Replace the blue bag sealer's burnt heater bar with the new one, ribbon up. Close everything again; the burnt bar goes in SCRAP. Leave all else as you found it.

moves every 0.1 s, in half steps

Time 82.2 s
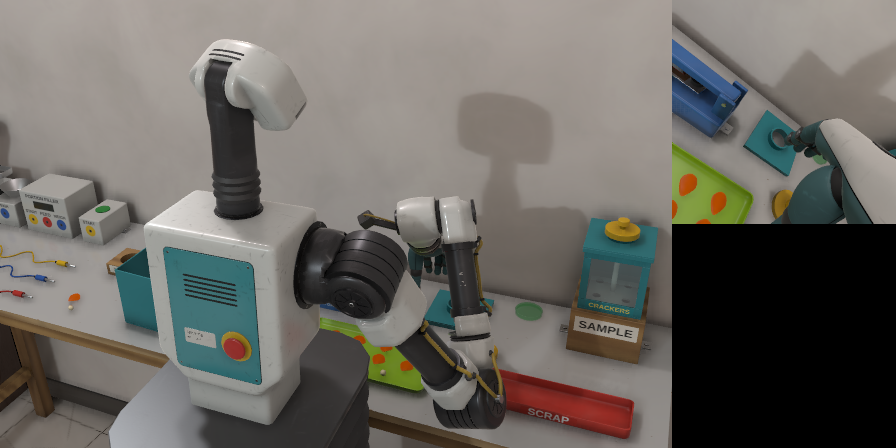C528 R533700558500600500538500593096t515488623i521606624m504606625r487607622l472604602e544708484

R498498499
R498492499
R496478499e501480496
R496460500e498462495
R497446501e498448495
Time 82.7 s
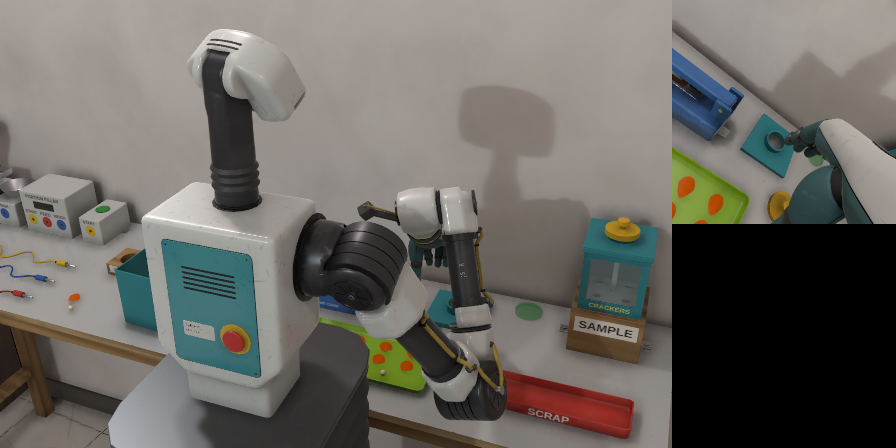C528 R533694558500600500538500593096t515488623i521606624m504606625r487607622l472604602e544704485

R496444499e501448498
R496446499e501450498
R497452501e500454496
R497458501e499456491
R497460501e498458488
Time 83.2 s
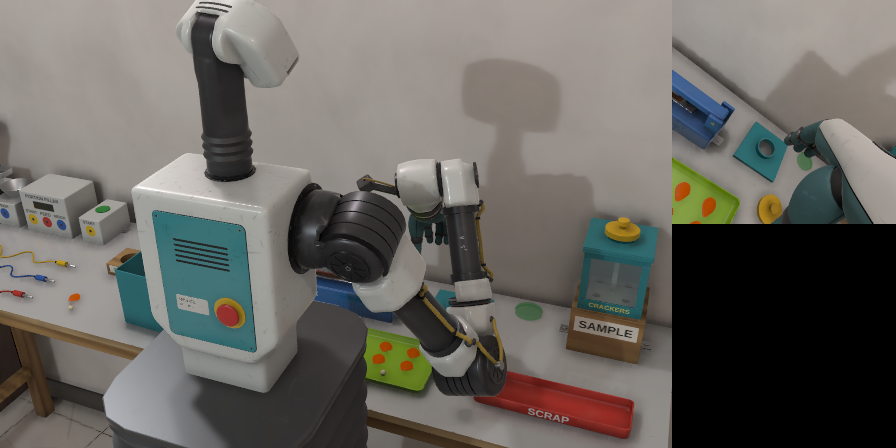C528 R533681557500600500538500593096t515488623i521606624m504606625r487607622l472604602e543692485

R497468501e496460483
Re496476483
hold
hold
hold
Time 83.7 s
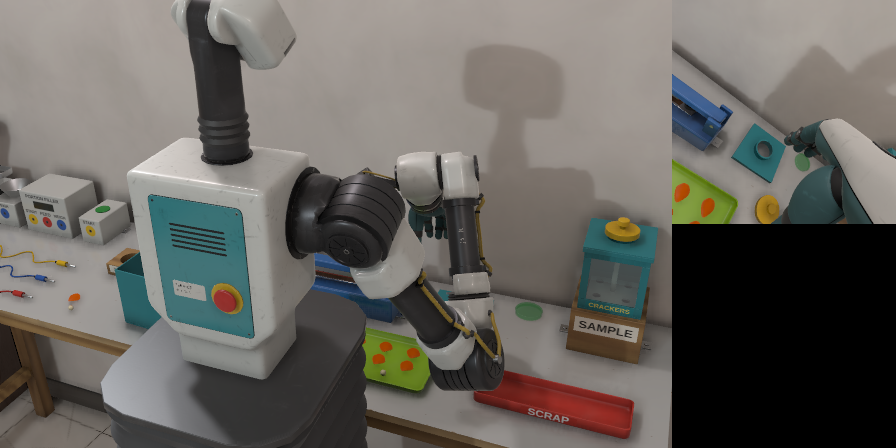C528 R533679557500600500538500593096t515488623i521606624m504606625r487607622l472604602e541687483

hold
hold
B500503501
B499510503
B498518505
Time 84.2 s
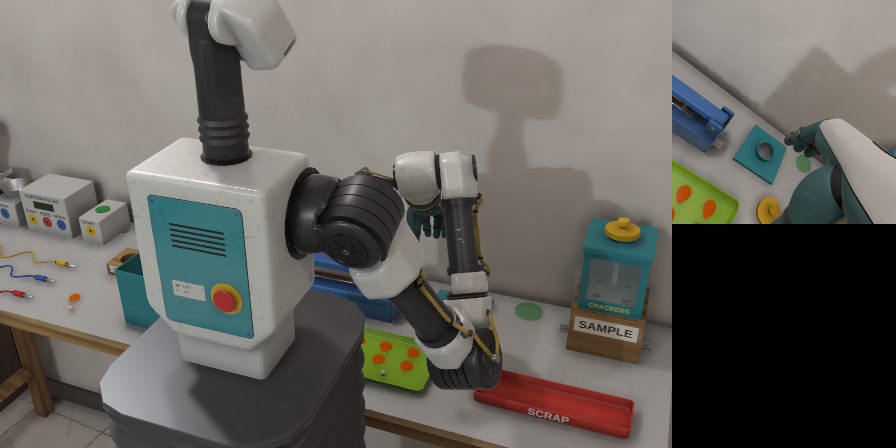C528 R531679558499600500537500593096t515488623i521606624m504606625r487607622l472604602e540687484

R490494503 B497527507
B496535509
B496542510
B495548512
B494553514
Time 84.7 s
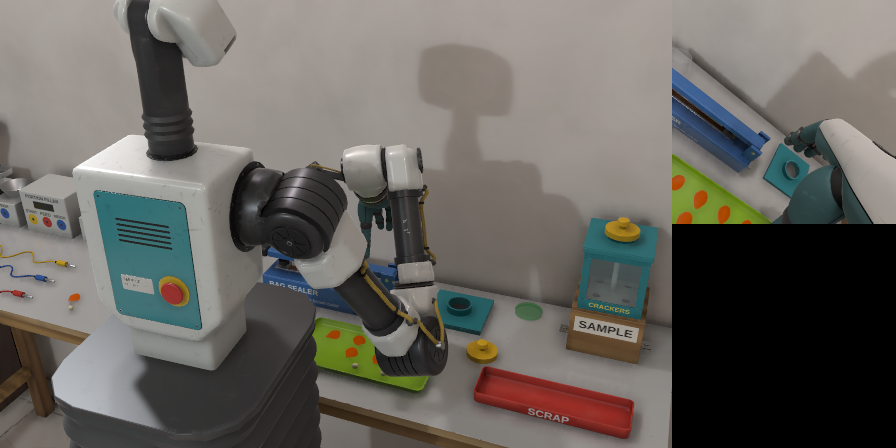C528 R506678567500600500534500594096t515488623i521606624m504606625r487607622l472604602e520687493

B493557515
B493560516
B493563517
B493563517
B493564517
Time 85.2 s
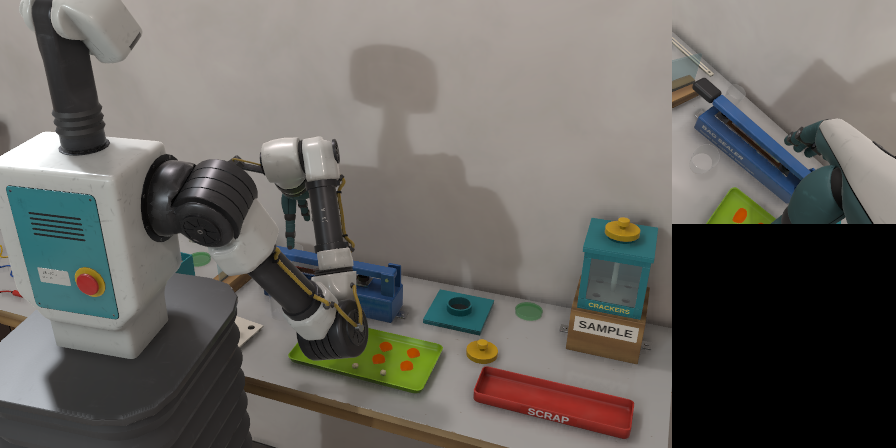C528 R469678579500600500528500596096t515488623i521606624m504606625r487607622l472604602e488687504

B493563516
B493561516
B494557515
B494553514
B495548512
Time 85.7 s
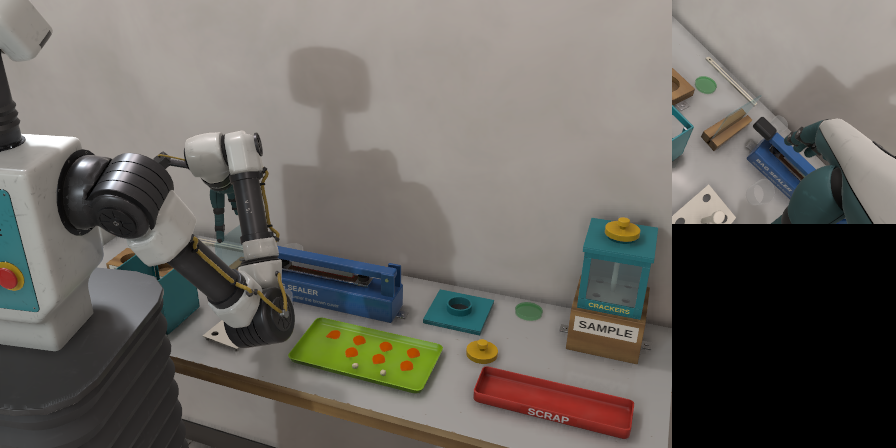C528 R434678587500600500523500597096t515488623i521606624m504606625r487607622l472604602e457687514

B495541511
B496534509
B497527507
B498519505
B499510503
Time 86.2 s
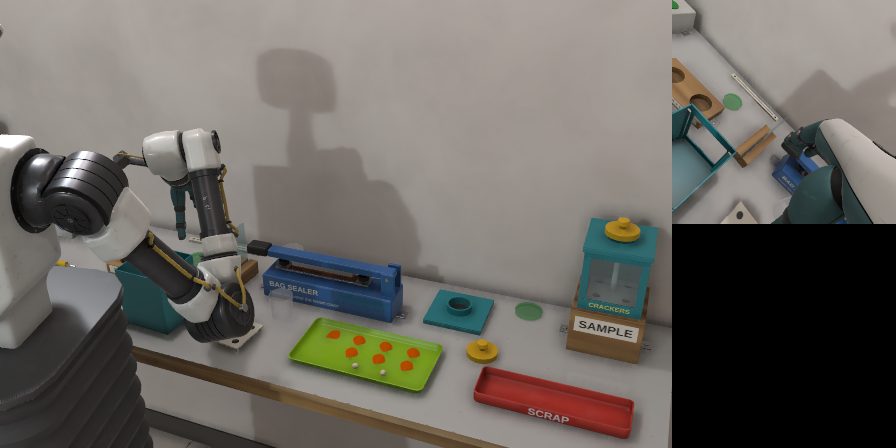C528 R416678590500600500520500598096t515488623i521606624m504606625r487607622l472604602e440687518

hold
hold
B500500500
Rr500499500
Ri501500500m501500500r500482501l500495503
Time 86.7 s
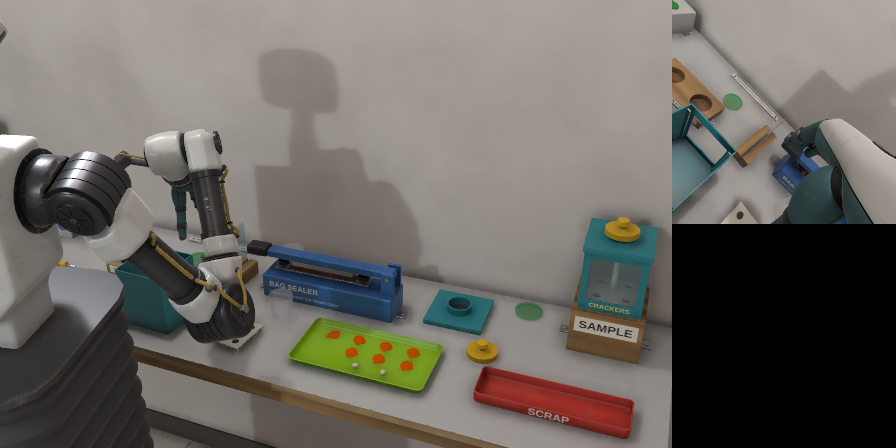C528 R416678590500600500520500598096t515488623i521606624m504606625r487606622l472604602e439687519

Ri502500500r501452490l503467506
Rm502500500r502437461l507440489
Ri502500500r502454449l507441461
Rr502480458l503468454
Rr501497482l501493467
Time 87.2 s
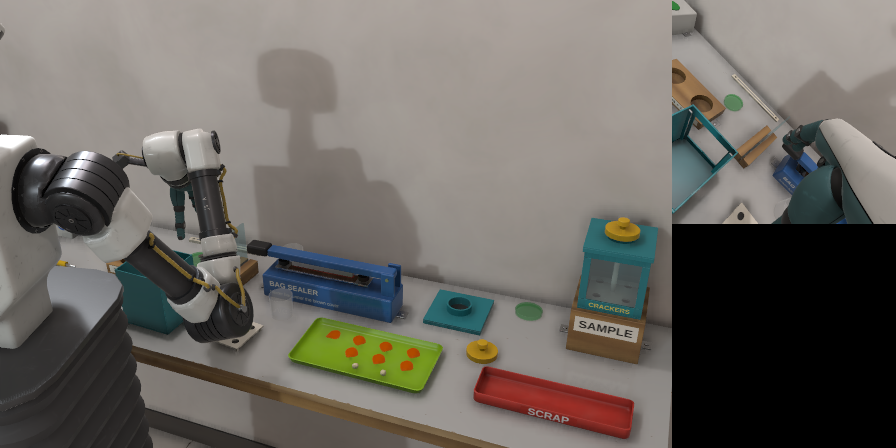C528 R416678590500600500520500598096t515488623i524605624m506606625r490540572l478538567e438687519

Rl501501490
Rr500500495l500500496
R496498500l500500498
R493498501501500503500r500500498l500500498
R487498506504500506500r500500499
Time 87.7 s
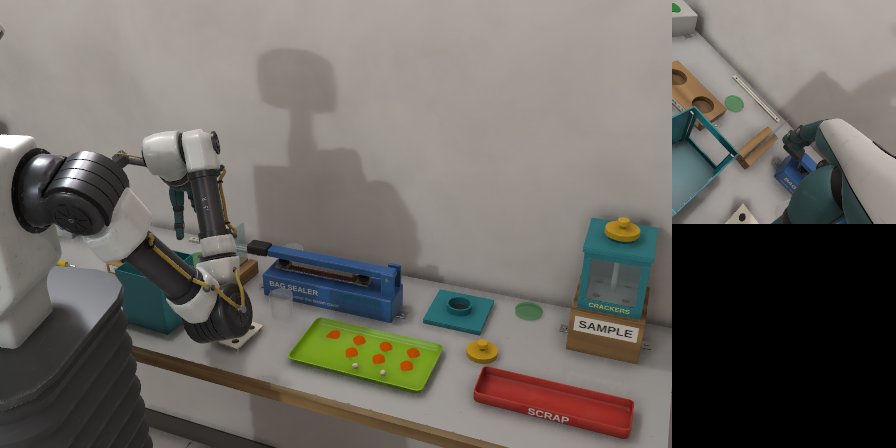C528 R415678591498600501520500598096t515488623i524605624m506606625r490540567l479539560e438687519

R482498508504502510500
R476498512507502516500
R471498514508502518500
R465498516510504523500
R460494519510506528500
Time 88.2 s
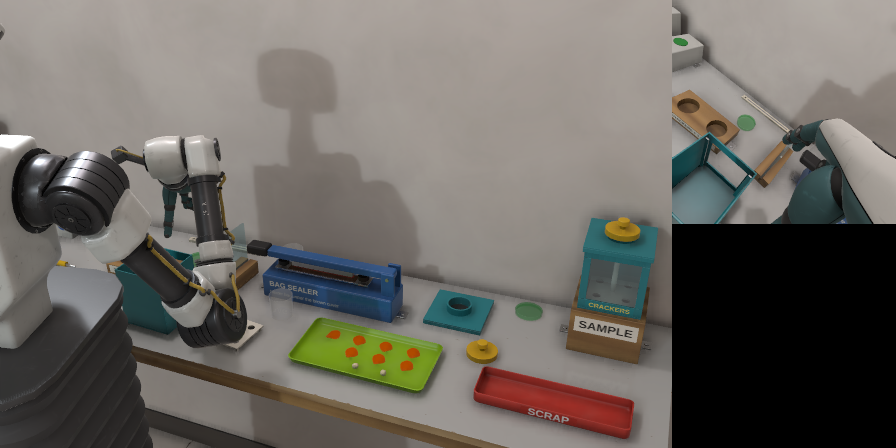C528 R408678595482598508523496597096t515488623i524605624m506606625r490540566l479539560e436688517

R455492521510506534500
R451490521512506539500
R446486521513508544500
R446482521510510549500
R445476523511512554500
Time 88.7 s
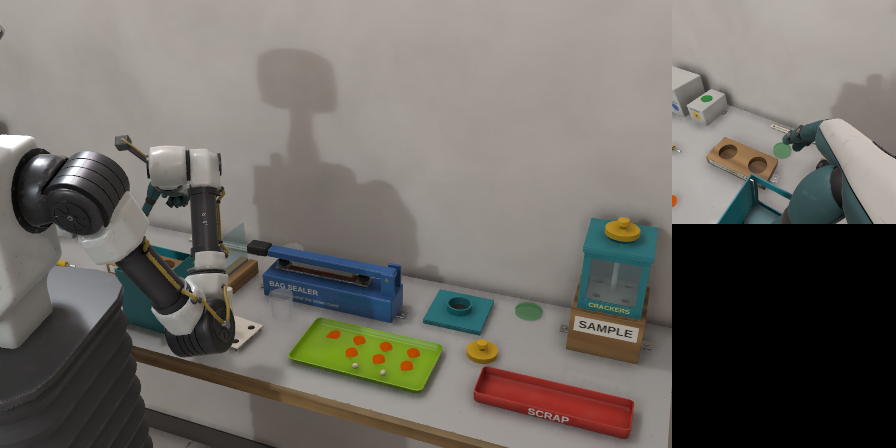C528 R394675601447582520531497595096t515488623i524605624m506606625r490540566l479539560e431691515

R445470523510512560500
R449464520508514566500
R455456521505516573500
R464452520503518579500
R475448520501518582500
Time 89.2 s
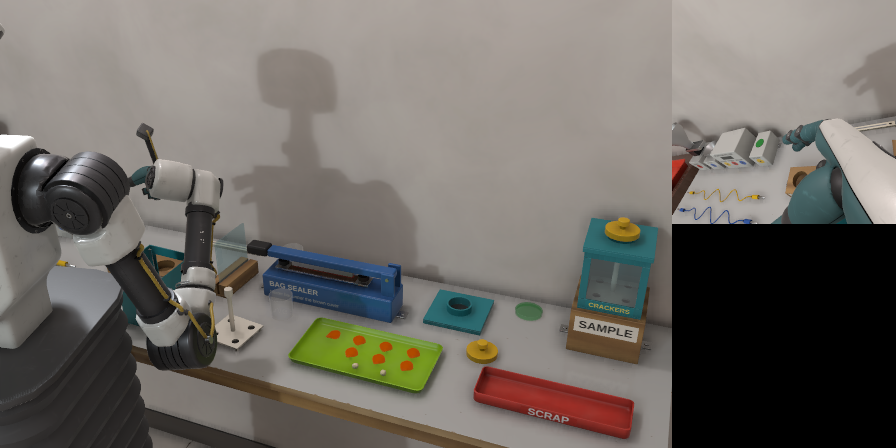C528 R381663608412534534541516590096t515488623i524605624m506606625r490540566l479539560e423695510

R487448521500520586500
R504446521498520590500
R522446522500520592500
R540450523499522594500
R560456522497522594500
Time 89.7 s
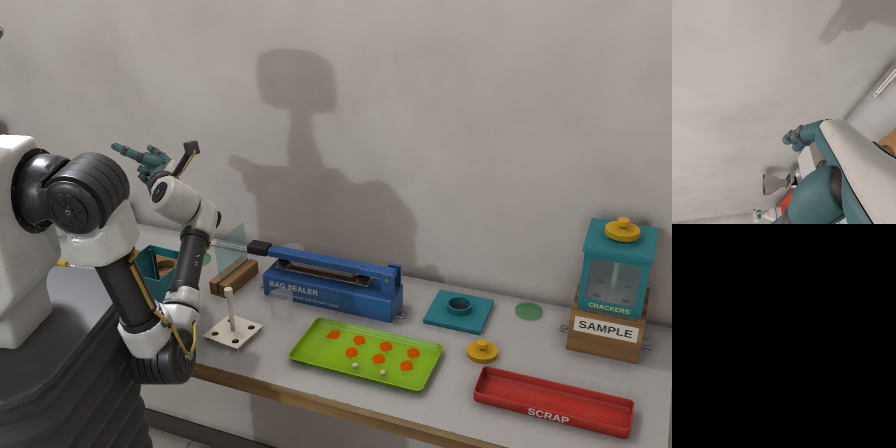C528 R387646614423460551530548582096t515488623i524605624m506606625r490540566l479539560e415698504

R576464520500524592500
R592474518503524590500
R604484514503526590500
R615496509503528590500
R622514502506528587500
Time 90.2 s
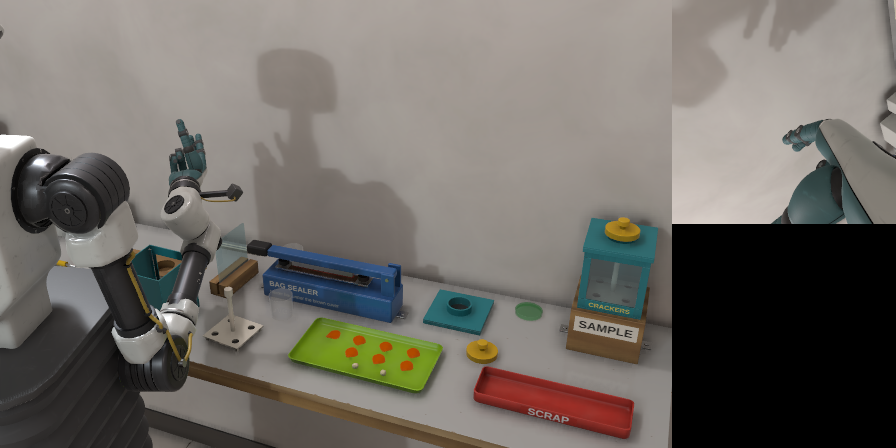C528 R417641618488420559502560580096t515488623i524605624m506606625r490540566l479539560e413698500

R624532496506530587500e487502488
R627550490506532587500e493502491
R624560481509534585500e495502491
R621576473511536586500e491502494
R611580469513538587500
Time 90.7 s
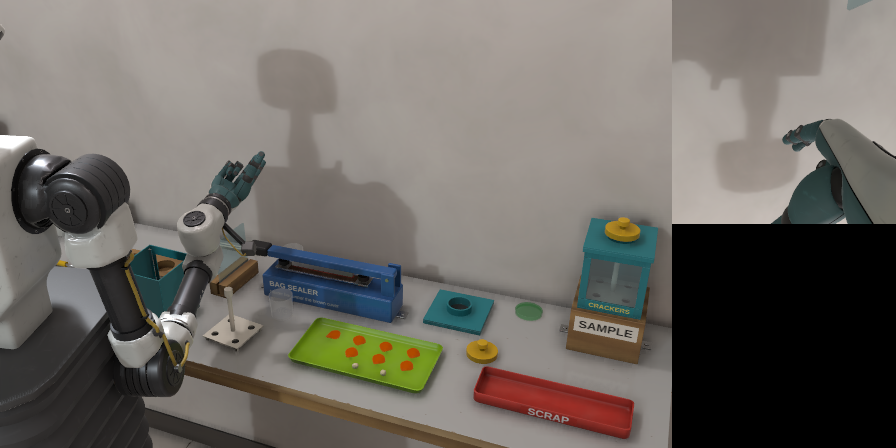C528 R454658612564437545484545588096t515488623i524605624m506606625r490540566l479539560e411699498

R603580468518538589500
R588576473526536592500
R574568482533536595500
R551558497536532594500
R530550510535528590500
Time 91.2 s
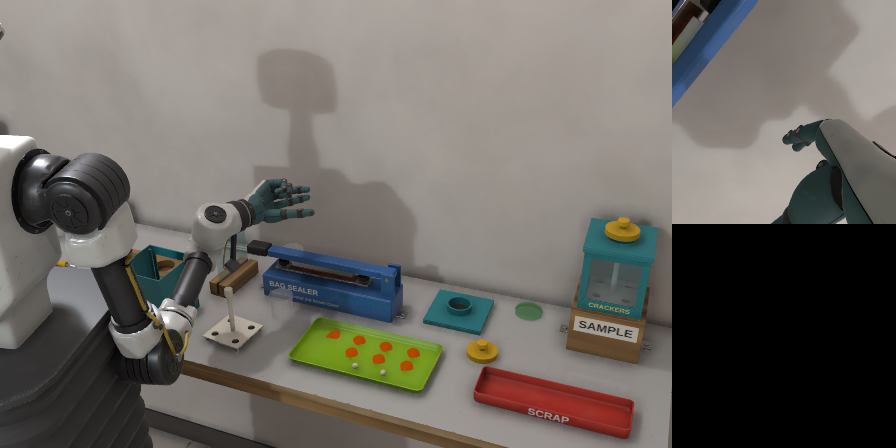C528 R476680606599504510489507599096t515488623i524605624m506606625r490540566l479539560e410698505

R511544522536524583500
R493538527533522580500
R481534531530520577500
R471530534524516570500
R462526535521514566500
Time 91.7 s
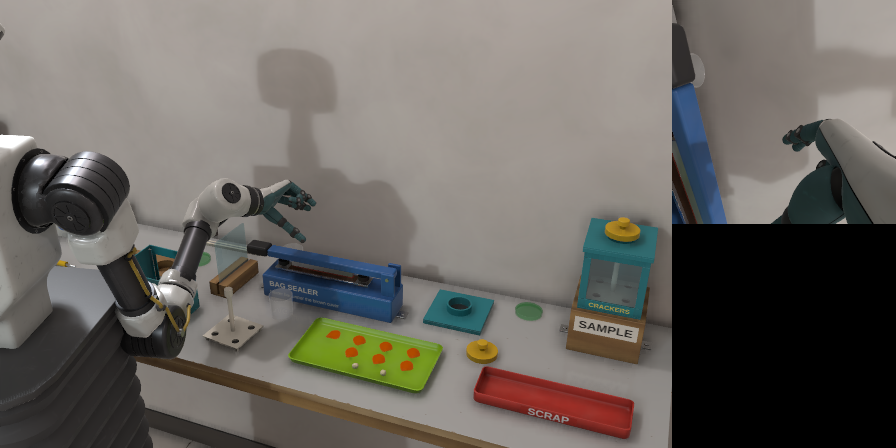C528 R472693614575566503513480597096t515488623i524605624m506606625r490540566l479539560e408696519

R456518534516512562500
R450512534513512559500
R449508531511510554500
R448504529508508549500
R451500526506506543500
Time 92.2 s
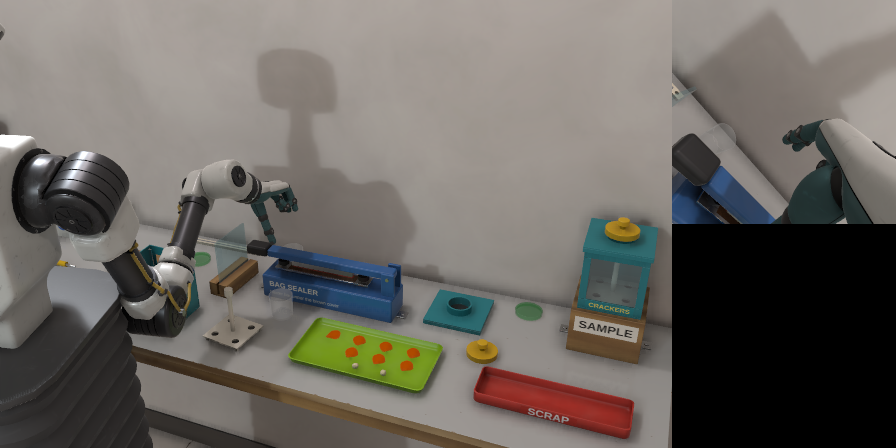C528 R457698622535594507533481593096t515488623i524605624m506606625r490540566l479539560e408692530

R454496523504504538500
R458492520502502533500
R462492515501502529500
R467492513501502524500
R473492509501502518500
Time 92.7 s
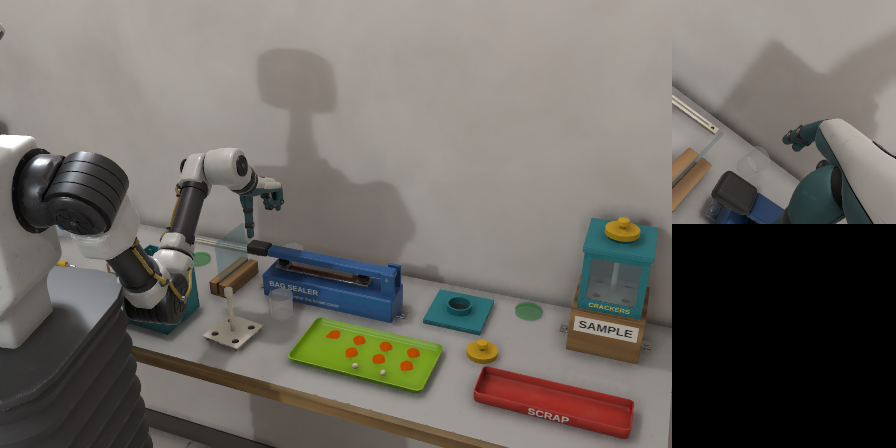C528 R447697627508599508539489592096t515488623i524605624m506606625r490540566l479539560e407689536

R478492506501500513500
R486494503501500509500
hold
R496496499
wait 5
R495494496
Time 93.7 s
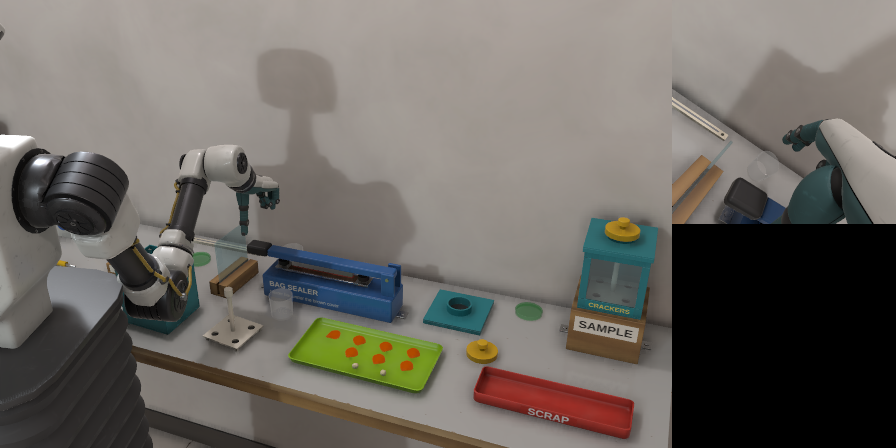C528 R445697628503600508540491591096t515488623i524605624m506606625r490540566l479539560e407688537

hold
hold
hold
R497520501t500510501i500486501m500489500
R499544504t500512501i500485501m500488500
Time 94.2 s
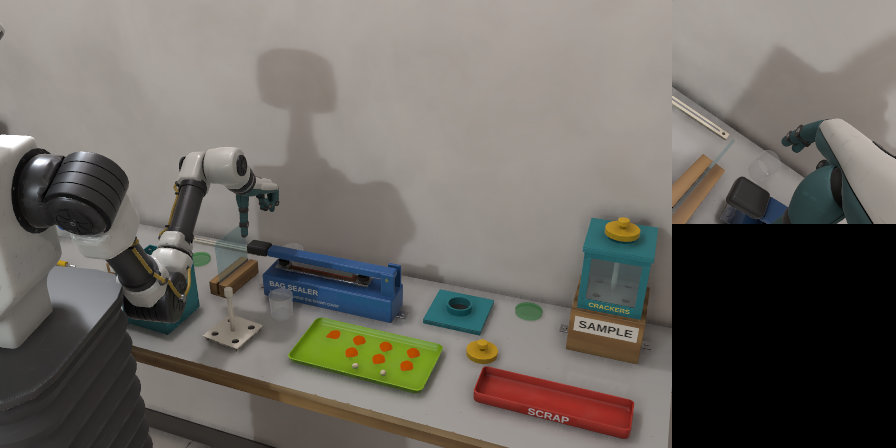C528 R444700628503600508539491591092t515493624i524598626m506601625r490540566l479539560e407688536

R499556504t500512501i500487500m500488500
R499554504t500512500i500489500m500488500
R497550503t500513500i500495500m500488500
R496548500i500495500m500489500
R496542499t500505500i500496500m500495500
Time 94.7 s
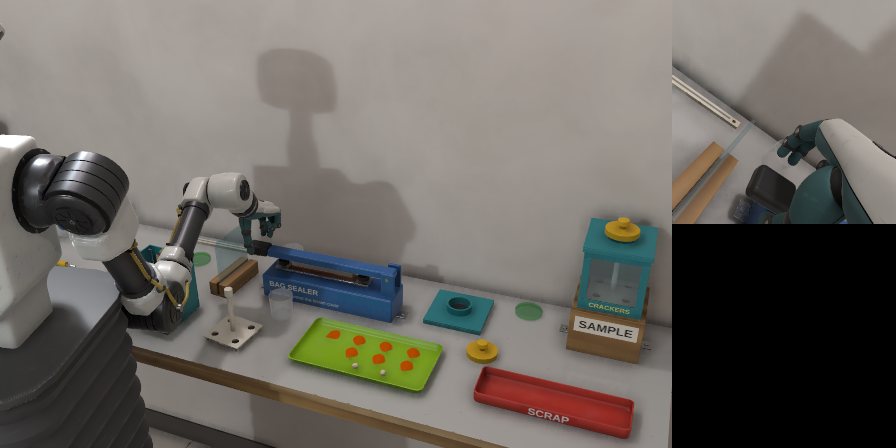C528 R444714629503600508539491591058t515511624i524585625m506583625r490540566l479539560e406691532

R499538497t500503500i500498500
R499532497t501513499i499492500m500494499r500501498l500501498
R498524499t500504500i500498500m500497500r500500499l500500499
R498512499t500512499i499493500m500493499r500500498l500501498
Rt499494500i500503500m500503500r500500501l500500501
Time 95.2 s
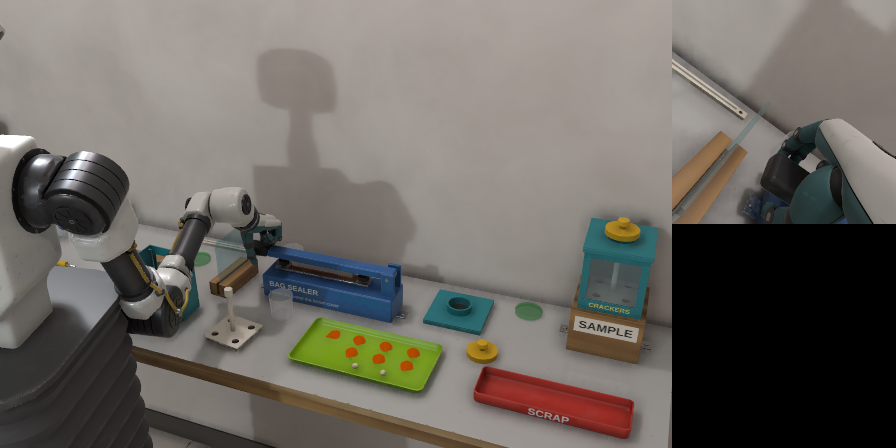C528 R444721629503600508540491591042t515520624i523578626m506577625r490540565l478539558e406692530

hold
Rt500502501i501495500m500496501
R496496499498500499500t500504501i501495500m500496501
Rt500505500i500495500m500495500
Rt500505500i500494500m500494500
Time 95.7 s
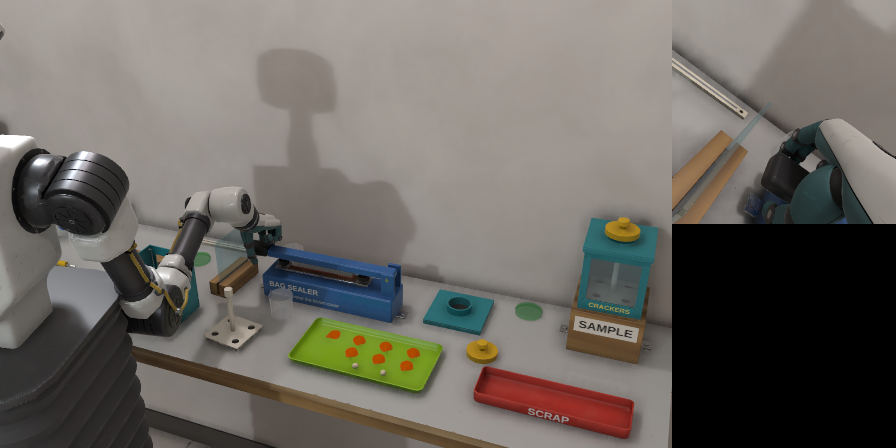C528 R444721629504600507540492591040t515520625i524575626m506575625r490540566l478539560e406692530

Rt500505500
Rt500504500i500494500m500495500
Rt500505500i500494500m500494500
Rt500505500i500494500m500494500
Rt500500499i500494500m500495500
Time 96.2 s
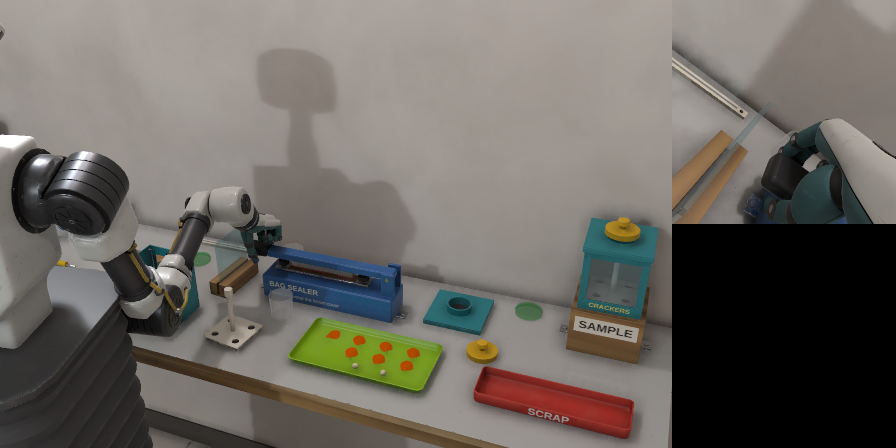C528 R444721629504600507540492591026t515525625i524567626m506566626r490540566l478539560e406692530

Ri500499500m500494500
Rt500500499m500494499
Rt502520495i498489497m500493497r500500499l501500499
R499496497t504537487i497480493m500487493r500500497l501500497
Rt506548476i496474489m499481489
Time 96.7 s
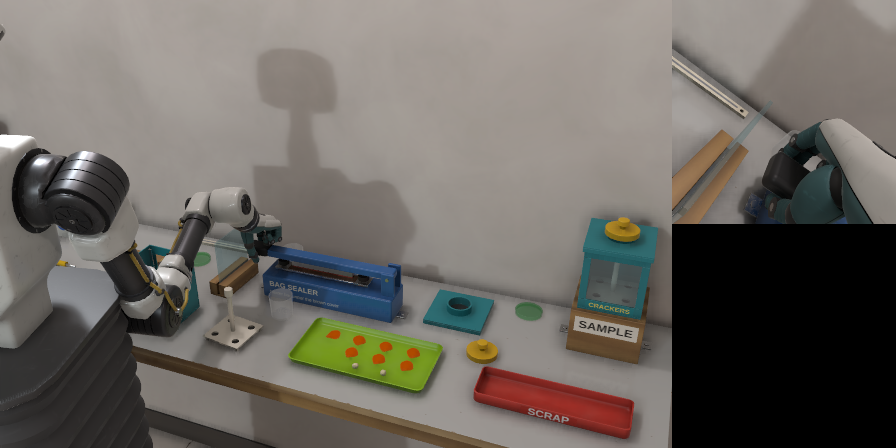C528 R444722629504600507539492592019t516528624i524564625m506561624r490541565l479539558e406692530

Rt506545477r500500497
Rr500500497l501500498
Rt505544477r500500497l501500498
Rl501500498
Rr500500497l500500498
R500492500
R500486500r499500497l500500498
R501478498
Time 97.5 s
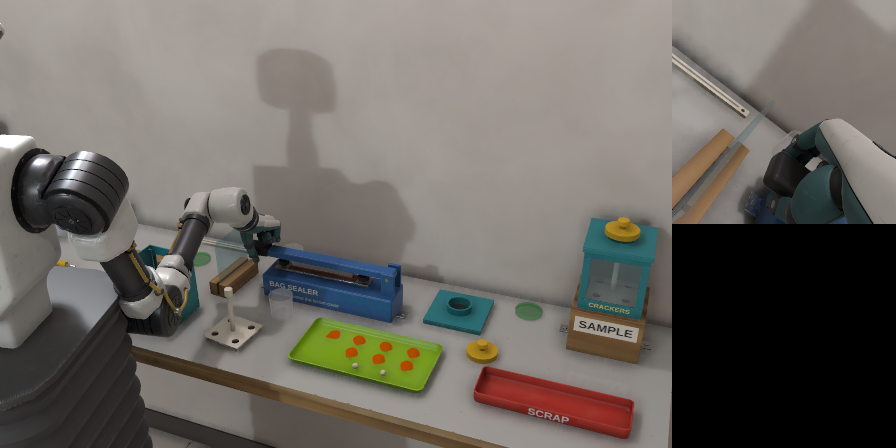C528 R444722629504600507539492592018t515529624i521564625m505560624r490543562l479539554e406692530

R501470498503502503500
R501462498r500500497l500501498
R501454498
R503446499506502500500
R501462496
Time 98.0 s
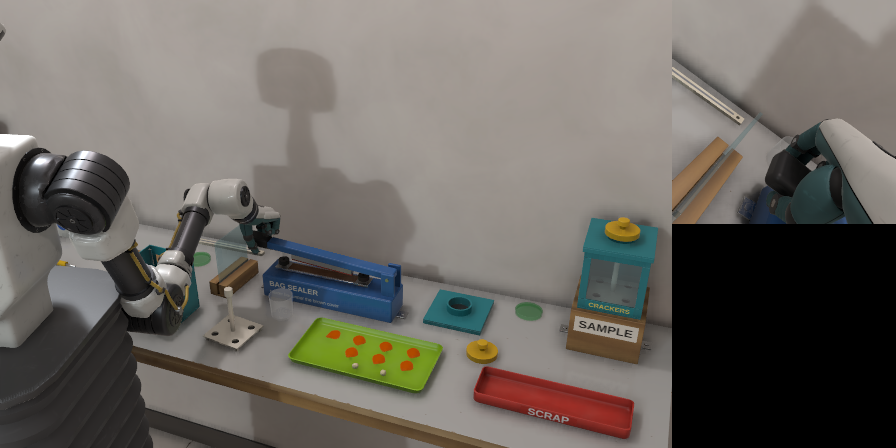C528 R444715629503600509539491592015t515531623i521562625m505559623r490544560l479540552e406691531

R503474499501502503500
R503482499
Rt505541478m500483491r500500498l500501500
hold
hold
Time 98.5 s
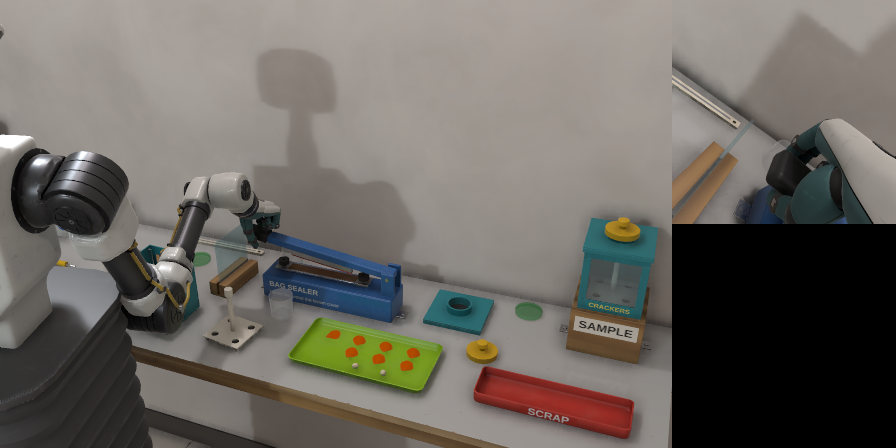C528 R444712629502600509539491592014t516531623i521562624m506558623r490545560l479541551e407691532

R505472498501502503500t504535483i500481493m500487493r500500498l500501499
R510446497502502505500t502528489i500485496m500491496
R517420494504502506500t501523492i500488497m500493497
R523402492506500507500t500519494i499490497m499495498
R533392487506500507500t499516495i500491497m499496498r500499498
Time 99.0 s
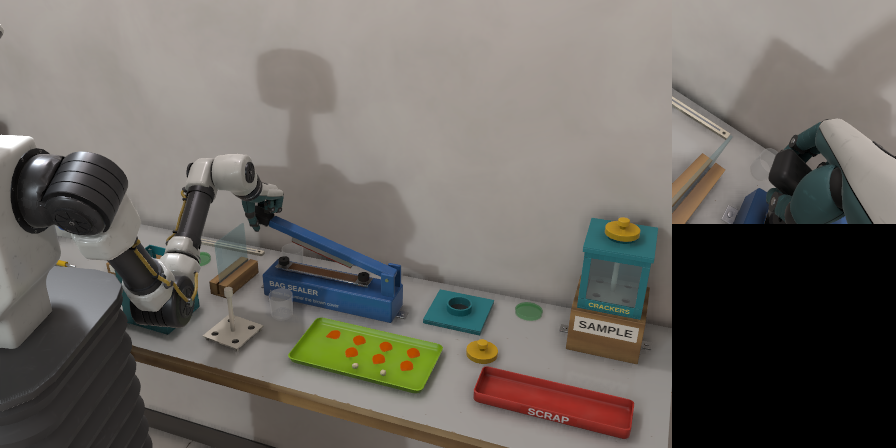C528 R447698628499599511540490591012t517533622i523561625m507558623r490545558l478542550e412689534

R542390482503500508500t499513497i500492498m499497499
R549388479503498508500t498511497i499494498m500499499
R556394477503498508500t498509498i499495499r500499498
R565398472504500506500t498508498
R570404470504500506500i500496499
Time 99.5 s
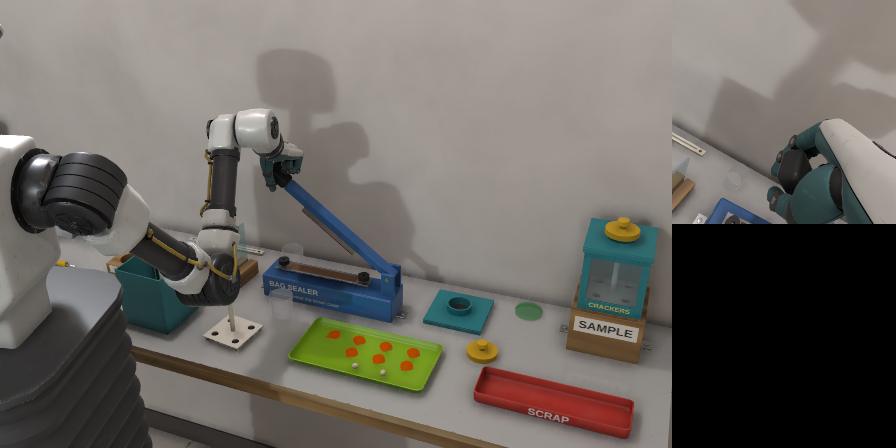C528 R459672622492599515540489591009t516534622i523559624m506557623r490543556l478542550e435680537

R575410468503498508500
R581416466503498508500t499507498i499497499
R587422461506500507500
R588430462506500507500t500508498i499497500m499497500
R594438460503500508500
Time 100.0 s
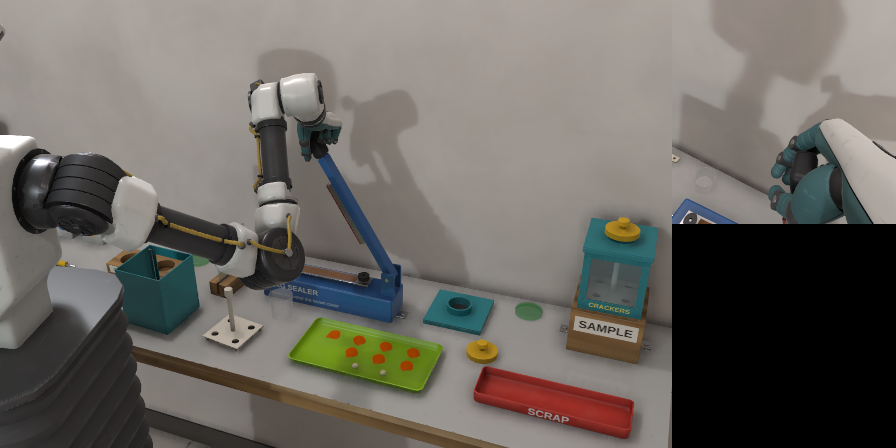C528 R480652613486597519540488591006t516536622i522557624m506557623r490543556l478542550e464662524

R596444459503498508500i500498500
R600452456505498509500m500496499
R602460455506500507500t499508499i500498500m500495498
R597468457505500504500m500497498
R589476460505500504500i500497499m499496498
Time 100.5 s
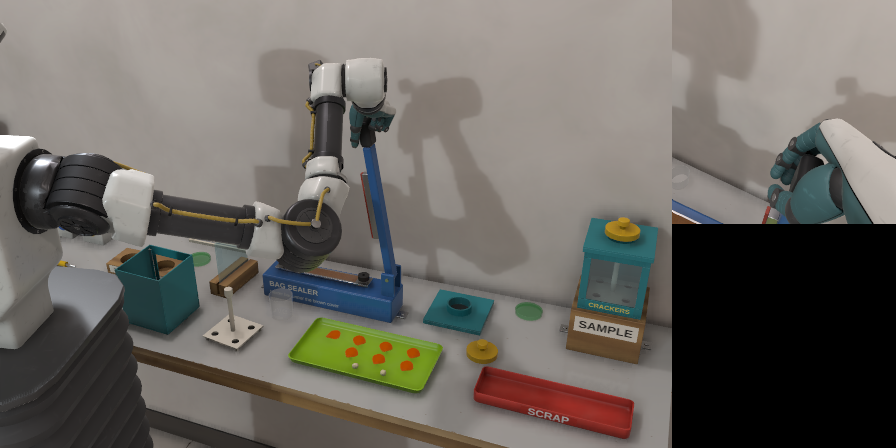C528 R505641602478595522539488591006t517536623i523556624m507557624r490543556l478542550e479642507

R578482467504500501500t498507498i500496499
R568486471503500499500t497504499i500498500m498496499
R552488478501500496500t497501500i500502501m498497499
R542490482t496499500i501503501m498497498r500499500l500500501
R529490488499502493500t496498500i501503501m498498498r500499501l501499502
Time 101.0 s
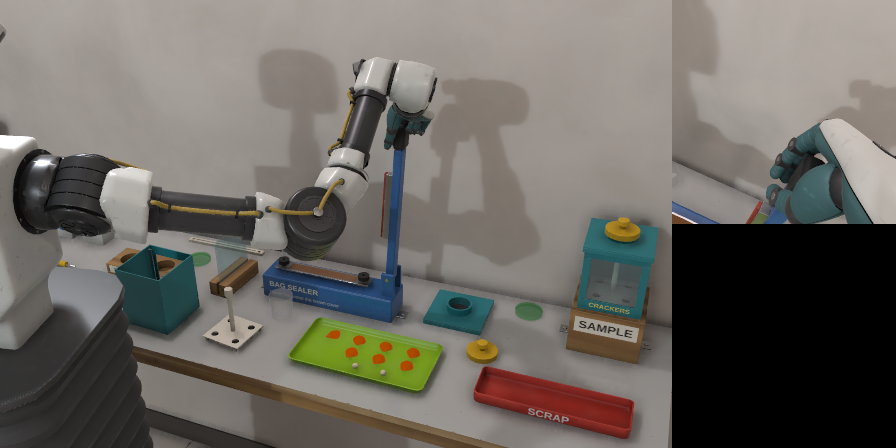C528 R520640596471592525539487591007t518536624i523557625m509559626r490543557l478542551e481636505

R523490492r500498502l501499503
R515490495t498499500i499500500m497499499r500498503l501499503
Ri500499500r500498504l500499503
R505490498498504488500t499500500m497499499r500499504l500499503
Rm497497499r500499504l500499503
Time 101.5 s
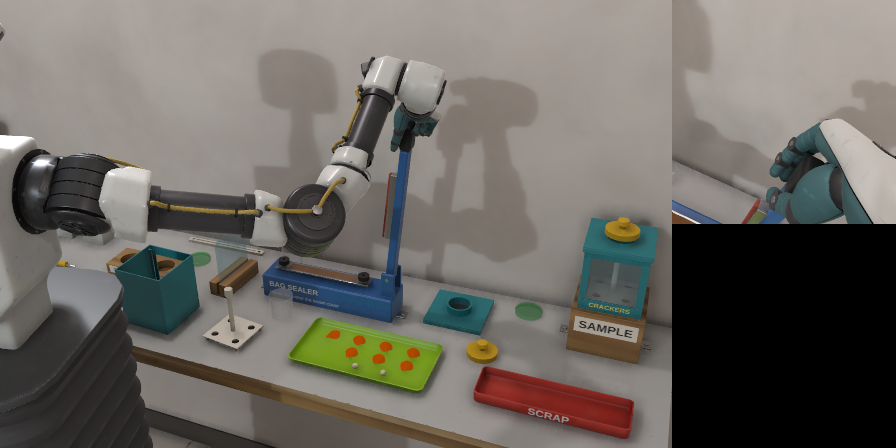C528 R523640594470592525538487591011t517534624i524558625m510561626r490541559l478540555e481635505

Ri500501499m497498498r500499504
R506490502m497498498r500500502
R503488503t498497500i500505500m497501498r500500502l501500502
R501482503t498492501i500510501m498506499
R499462502t498489501i500513501m498510499
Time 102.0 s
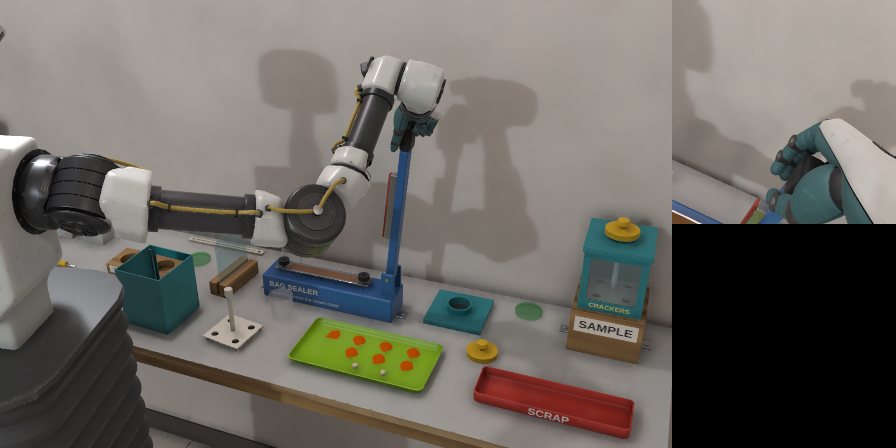C528 R523640594471592525539487591017t516531624i524562625m510563627r490541560l478539558e481635506

R499442504t499490500m498510498r500500502l500500502
R497430503t499492500m497505497r501500503
R492438503498504495500m498503499
R490448509494512498500t500499500m498500500r500500502
R485466522491524501500t500501500r500500502l501500500
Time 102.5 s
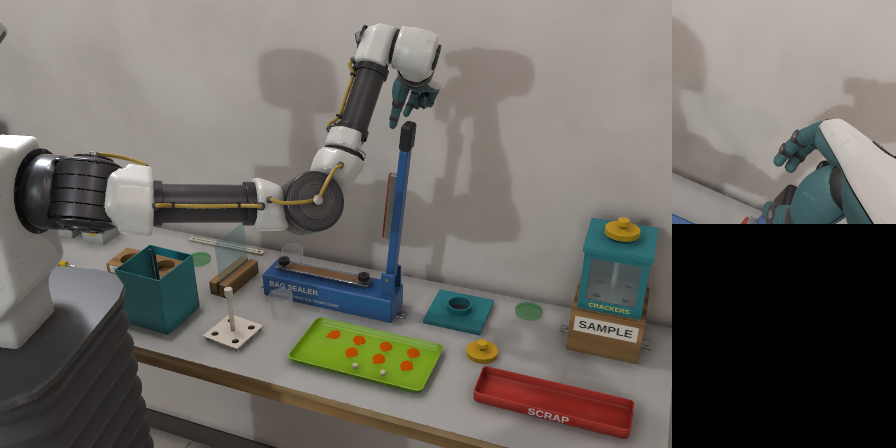C528 R523625596476594525543487590038t515520625i524572626m506574625r490541564l478539559e479633518

R470496544490536504500
R454526561490542509500r500499501
R442558565489542511500r500499501
R436580558487540510500
R435596545486538509500
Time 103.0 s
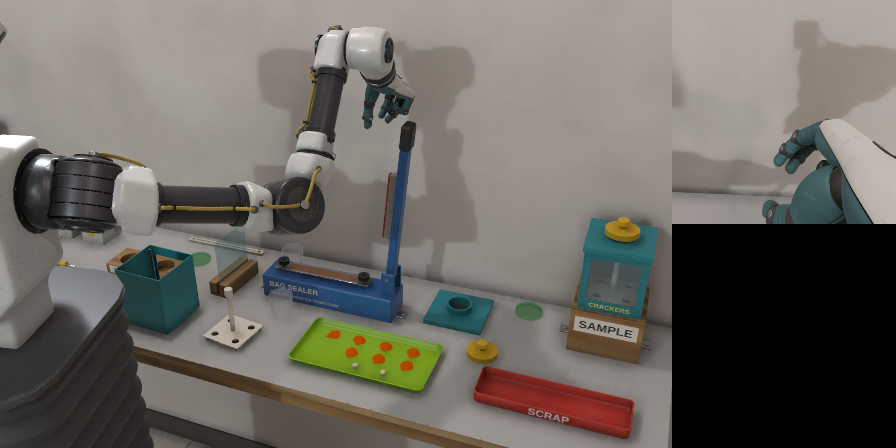C528 R512635610477594524572500570037t515521625i524572626m506573625r490540566l479539559e469644534

R436604535484538507500
R442608522485538505500
R443612514483538504500
R451616504480538501500
R458616498479538498500
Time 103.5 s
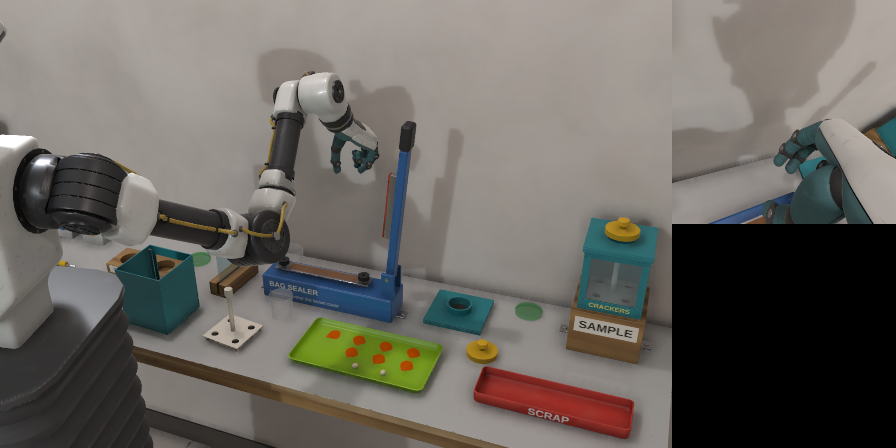C528 R497665616480596518591512540037t515521625i524572626m506573625r490540566l479539559e452664541

R468620489479540494500
R477618482478542491500
R491620473477546488500
R504616467477550487500
R524610462476552484500
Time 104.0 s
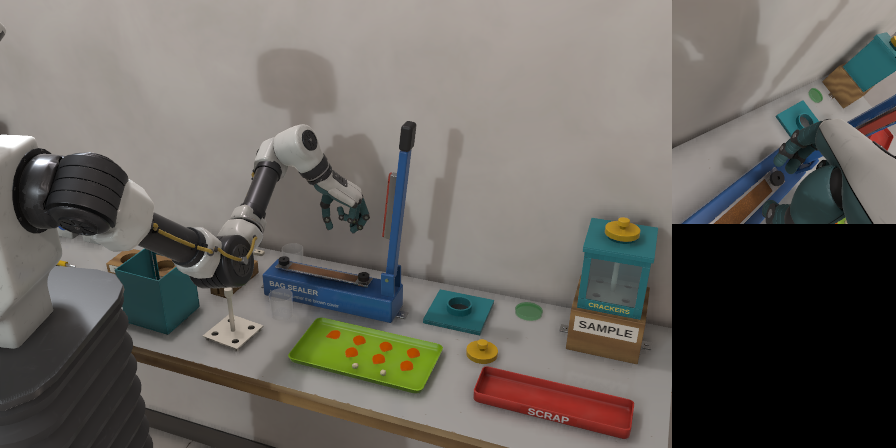C528 R494698610491600504600509498036t515521625i524572626m506573625r490540566l479539559e436675542

R539596462477550482500
R545572468481546484500
R542550476484540487500
R530524484488528491500
R513508490
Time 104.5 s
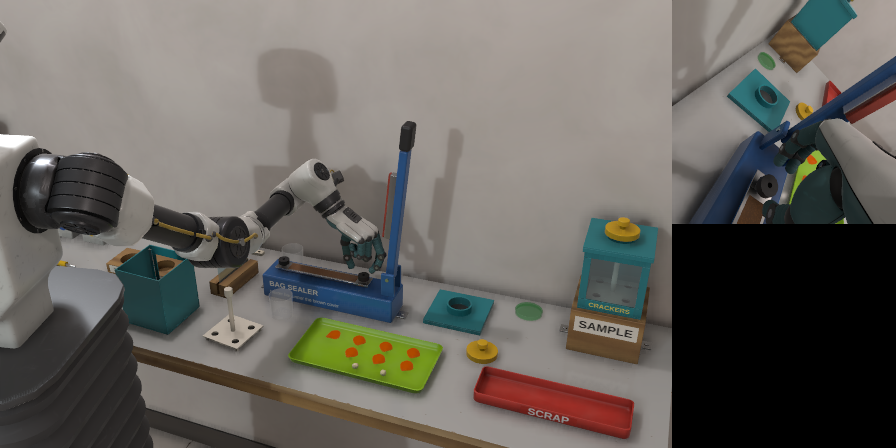C528 R504716603502599488592494461036t515521625i524572626m506572625r490540566l479539559e435668551

hold
hold
hold
hold
R496508499t500502500i500498500
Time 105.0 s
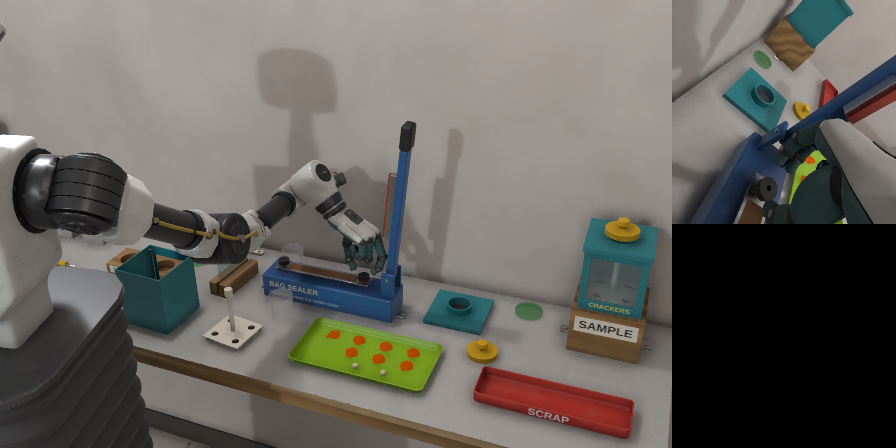C528 R505716602502599488591493460036t515521625i524572626m506572625r490540566l479539559e435667551

R494518498t500506499i500496499m500498500r500500499l500500499
R494520498t500501500i500499500m501500500r499500500l500499500
R494516498t500506499i499497500m500497500r500500499l500500499
R496506499t500503500i500496500m500496500r500500501l500500501
Rt500504500i500495500
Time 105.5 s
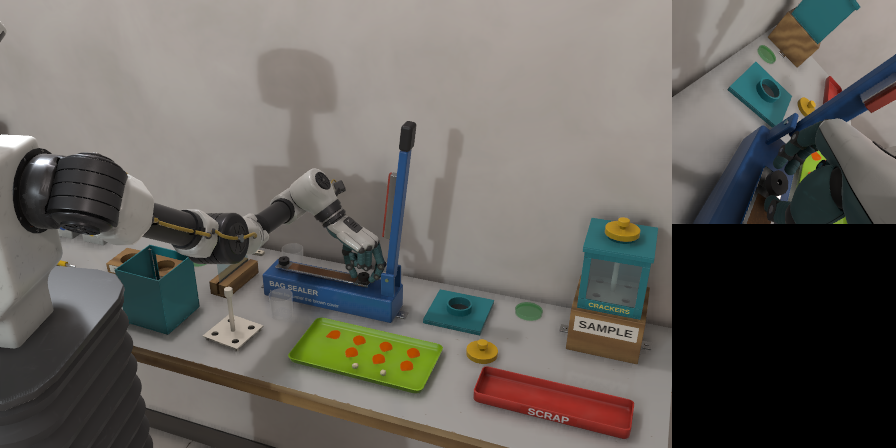C528 R504721603502599487591493460028t515526624i523568625m506570625r490540565l479539559e435668551

R499496497t500503500i500495500m500496500
Rt500503500i500495500m500496500
Rt500499500i500495500m500496500
Ri500499500m500496500
Rm500496500
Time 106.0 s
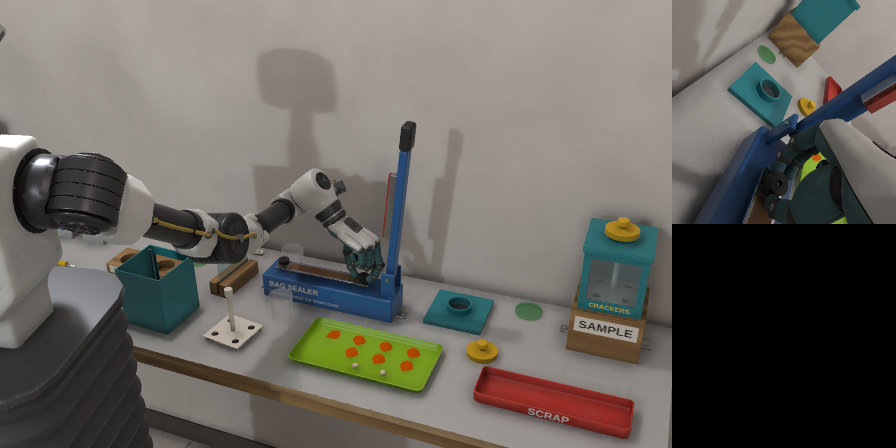C528 R504721603502599488591493460022t515526624i524563626m506563625r490540566l478539560e435667551

Rm500496500
Rt500501500i500498499m501500500
Rt501515496i499492497m500494497r500500498l500500498
Rt502525492i498487496m500490495r500500497l501500497
R496496499500496500500m499489495
R496494499497470501500t503523492i498487496m499489495r500500497l501501497
R496494499497444503500t503523492i498486495m499488495r500500497
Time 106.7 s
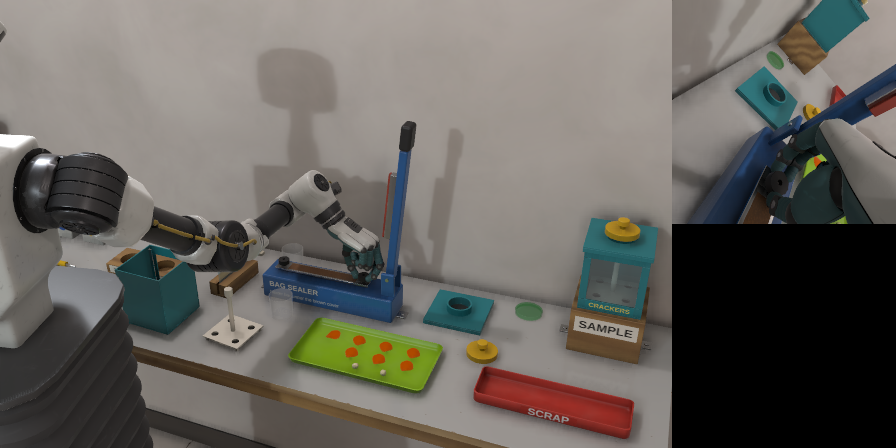C528 R504721602503599487596493473017t515530624i524562625m506561624r490540563l479540556e435670549

R496496499495426502500t503523492l501500498
R496496499493412501500r500500497l500500498
R494496500491400501500
R494496500489394500500t502525491i497485495r500500497l500500498
R494496498490392498500t502529489i497483494m500487494r500501497l500501498
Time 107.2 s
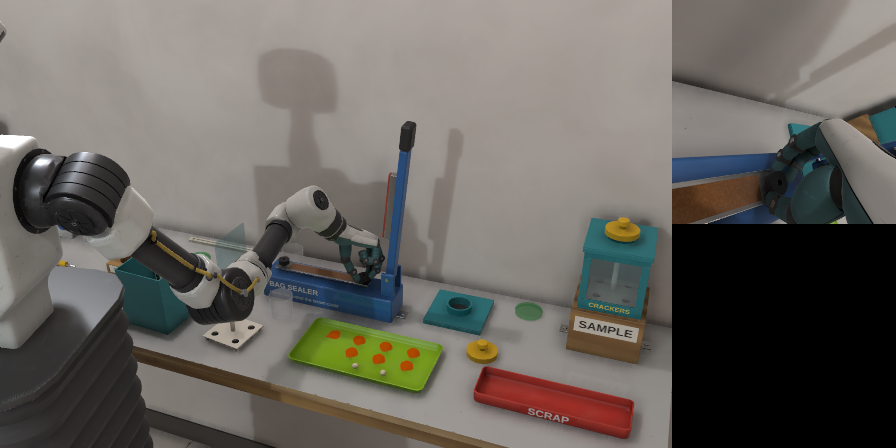C528 R504721602514598486583496555017t516530624i524562625m506561625r490540559l479540553e438684527

R493496497491392496500t503532487i497481493m499486493l500501498
R493496497491394494500
R493496495494398493500r499501499l500501499
R494496493496404494500t503525490i496485494m500488494
R493496495498434495500t501510497i498494498m501496498r500501500
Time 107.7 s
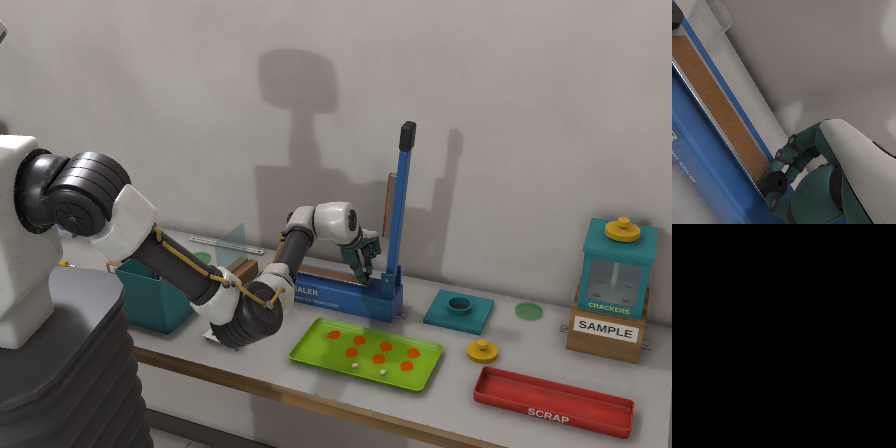C528 R504721602528596500507498600016t515530624i524562625m505561625r490541557l478542551e452681509

R495496496500466496500t500499500i500501500m501501500r501499500l500499501
R493496495504488491500t500497500i501503500m500503500
R493496495509498482500t500496500i501505500m500505500
R495496496508502486500t500494500i500509500m500508500r500499502l501499502
Ri499506500m501507500r499501505l501499504
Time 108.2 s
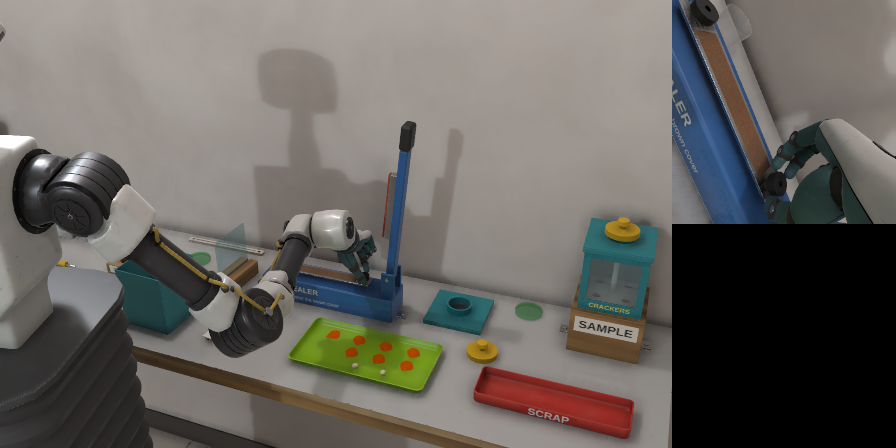C528 R503721602537593507498493600030t515524624i525569625m505568625r491540558l478540553e452681503

Rt500498500m501504500r499500505l500499503
R500500500500500500500r500499504
R498498499r500499503l500500502
R498496499r500500502
R504496506r500500502
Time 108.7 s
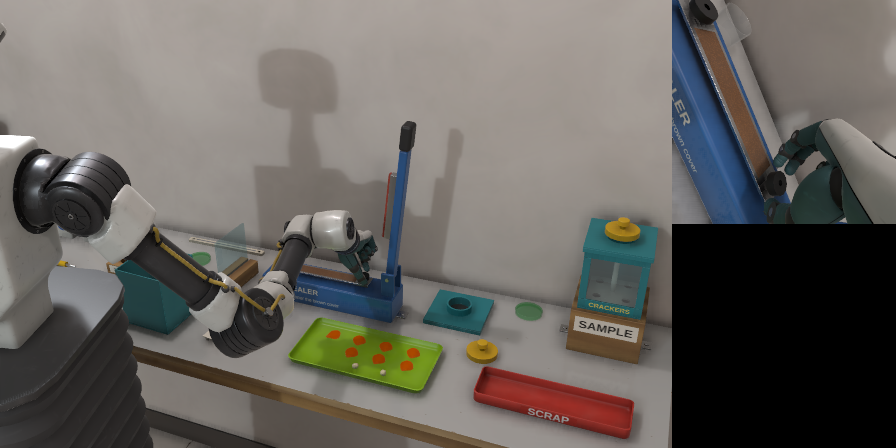C528 R504721602537593507498493600033t515523624i524571625m506570625r490540564l478540557e452681503

R514498514r500500502l500500502
R517500526r500500502
R516498536r500501501
R502496544r500501501l501500501
R485496543t501505500
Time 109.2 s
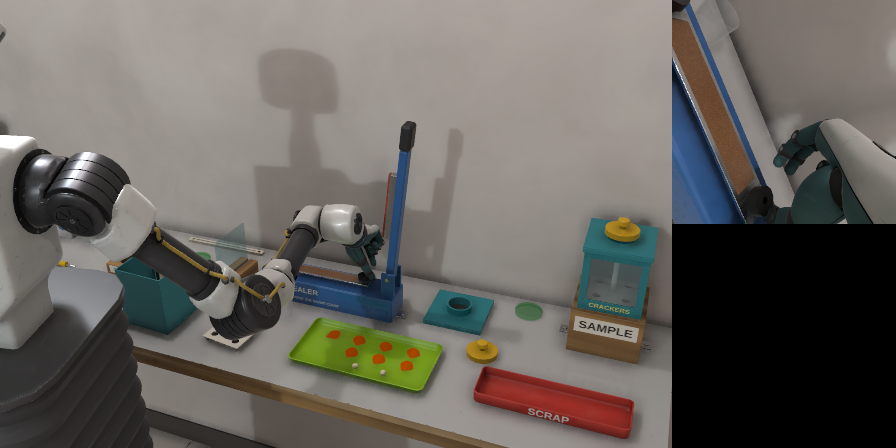C528 R508721610537593507498493600038t511518624i524571625m506570625r490540566l479539559e451680514

R468496530t503507500
R457496511t507508500
R460500482t508504500
R475500460t505500500
R495496453t501498500
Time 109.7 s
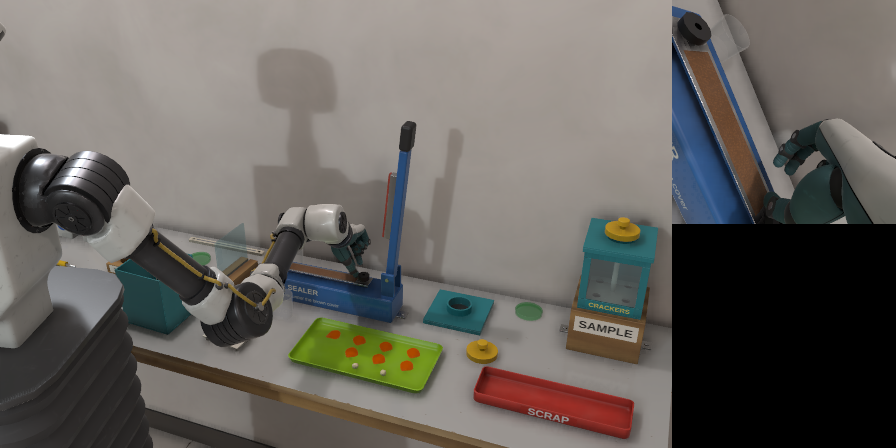C528 R500721609537593507498493600027t518529624i524571625m506570625r490540566l479539559e447683512

R513496456t499495501
R529498471t496493501
R536498491t494493501
R532498517t493495500
R521496539t494498500
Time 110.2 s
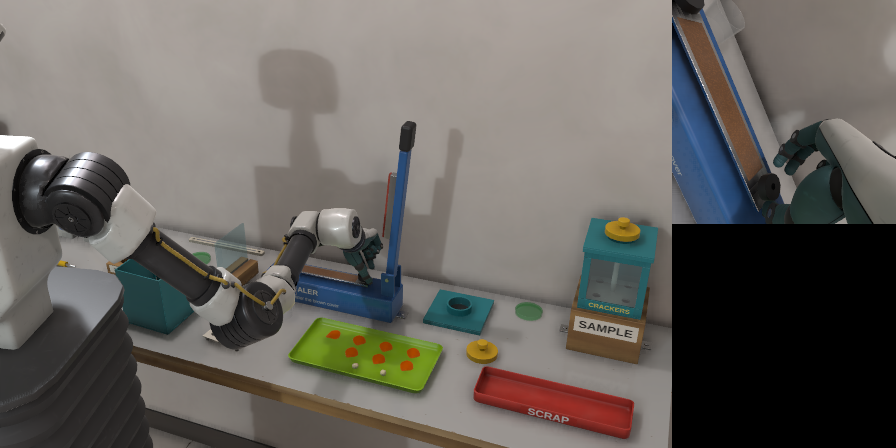C528 R507722606537593507498493600036t514520625i524571625m506570625r490540566l479539559e452681508

R498496547t498501500
R479494541t500503500
R466494525t504506500
R459496505t507507500
R463500479t509504500
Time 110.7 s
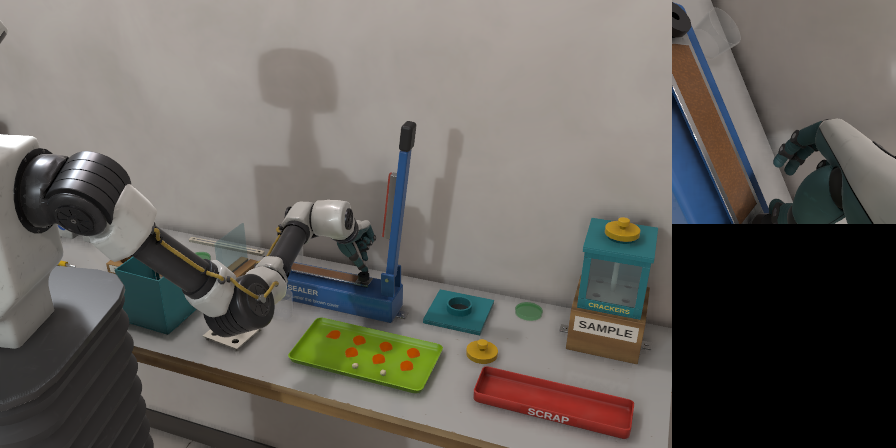C528 R502721613537593507498493600029t511526624i524571625m506570625r490540566l479539559e448682517

R476502458t509501500
R498498452t506498500
R514498454t502494501
R529498471t499492502
R535498493t495491502
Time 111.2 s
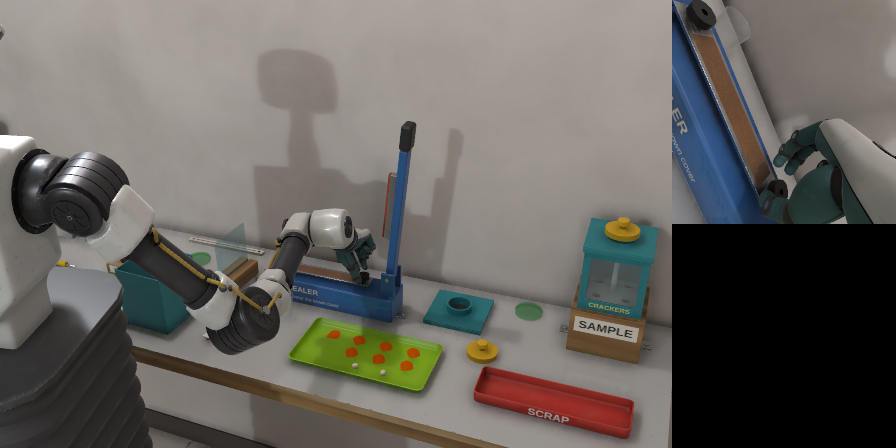C528 R504721604537593507498493600031t522524624i524571625m506570625r490540566l479539559e451682506

R531498519t493493501
R519498538t492497500
R498496547t494502499
R478496543t496505499
R464494524t500509499
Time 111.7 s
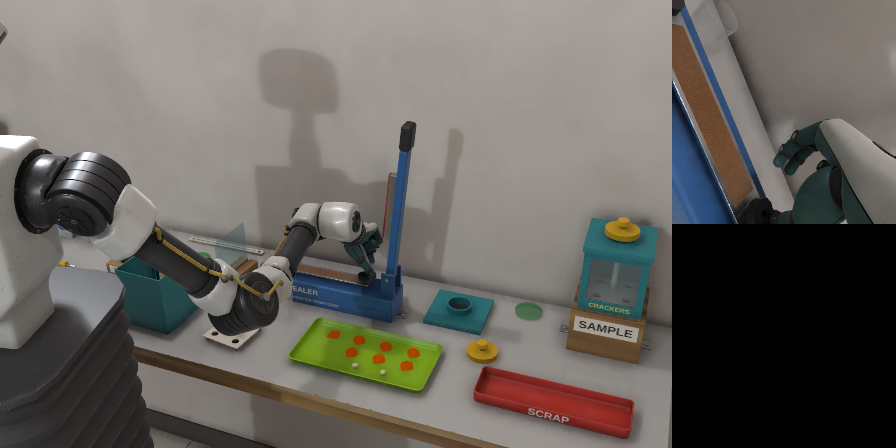C528 R506721613537593507498493600039t506516624i524571625m506570625r490540566l479539559e449681517

R457496504t506510500
R462498476t510507501
R477500456t510502501
R499502450t508498501
R515502452t505492502
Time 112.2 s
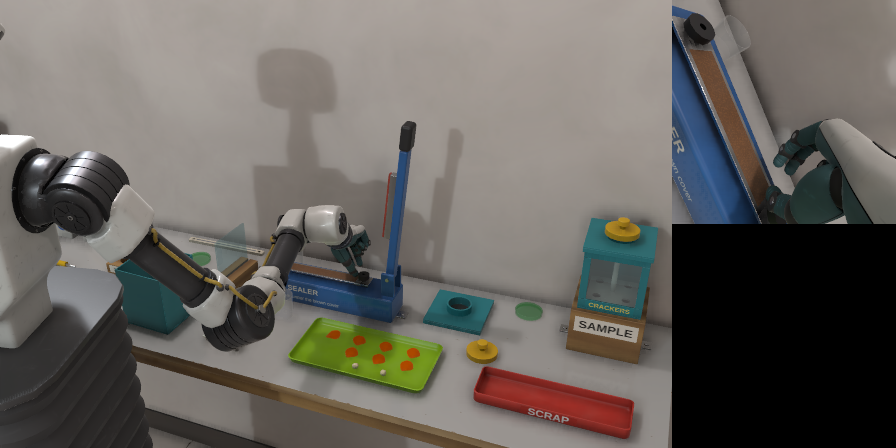C528 R500721607537593508498493600022t520534623i524571625m506570625r490540566l479539559e449683509

R522500461t500488502
R519498475t495487502
R507496488t494490501
Rt496497500
Rt497501500
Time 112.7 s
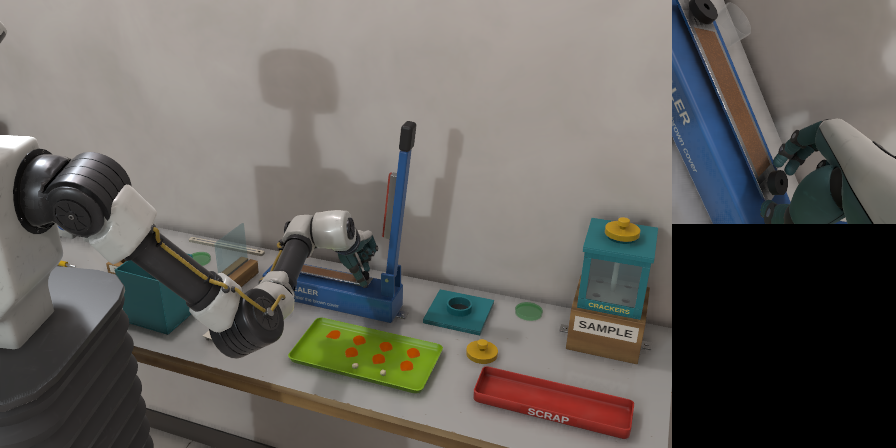C528 R504721602537593507498493600035t516520625i524571625m506570625r490540566l479539559e452681503

R496496499t498503500
R498496499
R507498505
R516498515
R517498526
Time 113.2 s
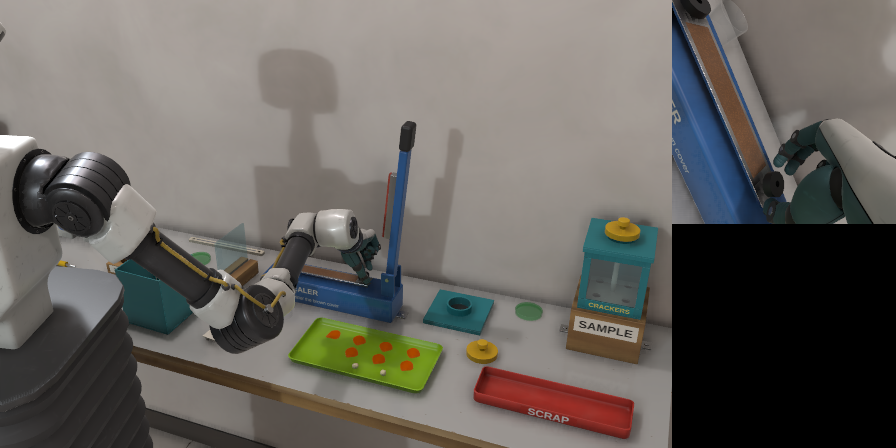C528 R506721604537593507498493600033t515523625i524571625m506570625r490540566l479539559e452681506

R516498536
R501496541
R485494543t501504499
R470496531t503507499
R460496514t507508499
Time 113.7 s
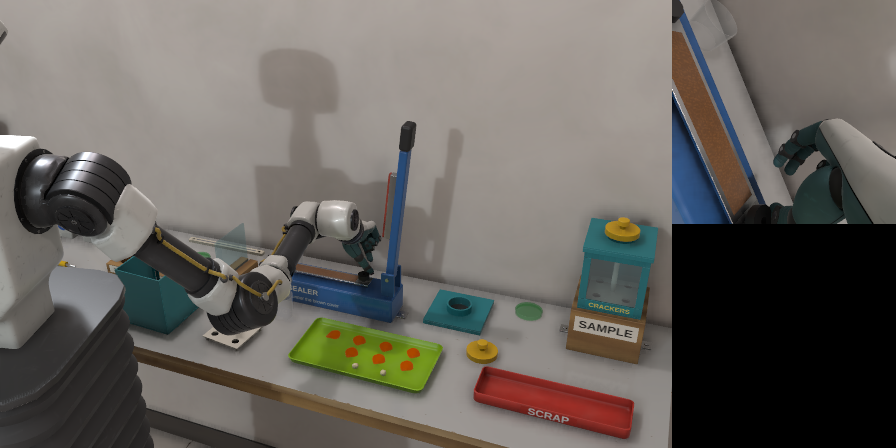C528 R505721613537593507498493600032t509524624i524571625m506570625r490540566l479539559e449681517

R460498488t509505500
R470500467t508501500
R490498455t503498500
R505498455t500496501
R522498466t497494501
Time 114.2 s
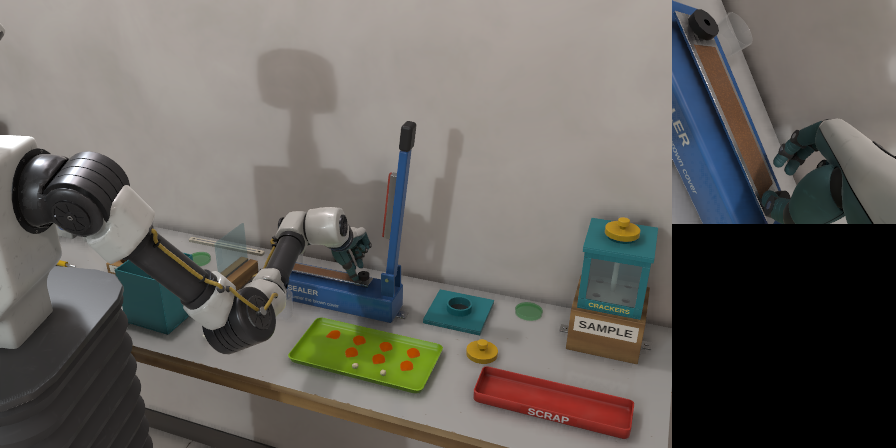C528 R501721605537593507498493600029t519527624i524571625m506570625r490540566l479539559e449683508

R533496483t495494501
R532496506t495495501
R526496528t495498500
R510496540t498500500
R493496545t499503500
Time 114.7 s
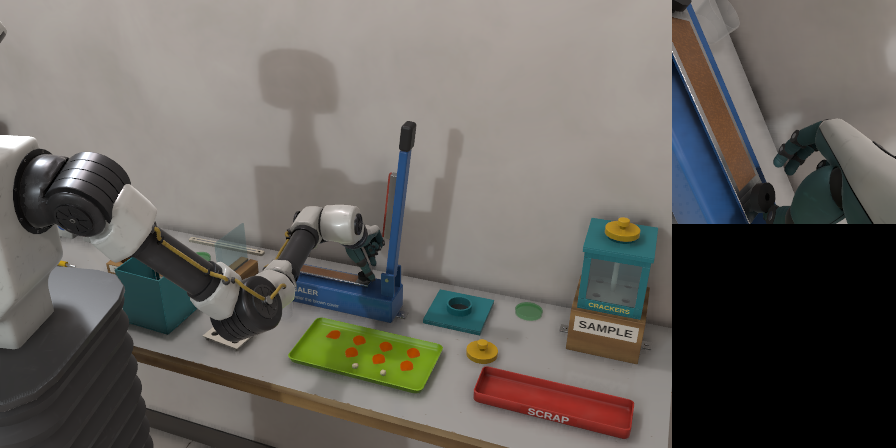C528 R508721609537593507498493600038t512518625i524571625m506570625r490540566l479539559e451680513

R476496533t501505500
R463496522t504508500
R460498499t508507500
R462500476t509503500
R480500458t507500500
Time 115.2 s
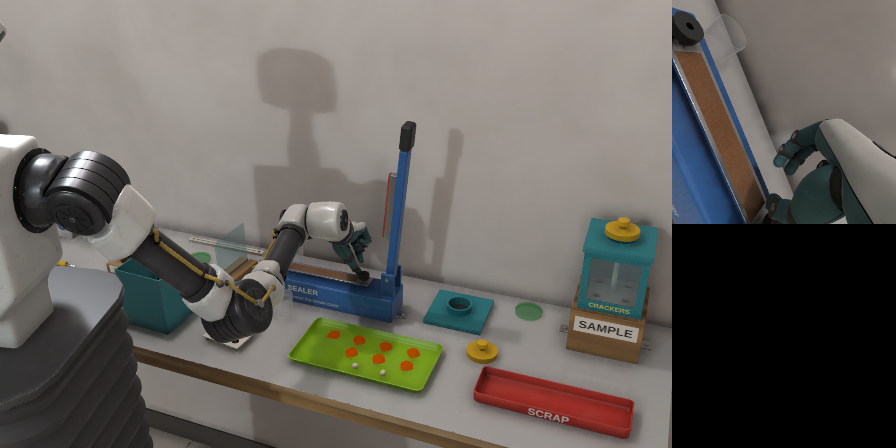C528 R500721611537593507498493600027t516528624i524571625m506570625r490540566l479539559e447683514

R499498450t504497500
R513496456t501495500
R523496464t497493501
R516494481t497495501
Rt497498501
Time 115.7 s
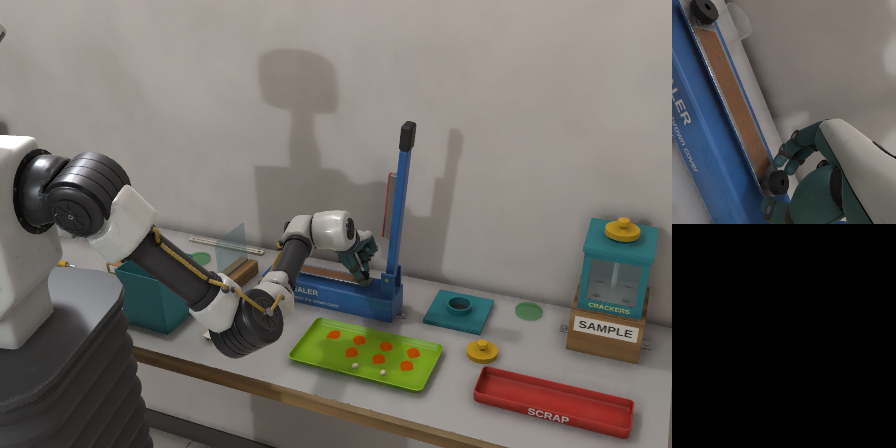C528 R504721602537593507498493600033t517523624i524571625m506570625r490540566l479539559e452681503

R497496501t497500500
hold
hold
R507496505
R514498514
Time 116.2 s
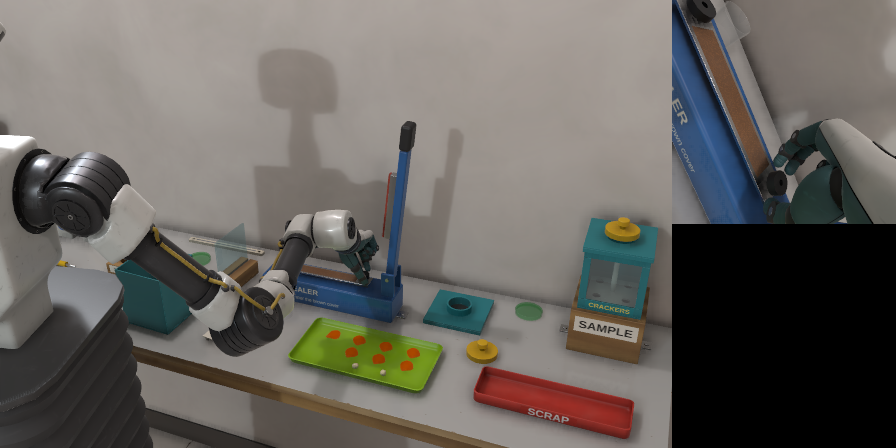C528 R505721603537593507498493600032t515523624i524571625m506570625r490540566l479539559e452681504

R517498526
R514498534
R503494540
R490496541t501504500
R474496533t503506500
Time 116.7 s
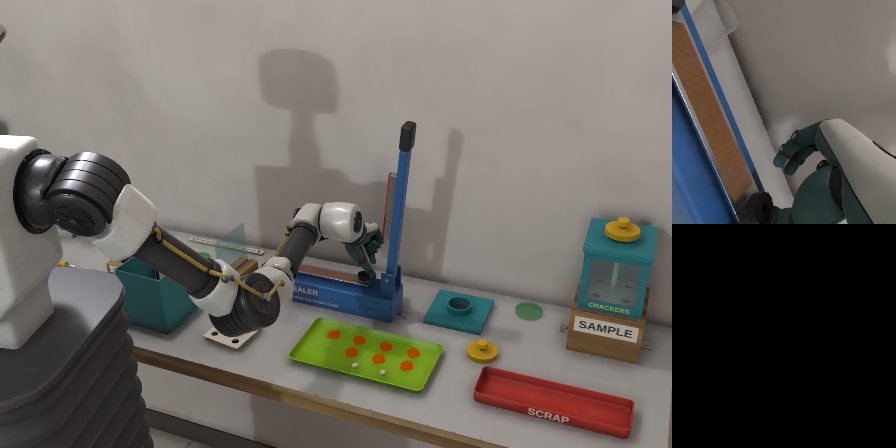C528 R507721612537593507498493600037t509518624i524571625m506570625r490540566l479539559e450680516

R462496519t506508500
R458498496t509507500
R465502473t509502500
R484498459t504500500
R501496455t500497500
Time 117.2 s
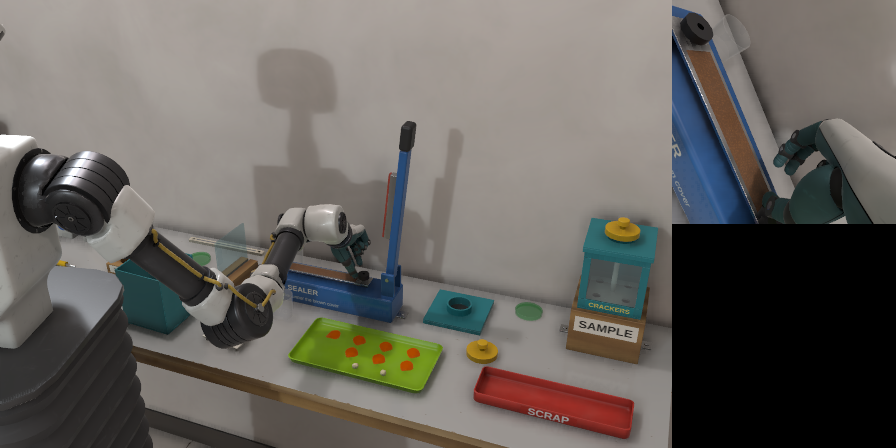C528 R500721608537593507498493600027t520528624i524571625m506570625r490540566l479539559e448683511

R515496463t497496500
R526496474t494493501
R532496491t493493501
R532498511t493495500
R522496530t496498500
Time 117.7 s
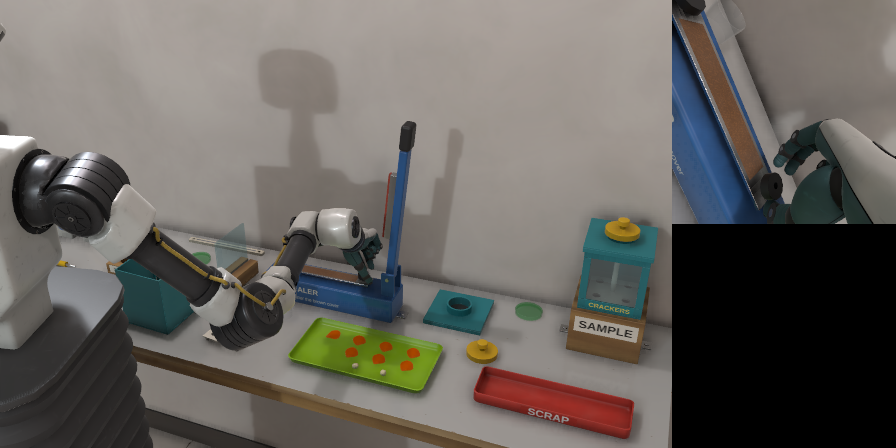C528 R507721605537593507498493600035t513521624i524571625m506570625r490540566l479539559e452681508

R505496541t500501500
R488496540t502502500
R477496536t503505500
R473496530t507507500
R473498524t509507500
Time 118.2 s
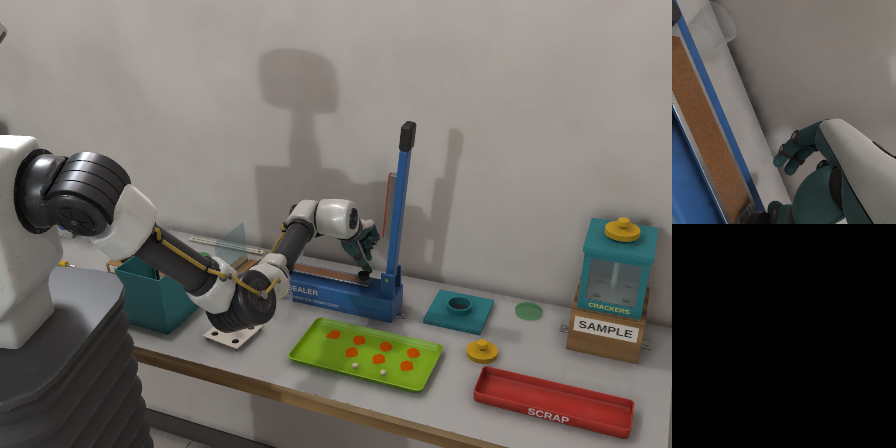C528 R505721615537593507498493600032t513523624i524571625m506570625r490540566l479539559e448681519

R468500504t509504500
R461496484t501500500
R465496462
R479496451t498498500
R499496448
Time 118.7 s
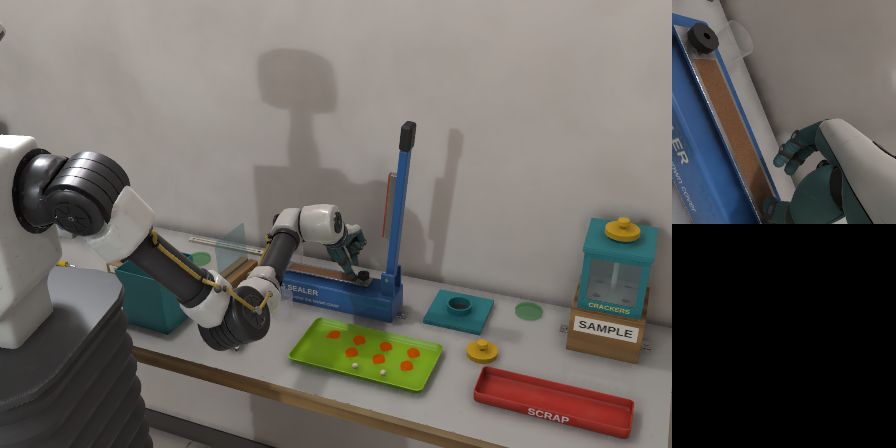C528 R498721608537593507498493600032t516524624i524571625m506570625r490540566l479539559e446684511

R518498451t499499500
R526496467
R528496483
R519494495
hold
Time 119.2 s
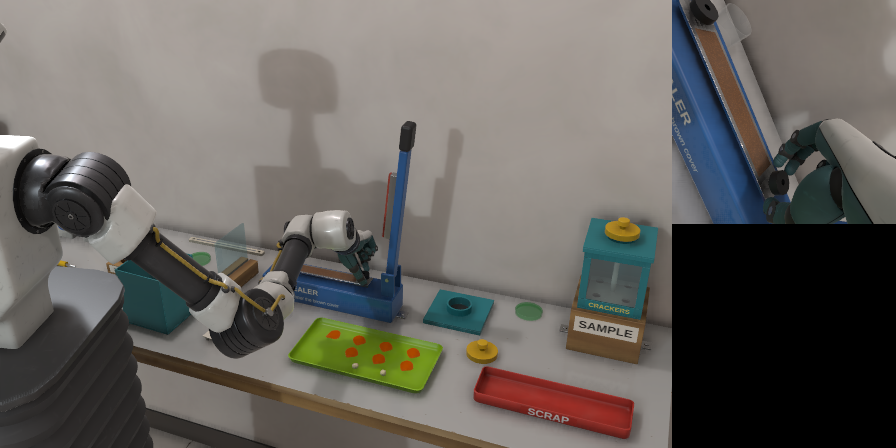C528 R504721602537593507498493600032t515524624i524571625m506570625r490540566l479539559e452681503

hold
hold
R497498503500538504500t500503500i500499500m500499500
R500498504502578512500t500501500
R499496508504600512500t500504500i500498500m500498500r500500499
R501494507506606511500t500499500i500499500m500499500r499500500
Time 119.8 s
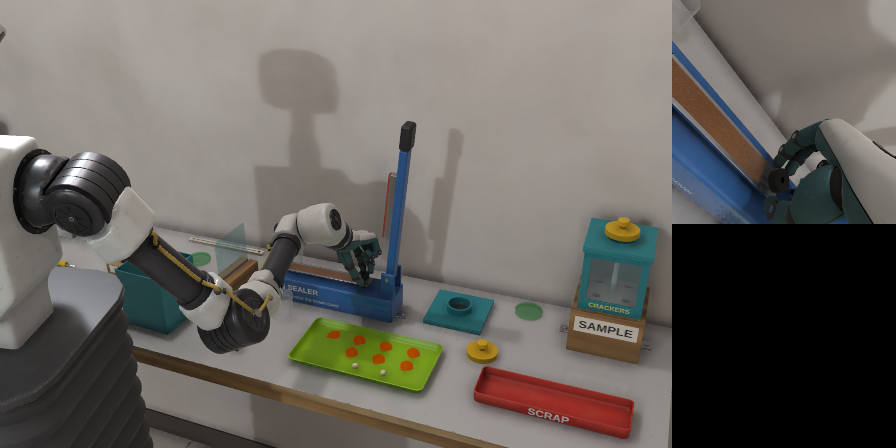C528 R504721602531595493542493590029t515525624i524570625m506569625r490540566l479539559e444685512

R500494504509608510500
R502494501512608509500m500501500
R502494501512606507500
R502494501514606503500t500503500i500497500m500497500
R501494498513604501500t500505500i500495500m500495500r501500500
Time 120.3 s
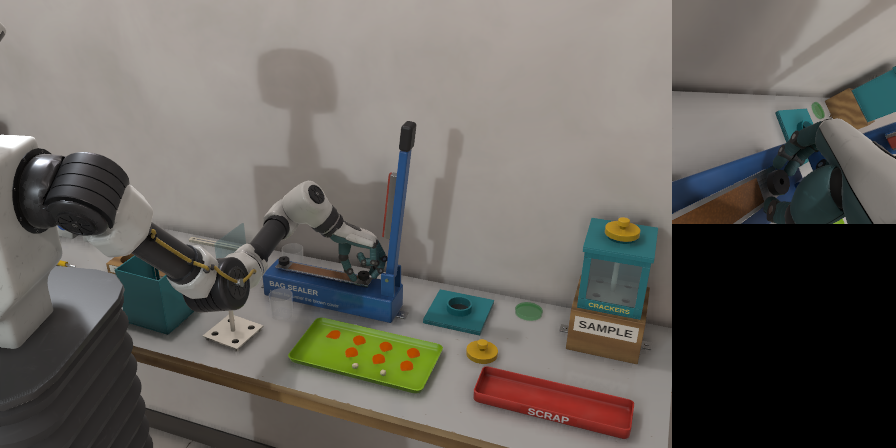C528 R504721602509598484598494516029t515525624i524569625m506569625r490540566l479539559e435680536

R499494497513600499500
R499494497510576497500t500505500i500495500m500495500
R497494497503544497500t500499500i500495500m500495500
R497494497501500498500i500499500m500495500
R496494499497458501500t501505499i499498499m500499499
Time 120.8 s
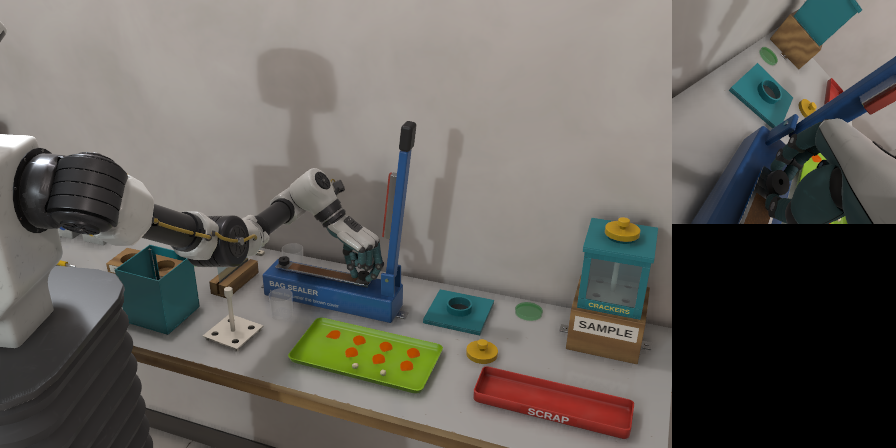C528 R504721603503599488593493464021t514527625i524563626m506563626r491540566l479539559e435670549

R496494499495432502500t501512497i499495498m500496497r500500498l500500498
R496492499495416502500t501516496i499493498m500495497r500500497
R496494499493402501500t501512497m500495498l501500497
R496494499493392501500i499492498r500500497
R494494498492388499500t501513496i498491497m500494498r499500497l501500498
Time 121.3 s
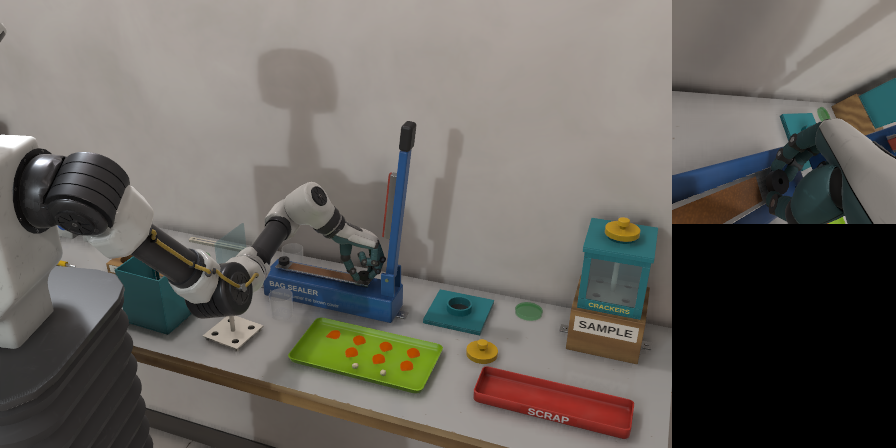C528 R504721602511599487591496541018t515530624i524564626m506562625r491540563l479539557e438683528

R494494498493388497500t501515495i498490497l500500498
R493494497493390495500t501516495m500493497r500500497l500500498
R493496495495396496500l500500498
R493496495496404494500r500501497l500500498
R496496494498410495500r500501497l500501498
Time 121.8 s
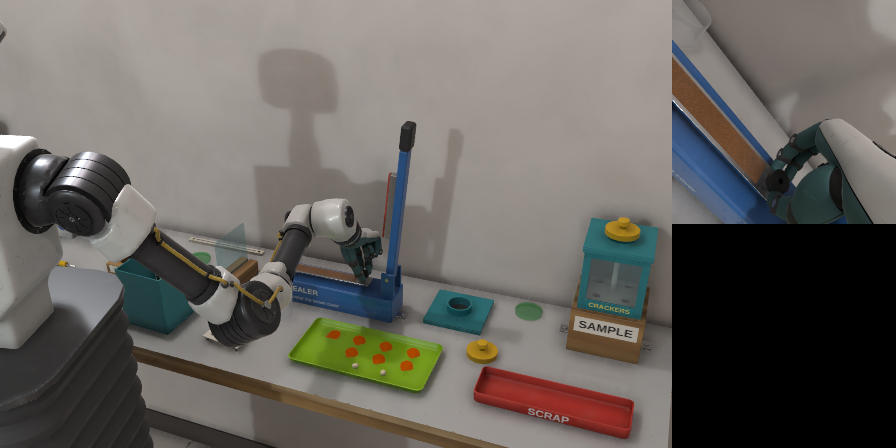C528 R504720602524597498518498598017t514531624i524563625m506562625r490540559l479540554e452681509

R496498494498414495500
R498498495498414495500
R498494495499436497500r499501499l500501499
R497490497500464500500
R497492497500484500500t503515496m499494498l500501499
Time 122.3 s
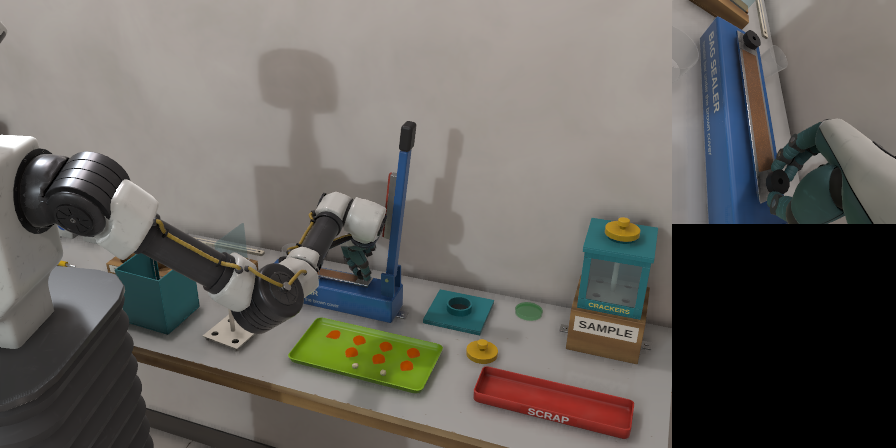C528 R504720602525596512457500590017t514531624i524563625m506561625r490542557l478541552e461672508

Rt502510498i499493498m499496499r500501499
Rt502510497
Rr500501499
R498496499t502511497
R497486497500498500500
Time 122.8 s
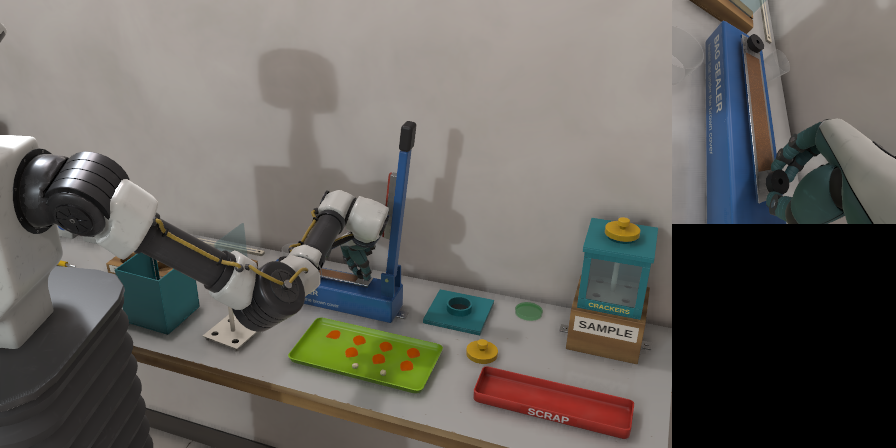C528 R504720602525596513455499589017t515530624i524563625m506561625r490542556l478542551e462672508

R491474494500494500500
R474466479502486501500
R449466460501478503500
R423482439501468503500t501512497i499492498
R406502428501462503500t501514496i498491497m500495498
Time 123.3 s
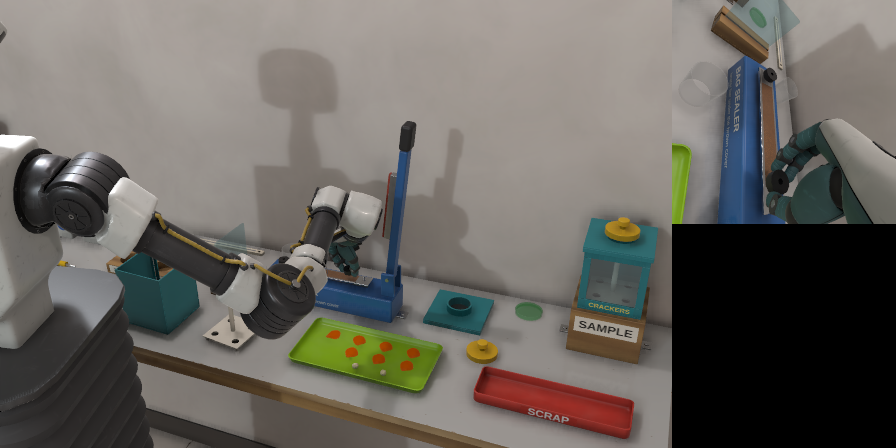C528 R494714595521596517442498581017t515530624i524563625m506561625r490543556l478542551e468666496

R398524427499458502500t502516495i498490497
R397540435500458500500m500494498
R400558449500456500500
R405574462500454500500t502514496i499491497m500495498r500501500
R429578478498460499500t502516496i499490497
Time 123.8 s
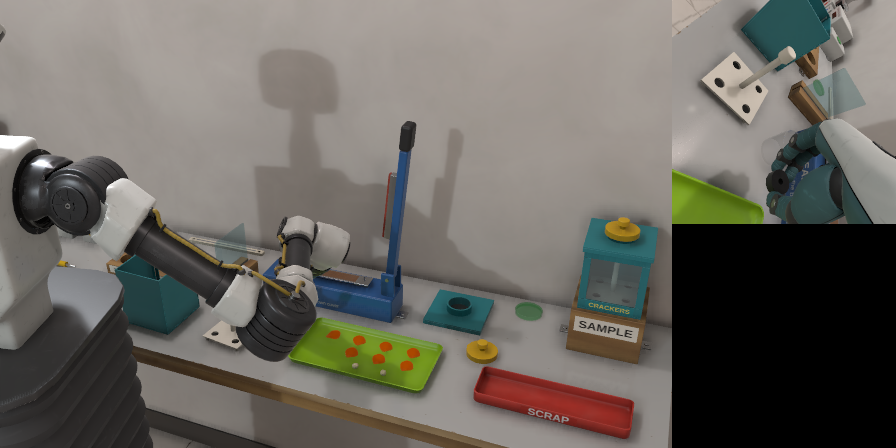C528 R468726580514596525415499553017t515530624i524563625m506561625r490543556l478542551e466667482

R458572492498470499500
R478556500500482500500t502516495
R491536501t502515495
R498516499t501513496i498491497m500496498
Rt501510497i498492498m500497499
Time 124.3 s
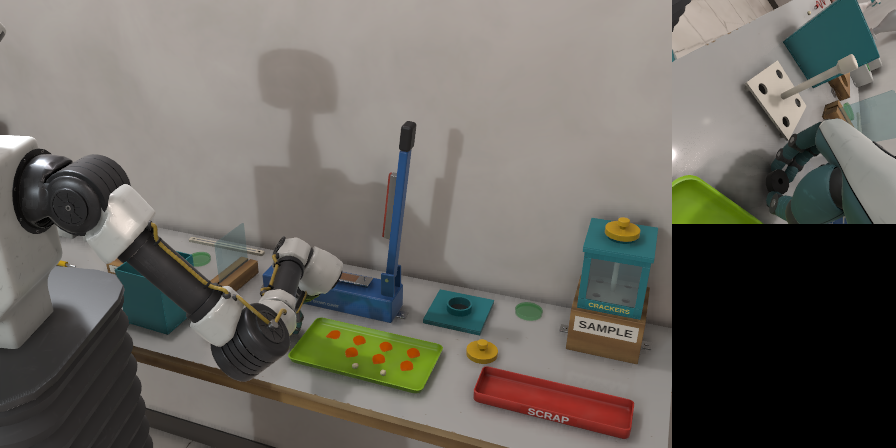C528 R462739579510596526408499540017t515530624i524563625m506561625r490543556l478542551e456678486

R498498499498500499500t501511497
Ri499493498
Rt502511497
Rt502510497
Rt501505499i499497499m500499499
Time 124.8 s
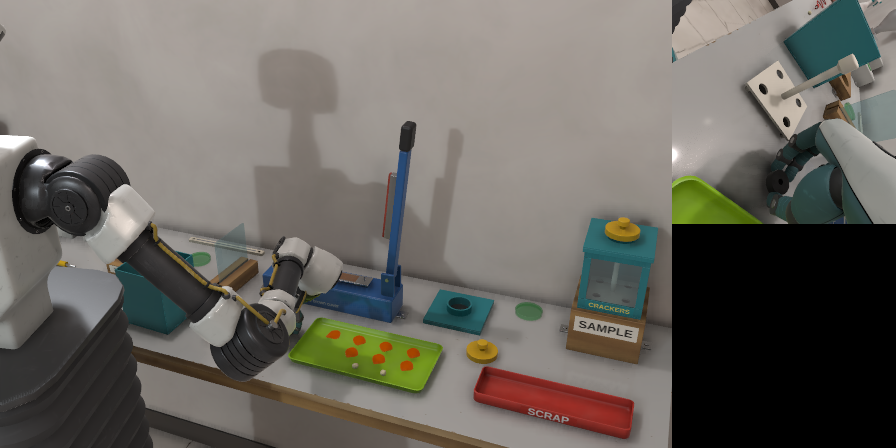C528 R462739579510596525408499540017t514530624i524563625m506562625r490543556l478542551e456678486

R500498500t500499500i500501500m500501500
Rt500498500i500503500m500503500
Rt500496500i500505500m500505500
Rt500493500i500509500m500509500r500499502l500499501
R497498501t501494500i500509500r500498506l500499503
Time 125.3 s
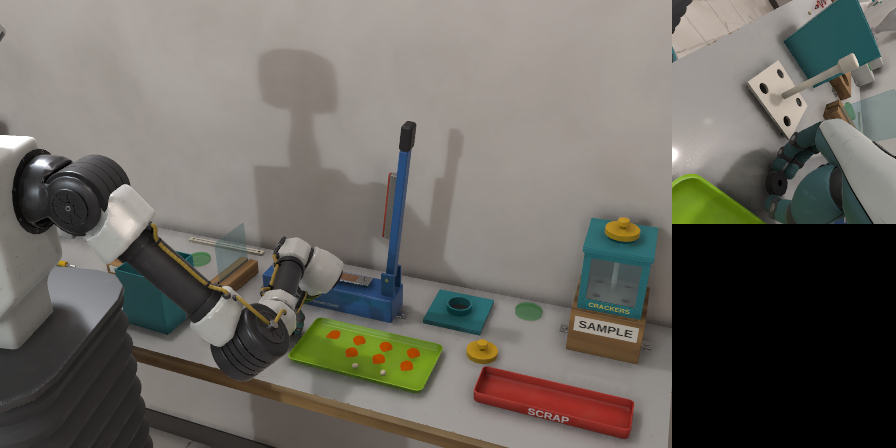C528 R463740579510596525408499540027t514525624i524567625m506567625r490543556l478542551e456678486

Rt501497500i500508500r500499504l500499503
Rt501499500i500506500r500498506l501498506
R497488501t500499500r500499505l500499503
R497476501l500500503
R494458498500506500500i500498500l500500502
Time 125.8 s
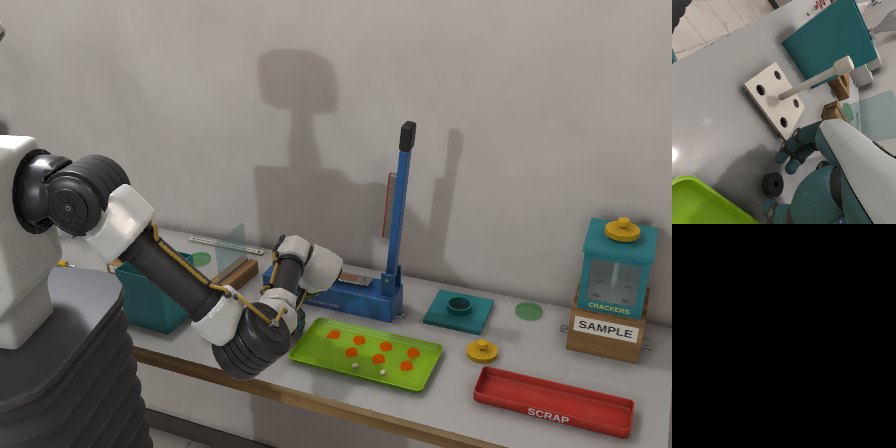C528 R463737579510596525408499540037t515522624i524576625m506572625r490540565l478540557e457677485

R490446494502514501500i500497500r500500501
R485434500501532503500i500497500
R478428511502550505500i500498500r500500501l501500501
R479428526503562508500
R484438541505568509500
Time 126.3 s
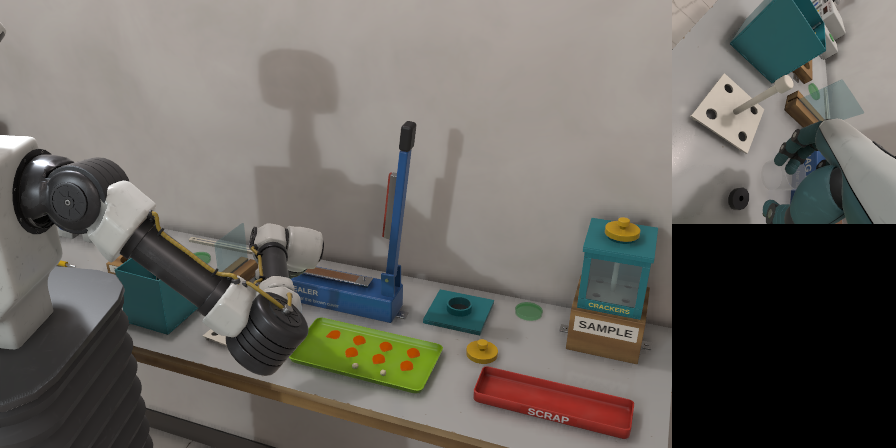C528 R459721581515596523427496568036t515521624i524573625m506572625r490540566l479539559e464667476

R490448552504570510500
R495456561504574510500
R499466562503572510500
R499474562503572510500
R501480561502574512500
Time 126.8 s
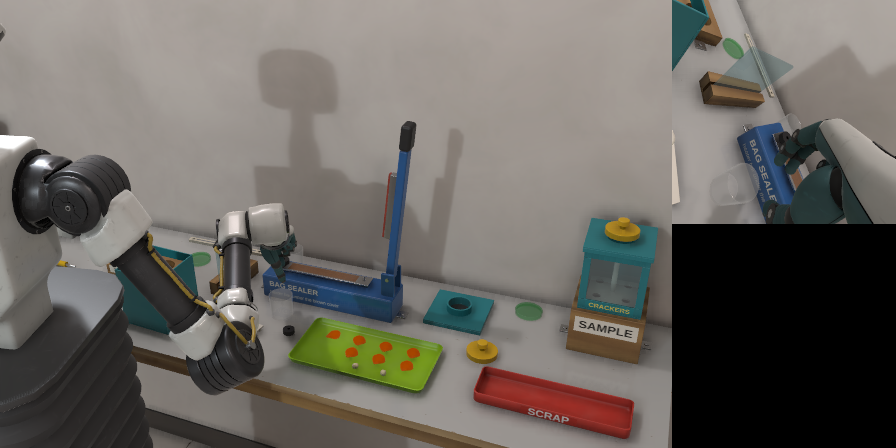C528 R459711595518597515483488598036t515521624i524572625m506572625r490540566l479539559e443688489

R500486558502574512500
R499492556502574512500
R498498553500572511500
R499502551500572511500m501501500
R498504549500570511500
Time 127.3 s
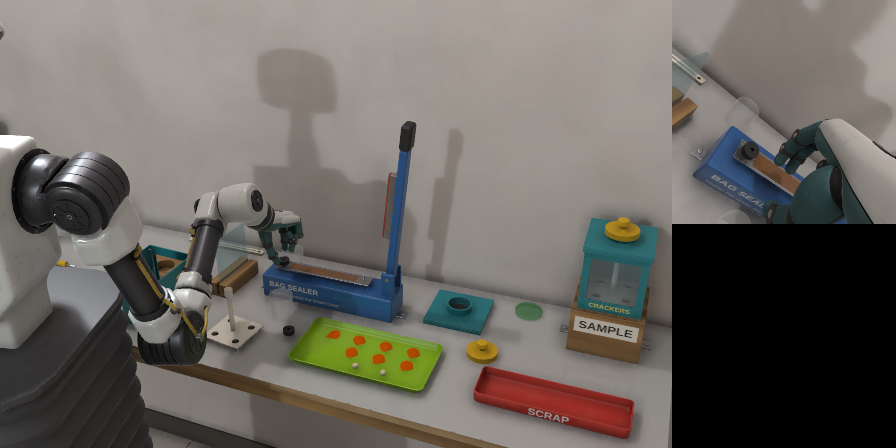C528 R460709609514599506548488587036t515521624i524572625m506572625r490540566l479539559e416695516

R497508546500572511500
R496512542501572509500
R494516536501572509500
R496518533500572511500
R497516525502572512500
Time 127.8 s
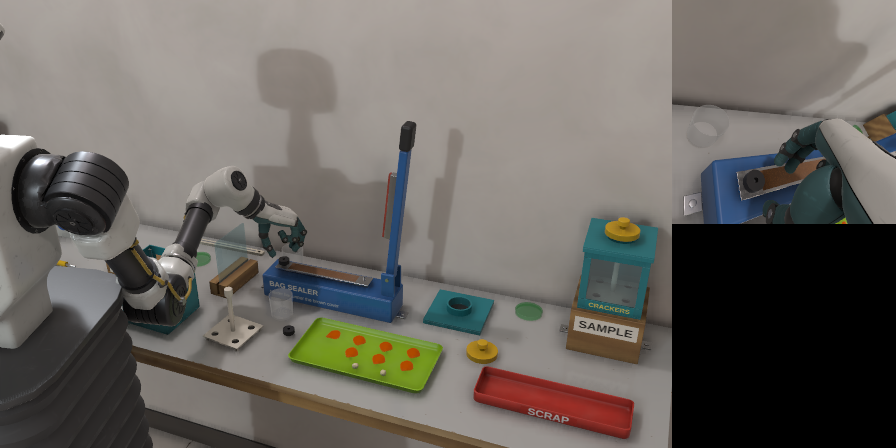C528 R459713619505600500592495539037t515521624i524572625m507573625r490540566l479539559e407688537

R497514518503570510500
R496510509501556507500
R497502503501528503500
hold
R499496497500500500500
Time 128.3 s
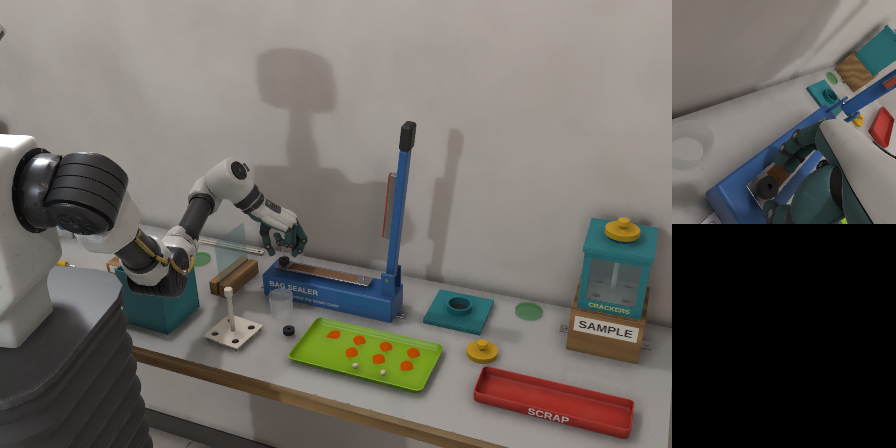C528 R459716622500600500600500501037t515521624i524572625m507573625r490540566l479539559e407681547

hold
hold
hold
R496510500t500501500
R496522500t501506499i500498500m499497499r500500499
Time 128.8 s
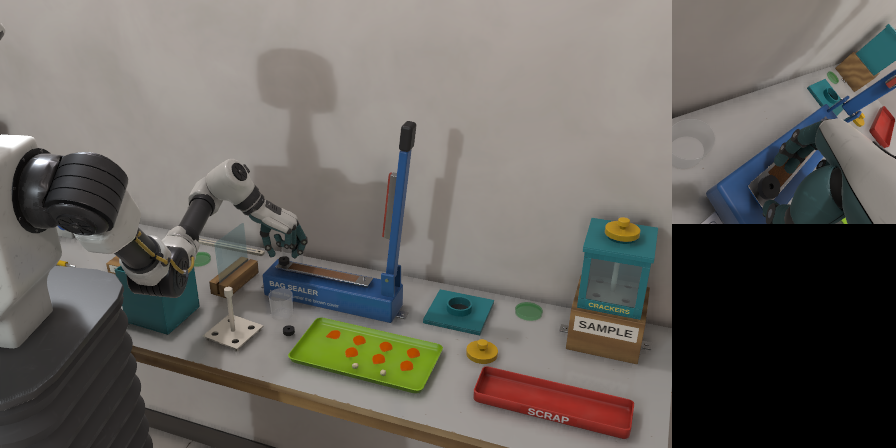C528 R458718622500600500600500501036t515521624i524572625m507573625r490540566l479539559e407681547

R496526499t500501500i500501500m499500500r500499500
R498518499t501508499i500497500m500496500r500500499l500500499
R498510499t500502500i500496500r500500501l500500501
R498500499t500503500m500496500r500501500
Rt499502500i500496500m500496500r500500501l500500501
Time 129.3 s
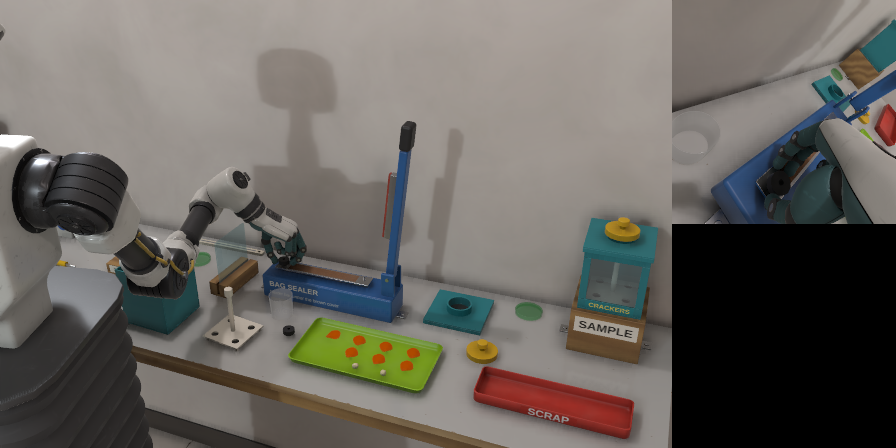C528 R458722623500600500600500501026t516527624i524568625m506568625r490541566l479539560e407682546

Ri500496500m500496500
Rt500502500i500496500m500496500
Rt500502500i500496500m500496500
Rt500503500i500496500m500501500r500500499
Rt500502500i500499500m500499500
Rt501515496i499493498m500492497r500500497l500500498
Rt503527490i498487495m499486494r500500497
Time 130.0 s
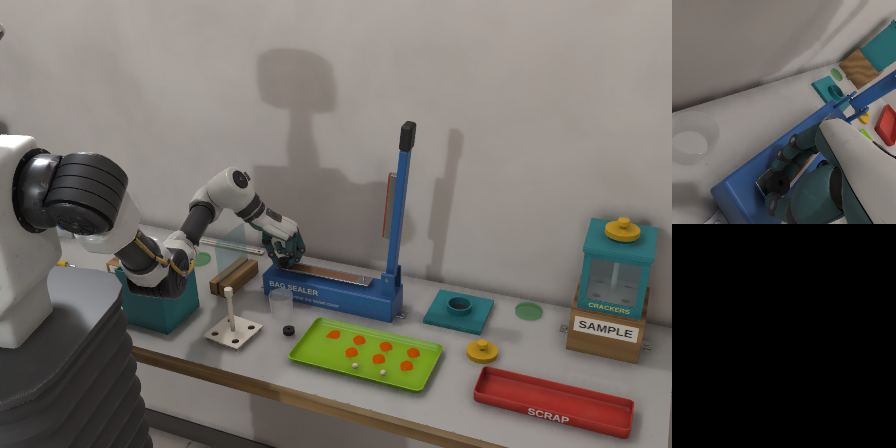C528 R459722622500600500600500501019t515529624i524563625m506564625r490540566l479539560e407682546

Rt502523492i498489496m499489495r500500497l501500497
R498496499500492500500t502523491i498488496m499488495r500500497
R498496499500456500500t502524491i498488496r500500497l501501497
R499496497502418501500r500500497
R499496497502398501500t503526490i498487496m500487495r500500497l500500498
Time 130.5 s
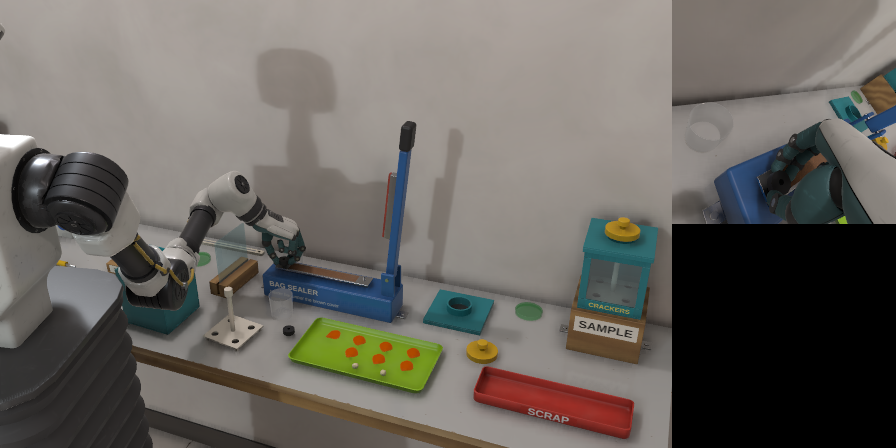C528 R458722622500600500595500531016t515531624i524562625m505562625r490540561l479540555e408686540

R499496497500394500500t503528489i497486495r500500497l500500498
R498496499500392500500t503531487i497484494m500485494l500500498
R498496499500392500500t503532486i497483494m500485493r500501498l500501498
R498496499502392501500l500501498
R498496499502392501500r499501499
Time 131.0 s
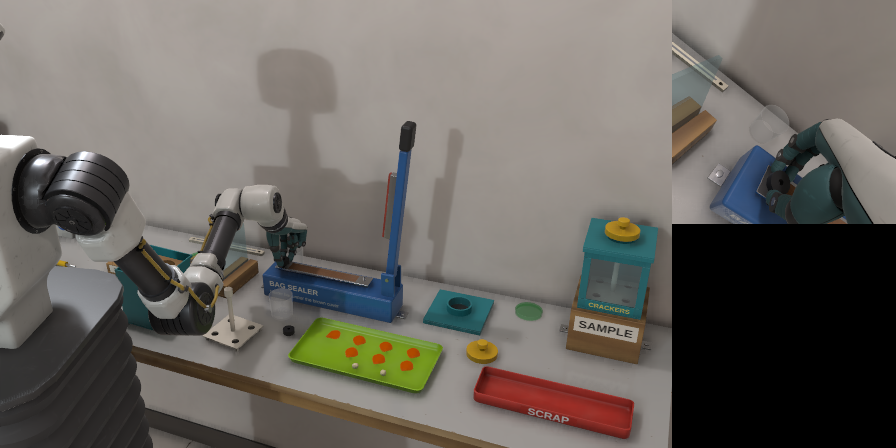C528 R459722622500600499527500596016t516531624i524562625m505562625r491541558l479541552e423690527

R498496499500392500500
R497496501499398502500t501525490i498487495m500489495r500501499
R497496501501430503500t500509498i499496499m500496499r501500500
R496496499503466497500t500499500i500501500m500501500
R491496496520490471500t500497500i500504500m500503500
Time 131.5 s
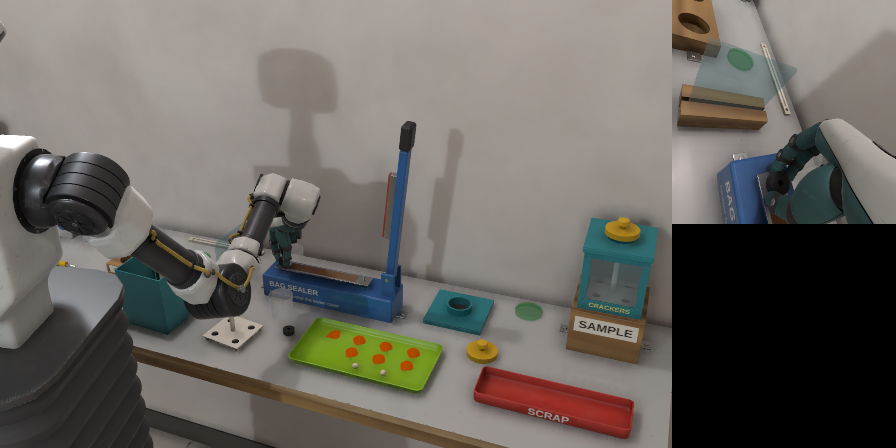C528 R459721622501600501458500591018t516530624i524563625m505563625r491541557l478541552e436683530

R486498492539500445500t500496500i500505500m500505500
R487496490538502448500t499494500i500508500m500508500r499500503l500500503
R492496493t499495500i500505500m501506500r499499504l500499503
R499496497505500493500t499497500m501503500r499501505l501498504
Rr500499505l500499505
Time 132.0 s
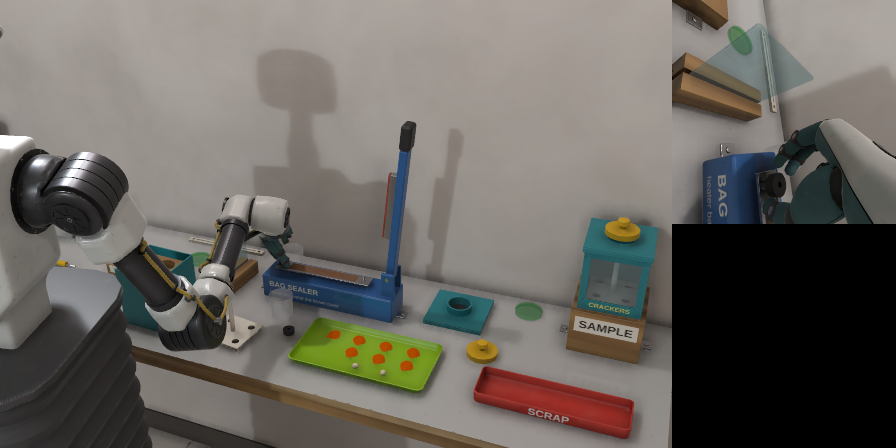C528 R458721622531593522456493590033t516523624i524570625m506570625r490540561l478540555e427692519

R500500500r500500504l500499504
R500498506r500499503l500500503
R504498517r500500502
R503498529
R500500539
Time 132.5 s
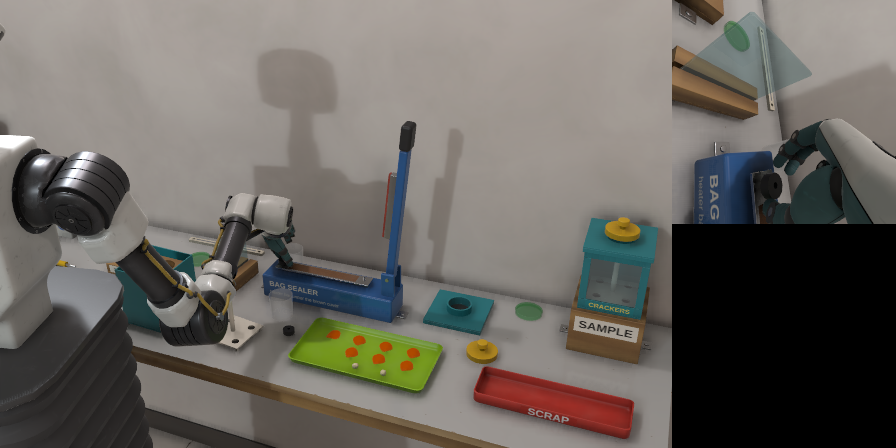C528 R459721625531593522456493590034t515521625i524570625m506570625r490540566l478539559e427691522

R487496542t500502500
R472496538t501505499
R461496521t502508499
R456498497t506509499
R467498474
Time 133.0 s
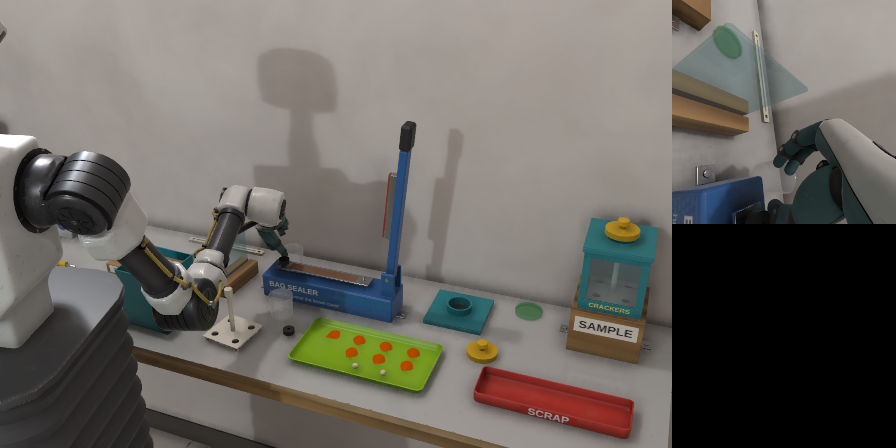C528 R453721632531593522456493590030t513525624i524570625m506570625r490540566l478539559e421690529

R487498458t504501500
R509498456t500498501
R526498461t499496501
R536498480t497492502
R540498501t493489502
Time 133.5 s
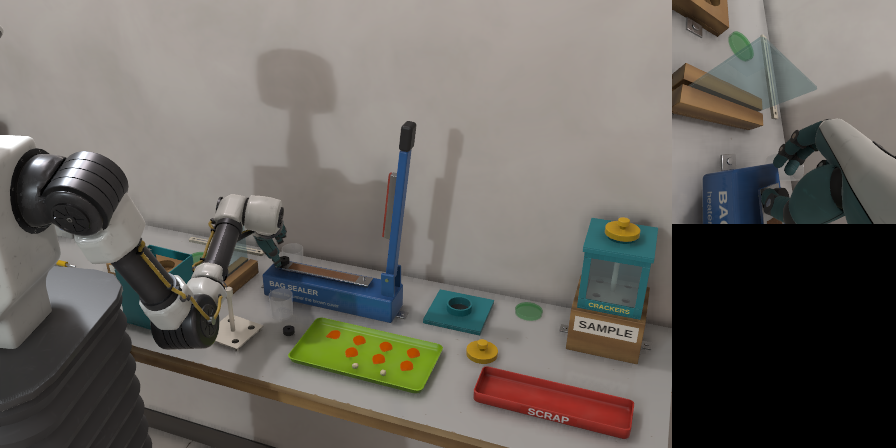C528 R455721623531593522456493590027t521528624i524570625m506570625r490540566l478539559e424692520

R530498523t491492501
R511498541t491497500
R487498544t497500499
R468496537t500503499
R461496517t503505499
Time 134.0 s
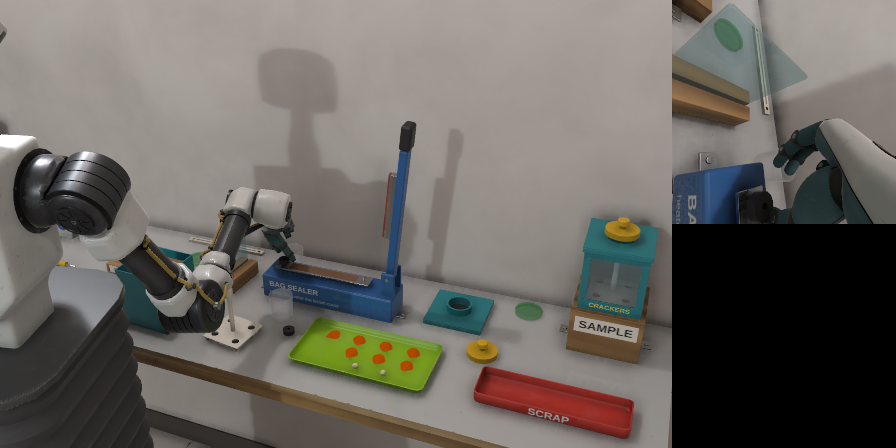C528 R457722632531593522456494590039t508517624i524570625m506570625r490540566l478539559e424689529

R458496496t506507500
R470498473t509505500
R487500456t509502501
R510498454
R526498461t503496501
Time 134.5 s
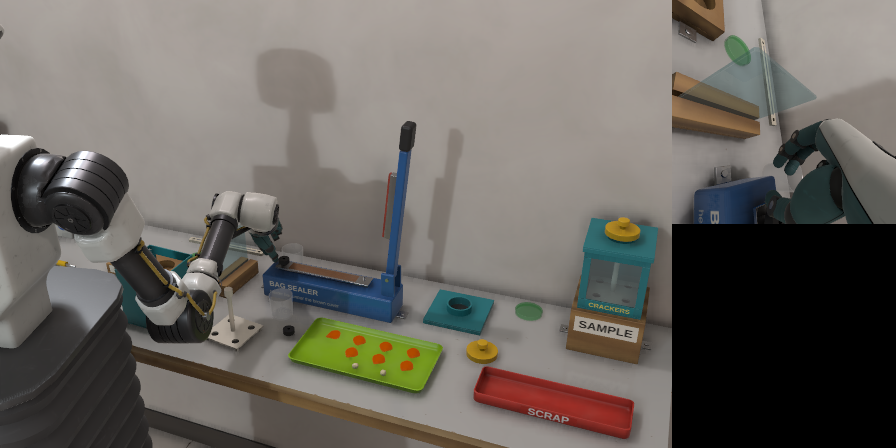C528 R452721627531592522456493590024t518531623i524570625m506570625r490540566l478539559e421692523

R537500478t500492502
R540500501t496490502
R527498524t493491502
R511498541t491495501
R490500546t490501500
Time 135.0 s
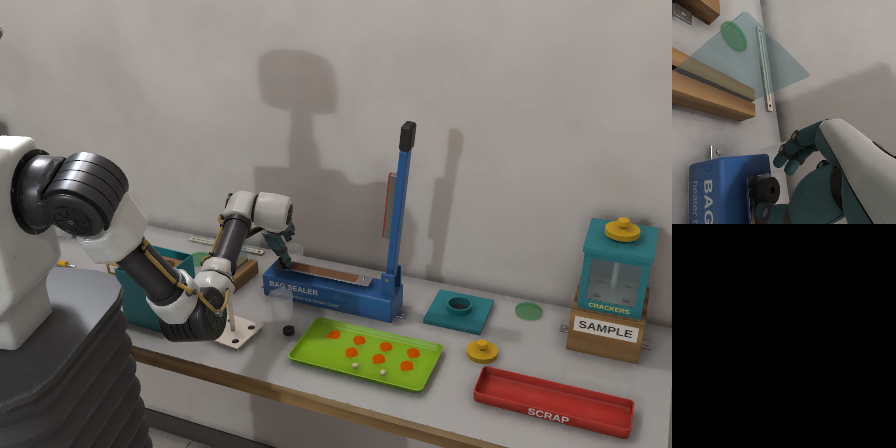C528 R459721627531593522457494590040t519515626i524570625m506570625r490540566l478539559e426690525

R471500540t493506499
R461496521t497509499
R458496498t503511499
R468498472t507509499
R486500455t509504500
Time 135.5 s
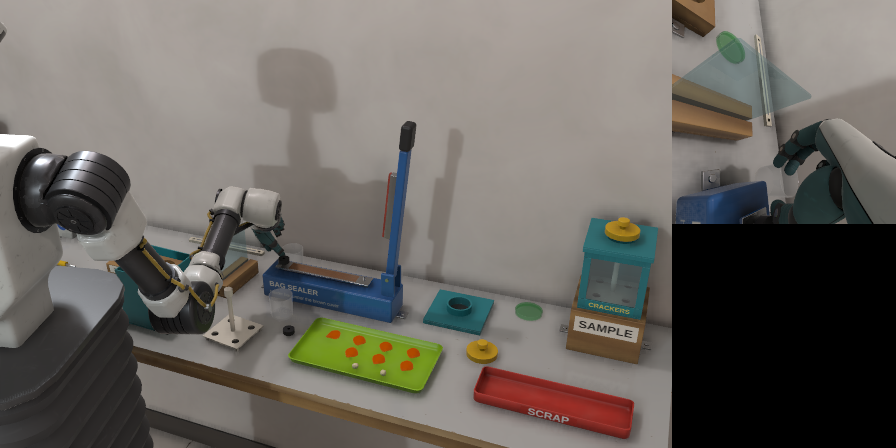C528 R452721631531593522456493590029t510527624i524570625m506570625r490540566l478539559e420691527

R512498455t507500500
R530498463t505496501
R539500479t501491502
R540500503t497488502
R528498526t493488502
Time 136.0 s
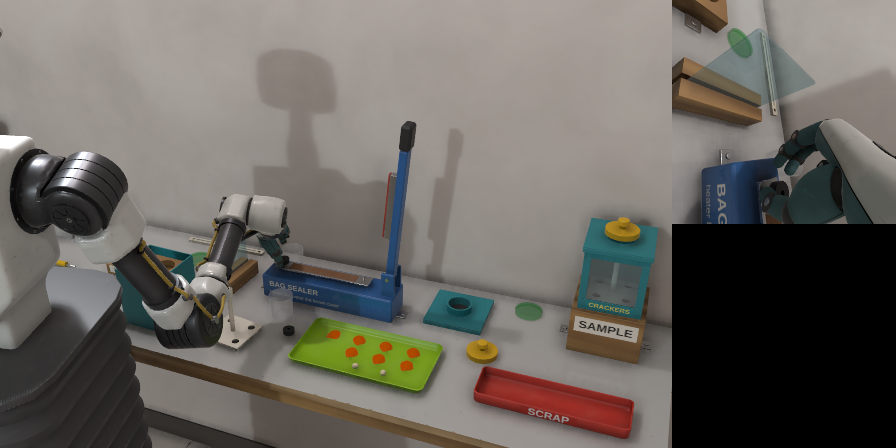C528 R457721624530593522457493590029t525526623i524570625m506570625r490540566l478539559e426691521

R513500544t490492501
R490498548t490498500
R468500541t493504500
R458496520t497508500
R457494495t503511500
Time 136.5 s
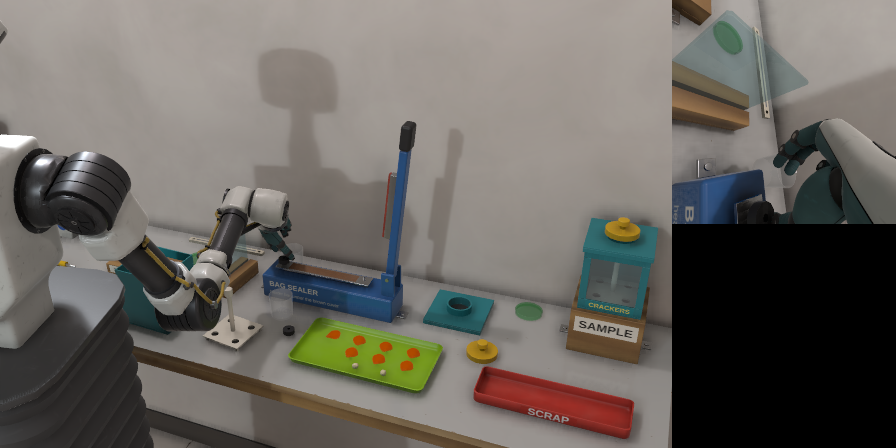C528 R456722632531592522456494590040t505515624i524570625m506570625r490540566l478539559e422689529

R468496472t508510500
R488500454t511506500
R512500453t510500501
R530502463t508495502
R536500474t503489503
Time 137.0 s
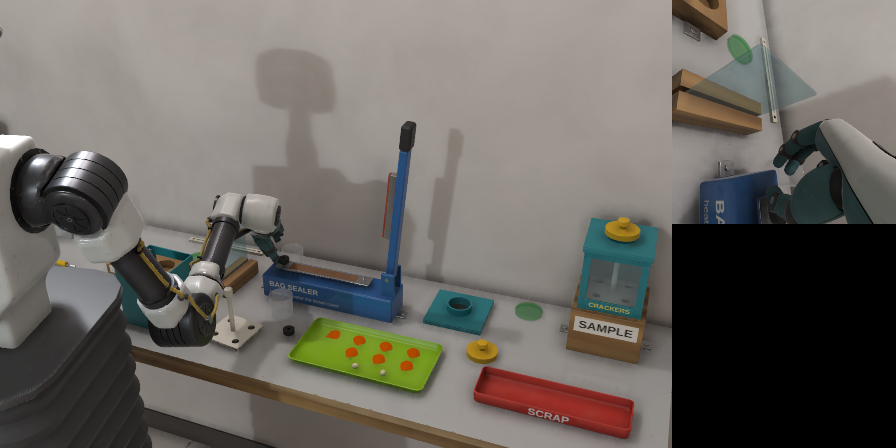C528 R453721624531593522456493590021t521534622i524570625m506570625r490540566l478539559e423692521

R530498484t498487503
R518496492t494487502
Rt495494500
Rt496500499
hold
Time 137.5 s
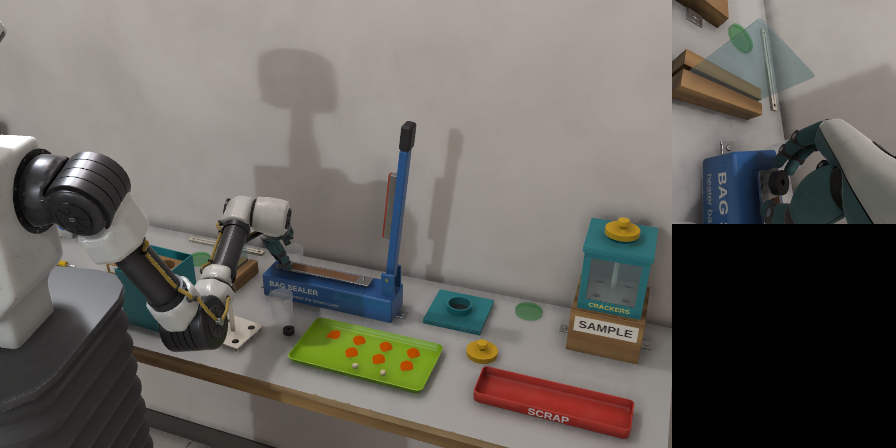C528 R458721622531593522456493590035t516520625i524570625m506570625r490540566l478539559e427692519

hold
Rt500501500
R499496502t500501500
R504496510
R506498522
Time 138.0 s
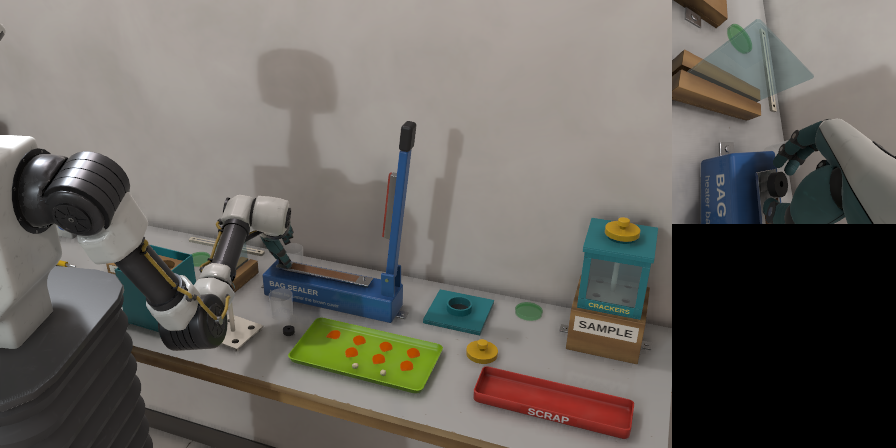C528 R458721623531593522456493590032t515523624i524570625m506570625r490540566l478539559e427692520

R505498530
R498498536
R488496536
R474496533t501505499
R466496521t502507499
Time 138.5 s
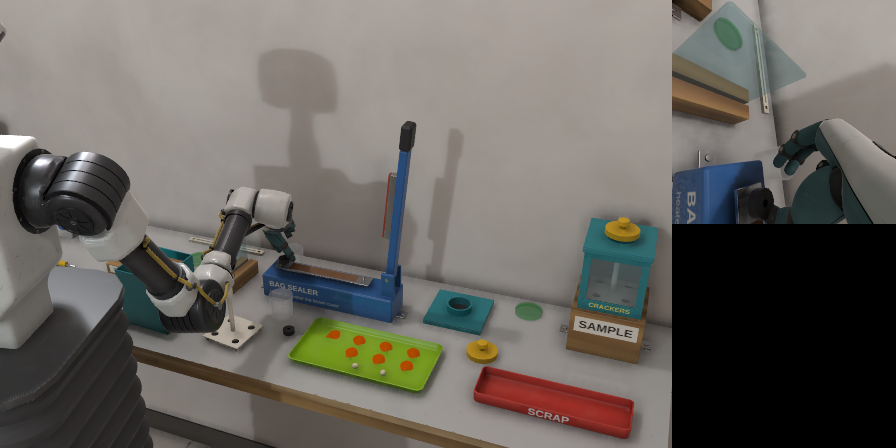C528 R458721631531592522456493590037t510518624i524570625m506570625r490540566l478539559e424689529

R460496508t505508500
R464498488t507506500
R471500475t507502500
R477496478t501498500
R480496481
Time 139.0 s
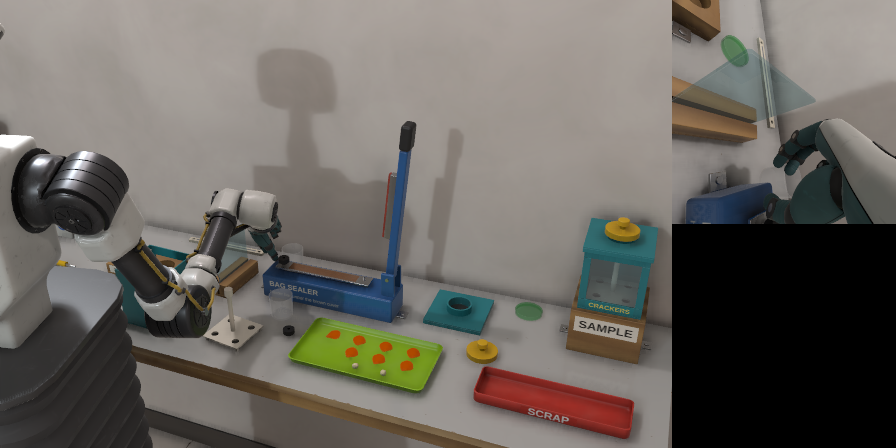C528 R450721630531592522456493590029t517526624i524570625m506570625r490540566l478539559e418691527

R492498471
R507498460
R526496461
R537496472t499499500
R537496489
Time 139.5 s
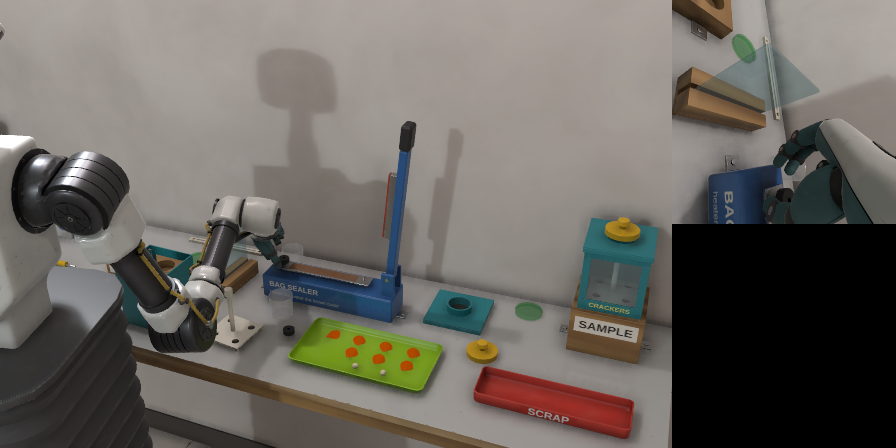C528 R454721622531593522456493590031t516524624i524570625m506570625r490540566l478539559e423693519

R527496502
R513496505
hold
hold
R496494499499508502500i500499500m500499500
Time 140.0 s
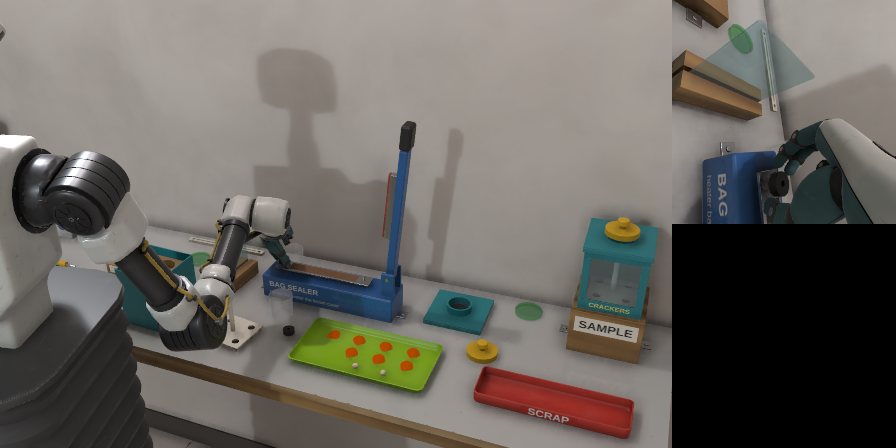C528 R458721622531593522456493590032t515523624i524570625m506570625r490540566l478539559e427692519

R497494501497544507500t500503500
R500496506494582515500t501508499i499496499m500496499r500500498l500500499
R497496507494602519500t500503500i500499500m500499500r499500500l501500500
R500494506496608520500t500498500i500501500m500501500r500500501
R500494504501606520500t499496501m500502501l500500501
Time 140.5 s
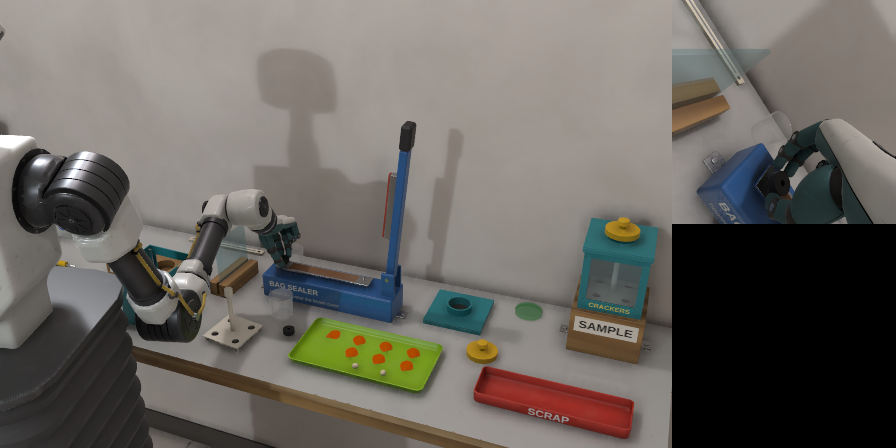C528 R458721622524597499524496597026t515527624i524568625m506568625r490540565l479539559e413692528

R503494503505608519500
R504496500510608517500
R503494497513608516500t500506500i500496500m500495500
R501496496514608512500
R501494496516600509500t500506500i500496500m500495500
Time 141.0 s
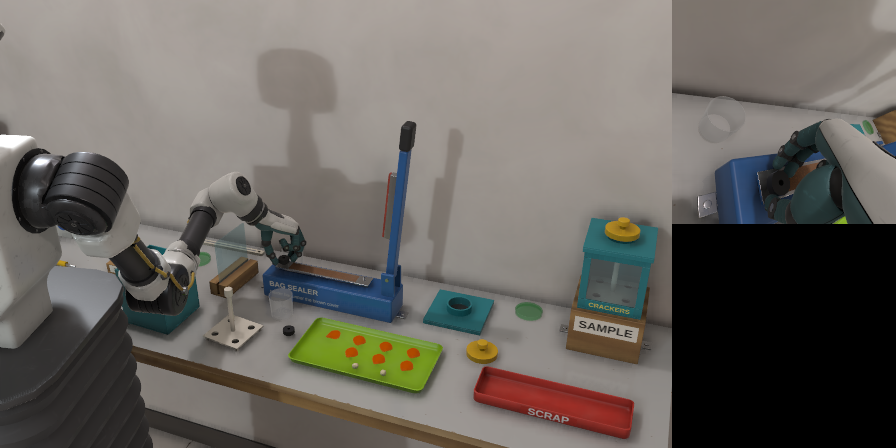C528 R458721622502600495594500535024t515528625i524567625m506566625r490540566l478539560e407685541

R499496497511570504500t500505500i500496500m500495500
Rt501500500i500496500m500495500
R498496499500470500500i500496500m500499499
R498496499500422500500t502503499i499500500m500498499
R498496499500400500500t501511497i499498499m500496498r500500499l501500499
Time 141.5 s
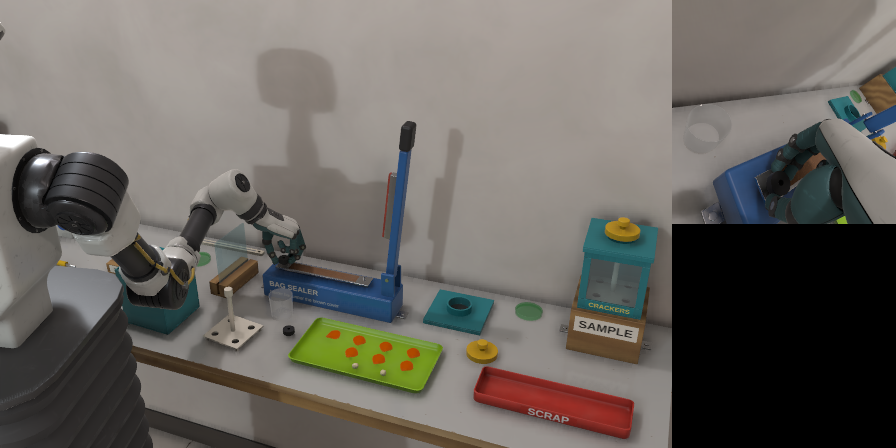C528 R459721622499600500595501531021t515528625i524563626m506563625r490540566l478539560e408686540

R496496499501396498500t501517496i499495498m500493498r500500497l501500497
R498496499503394499500t500520494i499491497m500491497
R498494499502394501500r500500497
R498494499500394500500r500500497l501500498
R497494501500400500500t500514496i499494498m499494497r500500498
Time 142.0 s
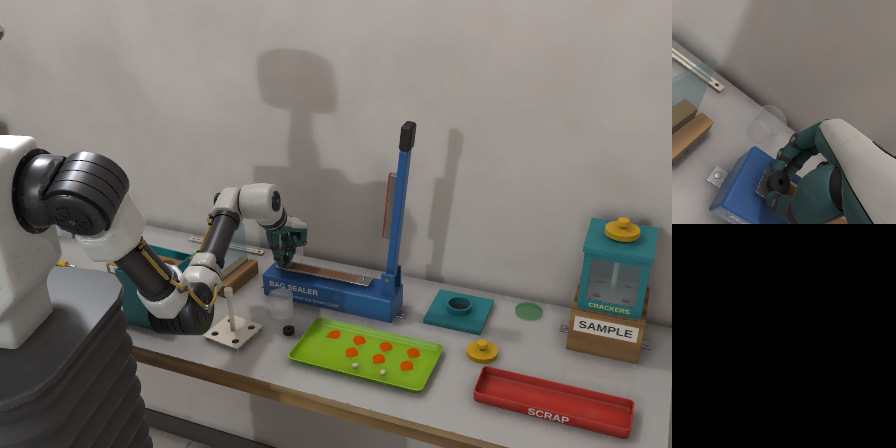C528 R459721622500600499531501595017t515531624i524564625m507562625r490540563l479539556e422690528

R497494501502430501500t500505499i500498499m500498499r500500501l500500499
Rt500499500i500501500m500501500l500500501
R496494499500530500500t500497500i500504500m500504500
R496496499499578502500t500496499i500505500m500506500l500500501
R496498499500602500500t500496499i500505500m500506500r500500501l500500502
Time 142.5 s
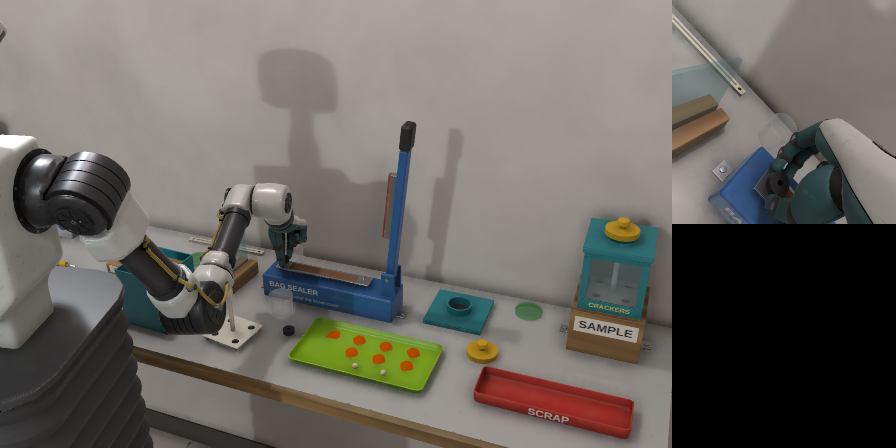C528 R458720622499600500526500597025t514527625i524567625m506566625r490540563l479539557e423690527

R498498499498606499500i500502500r500500502
R498498499498608499500
R499498497498608499500t500505500i500497500m500495500r500500502l500500502
R498498499499608497500t500504501
R498496499499602497500i500497501m500495500
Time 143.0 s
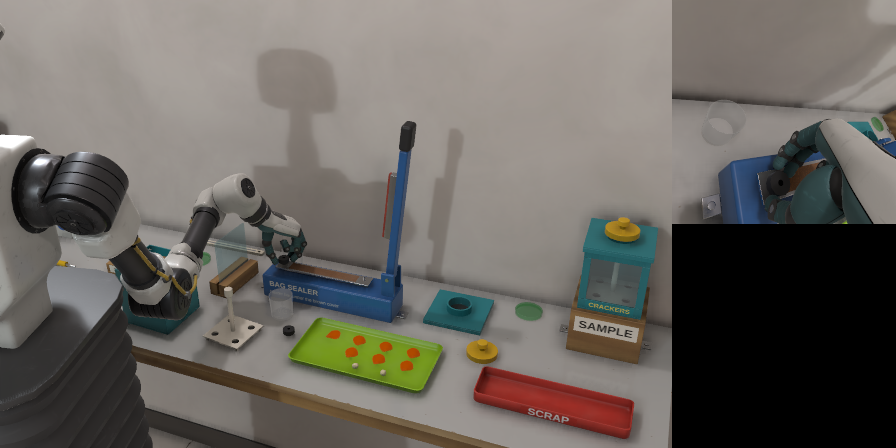C528 R459721623499600500594501535024t515527624i524567625m506566625r490540566l479539559e408686539

R496496499499572497500t500504500i500497500m500495500
R497496497499528497500t500505500i500496500m500499500
R497494497500464500500t500503500i500494500
R497494497500414500500t501500500
R500494496501388498500t500505498i500499499m500495498
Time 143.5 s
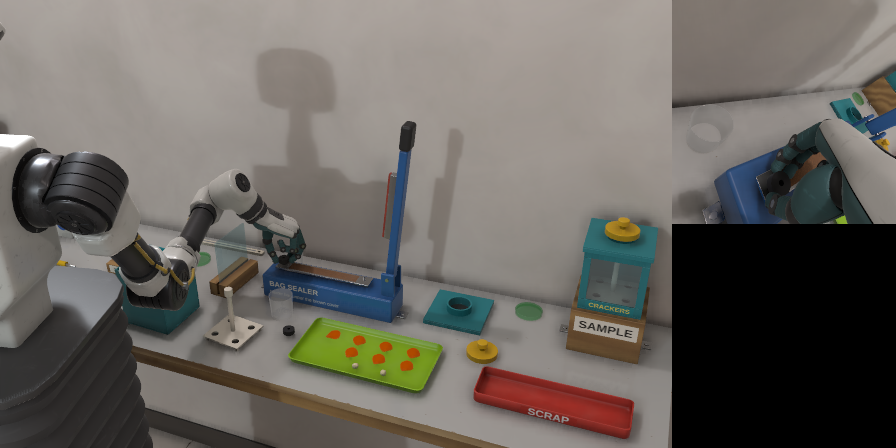C528 R458720623499600500594501533020t515529625i524563626m506565626r490540566l479539560e408686540

R499494497501382498500t500512496i499497498m500492497r500501498l500500498
R498494499500384500500t500518494i499494497m499491496r500500497
R498494499500386500500t500518495i498492498m499491497l501500497
R498494499502388501500r500500497
R498494499502388501500t499517495i499493498r500500497l501501497
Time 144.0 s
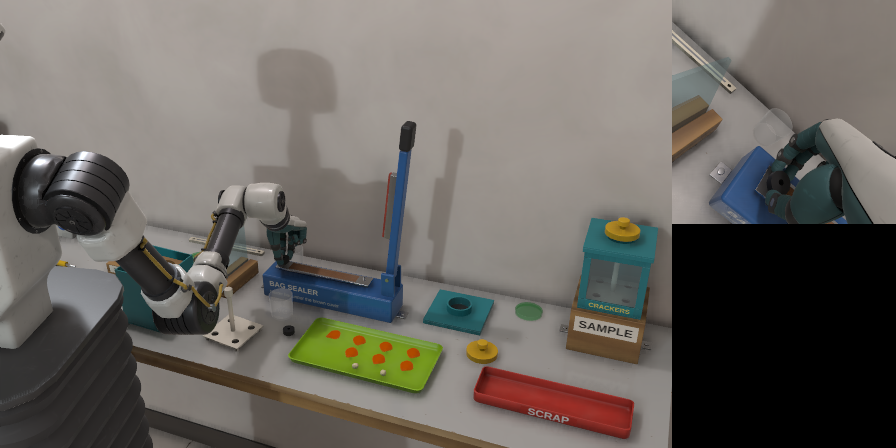C528 R458721622500600499519501598017t516531624i523563625m506563625r490540563l479539557e425689527

R498494499501388503500
R499494502501392503500r500500497l500500498
R497494501501396503500r500500497l500500498
R498494499500404500500
R497494501499416502500t499517494r499501497l500501498
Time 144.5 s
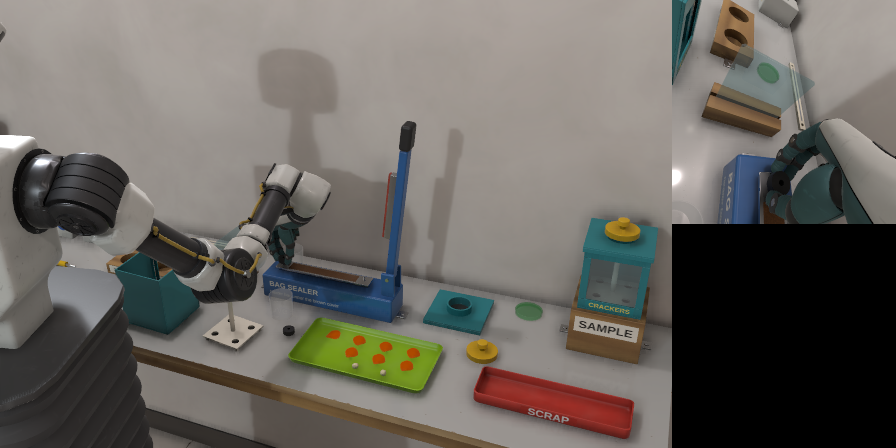C528 R459720622501600500431501572017t515531624i524562625m506563626r491540559l479540553e439677538

R497494501499424502500
R496490500499446502500
R496488499500470500500r500501499l500501499
R496488499
hold
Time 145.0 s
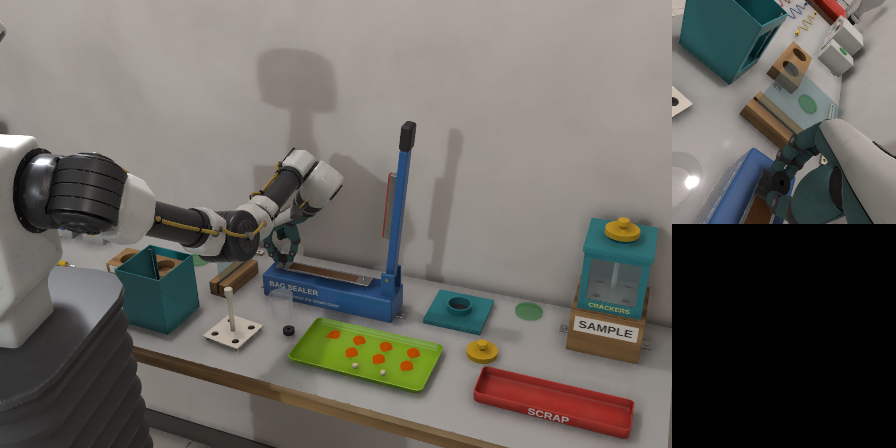C528 R459720622500600500408500538017t514531624i524562625m506564626r490541557l478542552e440666550

R496494499500500500500t499514496i499495499r500501499l500500499
Rt499511497i499496499m500493497
Rr500502499
R496494499t500512497
R498482495499502502500
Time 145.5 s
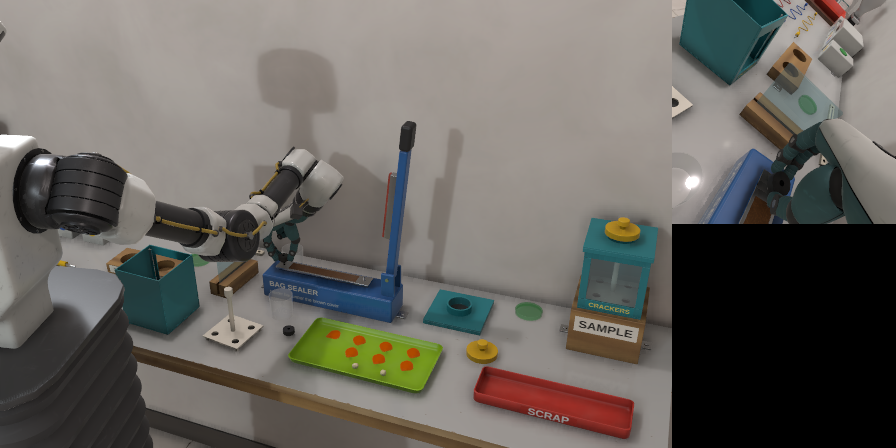C528 R458719622500600500408500538018t514530624i524562625m506564626r490543556l478542551e440666550

R499470487500502506500t500513496
R500468457502506512500
R497474428503508519500
R492486397501510518500t501513496m500492496
R485500382500512515500t501516495i499494498m500490496
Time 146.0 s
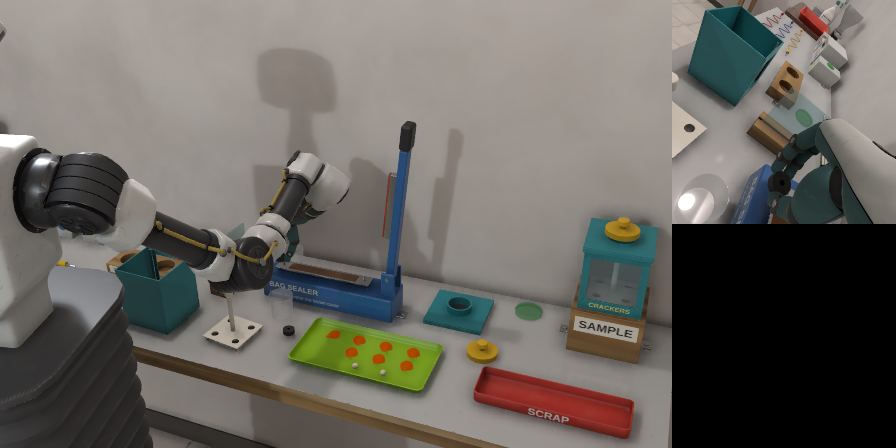C528 R458713610490599502411490544018t513531624i524562625m506564626r490543556l478542551e448674532

R479516375498512510500t501517495
R476526376499512504500
R473536379497512497500
R470544382497512492500
R469554389496512488500
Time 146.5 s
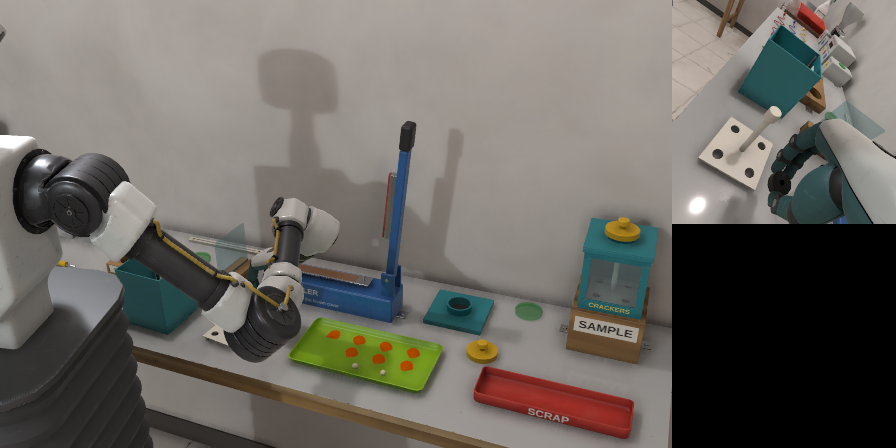C528 R452721578490599502416490553017t513531624i524562625m506564626r490543556l478542551e462673489

R469562395495514485500
R474564419496512488500
R482560448497510490500
R491546475498508495500t502515496
R497530492499504497500t502511497i499496498m500492497
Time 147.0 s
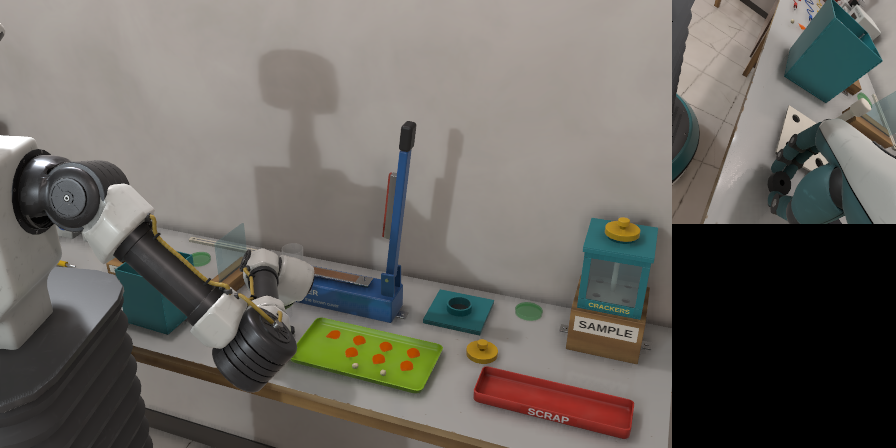C528 R446737559499600500421500562017t513531624i524562625m506564626r490543556l478542551e460670470

R500516500
Ri499496499
hold
hold
hold
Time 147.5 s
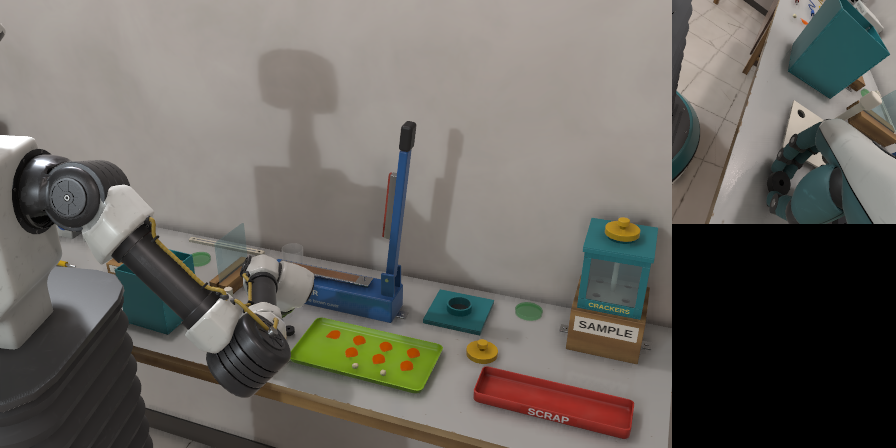C528 R447739559500600500422500562018t515531624i523563625m507564626r490543556l478542551e458671470

hold
R498498506
hold
hold
hold
Rt500507498i500497499m500496498
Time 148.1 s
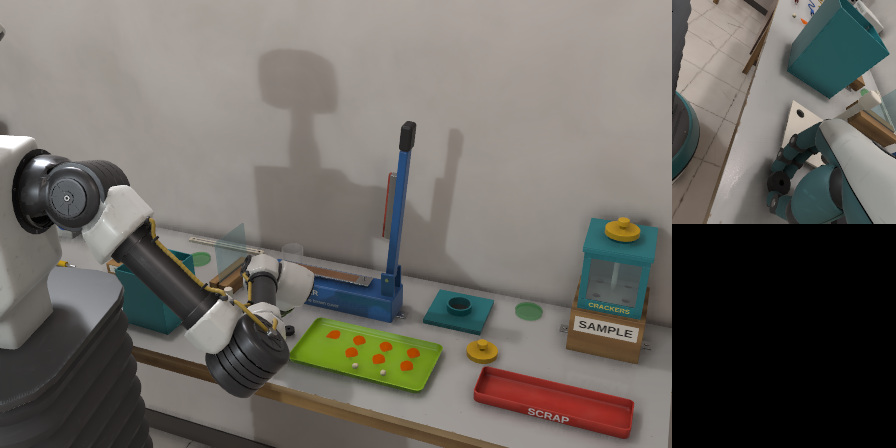C528 R447739559500600500422500562018t515531624i523563625m507564626r490543556l478542551e458672470

Rt500501500i500499500m500499500
Rt500498500i500502500m500502500
Rt500496500i500504500m500504500
Rt500493500i500508500m500508500r500499501l500499501
Rt500493500i500508500r500499502
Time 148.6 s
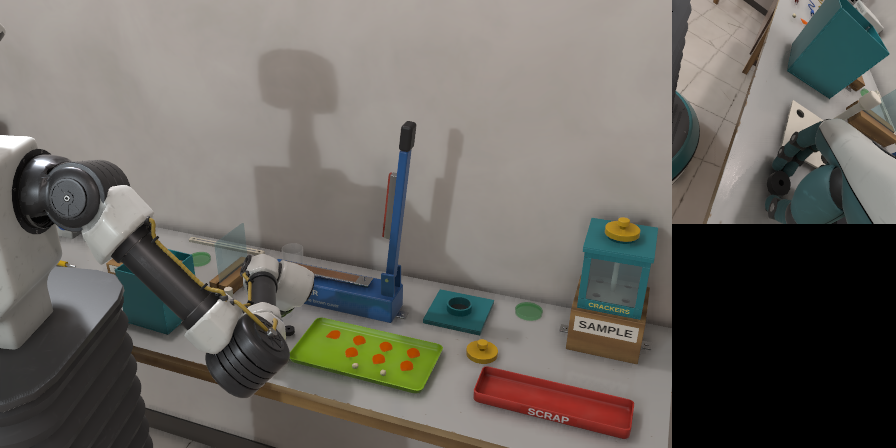C528 R447739559500600500422500562029t514525625i524568625m507570626r490543556l478541551e458672470

Rt501496500i500505500m500503500r500498506l500499504
Rr500499504
R497492501t501495500i500504500m499504499r500498507l501499506
R497480501
R500464504501504498500t500496500i500504500r500499505l501499504
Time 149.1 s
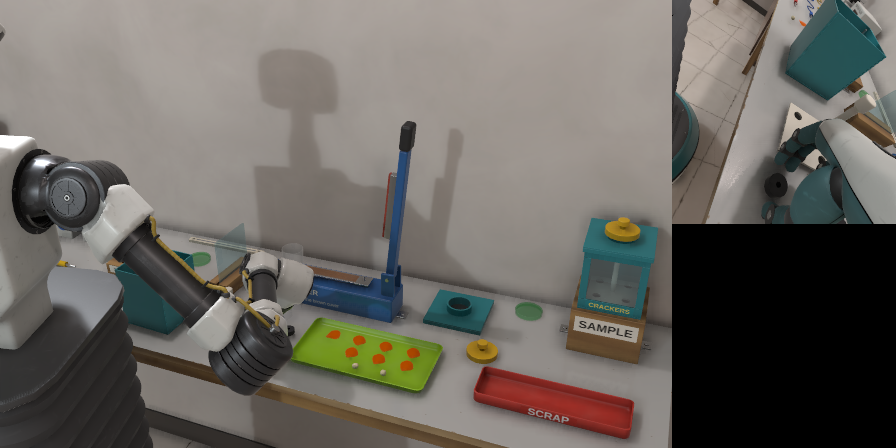C528 R447737559500600500422500562042t515519624i524575625m506575625r490540564l478539558e459671470

R508448512501516498500m500501500
R519440529501534498500
R534438559503554499500l500500501
R545442587504568500500
R554452608504574500500
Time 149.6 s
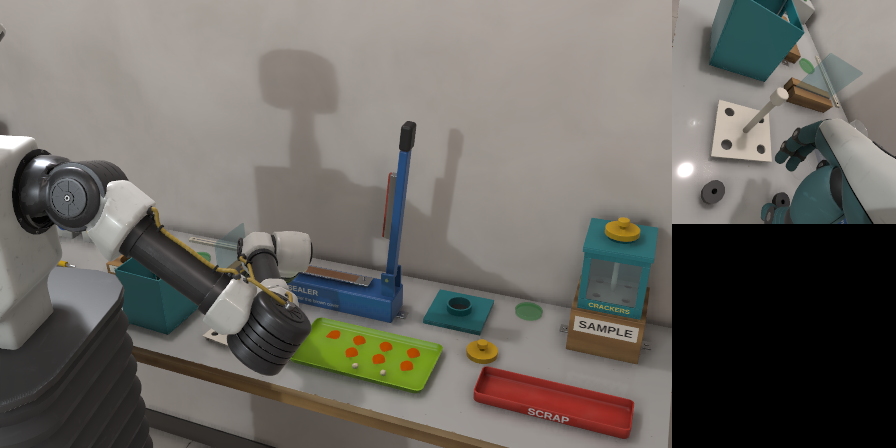C528 R455722573501600502455499589043t515518624i524576625m506576625r490540566l479539560e466663472

R558464614503574499500
R563474616502572501500
R566482615502568501500
R570490614500566500500
R568496605499562502500
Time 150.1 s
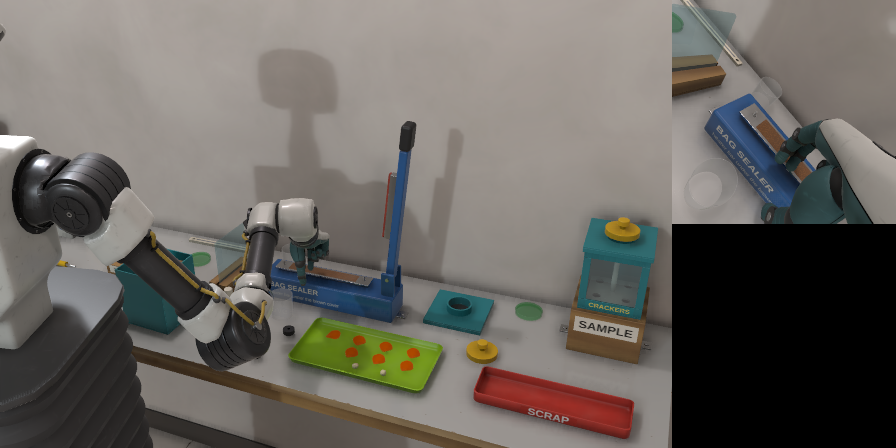C528 R474717603501600502516498599043t515518624i524576625m506576625r490540566l479539560e447685500

R558502581499556502500
R540506555498542499500
R517504526499522497500
hold
R497498497
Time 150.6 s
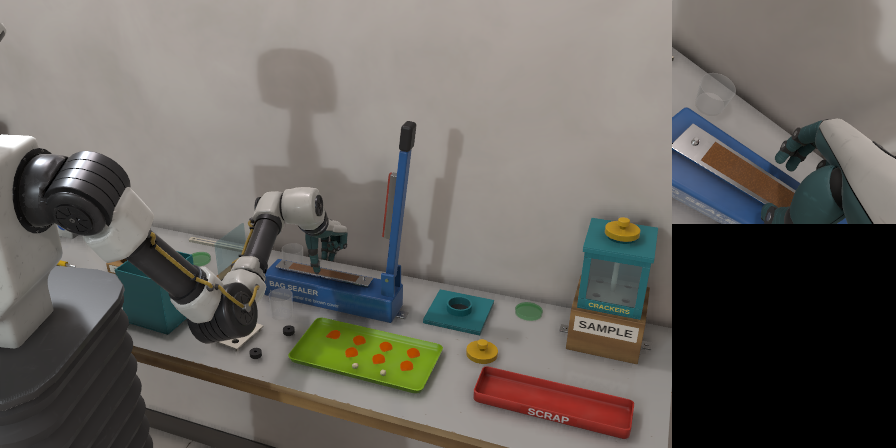C528 R481718613501600501540499592043t515518624i524576625m506576625r490540566l479539560e440686518

hold
R498496499500500500500
Rt500501500i500499500m500499500
R498506499t500505499i500498500r500500499l500500499
R497518497t500501500i500499500r499500500l501500500
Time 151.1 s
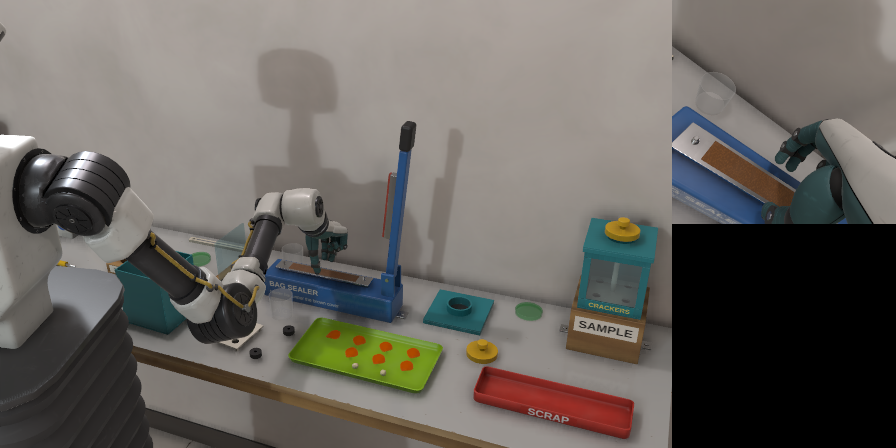C528 R482720613501600501540499592040t515520624i524575625m506575625r490540566l478539559e440686518

R498524495
R499520497
R498516499
R498514499
R498508499r501500500
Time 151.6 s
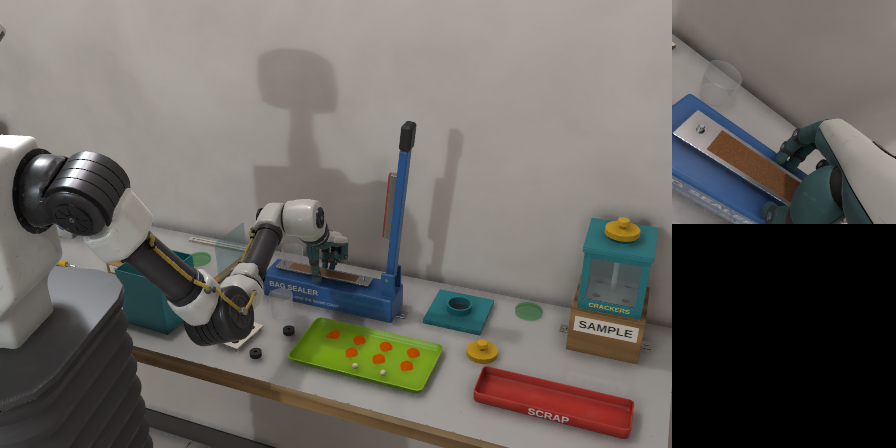C528 R482725612501600501540498592041t515519624i524575625m506575625r490540566l479539560e439687517

hold
hold
Rt500503500i500497500m500497500
Rt500505500i500496500m500496500
Ri500496500m500496500
Rt500505500i500496500m500496500
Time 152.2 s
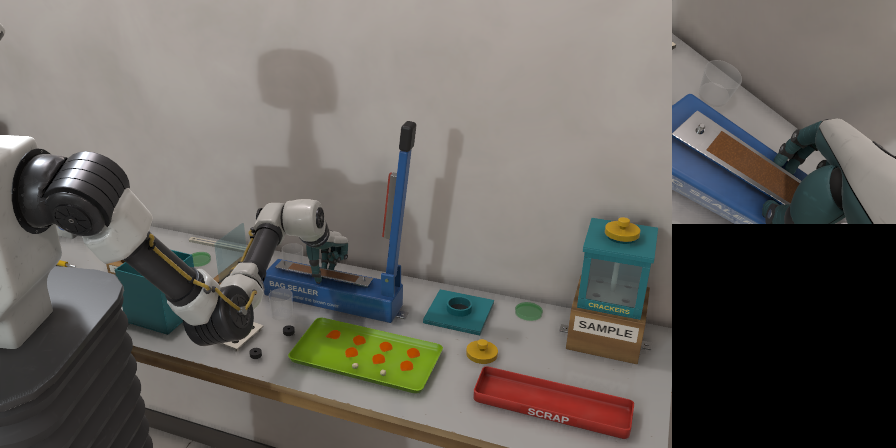C528 R482725612500600501540499592035t515521625i524571625m506571625r491540566l479539560e439687518

R498500499t500505500i500496500m500496500
Rt500505500i500496500m500496500
Rt500506500i500501500m500501500
Rt500503500i500499500m500499500
Rt501510498i499496499m500496499r500500498l500500499
Rt501515496i499491498m500491497r500500497l500500497
Rt501518495i499490498m500491497
Rt501518495i499490498m500490497r500500497
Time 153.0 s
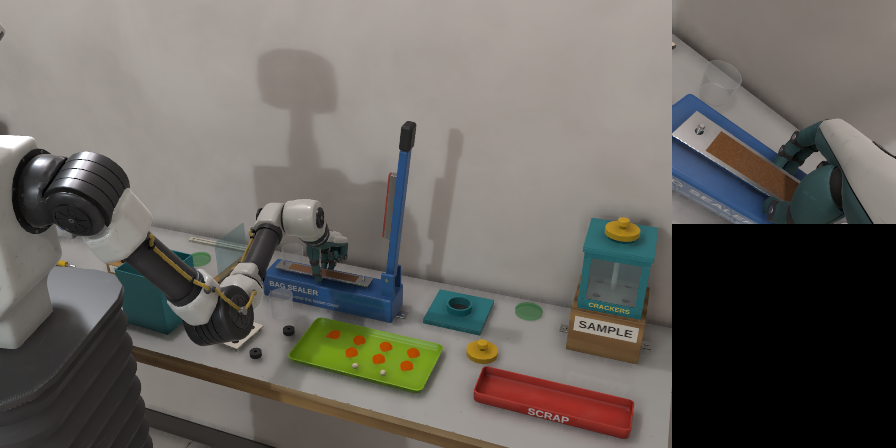C528 R482725612500600501540499592029t515524624i524568625m507569625r491540563l479539557e439687517

Rr500500497l501500497
hold
Rm499491497r499500497
Rr499500497l500500498
R496492499
R496484499
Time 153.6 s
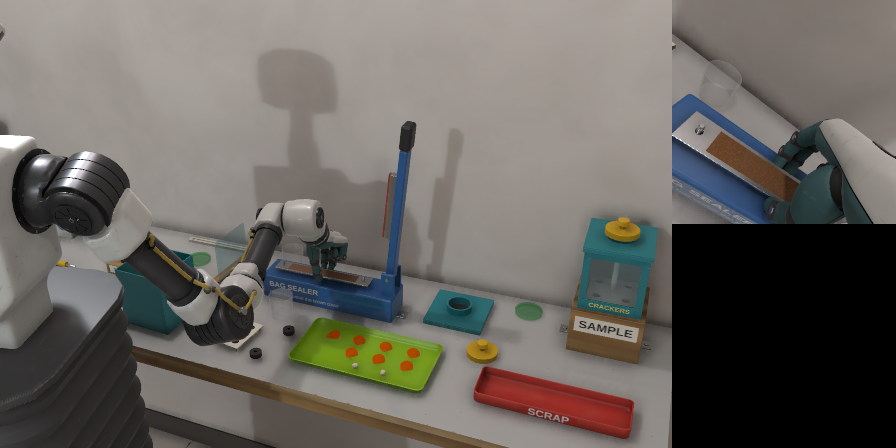C528 R481725612500600501540499592029t515525624i524568626m506568625r490540559l479539553e439687517

R498474499r500501498l500501498
R499470497
R497464497501496498500
R497460492502488501500
R492454471502474501500r500502499l500501499
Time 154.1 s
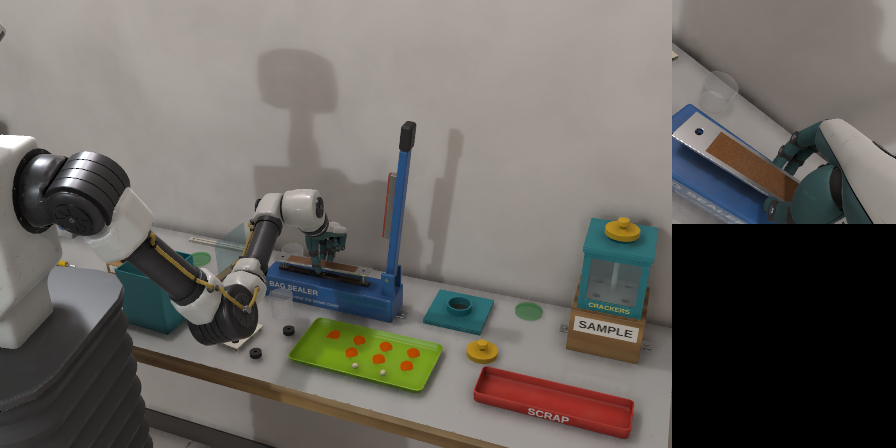C528 R481718612501600502536498593029t515524624i524568626m506568625r490541557l479540552e441686516

R486452443503458499500
R472468413503444499500
R457488397503436499500
R444512391501430498500
R435532399500428500500
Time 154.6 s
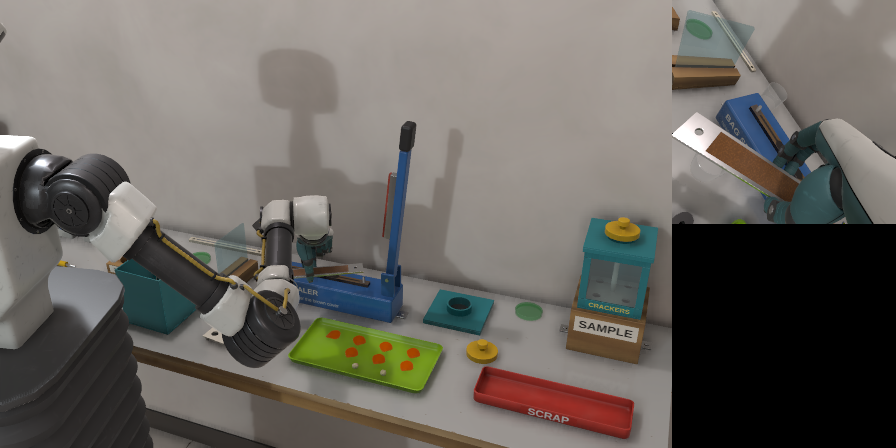C528 R474713590502600504487496599029t515524624i524568626m506568625r490542556l478541551e463672486

R431550410497426501500
R431564420497424503500
R437572436497430503500
R445576450495434502500
R460564471497452501500
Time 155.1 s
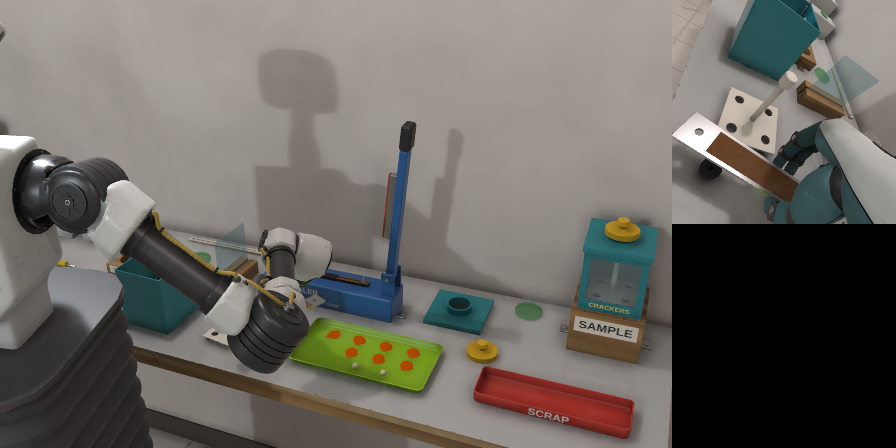C528 R457730571499600502430498572029t515524624i524568626m506568625r490542556l478541551e464668478

R477544488499472502500
R493528497
R498522499498496499500
R498514499
R497504501500500500500
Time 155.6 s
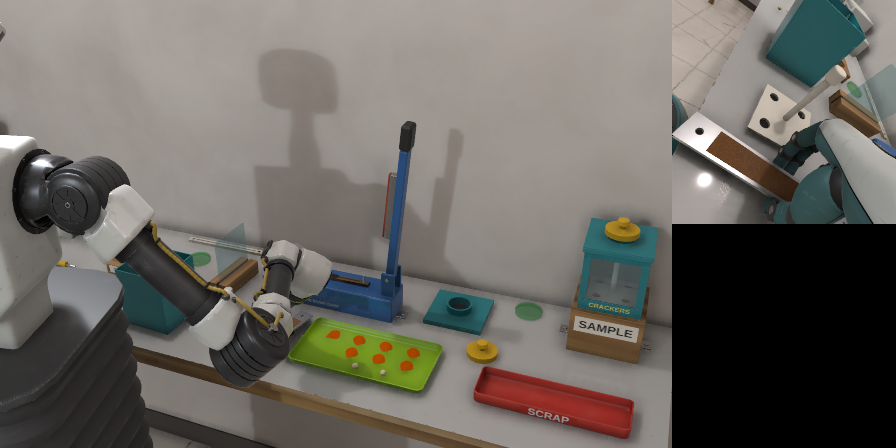C528 R454739569498600501421498562029t515524624i524568625m506568625r490542556l478541551e457676481

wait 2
Rt501512497i499494498m500494498
Rt500503500i500499500m500499500
Rt500499500i500502500m500502500
Rt500497500i500504500m500504500
Rt500494500i500507500m500506500r500500501l500500501
Ri500506500m500506500r500500503l500499503
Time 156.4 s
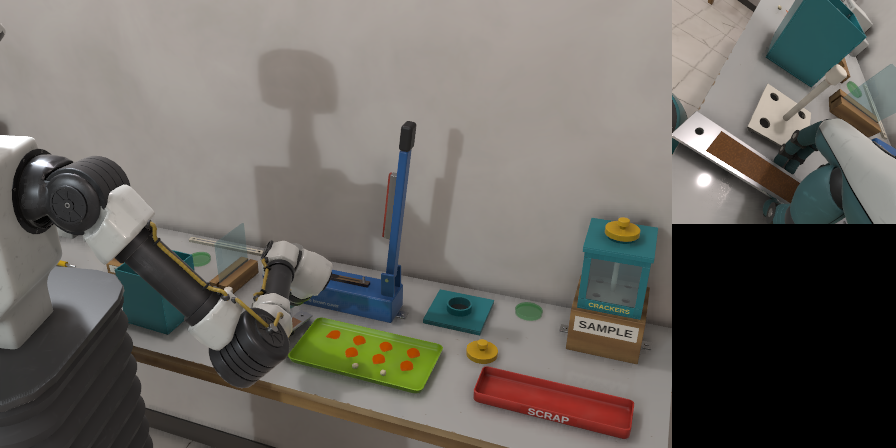C528 R454739569498600501421498562036t515521624i524572625m506572625r490542556l478541551e457677481

Rt500497500m500504500r500499503
Ri500501500m500501500r500498507l501498506
R498492499l500500504
R500482500r500500504l500500502
R500472504r500500502l500500502
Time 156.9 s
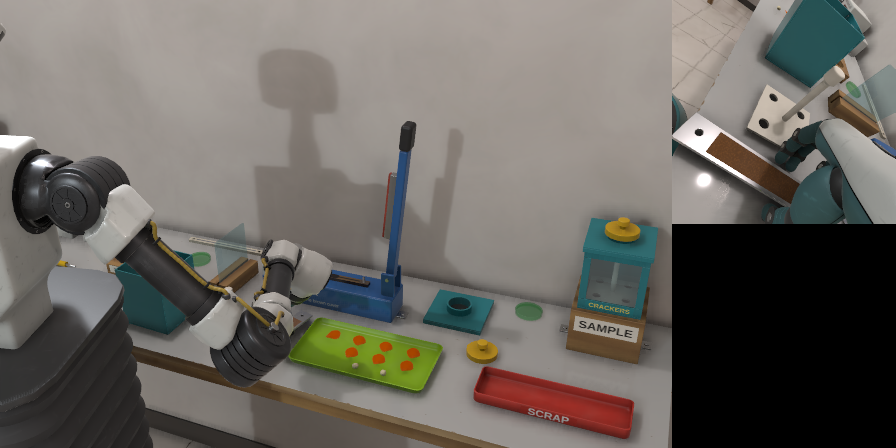C528 R455737569498600501422498562043t515518624i524576625m506575625r490540564l478540557e458675480

R502468512498502499500r500500502
R504470521
R511472532500500500500t500501500l501500501
R512478535502498501500l501500501
R507486525
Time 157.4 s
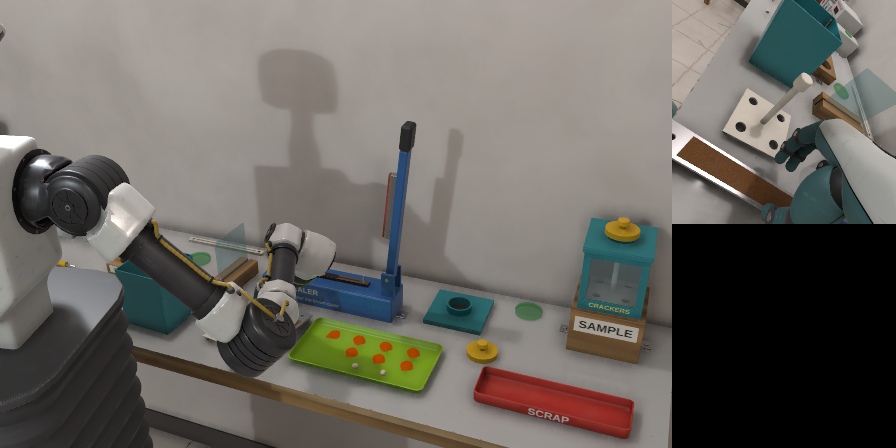C528 R457731575498600501422498562042t515518624i524576625m506575625r490540566l479539559e459675485

hold
hold
hold
R498496499
hold
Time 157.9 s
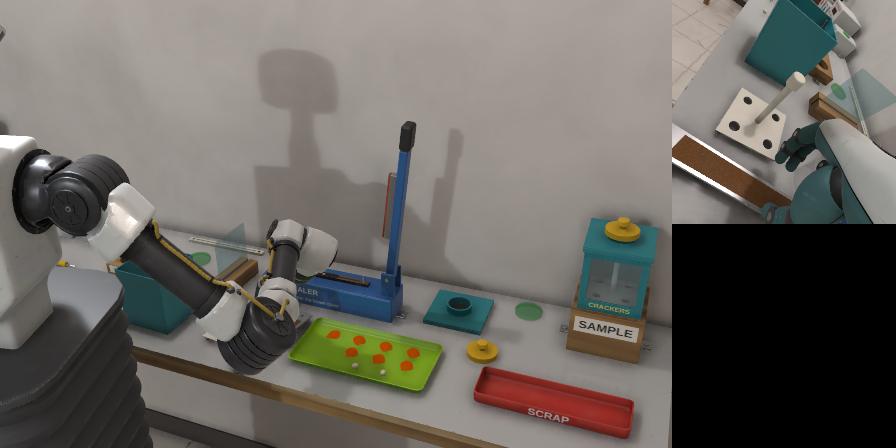C528 R457730576498600501422498562042t515518624i524576625m506575625r490540566l479539559e459675487

Rt500498500i499502500m500498499
Rt500491502i498511502m499487492
Rt500480501i495522501m499472474
Rt501474499i495526498m500471462
Rt501478497i494519496m501484463
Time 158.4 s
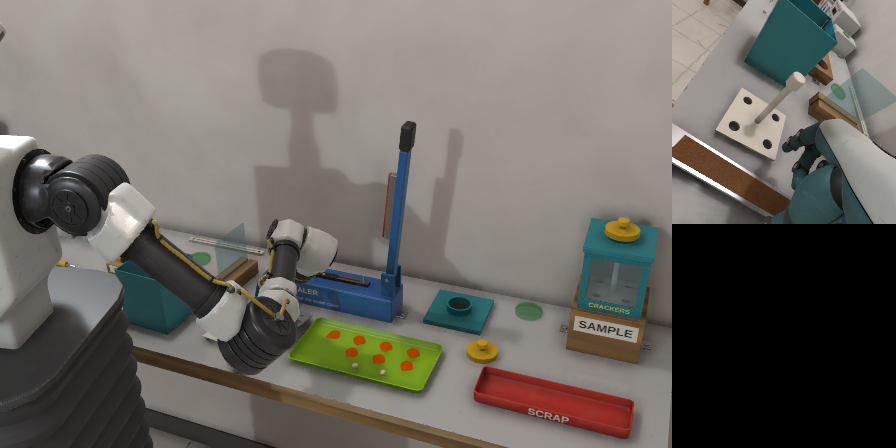C528 R457730576498600501422498562061t515497625i519600626m505545594r490540566l479539559e459675487

Rm501495474
Rm500499490
Ri499501500m500499494
hold
hold
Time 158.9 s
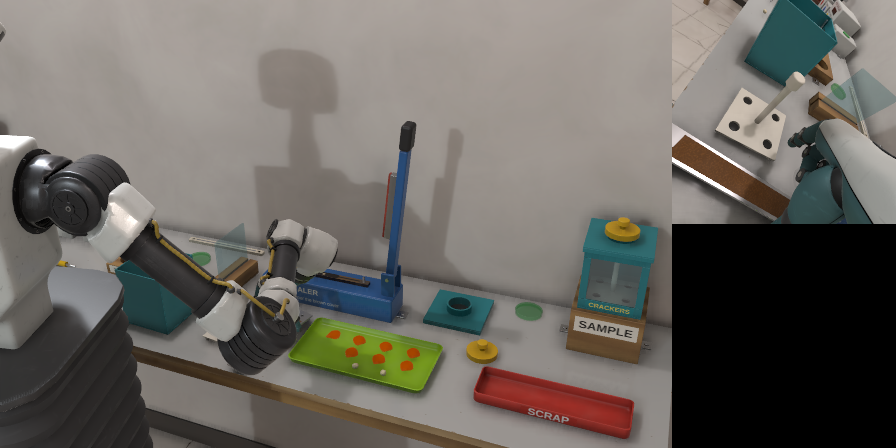C528 R457730576498600501422498562072t516488623i516606624m506544575r490540566l479539559e459675487

R503494508500506500500t500502501i500495502
R509490514500514500500t499511501i499488502
R513484520498520499500
R514480525498524499500t500513501i500487497
R516480530500528500500i500490492
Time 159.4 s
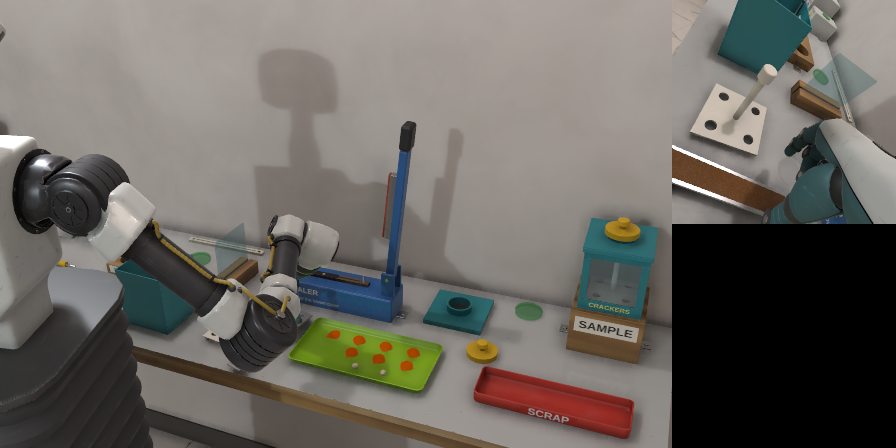C528 R461727581498600500432499574051t515501626i515590624m506544575r490540566l479539559e460675488

R515480532499532502500i500488485
R515480532497532501500t500501498i501489485
R515482532498532499500t500504494i502490490
R517484533501532498500t500509487i502490496
R517486533501532498500t500511483i501491499
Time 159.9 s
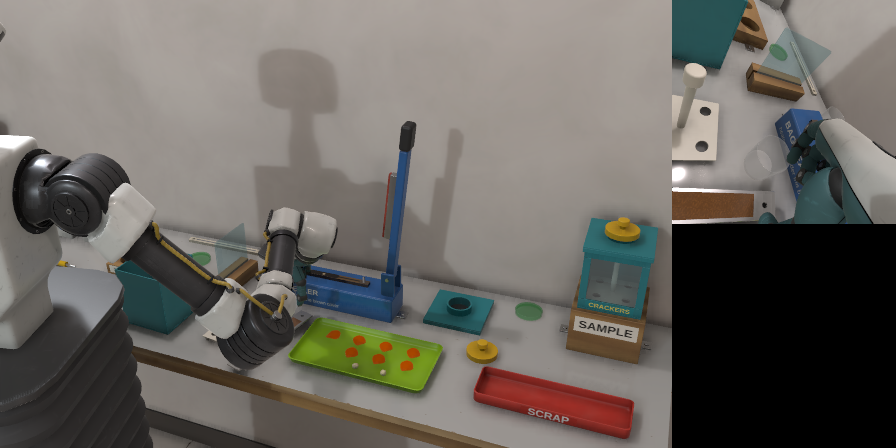C528 R466723590498600500457499590033t516511617i517572608m506544575r490540566l479539559e458677492

R515490532498532499500t500511486i500495499
R516490535498532499500t501510493i500497500
R517492533499532497500t501510498
R517494533501532498500t500500499i500497500m500500499
R519496533501532498500t500500499i501495498m500500497r500500497l500500498
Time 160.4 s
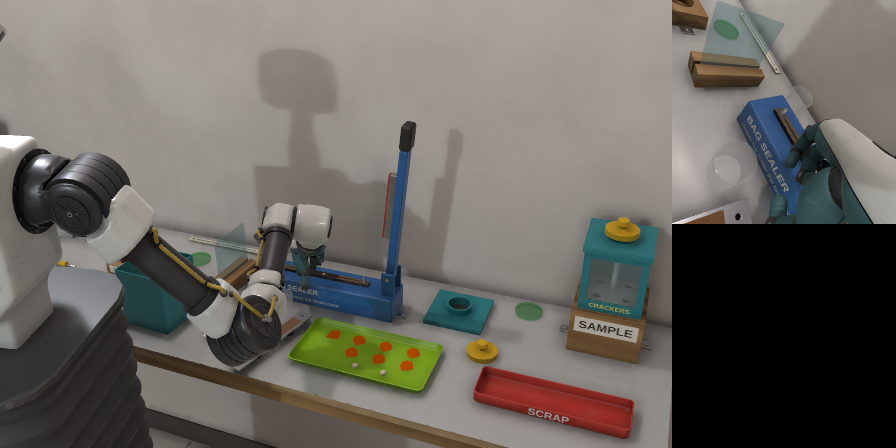C528 R471722598498600500485500599019t516522607i517567608m506543574r490540566l479539559e452682499

R519498533501532498500t500500499i500499500m501500500r500500501l500500501
R519500533499532497500i500501500m500500501r500500501l500500501
R522502532499532497500t501504500
R522502532501532498500t500501500i500499500
R522502530501532498500t500502500i500496499m500500497r500500497l500500498
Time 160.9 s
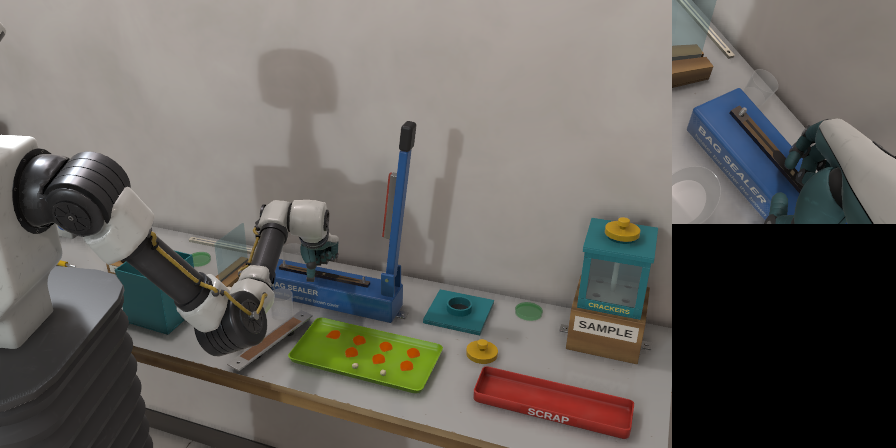C528 R477723607499600500515500599016t517524606i517567608m506543574r490540566l479539560e445686509

R521504528501530498500i500499500m500501500r499500500l500499500
R521506523501530498500t501502500i500502500m500500501
R517506517501530498500m500500502r500500501l500500501
R512504513501526498500
R504502506
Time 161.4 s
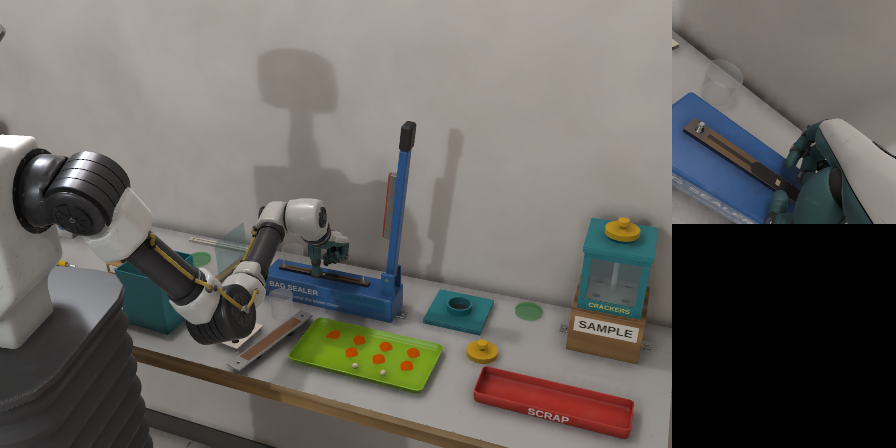C528 R482725612499600500539500592014t518526606i517568607m506543574r490540566l478539560e439687518

R500498500501504498500
hold
hold
R498496499500500500500
hold
R497502501
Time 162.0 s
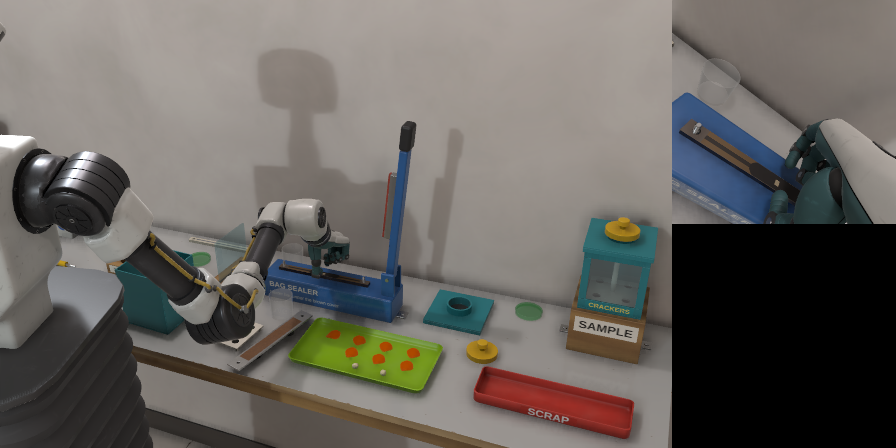C528 R482725612500600500540500592014t518526606i517568607m506543574r490540566l478539560e439687518

R498514499498500499500
R498522499
R498520499
R498512499
hold
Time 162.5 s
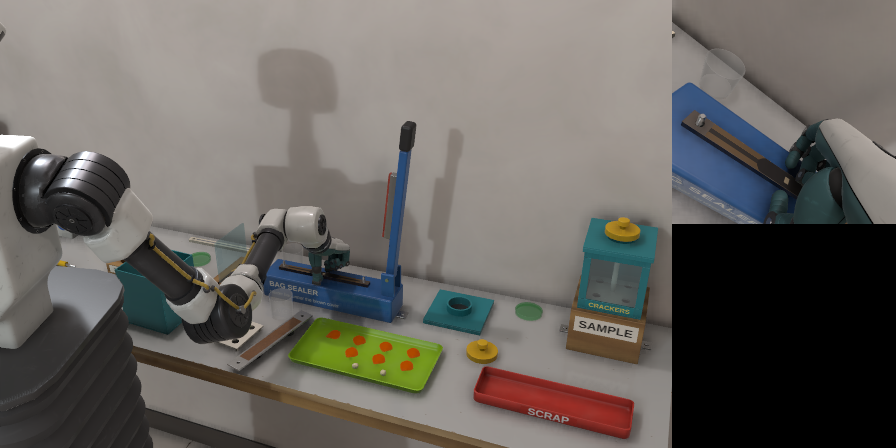C528 R482730613500600500540500592014t518526606i518567607m506543574r490540566l478539560e438687519

hold
Rt500505500i500496501
hold
Ri500496501
R499500497i501496500
Ri501495500
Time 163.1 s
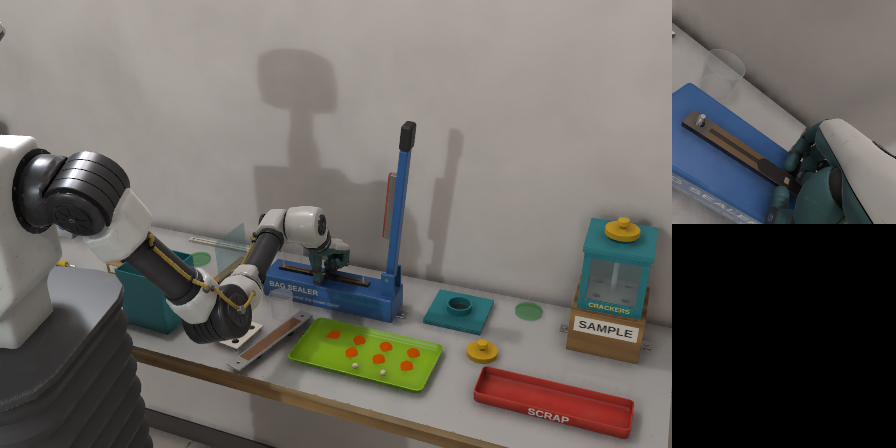C528 R482730613500600500540500592008t518531606i518563607m506543574r490540566l478539560e438687519

Rt499496500
Ri500496501
Rt500499500i499500500
Rt501504499i500499499m500500499r500500499l500500499
Rt501506499i500498499m500500497r500500497l501500497
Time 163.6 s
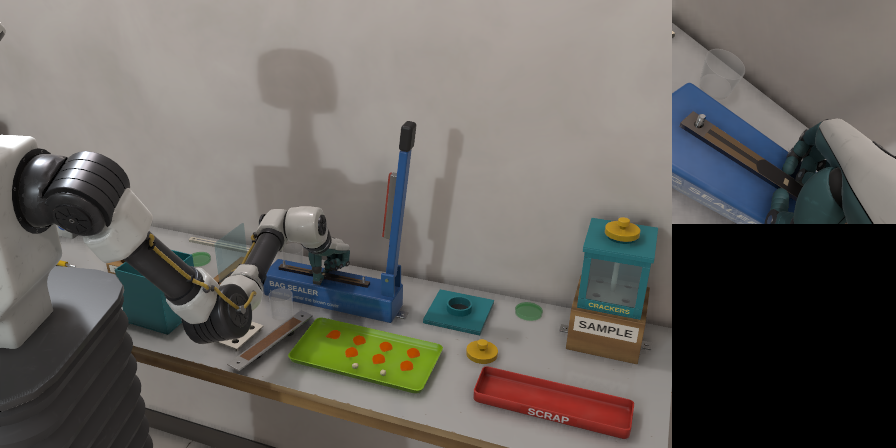C528 R482730613500600500540500592007t517529606i518559607m506543574r490540566l478539559e438687519

hold
Rm500500497r500500497
Rt500503499i500497499m500500497r500500497l501500498
R499494497m500500497l500500498
R499492497m500500497r500500497l500500498
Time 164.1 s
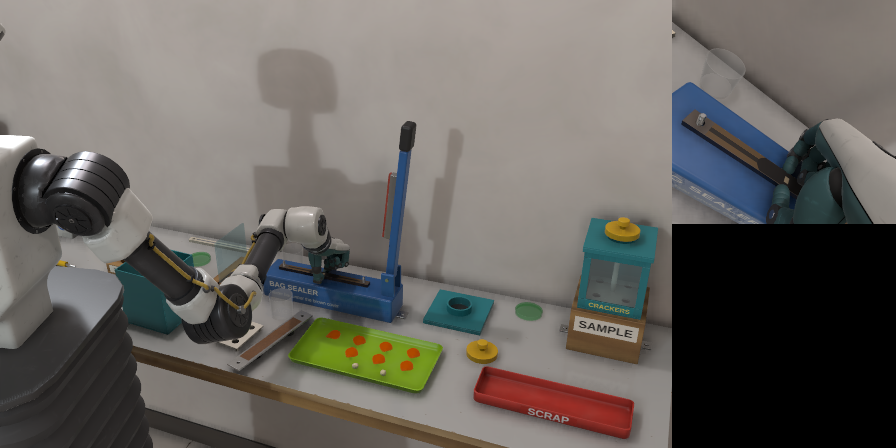C528 R482730612500600500540500592004t518532606i518560607m506544569r490540561l479539555e438687519

R498492499i501496499m500500497r500500497l500501498
hold
Rm500500497r500501498l500501498
hold
hold
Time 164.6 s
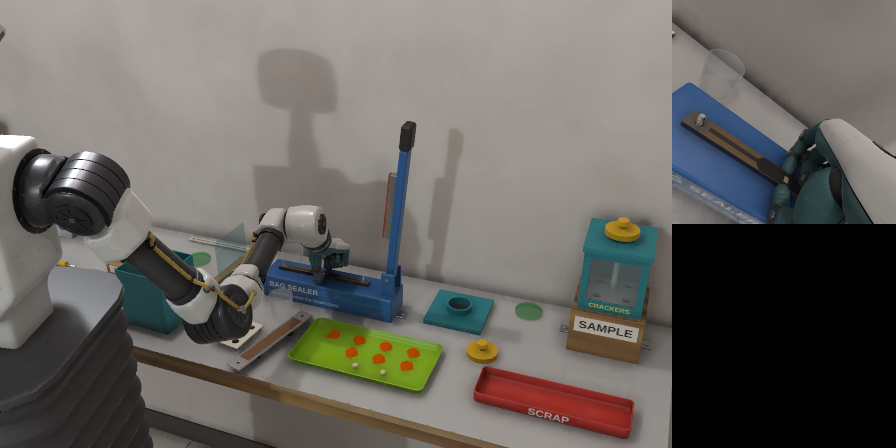C528 R482730612500600499540500592004t518533606i519560608m506544565r490541558l479540553e438687519

Rm500501499r499501499l500501499
hold
R497494497
hold
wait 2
R498490499
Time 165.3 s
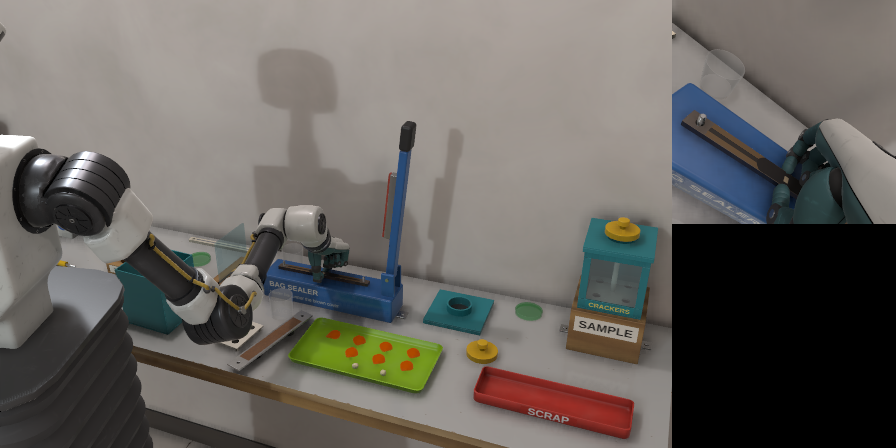C528 R482729612500600500540500592005t518533606i519560608m506544564r490542557l478541552e438687518

R498484499
R498482499
R498484499
R498488499
hold
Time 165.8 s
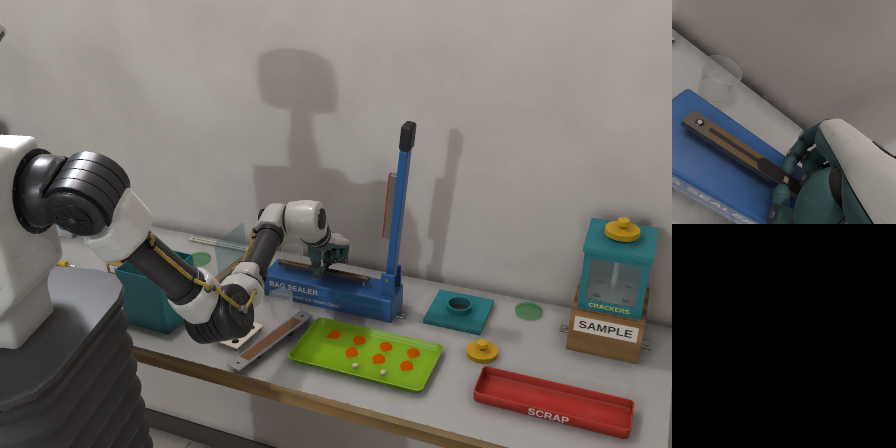C528 R482726612500600500540500592005t518533606i519560608m506545564r490542557l478541552e439687518

hold
R496488499
R496482499
R496478499
R496480499i501495497r500501500
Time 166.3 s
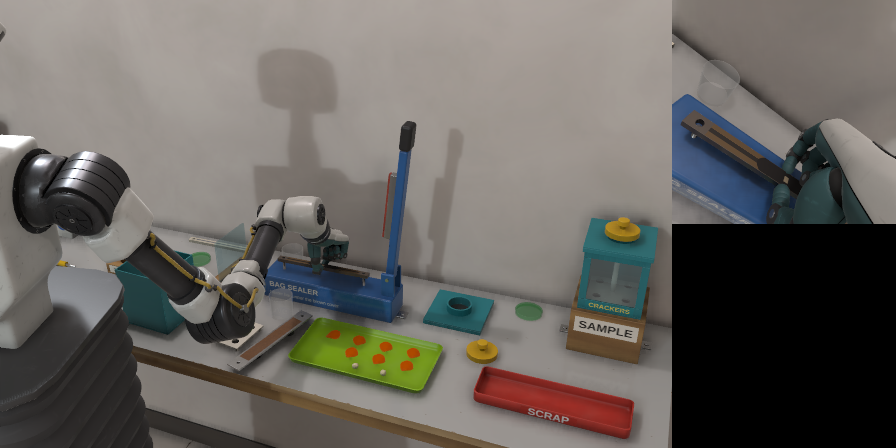C528 R482723612500600500540500592005t518533606i519560608m506545564r490542557l478541552e439687518

R498484499
hold
hold
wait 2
R500480494503502499500
R505460487505504498500
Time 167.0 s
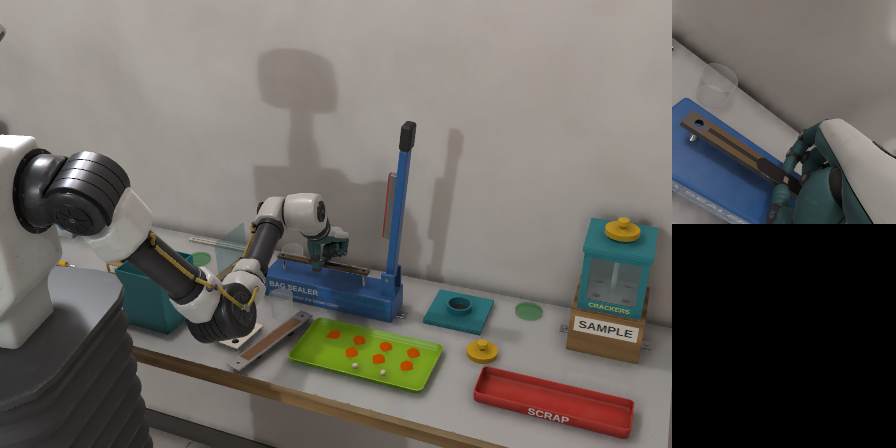C528 R482721612500600500540500592005t518533606i519560608m506545564r490542557l478541552e440686518

R518446466510510496500
R533446444514516493500
R548464424514514493500
R558484414511510494500
R565508412
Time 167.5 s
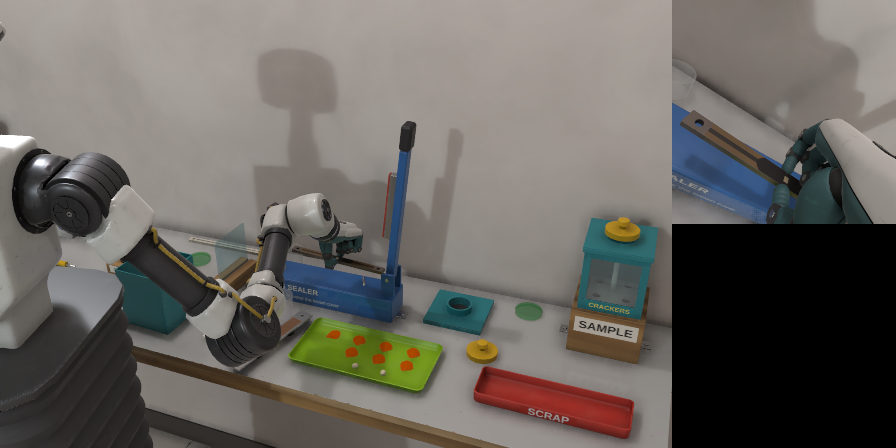C528 R493712597507599510549488586005t518533606i519560608m506545564r490542557l478541552e454681495

R570522416500496500500
R573530421497492501500
R575536425497490503500
R576540429497490503500
R575538435495490502500
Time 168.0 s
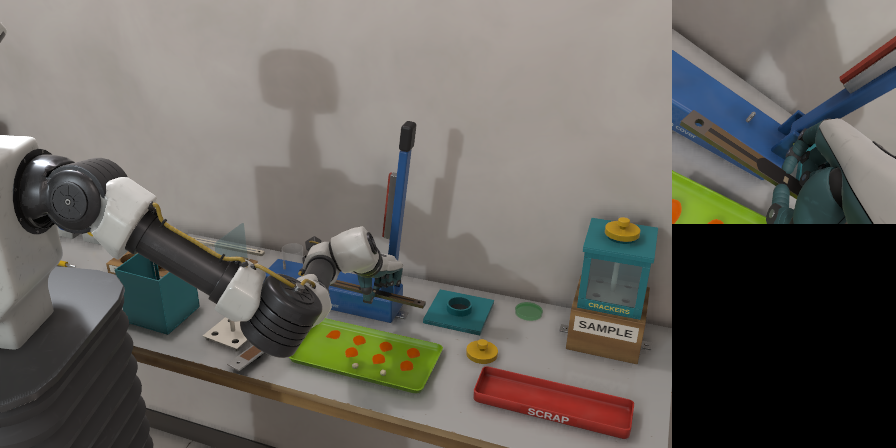C528 R512721576504599509544490589005t518533606i519560608m506545564r490542557l478541552e471657476

R564532454496492500500
R547524474
R523514490500498500500
hold
hold
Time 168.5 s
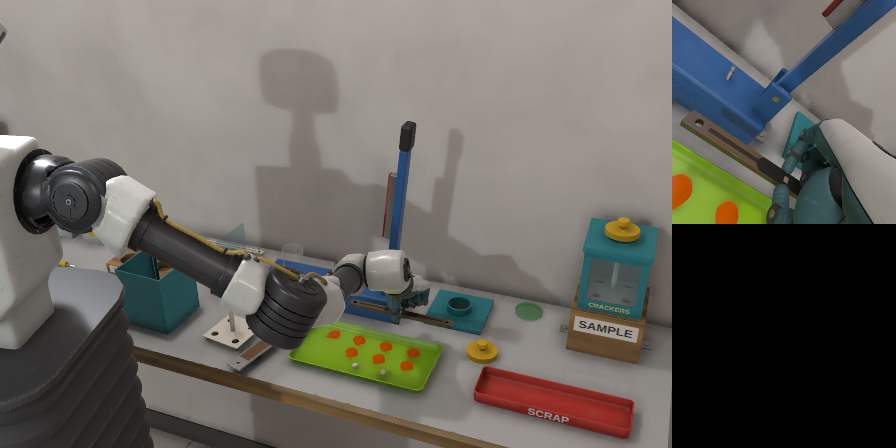C528 R523727569503600508540492591005t518533606i519560608m506545564r490542557l478541552e472656478

hold
hold
hold
Rt499501500 B499497500
B497493500
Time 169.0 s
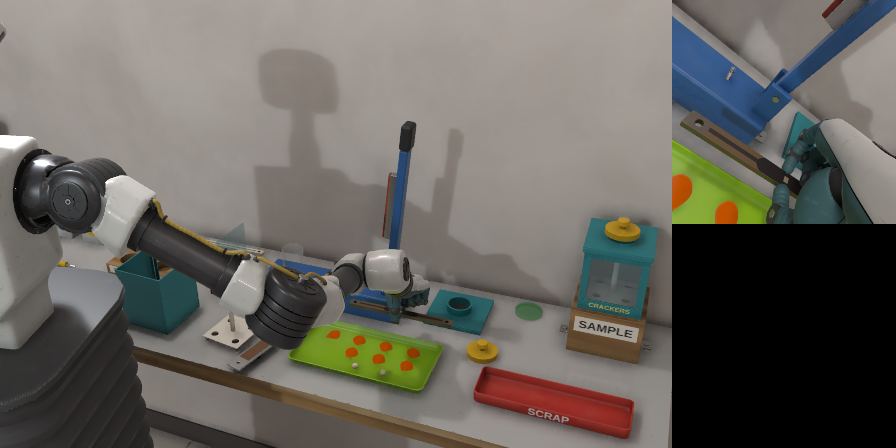C528 R523727569504600508540492591005t518532607i519559608m506545564r490542557l478541552e472656477

B494487500
B491482500
B489477500
B488474500
B486470500
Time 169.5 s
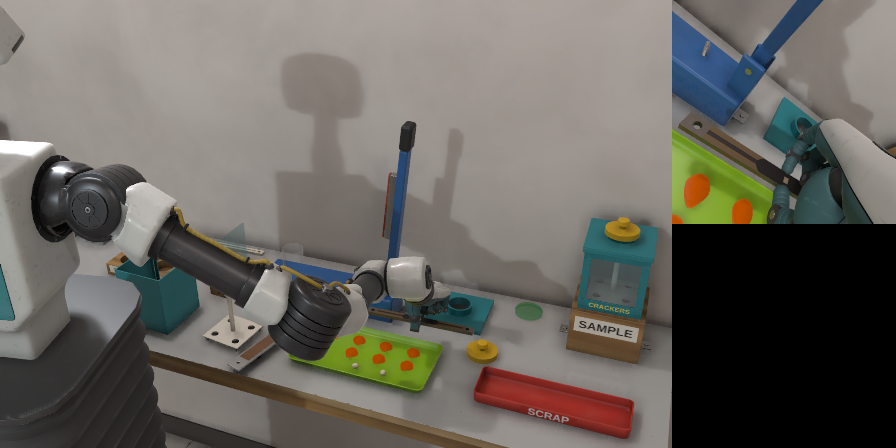C528 R534727561503600508540492591005t517532607i519559607m506545564r490542557l478541552e481656471

B485467500
B484465500
B483464500
B483463500
B483463500
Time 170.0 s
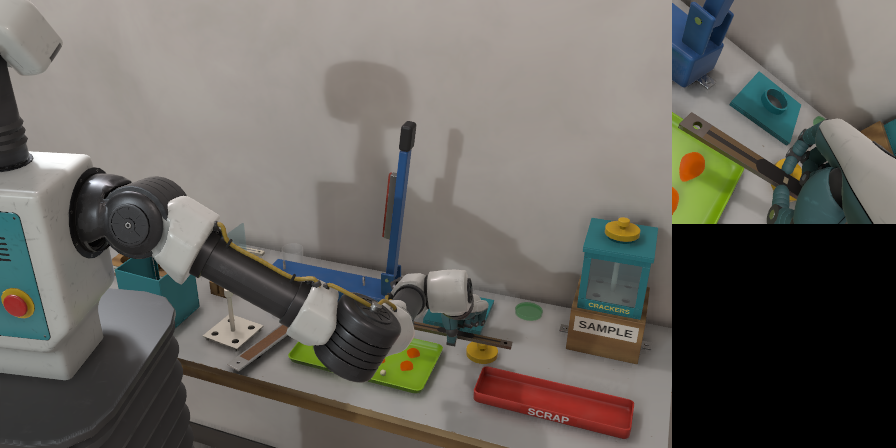C528 R551727549503600508540492591005t517532607i519559607m506545564r490542557l478541552e498656459

B483464500
B484466500
B485468500
Rt501502499 B487471499
B489475500
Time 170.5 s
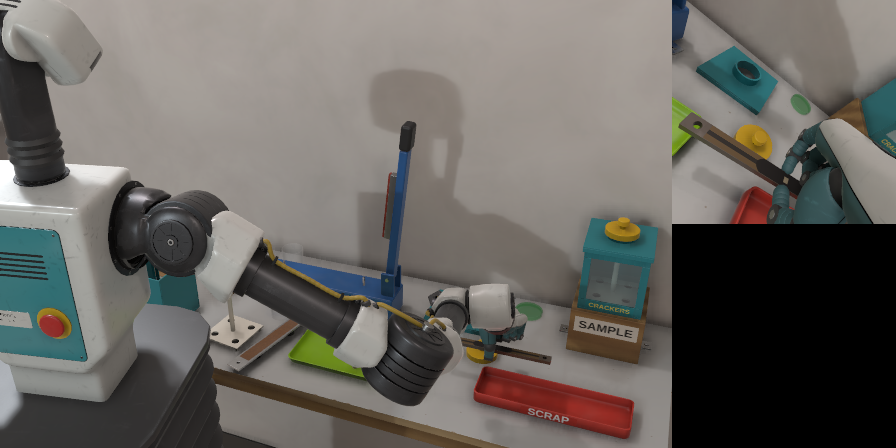C528 R566727537503600508540491591005t518532607i519559607m506545564r490542557l478541552e514656447

B491479500
B492484500
B495490500
B497495500
hold
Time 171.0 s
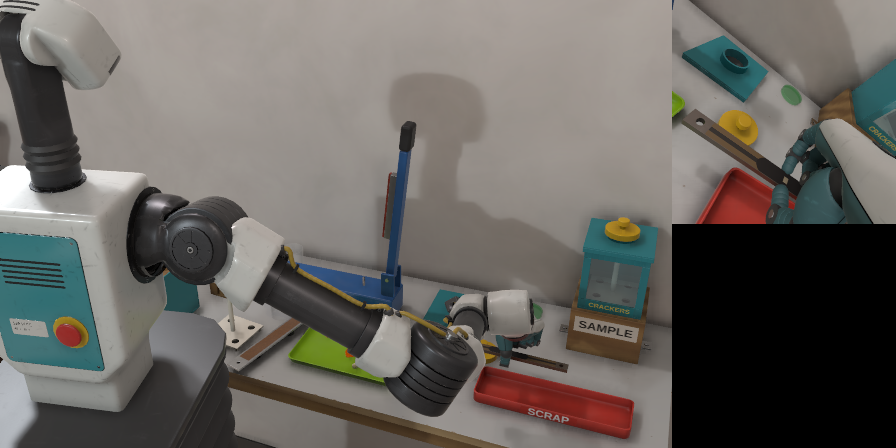C528 R571727533503600508540491591005t518532607i519559607m506545564r490542557l478541552e520656442

hold
hold
hold
hold
hold
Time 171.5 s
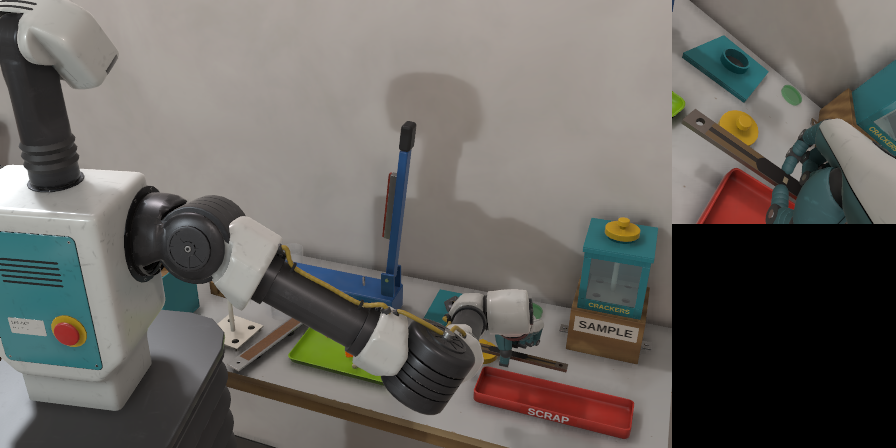C528 R571727534503600508540492591005t518532607i519559607m506545564r490542557l478541552e520656442

hold
hold
R517500490502500501500
R541506478504498501500
R563512461504498500500
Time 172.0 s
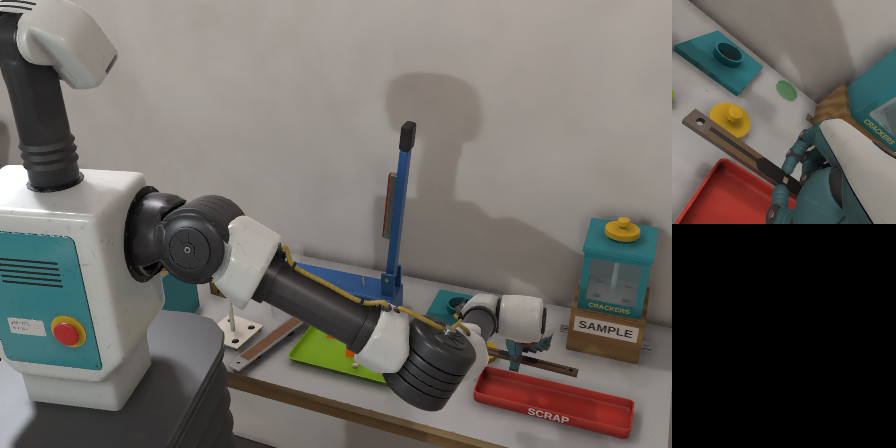C528 R577729531503600510539490591005t518532607i519559607m506545564r490542557l478541552e521655443

R575516448508498497500
R567516445509500495500
R549516453509502493500
R523508470507502494500
R505500487
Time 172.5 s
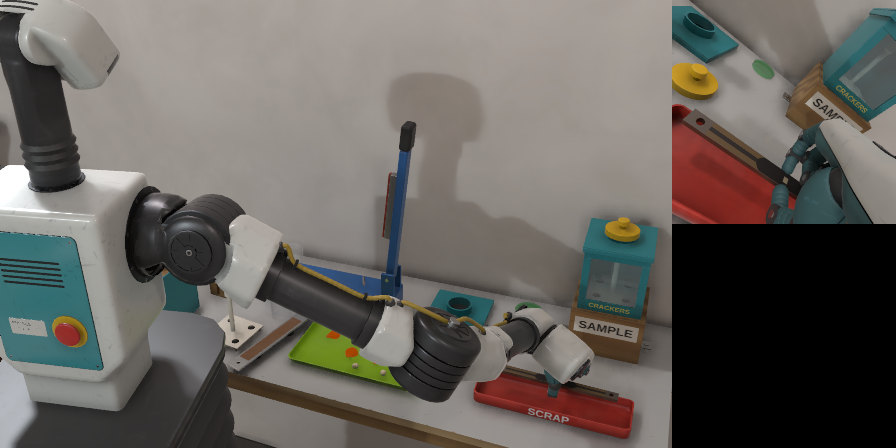C528 R591733520507598517540482590005t518532607i519559607m506545564r490542557l478541552e522654445

hold
R495496502498500499500
R495496502
hold
hold
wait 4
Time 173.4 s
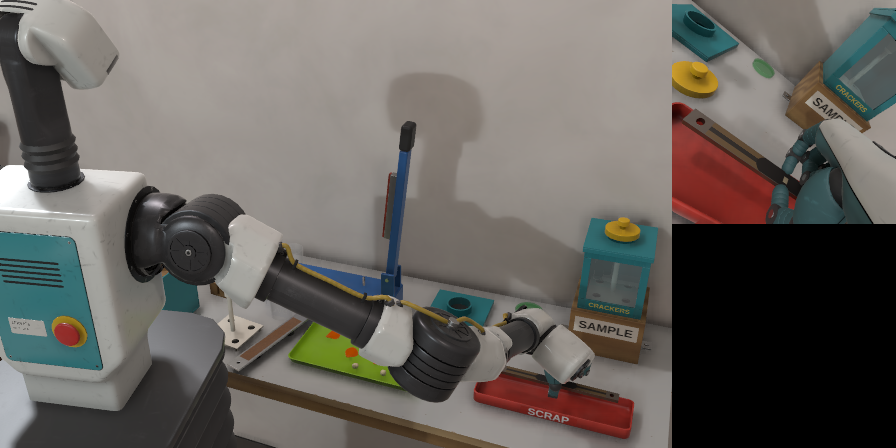C528 R591733520507598516539483590005t518532607i519559607m506545564r490542557l478541552e522654445

R495508502
R496518505
R496524505
R497520503
R496516500
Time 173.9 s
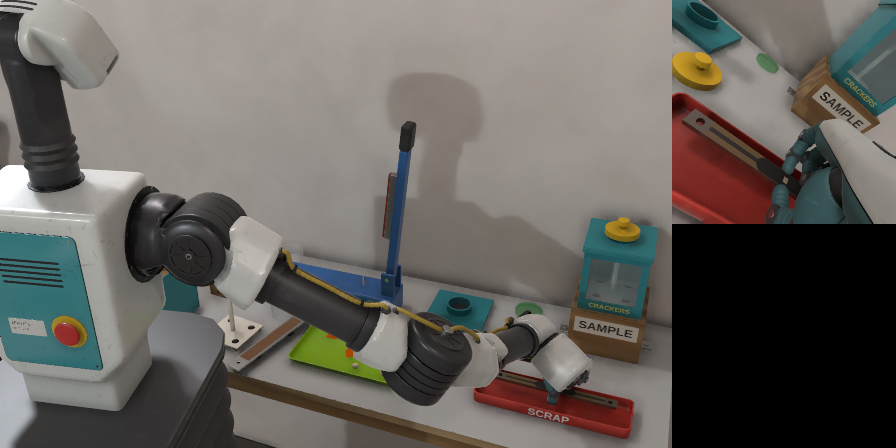C528 R591738520507598516539483590005t518532607i519559607m506545564r490542557l478541552e520659449

R496512500i500497499
Rt500501500i500499500
Rt500499500i500501500
Rt500496501i500503500
Rt500495500i500505499
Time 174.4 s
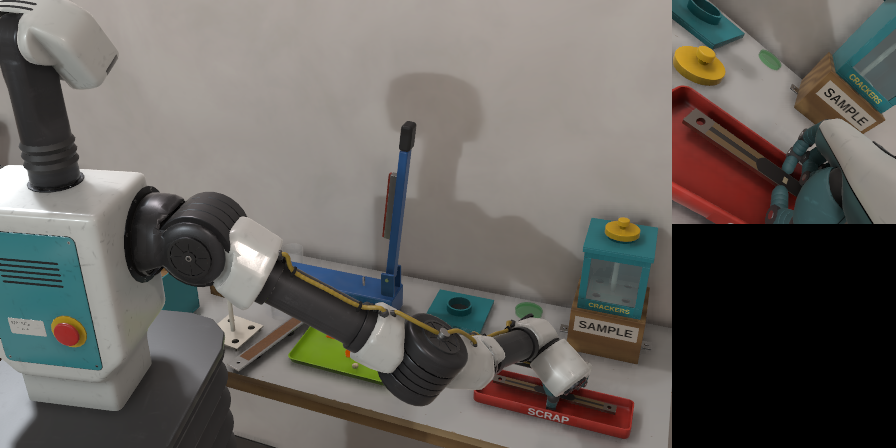C528 R591741520507598516539483590007t518531607i519560608m506545564r490542557l478541552e519660451

Ri500504500
R496496500t500499499
hold
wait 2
R496484500t500499500i500501500
R496470500
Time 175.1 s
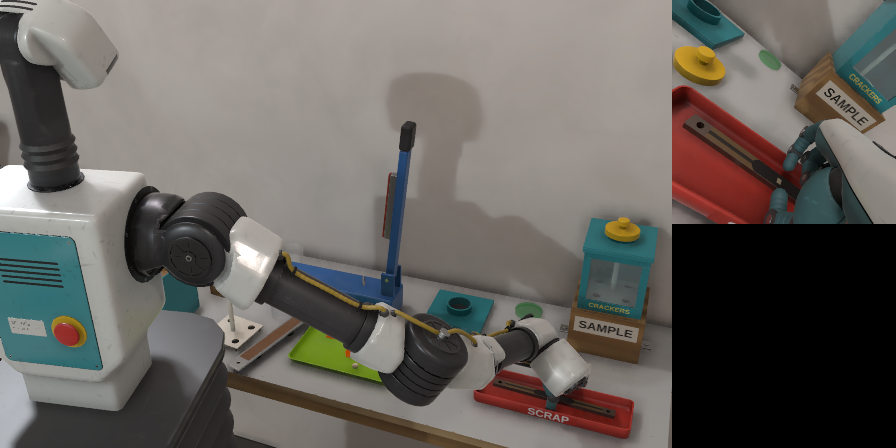C528 R591740520507598516539483590012t518528607i519564607m506545564r490542557l478541552e520660450

R497458501i500501500m500500502r500499502l500499501
R496456500t499495500i499507500m500499505r500499505l500500503
R495450502500498500500t497486505i497518507m500500506r500499504l500499504
R493442508497496501500t498482513i497525517m500500506l500499502
R478432532494494504500t498474517i498534515m500500505r500500502l501498503
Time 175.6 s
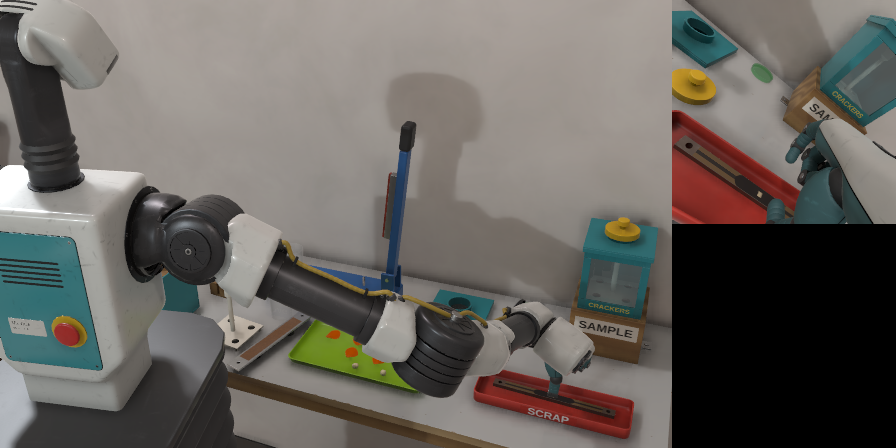C528 R591729521507599515538483591032t516516612i516581616m506544570r490541561l478540555e524650444

R460426557493492506500t501472511m500499504r500500502l501499503
R437430576493490508500l501499504
R419440584492490510500t499489499m500500501r500500502l500500502
R403456580493492508500r500500502l500500502
R392466571494494504500
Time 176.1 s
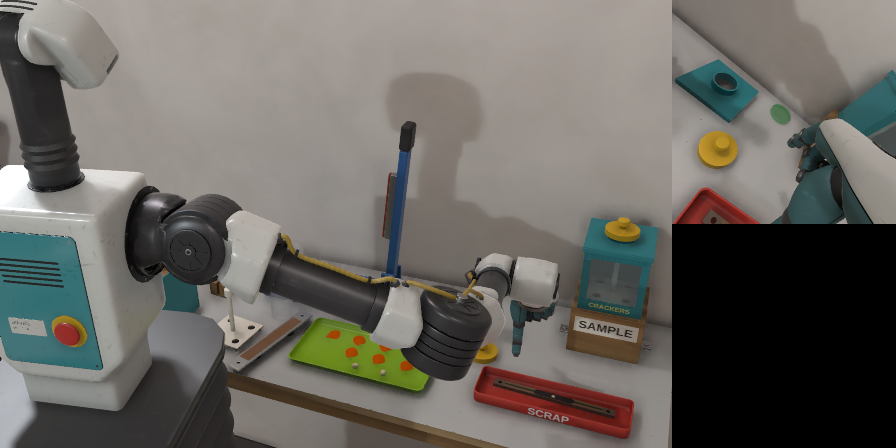C528 R574713539499600509531492595072t516488623i516605624m506543574r490541564l478539559e526646446

R379478555496494500500r500499501
R372484539r500499501
R368492523500498496500
R369496514499500493500
R387500508499500491500
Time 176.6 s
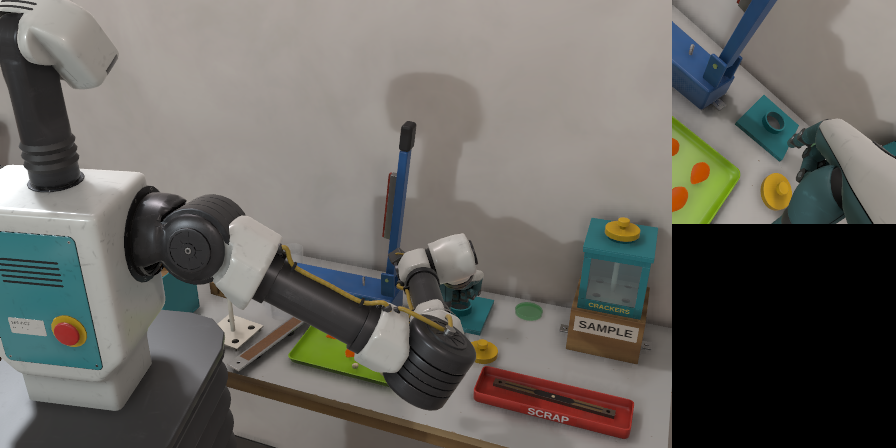C528 R542710549501600506529494596072t515488623i516605624m506544574r490540566l478539560e519658444

R413500506500500494500
R451500504
hold
hold
hold
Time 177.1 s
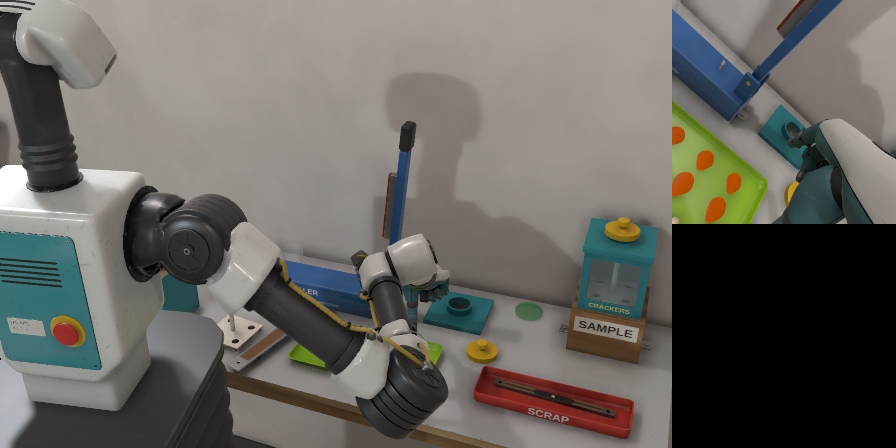C528 R530711550504600506529493595072t515488623i516605624m506544574r490540566l478539560e513668444

R498496499
hold
B501502500
B503508501
R497498503 B507517502
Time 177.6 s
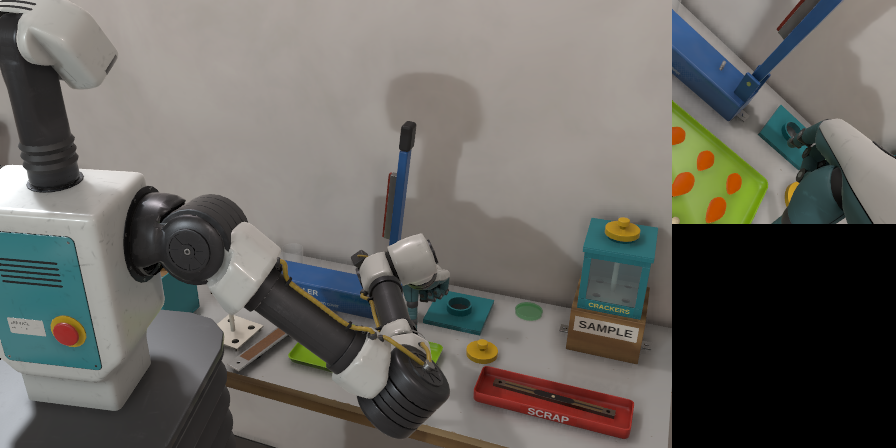C528 R530711550504600506529493596072t515488623i516605624m506544574r490540566l478539560e512668444

B511527503
B515535503
B518543504
B520549505
B522555506
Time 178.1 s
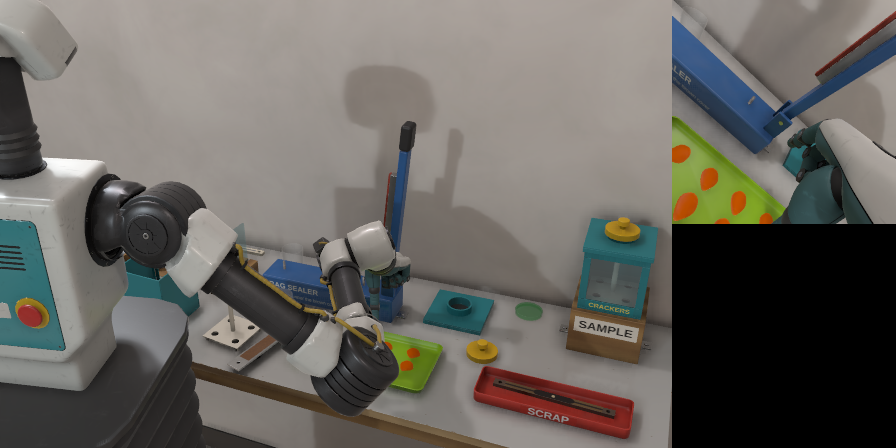C528 R510710564504600506527493596072t515488623i516605624m506544574r490540566l478539560e494668458

B524559506
B526562507
B527565507
B526564507
B526564507
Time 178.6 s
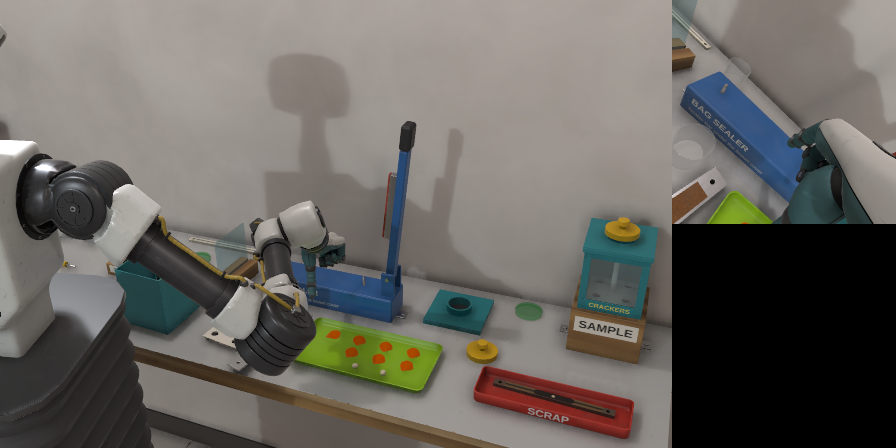C528 R478710587504600506525493597072t515488623i516605624m506544574r490540566l478539560e464668479

B526562507
B525559506
B522553505
B519548505
B517541505
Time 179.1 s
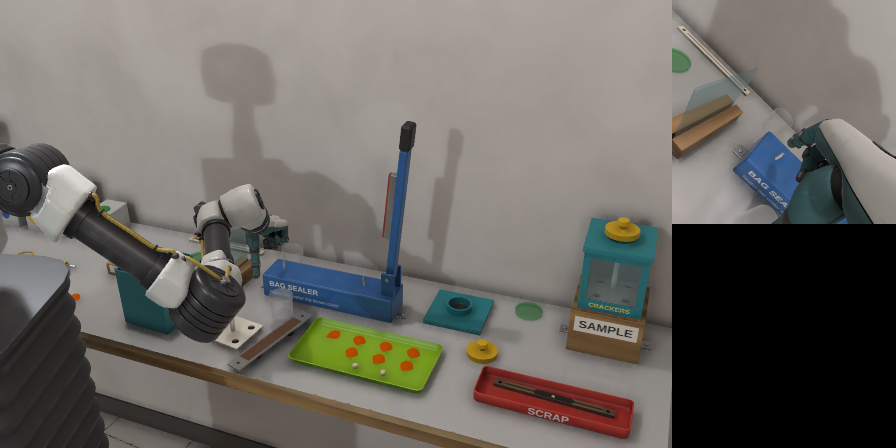C528 R448711607504600506523493597072t515488623i516605624m506544574r490540566l478539560e437668499

B514533504
B510525502
B506516501
B503507501
hold
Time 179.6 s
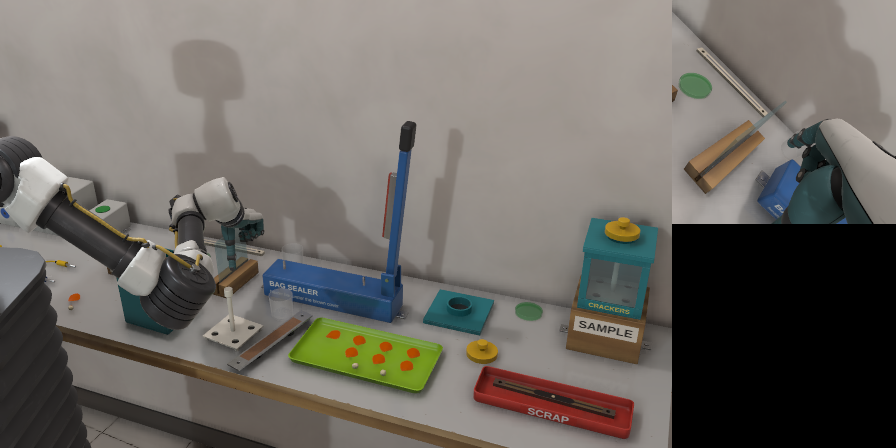C528 R436710614504600506522493597072t515488623i516605624m506544574r490540566l478539560e426667506

hold
hold
hold
hold
hold
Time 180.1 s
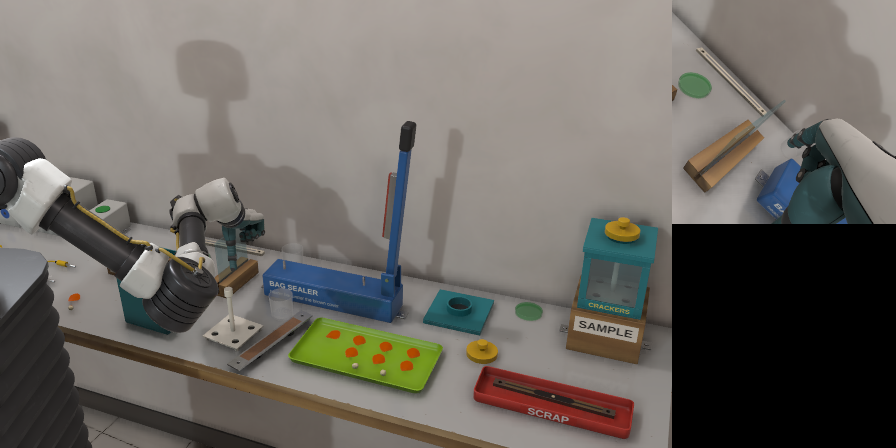C528 R436710614504600507522493597072t515488623i516605624m506544574r490540566l478539560e426668506

hold
hold
R491478512498498499500
R483458526
R467446549496498500500
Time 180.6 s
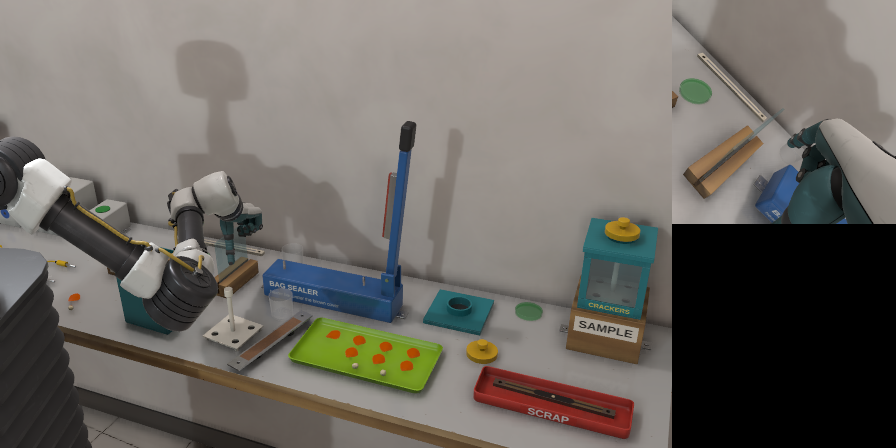C528 R435706616504600506521493598072t515488623i516605624m506544574r490540566l478539560e425670510

R455450568491496501500
R448466587491496501500
R448488598491496501500
R452514604491494501500
R460538605494494500500
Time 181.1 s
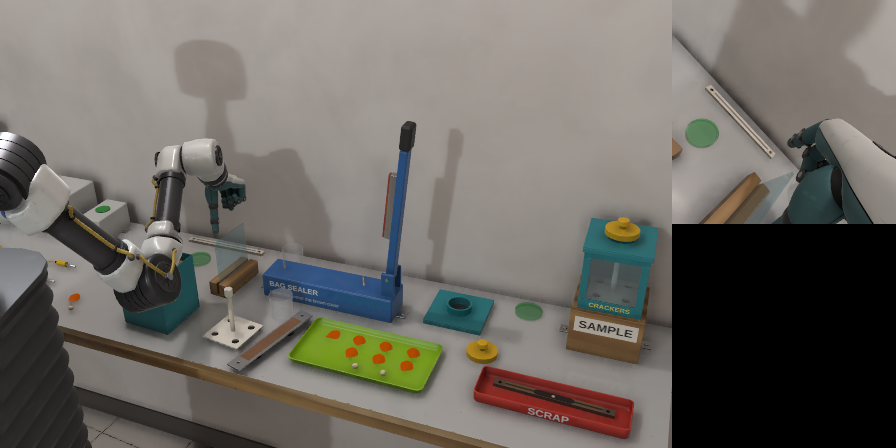C528 R423701639502600498517501599072t515488623i516605624m506544574r490540566l478539560e399685546

R465562598496494499500
R469580587499494497500
R474594576501492498500
R478602560503494499500
R485592542503496499500
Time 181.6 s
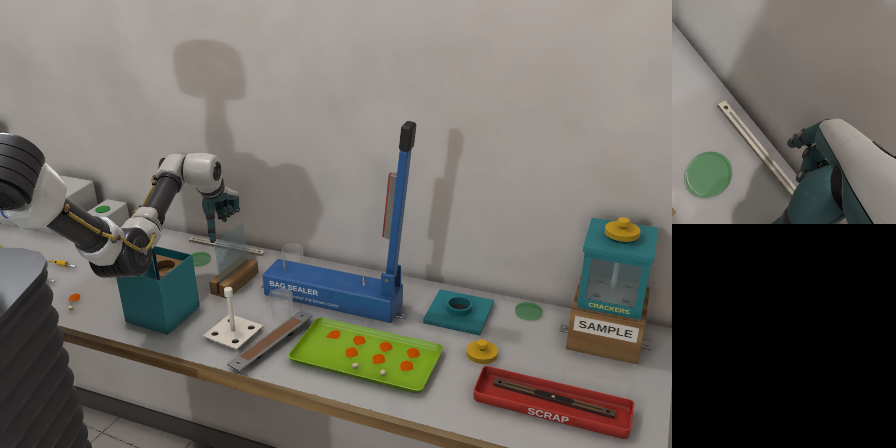C528 R415723661502600495510504599072t515488623i516605624m506544574r490540566l478539560e383681566

R492572525
R500540511
R502518501
R501502496501500498500
R501498496
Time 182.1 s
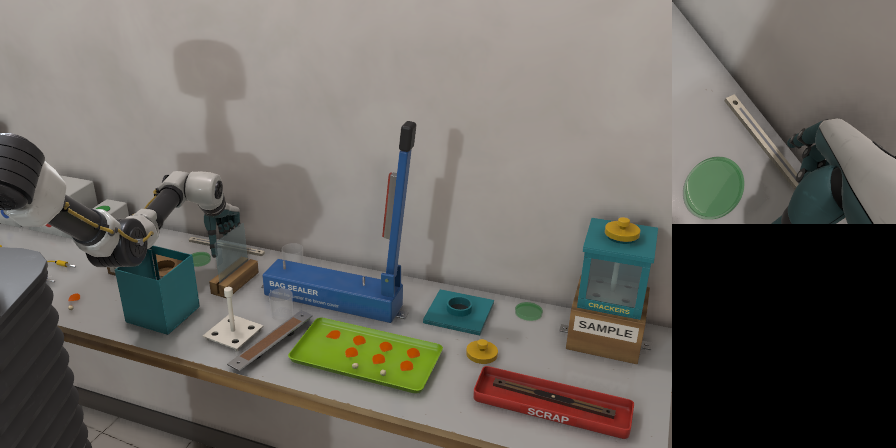C528 R414734665503600496509504600072t515488623i516605624m506544574r490540566l478539560e381679570

hold
hold
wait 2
R501496496
hold
hold
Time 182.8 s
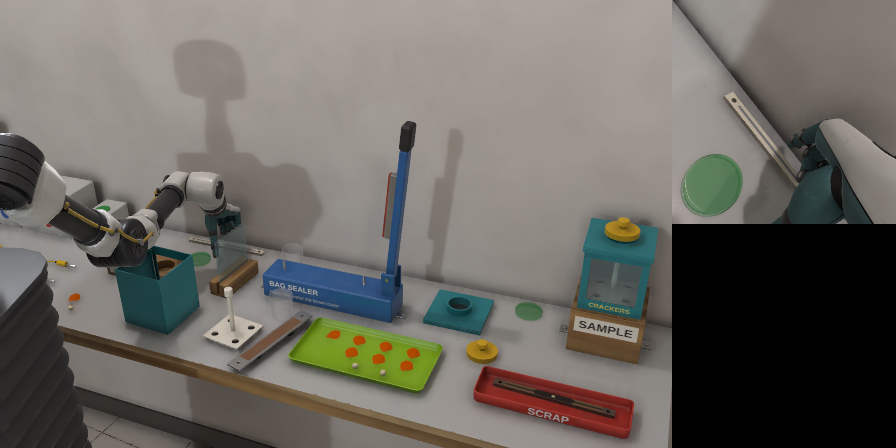C528 R415734665503600496509504600072t515488623i516605624m506544574r490540566l478539560e382678570

R498498499
hold
hold
R499506504
R499516508
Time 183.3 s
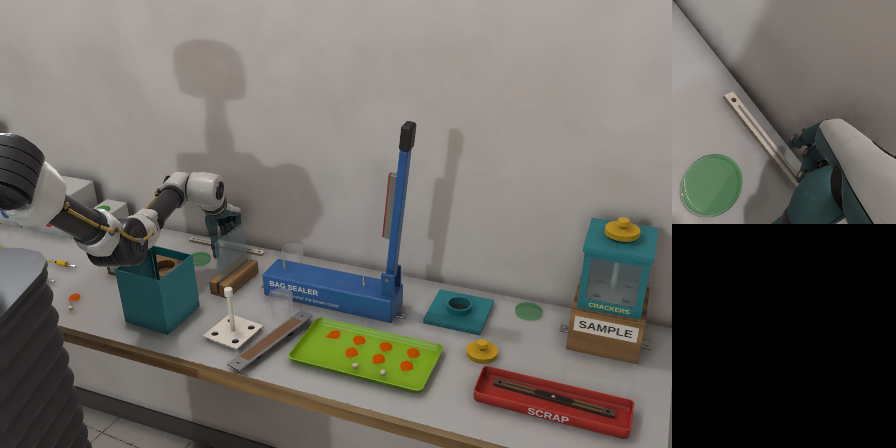C528 R415735665503600496509504600072t515488623i516605624m506544574r490540566l478539560e382678570

R498520506
R497518501
R498516499
R499512497503502499500
R499504493
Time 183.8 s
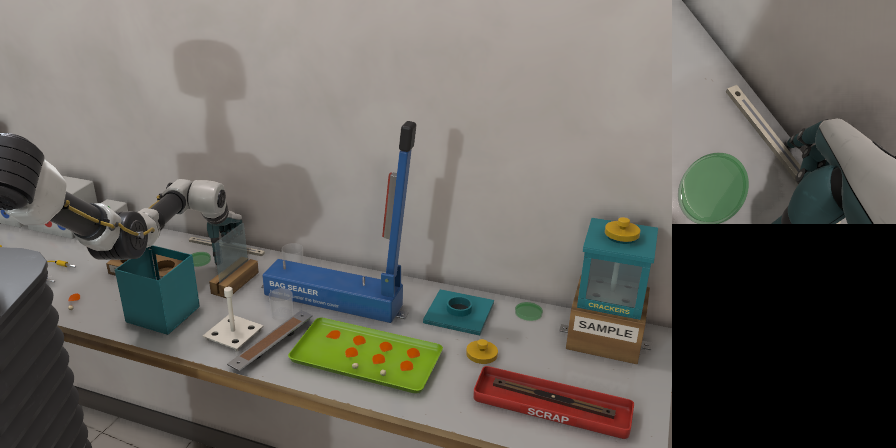C528 R415740667503600496510503599072t515488623i516605624m506544574r490540566l478539560e381676572

R498500488500500500500
R500496483
R503496477
R502496473
R500496472i499500500
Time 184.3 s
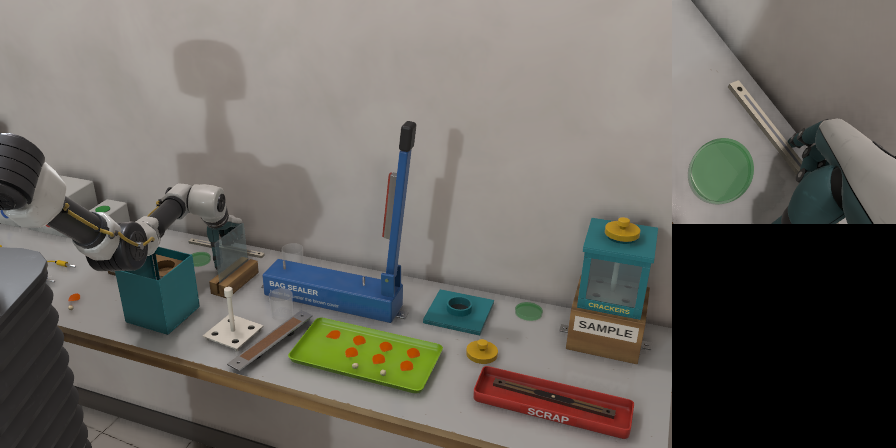C528 R416740662503600496510503599072t515488623i516606624m506544574r490540566l478539560e382680567

R500496474
R501496477
R500496483
R501498487
R500496494
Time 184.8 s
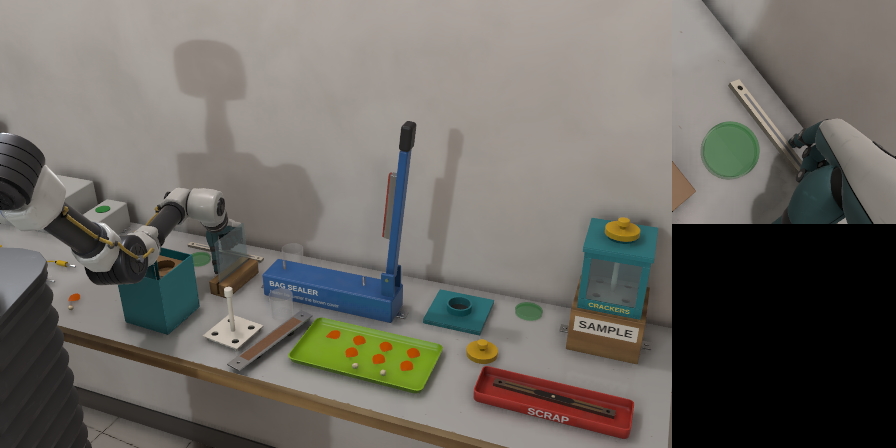C528 R416740657503600496510503599072t515488623i515606624m506544574r490540566l478539560e383684562

hold
hold
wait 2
R499492504500502500500t500512502i500488502
R501490509500504500500
R501488509503506499500t500512501i500488501
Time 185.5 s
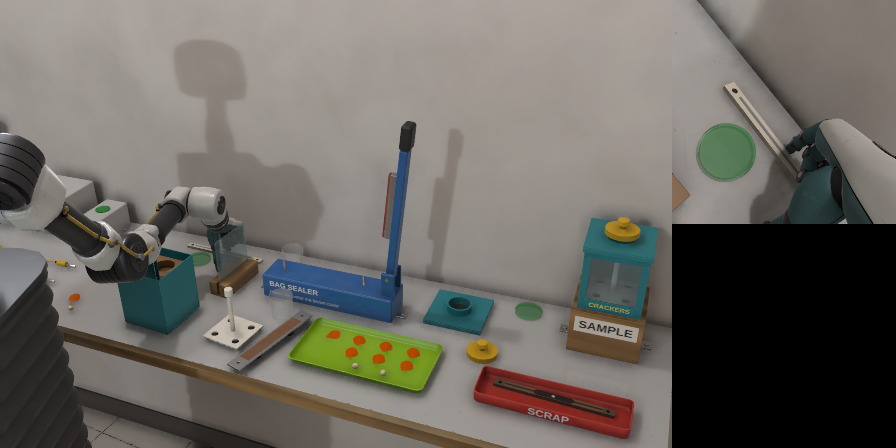C528 R417740658503600496512503599056t515498625i515595626m506544574r490540566l478539560e383683563

R500486506503506499500t500509497i500489492
R497488503500508500500t500509492i500489489
R498490506500508500500t500511486i501488483
R498494506502508501500t501510484i502490488
R498496506502508501500t501512488i502490493
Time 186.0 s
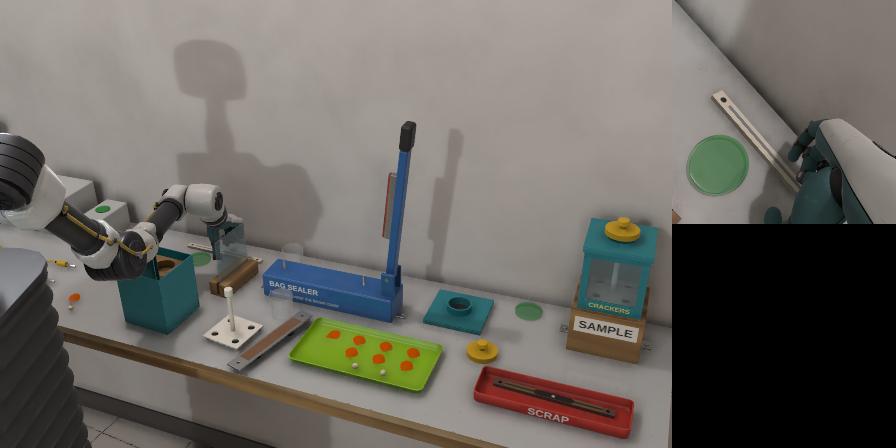C528 R417738660502600497518502598031t516514610i516577608m506544574r490540566l478539560e382683564

R498496506502508501500t501513494i501490498
R498496506500508500500i500495500
R497496507500510500500t500503500i500495500
R496496509502510501500
R499496508502508501500
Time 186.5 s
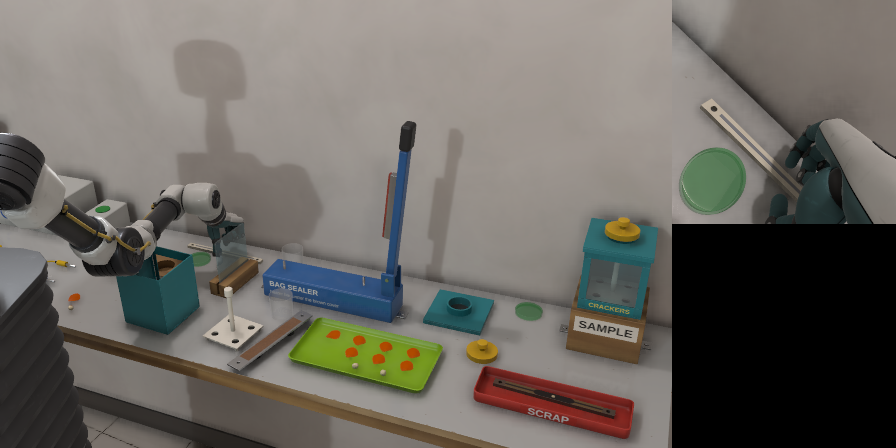C528 R416738663501600498526501596018t516523607i517568608m506544574r490540566l478539560e380682566

R499496508502508501500t501502500
R499496508502508501500
R499496508501510498500t500499500i500499500
R499496508501510498500t500501499i501497499m500500499r500500498l501500498
R499496508502508501500t500501500i500501500m500500501r500500501l501500500
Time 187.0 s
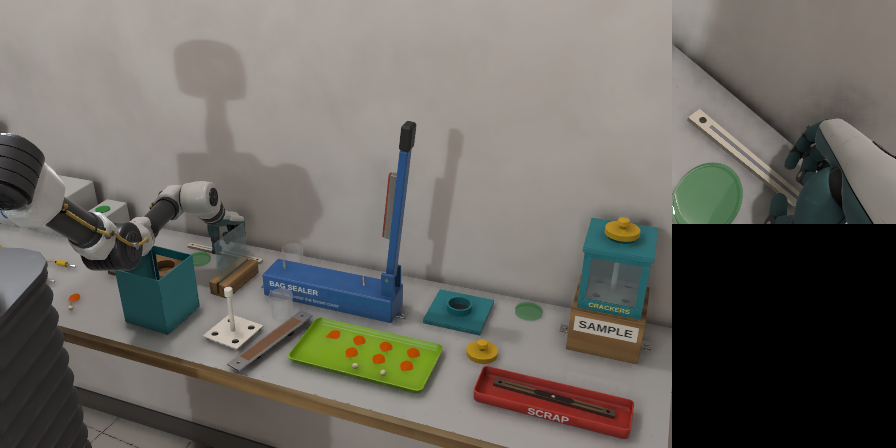C528 R417738665501600499534501594015t517525606i518566607m506544573r490540565l479539559e379680569

R500496506502508501500i500501500m500500501r500500501
R500496506502508501500t500501500m500500501r500500501l500500501
R497496507500506500500
R498496506500506500500
R498496506500506500500
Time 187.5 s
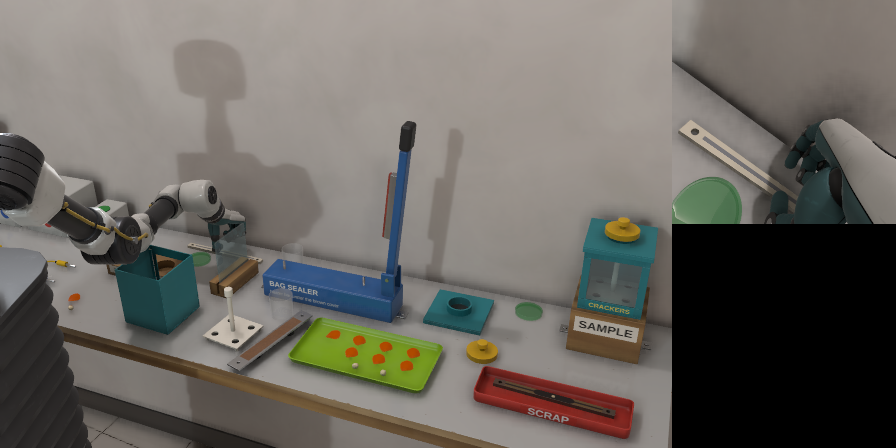C528 R417738667500600499540501592014t517526606i517567607m506544575r490540566l479539560e378678571

R499496504503506499500
R499494502
hold
R499494497500500500500
R499496497
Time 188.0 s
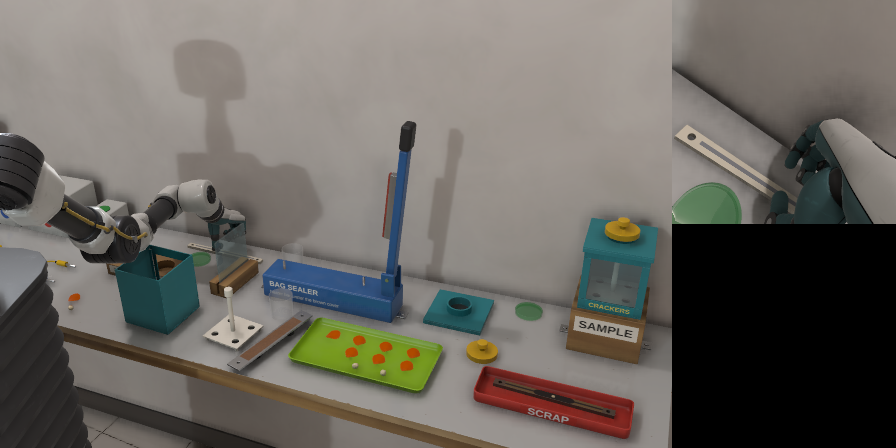C528 R417738668501600500542500591014t517526606i517567607m506544575r490540566l479539560e378678572

R499498497
R498508495500502500500
R497518492
R497524492
R498520495
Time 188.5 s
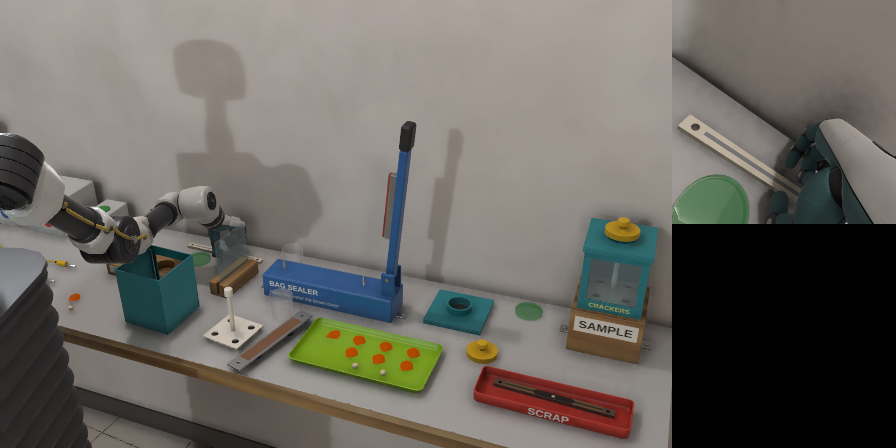C528 R417743667500600500543500590014t517526606i517567607m506544575r490540566l479539560e378678572

R499516497
R498512499
hold
R497500497
Rt500505500i500496501
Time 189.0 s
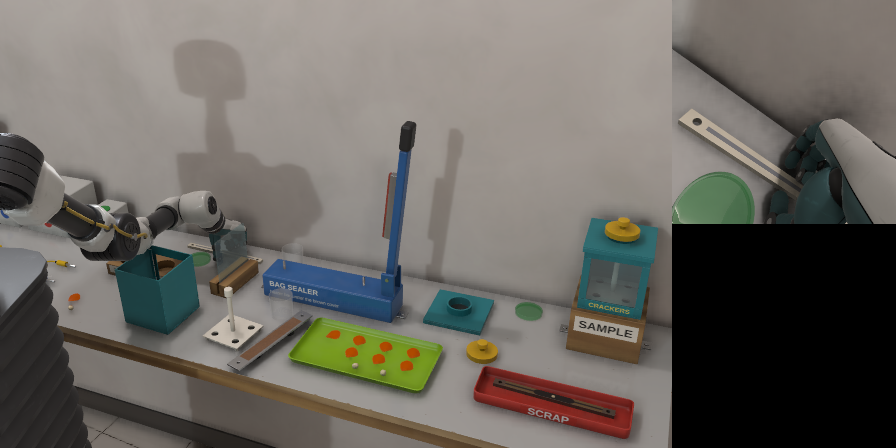C528 R417745667501600500543500590014t517526606i517567607m506544575r490540566l479539560e378677573

hold
hold
R497500497i501495500
Rt500501500
Rt500502500i500495500
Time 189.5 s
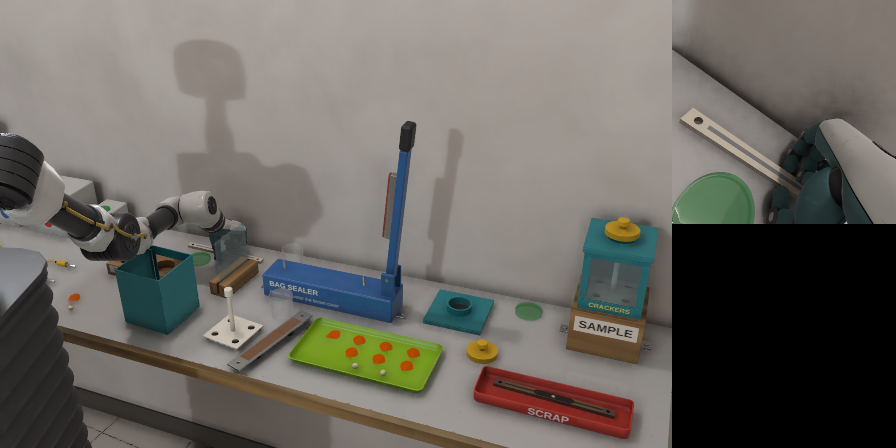C528 R417745667501600500543499590006t517531606i518561607m506543574r490540566l479539560e378677573

Rt501503500i500498500
Rt501499500i500499500
Rt501501499i501498499m500500498r500500498l500500498
Rt500502498i500497498m500500497r500500497l501500497
Rt500504499i500496499m500500497
Rt500503499m500500497r500500497l501501497
Rm500500497r500500497
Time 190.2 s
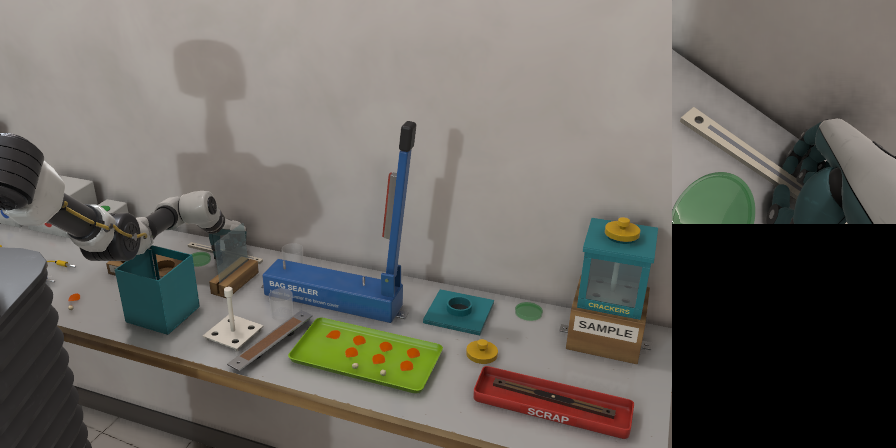C528 R417745667501600500543499590004t518532606i518560607m506544571r490540562l479539556e378677573

Rm500500497l500500498
Rm500500497r500500497l500500498
R499498497
R499492497m500500497r500501498l500501498
R498482495
R499472497
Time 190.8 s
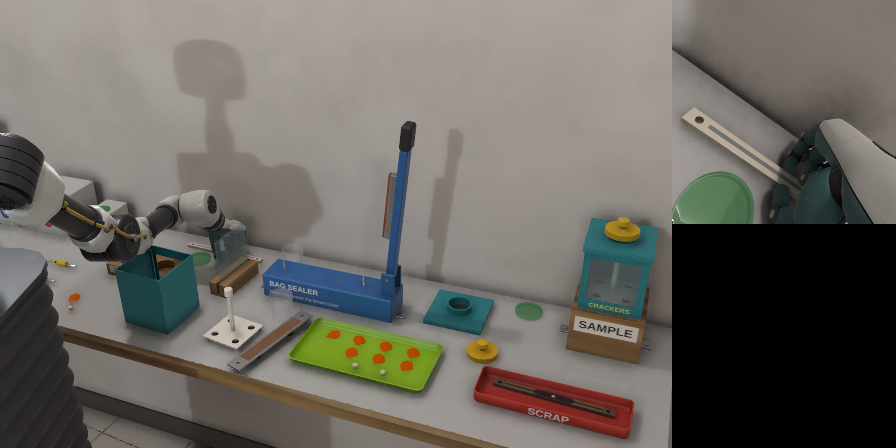C528 R417744667500600500543500590004t518533606i518560608m507544566r490541559l479540553e378677572

R500464496498500499500i501496498m500501498r500501499l500501499
R506440491496498499500
R512414486495494496500
R525396476494492493500
R537392467493490491500
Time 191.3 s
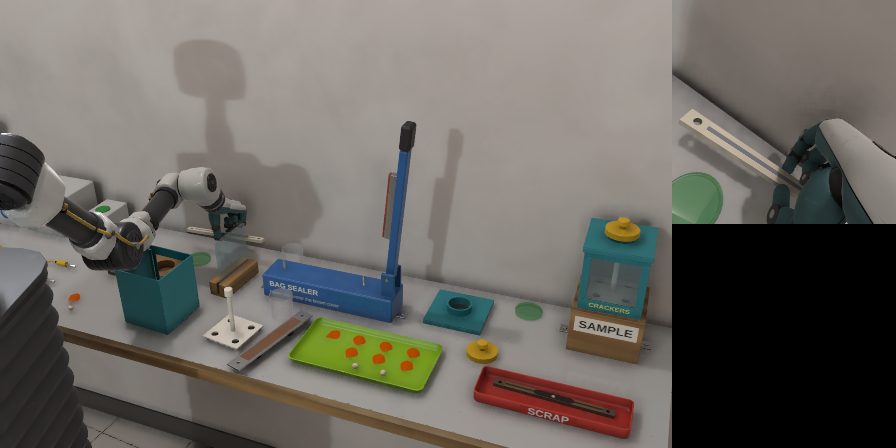C528 R420727664503600497540502592005t518533606i518560608m507545564r490541558l478541552e380680568

R554396461493490491500
R565406455492490493500
R578422450493492495500
R586436442497494497500
R593452434
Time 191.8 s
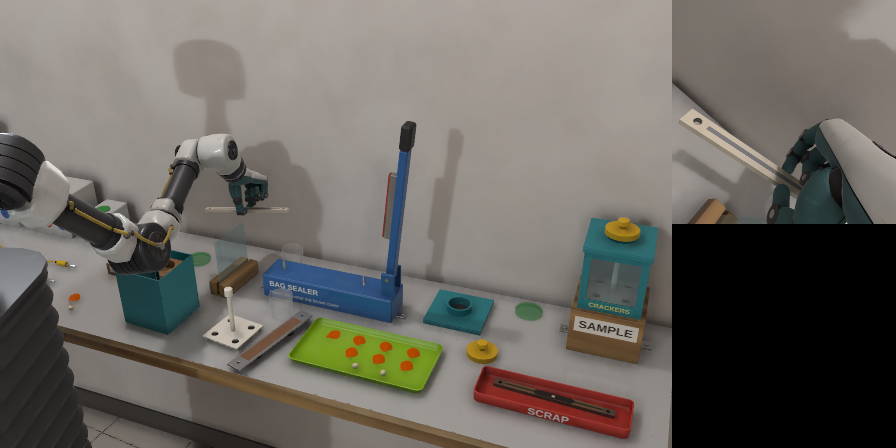C528 R439705651510599492533504594005t518533606i518560608m507545564r490541558l478541552e396678561

R595468430499500502500
R597480425502502505500
R595492424504504506500
R592506421506506507500
R588518419506506507500
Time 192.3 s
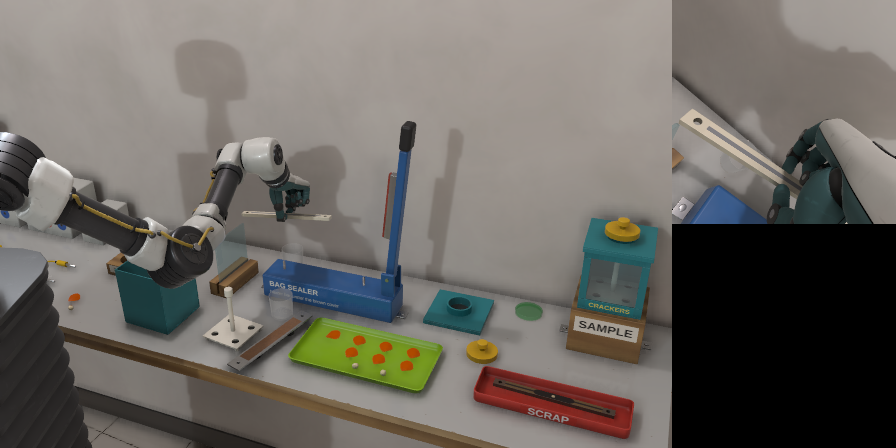C528 R464702632506600495534503594005t518533606i518560608m507545564r490541558l478541552e420671541

R582532419506506507500
R575546420506506507500
R557562434507506505500
R539570451503504503500
R519562473
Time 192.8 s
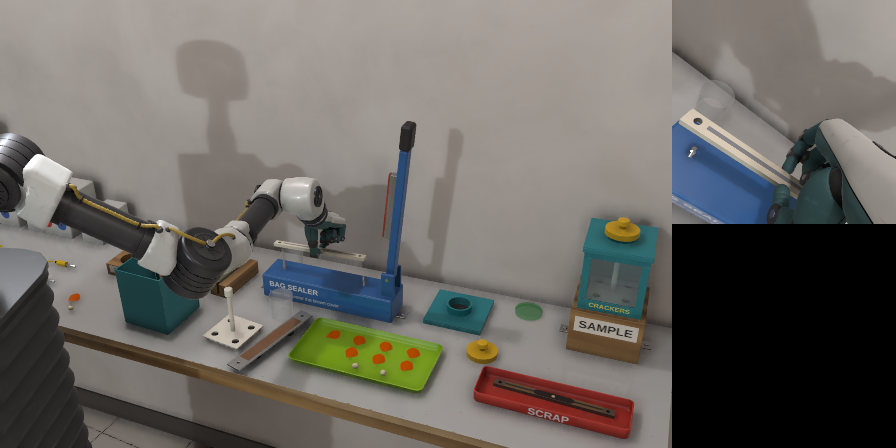C528 R482717613500600499539501592005t518533606i518560608m507545564r490541558l478541552e430664523

R506544491
R498522499
hold
R496496499
hold
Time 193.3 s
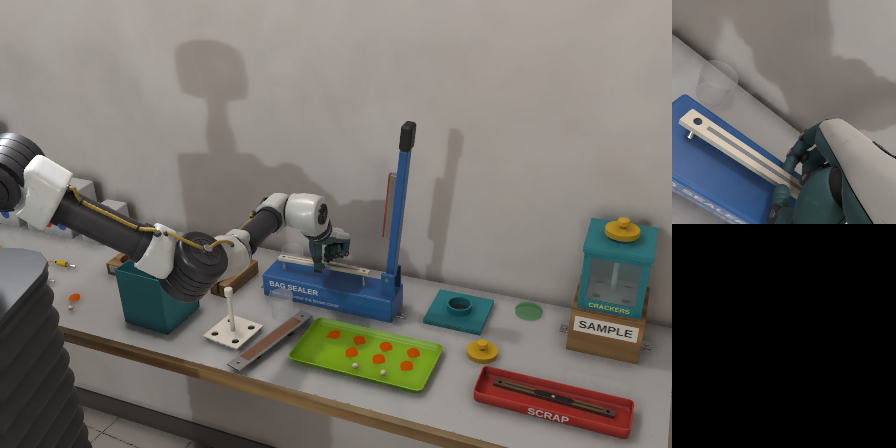C528 R483723612500600499539501592005t518533606i518560608m507545564r490541558l478541552e428666524

hold
hold
R496496500
hold
hold
R498496499502500501500
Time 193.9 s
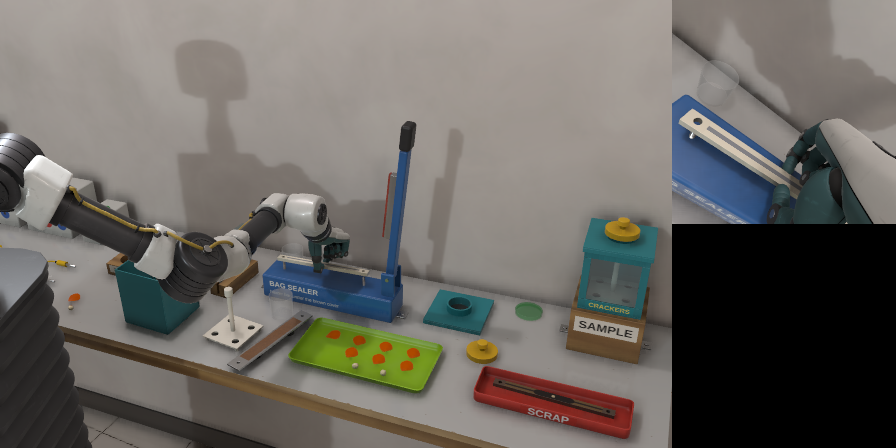C528 R483723612500600499539501592005t518533606i518560608m507545564r490541558l478541552e428666524

hold
Rt499502499i501495497r499501499
hold
R497496497500502500500
R497500497
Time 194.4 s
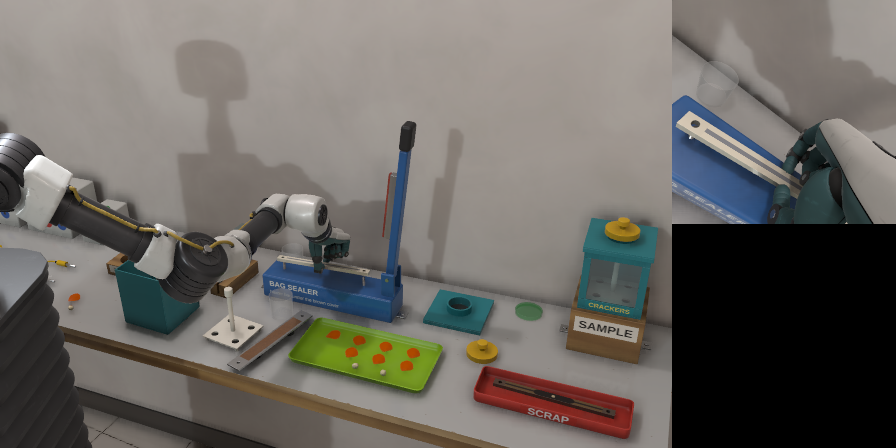C528 R483723612500600500539501592005t517533606i519560608m507545564r490542557l478541552e428666524

R496502499
R496504499
R498502499502500501500
R498502499
hold
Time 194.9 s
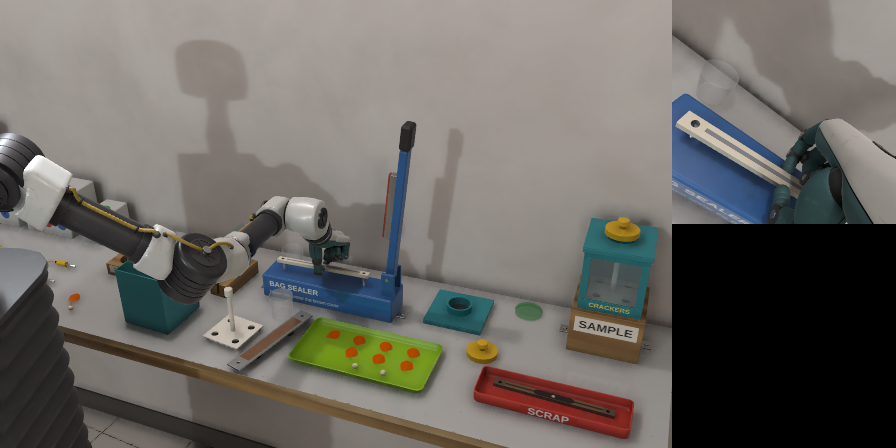C528 R483725612499600501540500592005t517533606i519560607m507545564r490542557l478541552e428666524

hold
hold
R496500499498504499500
R496500499498506499500
hold
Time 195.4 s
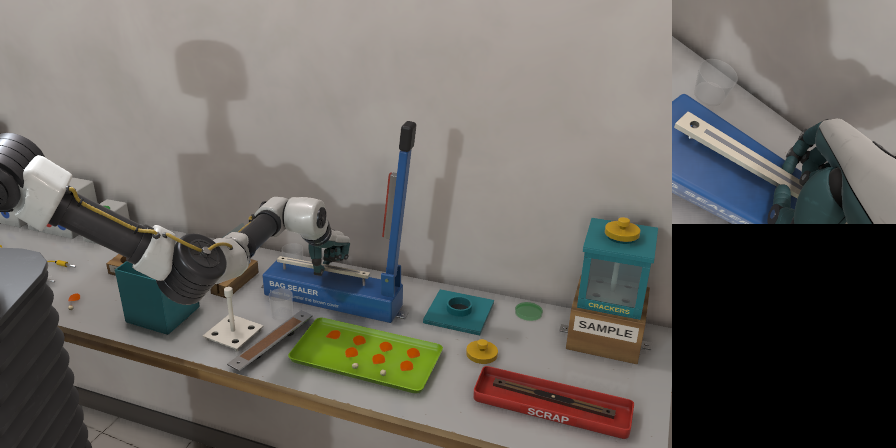C528 R483725612500600500542500591004t517533606i519560607m507545564r490542557l478541552e427667524

R497500497500502500500
hold
hold
R498500499500504500500
R496500499500508500500
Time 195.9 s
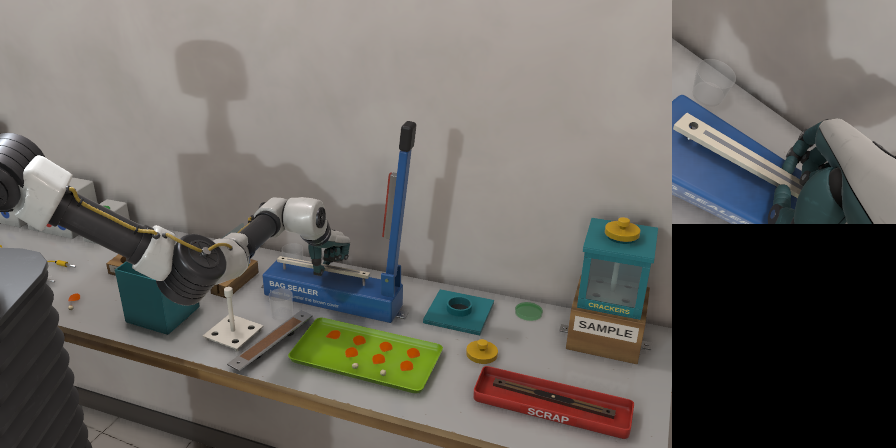C528 R483725612500600500543500590004t517533606i519560607m507545564r490542557l478541552e427667524

hold
hold
hold
R496492499498504499500
R496486499499506497500
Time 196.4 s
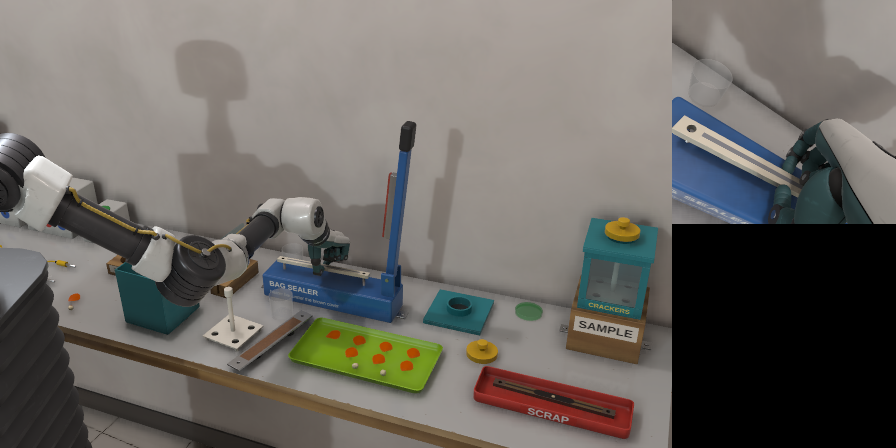C528 R483724612500600500546500589004t516533606i519560607m507545564r490542557l478541552e427667524

R498486499499504497500
R498492499
hold
hold
R497498501500498500500
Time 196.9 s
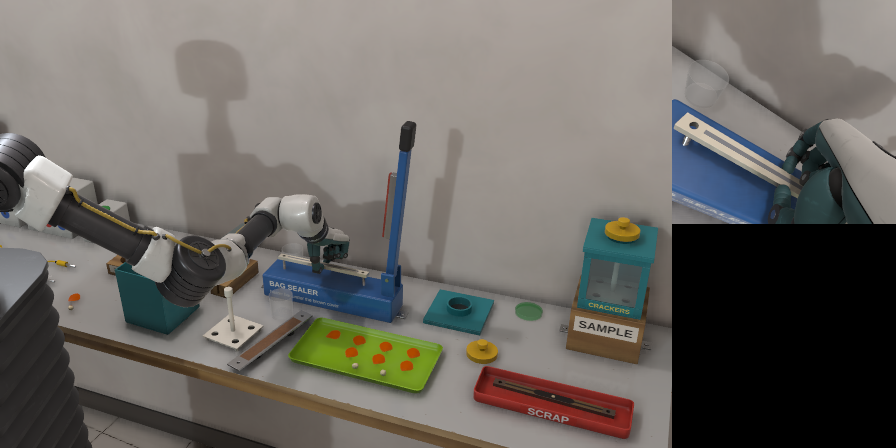C528 R483723612501600500548500588004t517533606i519560607m507545564r490542557l478541552e427667523

R497500501500494500500
R496502499
R496504499
R498504499500498500500
R498502499
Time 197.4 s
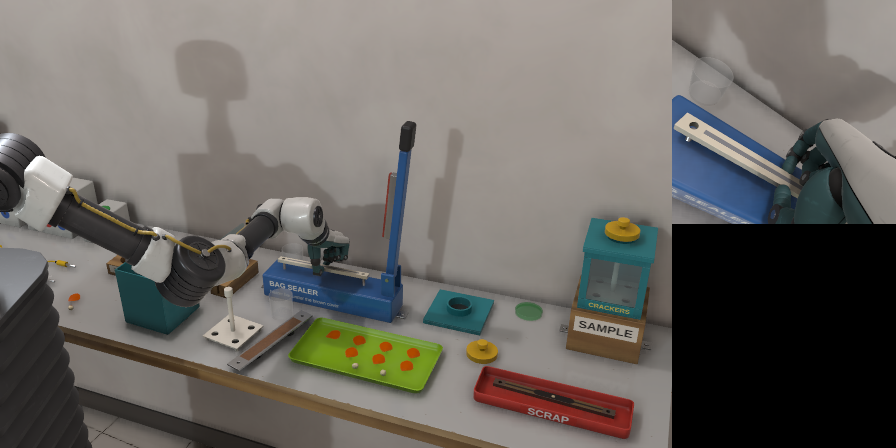C528 R483725612500600500545500589004t517533606i519560607m507545564r490542557l478541552e427668524

R498500499
hold
hold
hold
R496502499
R496510499
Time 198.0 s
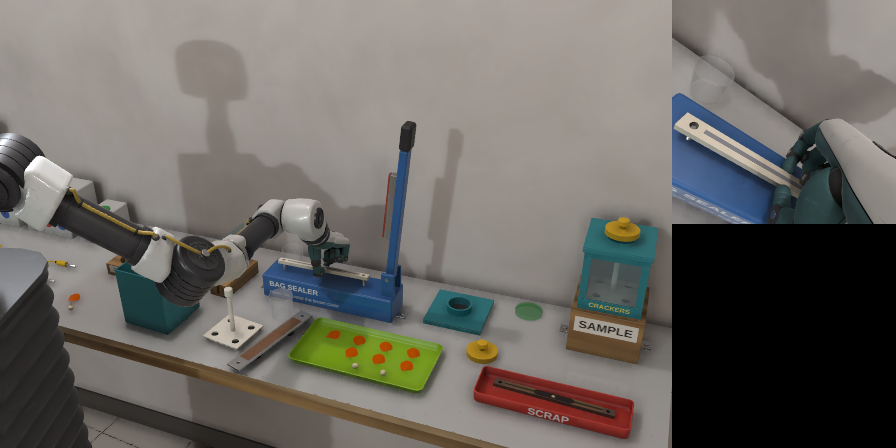C528 R483726612500600500545500589004t517533606i519560607m507545564r490542557l478541552e426668524

R496514499
R498512499
R498510499
R497506501
R496502499
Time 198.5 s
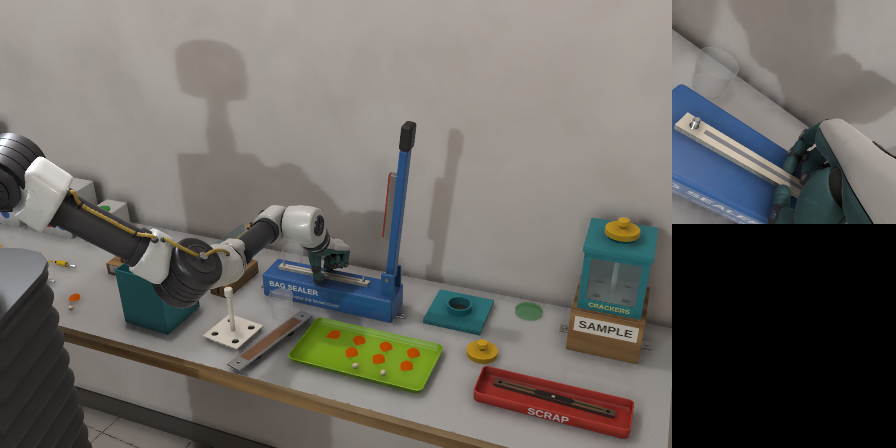C528 R483730612500600500545500589005t517533606i519560607m507545564r490542557l478541552e425670526

hold
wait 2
Rt501501499i500498499
Rt499500500i500499500
R498498499t500498500i500502500
Rt500495501i500504500
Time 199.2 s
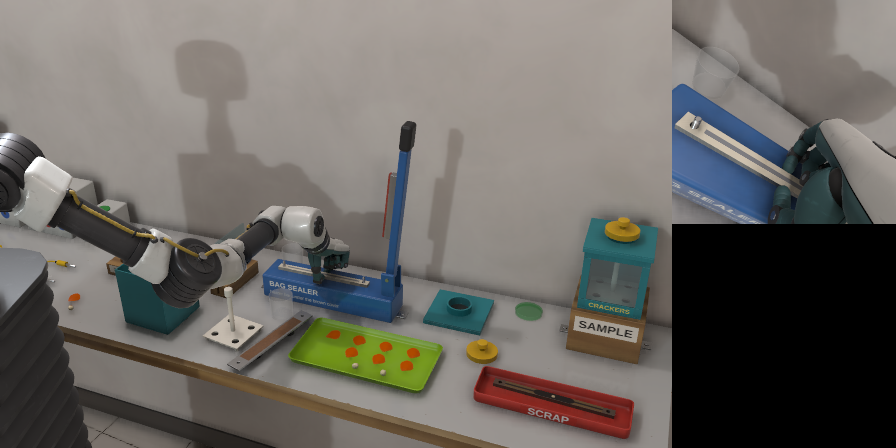C528 R483730612500600500545500589006t516532606i519561607m507545564r490542557l478541552e425670526

Rt500493501i499507500m500499503r500500502l500500502
Rt500493501i498508500m500499506l500499504
Rt500494500i498507500m500499507r500498506
Rt501496500i499505501m500500506l501498505
R496492499m500500504r500500503
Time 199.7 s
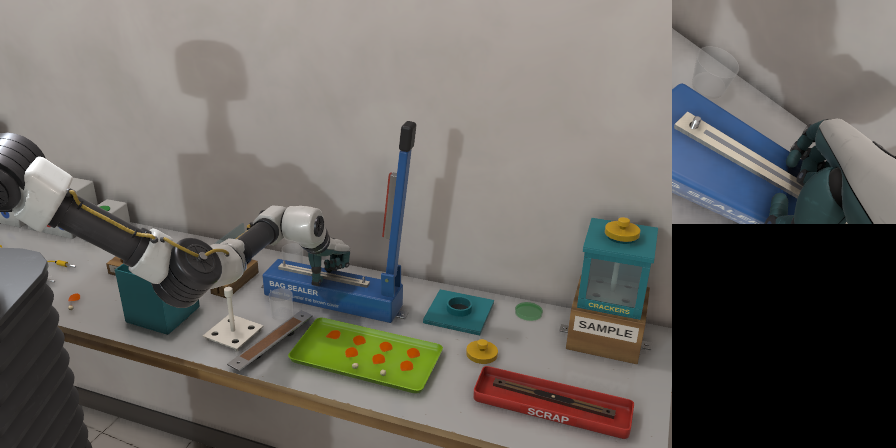C528 R483730612500600499545500589018t517524606i517569607m507543572r490540563l478540557e425670526

R496478499t501501500i500500501m500500503r500500504l501499503
R491462496500494500500t500504499i500496499m500500499r500500501l501500500
R477450493500484500500t500505499m500500497r500500497l501500497
R448452485500466500500t499500500i500499500m500500501r500500501l500500501
R410458477500444500500t500501500i500499500m500500502r500500501l500500501
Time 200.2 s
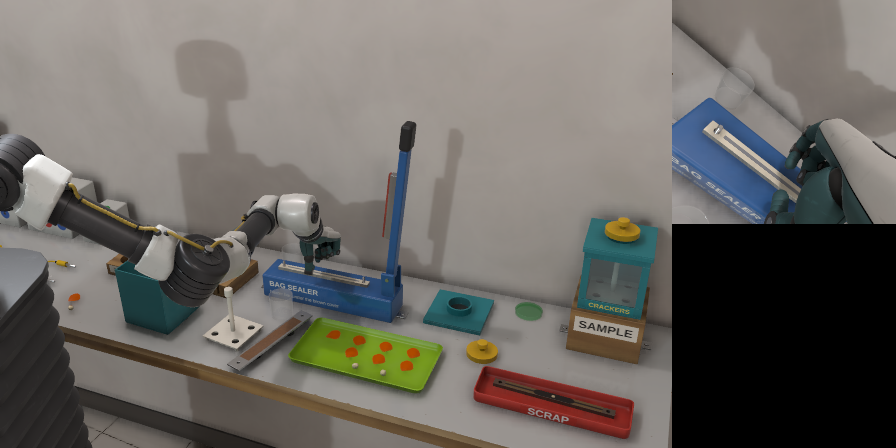C528 R475721610501600499529500596014t517527606i517567607m507543572r490540564l479539558e430664518

R382472472502432501500t500498501i500501501m500500503r500500503
R369486471501430503500t500501500i500498500m499500500
R380496476501440503500t500499500i500501500m500500501
R407496484501456503500
R442494490501472503500i500501500
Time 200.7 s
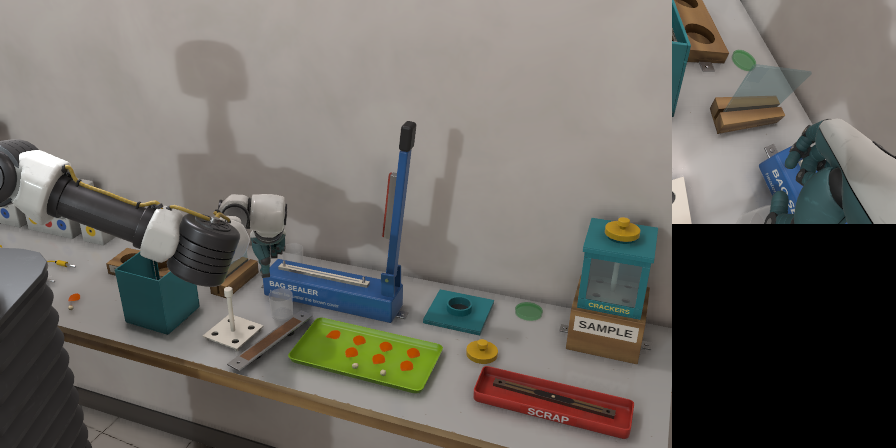C528 R447718605500600501478499598014t517526606i517568607m506543574r490541566l479539559e438647506

R474494496
hold
hold
hold
Rt500500502i500501503
Rt501494509i500509511m499501511
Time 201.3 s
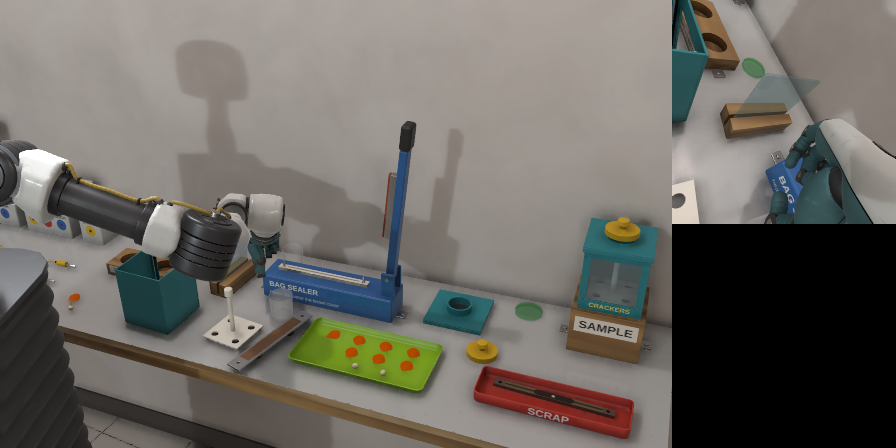C528 R446718604500600501475499597015t517526607i517568609m507543575r490541566l479539559e439645506

Rt502483516i500523517m498513533
Rt499472516i504532513m499542547
Rt497469508i504525506m500555539
Rt498479502i505513501
Rt499489499i504503500m501523503
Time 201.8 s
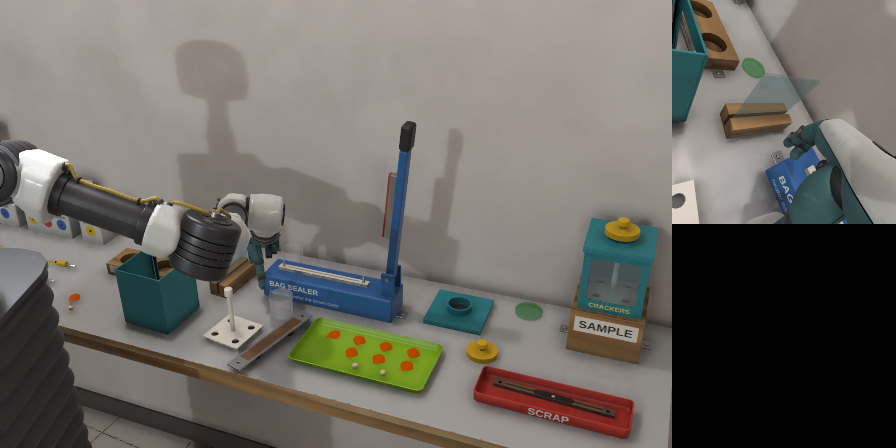C528 R446718604500600501475499597094t516491624i522603625m505596626r490541566l479539559e439645506

Ri503502500m501513500
Rt499498499i502503499
B500499500
B498494499
Rt500499500m500501499 B496488497
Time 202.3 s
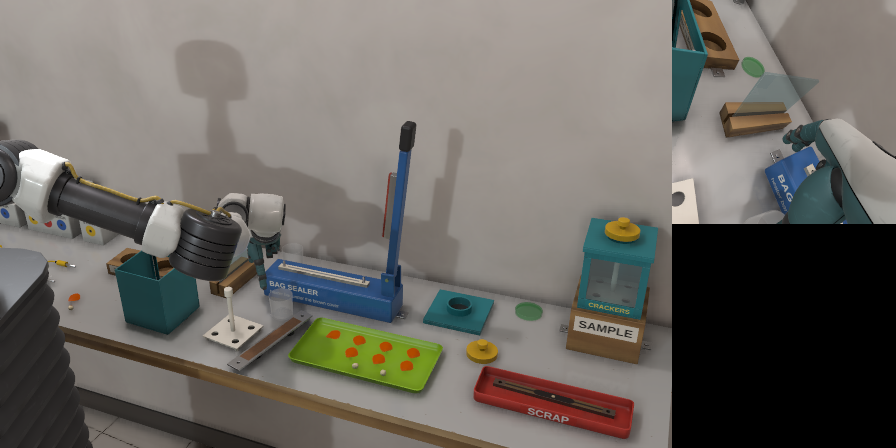C528 R447718604500600501475499597096t515488623i524606624m506606626r490541566l479539559e440645505

B494481495
B492474493
B490469492
B489466492
B488463491
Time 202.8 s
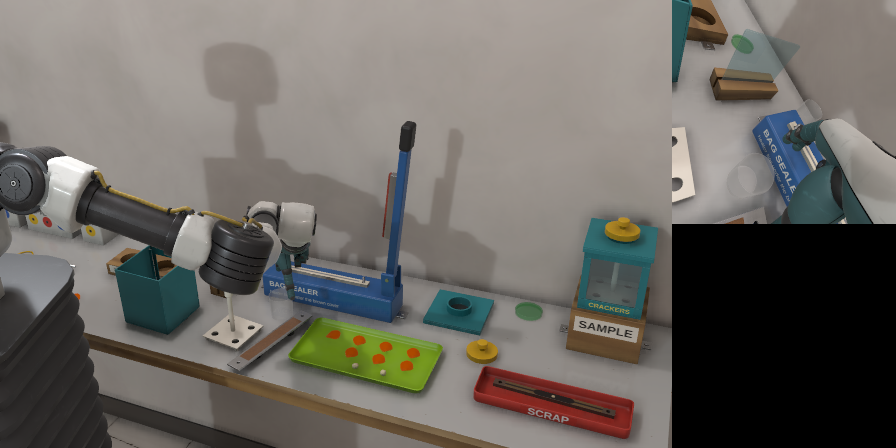C528 R464718593499600501478499598096t515488623i524606624m506607625r490541566l479539559e453645496

B488462490
B488462490
B488464491
B489467492
B491471493
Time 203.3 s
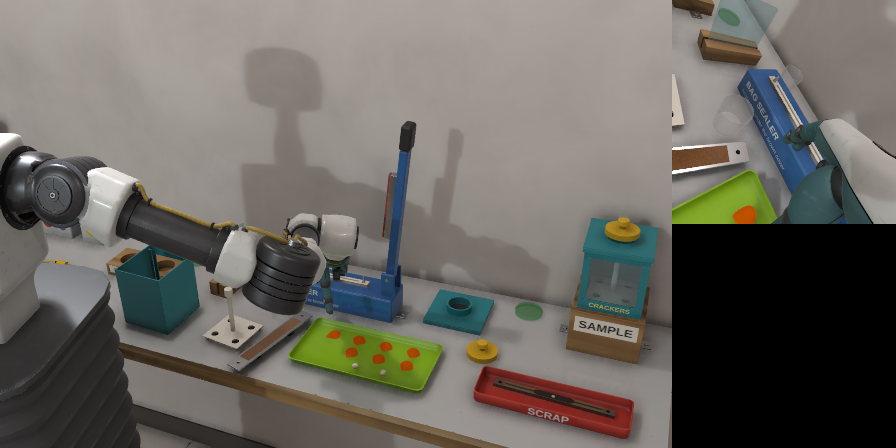C528 R485718579499600501481499598096t515488623i524606624m506607625r490541566l479539559e470645483

B493477494
B494482495
B496489497
hold
hold
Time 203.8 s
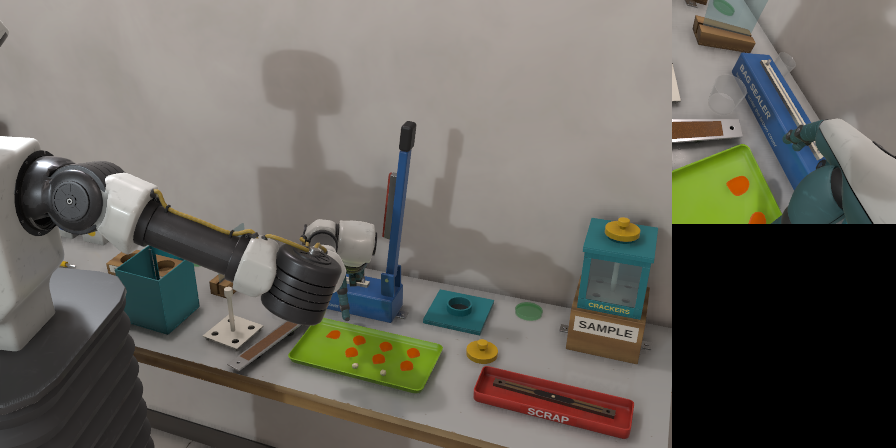C528 R492718574500600501483499598096t515488623i524606624m506607625r490541566l479539559e477645477

hold
hold
hold
hold
hold
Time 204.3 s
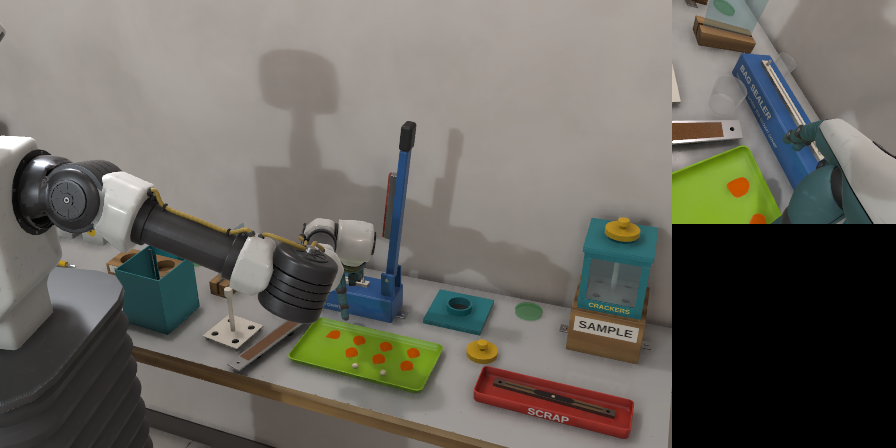C528 R491718574500600501483499598096t515488623i524606624m506607625r490541566l479539559e477645477

hold
hold
R489498500500496500500t500507501i500490501m500492500
R484500498500492500500t500512501i500484501m500487500
R477502497500488500500t500512501i500485501m500487500
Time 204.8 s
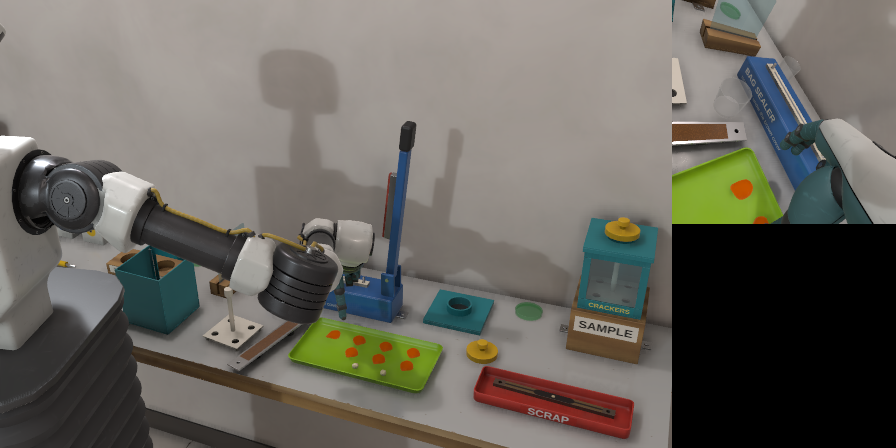C528 R490719574500600501479499598084t515496624i524594625m506597625r490541566l479539559e477645477

R471504497500486500500t500513500i500488500m500487500
R464506498500482500500t500513500i500488500m500487500
R461508500501480498500t500513500i500488500m500488500
R457512500501476498500t500513500i500495500m500488500
R451514498500472500500t500504500i500495500m500495500
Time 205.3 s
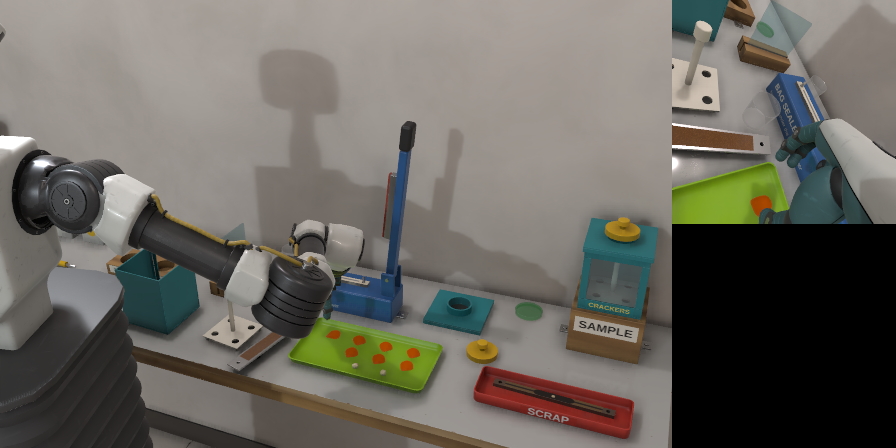C528 R480722574500600501461499592049t515515624i524579625m506579625r490541566l479539559e475651476

R452514496500472500500t500503500m500495500
R451514493500472500500t500498500i500499500m500500501
R451516493500472500500t500505500i499498500m500497500
R451514493500472500500t500503500i500499500m500499500
R454514492500474500500t500506499i500496499m500497499
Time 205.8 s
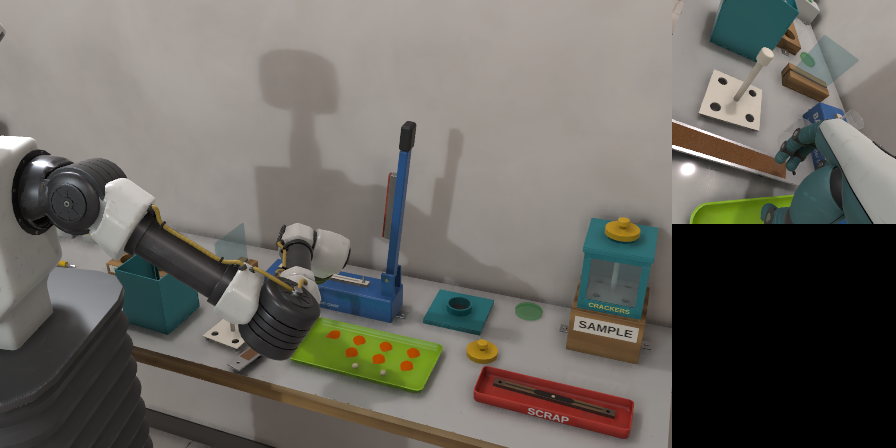C528 R468726572500600502439499579043t515518624i524576625m506576625r490541566l479539559e469660477

R454514492500476500500t499500500i500499500m501500500
R454514492500478500500t500499500i500501500m501500500
R458512492499480502500m500501500
R464510494499484502500t500499500i500501500
R469510496500486500500
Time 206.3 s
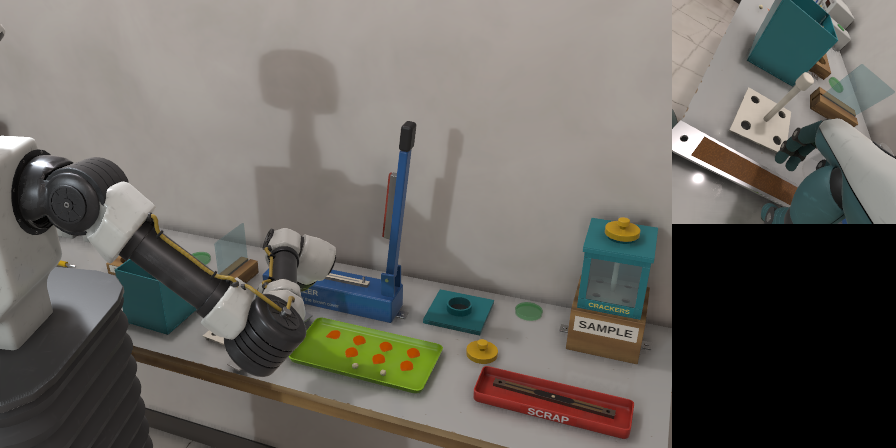C528 R457730570499600502426498567043t515518624i524576625m506576625r490541566l479539559e464669478

R477508497500488500500
R483506500500490500500
R489504500
hold
hold
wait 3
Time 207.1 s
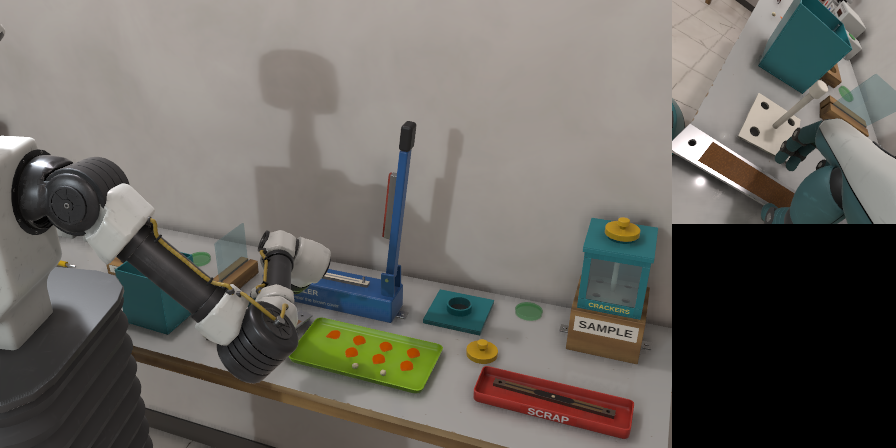C528 R454732570499600502422498562044t515518624i524576625m506576625r490541566l479539559e460673479

R500498500
hold
hold
hold
R497512501498498499500t500503500i500499500m500499500
R497526501497496501500t500508499i500496499m500497499r500500499l500500499
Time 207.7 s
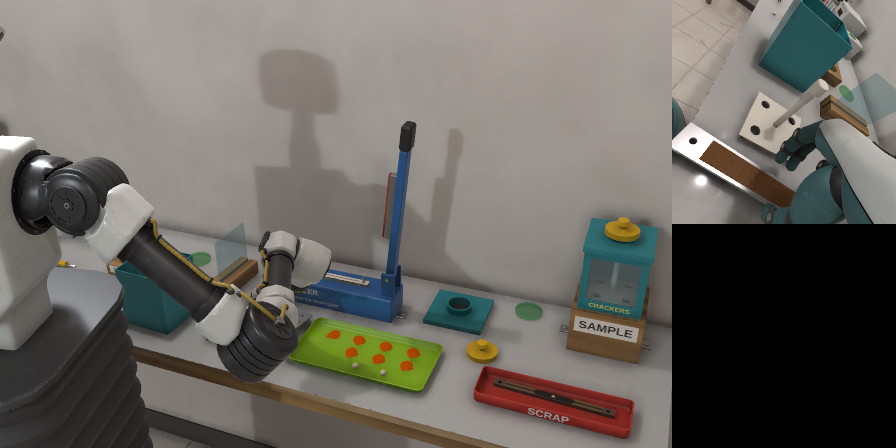C528 R455733569499600501422499562043t515518624i524576625m506576625r490541566l479539559e460673479

R497530501t500503500i500499500m500499500r500499500l501500500
R497522501t500499500r500500501l500500501
R498512499r500500501
hold
hold
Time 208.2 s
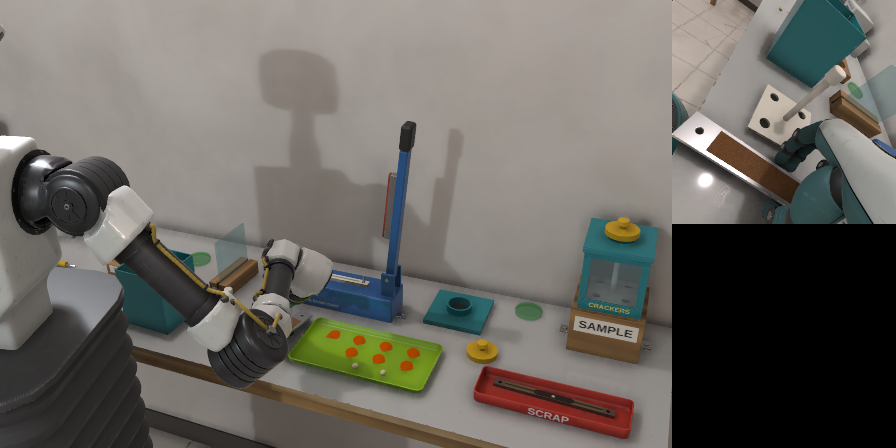C528 R454738569498600500421498561041t515519624i524575625m506575625r490540566l478539560e456677481

R497496501t500505500i500495500m500496500
Rt500505500
Rm500496500
Rt500504500i500495500m500496500
Rt500499500i499500500m500496500
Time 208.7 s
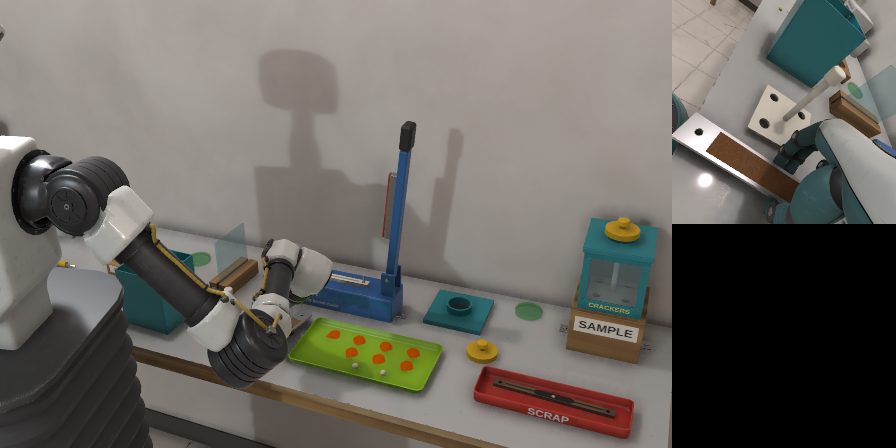C528 R454738569498600500421498561032t515523624i524570625m506570625r490540566l478539560e456677481

Ri500501500m500499500
Rt501506499i500498499m500499499r500500499l501500499
Rt501514497i500494499m500497499r500500497l501500497
Rt501519496i499491498m500493498
Rt501516496r500500497
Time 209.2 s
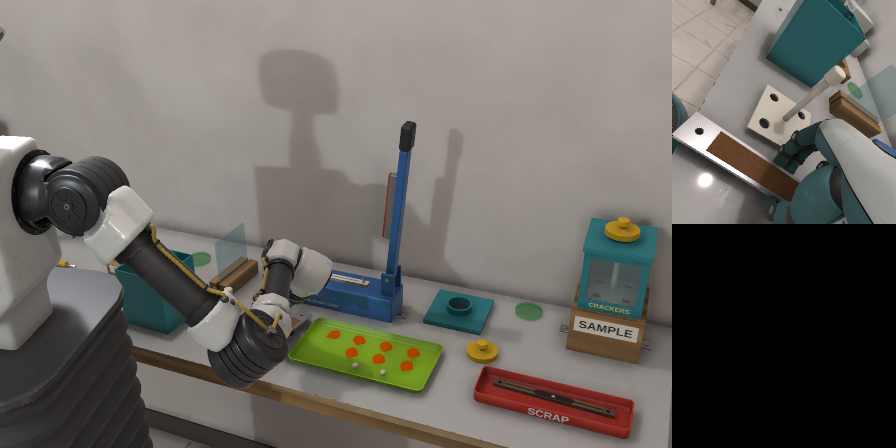C528 R454738569498600500421498561029t515525624i524570625m507570625r490540563l479539557e456677481

Rt501516496i499490498m499491497r500500497l501501497
hold
Rr500500497
Rr500500497l500500498
R498490499
R498480499r500501497l500500498
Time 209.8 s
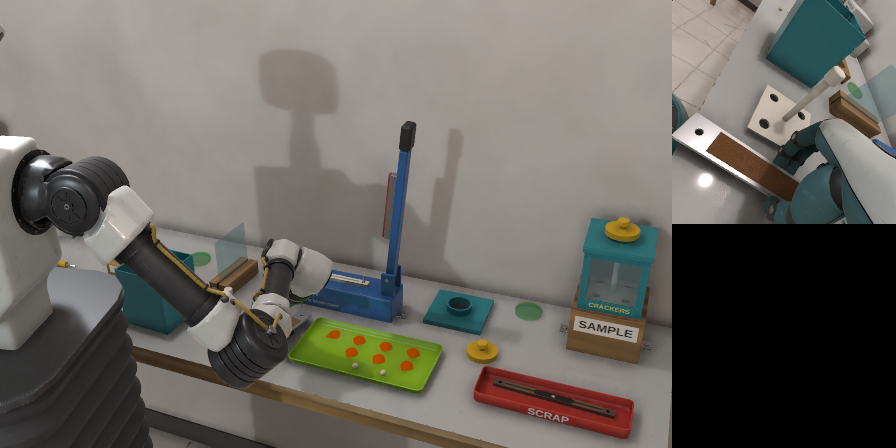C528 R454738569498600500421498561029t515525624i524569625m506569625r490540559l479540554e456677481

R499472502501504498500
R502464505501510498500
R517446516501530498500m500492498r500501499l500501499
R537428530501550496500
R552424549503562497500
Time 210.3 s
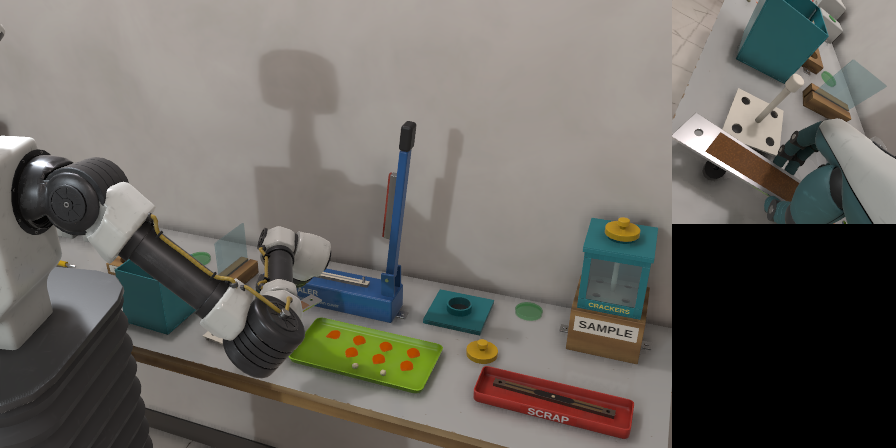C528 R459726573501600501435499576029t515525624i524569625m506569625r490542557l478541552e465667477

R561428568503568497500r499501499l500501499
R565438586503572497500
R565450597503574499500
R559468606504574501500
R551486609501572503500
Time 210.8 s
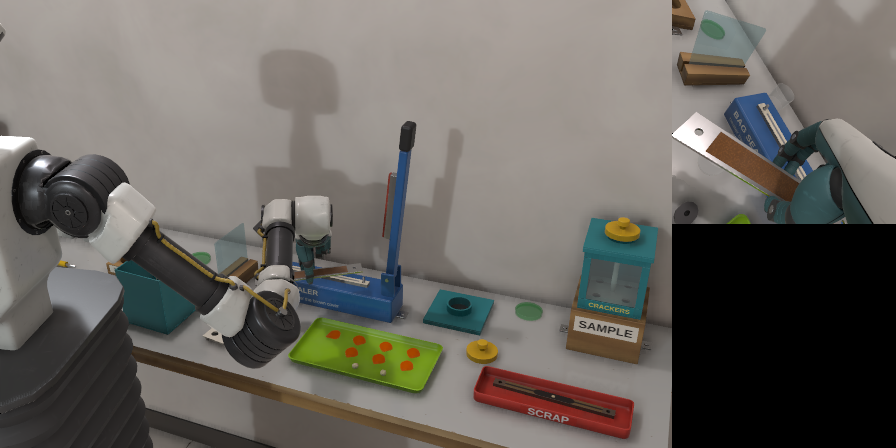C528 R476712595502600503494497600029t515525624i524569625m506569625r490542556l478542551e458677493

R534512602499568504500
R517532587498560506500
R503542553499542504500
R498536521500522500500
R497520501
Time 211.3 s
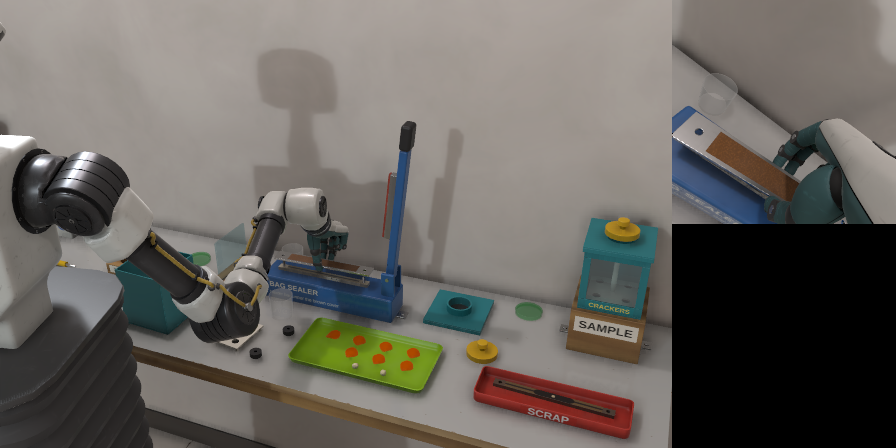C528 R482719613499600502538499593029t515525624i524569625m506569625r490542556l478542551e441686517

R497506497501502498500
hold
hold
R496496500
hold
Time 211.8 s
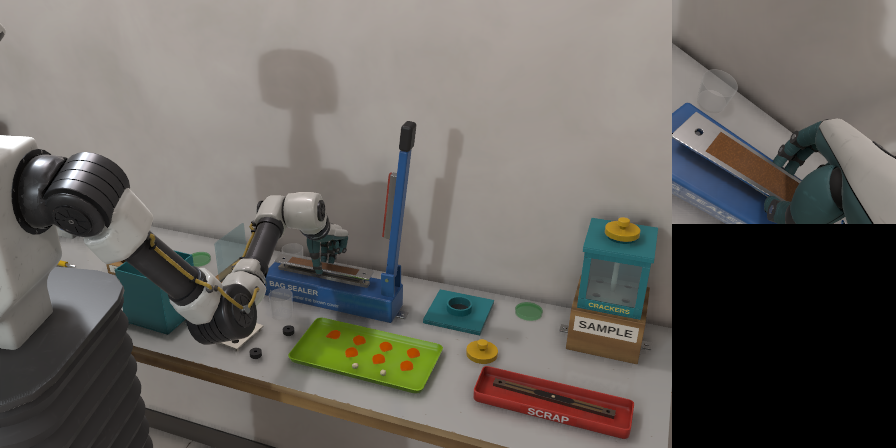C528 R482721612500600502539498592029t515525624i524569625m506569625r490542556l478542551e440686517

hold
R496494499
hold
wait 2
R496498499500502500500
R497498497500504500500
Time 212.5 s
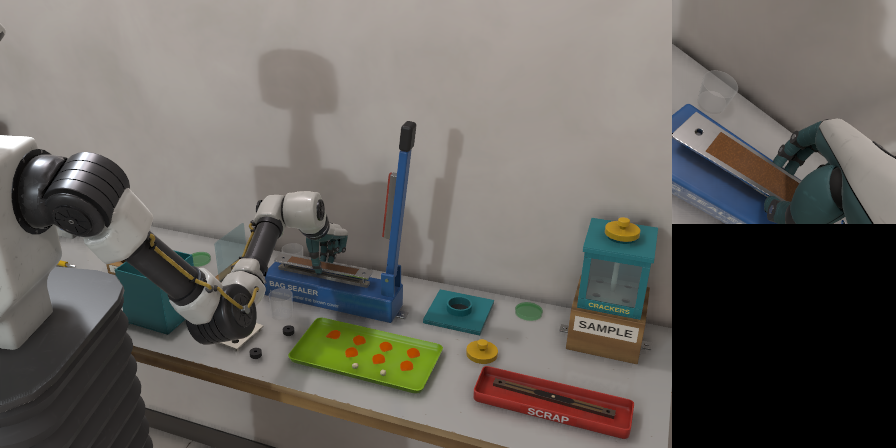C528 R481720612500600502539498592029t515525624i524569625m506569625r490542556l478542551e440686517

R497502497
R496504499
R498504499
R498502499
hold
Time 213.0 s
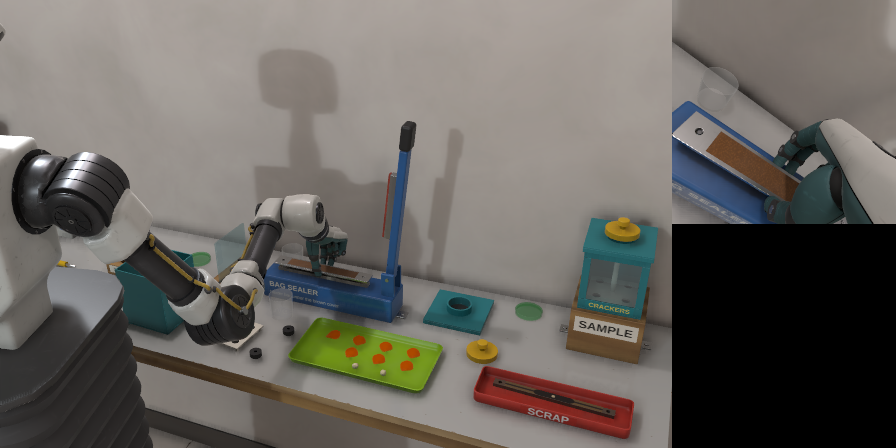C528 R481722612500600502540498592029t515525624i524569625m506569625r490542556l478542551e439687517

hold
hold
R498502499
R498508499
R498510499
R498508499
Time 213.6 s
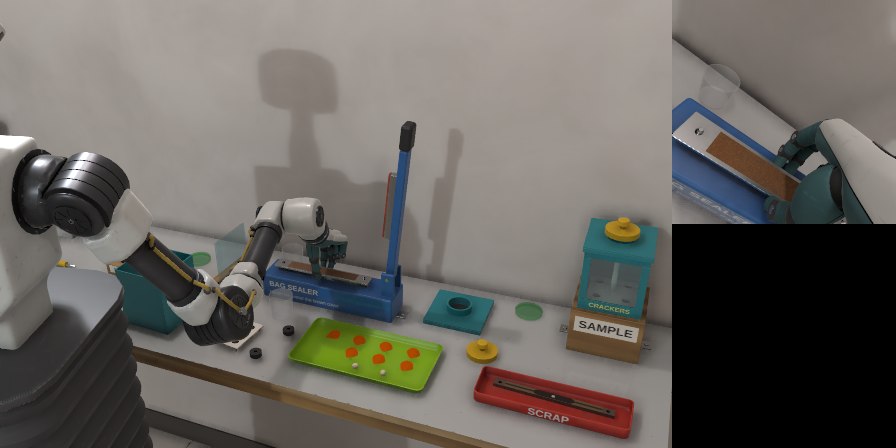C528 R481724612500600502540498592029t515525624i524569625m506569625r490542556l478542551e438687517

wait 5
R499496497
hold
R499496497
hold
hold
Rt502512497i499493498m500494497
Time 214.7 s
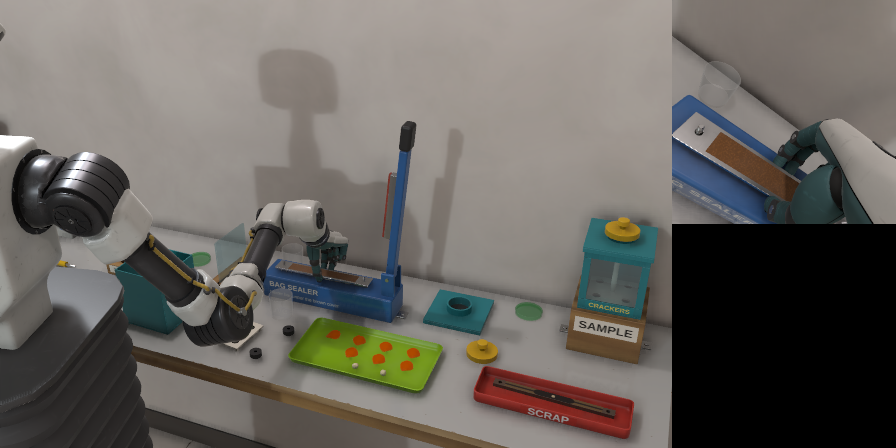C528 R482725612500600502540498592029t515525624i524569625m506569625r490542556l478542551e438687517

Rt500504499i499498499m500498499
Rt500499500i500501500m500501500
Rt500497500i500503500m500503500
Rt500495500i500505500m500505500
Rt500495500i500506500m500506500r500500503l501498502
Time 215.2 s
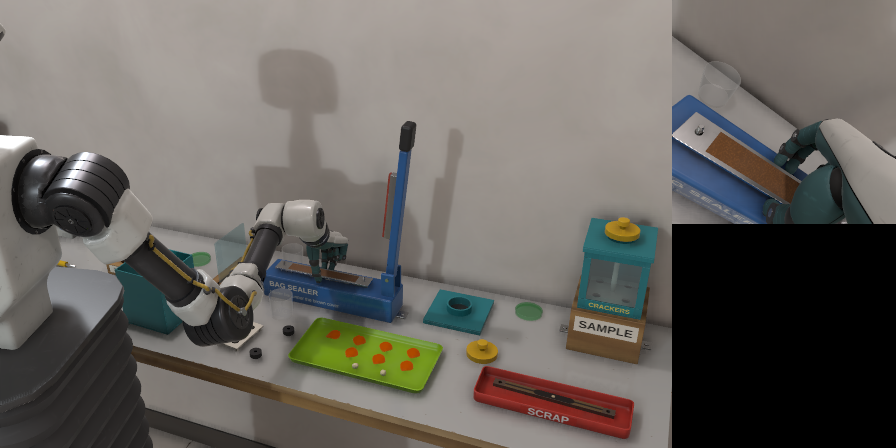C528 R482725612500600502540498592037t515521624i524573625m506573625r490542556l478542551e438687517

Ri500504500m500504500r500499504l500499503
Rm500501500r500498507l501498506
R498494499t500501500r500498508l501499507
R498484499t501507500i500498500m500498500r500499505l501499505
R499470497500498500500t500503500i500497500m500497500r500500503
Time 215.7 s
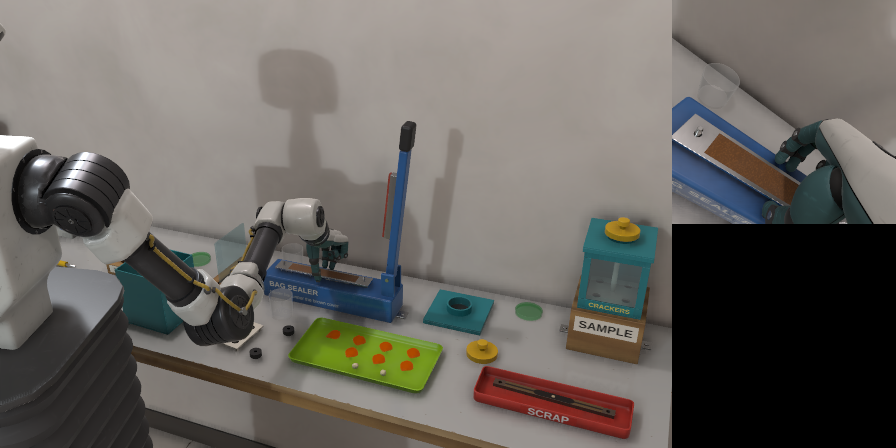C528 R482723612500600502540498592038t515522624i524575625m506575625r490540565l479539559e439687517

R499460491501478496500t500505500
R499458480503454493500t500499500i500498500
R498456462507438492500
R491456447509430493500t500498500
R478462431509428493500
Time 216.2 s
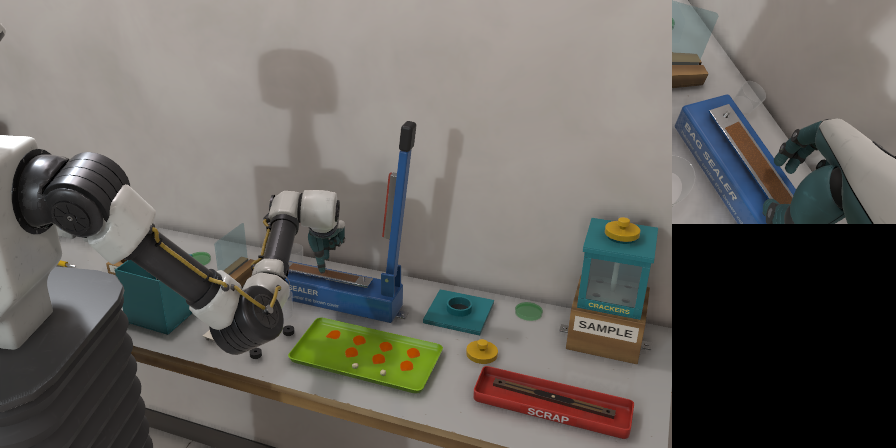C528 R481713604504600508493492599036t515522624i524572625m506573625r490540566l479539559e453681505

R463472420511426494500
R448488415512426492500
R439504411511428489500
R433530415508430486500
R434550424507432483500
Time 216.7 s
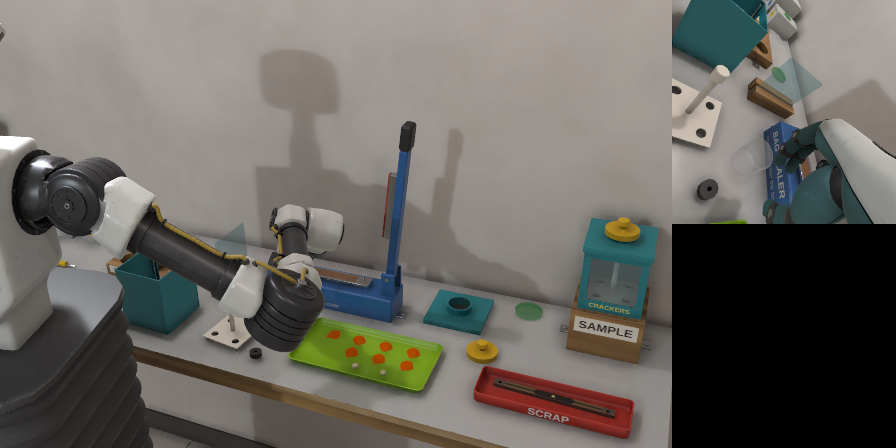C528 R467715582507598520434489574036t515521624i524572625m506573625r490540566l479539559e471659480

R449570449503438482500
R469578475501446481500
R486574497502456486500
R498558506500466489500
R501532507500482494500
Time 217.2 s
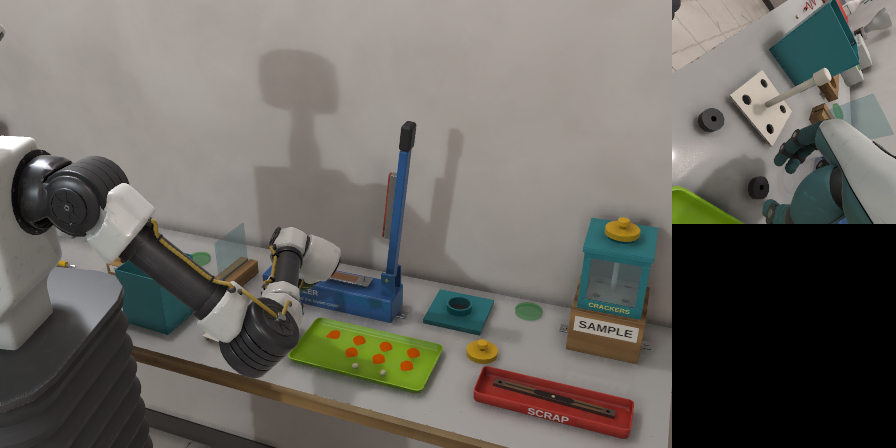C528 R462732579510596526409499541036t515521624i524572625m506573625r490540566l479539559e461673482

R501510503
hold
hold
R498508499498498499500
R498518499t500505500i500498500m500498500r500500499
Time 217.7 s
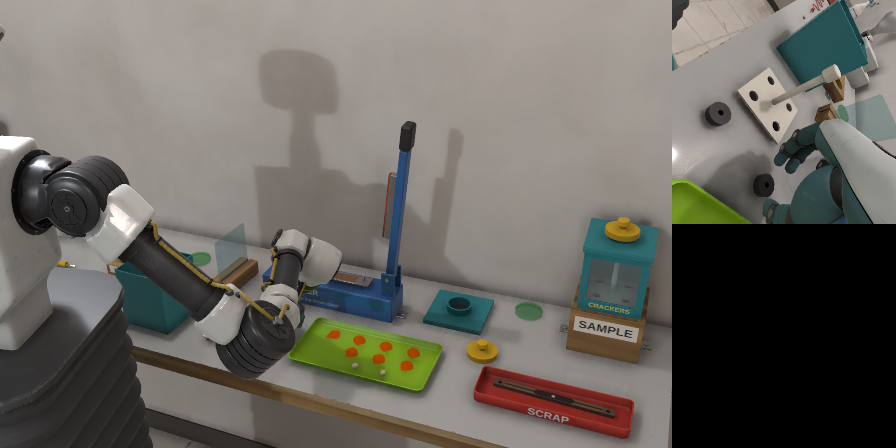C528 R462735578510596526408499540036t515522624i524572625m506573625r490540566l479539559e459675484

R497522501t500500501i500501500m500501500r500500501
R497520501t500506499i500497499m500497499r500500499
R500516500t500498500i500500501m500499500r500500501
R498510499i500499500m500499500
R498504499
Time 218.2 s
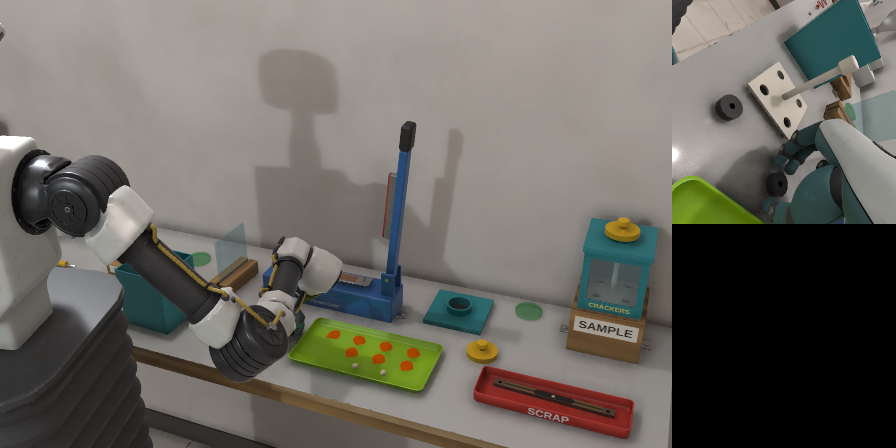C528 R462739578510596525408500540033t515523624i524571625m506571625r490540566l479539559e456678486

R497500501
hold
Rt500505500i500496500m500496500
hold
Rm500496500
Rt500504500i500496500m500496500
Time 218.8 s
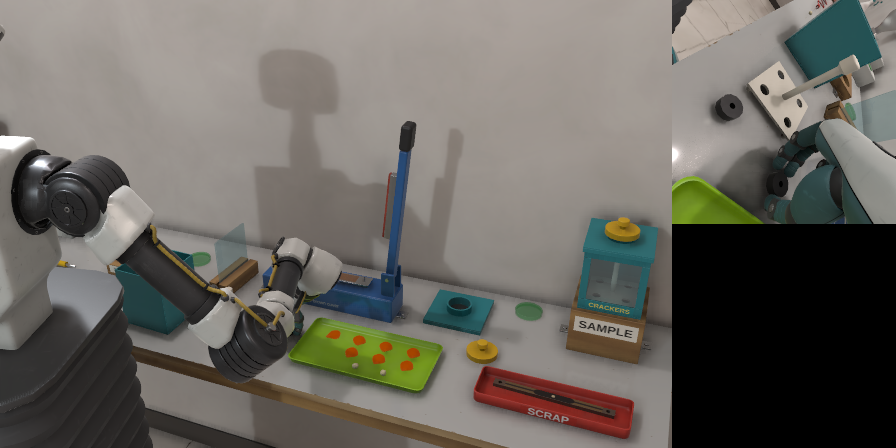C528 R462740578510596525408500540026t515527624i524567625m506567625r490540566l479539559e456679486

Rt500504500i500496500m500496500
Rt500504500i500496500m500496500
Rt500499500i500495500m500496500
Rt500503499i500499500m500499500
Rt501510497i499497499m500497498r500500498l500500499
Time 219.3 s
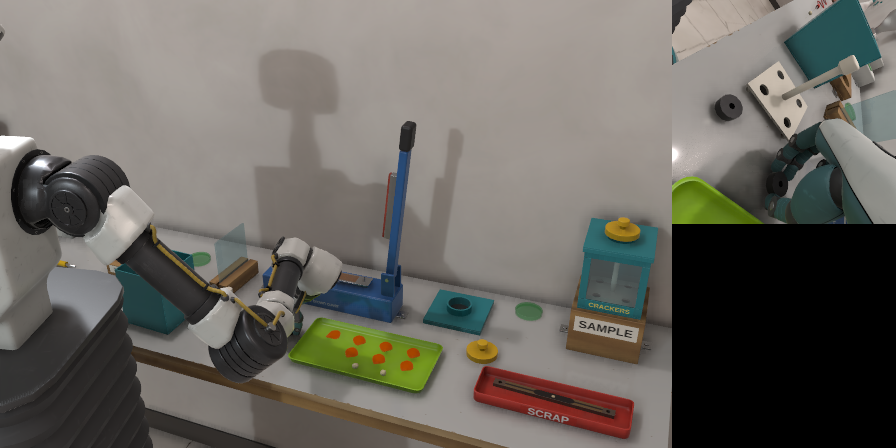C528 R462739578510596525408499540021t515527625i524563626m506563625r490540566l479539559e456679486

Rt501518495i499495498m500495498r500500497l500500497
Rt501518495i499493498m500493497l501500497
Ri499492497r500500497
Rm500492497r500500497l501501498
Rl501500498
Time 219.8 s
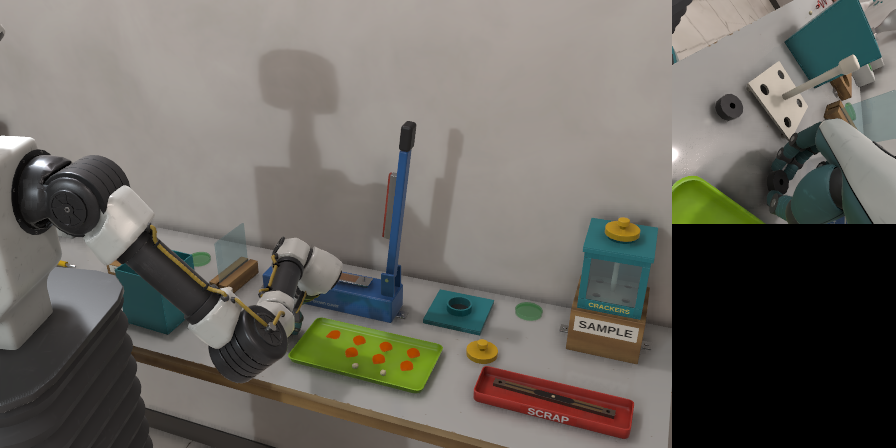C528 R462740578510596525408500540018t515531624i524564625m506564625r490540562l479539556e456679486

Rr500500497l500500498
Rt502516495m499492497l500500498
hold
R499498502r500501497l500501498
hold
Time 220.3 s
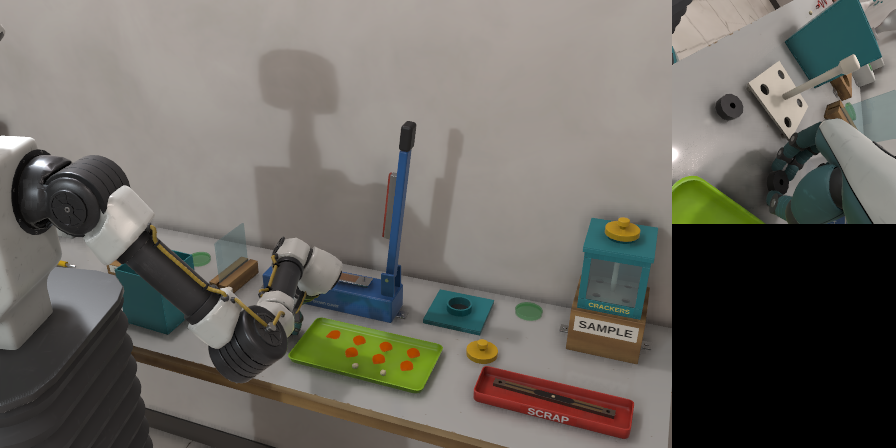C528 R462740578510596525408500540018t515531624i524564625m506563625r490540559l479540553e455679486

hold
R497498501
Rr500501499l500501499
R497496501
R497486501
R500470500500502500500r500501499
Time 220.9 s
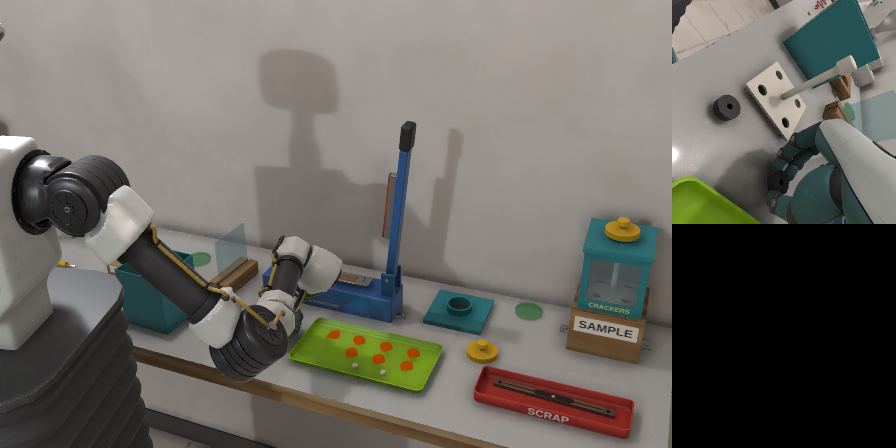C528 R462738579510596525408500540018t515531624i524564625m506563625r490542557l478542551e456678486

R512448498501512498500
R524430499501526496500
R546422510503542493500
R566422524503550493500
R579432545502550494500
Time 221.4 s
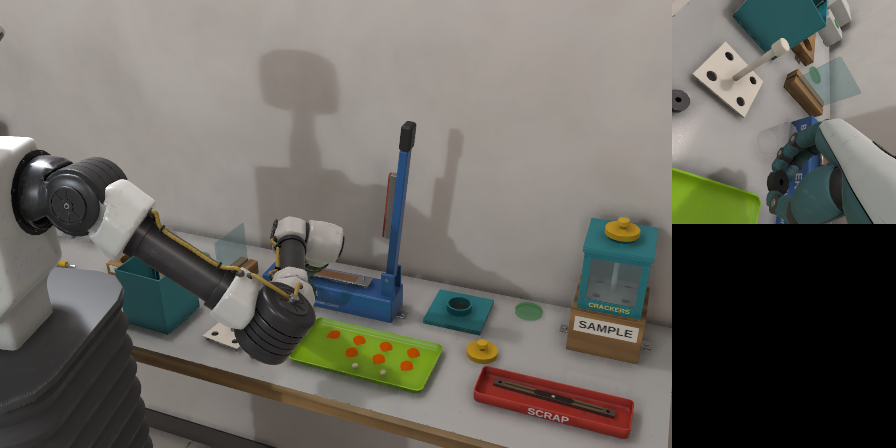C528 R475720581523595521425503567018t515531624i524564625m506563625r490542556l478542551e467664479

R588444561501546496500
R590460571502538501500
R591476573501532503500
R587496567500526504500
R574512558500520506500
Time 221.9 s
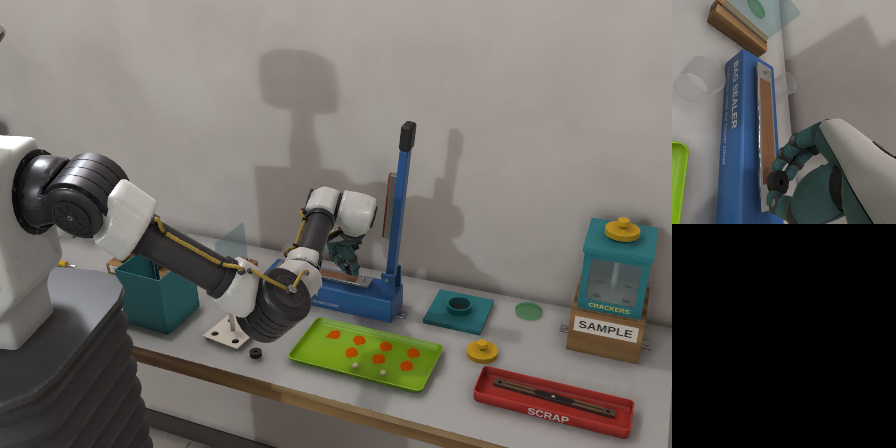C528 R499714598526596514449501586018t515531624i524564625m506563625r490542556l478542551e465670499

R548522536500514506500
R521526517499510502500
R503518503500506500500
hold
R497496497
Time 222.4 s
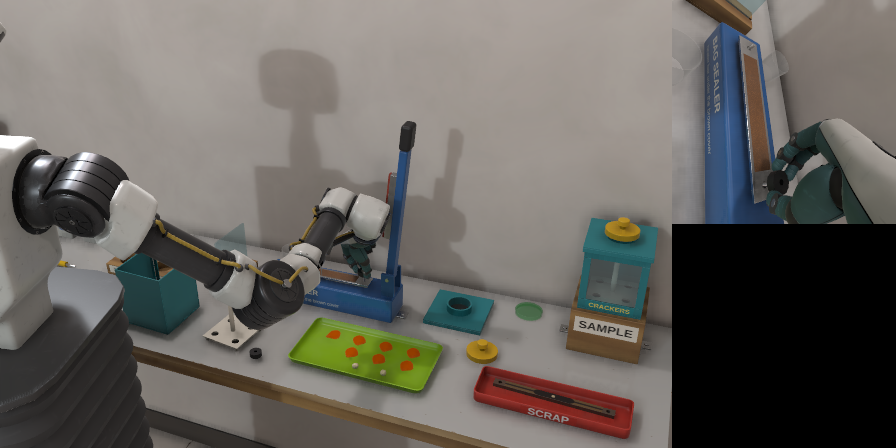C528 R504719602524596513455500589018t515531624i524564625m506563625r490542556l478542551e461672509

hold
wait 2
R497500501
R497504501
R498506499
R498504499
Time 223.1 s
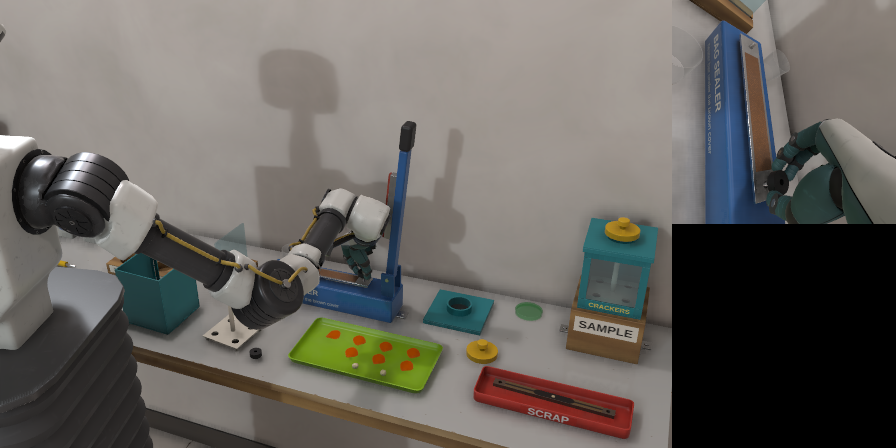C528 R504720602524596513455500589018t515531624i524564625m506563625r490542556l478542551e461672510

hold
R498498499503502499500
R498496499
hold
hold
R497496501
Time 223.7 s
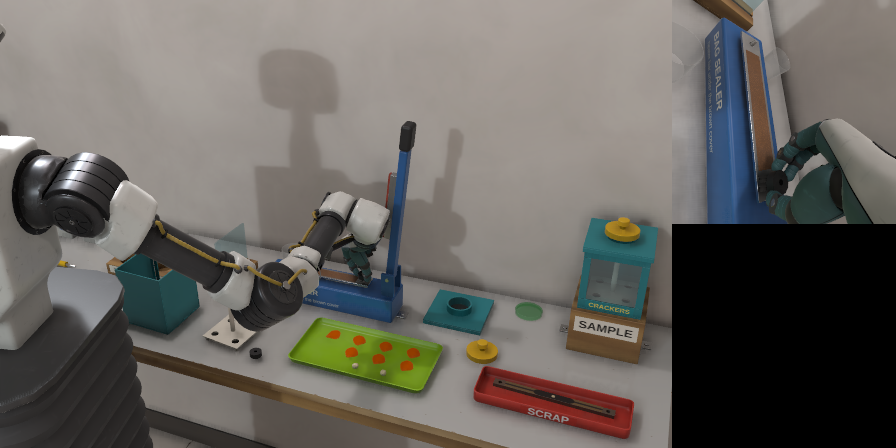C528 R504721602525596513456499590018t515531624i524564625m506563625r490542556l478542551e461672509

R496498500500504500500
R495498502499534502500
R496498505500566504500
R496498505500582504500
R496498505502588505500
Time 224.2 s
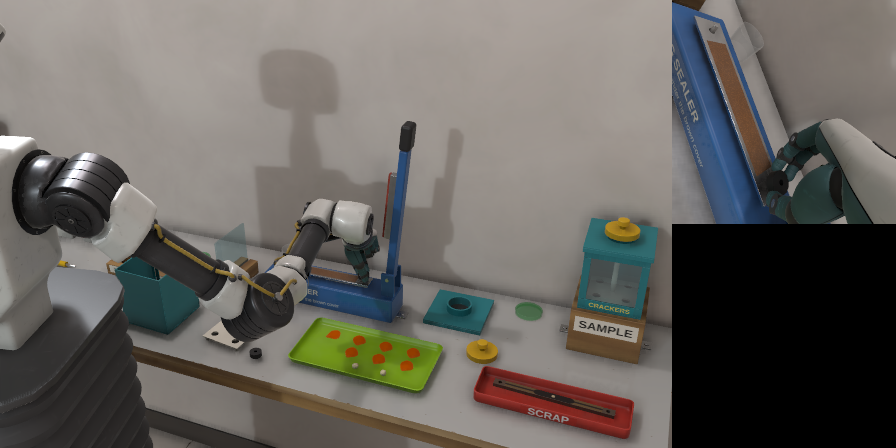C528 R504721602525597503493499600018t515531624i524564625m506563625r490542556l478542551e456678508

R498498506503594503500
R499498504503600503500
R500498504506608502500
R500496504506598502500t502510497i499495499m500496498
R499496504503562499500t500502500i500499500m500499500
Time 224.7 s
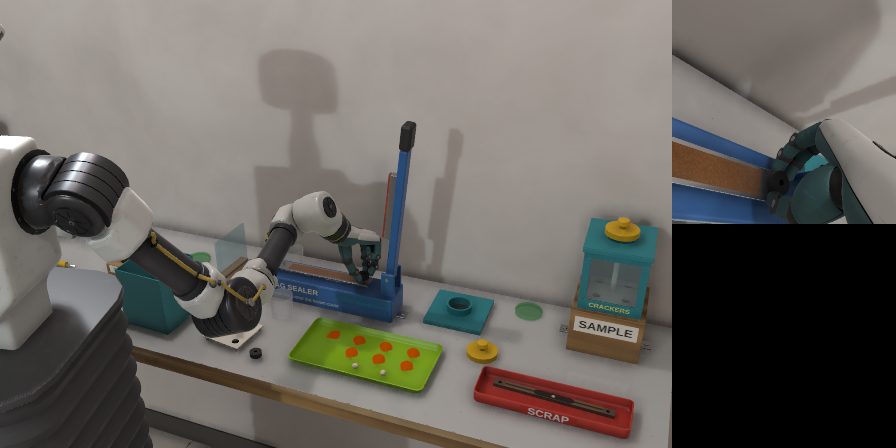C528 R504721603516598488572496569018t514530624i524563625m506563625r490542556l478542551e441684521

R497498501499516497500t500498500i500502500m500502500
R496498499495464491500t501497500i500504500m500504500
R495498496493428486500t501495500i500507500m500506500r500499501l500499501
R494500493493416484500t501495500i500504500m500506500r500497503
R494498493496414483500i500503500r500498506l501498505
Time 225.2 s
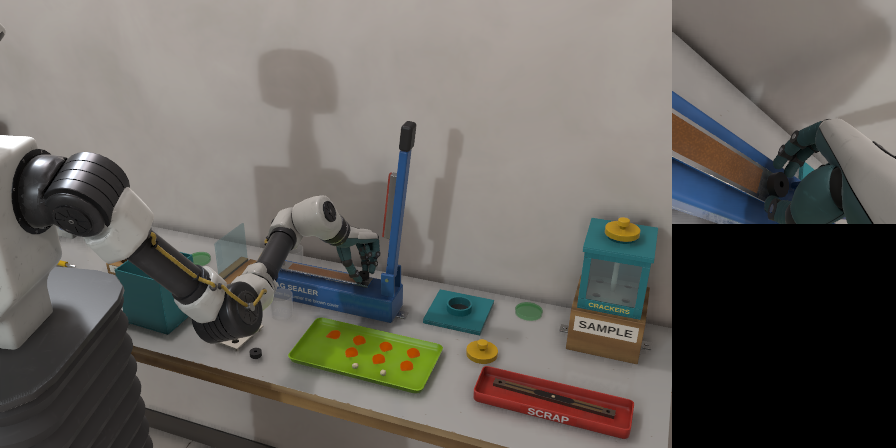C528 R504721603528596491547494588029t515525624i524569625m506569625r490541557l478541552e443685515

R494498493498412484500t500499500l501499504
R494498493500426485500i500501501l501498504
R495498496501460492500r500500502l500500504
R496498499501486498500r500500502l500500504
Rr500500502
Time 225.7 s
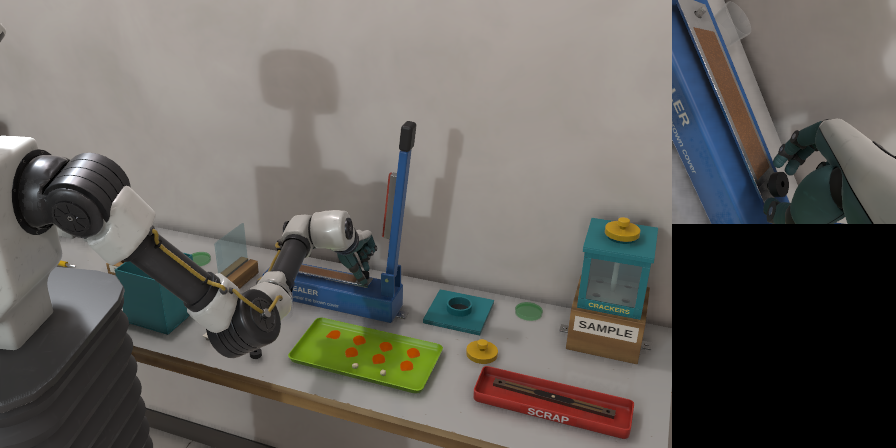C528 R504721602538592507498493600032t515523624i524570626m506570625r490540563l479539558e451682504

R498496499r500500502
R497498501r500500502
R491498507
R484498519
R480498533
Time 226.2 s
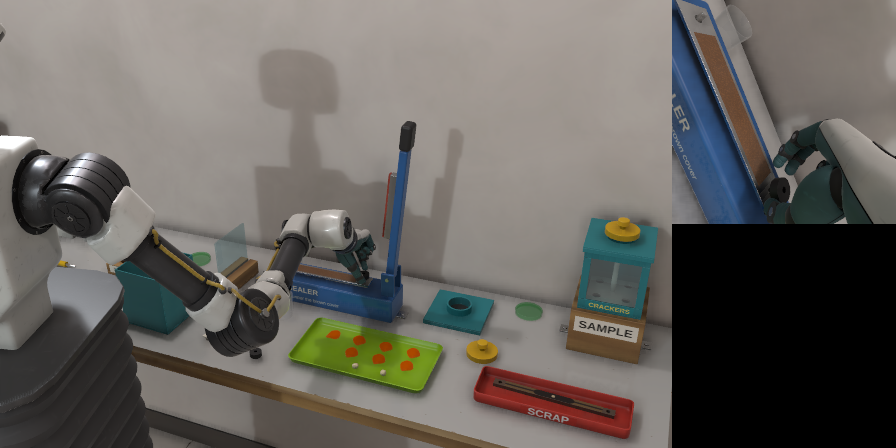C528 R502721604538592507498493600034t514521625i524570626m506570625r490540566l479539560e450683506

R484498545t501502500
R495498554t503508499
R512498550t501514499
R533500530t497516498
R542502504t493516498
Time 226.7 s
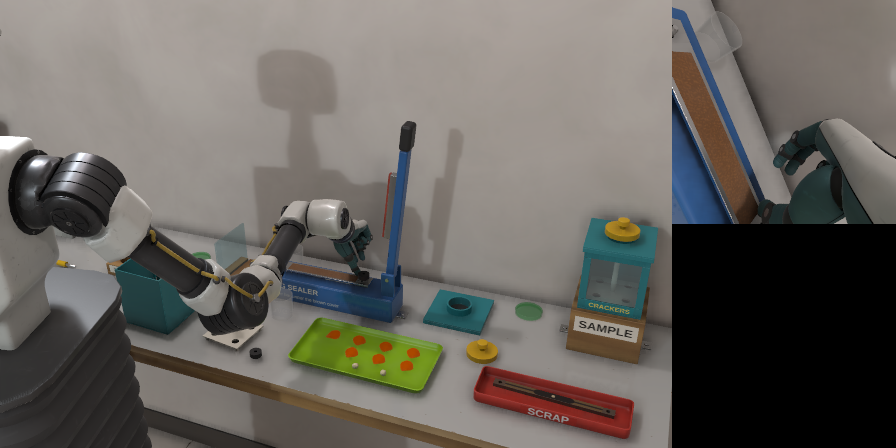C528 R503721614538592507498493600033t517523624i524570626m506571625r490540566l479539560e446682519

R532498474t497504500
R514494454t499498501
R494494446t500494501
R476498452t502490502
R464500472t504489502
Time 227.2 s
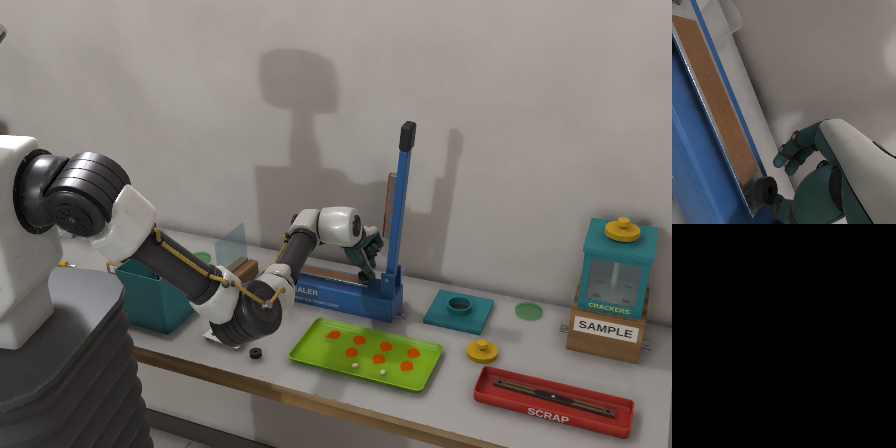C528 R507721605538592507498493600029t511527624i524570626m506570625r490540566l479539560e451681508

R459498501t506492501
R465498529
R481496546
R501496550t501503499
R517496543t499509499
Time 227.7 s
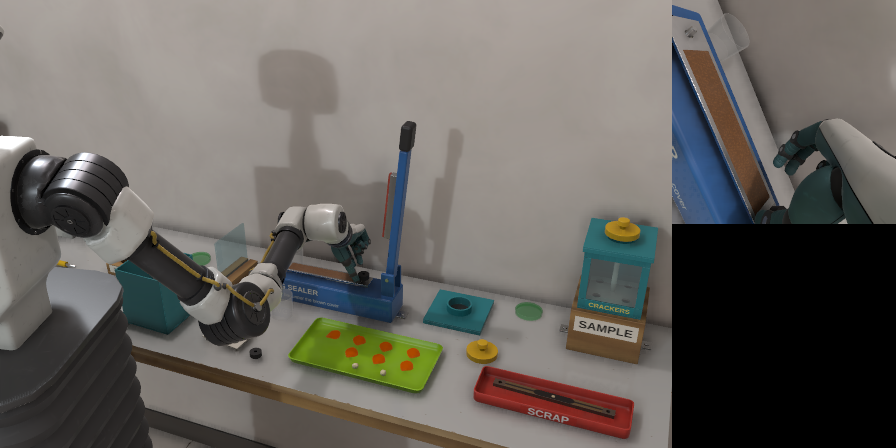C528 R500721611538592507498493600047t520509625i524570626m506570625r490540566l479539560e446683515

R533498526t496516499
R540502501t493520499
R541504473t492518499
R523500453t491508499
R499498444t493501499
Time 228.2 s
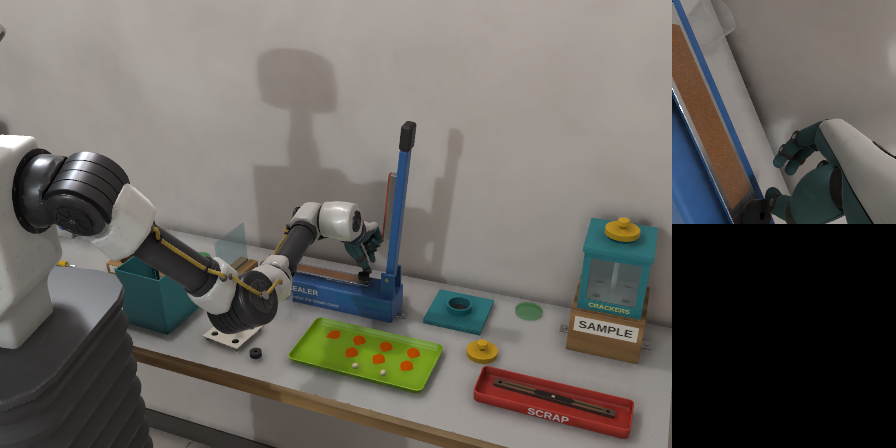C528 R508721611538592507498493600021t517535622i524570626m506571625r490540566l479539560e450680515

R478498448t494494501
R463500470t499489502
R460500497t504487503
R464502526t510491502
R477502547t513497502
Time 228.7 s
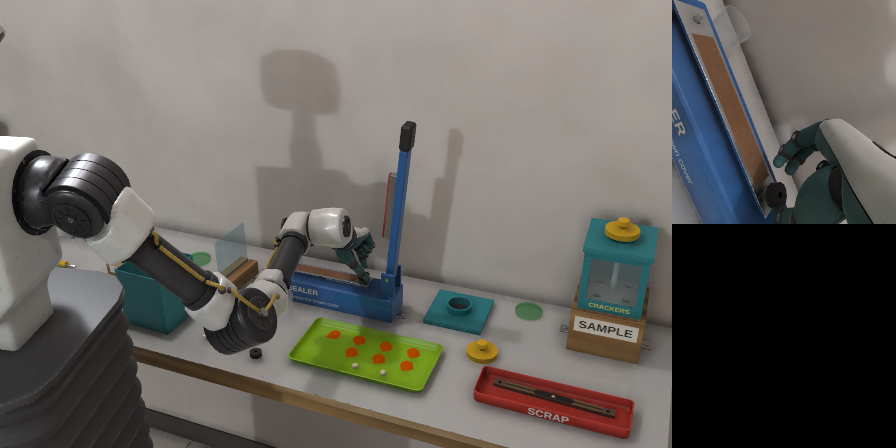C528 R502721606538592507498493600039t504517624i524570626m506570625r490540566l479539560e449683509

R495502554t515505501
R513502548t515516500
R529500531t510526499
R538500507t500533498
R538504476t492531497
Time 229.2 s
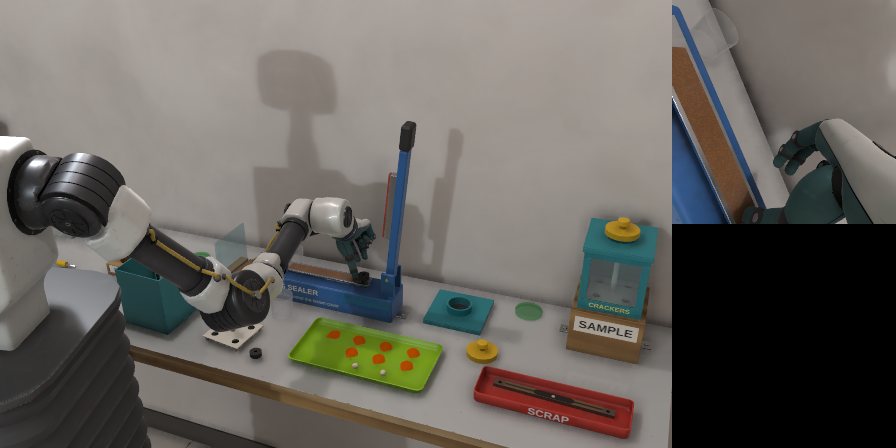C528 R504720614537593506499494600041t532514624i524570626m506571625r490540566l479539560e447681519

R529508455t490524497
R505502446t490508498
R481498451t491496501
R464500471t492487504
R462502493t496478507
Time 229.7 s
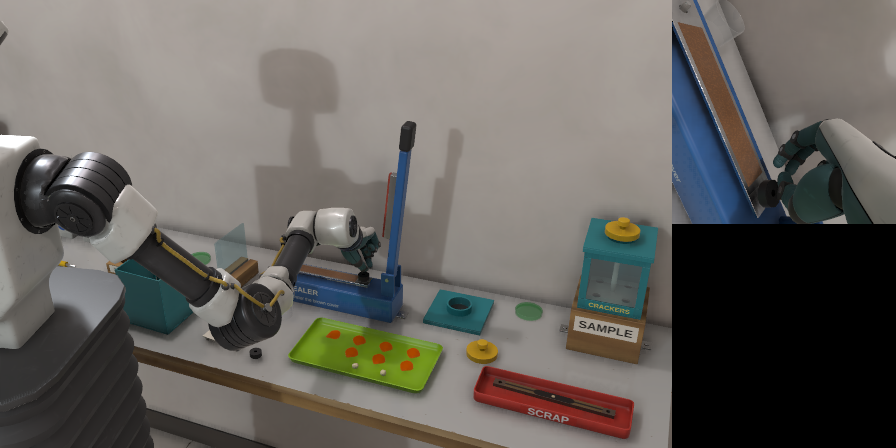C528 R505721606538592508498492600005t513551615i524570626m506570625r490540566l479539560e450682508

R465498516t499470509
R482500534t500468508
R503502542t502471506
R521504534t503477503
R535504514t502484501
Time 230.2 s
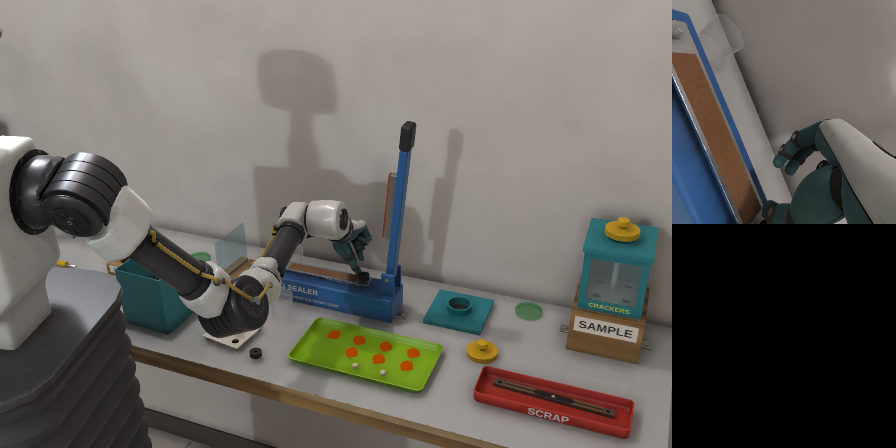C528 R502721614538592507498493600037t516518625i524570626m506571625r490540566l479539560e446682518

R537500489t499490500
R531500461t497494500
R519502443t494492500
R500504435t496488500
R480504442
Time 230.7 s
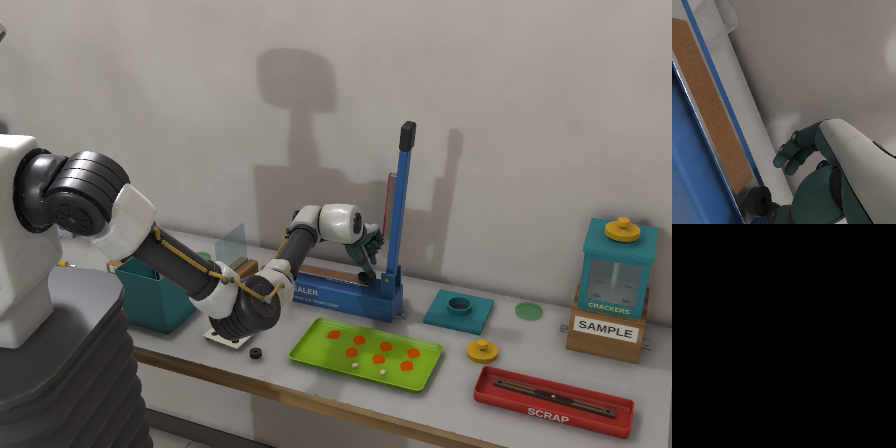C528 R508721607538592507498493600039t512516625i524570626m506570625r490540566l479539560e451681511

R476496464t502498500
R481494484t501508500
R489496496t501511500
hold
Rt501505499
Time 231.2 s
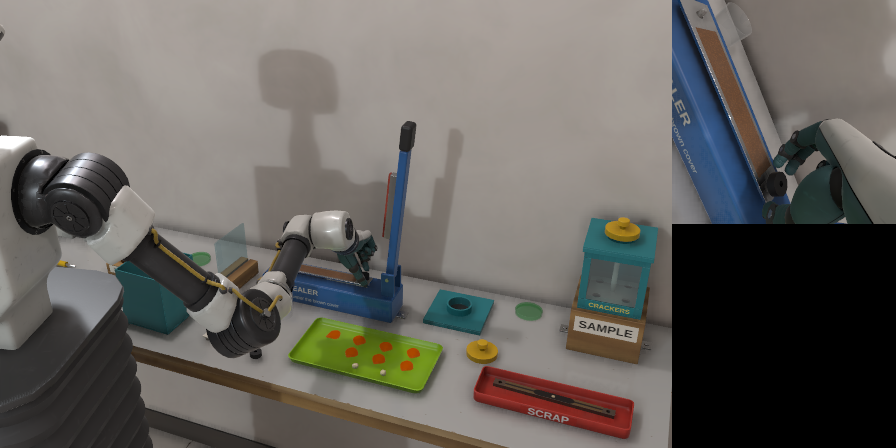C528 R504721602538592507498493600034t514521625i524570626m506571625r490540566l479539560e451682504

hold
hold
hold
R498494499
hold
hold
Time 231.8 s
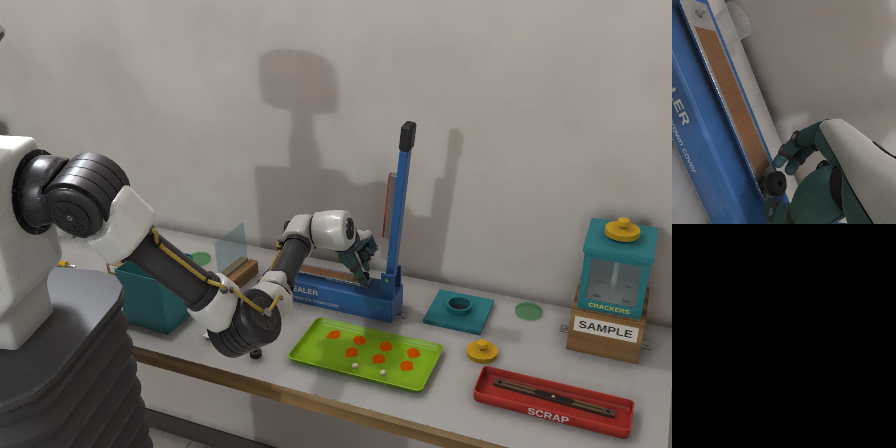C528 R504721602538592507498493600032t515523624i524570626m506571625r490540566l479539560e452682504

hold
R491498505
R483500515
R479500530
R481498542
R493496551t501504500
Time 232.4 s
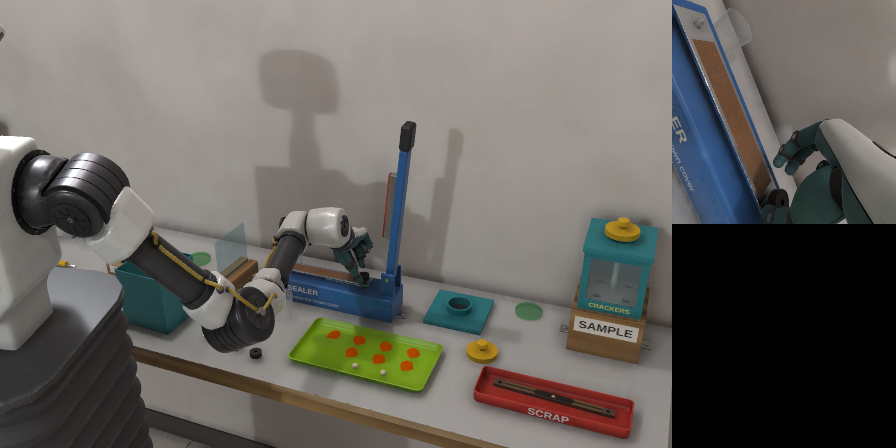C528 R501721607538592507498493600041t515515625i524570626m506570625r490540566l479539560e448683510

R510496551t500510500
R529498535t497514499
R540502512t492518499
R540502481t491513498
R523498460t498501500
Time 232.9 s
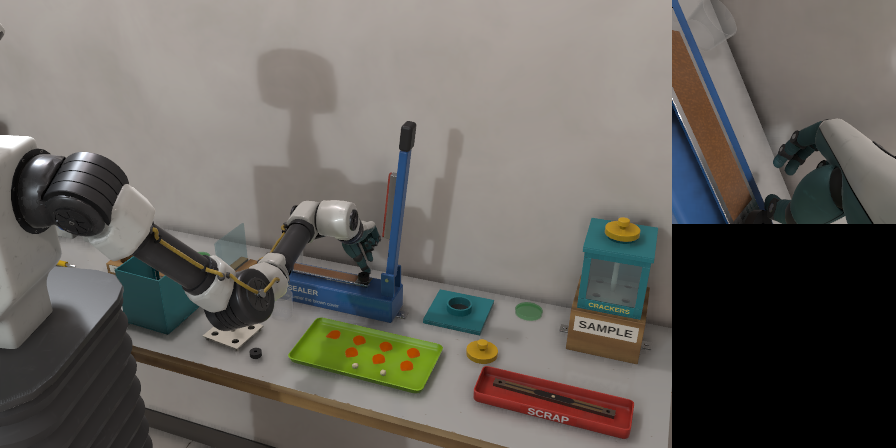C528 R507722613537592507498493600027t515528624i524570626m506571625r490540566l479539560e449680518

R499494448t500496500
R479494451t502492501
R466496471t503492501
R459498494t505494501
R465498523t504497500
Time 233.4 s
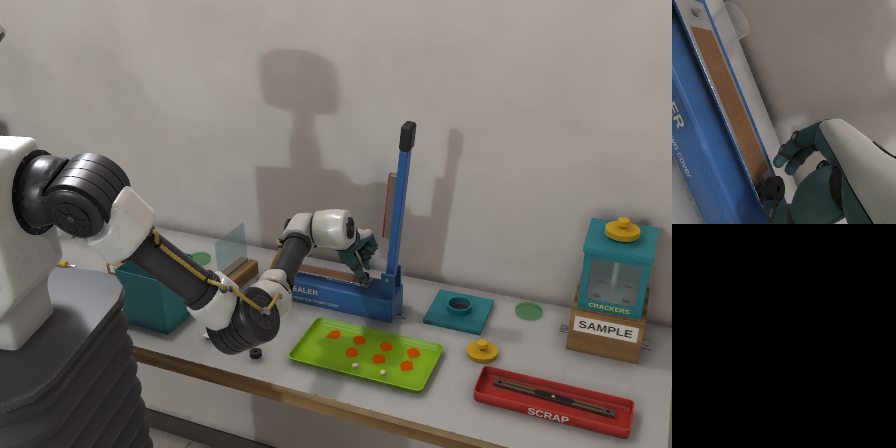C528 R503721604538592507498493600035t514521625i524570626m506571625r490540566l479539560e450683506

R477496542t503500500
R497496551
R512496550t500507499
R517498539t498515499
R518502525t494521499
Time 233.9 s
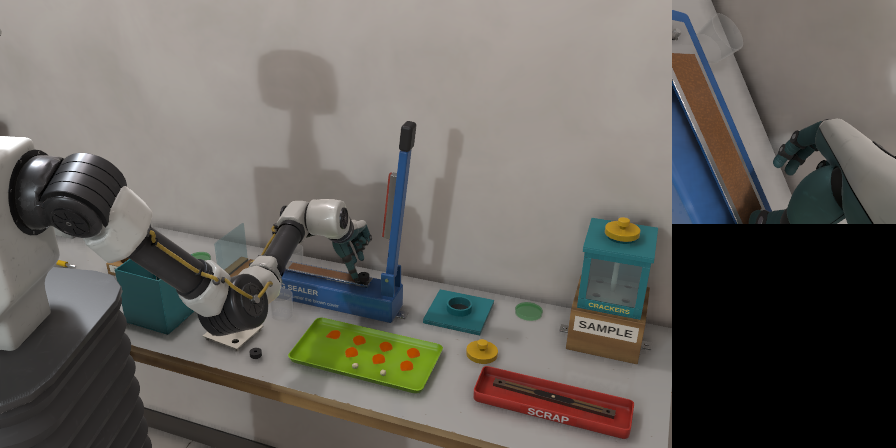C528 R501721614537593507499494600044t523511625i524570626m506571625r490540566l479539560e445682519

R532502506t492519498
R541498489t497504500
R537492467t499498500
R522494451
R499494444t500497500
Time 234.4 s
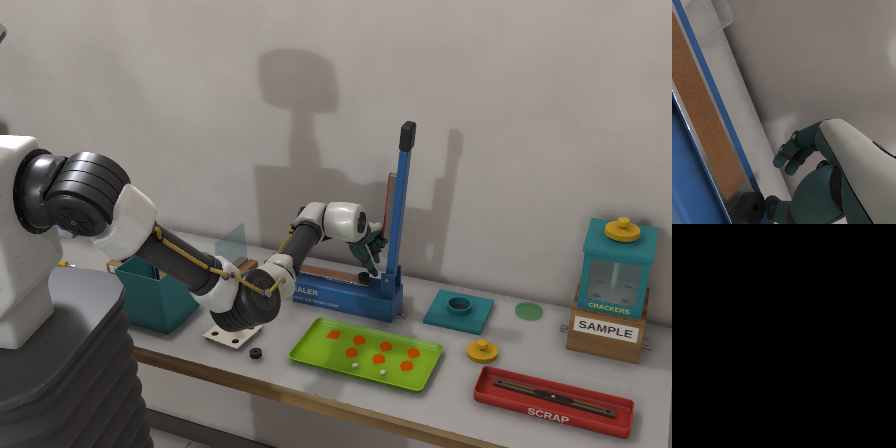C528 R510722610538592507498493600031t515525624i524570626m506571625r490540566l479539560e451680516

R480496449
R467494465
R464494481
R474494494
hold
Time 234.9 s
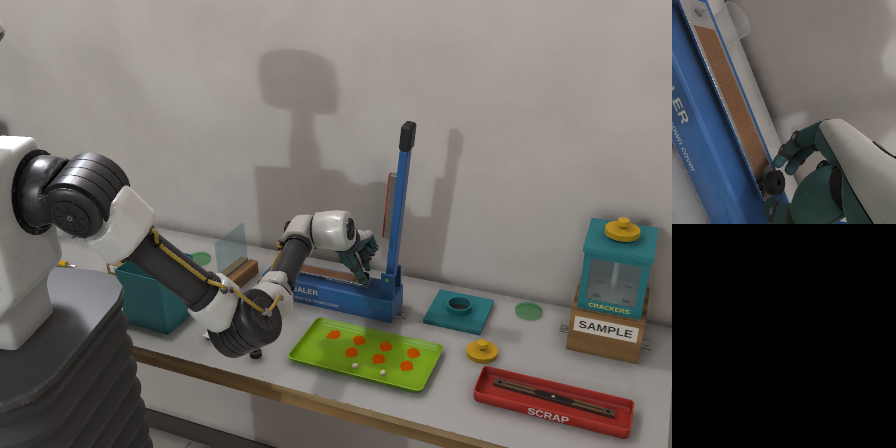C528 R504721602538592507498493600032t515524624i524570626m506571625r490540566l479539560e452682504

hold
hold
hold
R499498497496468500500i500499499m500501500
R500498496492438503500t500505499i500496499m500499500l500500499
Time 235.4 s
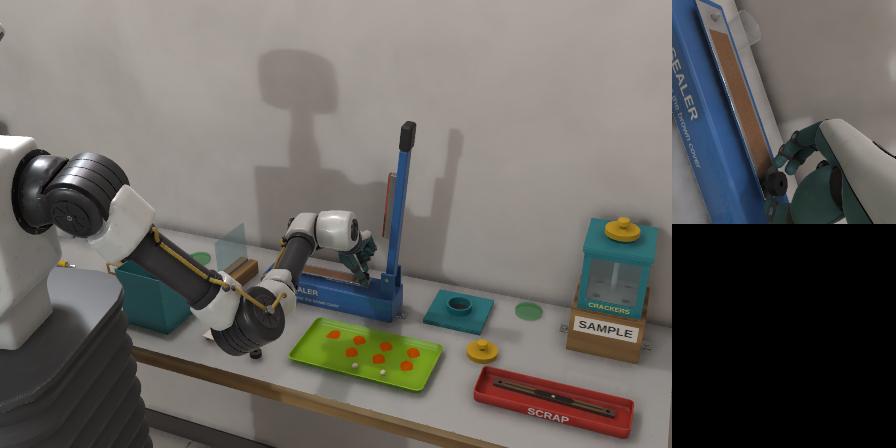C528 R504721602536593510484495599032t515524624i524569625m506571625r490540566l479539560e453681503

R504496495490424503500t500501500i500499500m501500500l500499500
R501498496491420501500t500506499i499497500m500497500r500500499l500500499
R499496497494432500500t500502501i500497501m500496501r500500501l500500501
R496496499497458501500i500496500
R496496499500480500500t500502501i501496500m500496500r500500501
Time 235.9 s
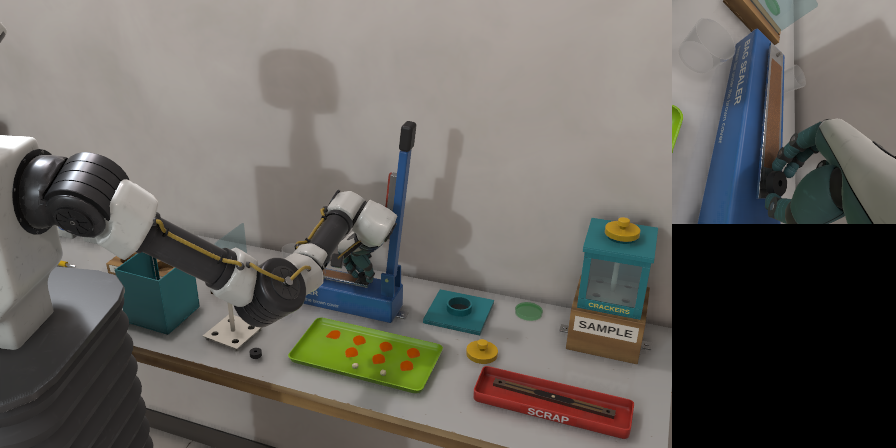C528 R504721602527594523435500576023t515528625i523565625m506567626r490540566l478539560e462671510

Rt500501500i500494500m500494500
R498496499499516502500t500499500
R497498501498550506500t500499500i500499500m500495500
R499498504498574506500t501509498i499496498m500497498r500500499l501500499
R499498502500584506500t502521494i498491497m500492496r500500497l501500497
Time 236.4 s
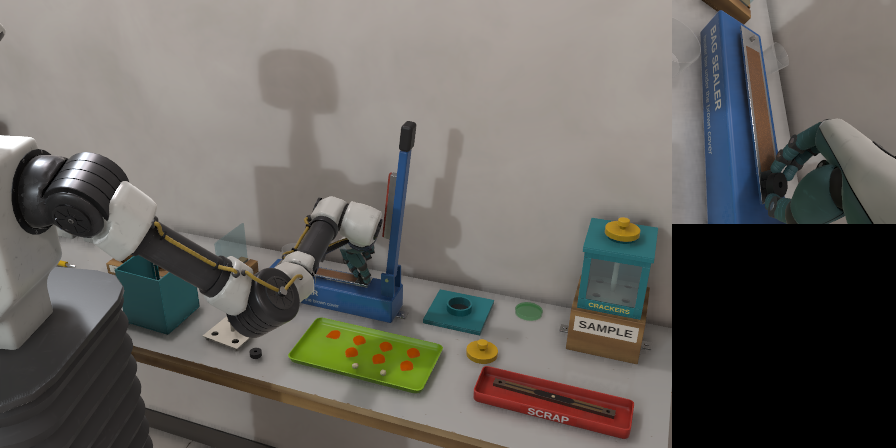C528 R504721602529595511466499594019t515529624i524562625m506563626r490540566l479539560e459674507

R499498502500584506500t503531488i498485494m499486493
R500496504501586507500t503530488i498484494m499485493r500500497
R500496504503592508500m499484493r500500497l500500497
R500496504506598507500r500500497
R501496503506602507500i496485494r500500497
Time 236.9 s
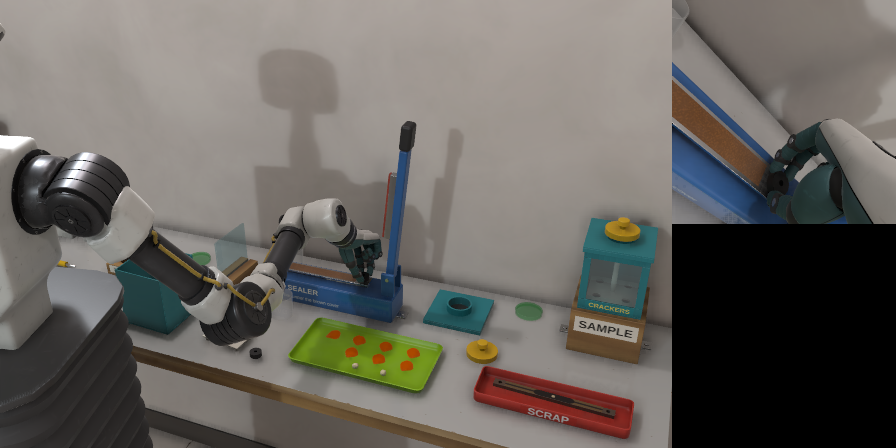C528 R504721603522597492547497588016t514531624i525560625m506563625r491540561l479539555e447683513

R504496501507604505500r500500497l501501498
R504496501507606503500t505528489l501501498
R503496499508608501500t504522492i497489496m500488495r500501497l500501498
R503496499509606499500t504524491i497487495l500500498
R503496497510600497500t504525490m500487494l500501498
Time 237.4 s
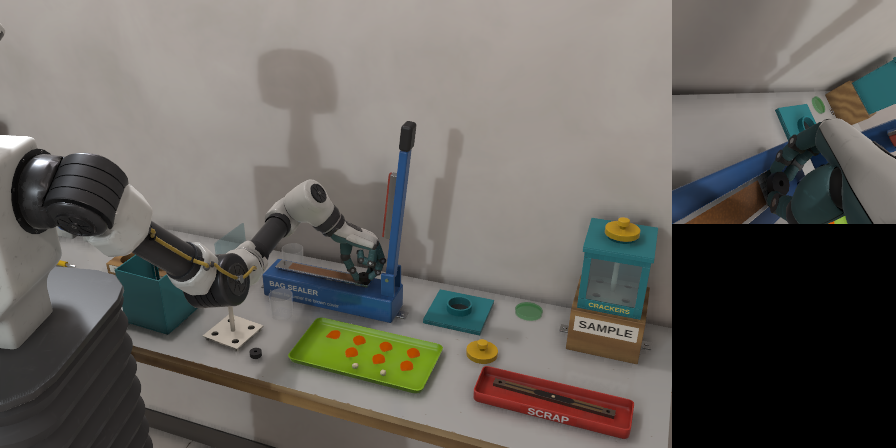C528 R504721603507599485599495512016t514531624i524561625m506563625r491540557l479540552e436680535

R501496496509590495500t504521493i498489496m500489495r499501499
R500494496507582494500m500489496l500501499
R500494496506562496500r499501499
R498494495503532499500t505522492i497488496m500488495r500502499
R497494497t506525490i497487495m499487494
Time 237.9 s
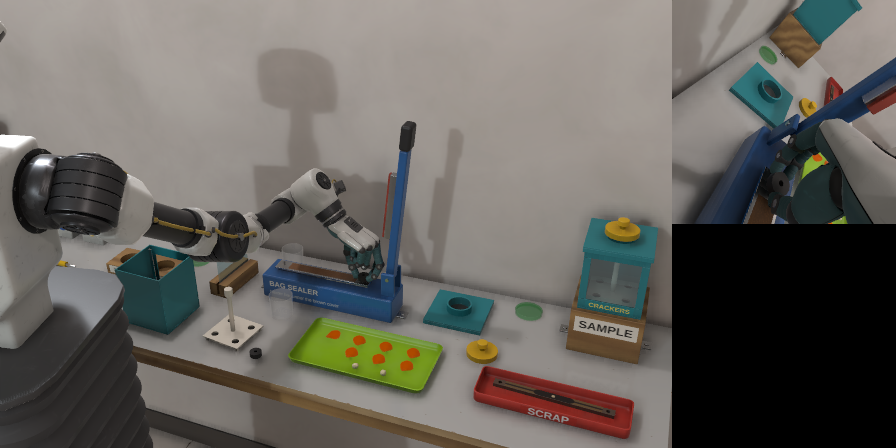C528 R504721603502599487591493460016t513531624i524561625m507563625r490542556l478541551e435667552

Rt507528489i497486495m499485494
R497496497501500498500t507529488i497485494m499485493
hold
Ri496485494
R499494497500498500500t504517495i497491497m500491497
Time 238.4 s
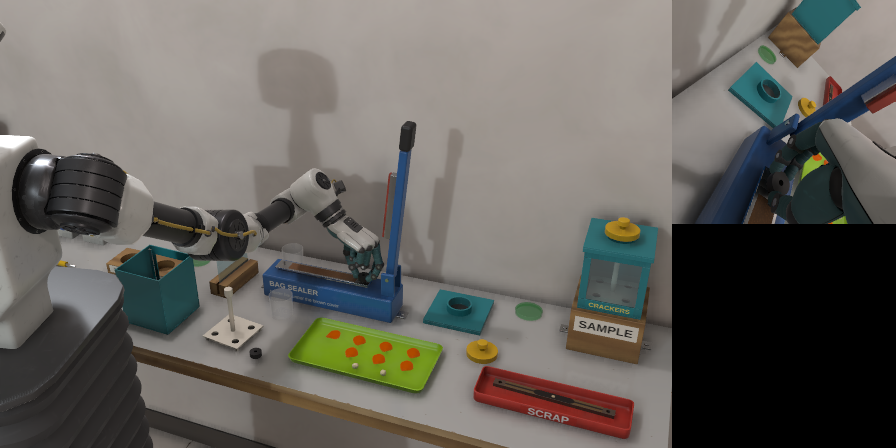C528 R504721603502599487591493460016t514531624i525560625m506563625r490543556l478541551e435666552

R499494497500494500500t500501500i500499500m500499500
R497496497499480502500t500498500i501502500m500502500
R497496497497454503500t500496500i501504500m500504500
R497498497495432502500t500495500i500508500m500506500r500499502l500499501
R496496499493416501500t501495500i499507500m500506500r500499504l500499503
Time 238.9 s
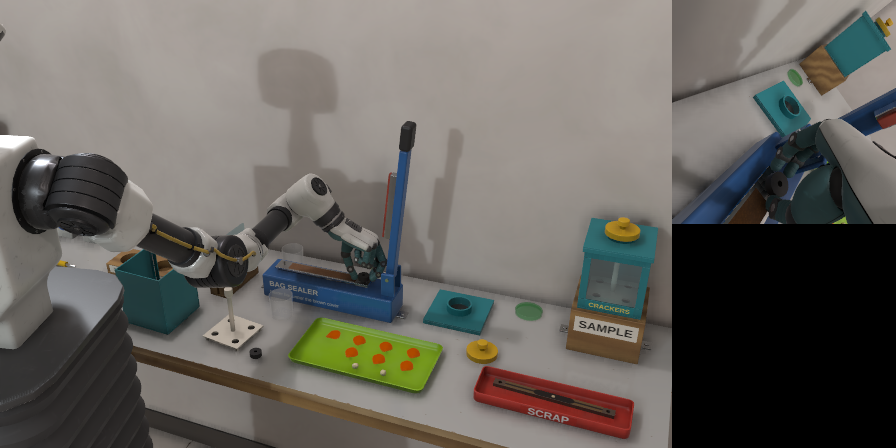C528 R505721603505599486600494496027t514526624i525566626m506568626r490542557l478541551e435675543

R494496498491404501500t501499500i499502500m500499500r500498509l500498508
R494496498491396501500t501501500i499494500m500495500r500498509l501498508
R494498498490394498500t501501500i499494500r500499506
R496496500493418497500i499494500m500494500
R496496500496454499500i499498500m500494500
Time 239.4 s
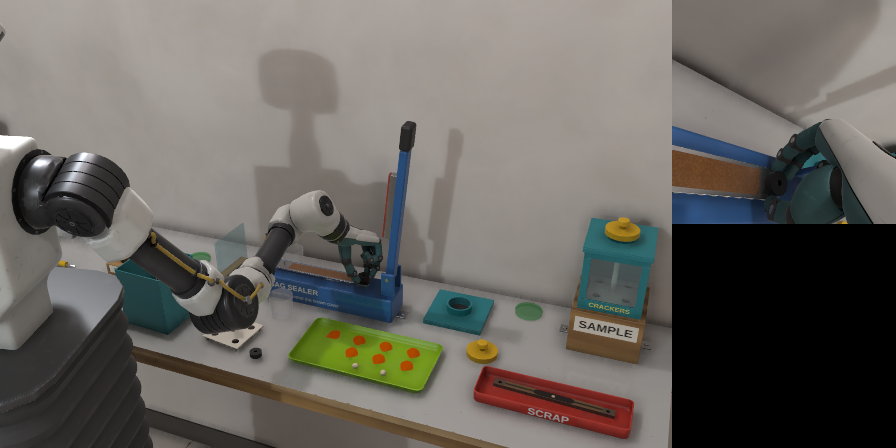C528 R504721603518597487570496571023t515525624i524563626m506563626r490540566l479539560e440684522

R497496501502510501500
R498498499507568503500t500501500i500498499m500499499
R498498499512604503500t500509498i499494498m500496497r500500499l500501499
R501498498511614500500t502520494i499489496m499490495r500500497l500500497
R500496496509606499500t503529490i498485495m499484493l501500497
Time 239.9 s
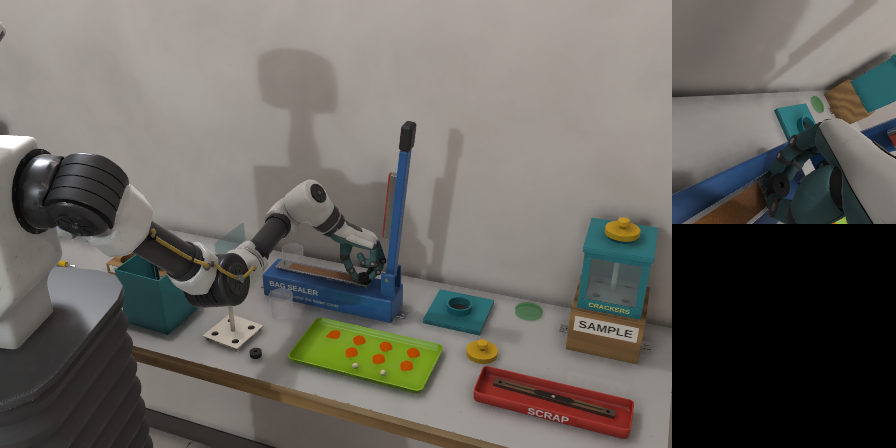C528 R504722603507599486599495509017t513529623i524560625m506563625r490540564l479539558e436680535

R500494496506588496500t505528490i498485495m499484493r500500497l501500497
R500494496506574496500t506527490m500483493r500500497l501501497
R498494495503560497500
R496494494503534499500t508528489i496487495r500500497l500500498
Rt509528489r500500497l500500498
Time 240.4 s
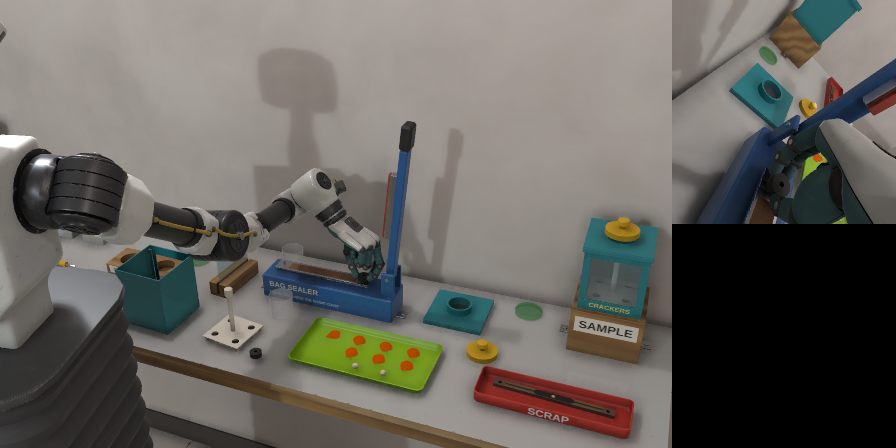C528 R505721603502599488591493460016t511530623i525559625m508563626r491540560l479540554e435666552

hold
Rt511528489m497483492r500501497l500501498
R495496496t507517495i498491497m498489496r500500499l500500499
Rt501503499i500498499m500498499r500500501l500500501
Rt499498500i500502500m501502500
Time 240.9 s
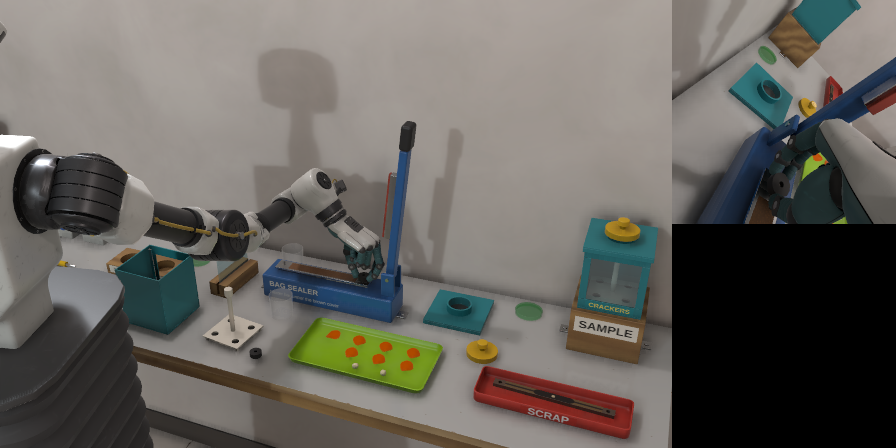C528 R505721603502599488591493460018t512529624i525560625m508564626r491540559l479540553e435666552

Rt499496500i500504500m501504500
Rt500493500i500510500m501508500r500500502l500500501
Rt502491500i500512499m500509499r500500503l500499502
Rt503495501i499510500m499506500r500500504l501498503
Ri499504500m498502500r499500504
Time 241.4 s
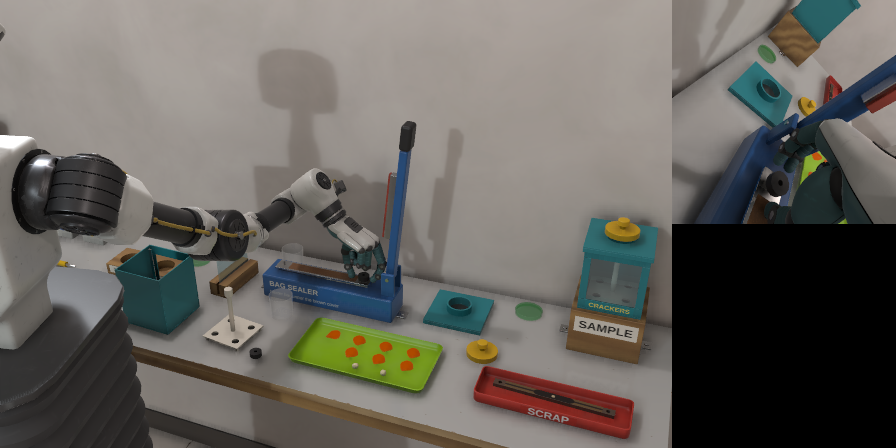C528 R504721603502599488591493460038t513520624i525573625m508573626r491540563l479538556e435666552

R498490499t502501501l500500502
R499478497r500500502
R495468496500492500500t501501500r500500502l500500501
R488466497499472502500l500500502
R480468496499454504500
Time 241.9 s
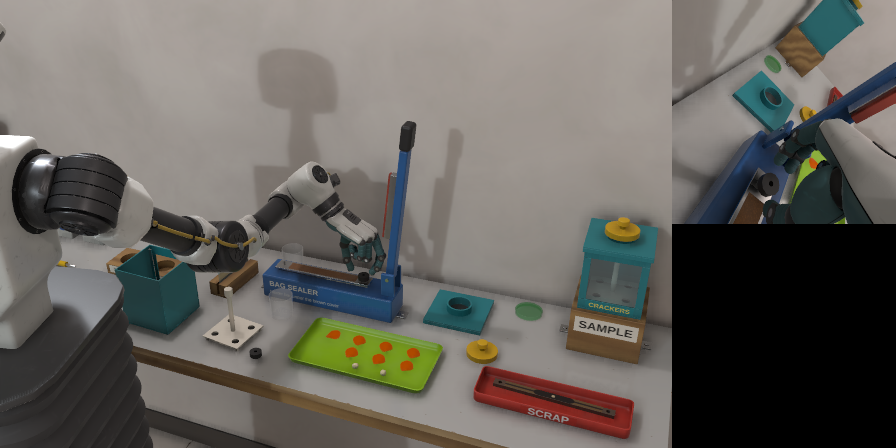C528 R503716603502599488596494472036t515521625i524573625m506573626r490540566l479538559e435670548

R470466494496442505500
R459464494496436505500
R454462492497432507500
R449464488496430509500
R448470484496428509500
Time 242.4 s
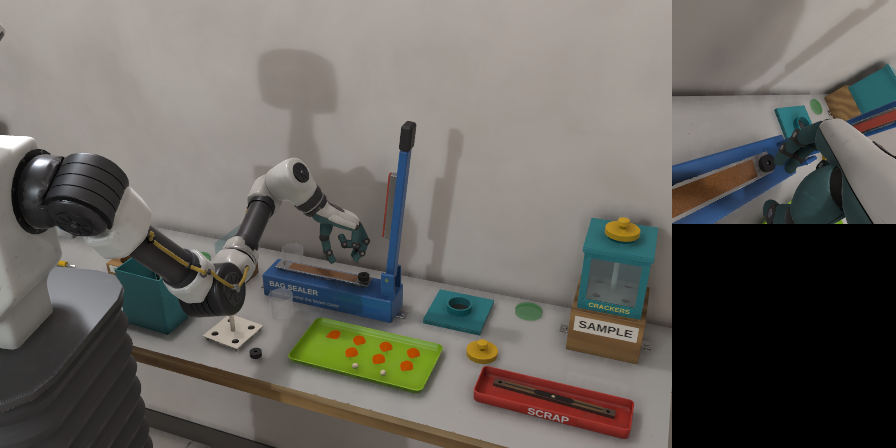C528 R492708601504599486595501531036t515521625i524573625m506573626r490540566l478538559e434683532

R448476479498426510500
R448484475498426510500
R447492470500426511500
R450502465500428511500
R450508458500428511500
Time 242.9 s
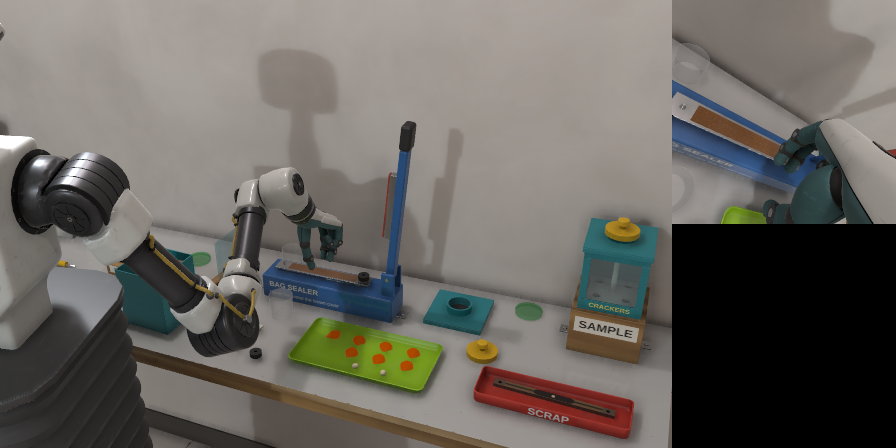C528 R479706593504599488554508584036t515521625i524573625m506573626r490540566l478538559e442687510

R448516453502426512500
R445524450502426512500
R442534445503428510500
R442540440504428510500
R442548436505428509500
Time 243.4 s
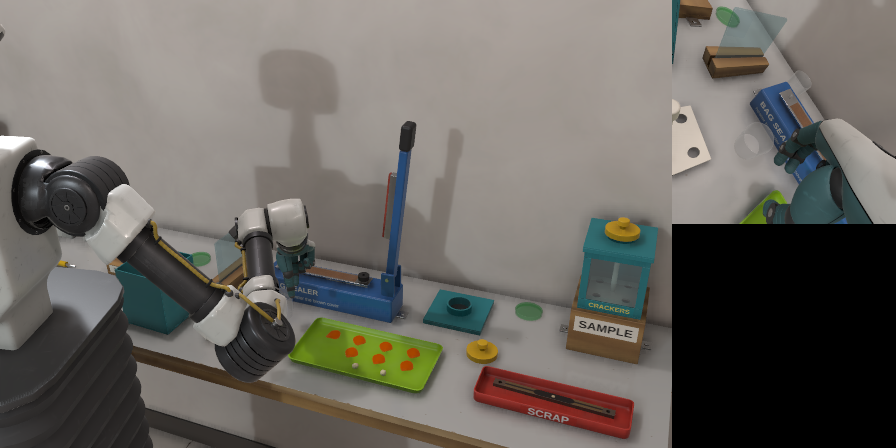C528 R464715579503600493489507599036t515521625i524573625m506573626r490540566l478538559e459675482

R441554431505428509500
R438558430506428507500
R438562430506428507500
R445556439505430504500
R457546451505434504500
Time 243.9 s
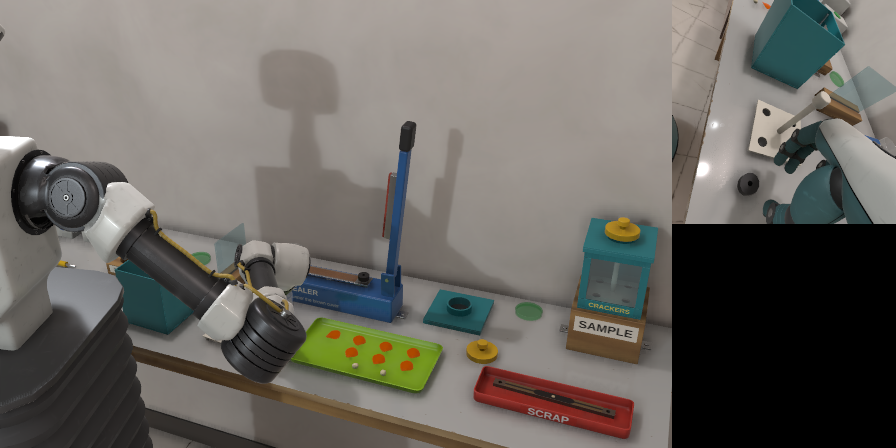C528 R449730562502600500431501572036t515521625i524573625m506573626r490540566l478538559e464664469

R474528472503456503500
R491512490
hold
R501498503497500501500
R501498503
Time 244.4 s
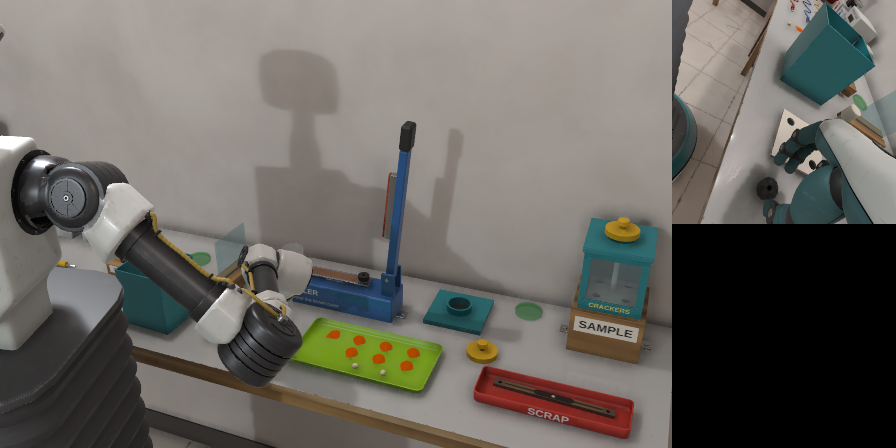C528 R447733559500600500421500562036t515521625i524573625m506573626r490540566l478538559e463666469

hold
hold
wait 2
R499500504
hold
R499500502
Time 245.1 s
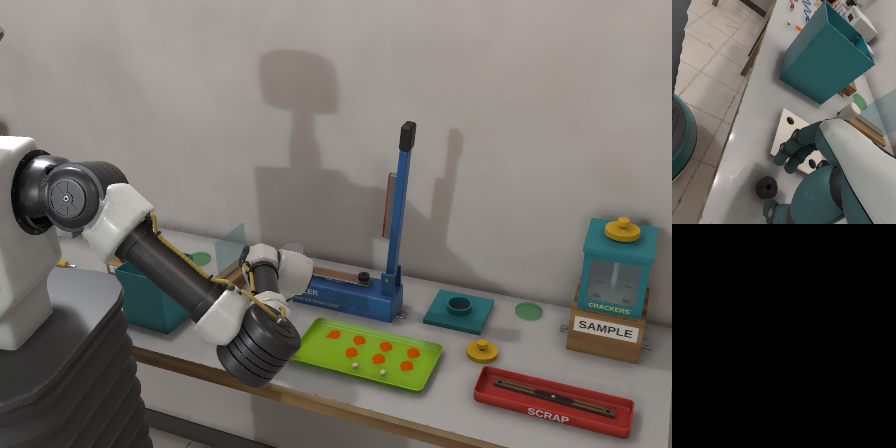C528 R447733560500600500422500562036t515521625i524573625m506573626r490540566l478538559e462667470

hold
hold
R497508501t500501500i499498500m500499500
R497518503501500498500
R497522503
R497520503
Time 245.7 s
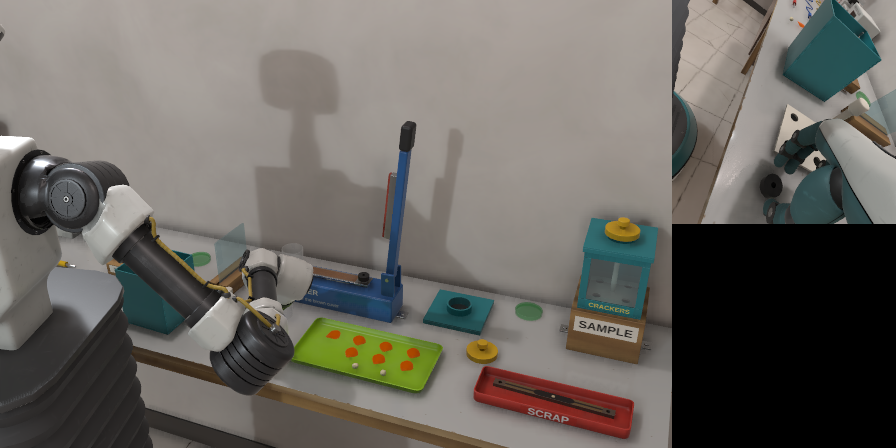C528 R447737560500600501422500562034t515522625i523571625m506572626r490540566l478538559e459671470

R497516501
R497512501
R497506501
hold
hold
Rt500505500i500496500m500494500
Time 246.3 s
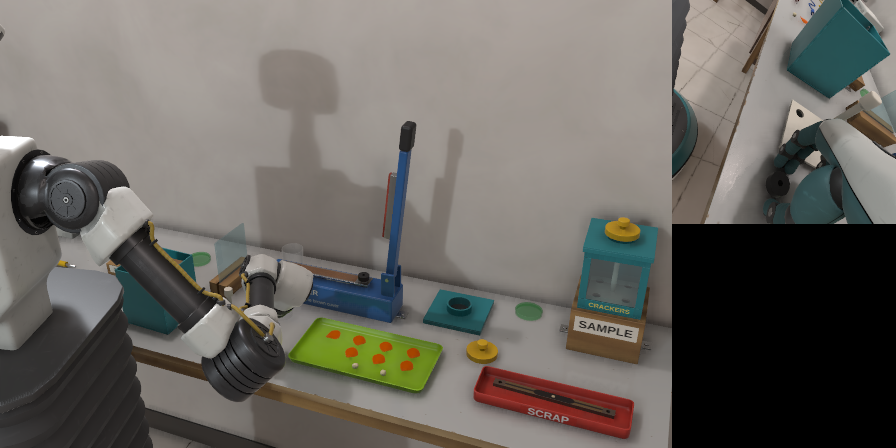C528 R447740560501600501422500562034t515522625i523571625m506572626r490540566l478538559e456674470

hold
Rt500505500i500496500m500494500
Rt500505500i500496500m500494500
Rt500505500i500496500m500494500
Rt500505500i500496500m500494499
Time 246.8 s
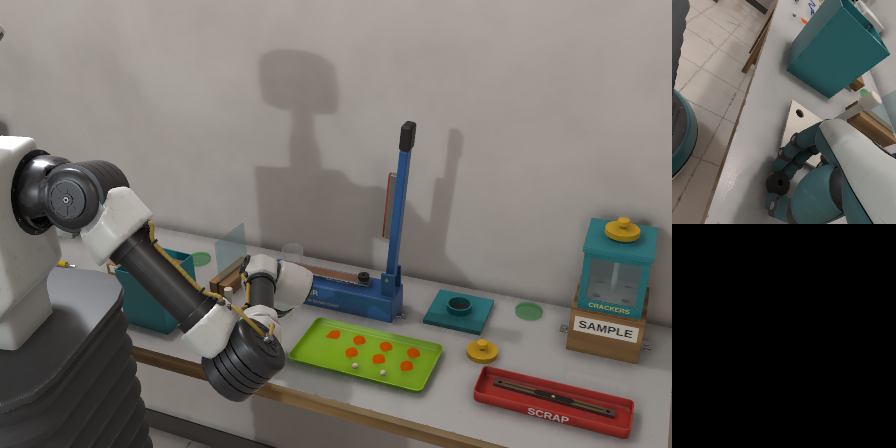C528 R447740560501600501422500562021t515528625i523565625m506564626r490540566l478538559e456674470

Rt500500499i500495500m500499499
Ri500495500
Rt500508498i500499499m500496498
Rt501515497i500498499m500493498r500501498l501501498
R499498502r500500497l501501497
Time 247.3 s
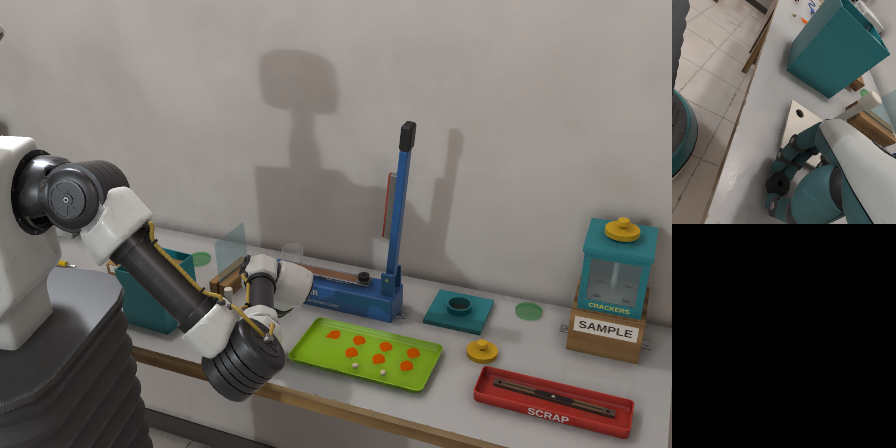C528 R447740560501600501422500562019t515529624i524563625m507563626r490540566l479539559e456674470

Rt501514497i499495499m499492498
Ri499494498m499491496r500500497l501500497
Rt501513496m499490496r500500497
Rt501514496l500500498
R497496501t501515495r500500497l500500498
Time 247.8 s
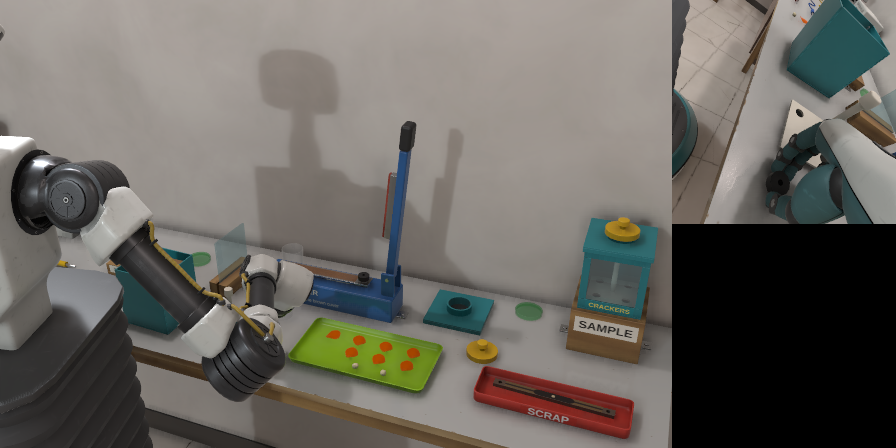C528 R447740560501600501422500562018t515530625i524562625m506563626r490540561l479539555e456674470

R497484501l500500498
R499468504t501516495i499494498r500501497l500501498
R506450517499496502500l500501498
R513436538499492504500r500501498
R521426566498488506500m500490496l500501499
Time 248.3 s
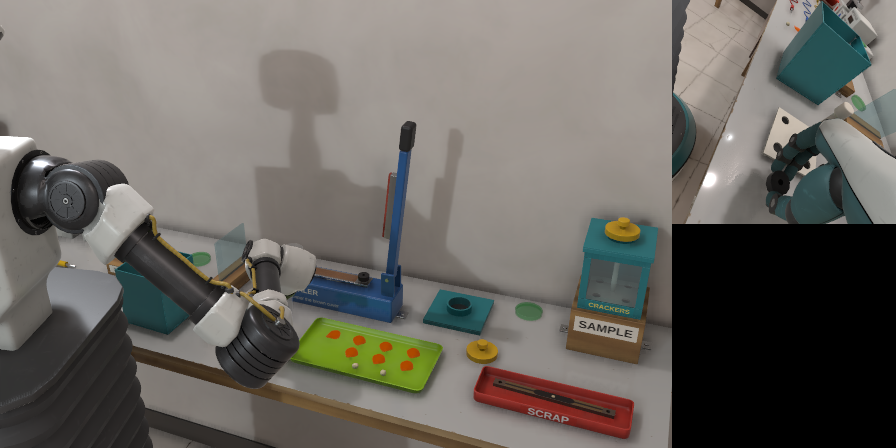C528 R448730564499600500420499560018t515530624i524563625m506563626r490541558l479540552e462669474

R525426588497486507500t501517495i499493498r499501499
R526434603499486508500l500501499
R525442609500486506500r499501499
R521452614500486504500i498493498r500501499
R517462619500486500500t502518495m499489496
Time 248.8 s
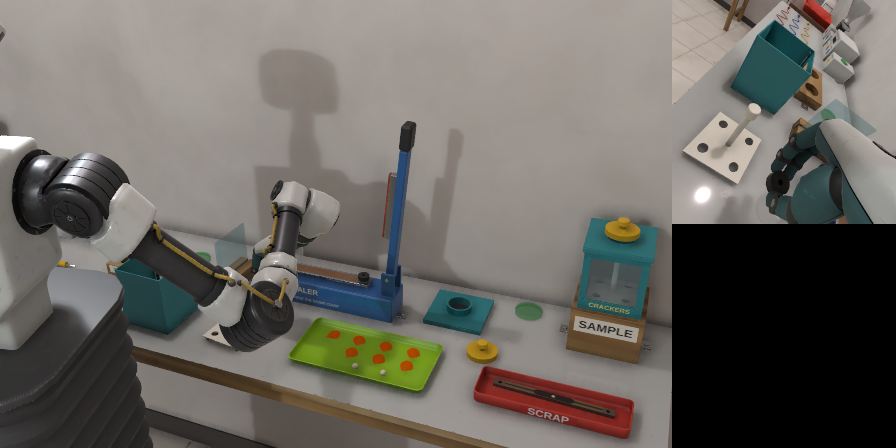C528 R455715589493600499413494549017t515530624i524562625m506563626r490542556l478542551e456678507

R514474622501488496500r500501499
R511484618503490493500
R506500604502490490500
R502514587503492488500
R501526556504494491500
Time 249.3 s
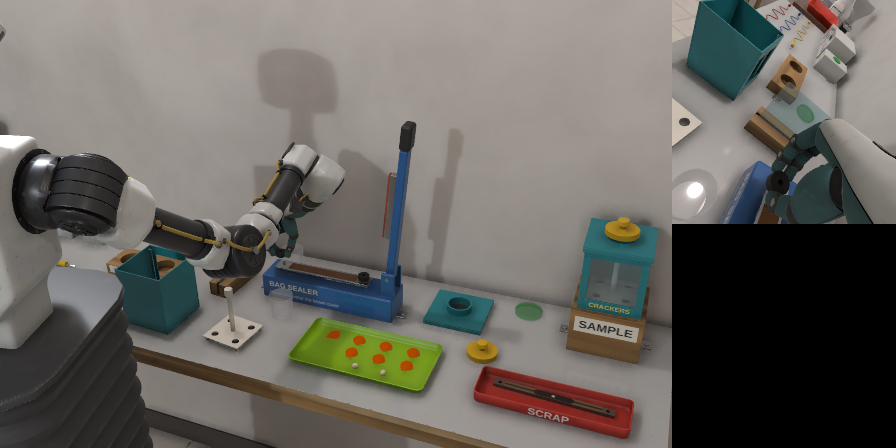C528 R458713619497600499408498540017t516530625i523563625m506562626r490543556l478542551e442668545

R501532529503496493500
R501524507
Rt500518494i499492497
hold
hold
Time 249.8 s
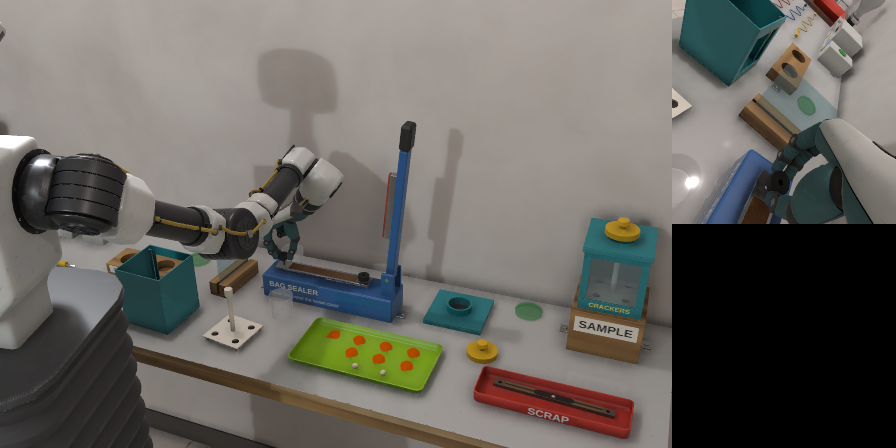C528 R459718623500600500408500538017t515530625i524562625m506562626r490543556l478542551e440665550

R499498497
hold
R499500497
R498504499
R498506499
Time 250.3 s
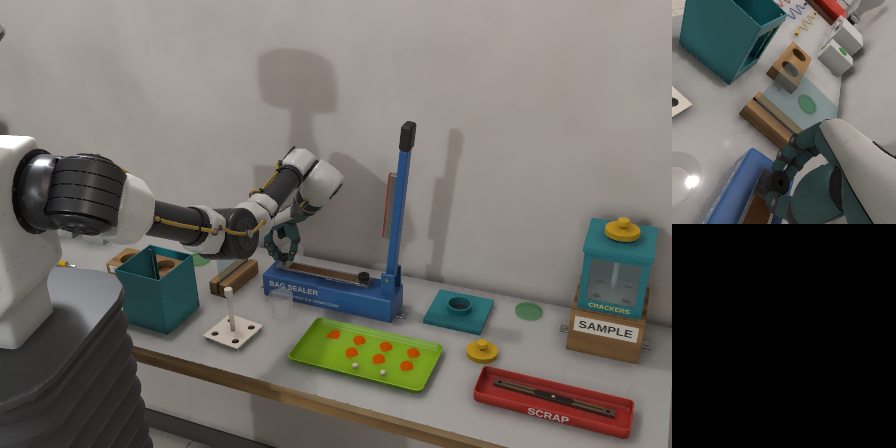C528 R459719623500600500408500539017t515530625i524562625m506562626r490543556l478542551e440664550

R496504499
R497500497
hold
hold
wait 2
R497496497
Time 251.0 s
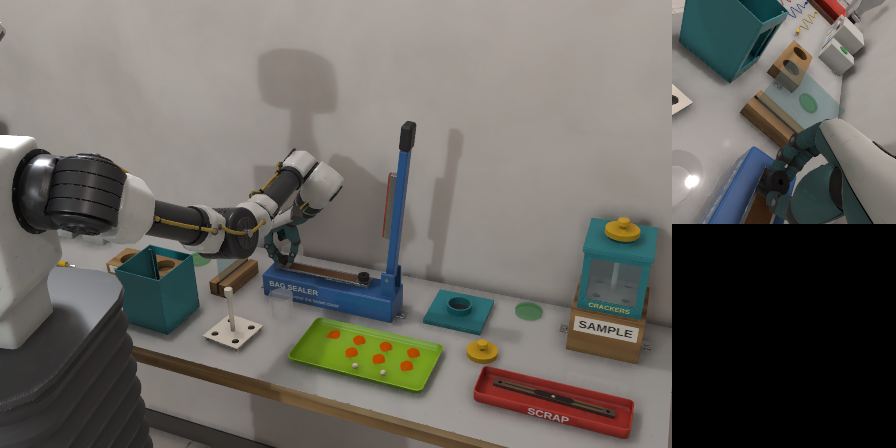C528 R459720623500600500408500539017t515531624i524563625m506562626r490543556l478542551e439664550

R496494494
hold
hold
hold
R497500497
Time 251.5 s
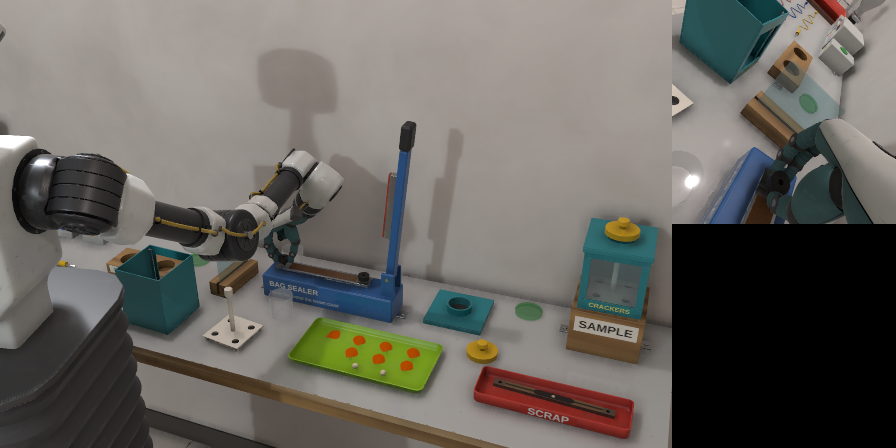C528 R459720622501600500408500539017t514531624i524562625m505562626r490543556l478542551e439665550

R497502497500504500500
R496500499500530500500
R497498497500556500500
R497498497500570500500
R497498497500582500500
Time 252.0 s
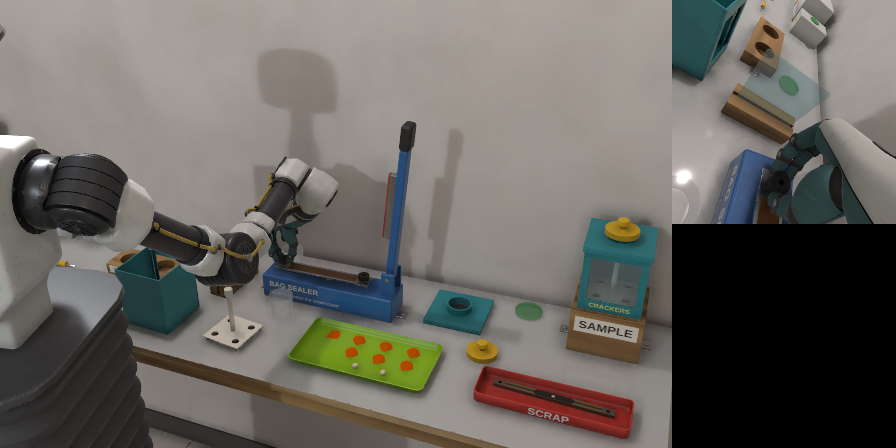C528 R459721622501600500425501566017t513531624i524562625m505562626r490543556l478542551e439675540

R497498497500596500500
R496500499500604500500
R496500499500612500500t504517495i498492498
R496498499501604498500t503512497i499494499m500492497
R496498499501570498500t501504499i500498499m500498499
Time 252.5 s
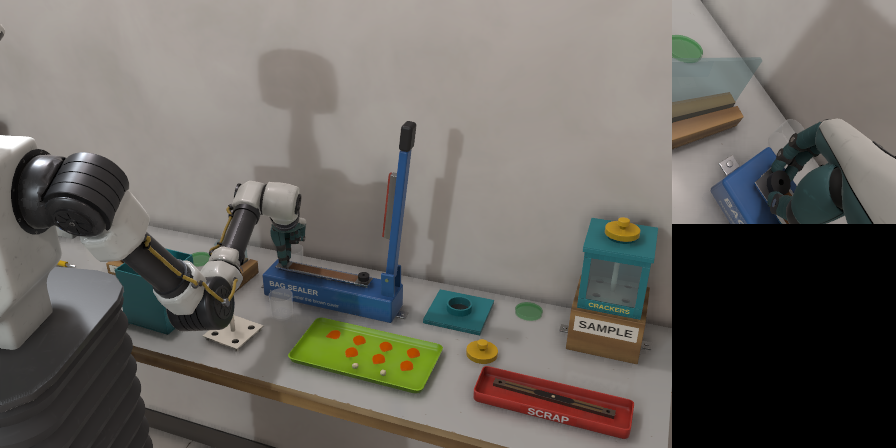C528 R459721622500600499506501600017t514531624i524563625m505562626r490543556l478542551e427688527

R496498499502526494500t499499500i500501500m500501500
R493498495503472475500t500497500i500504500m500503500
R490498494506432457500t500495500i500506500m500506500r500500501
R488498493516414450500t501493500i500509500m500508499r500499502l500499501
R490498492520420456500t501495500i500506500m501506499r500498506l501498505
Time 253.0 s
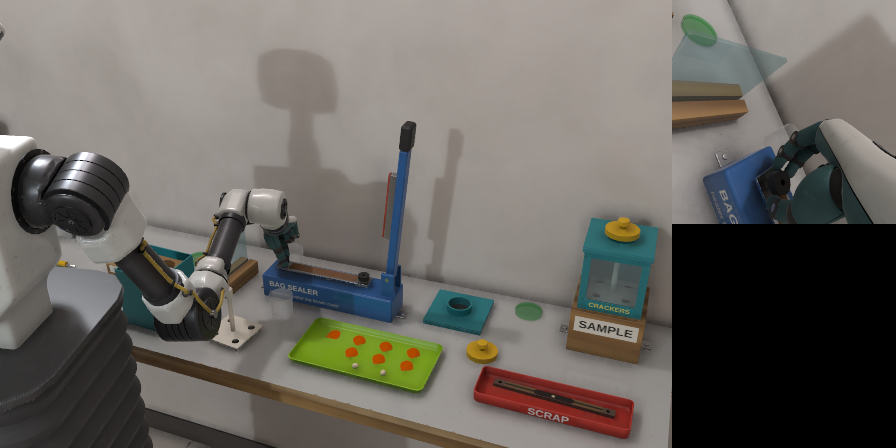C528 R458721622523597510478495597028t513525624i524569625m505569626r490542556l478541551e424691523

R496498494513450473500i500502501m501503500r500499504l500499504
Rt501500500m501500500r500499503l501499506
Rm500499500r500498503
R498496499r500498504l501499504
R496496500l500500502
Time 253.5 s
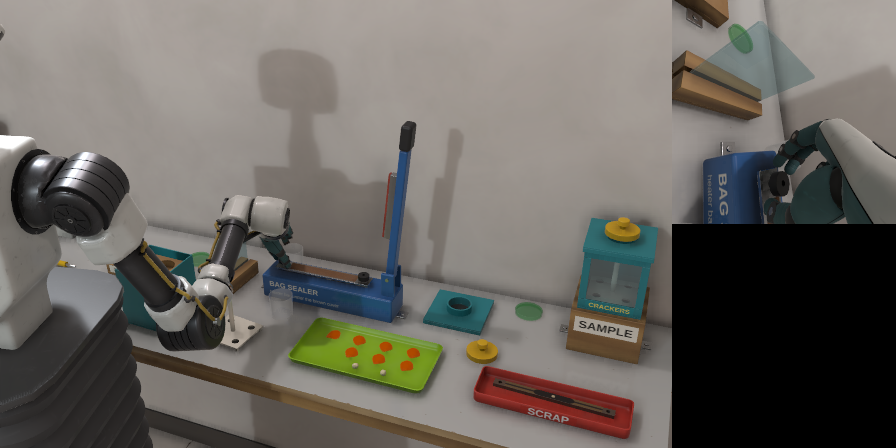C528 R458721622531593522457494590033t515523624i524571626m506571625r490539563l479539558e426692519

R488498502r500500502l500500502
R479498509
R468498520r500501501
R464496531r500501501
R474496543
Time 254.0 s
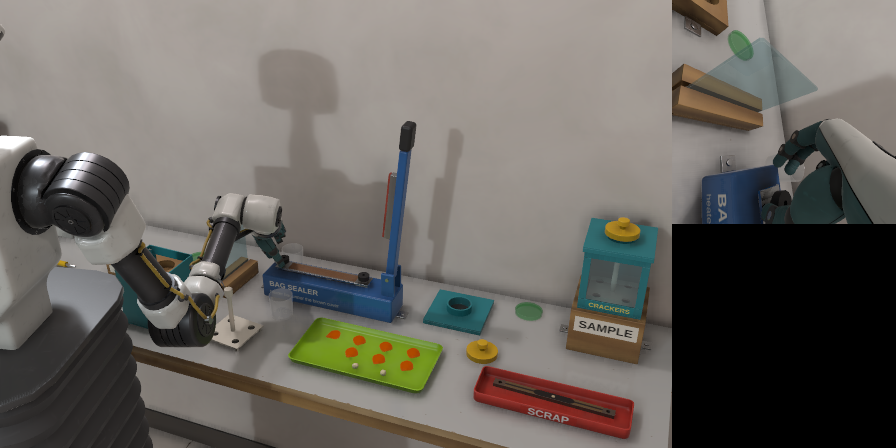C528 R453721625531593521457494590040t515516625i524571626m506571625r490540565l479539560e420692523

R488496551t500509499
R513498544t497511499
R533500524t494512498
R541498495t498503500
R534496468t499499500
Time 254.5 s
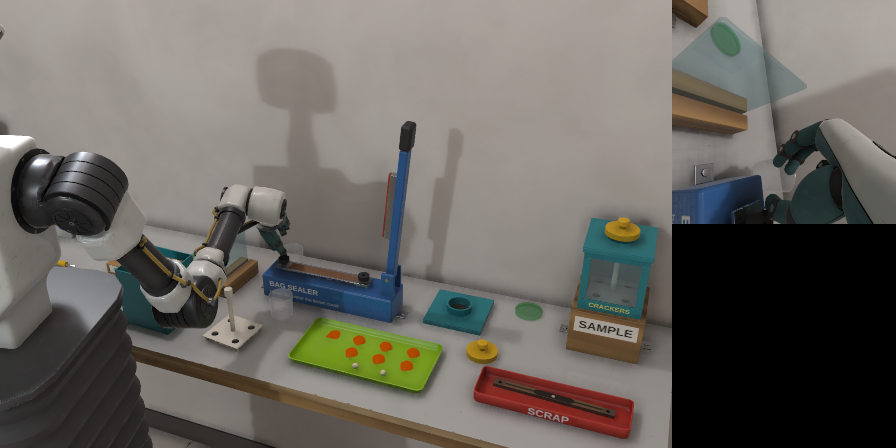C528 R457721633531593521457494590027t515529623i524571626m506571625r490540566l479539560e423688530

R518496451t500495501
R503500445t501491502
R480502458500500500500t504490502
R464502477t505492501
R458496507t504496500
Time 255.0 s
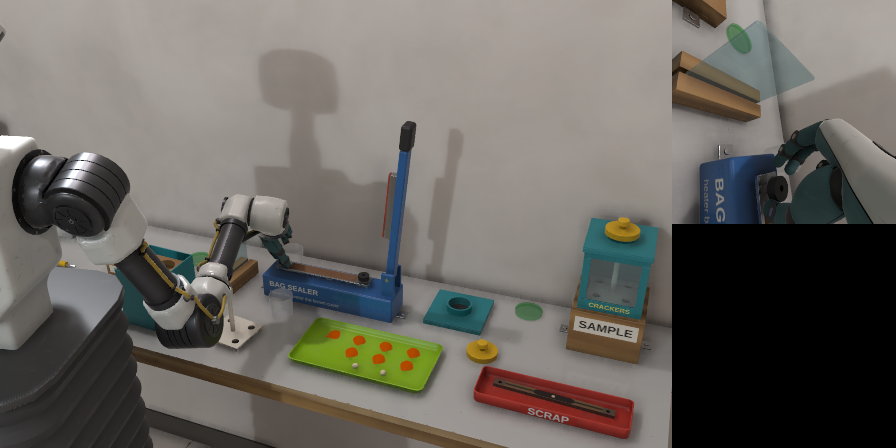C528 R456721623531592522457493590035t515521625i524571626m506571625r490540566l479539560e424692520

R462496530
R476496544t501502500
R492496546t499507499
R515498538t497510499
R534500522t492515499
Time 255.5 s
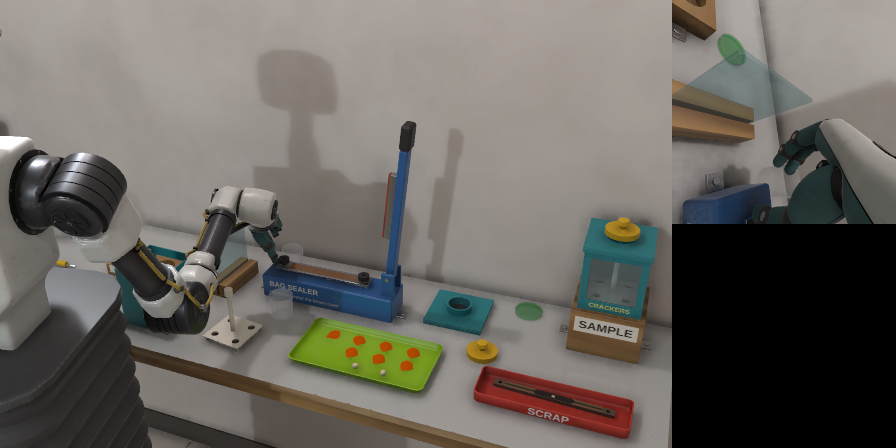C528 R452721632531593521458494590038t522518625i524571626m506571625r490540566l479539560e419690530

R543498496t491511499
R540498471t493504499
R522498451t496500500
R505498446t499494501
R480500458t502491502
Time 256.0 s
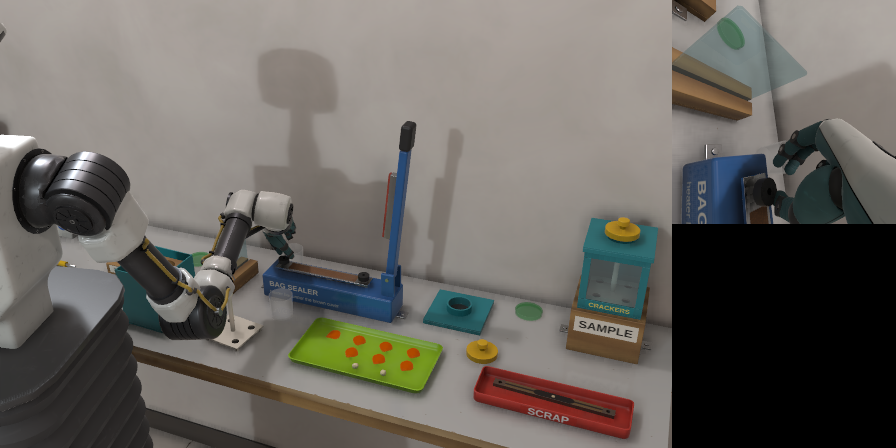C528 R460721626532592522457493590024t508532623i524571626m506571625r490540566l479539560e426691523

R465500480t505491502
R456498508t507494501
R458498530t508498500
R472498547t508503500
R493498551t506511499
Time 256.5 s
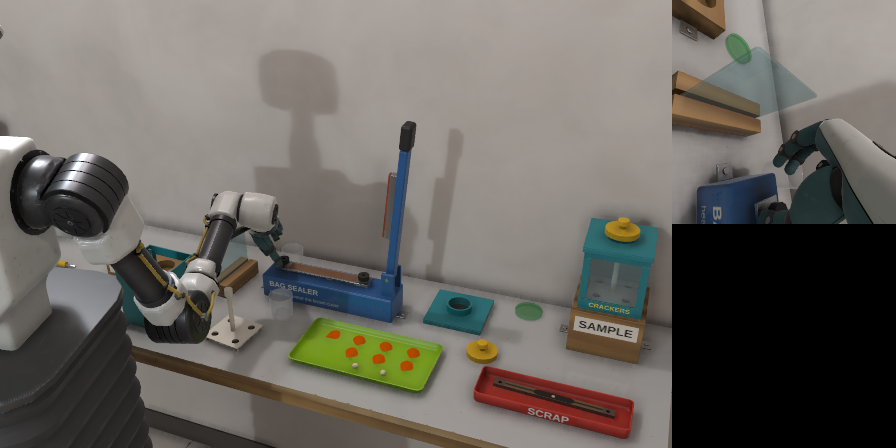C528 R451721628531593521457494590044t518512625i524571626m506571625r490540566l479539560e419691526

R517498539t501513499
R532500522t495518499
R543500494t493513499
R539496468t493504499
R520498450t494499500
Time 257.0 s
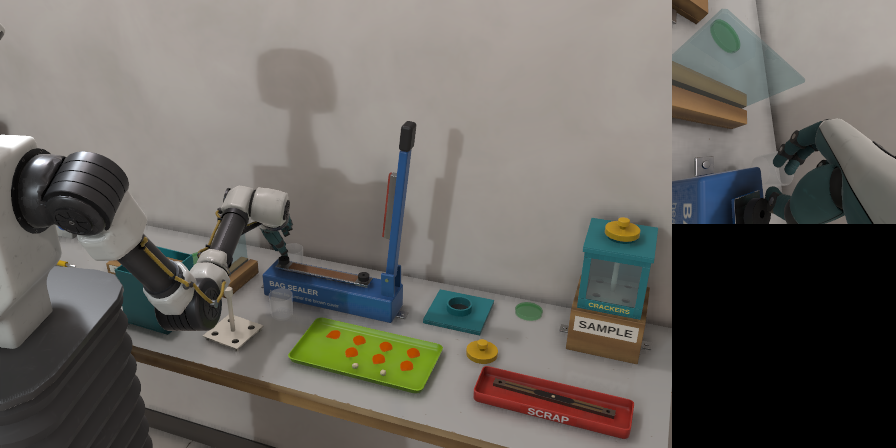C528 R458721631531592522457493590020t517536622i524571626m506571625r490540566l479539560e424689528

R502498447t496491502
R480502458t500486503
R463502479t505485503
R455504506t509488502
R459504531t511494502
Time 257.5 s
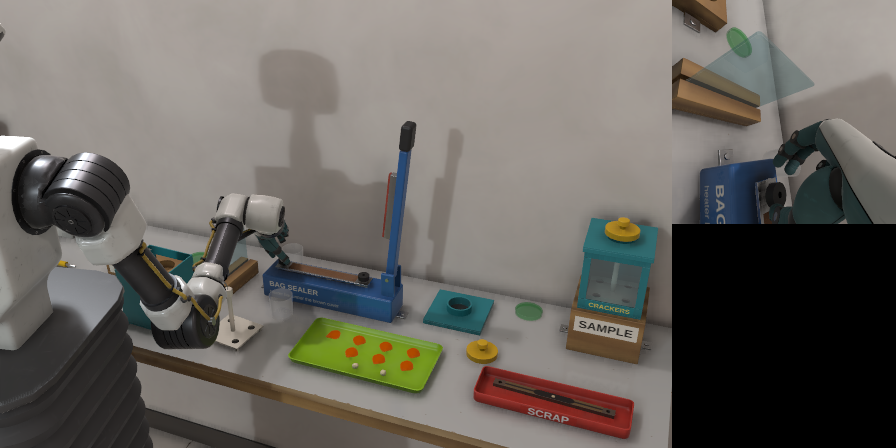C528 R455721624532592522457494590038t509518624i524571626m506571625r490540566l479539560e422692521

R474500548t510501501
R493498551t506508500
R517500537t501513499
R534500518t496518499
R543502496t490523499
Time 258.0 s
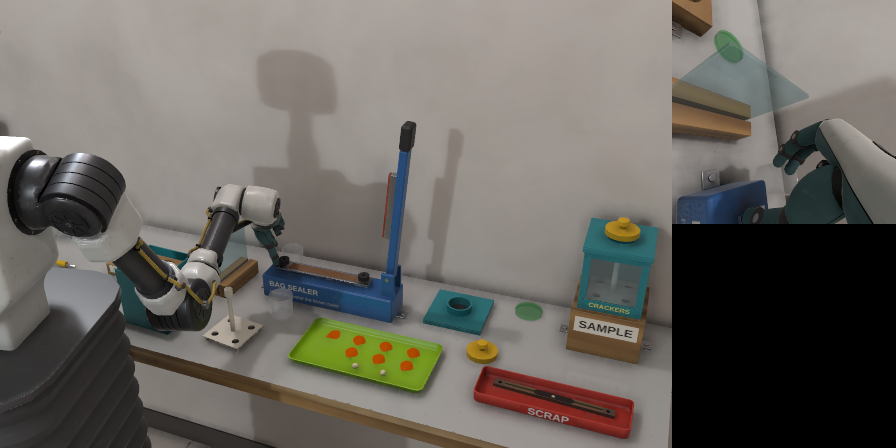C528 R453720632531593520458494591048t532508624i524571626m506571625r490540566l479539560e420689530

R544506477t486523499
R534506464t479519498
R523506460t475511499
R513502467t474502500
R506496479t475496501
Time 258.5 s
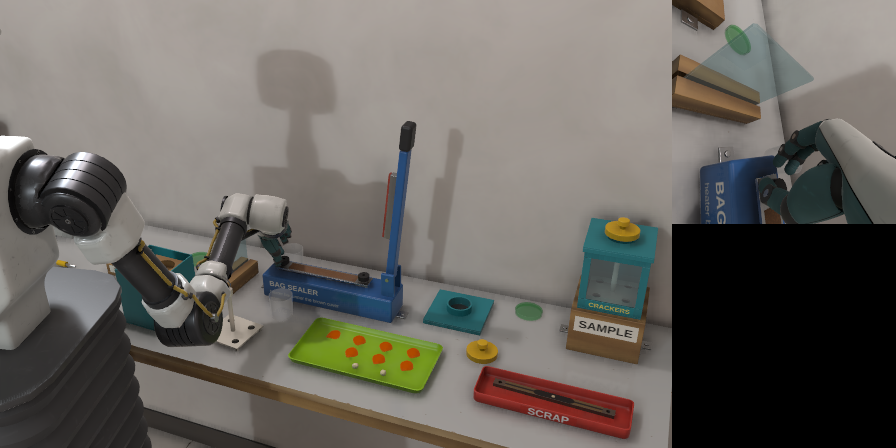C528 R457722623530593521458494590019t527537621i524571626m506571625r490540566l479539560e425692520

R506492491t478492501
Rt481495499
Rt490495499
Rt505494502
Rt511495503
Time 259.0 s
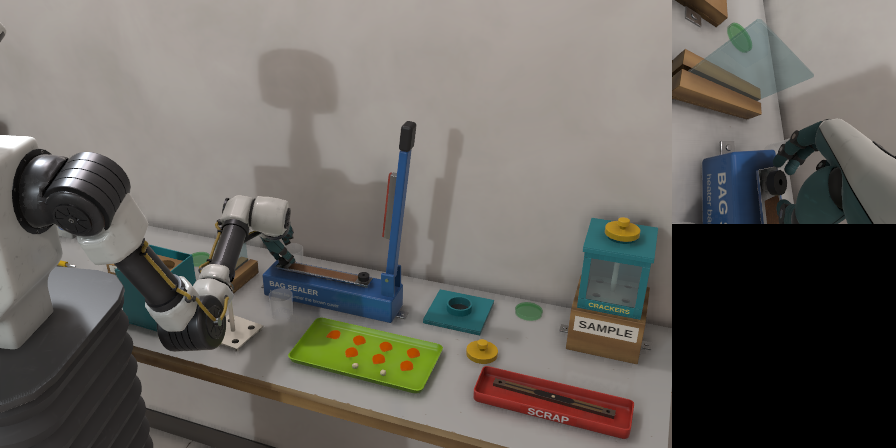C528 R458721622531592522457494590029t503526622i524571626m506571625r490540566l479539560e426692519

Rt512497502
R494498500
R485500505
R473500513
R464498524
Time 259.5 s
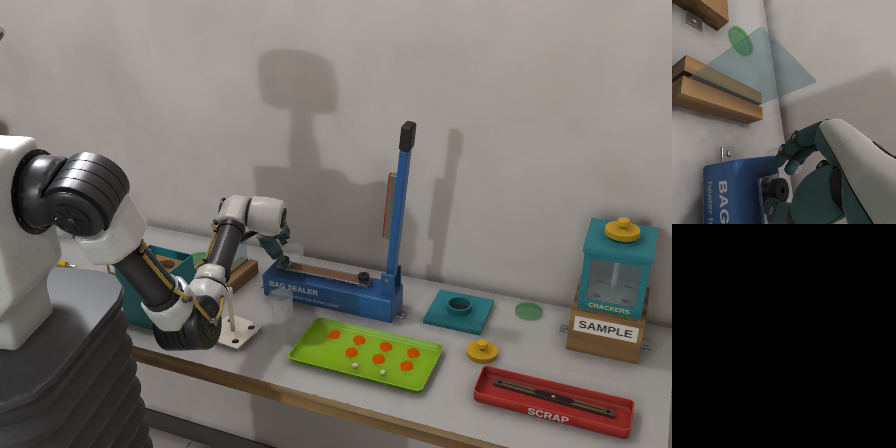C528 R455721623531592522457493590034t514522625i524571626m506571625r490540566l479539560e423692520

R467496534
R476496544
R497498546t500510499
R519498540t497512499
R532500523t492519498
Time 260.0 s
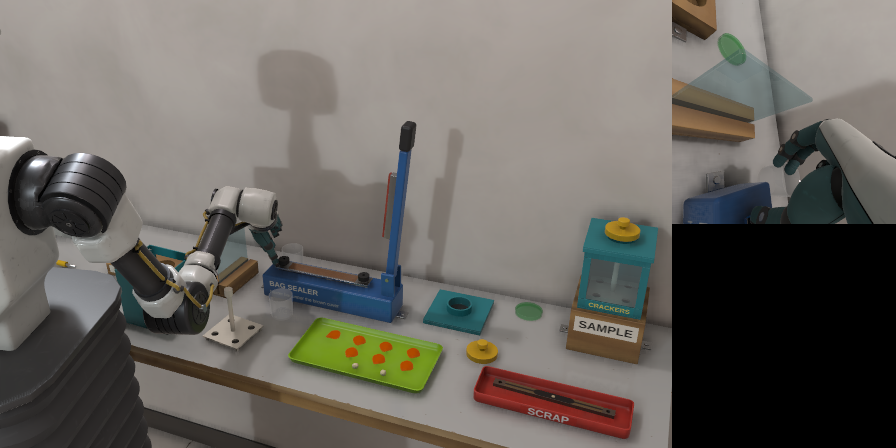C528 R452721632531593521458494590039t523517625i524571626m506571625r490540566l479539560e419690530

R542502502t490514498
R536500476t496503500
R522496457t500497501
R504494452t501493501
R487498456t503492501
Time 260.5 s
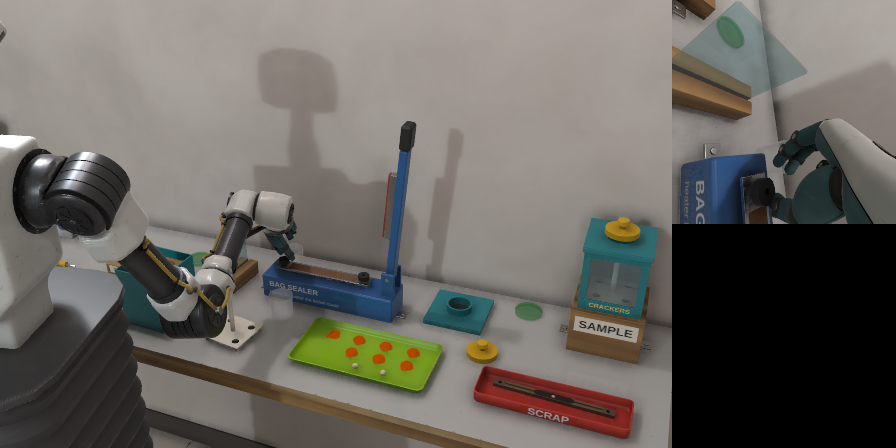C528 R460721627532592522457493590027t511528624i524571626m506571625r490540566l479539560e426690524

R473500472t505492501
R462498493t506495501
R461494517t502499500
R467496534t500502500
R482496545t499504500
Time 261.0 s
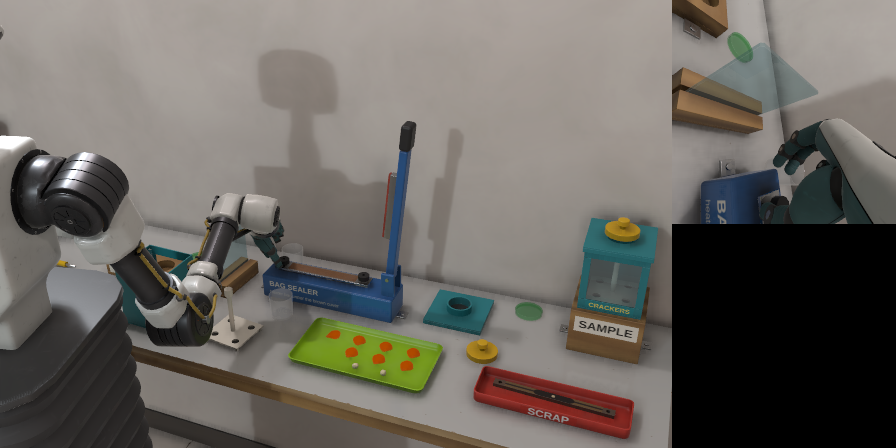C528 R452721626531592521457494590039t517517625i524571626m506571625r490540566l479539560e419692524

R498496547t498507499
R517498537t495513499
R532502523t491519498
R543502500t489514498
R538498474t497503499
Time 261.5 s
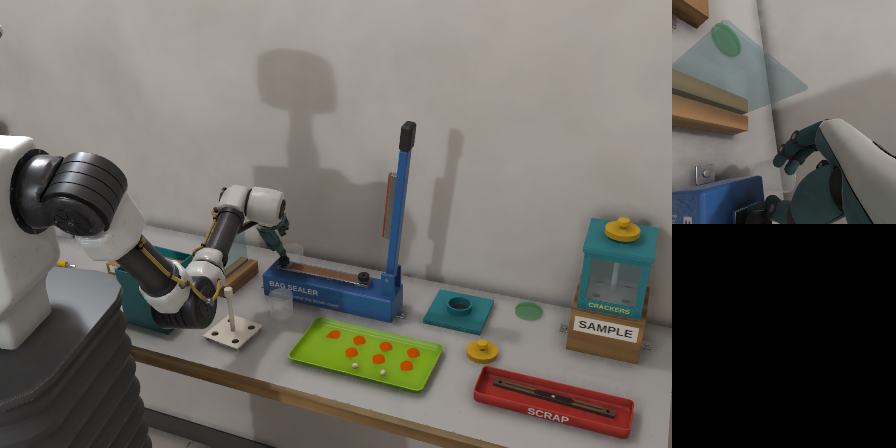C528 R456722633531593521457494590028t514528624i524571626m506571625r490540566l479539560e422689530

R529496466t500498500
R523494475t502493501
R512496477t503494501
R499496470
R485496468
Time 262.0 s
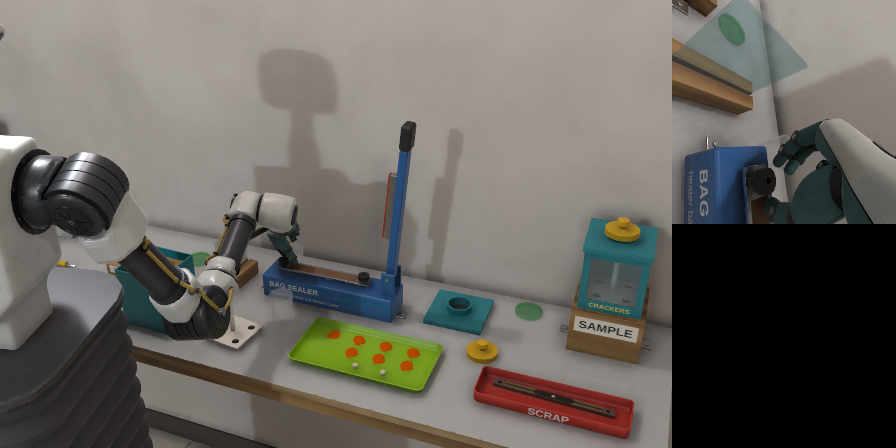C528 R462721625531592522457493590032t515524624i524571626m506571625r490540566l479539560e428690522

R476494473
R478494485
hold
R496496499
hold
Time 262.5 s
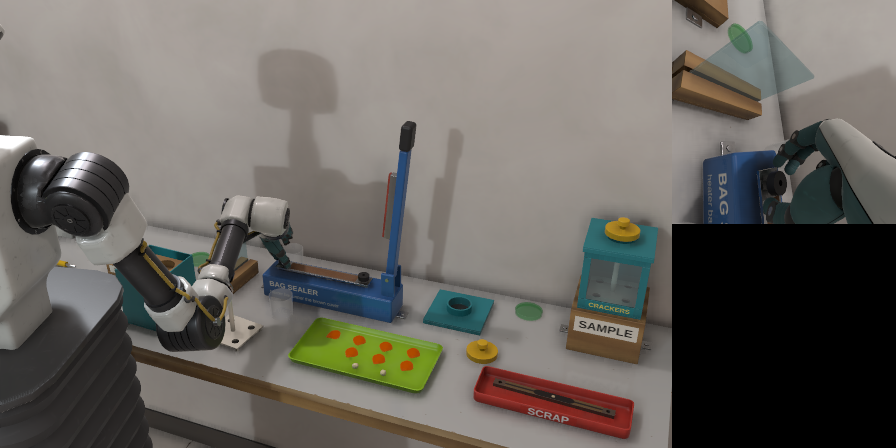C528 R458721622531592522457493590033t516523624i524571626m506571625r490540566l479539560e426692519

hold
hold
hold
R497496501
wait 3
R488500502
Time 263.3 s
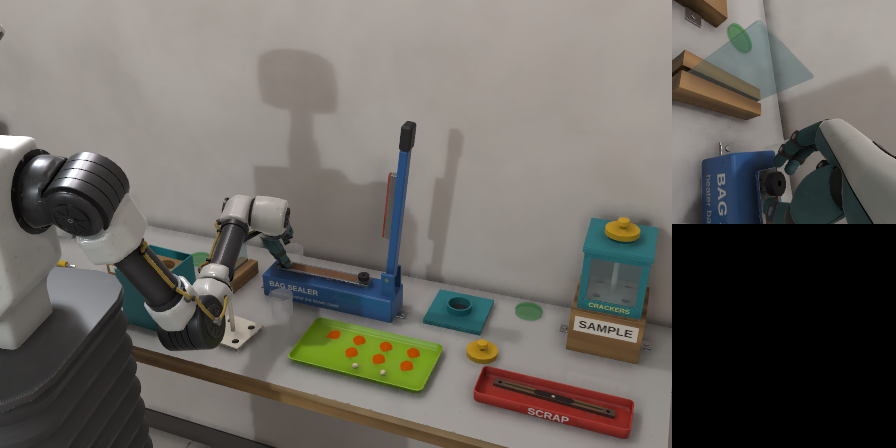C528 R458721622531592522457493590033t516523624i524571626m506571625r490540566l479539560e426692519

R480500507
R469498518
R465498529
R471498540t500504500
R485496548t499508499
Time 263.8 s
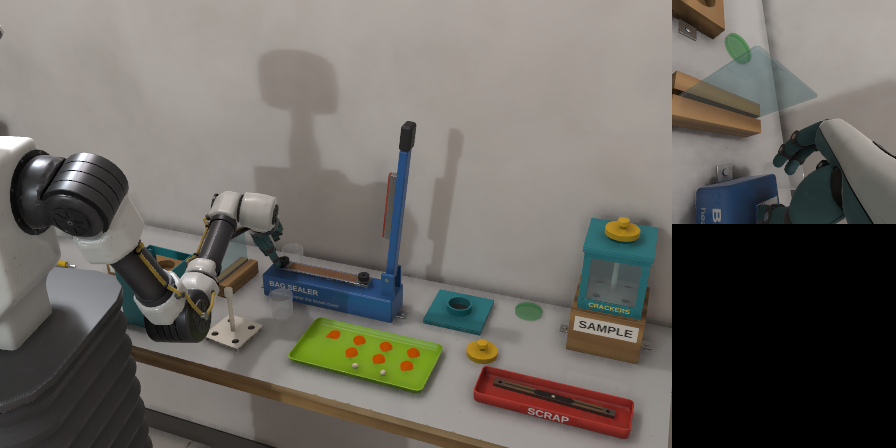C528 R451721628531593521457494590043t519513625i524571626m506571625r490540566l479539560e419692525

R506498543t496511499
R525500534t493518498
R539502516t491524498
R547504495t486527498
R543504472t484516497
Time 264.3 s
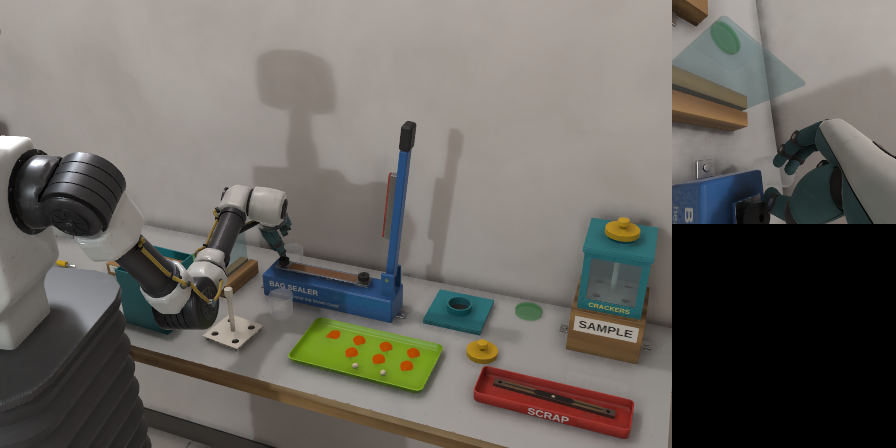C528 R458721631532593521458494590023t516533623i524571626m506571625r490540566l479539560e423689530

R523502453t489504498
R495498453t494498500
R479494461t497493501
R483494474t502489503
R493498484t505488503
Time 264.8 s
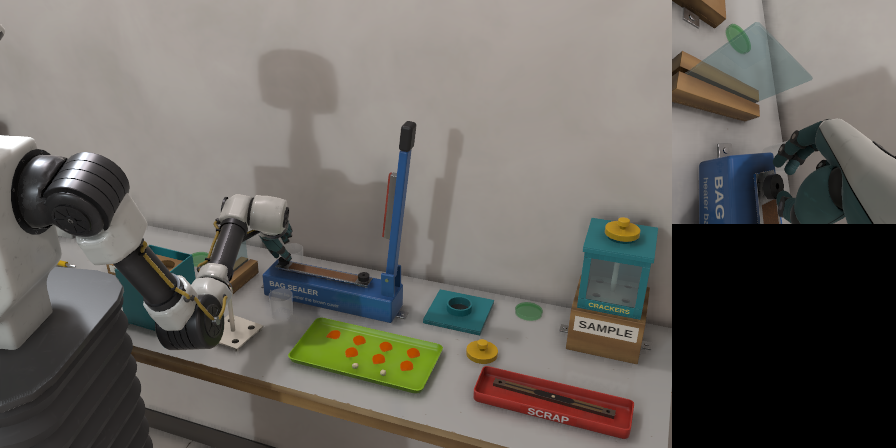C528 R458720622532592522457493590023t506533622i524571626m506571625r490540566l479539560e425692520

R502500494t507488503
Rt508489503
Rt506495502
R498496499t503499501
R496496499499496502500t501503500i500499500m500498500
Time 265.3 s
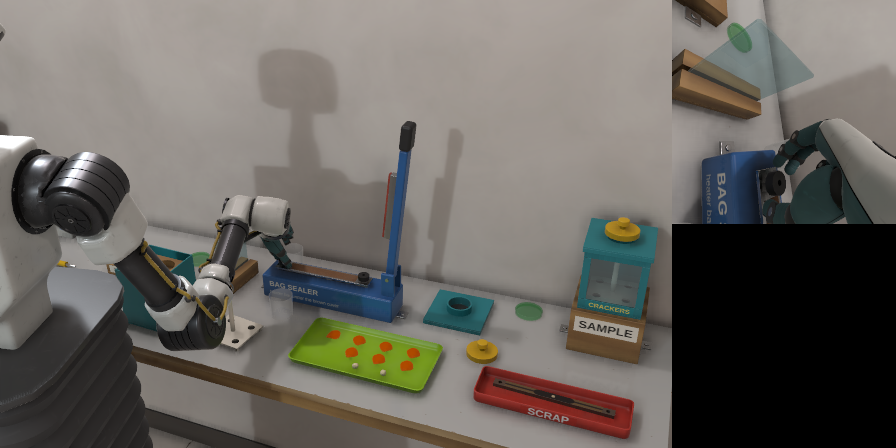C528 R458721622531593522457493590034t515522625i524571626m506571625r490540566l479539560e426692519

R500498500489472511500
R506498500477448519500
R508494501473438524500
R505494504477446521500
R500494504480456513500
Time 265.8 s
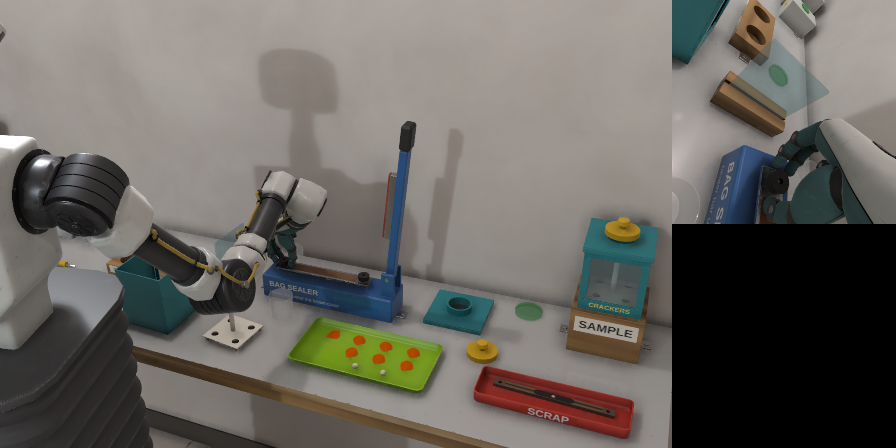C528 R459722622508599512424498565030t515524625i524570626m506569625r490540566l479539560e438681531

R497494501481462510500
R497494501481462510500
R499494502482466508500t500506500i500493500m500495500
R498496499490474504500
R497496497497484501500t500506500i499493500m500495500
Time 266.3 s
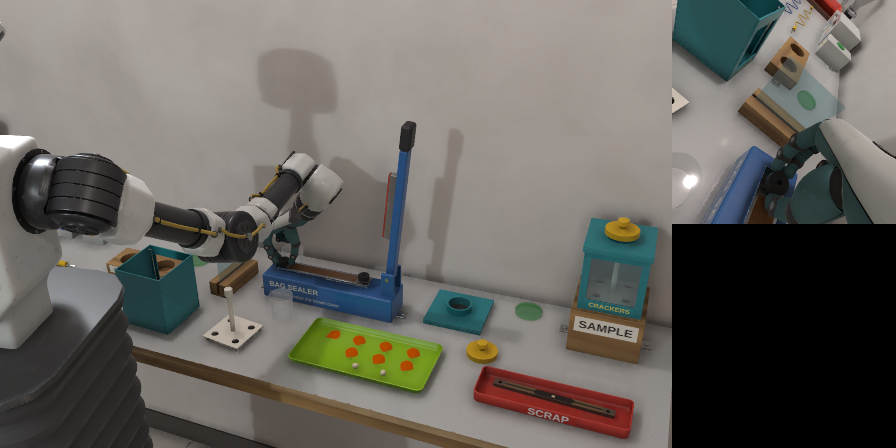C528 R459722622500600500408500540021t515528625i524564626m506565625r490540566l479539560e439666549

R498496495500492500500t500501500i499493500m500495500
R499496497500506500500i499498499m500495499
R499498497498536499500t501509497i499494498m500496498l500500499
R499498497499562497500t502522493i498490496m500492496r500500498l500500497
R499496497501578498500t504532487i498484494m499488494r500500497l501500497
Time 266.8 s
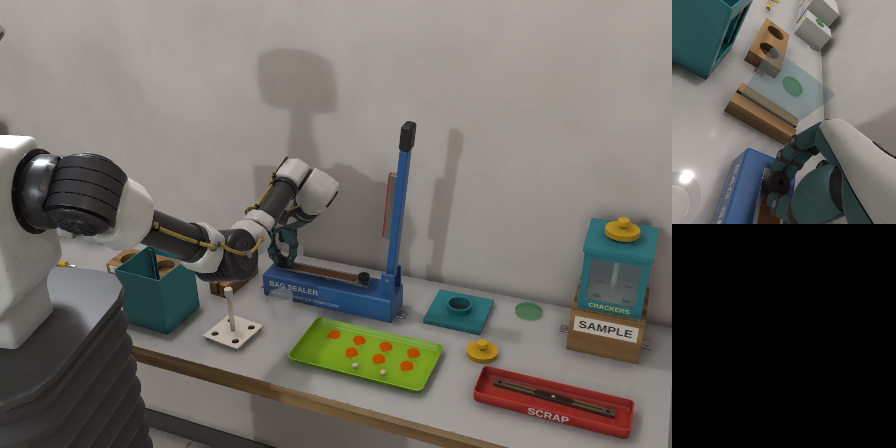C528 R459722622501600499424501564017t513530624i524563626m506563625r490540565l478539558e439672543

R499496497502592501500t505532487i497483494m499486494
R498496499502602501500t505525491i497485495m499489495r500500497l501501497
R497496501500606500500t506521493i497487496m500490496r500500497
R497496501500608500500
R498496499500608500500t508523492i498486495r500500497l500500498
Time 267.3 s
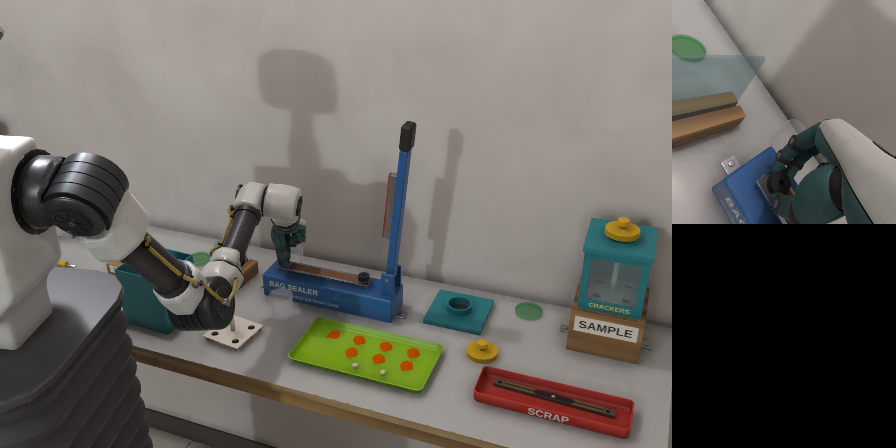C528 R458722622499600500505500600016t510531624i524562626m506563625r490540561l479540555e429687527

R500496500499608497500t509526490i497486495m500488495l500500498
R500496500499610497500t511529488i497485494m499486493r500501497
R501494498499608497500t513531487i496485494m499485493l500501498
R501494498498608499500t515530487r500501498
R501494496498608499500t517530487r500501498
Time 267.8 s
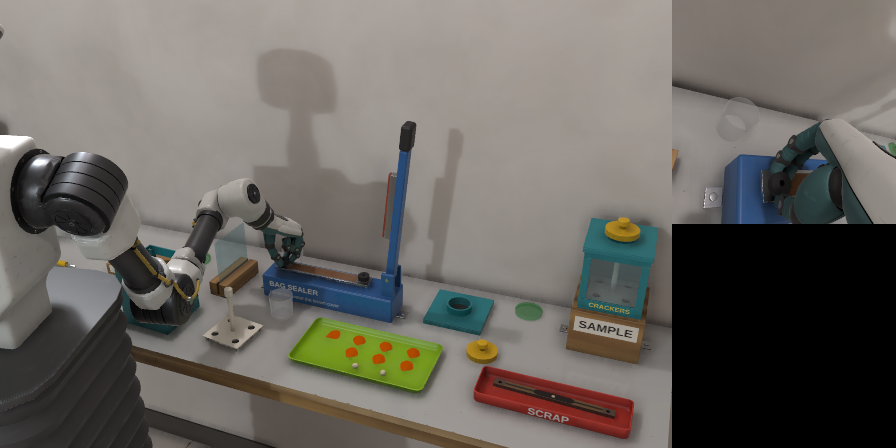C528 R458722623499600499586502552014t505533623i524560625m506563625r490541557l478541552e411689534

R501494496499610497500
R499494497499594497500t521529488i496485494r499501499l500501499
R499492497499554497500t523530488r499502499
R500494494
R501494492t521530487m499483492
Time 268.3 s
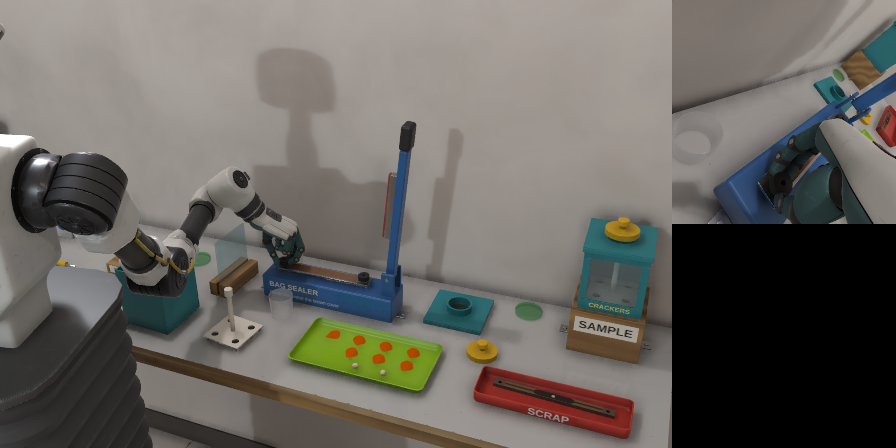C528 R458722623500600500600500502014t507533623i525559625m506564625r490543556l478542551e407681546

Rt522531486
Rt514519494i498491497m500489496
Rt502503499i500498499m501498499
Rt499499500i500502500m501502500
Rt499496500i499504500m500504500
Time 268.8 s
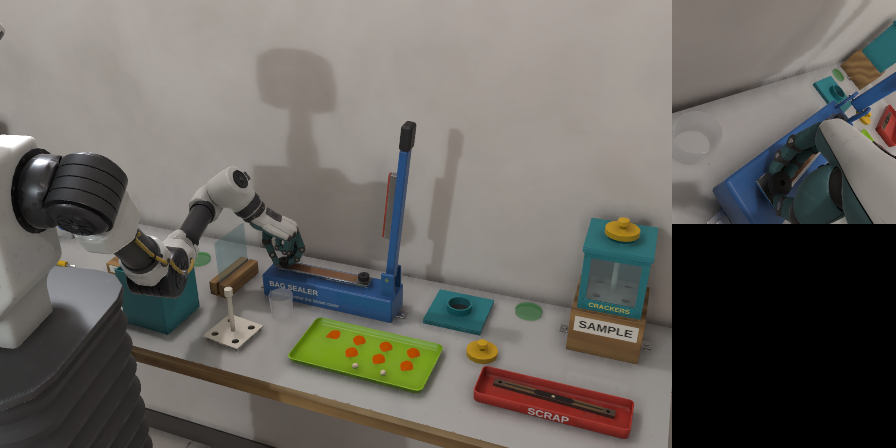C528 R458722623500600500600500502018t507531623i526561625m506565625r490543556l478542551e407681546

Rt501492500i499508500m499507500r500499501l500499501
Rt505489500i500512500m500508500r500499502l501497503
Rt506492501i499510500m500505500r500498506l501497504
Rt506496501i499505500r500499504l501498505
Rr500499507
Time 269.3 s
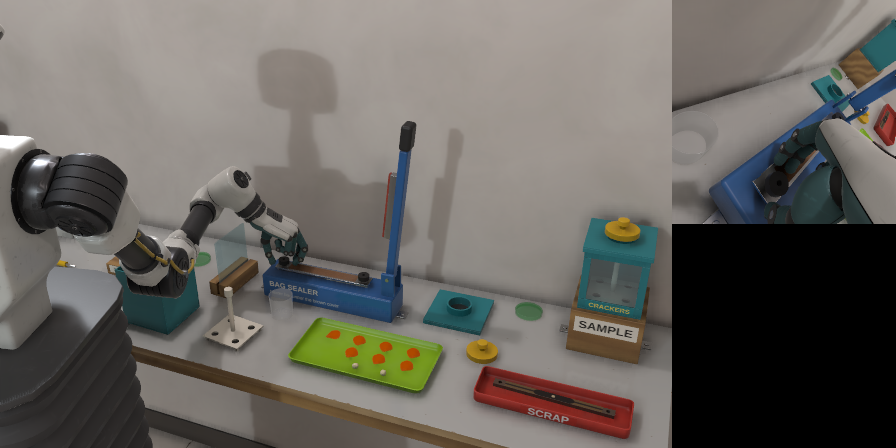C528 R459722622500600499600500501038t513520624i524573625m506573626r490541561l479539555e407681546

Rt502501500
R498492499t501492500i500508500m500508500r500499504l500500502
R499478497r500500502
R501460498502496501500m500507500l500500502
R508440497506484500500r500500501
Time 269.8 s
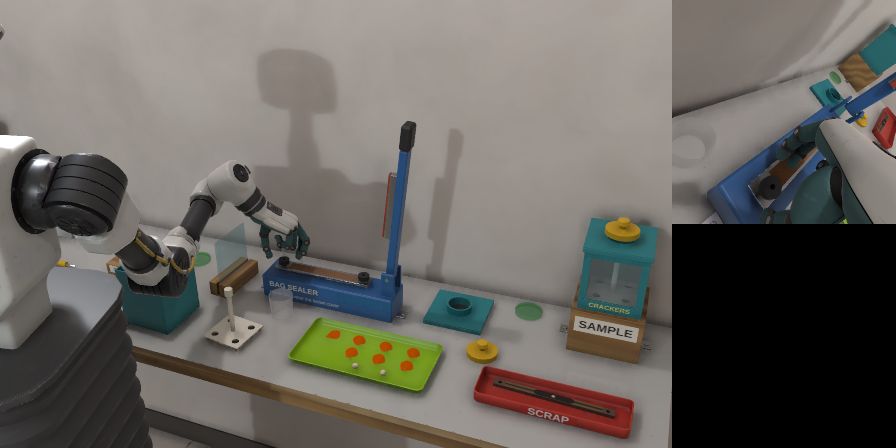C528 R459716622499600500600501504053t515513624i524580625m506581626r490540566l478539558e407681546

R519420495510472502500l501500502
R535398493512464503500
R548382489514460503500
R554378483514462503500
R553378480512466503500
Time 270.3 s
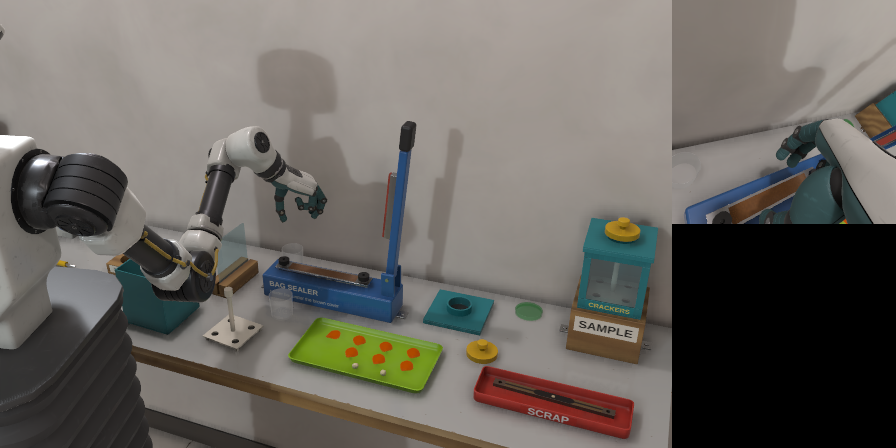C528 R471689620495599511593501536054t515512624i524581625m506581626r490540566l479539560e420682542

R552378478511468500500
R554378474511470500500
R558380469510470502500
R558384467509470504500
R560386464510472502500
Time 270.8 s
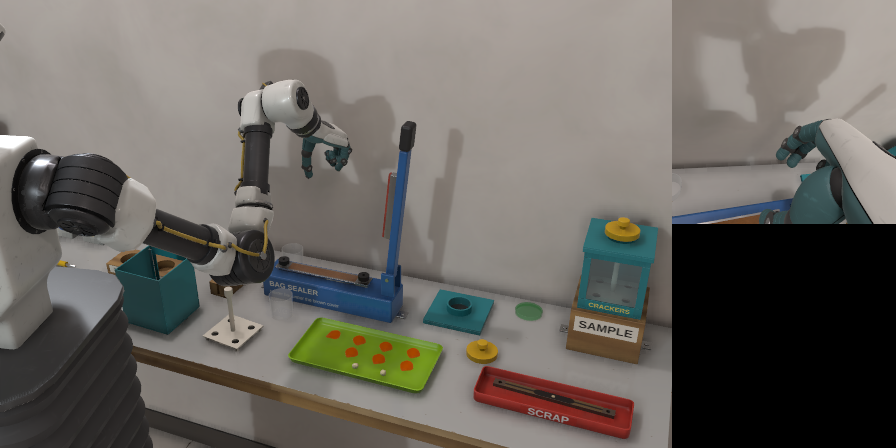C528 R486658613490598518580497560054t515512624i524581625m506581626r490540566l479539560e447670538

R565386461510472502500
R568392458510470502500
R574398456511470504500
R581406453511470504500
R591414450511470504500
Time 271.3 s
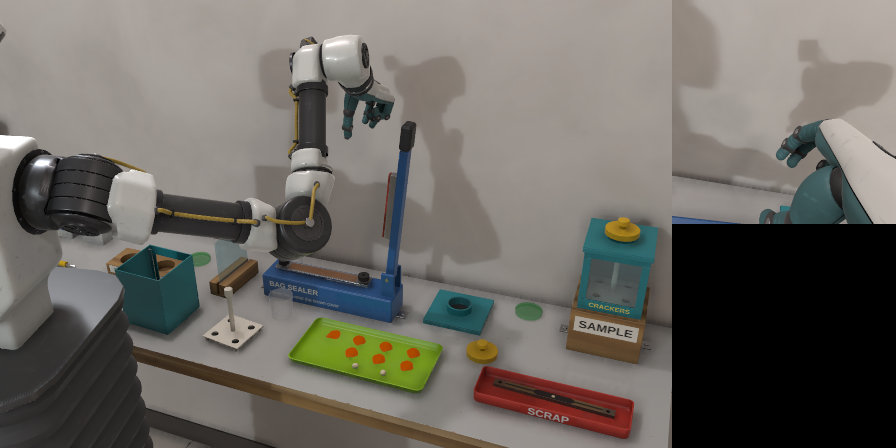C528 R506632601482596523561493579054t515512624i524581625m506581626r490540566l479539560e474647521

R597428451512468503500
R598446453512468503500
R586470463510470502500
R562488475508476501500
R528496490
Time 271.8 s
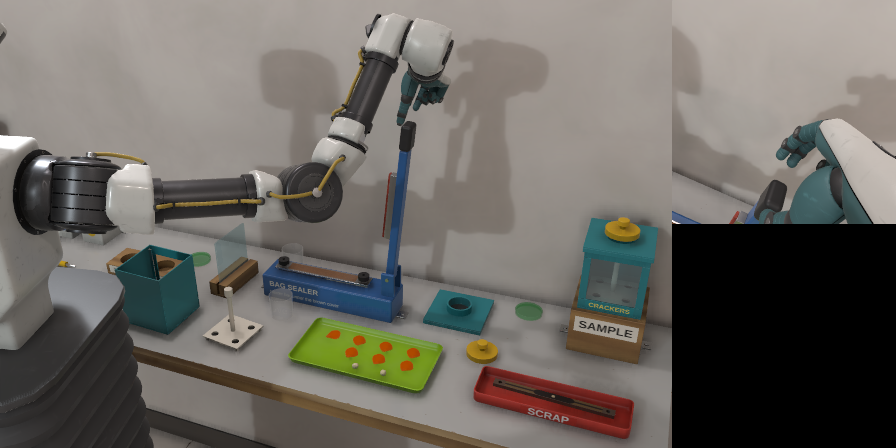C528 R528623592473593525540487591054t515512624i524581625m506581626r490540566l479539560e479630519

hold
hold
hold
hold
hold
R497498497
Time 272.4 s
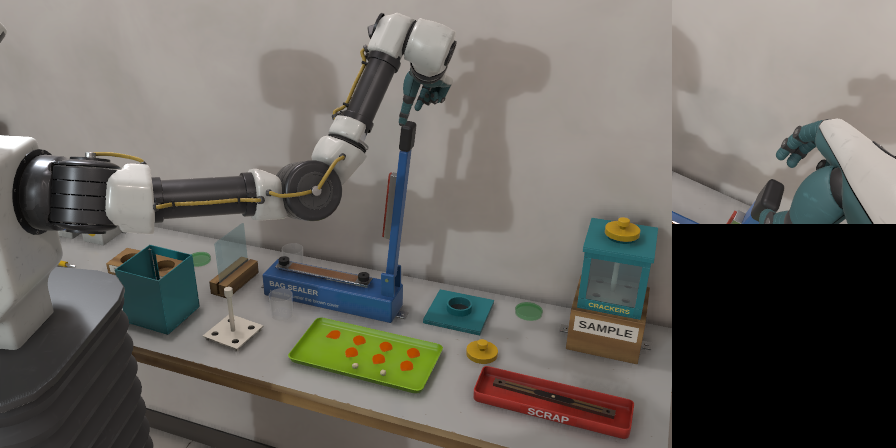C528 R528623592474593525540487591054t515512624i524581625m506581626r490540566l479539560e479629520

R495498496
hold
R494496498
hold
R496498499t500501500m500499500
R496512499
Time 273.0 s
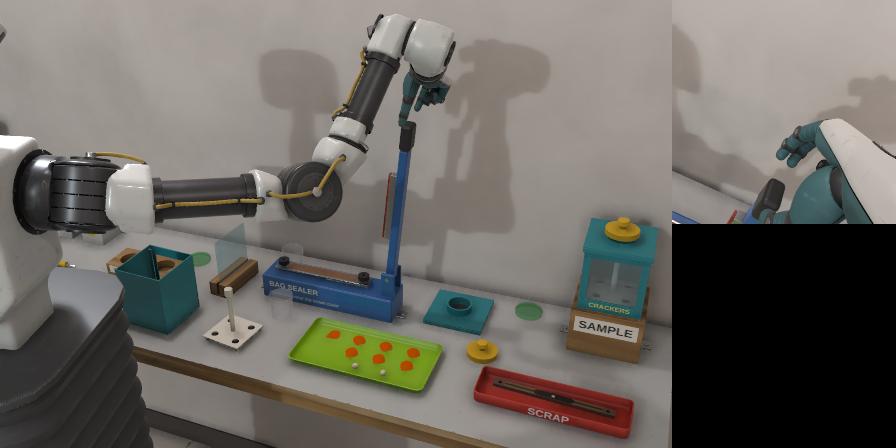C528 R528623592474593525540487591053t515512624i524581625m506581626r490540566l479539560e479629519

R496528500502498501500
R496536499
R496534499
R497530497
R494524498
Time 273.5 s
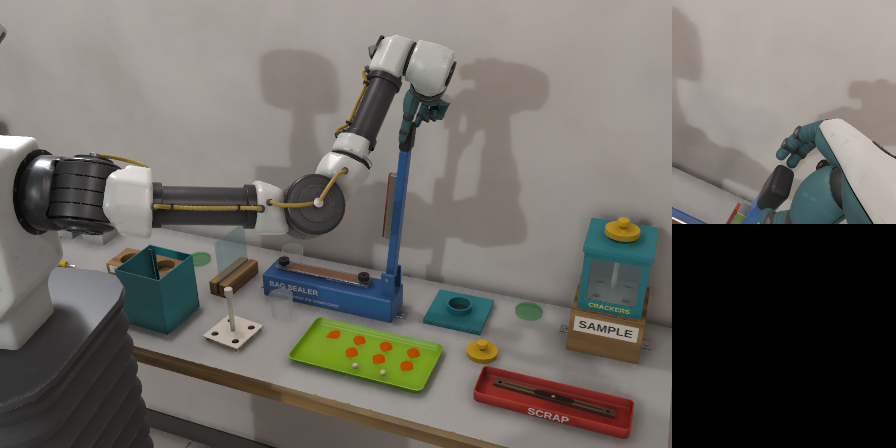C528 R528632592474593526539486591052t515513624i524581625m506580626r490540566l479539560e481633512

R494512498
hold
R496498499
Rt500503500i500496500m500496500
Rt500505500i500495500m500495500
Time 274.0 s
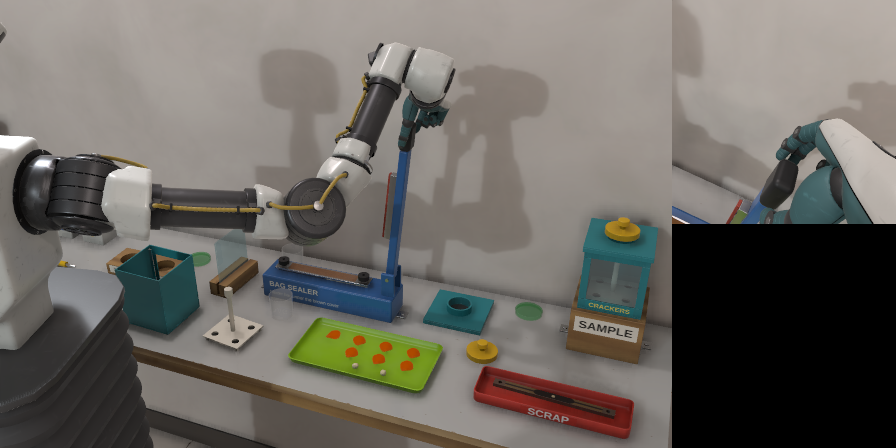C528 R527635592474593526539486591050t515514624i524579625m506578626r490540566l479539560e481634510

Rm500495500
Rt500505500i500495500m500494500
Rt500504500i500495500m500494500
Rt500504500m500494500
R496496499t500504500i500495500m500499500
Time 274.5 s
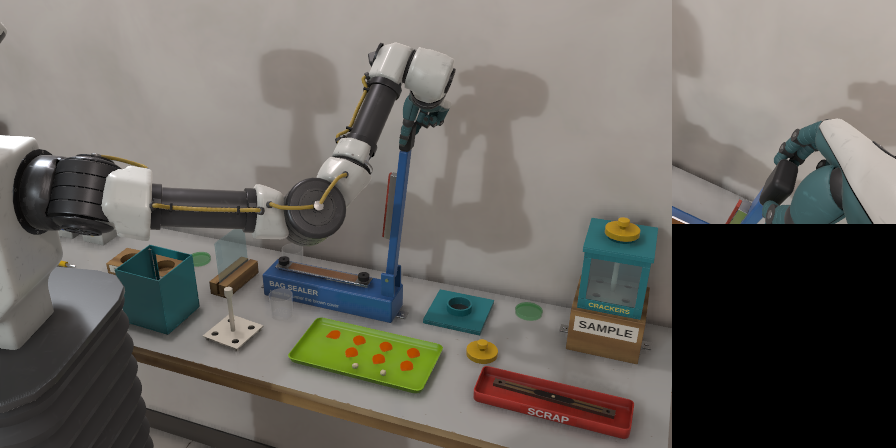C528 R528634592474593526539486591036t515521624i524573625m506571626r490540566l479539560e481634510

Rt500504500i500501500
Rt500505500
Rt500503500i499498500m500497499
Rt501510498i499493499m500492498r500500498l500500498
Rt502517495i499489498m500488496r500500497
Rt502520494i499488498m500487496l501500497
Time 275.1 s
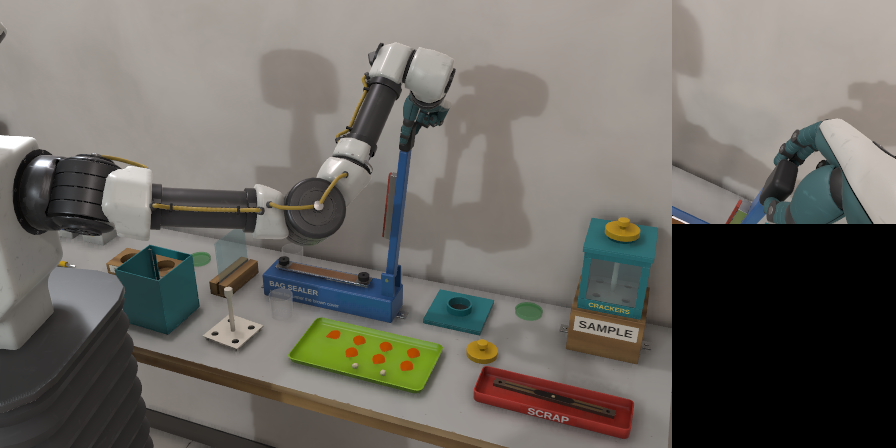C528 R528635592474593526539486591032t515524624i524571625m506570626r490540565l479539558e481634510

Rt502521494i499488498m499487496r500500497l501501497
Rr500500497
Rl501500498
Rr500500497l500500498
hold
R481494503499500497500r500501497l500500498
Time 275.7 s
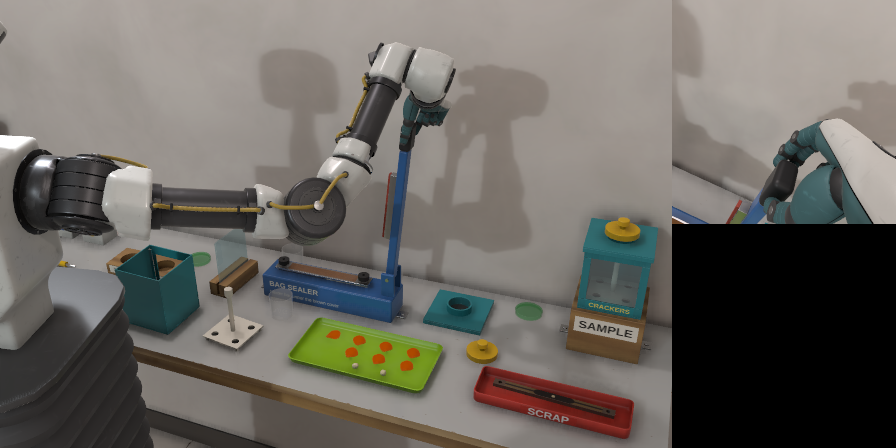C528 R528635592474593526539486591031t515524624i524570626m506569626r490540560l479540554e481634510

R463494511
R440494521497500497500r500501498l500501498
R422496529498502495500
R406502536496502494500
R396510538496500494500r500501499l500501499
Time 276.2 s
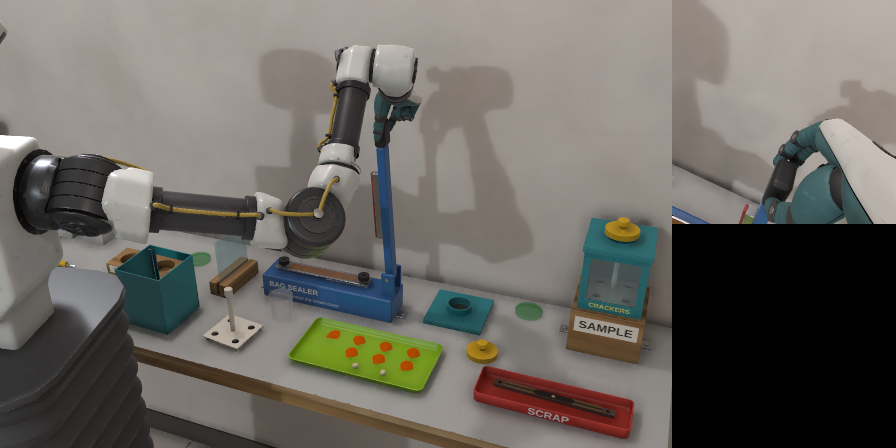C528 R512634599478595524539486591031t514524624i524571626m506570626r490541557l478541552e480638508

R392518543496500494500
R395526542496500494500
R395534542496502494500i498488497r499501499
R397542541496502494500
R403550539496500494500
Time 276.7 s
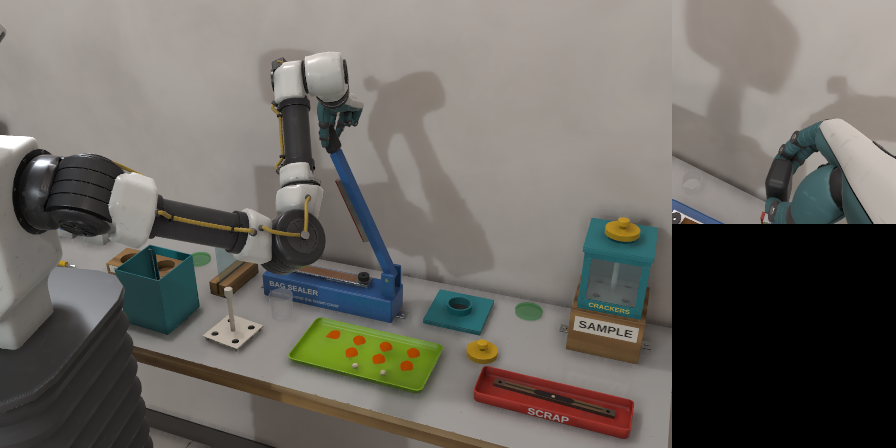C528 R486643610484597520539487591031t514525624i524571626m506570626r490542556l478541551e469655523

R408556536496500494500
R413562534496502494500
R416568533496502494500
R421576531496500494500
R426580529495500491500
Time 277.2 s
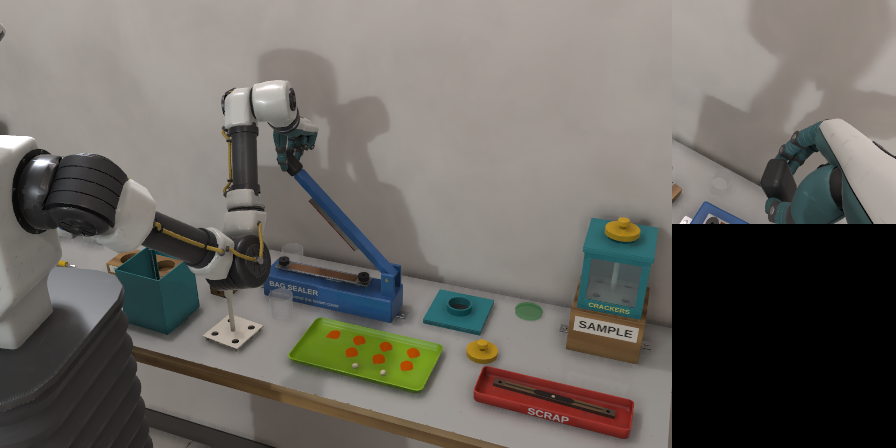C528 R464661620490598516539489591031t514524624i523570626m506570626r490542556l478541551e443674538

R434584525495502491500
R439590523496502494500
R445596519496502494500
R452598517497502492500
R460600514497502492500
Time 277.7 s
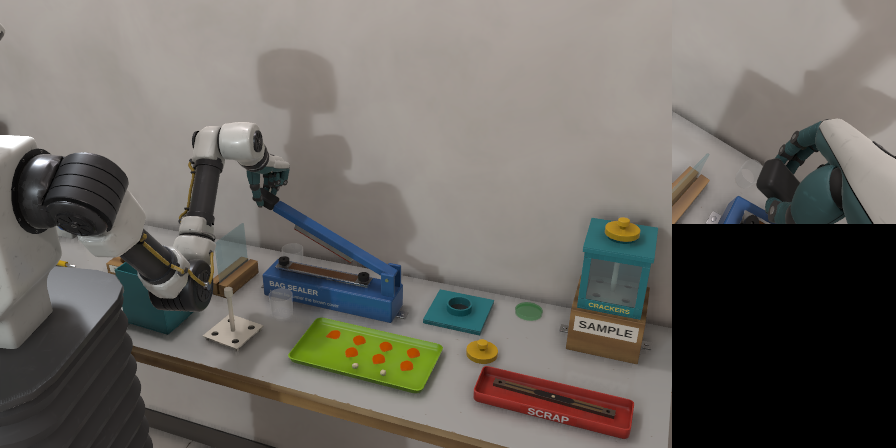C528 R449685626497599512539491592031t514524624i523570626m506570626r490542556l478541551e417685538

R466604510497500492500
R475592507498500495500
R483576504499502497500
R491554501499502497500
R494538500t505521495
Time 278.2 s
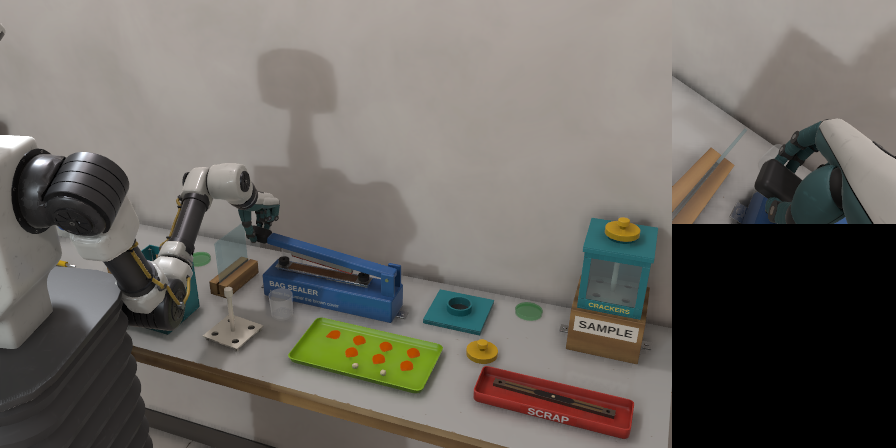C528 R444708629502600509539491592031t513525624i523570626m506570626r490542556l478541551e406690533

R496520499
hold
hold
hold
R499500497500500500500t506525492i499486496m500485495
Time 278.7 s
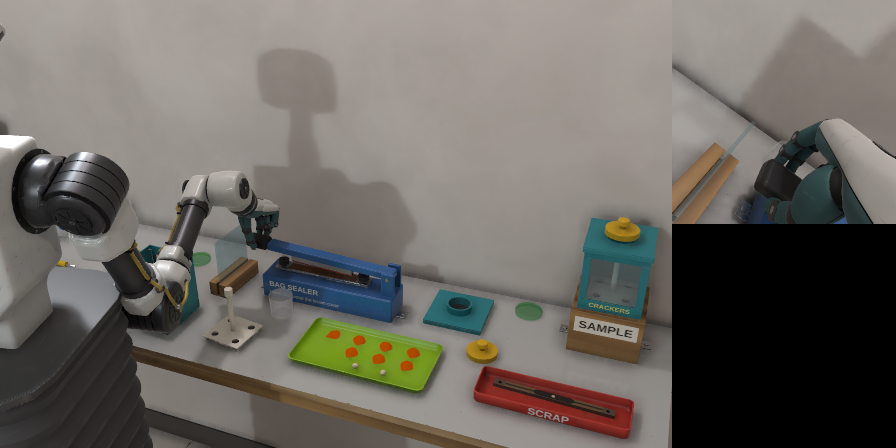C528 R444711629502600508539491592031t514525624i523570626m506570626r490542556l478541551e406690532

R496506499t507539483i498478492m499478491
R496518499501502498500t508544478i497475491m499475489
R496526499t508546477i497473490m499473488
R499530497m500474489
R499532497
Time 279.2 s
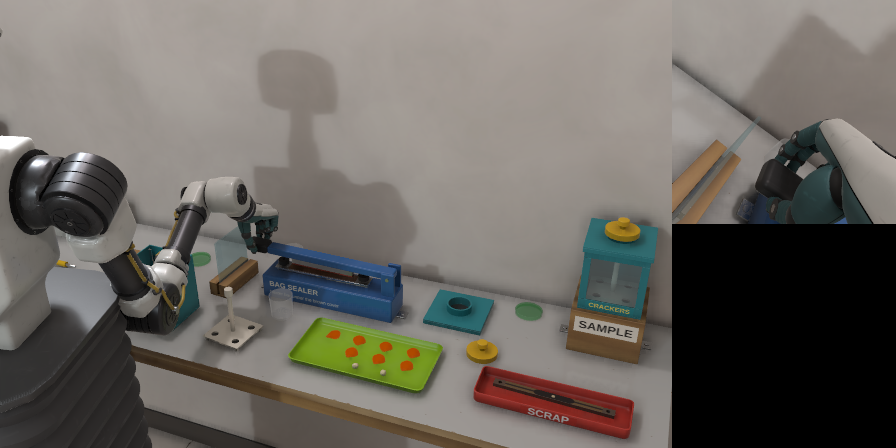C528 R443715629505599509539490591029t513526624i524570626m506570625r490542556l478541551e405691531

R499536497
R499536497497500503500
hold
hold
R498508499
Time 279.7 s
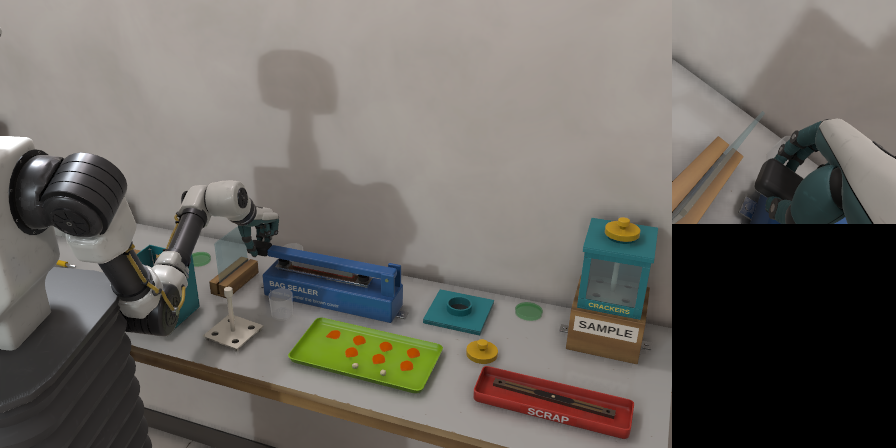C528 R443717629505600509539490591029t514526624i524570626m506570625r490542556l478541551e405691531

R498496499t505536485i497480494m499480492
R498494499t501513497i499493499m500493498
Rt500499500i500501500m500501500
Rt500497500i500503500m500503500
Rt500496500i500505500m500505500
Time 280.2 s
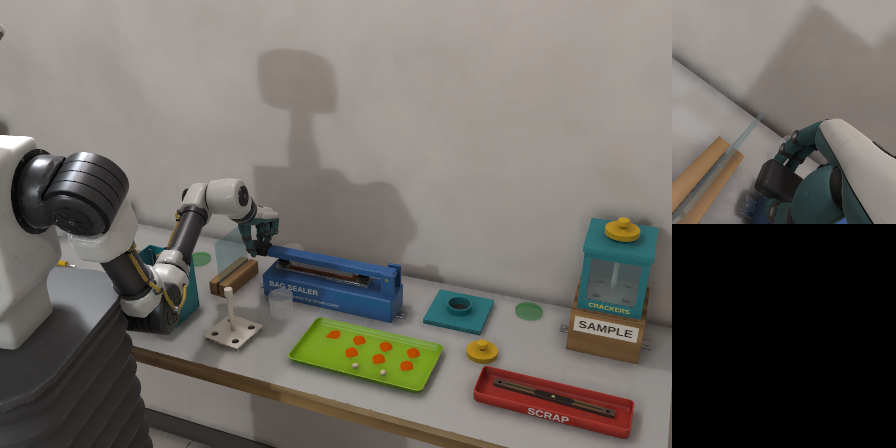C528 R443716629503600507539492592035t513523624i524573626m506573626r490542556l478541551e405691531

Rt501487499i500511499m500511499r500499502l500499501
Rt501490500r500498506l501498505
Rt501494500i500504499m500504500r500500505l500499504
R498492499t501495500i500503500m500503500r500499503
R498476499i500502500m500502500r500500502l500500502
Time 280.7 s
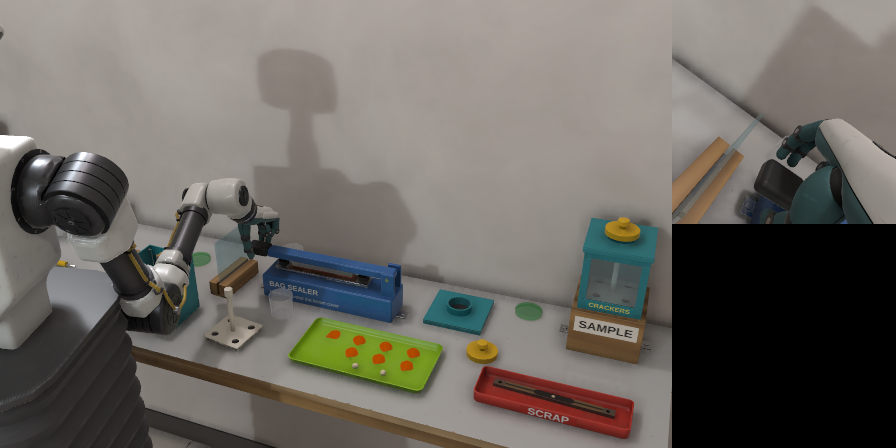C528 R443716629503600508539492592055t515512624i524582625m506582625r490541561l478540555e405691531

R497456497t501496500m500503500r500500502
R496438494r500501503
R494428489r500500502l501500502
R487412473r500500502
R481402460
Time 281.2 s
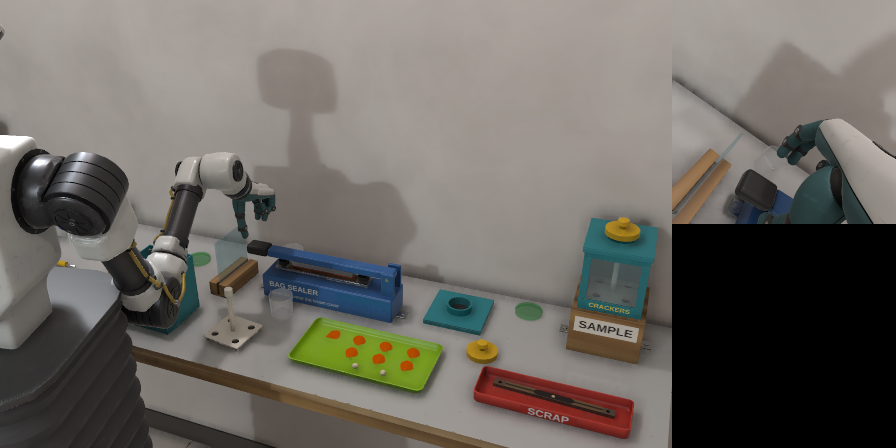C528 R442698625503600508540491591060t515509624i524584625m507584625r490541565l479540558e404689534

R480410458r500499501l500500501
R483432467r500499501
R490462481
Rl501499501
hold
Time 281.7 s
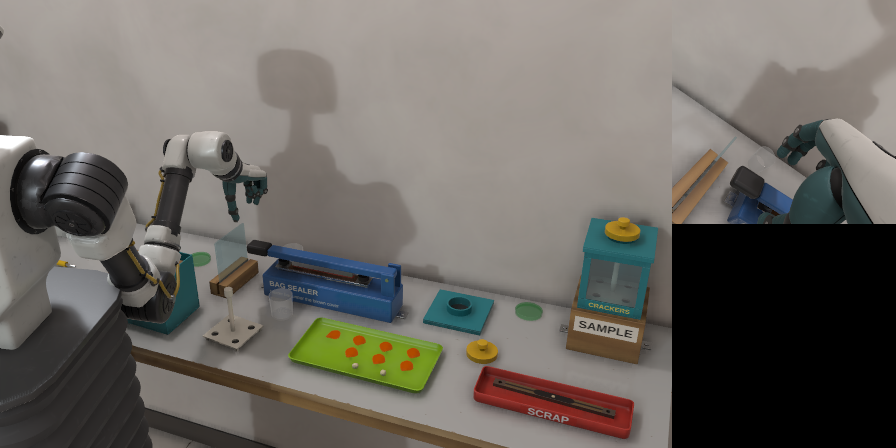C528 R439686619503600508539491591060t515509624i524584625m507584625r490540566l479539559e402688537

hold
hold
hold
hold
hold
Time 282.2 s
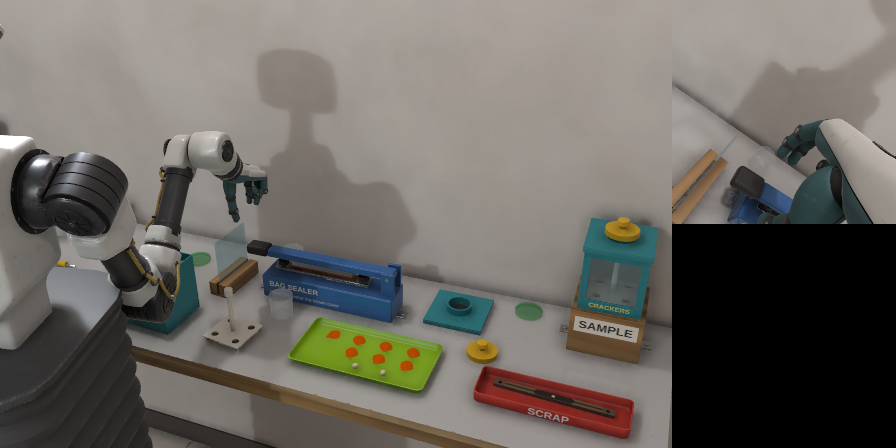C528 R439686619503600508539492592060t515509624i524584625m507584625r490540566l479539560e402688537

hold
hold
hold
hold
hold
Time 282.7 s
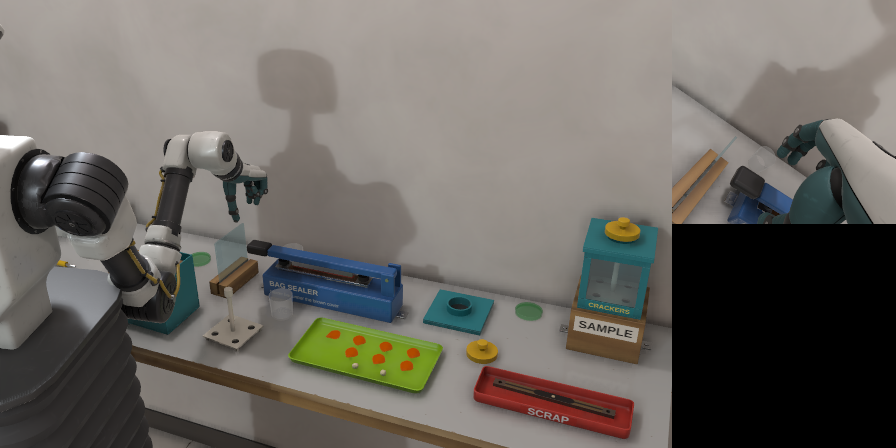C528 R439686619503600508539492592060t515509624i524584625m507584625r490540566l479539560e402688537

done
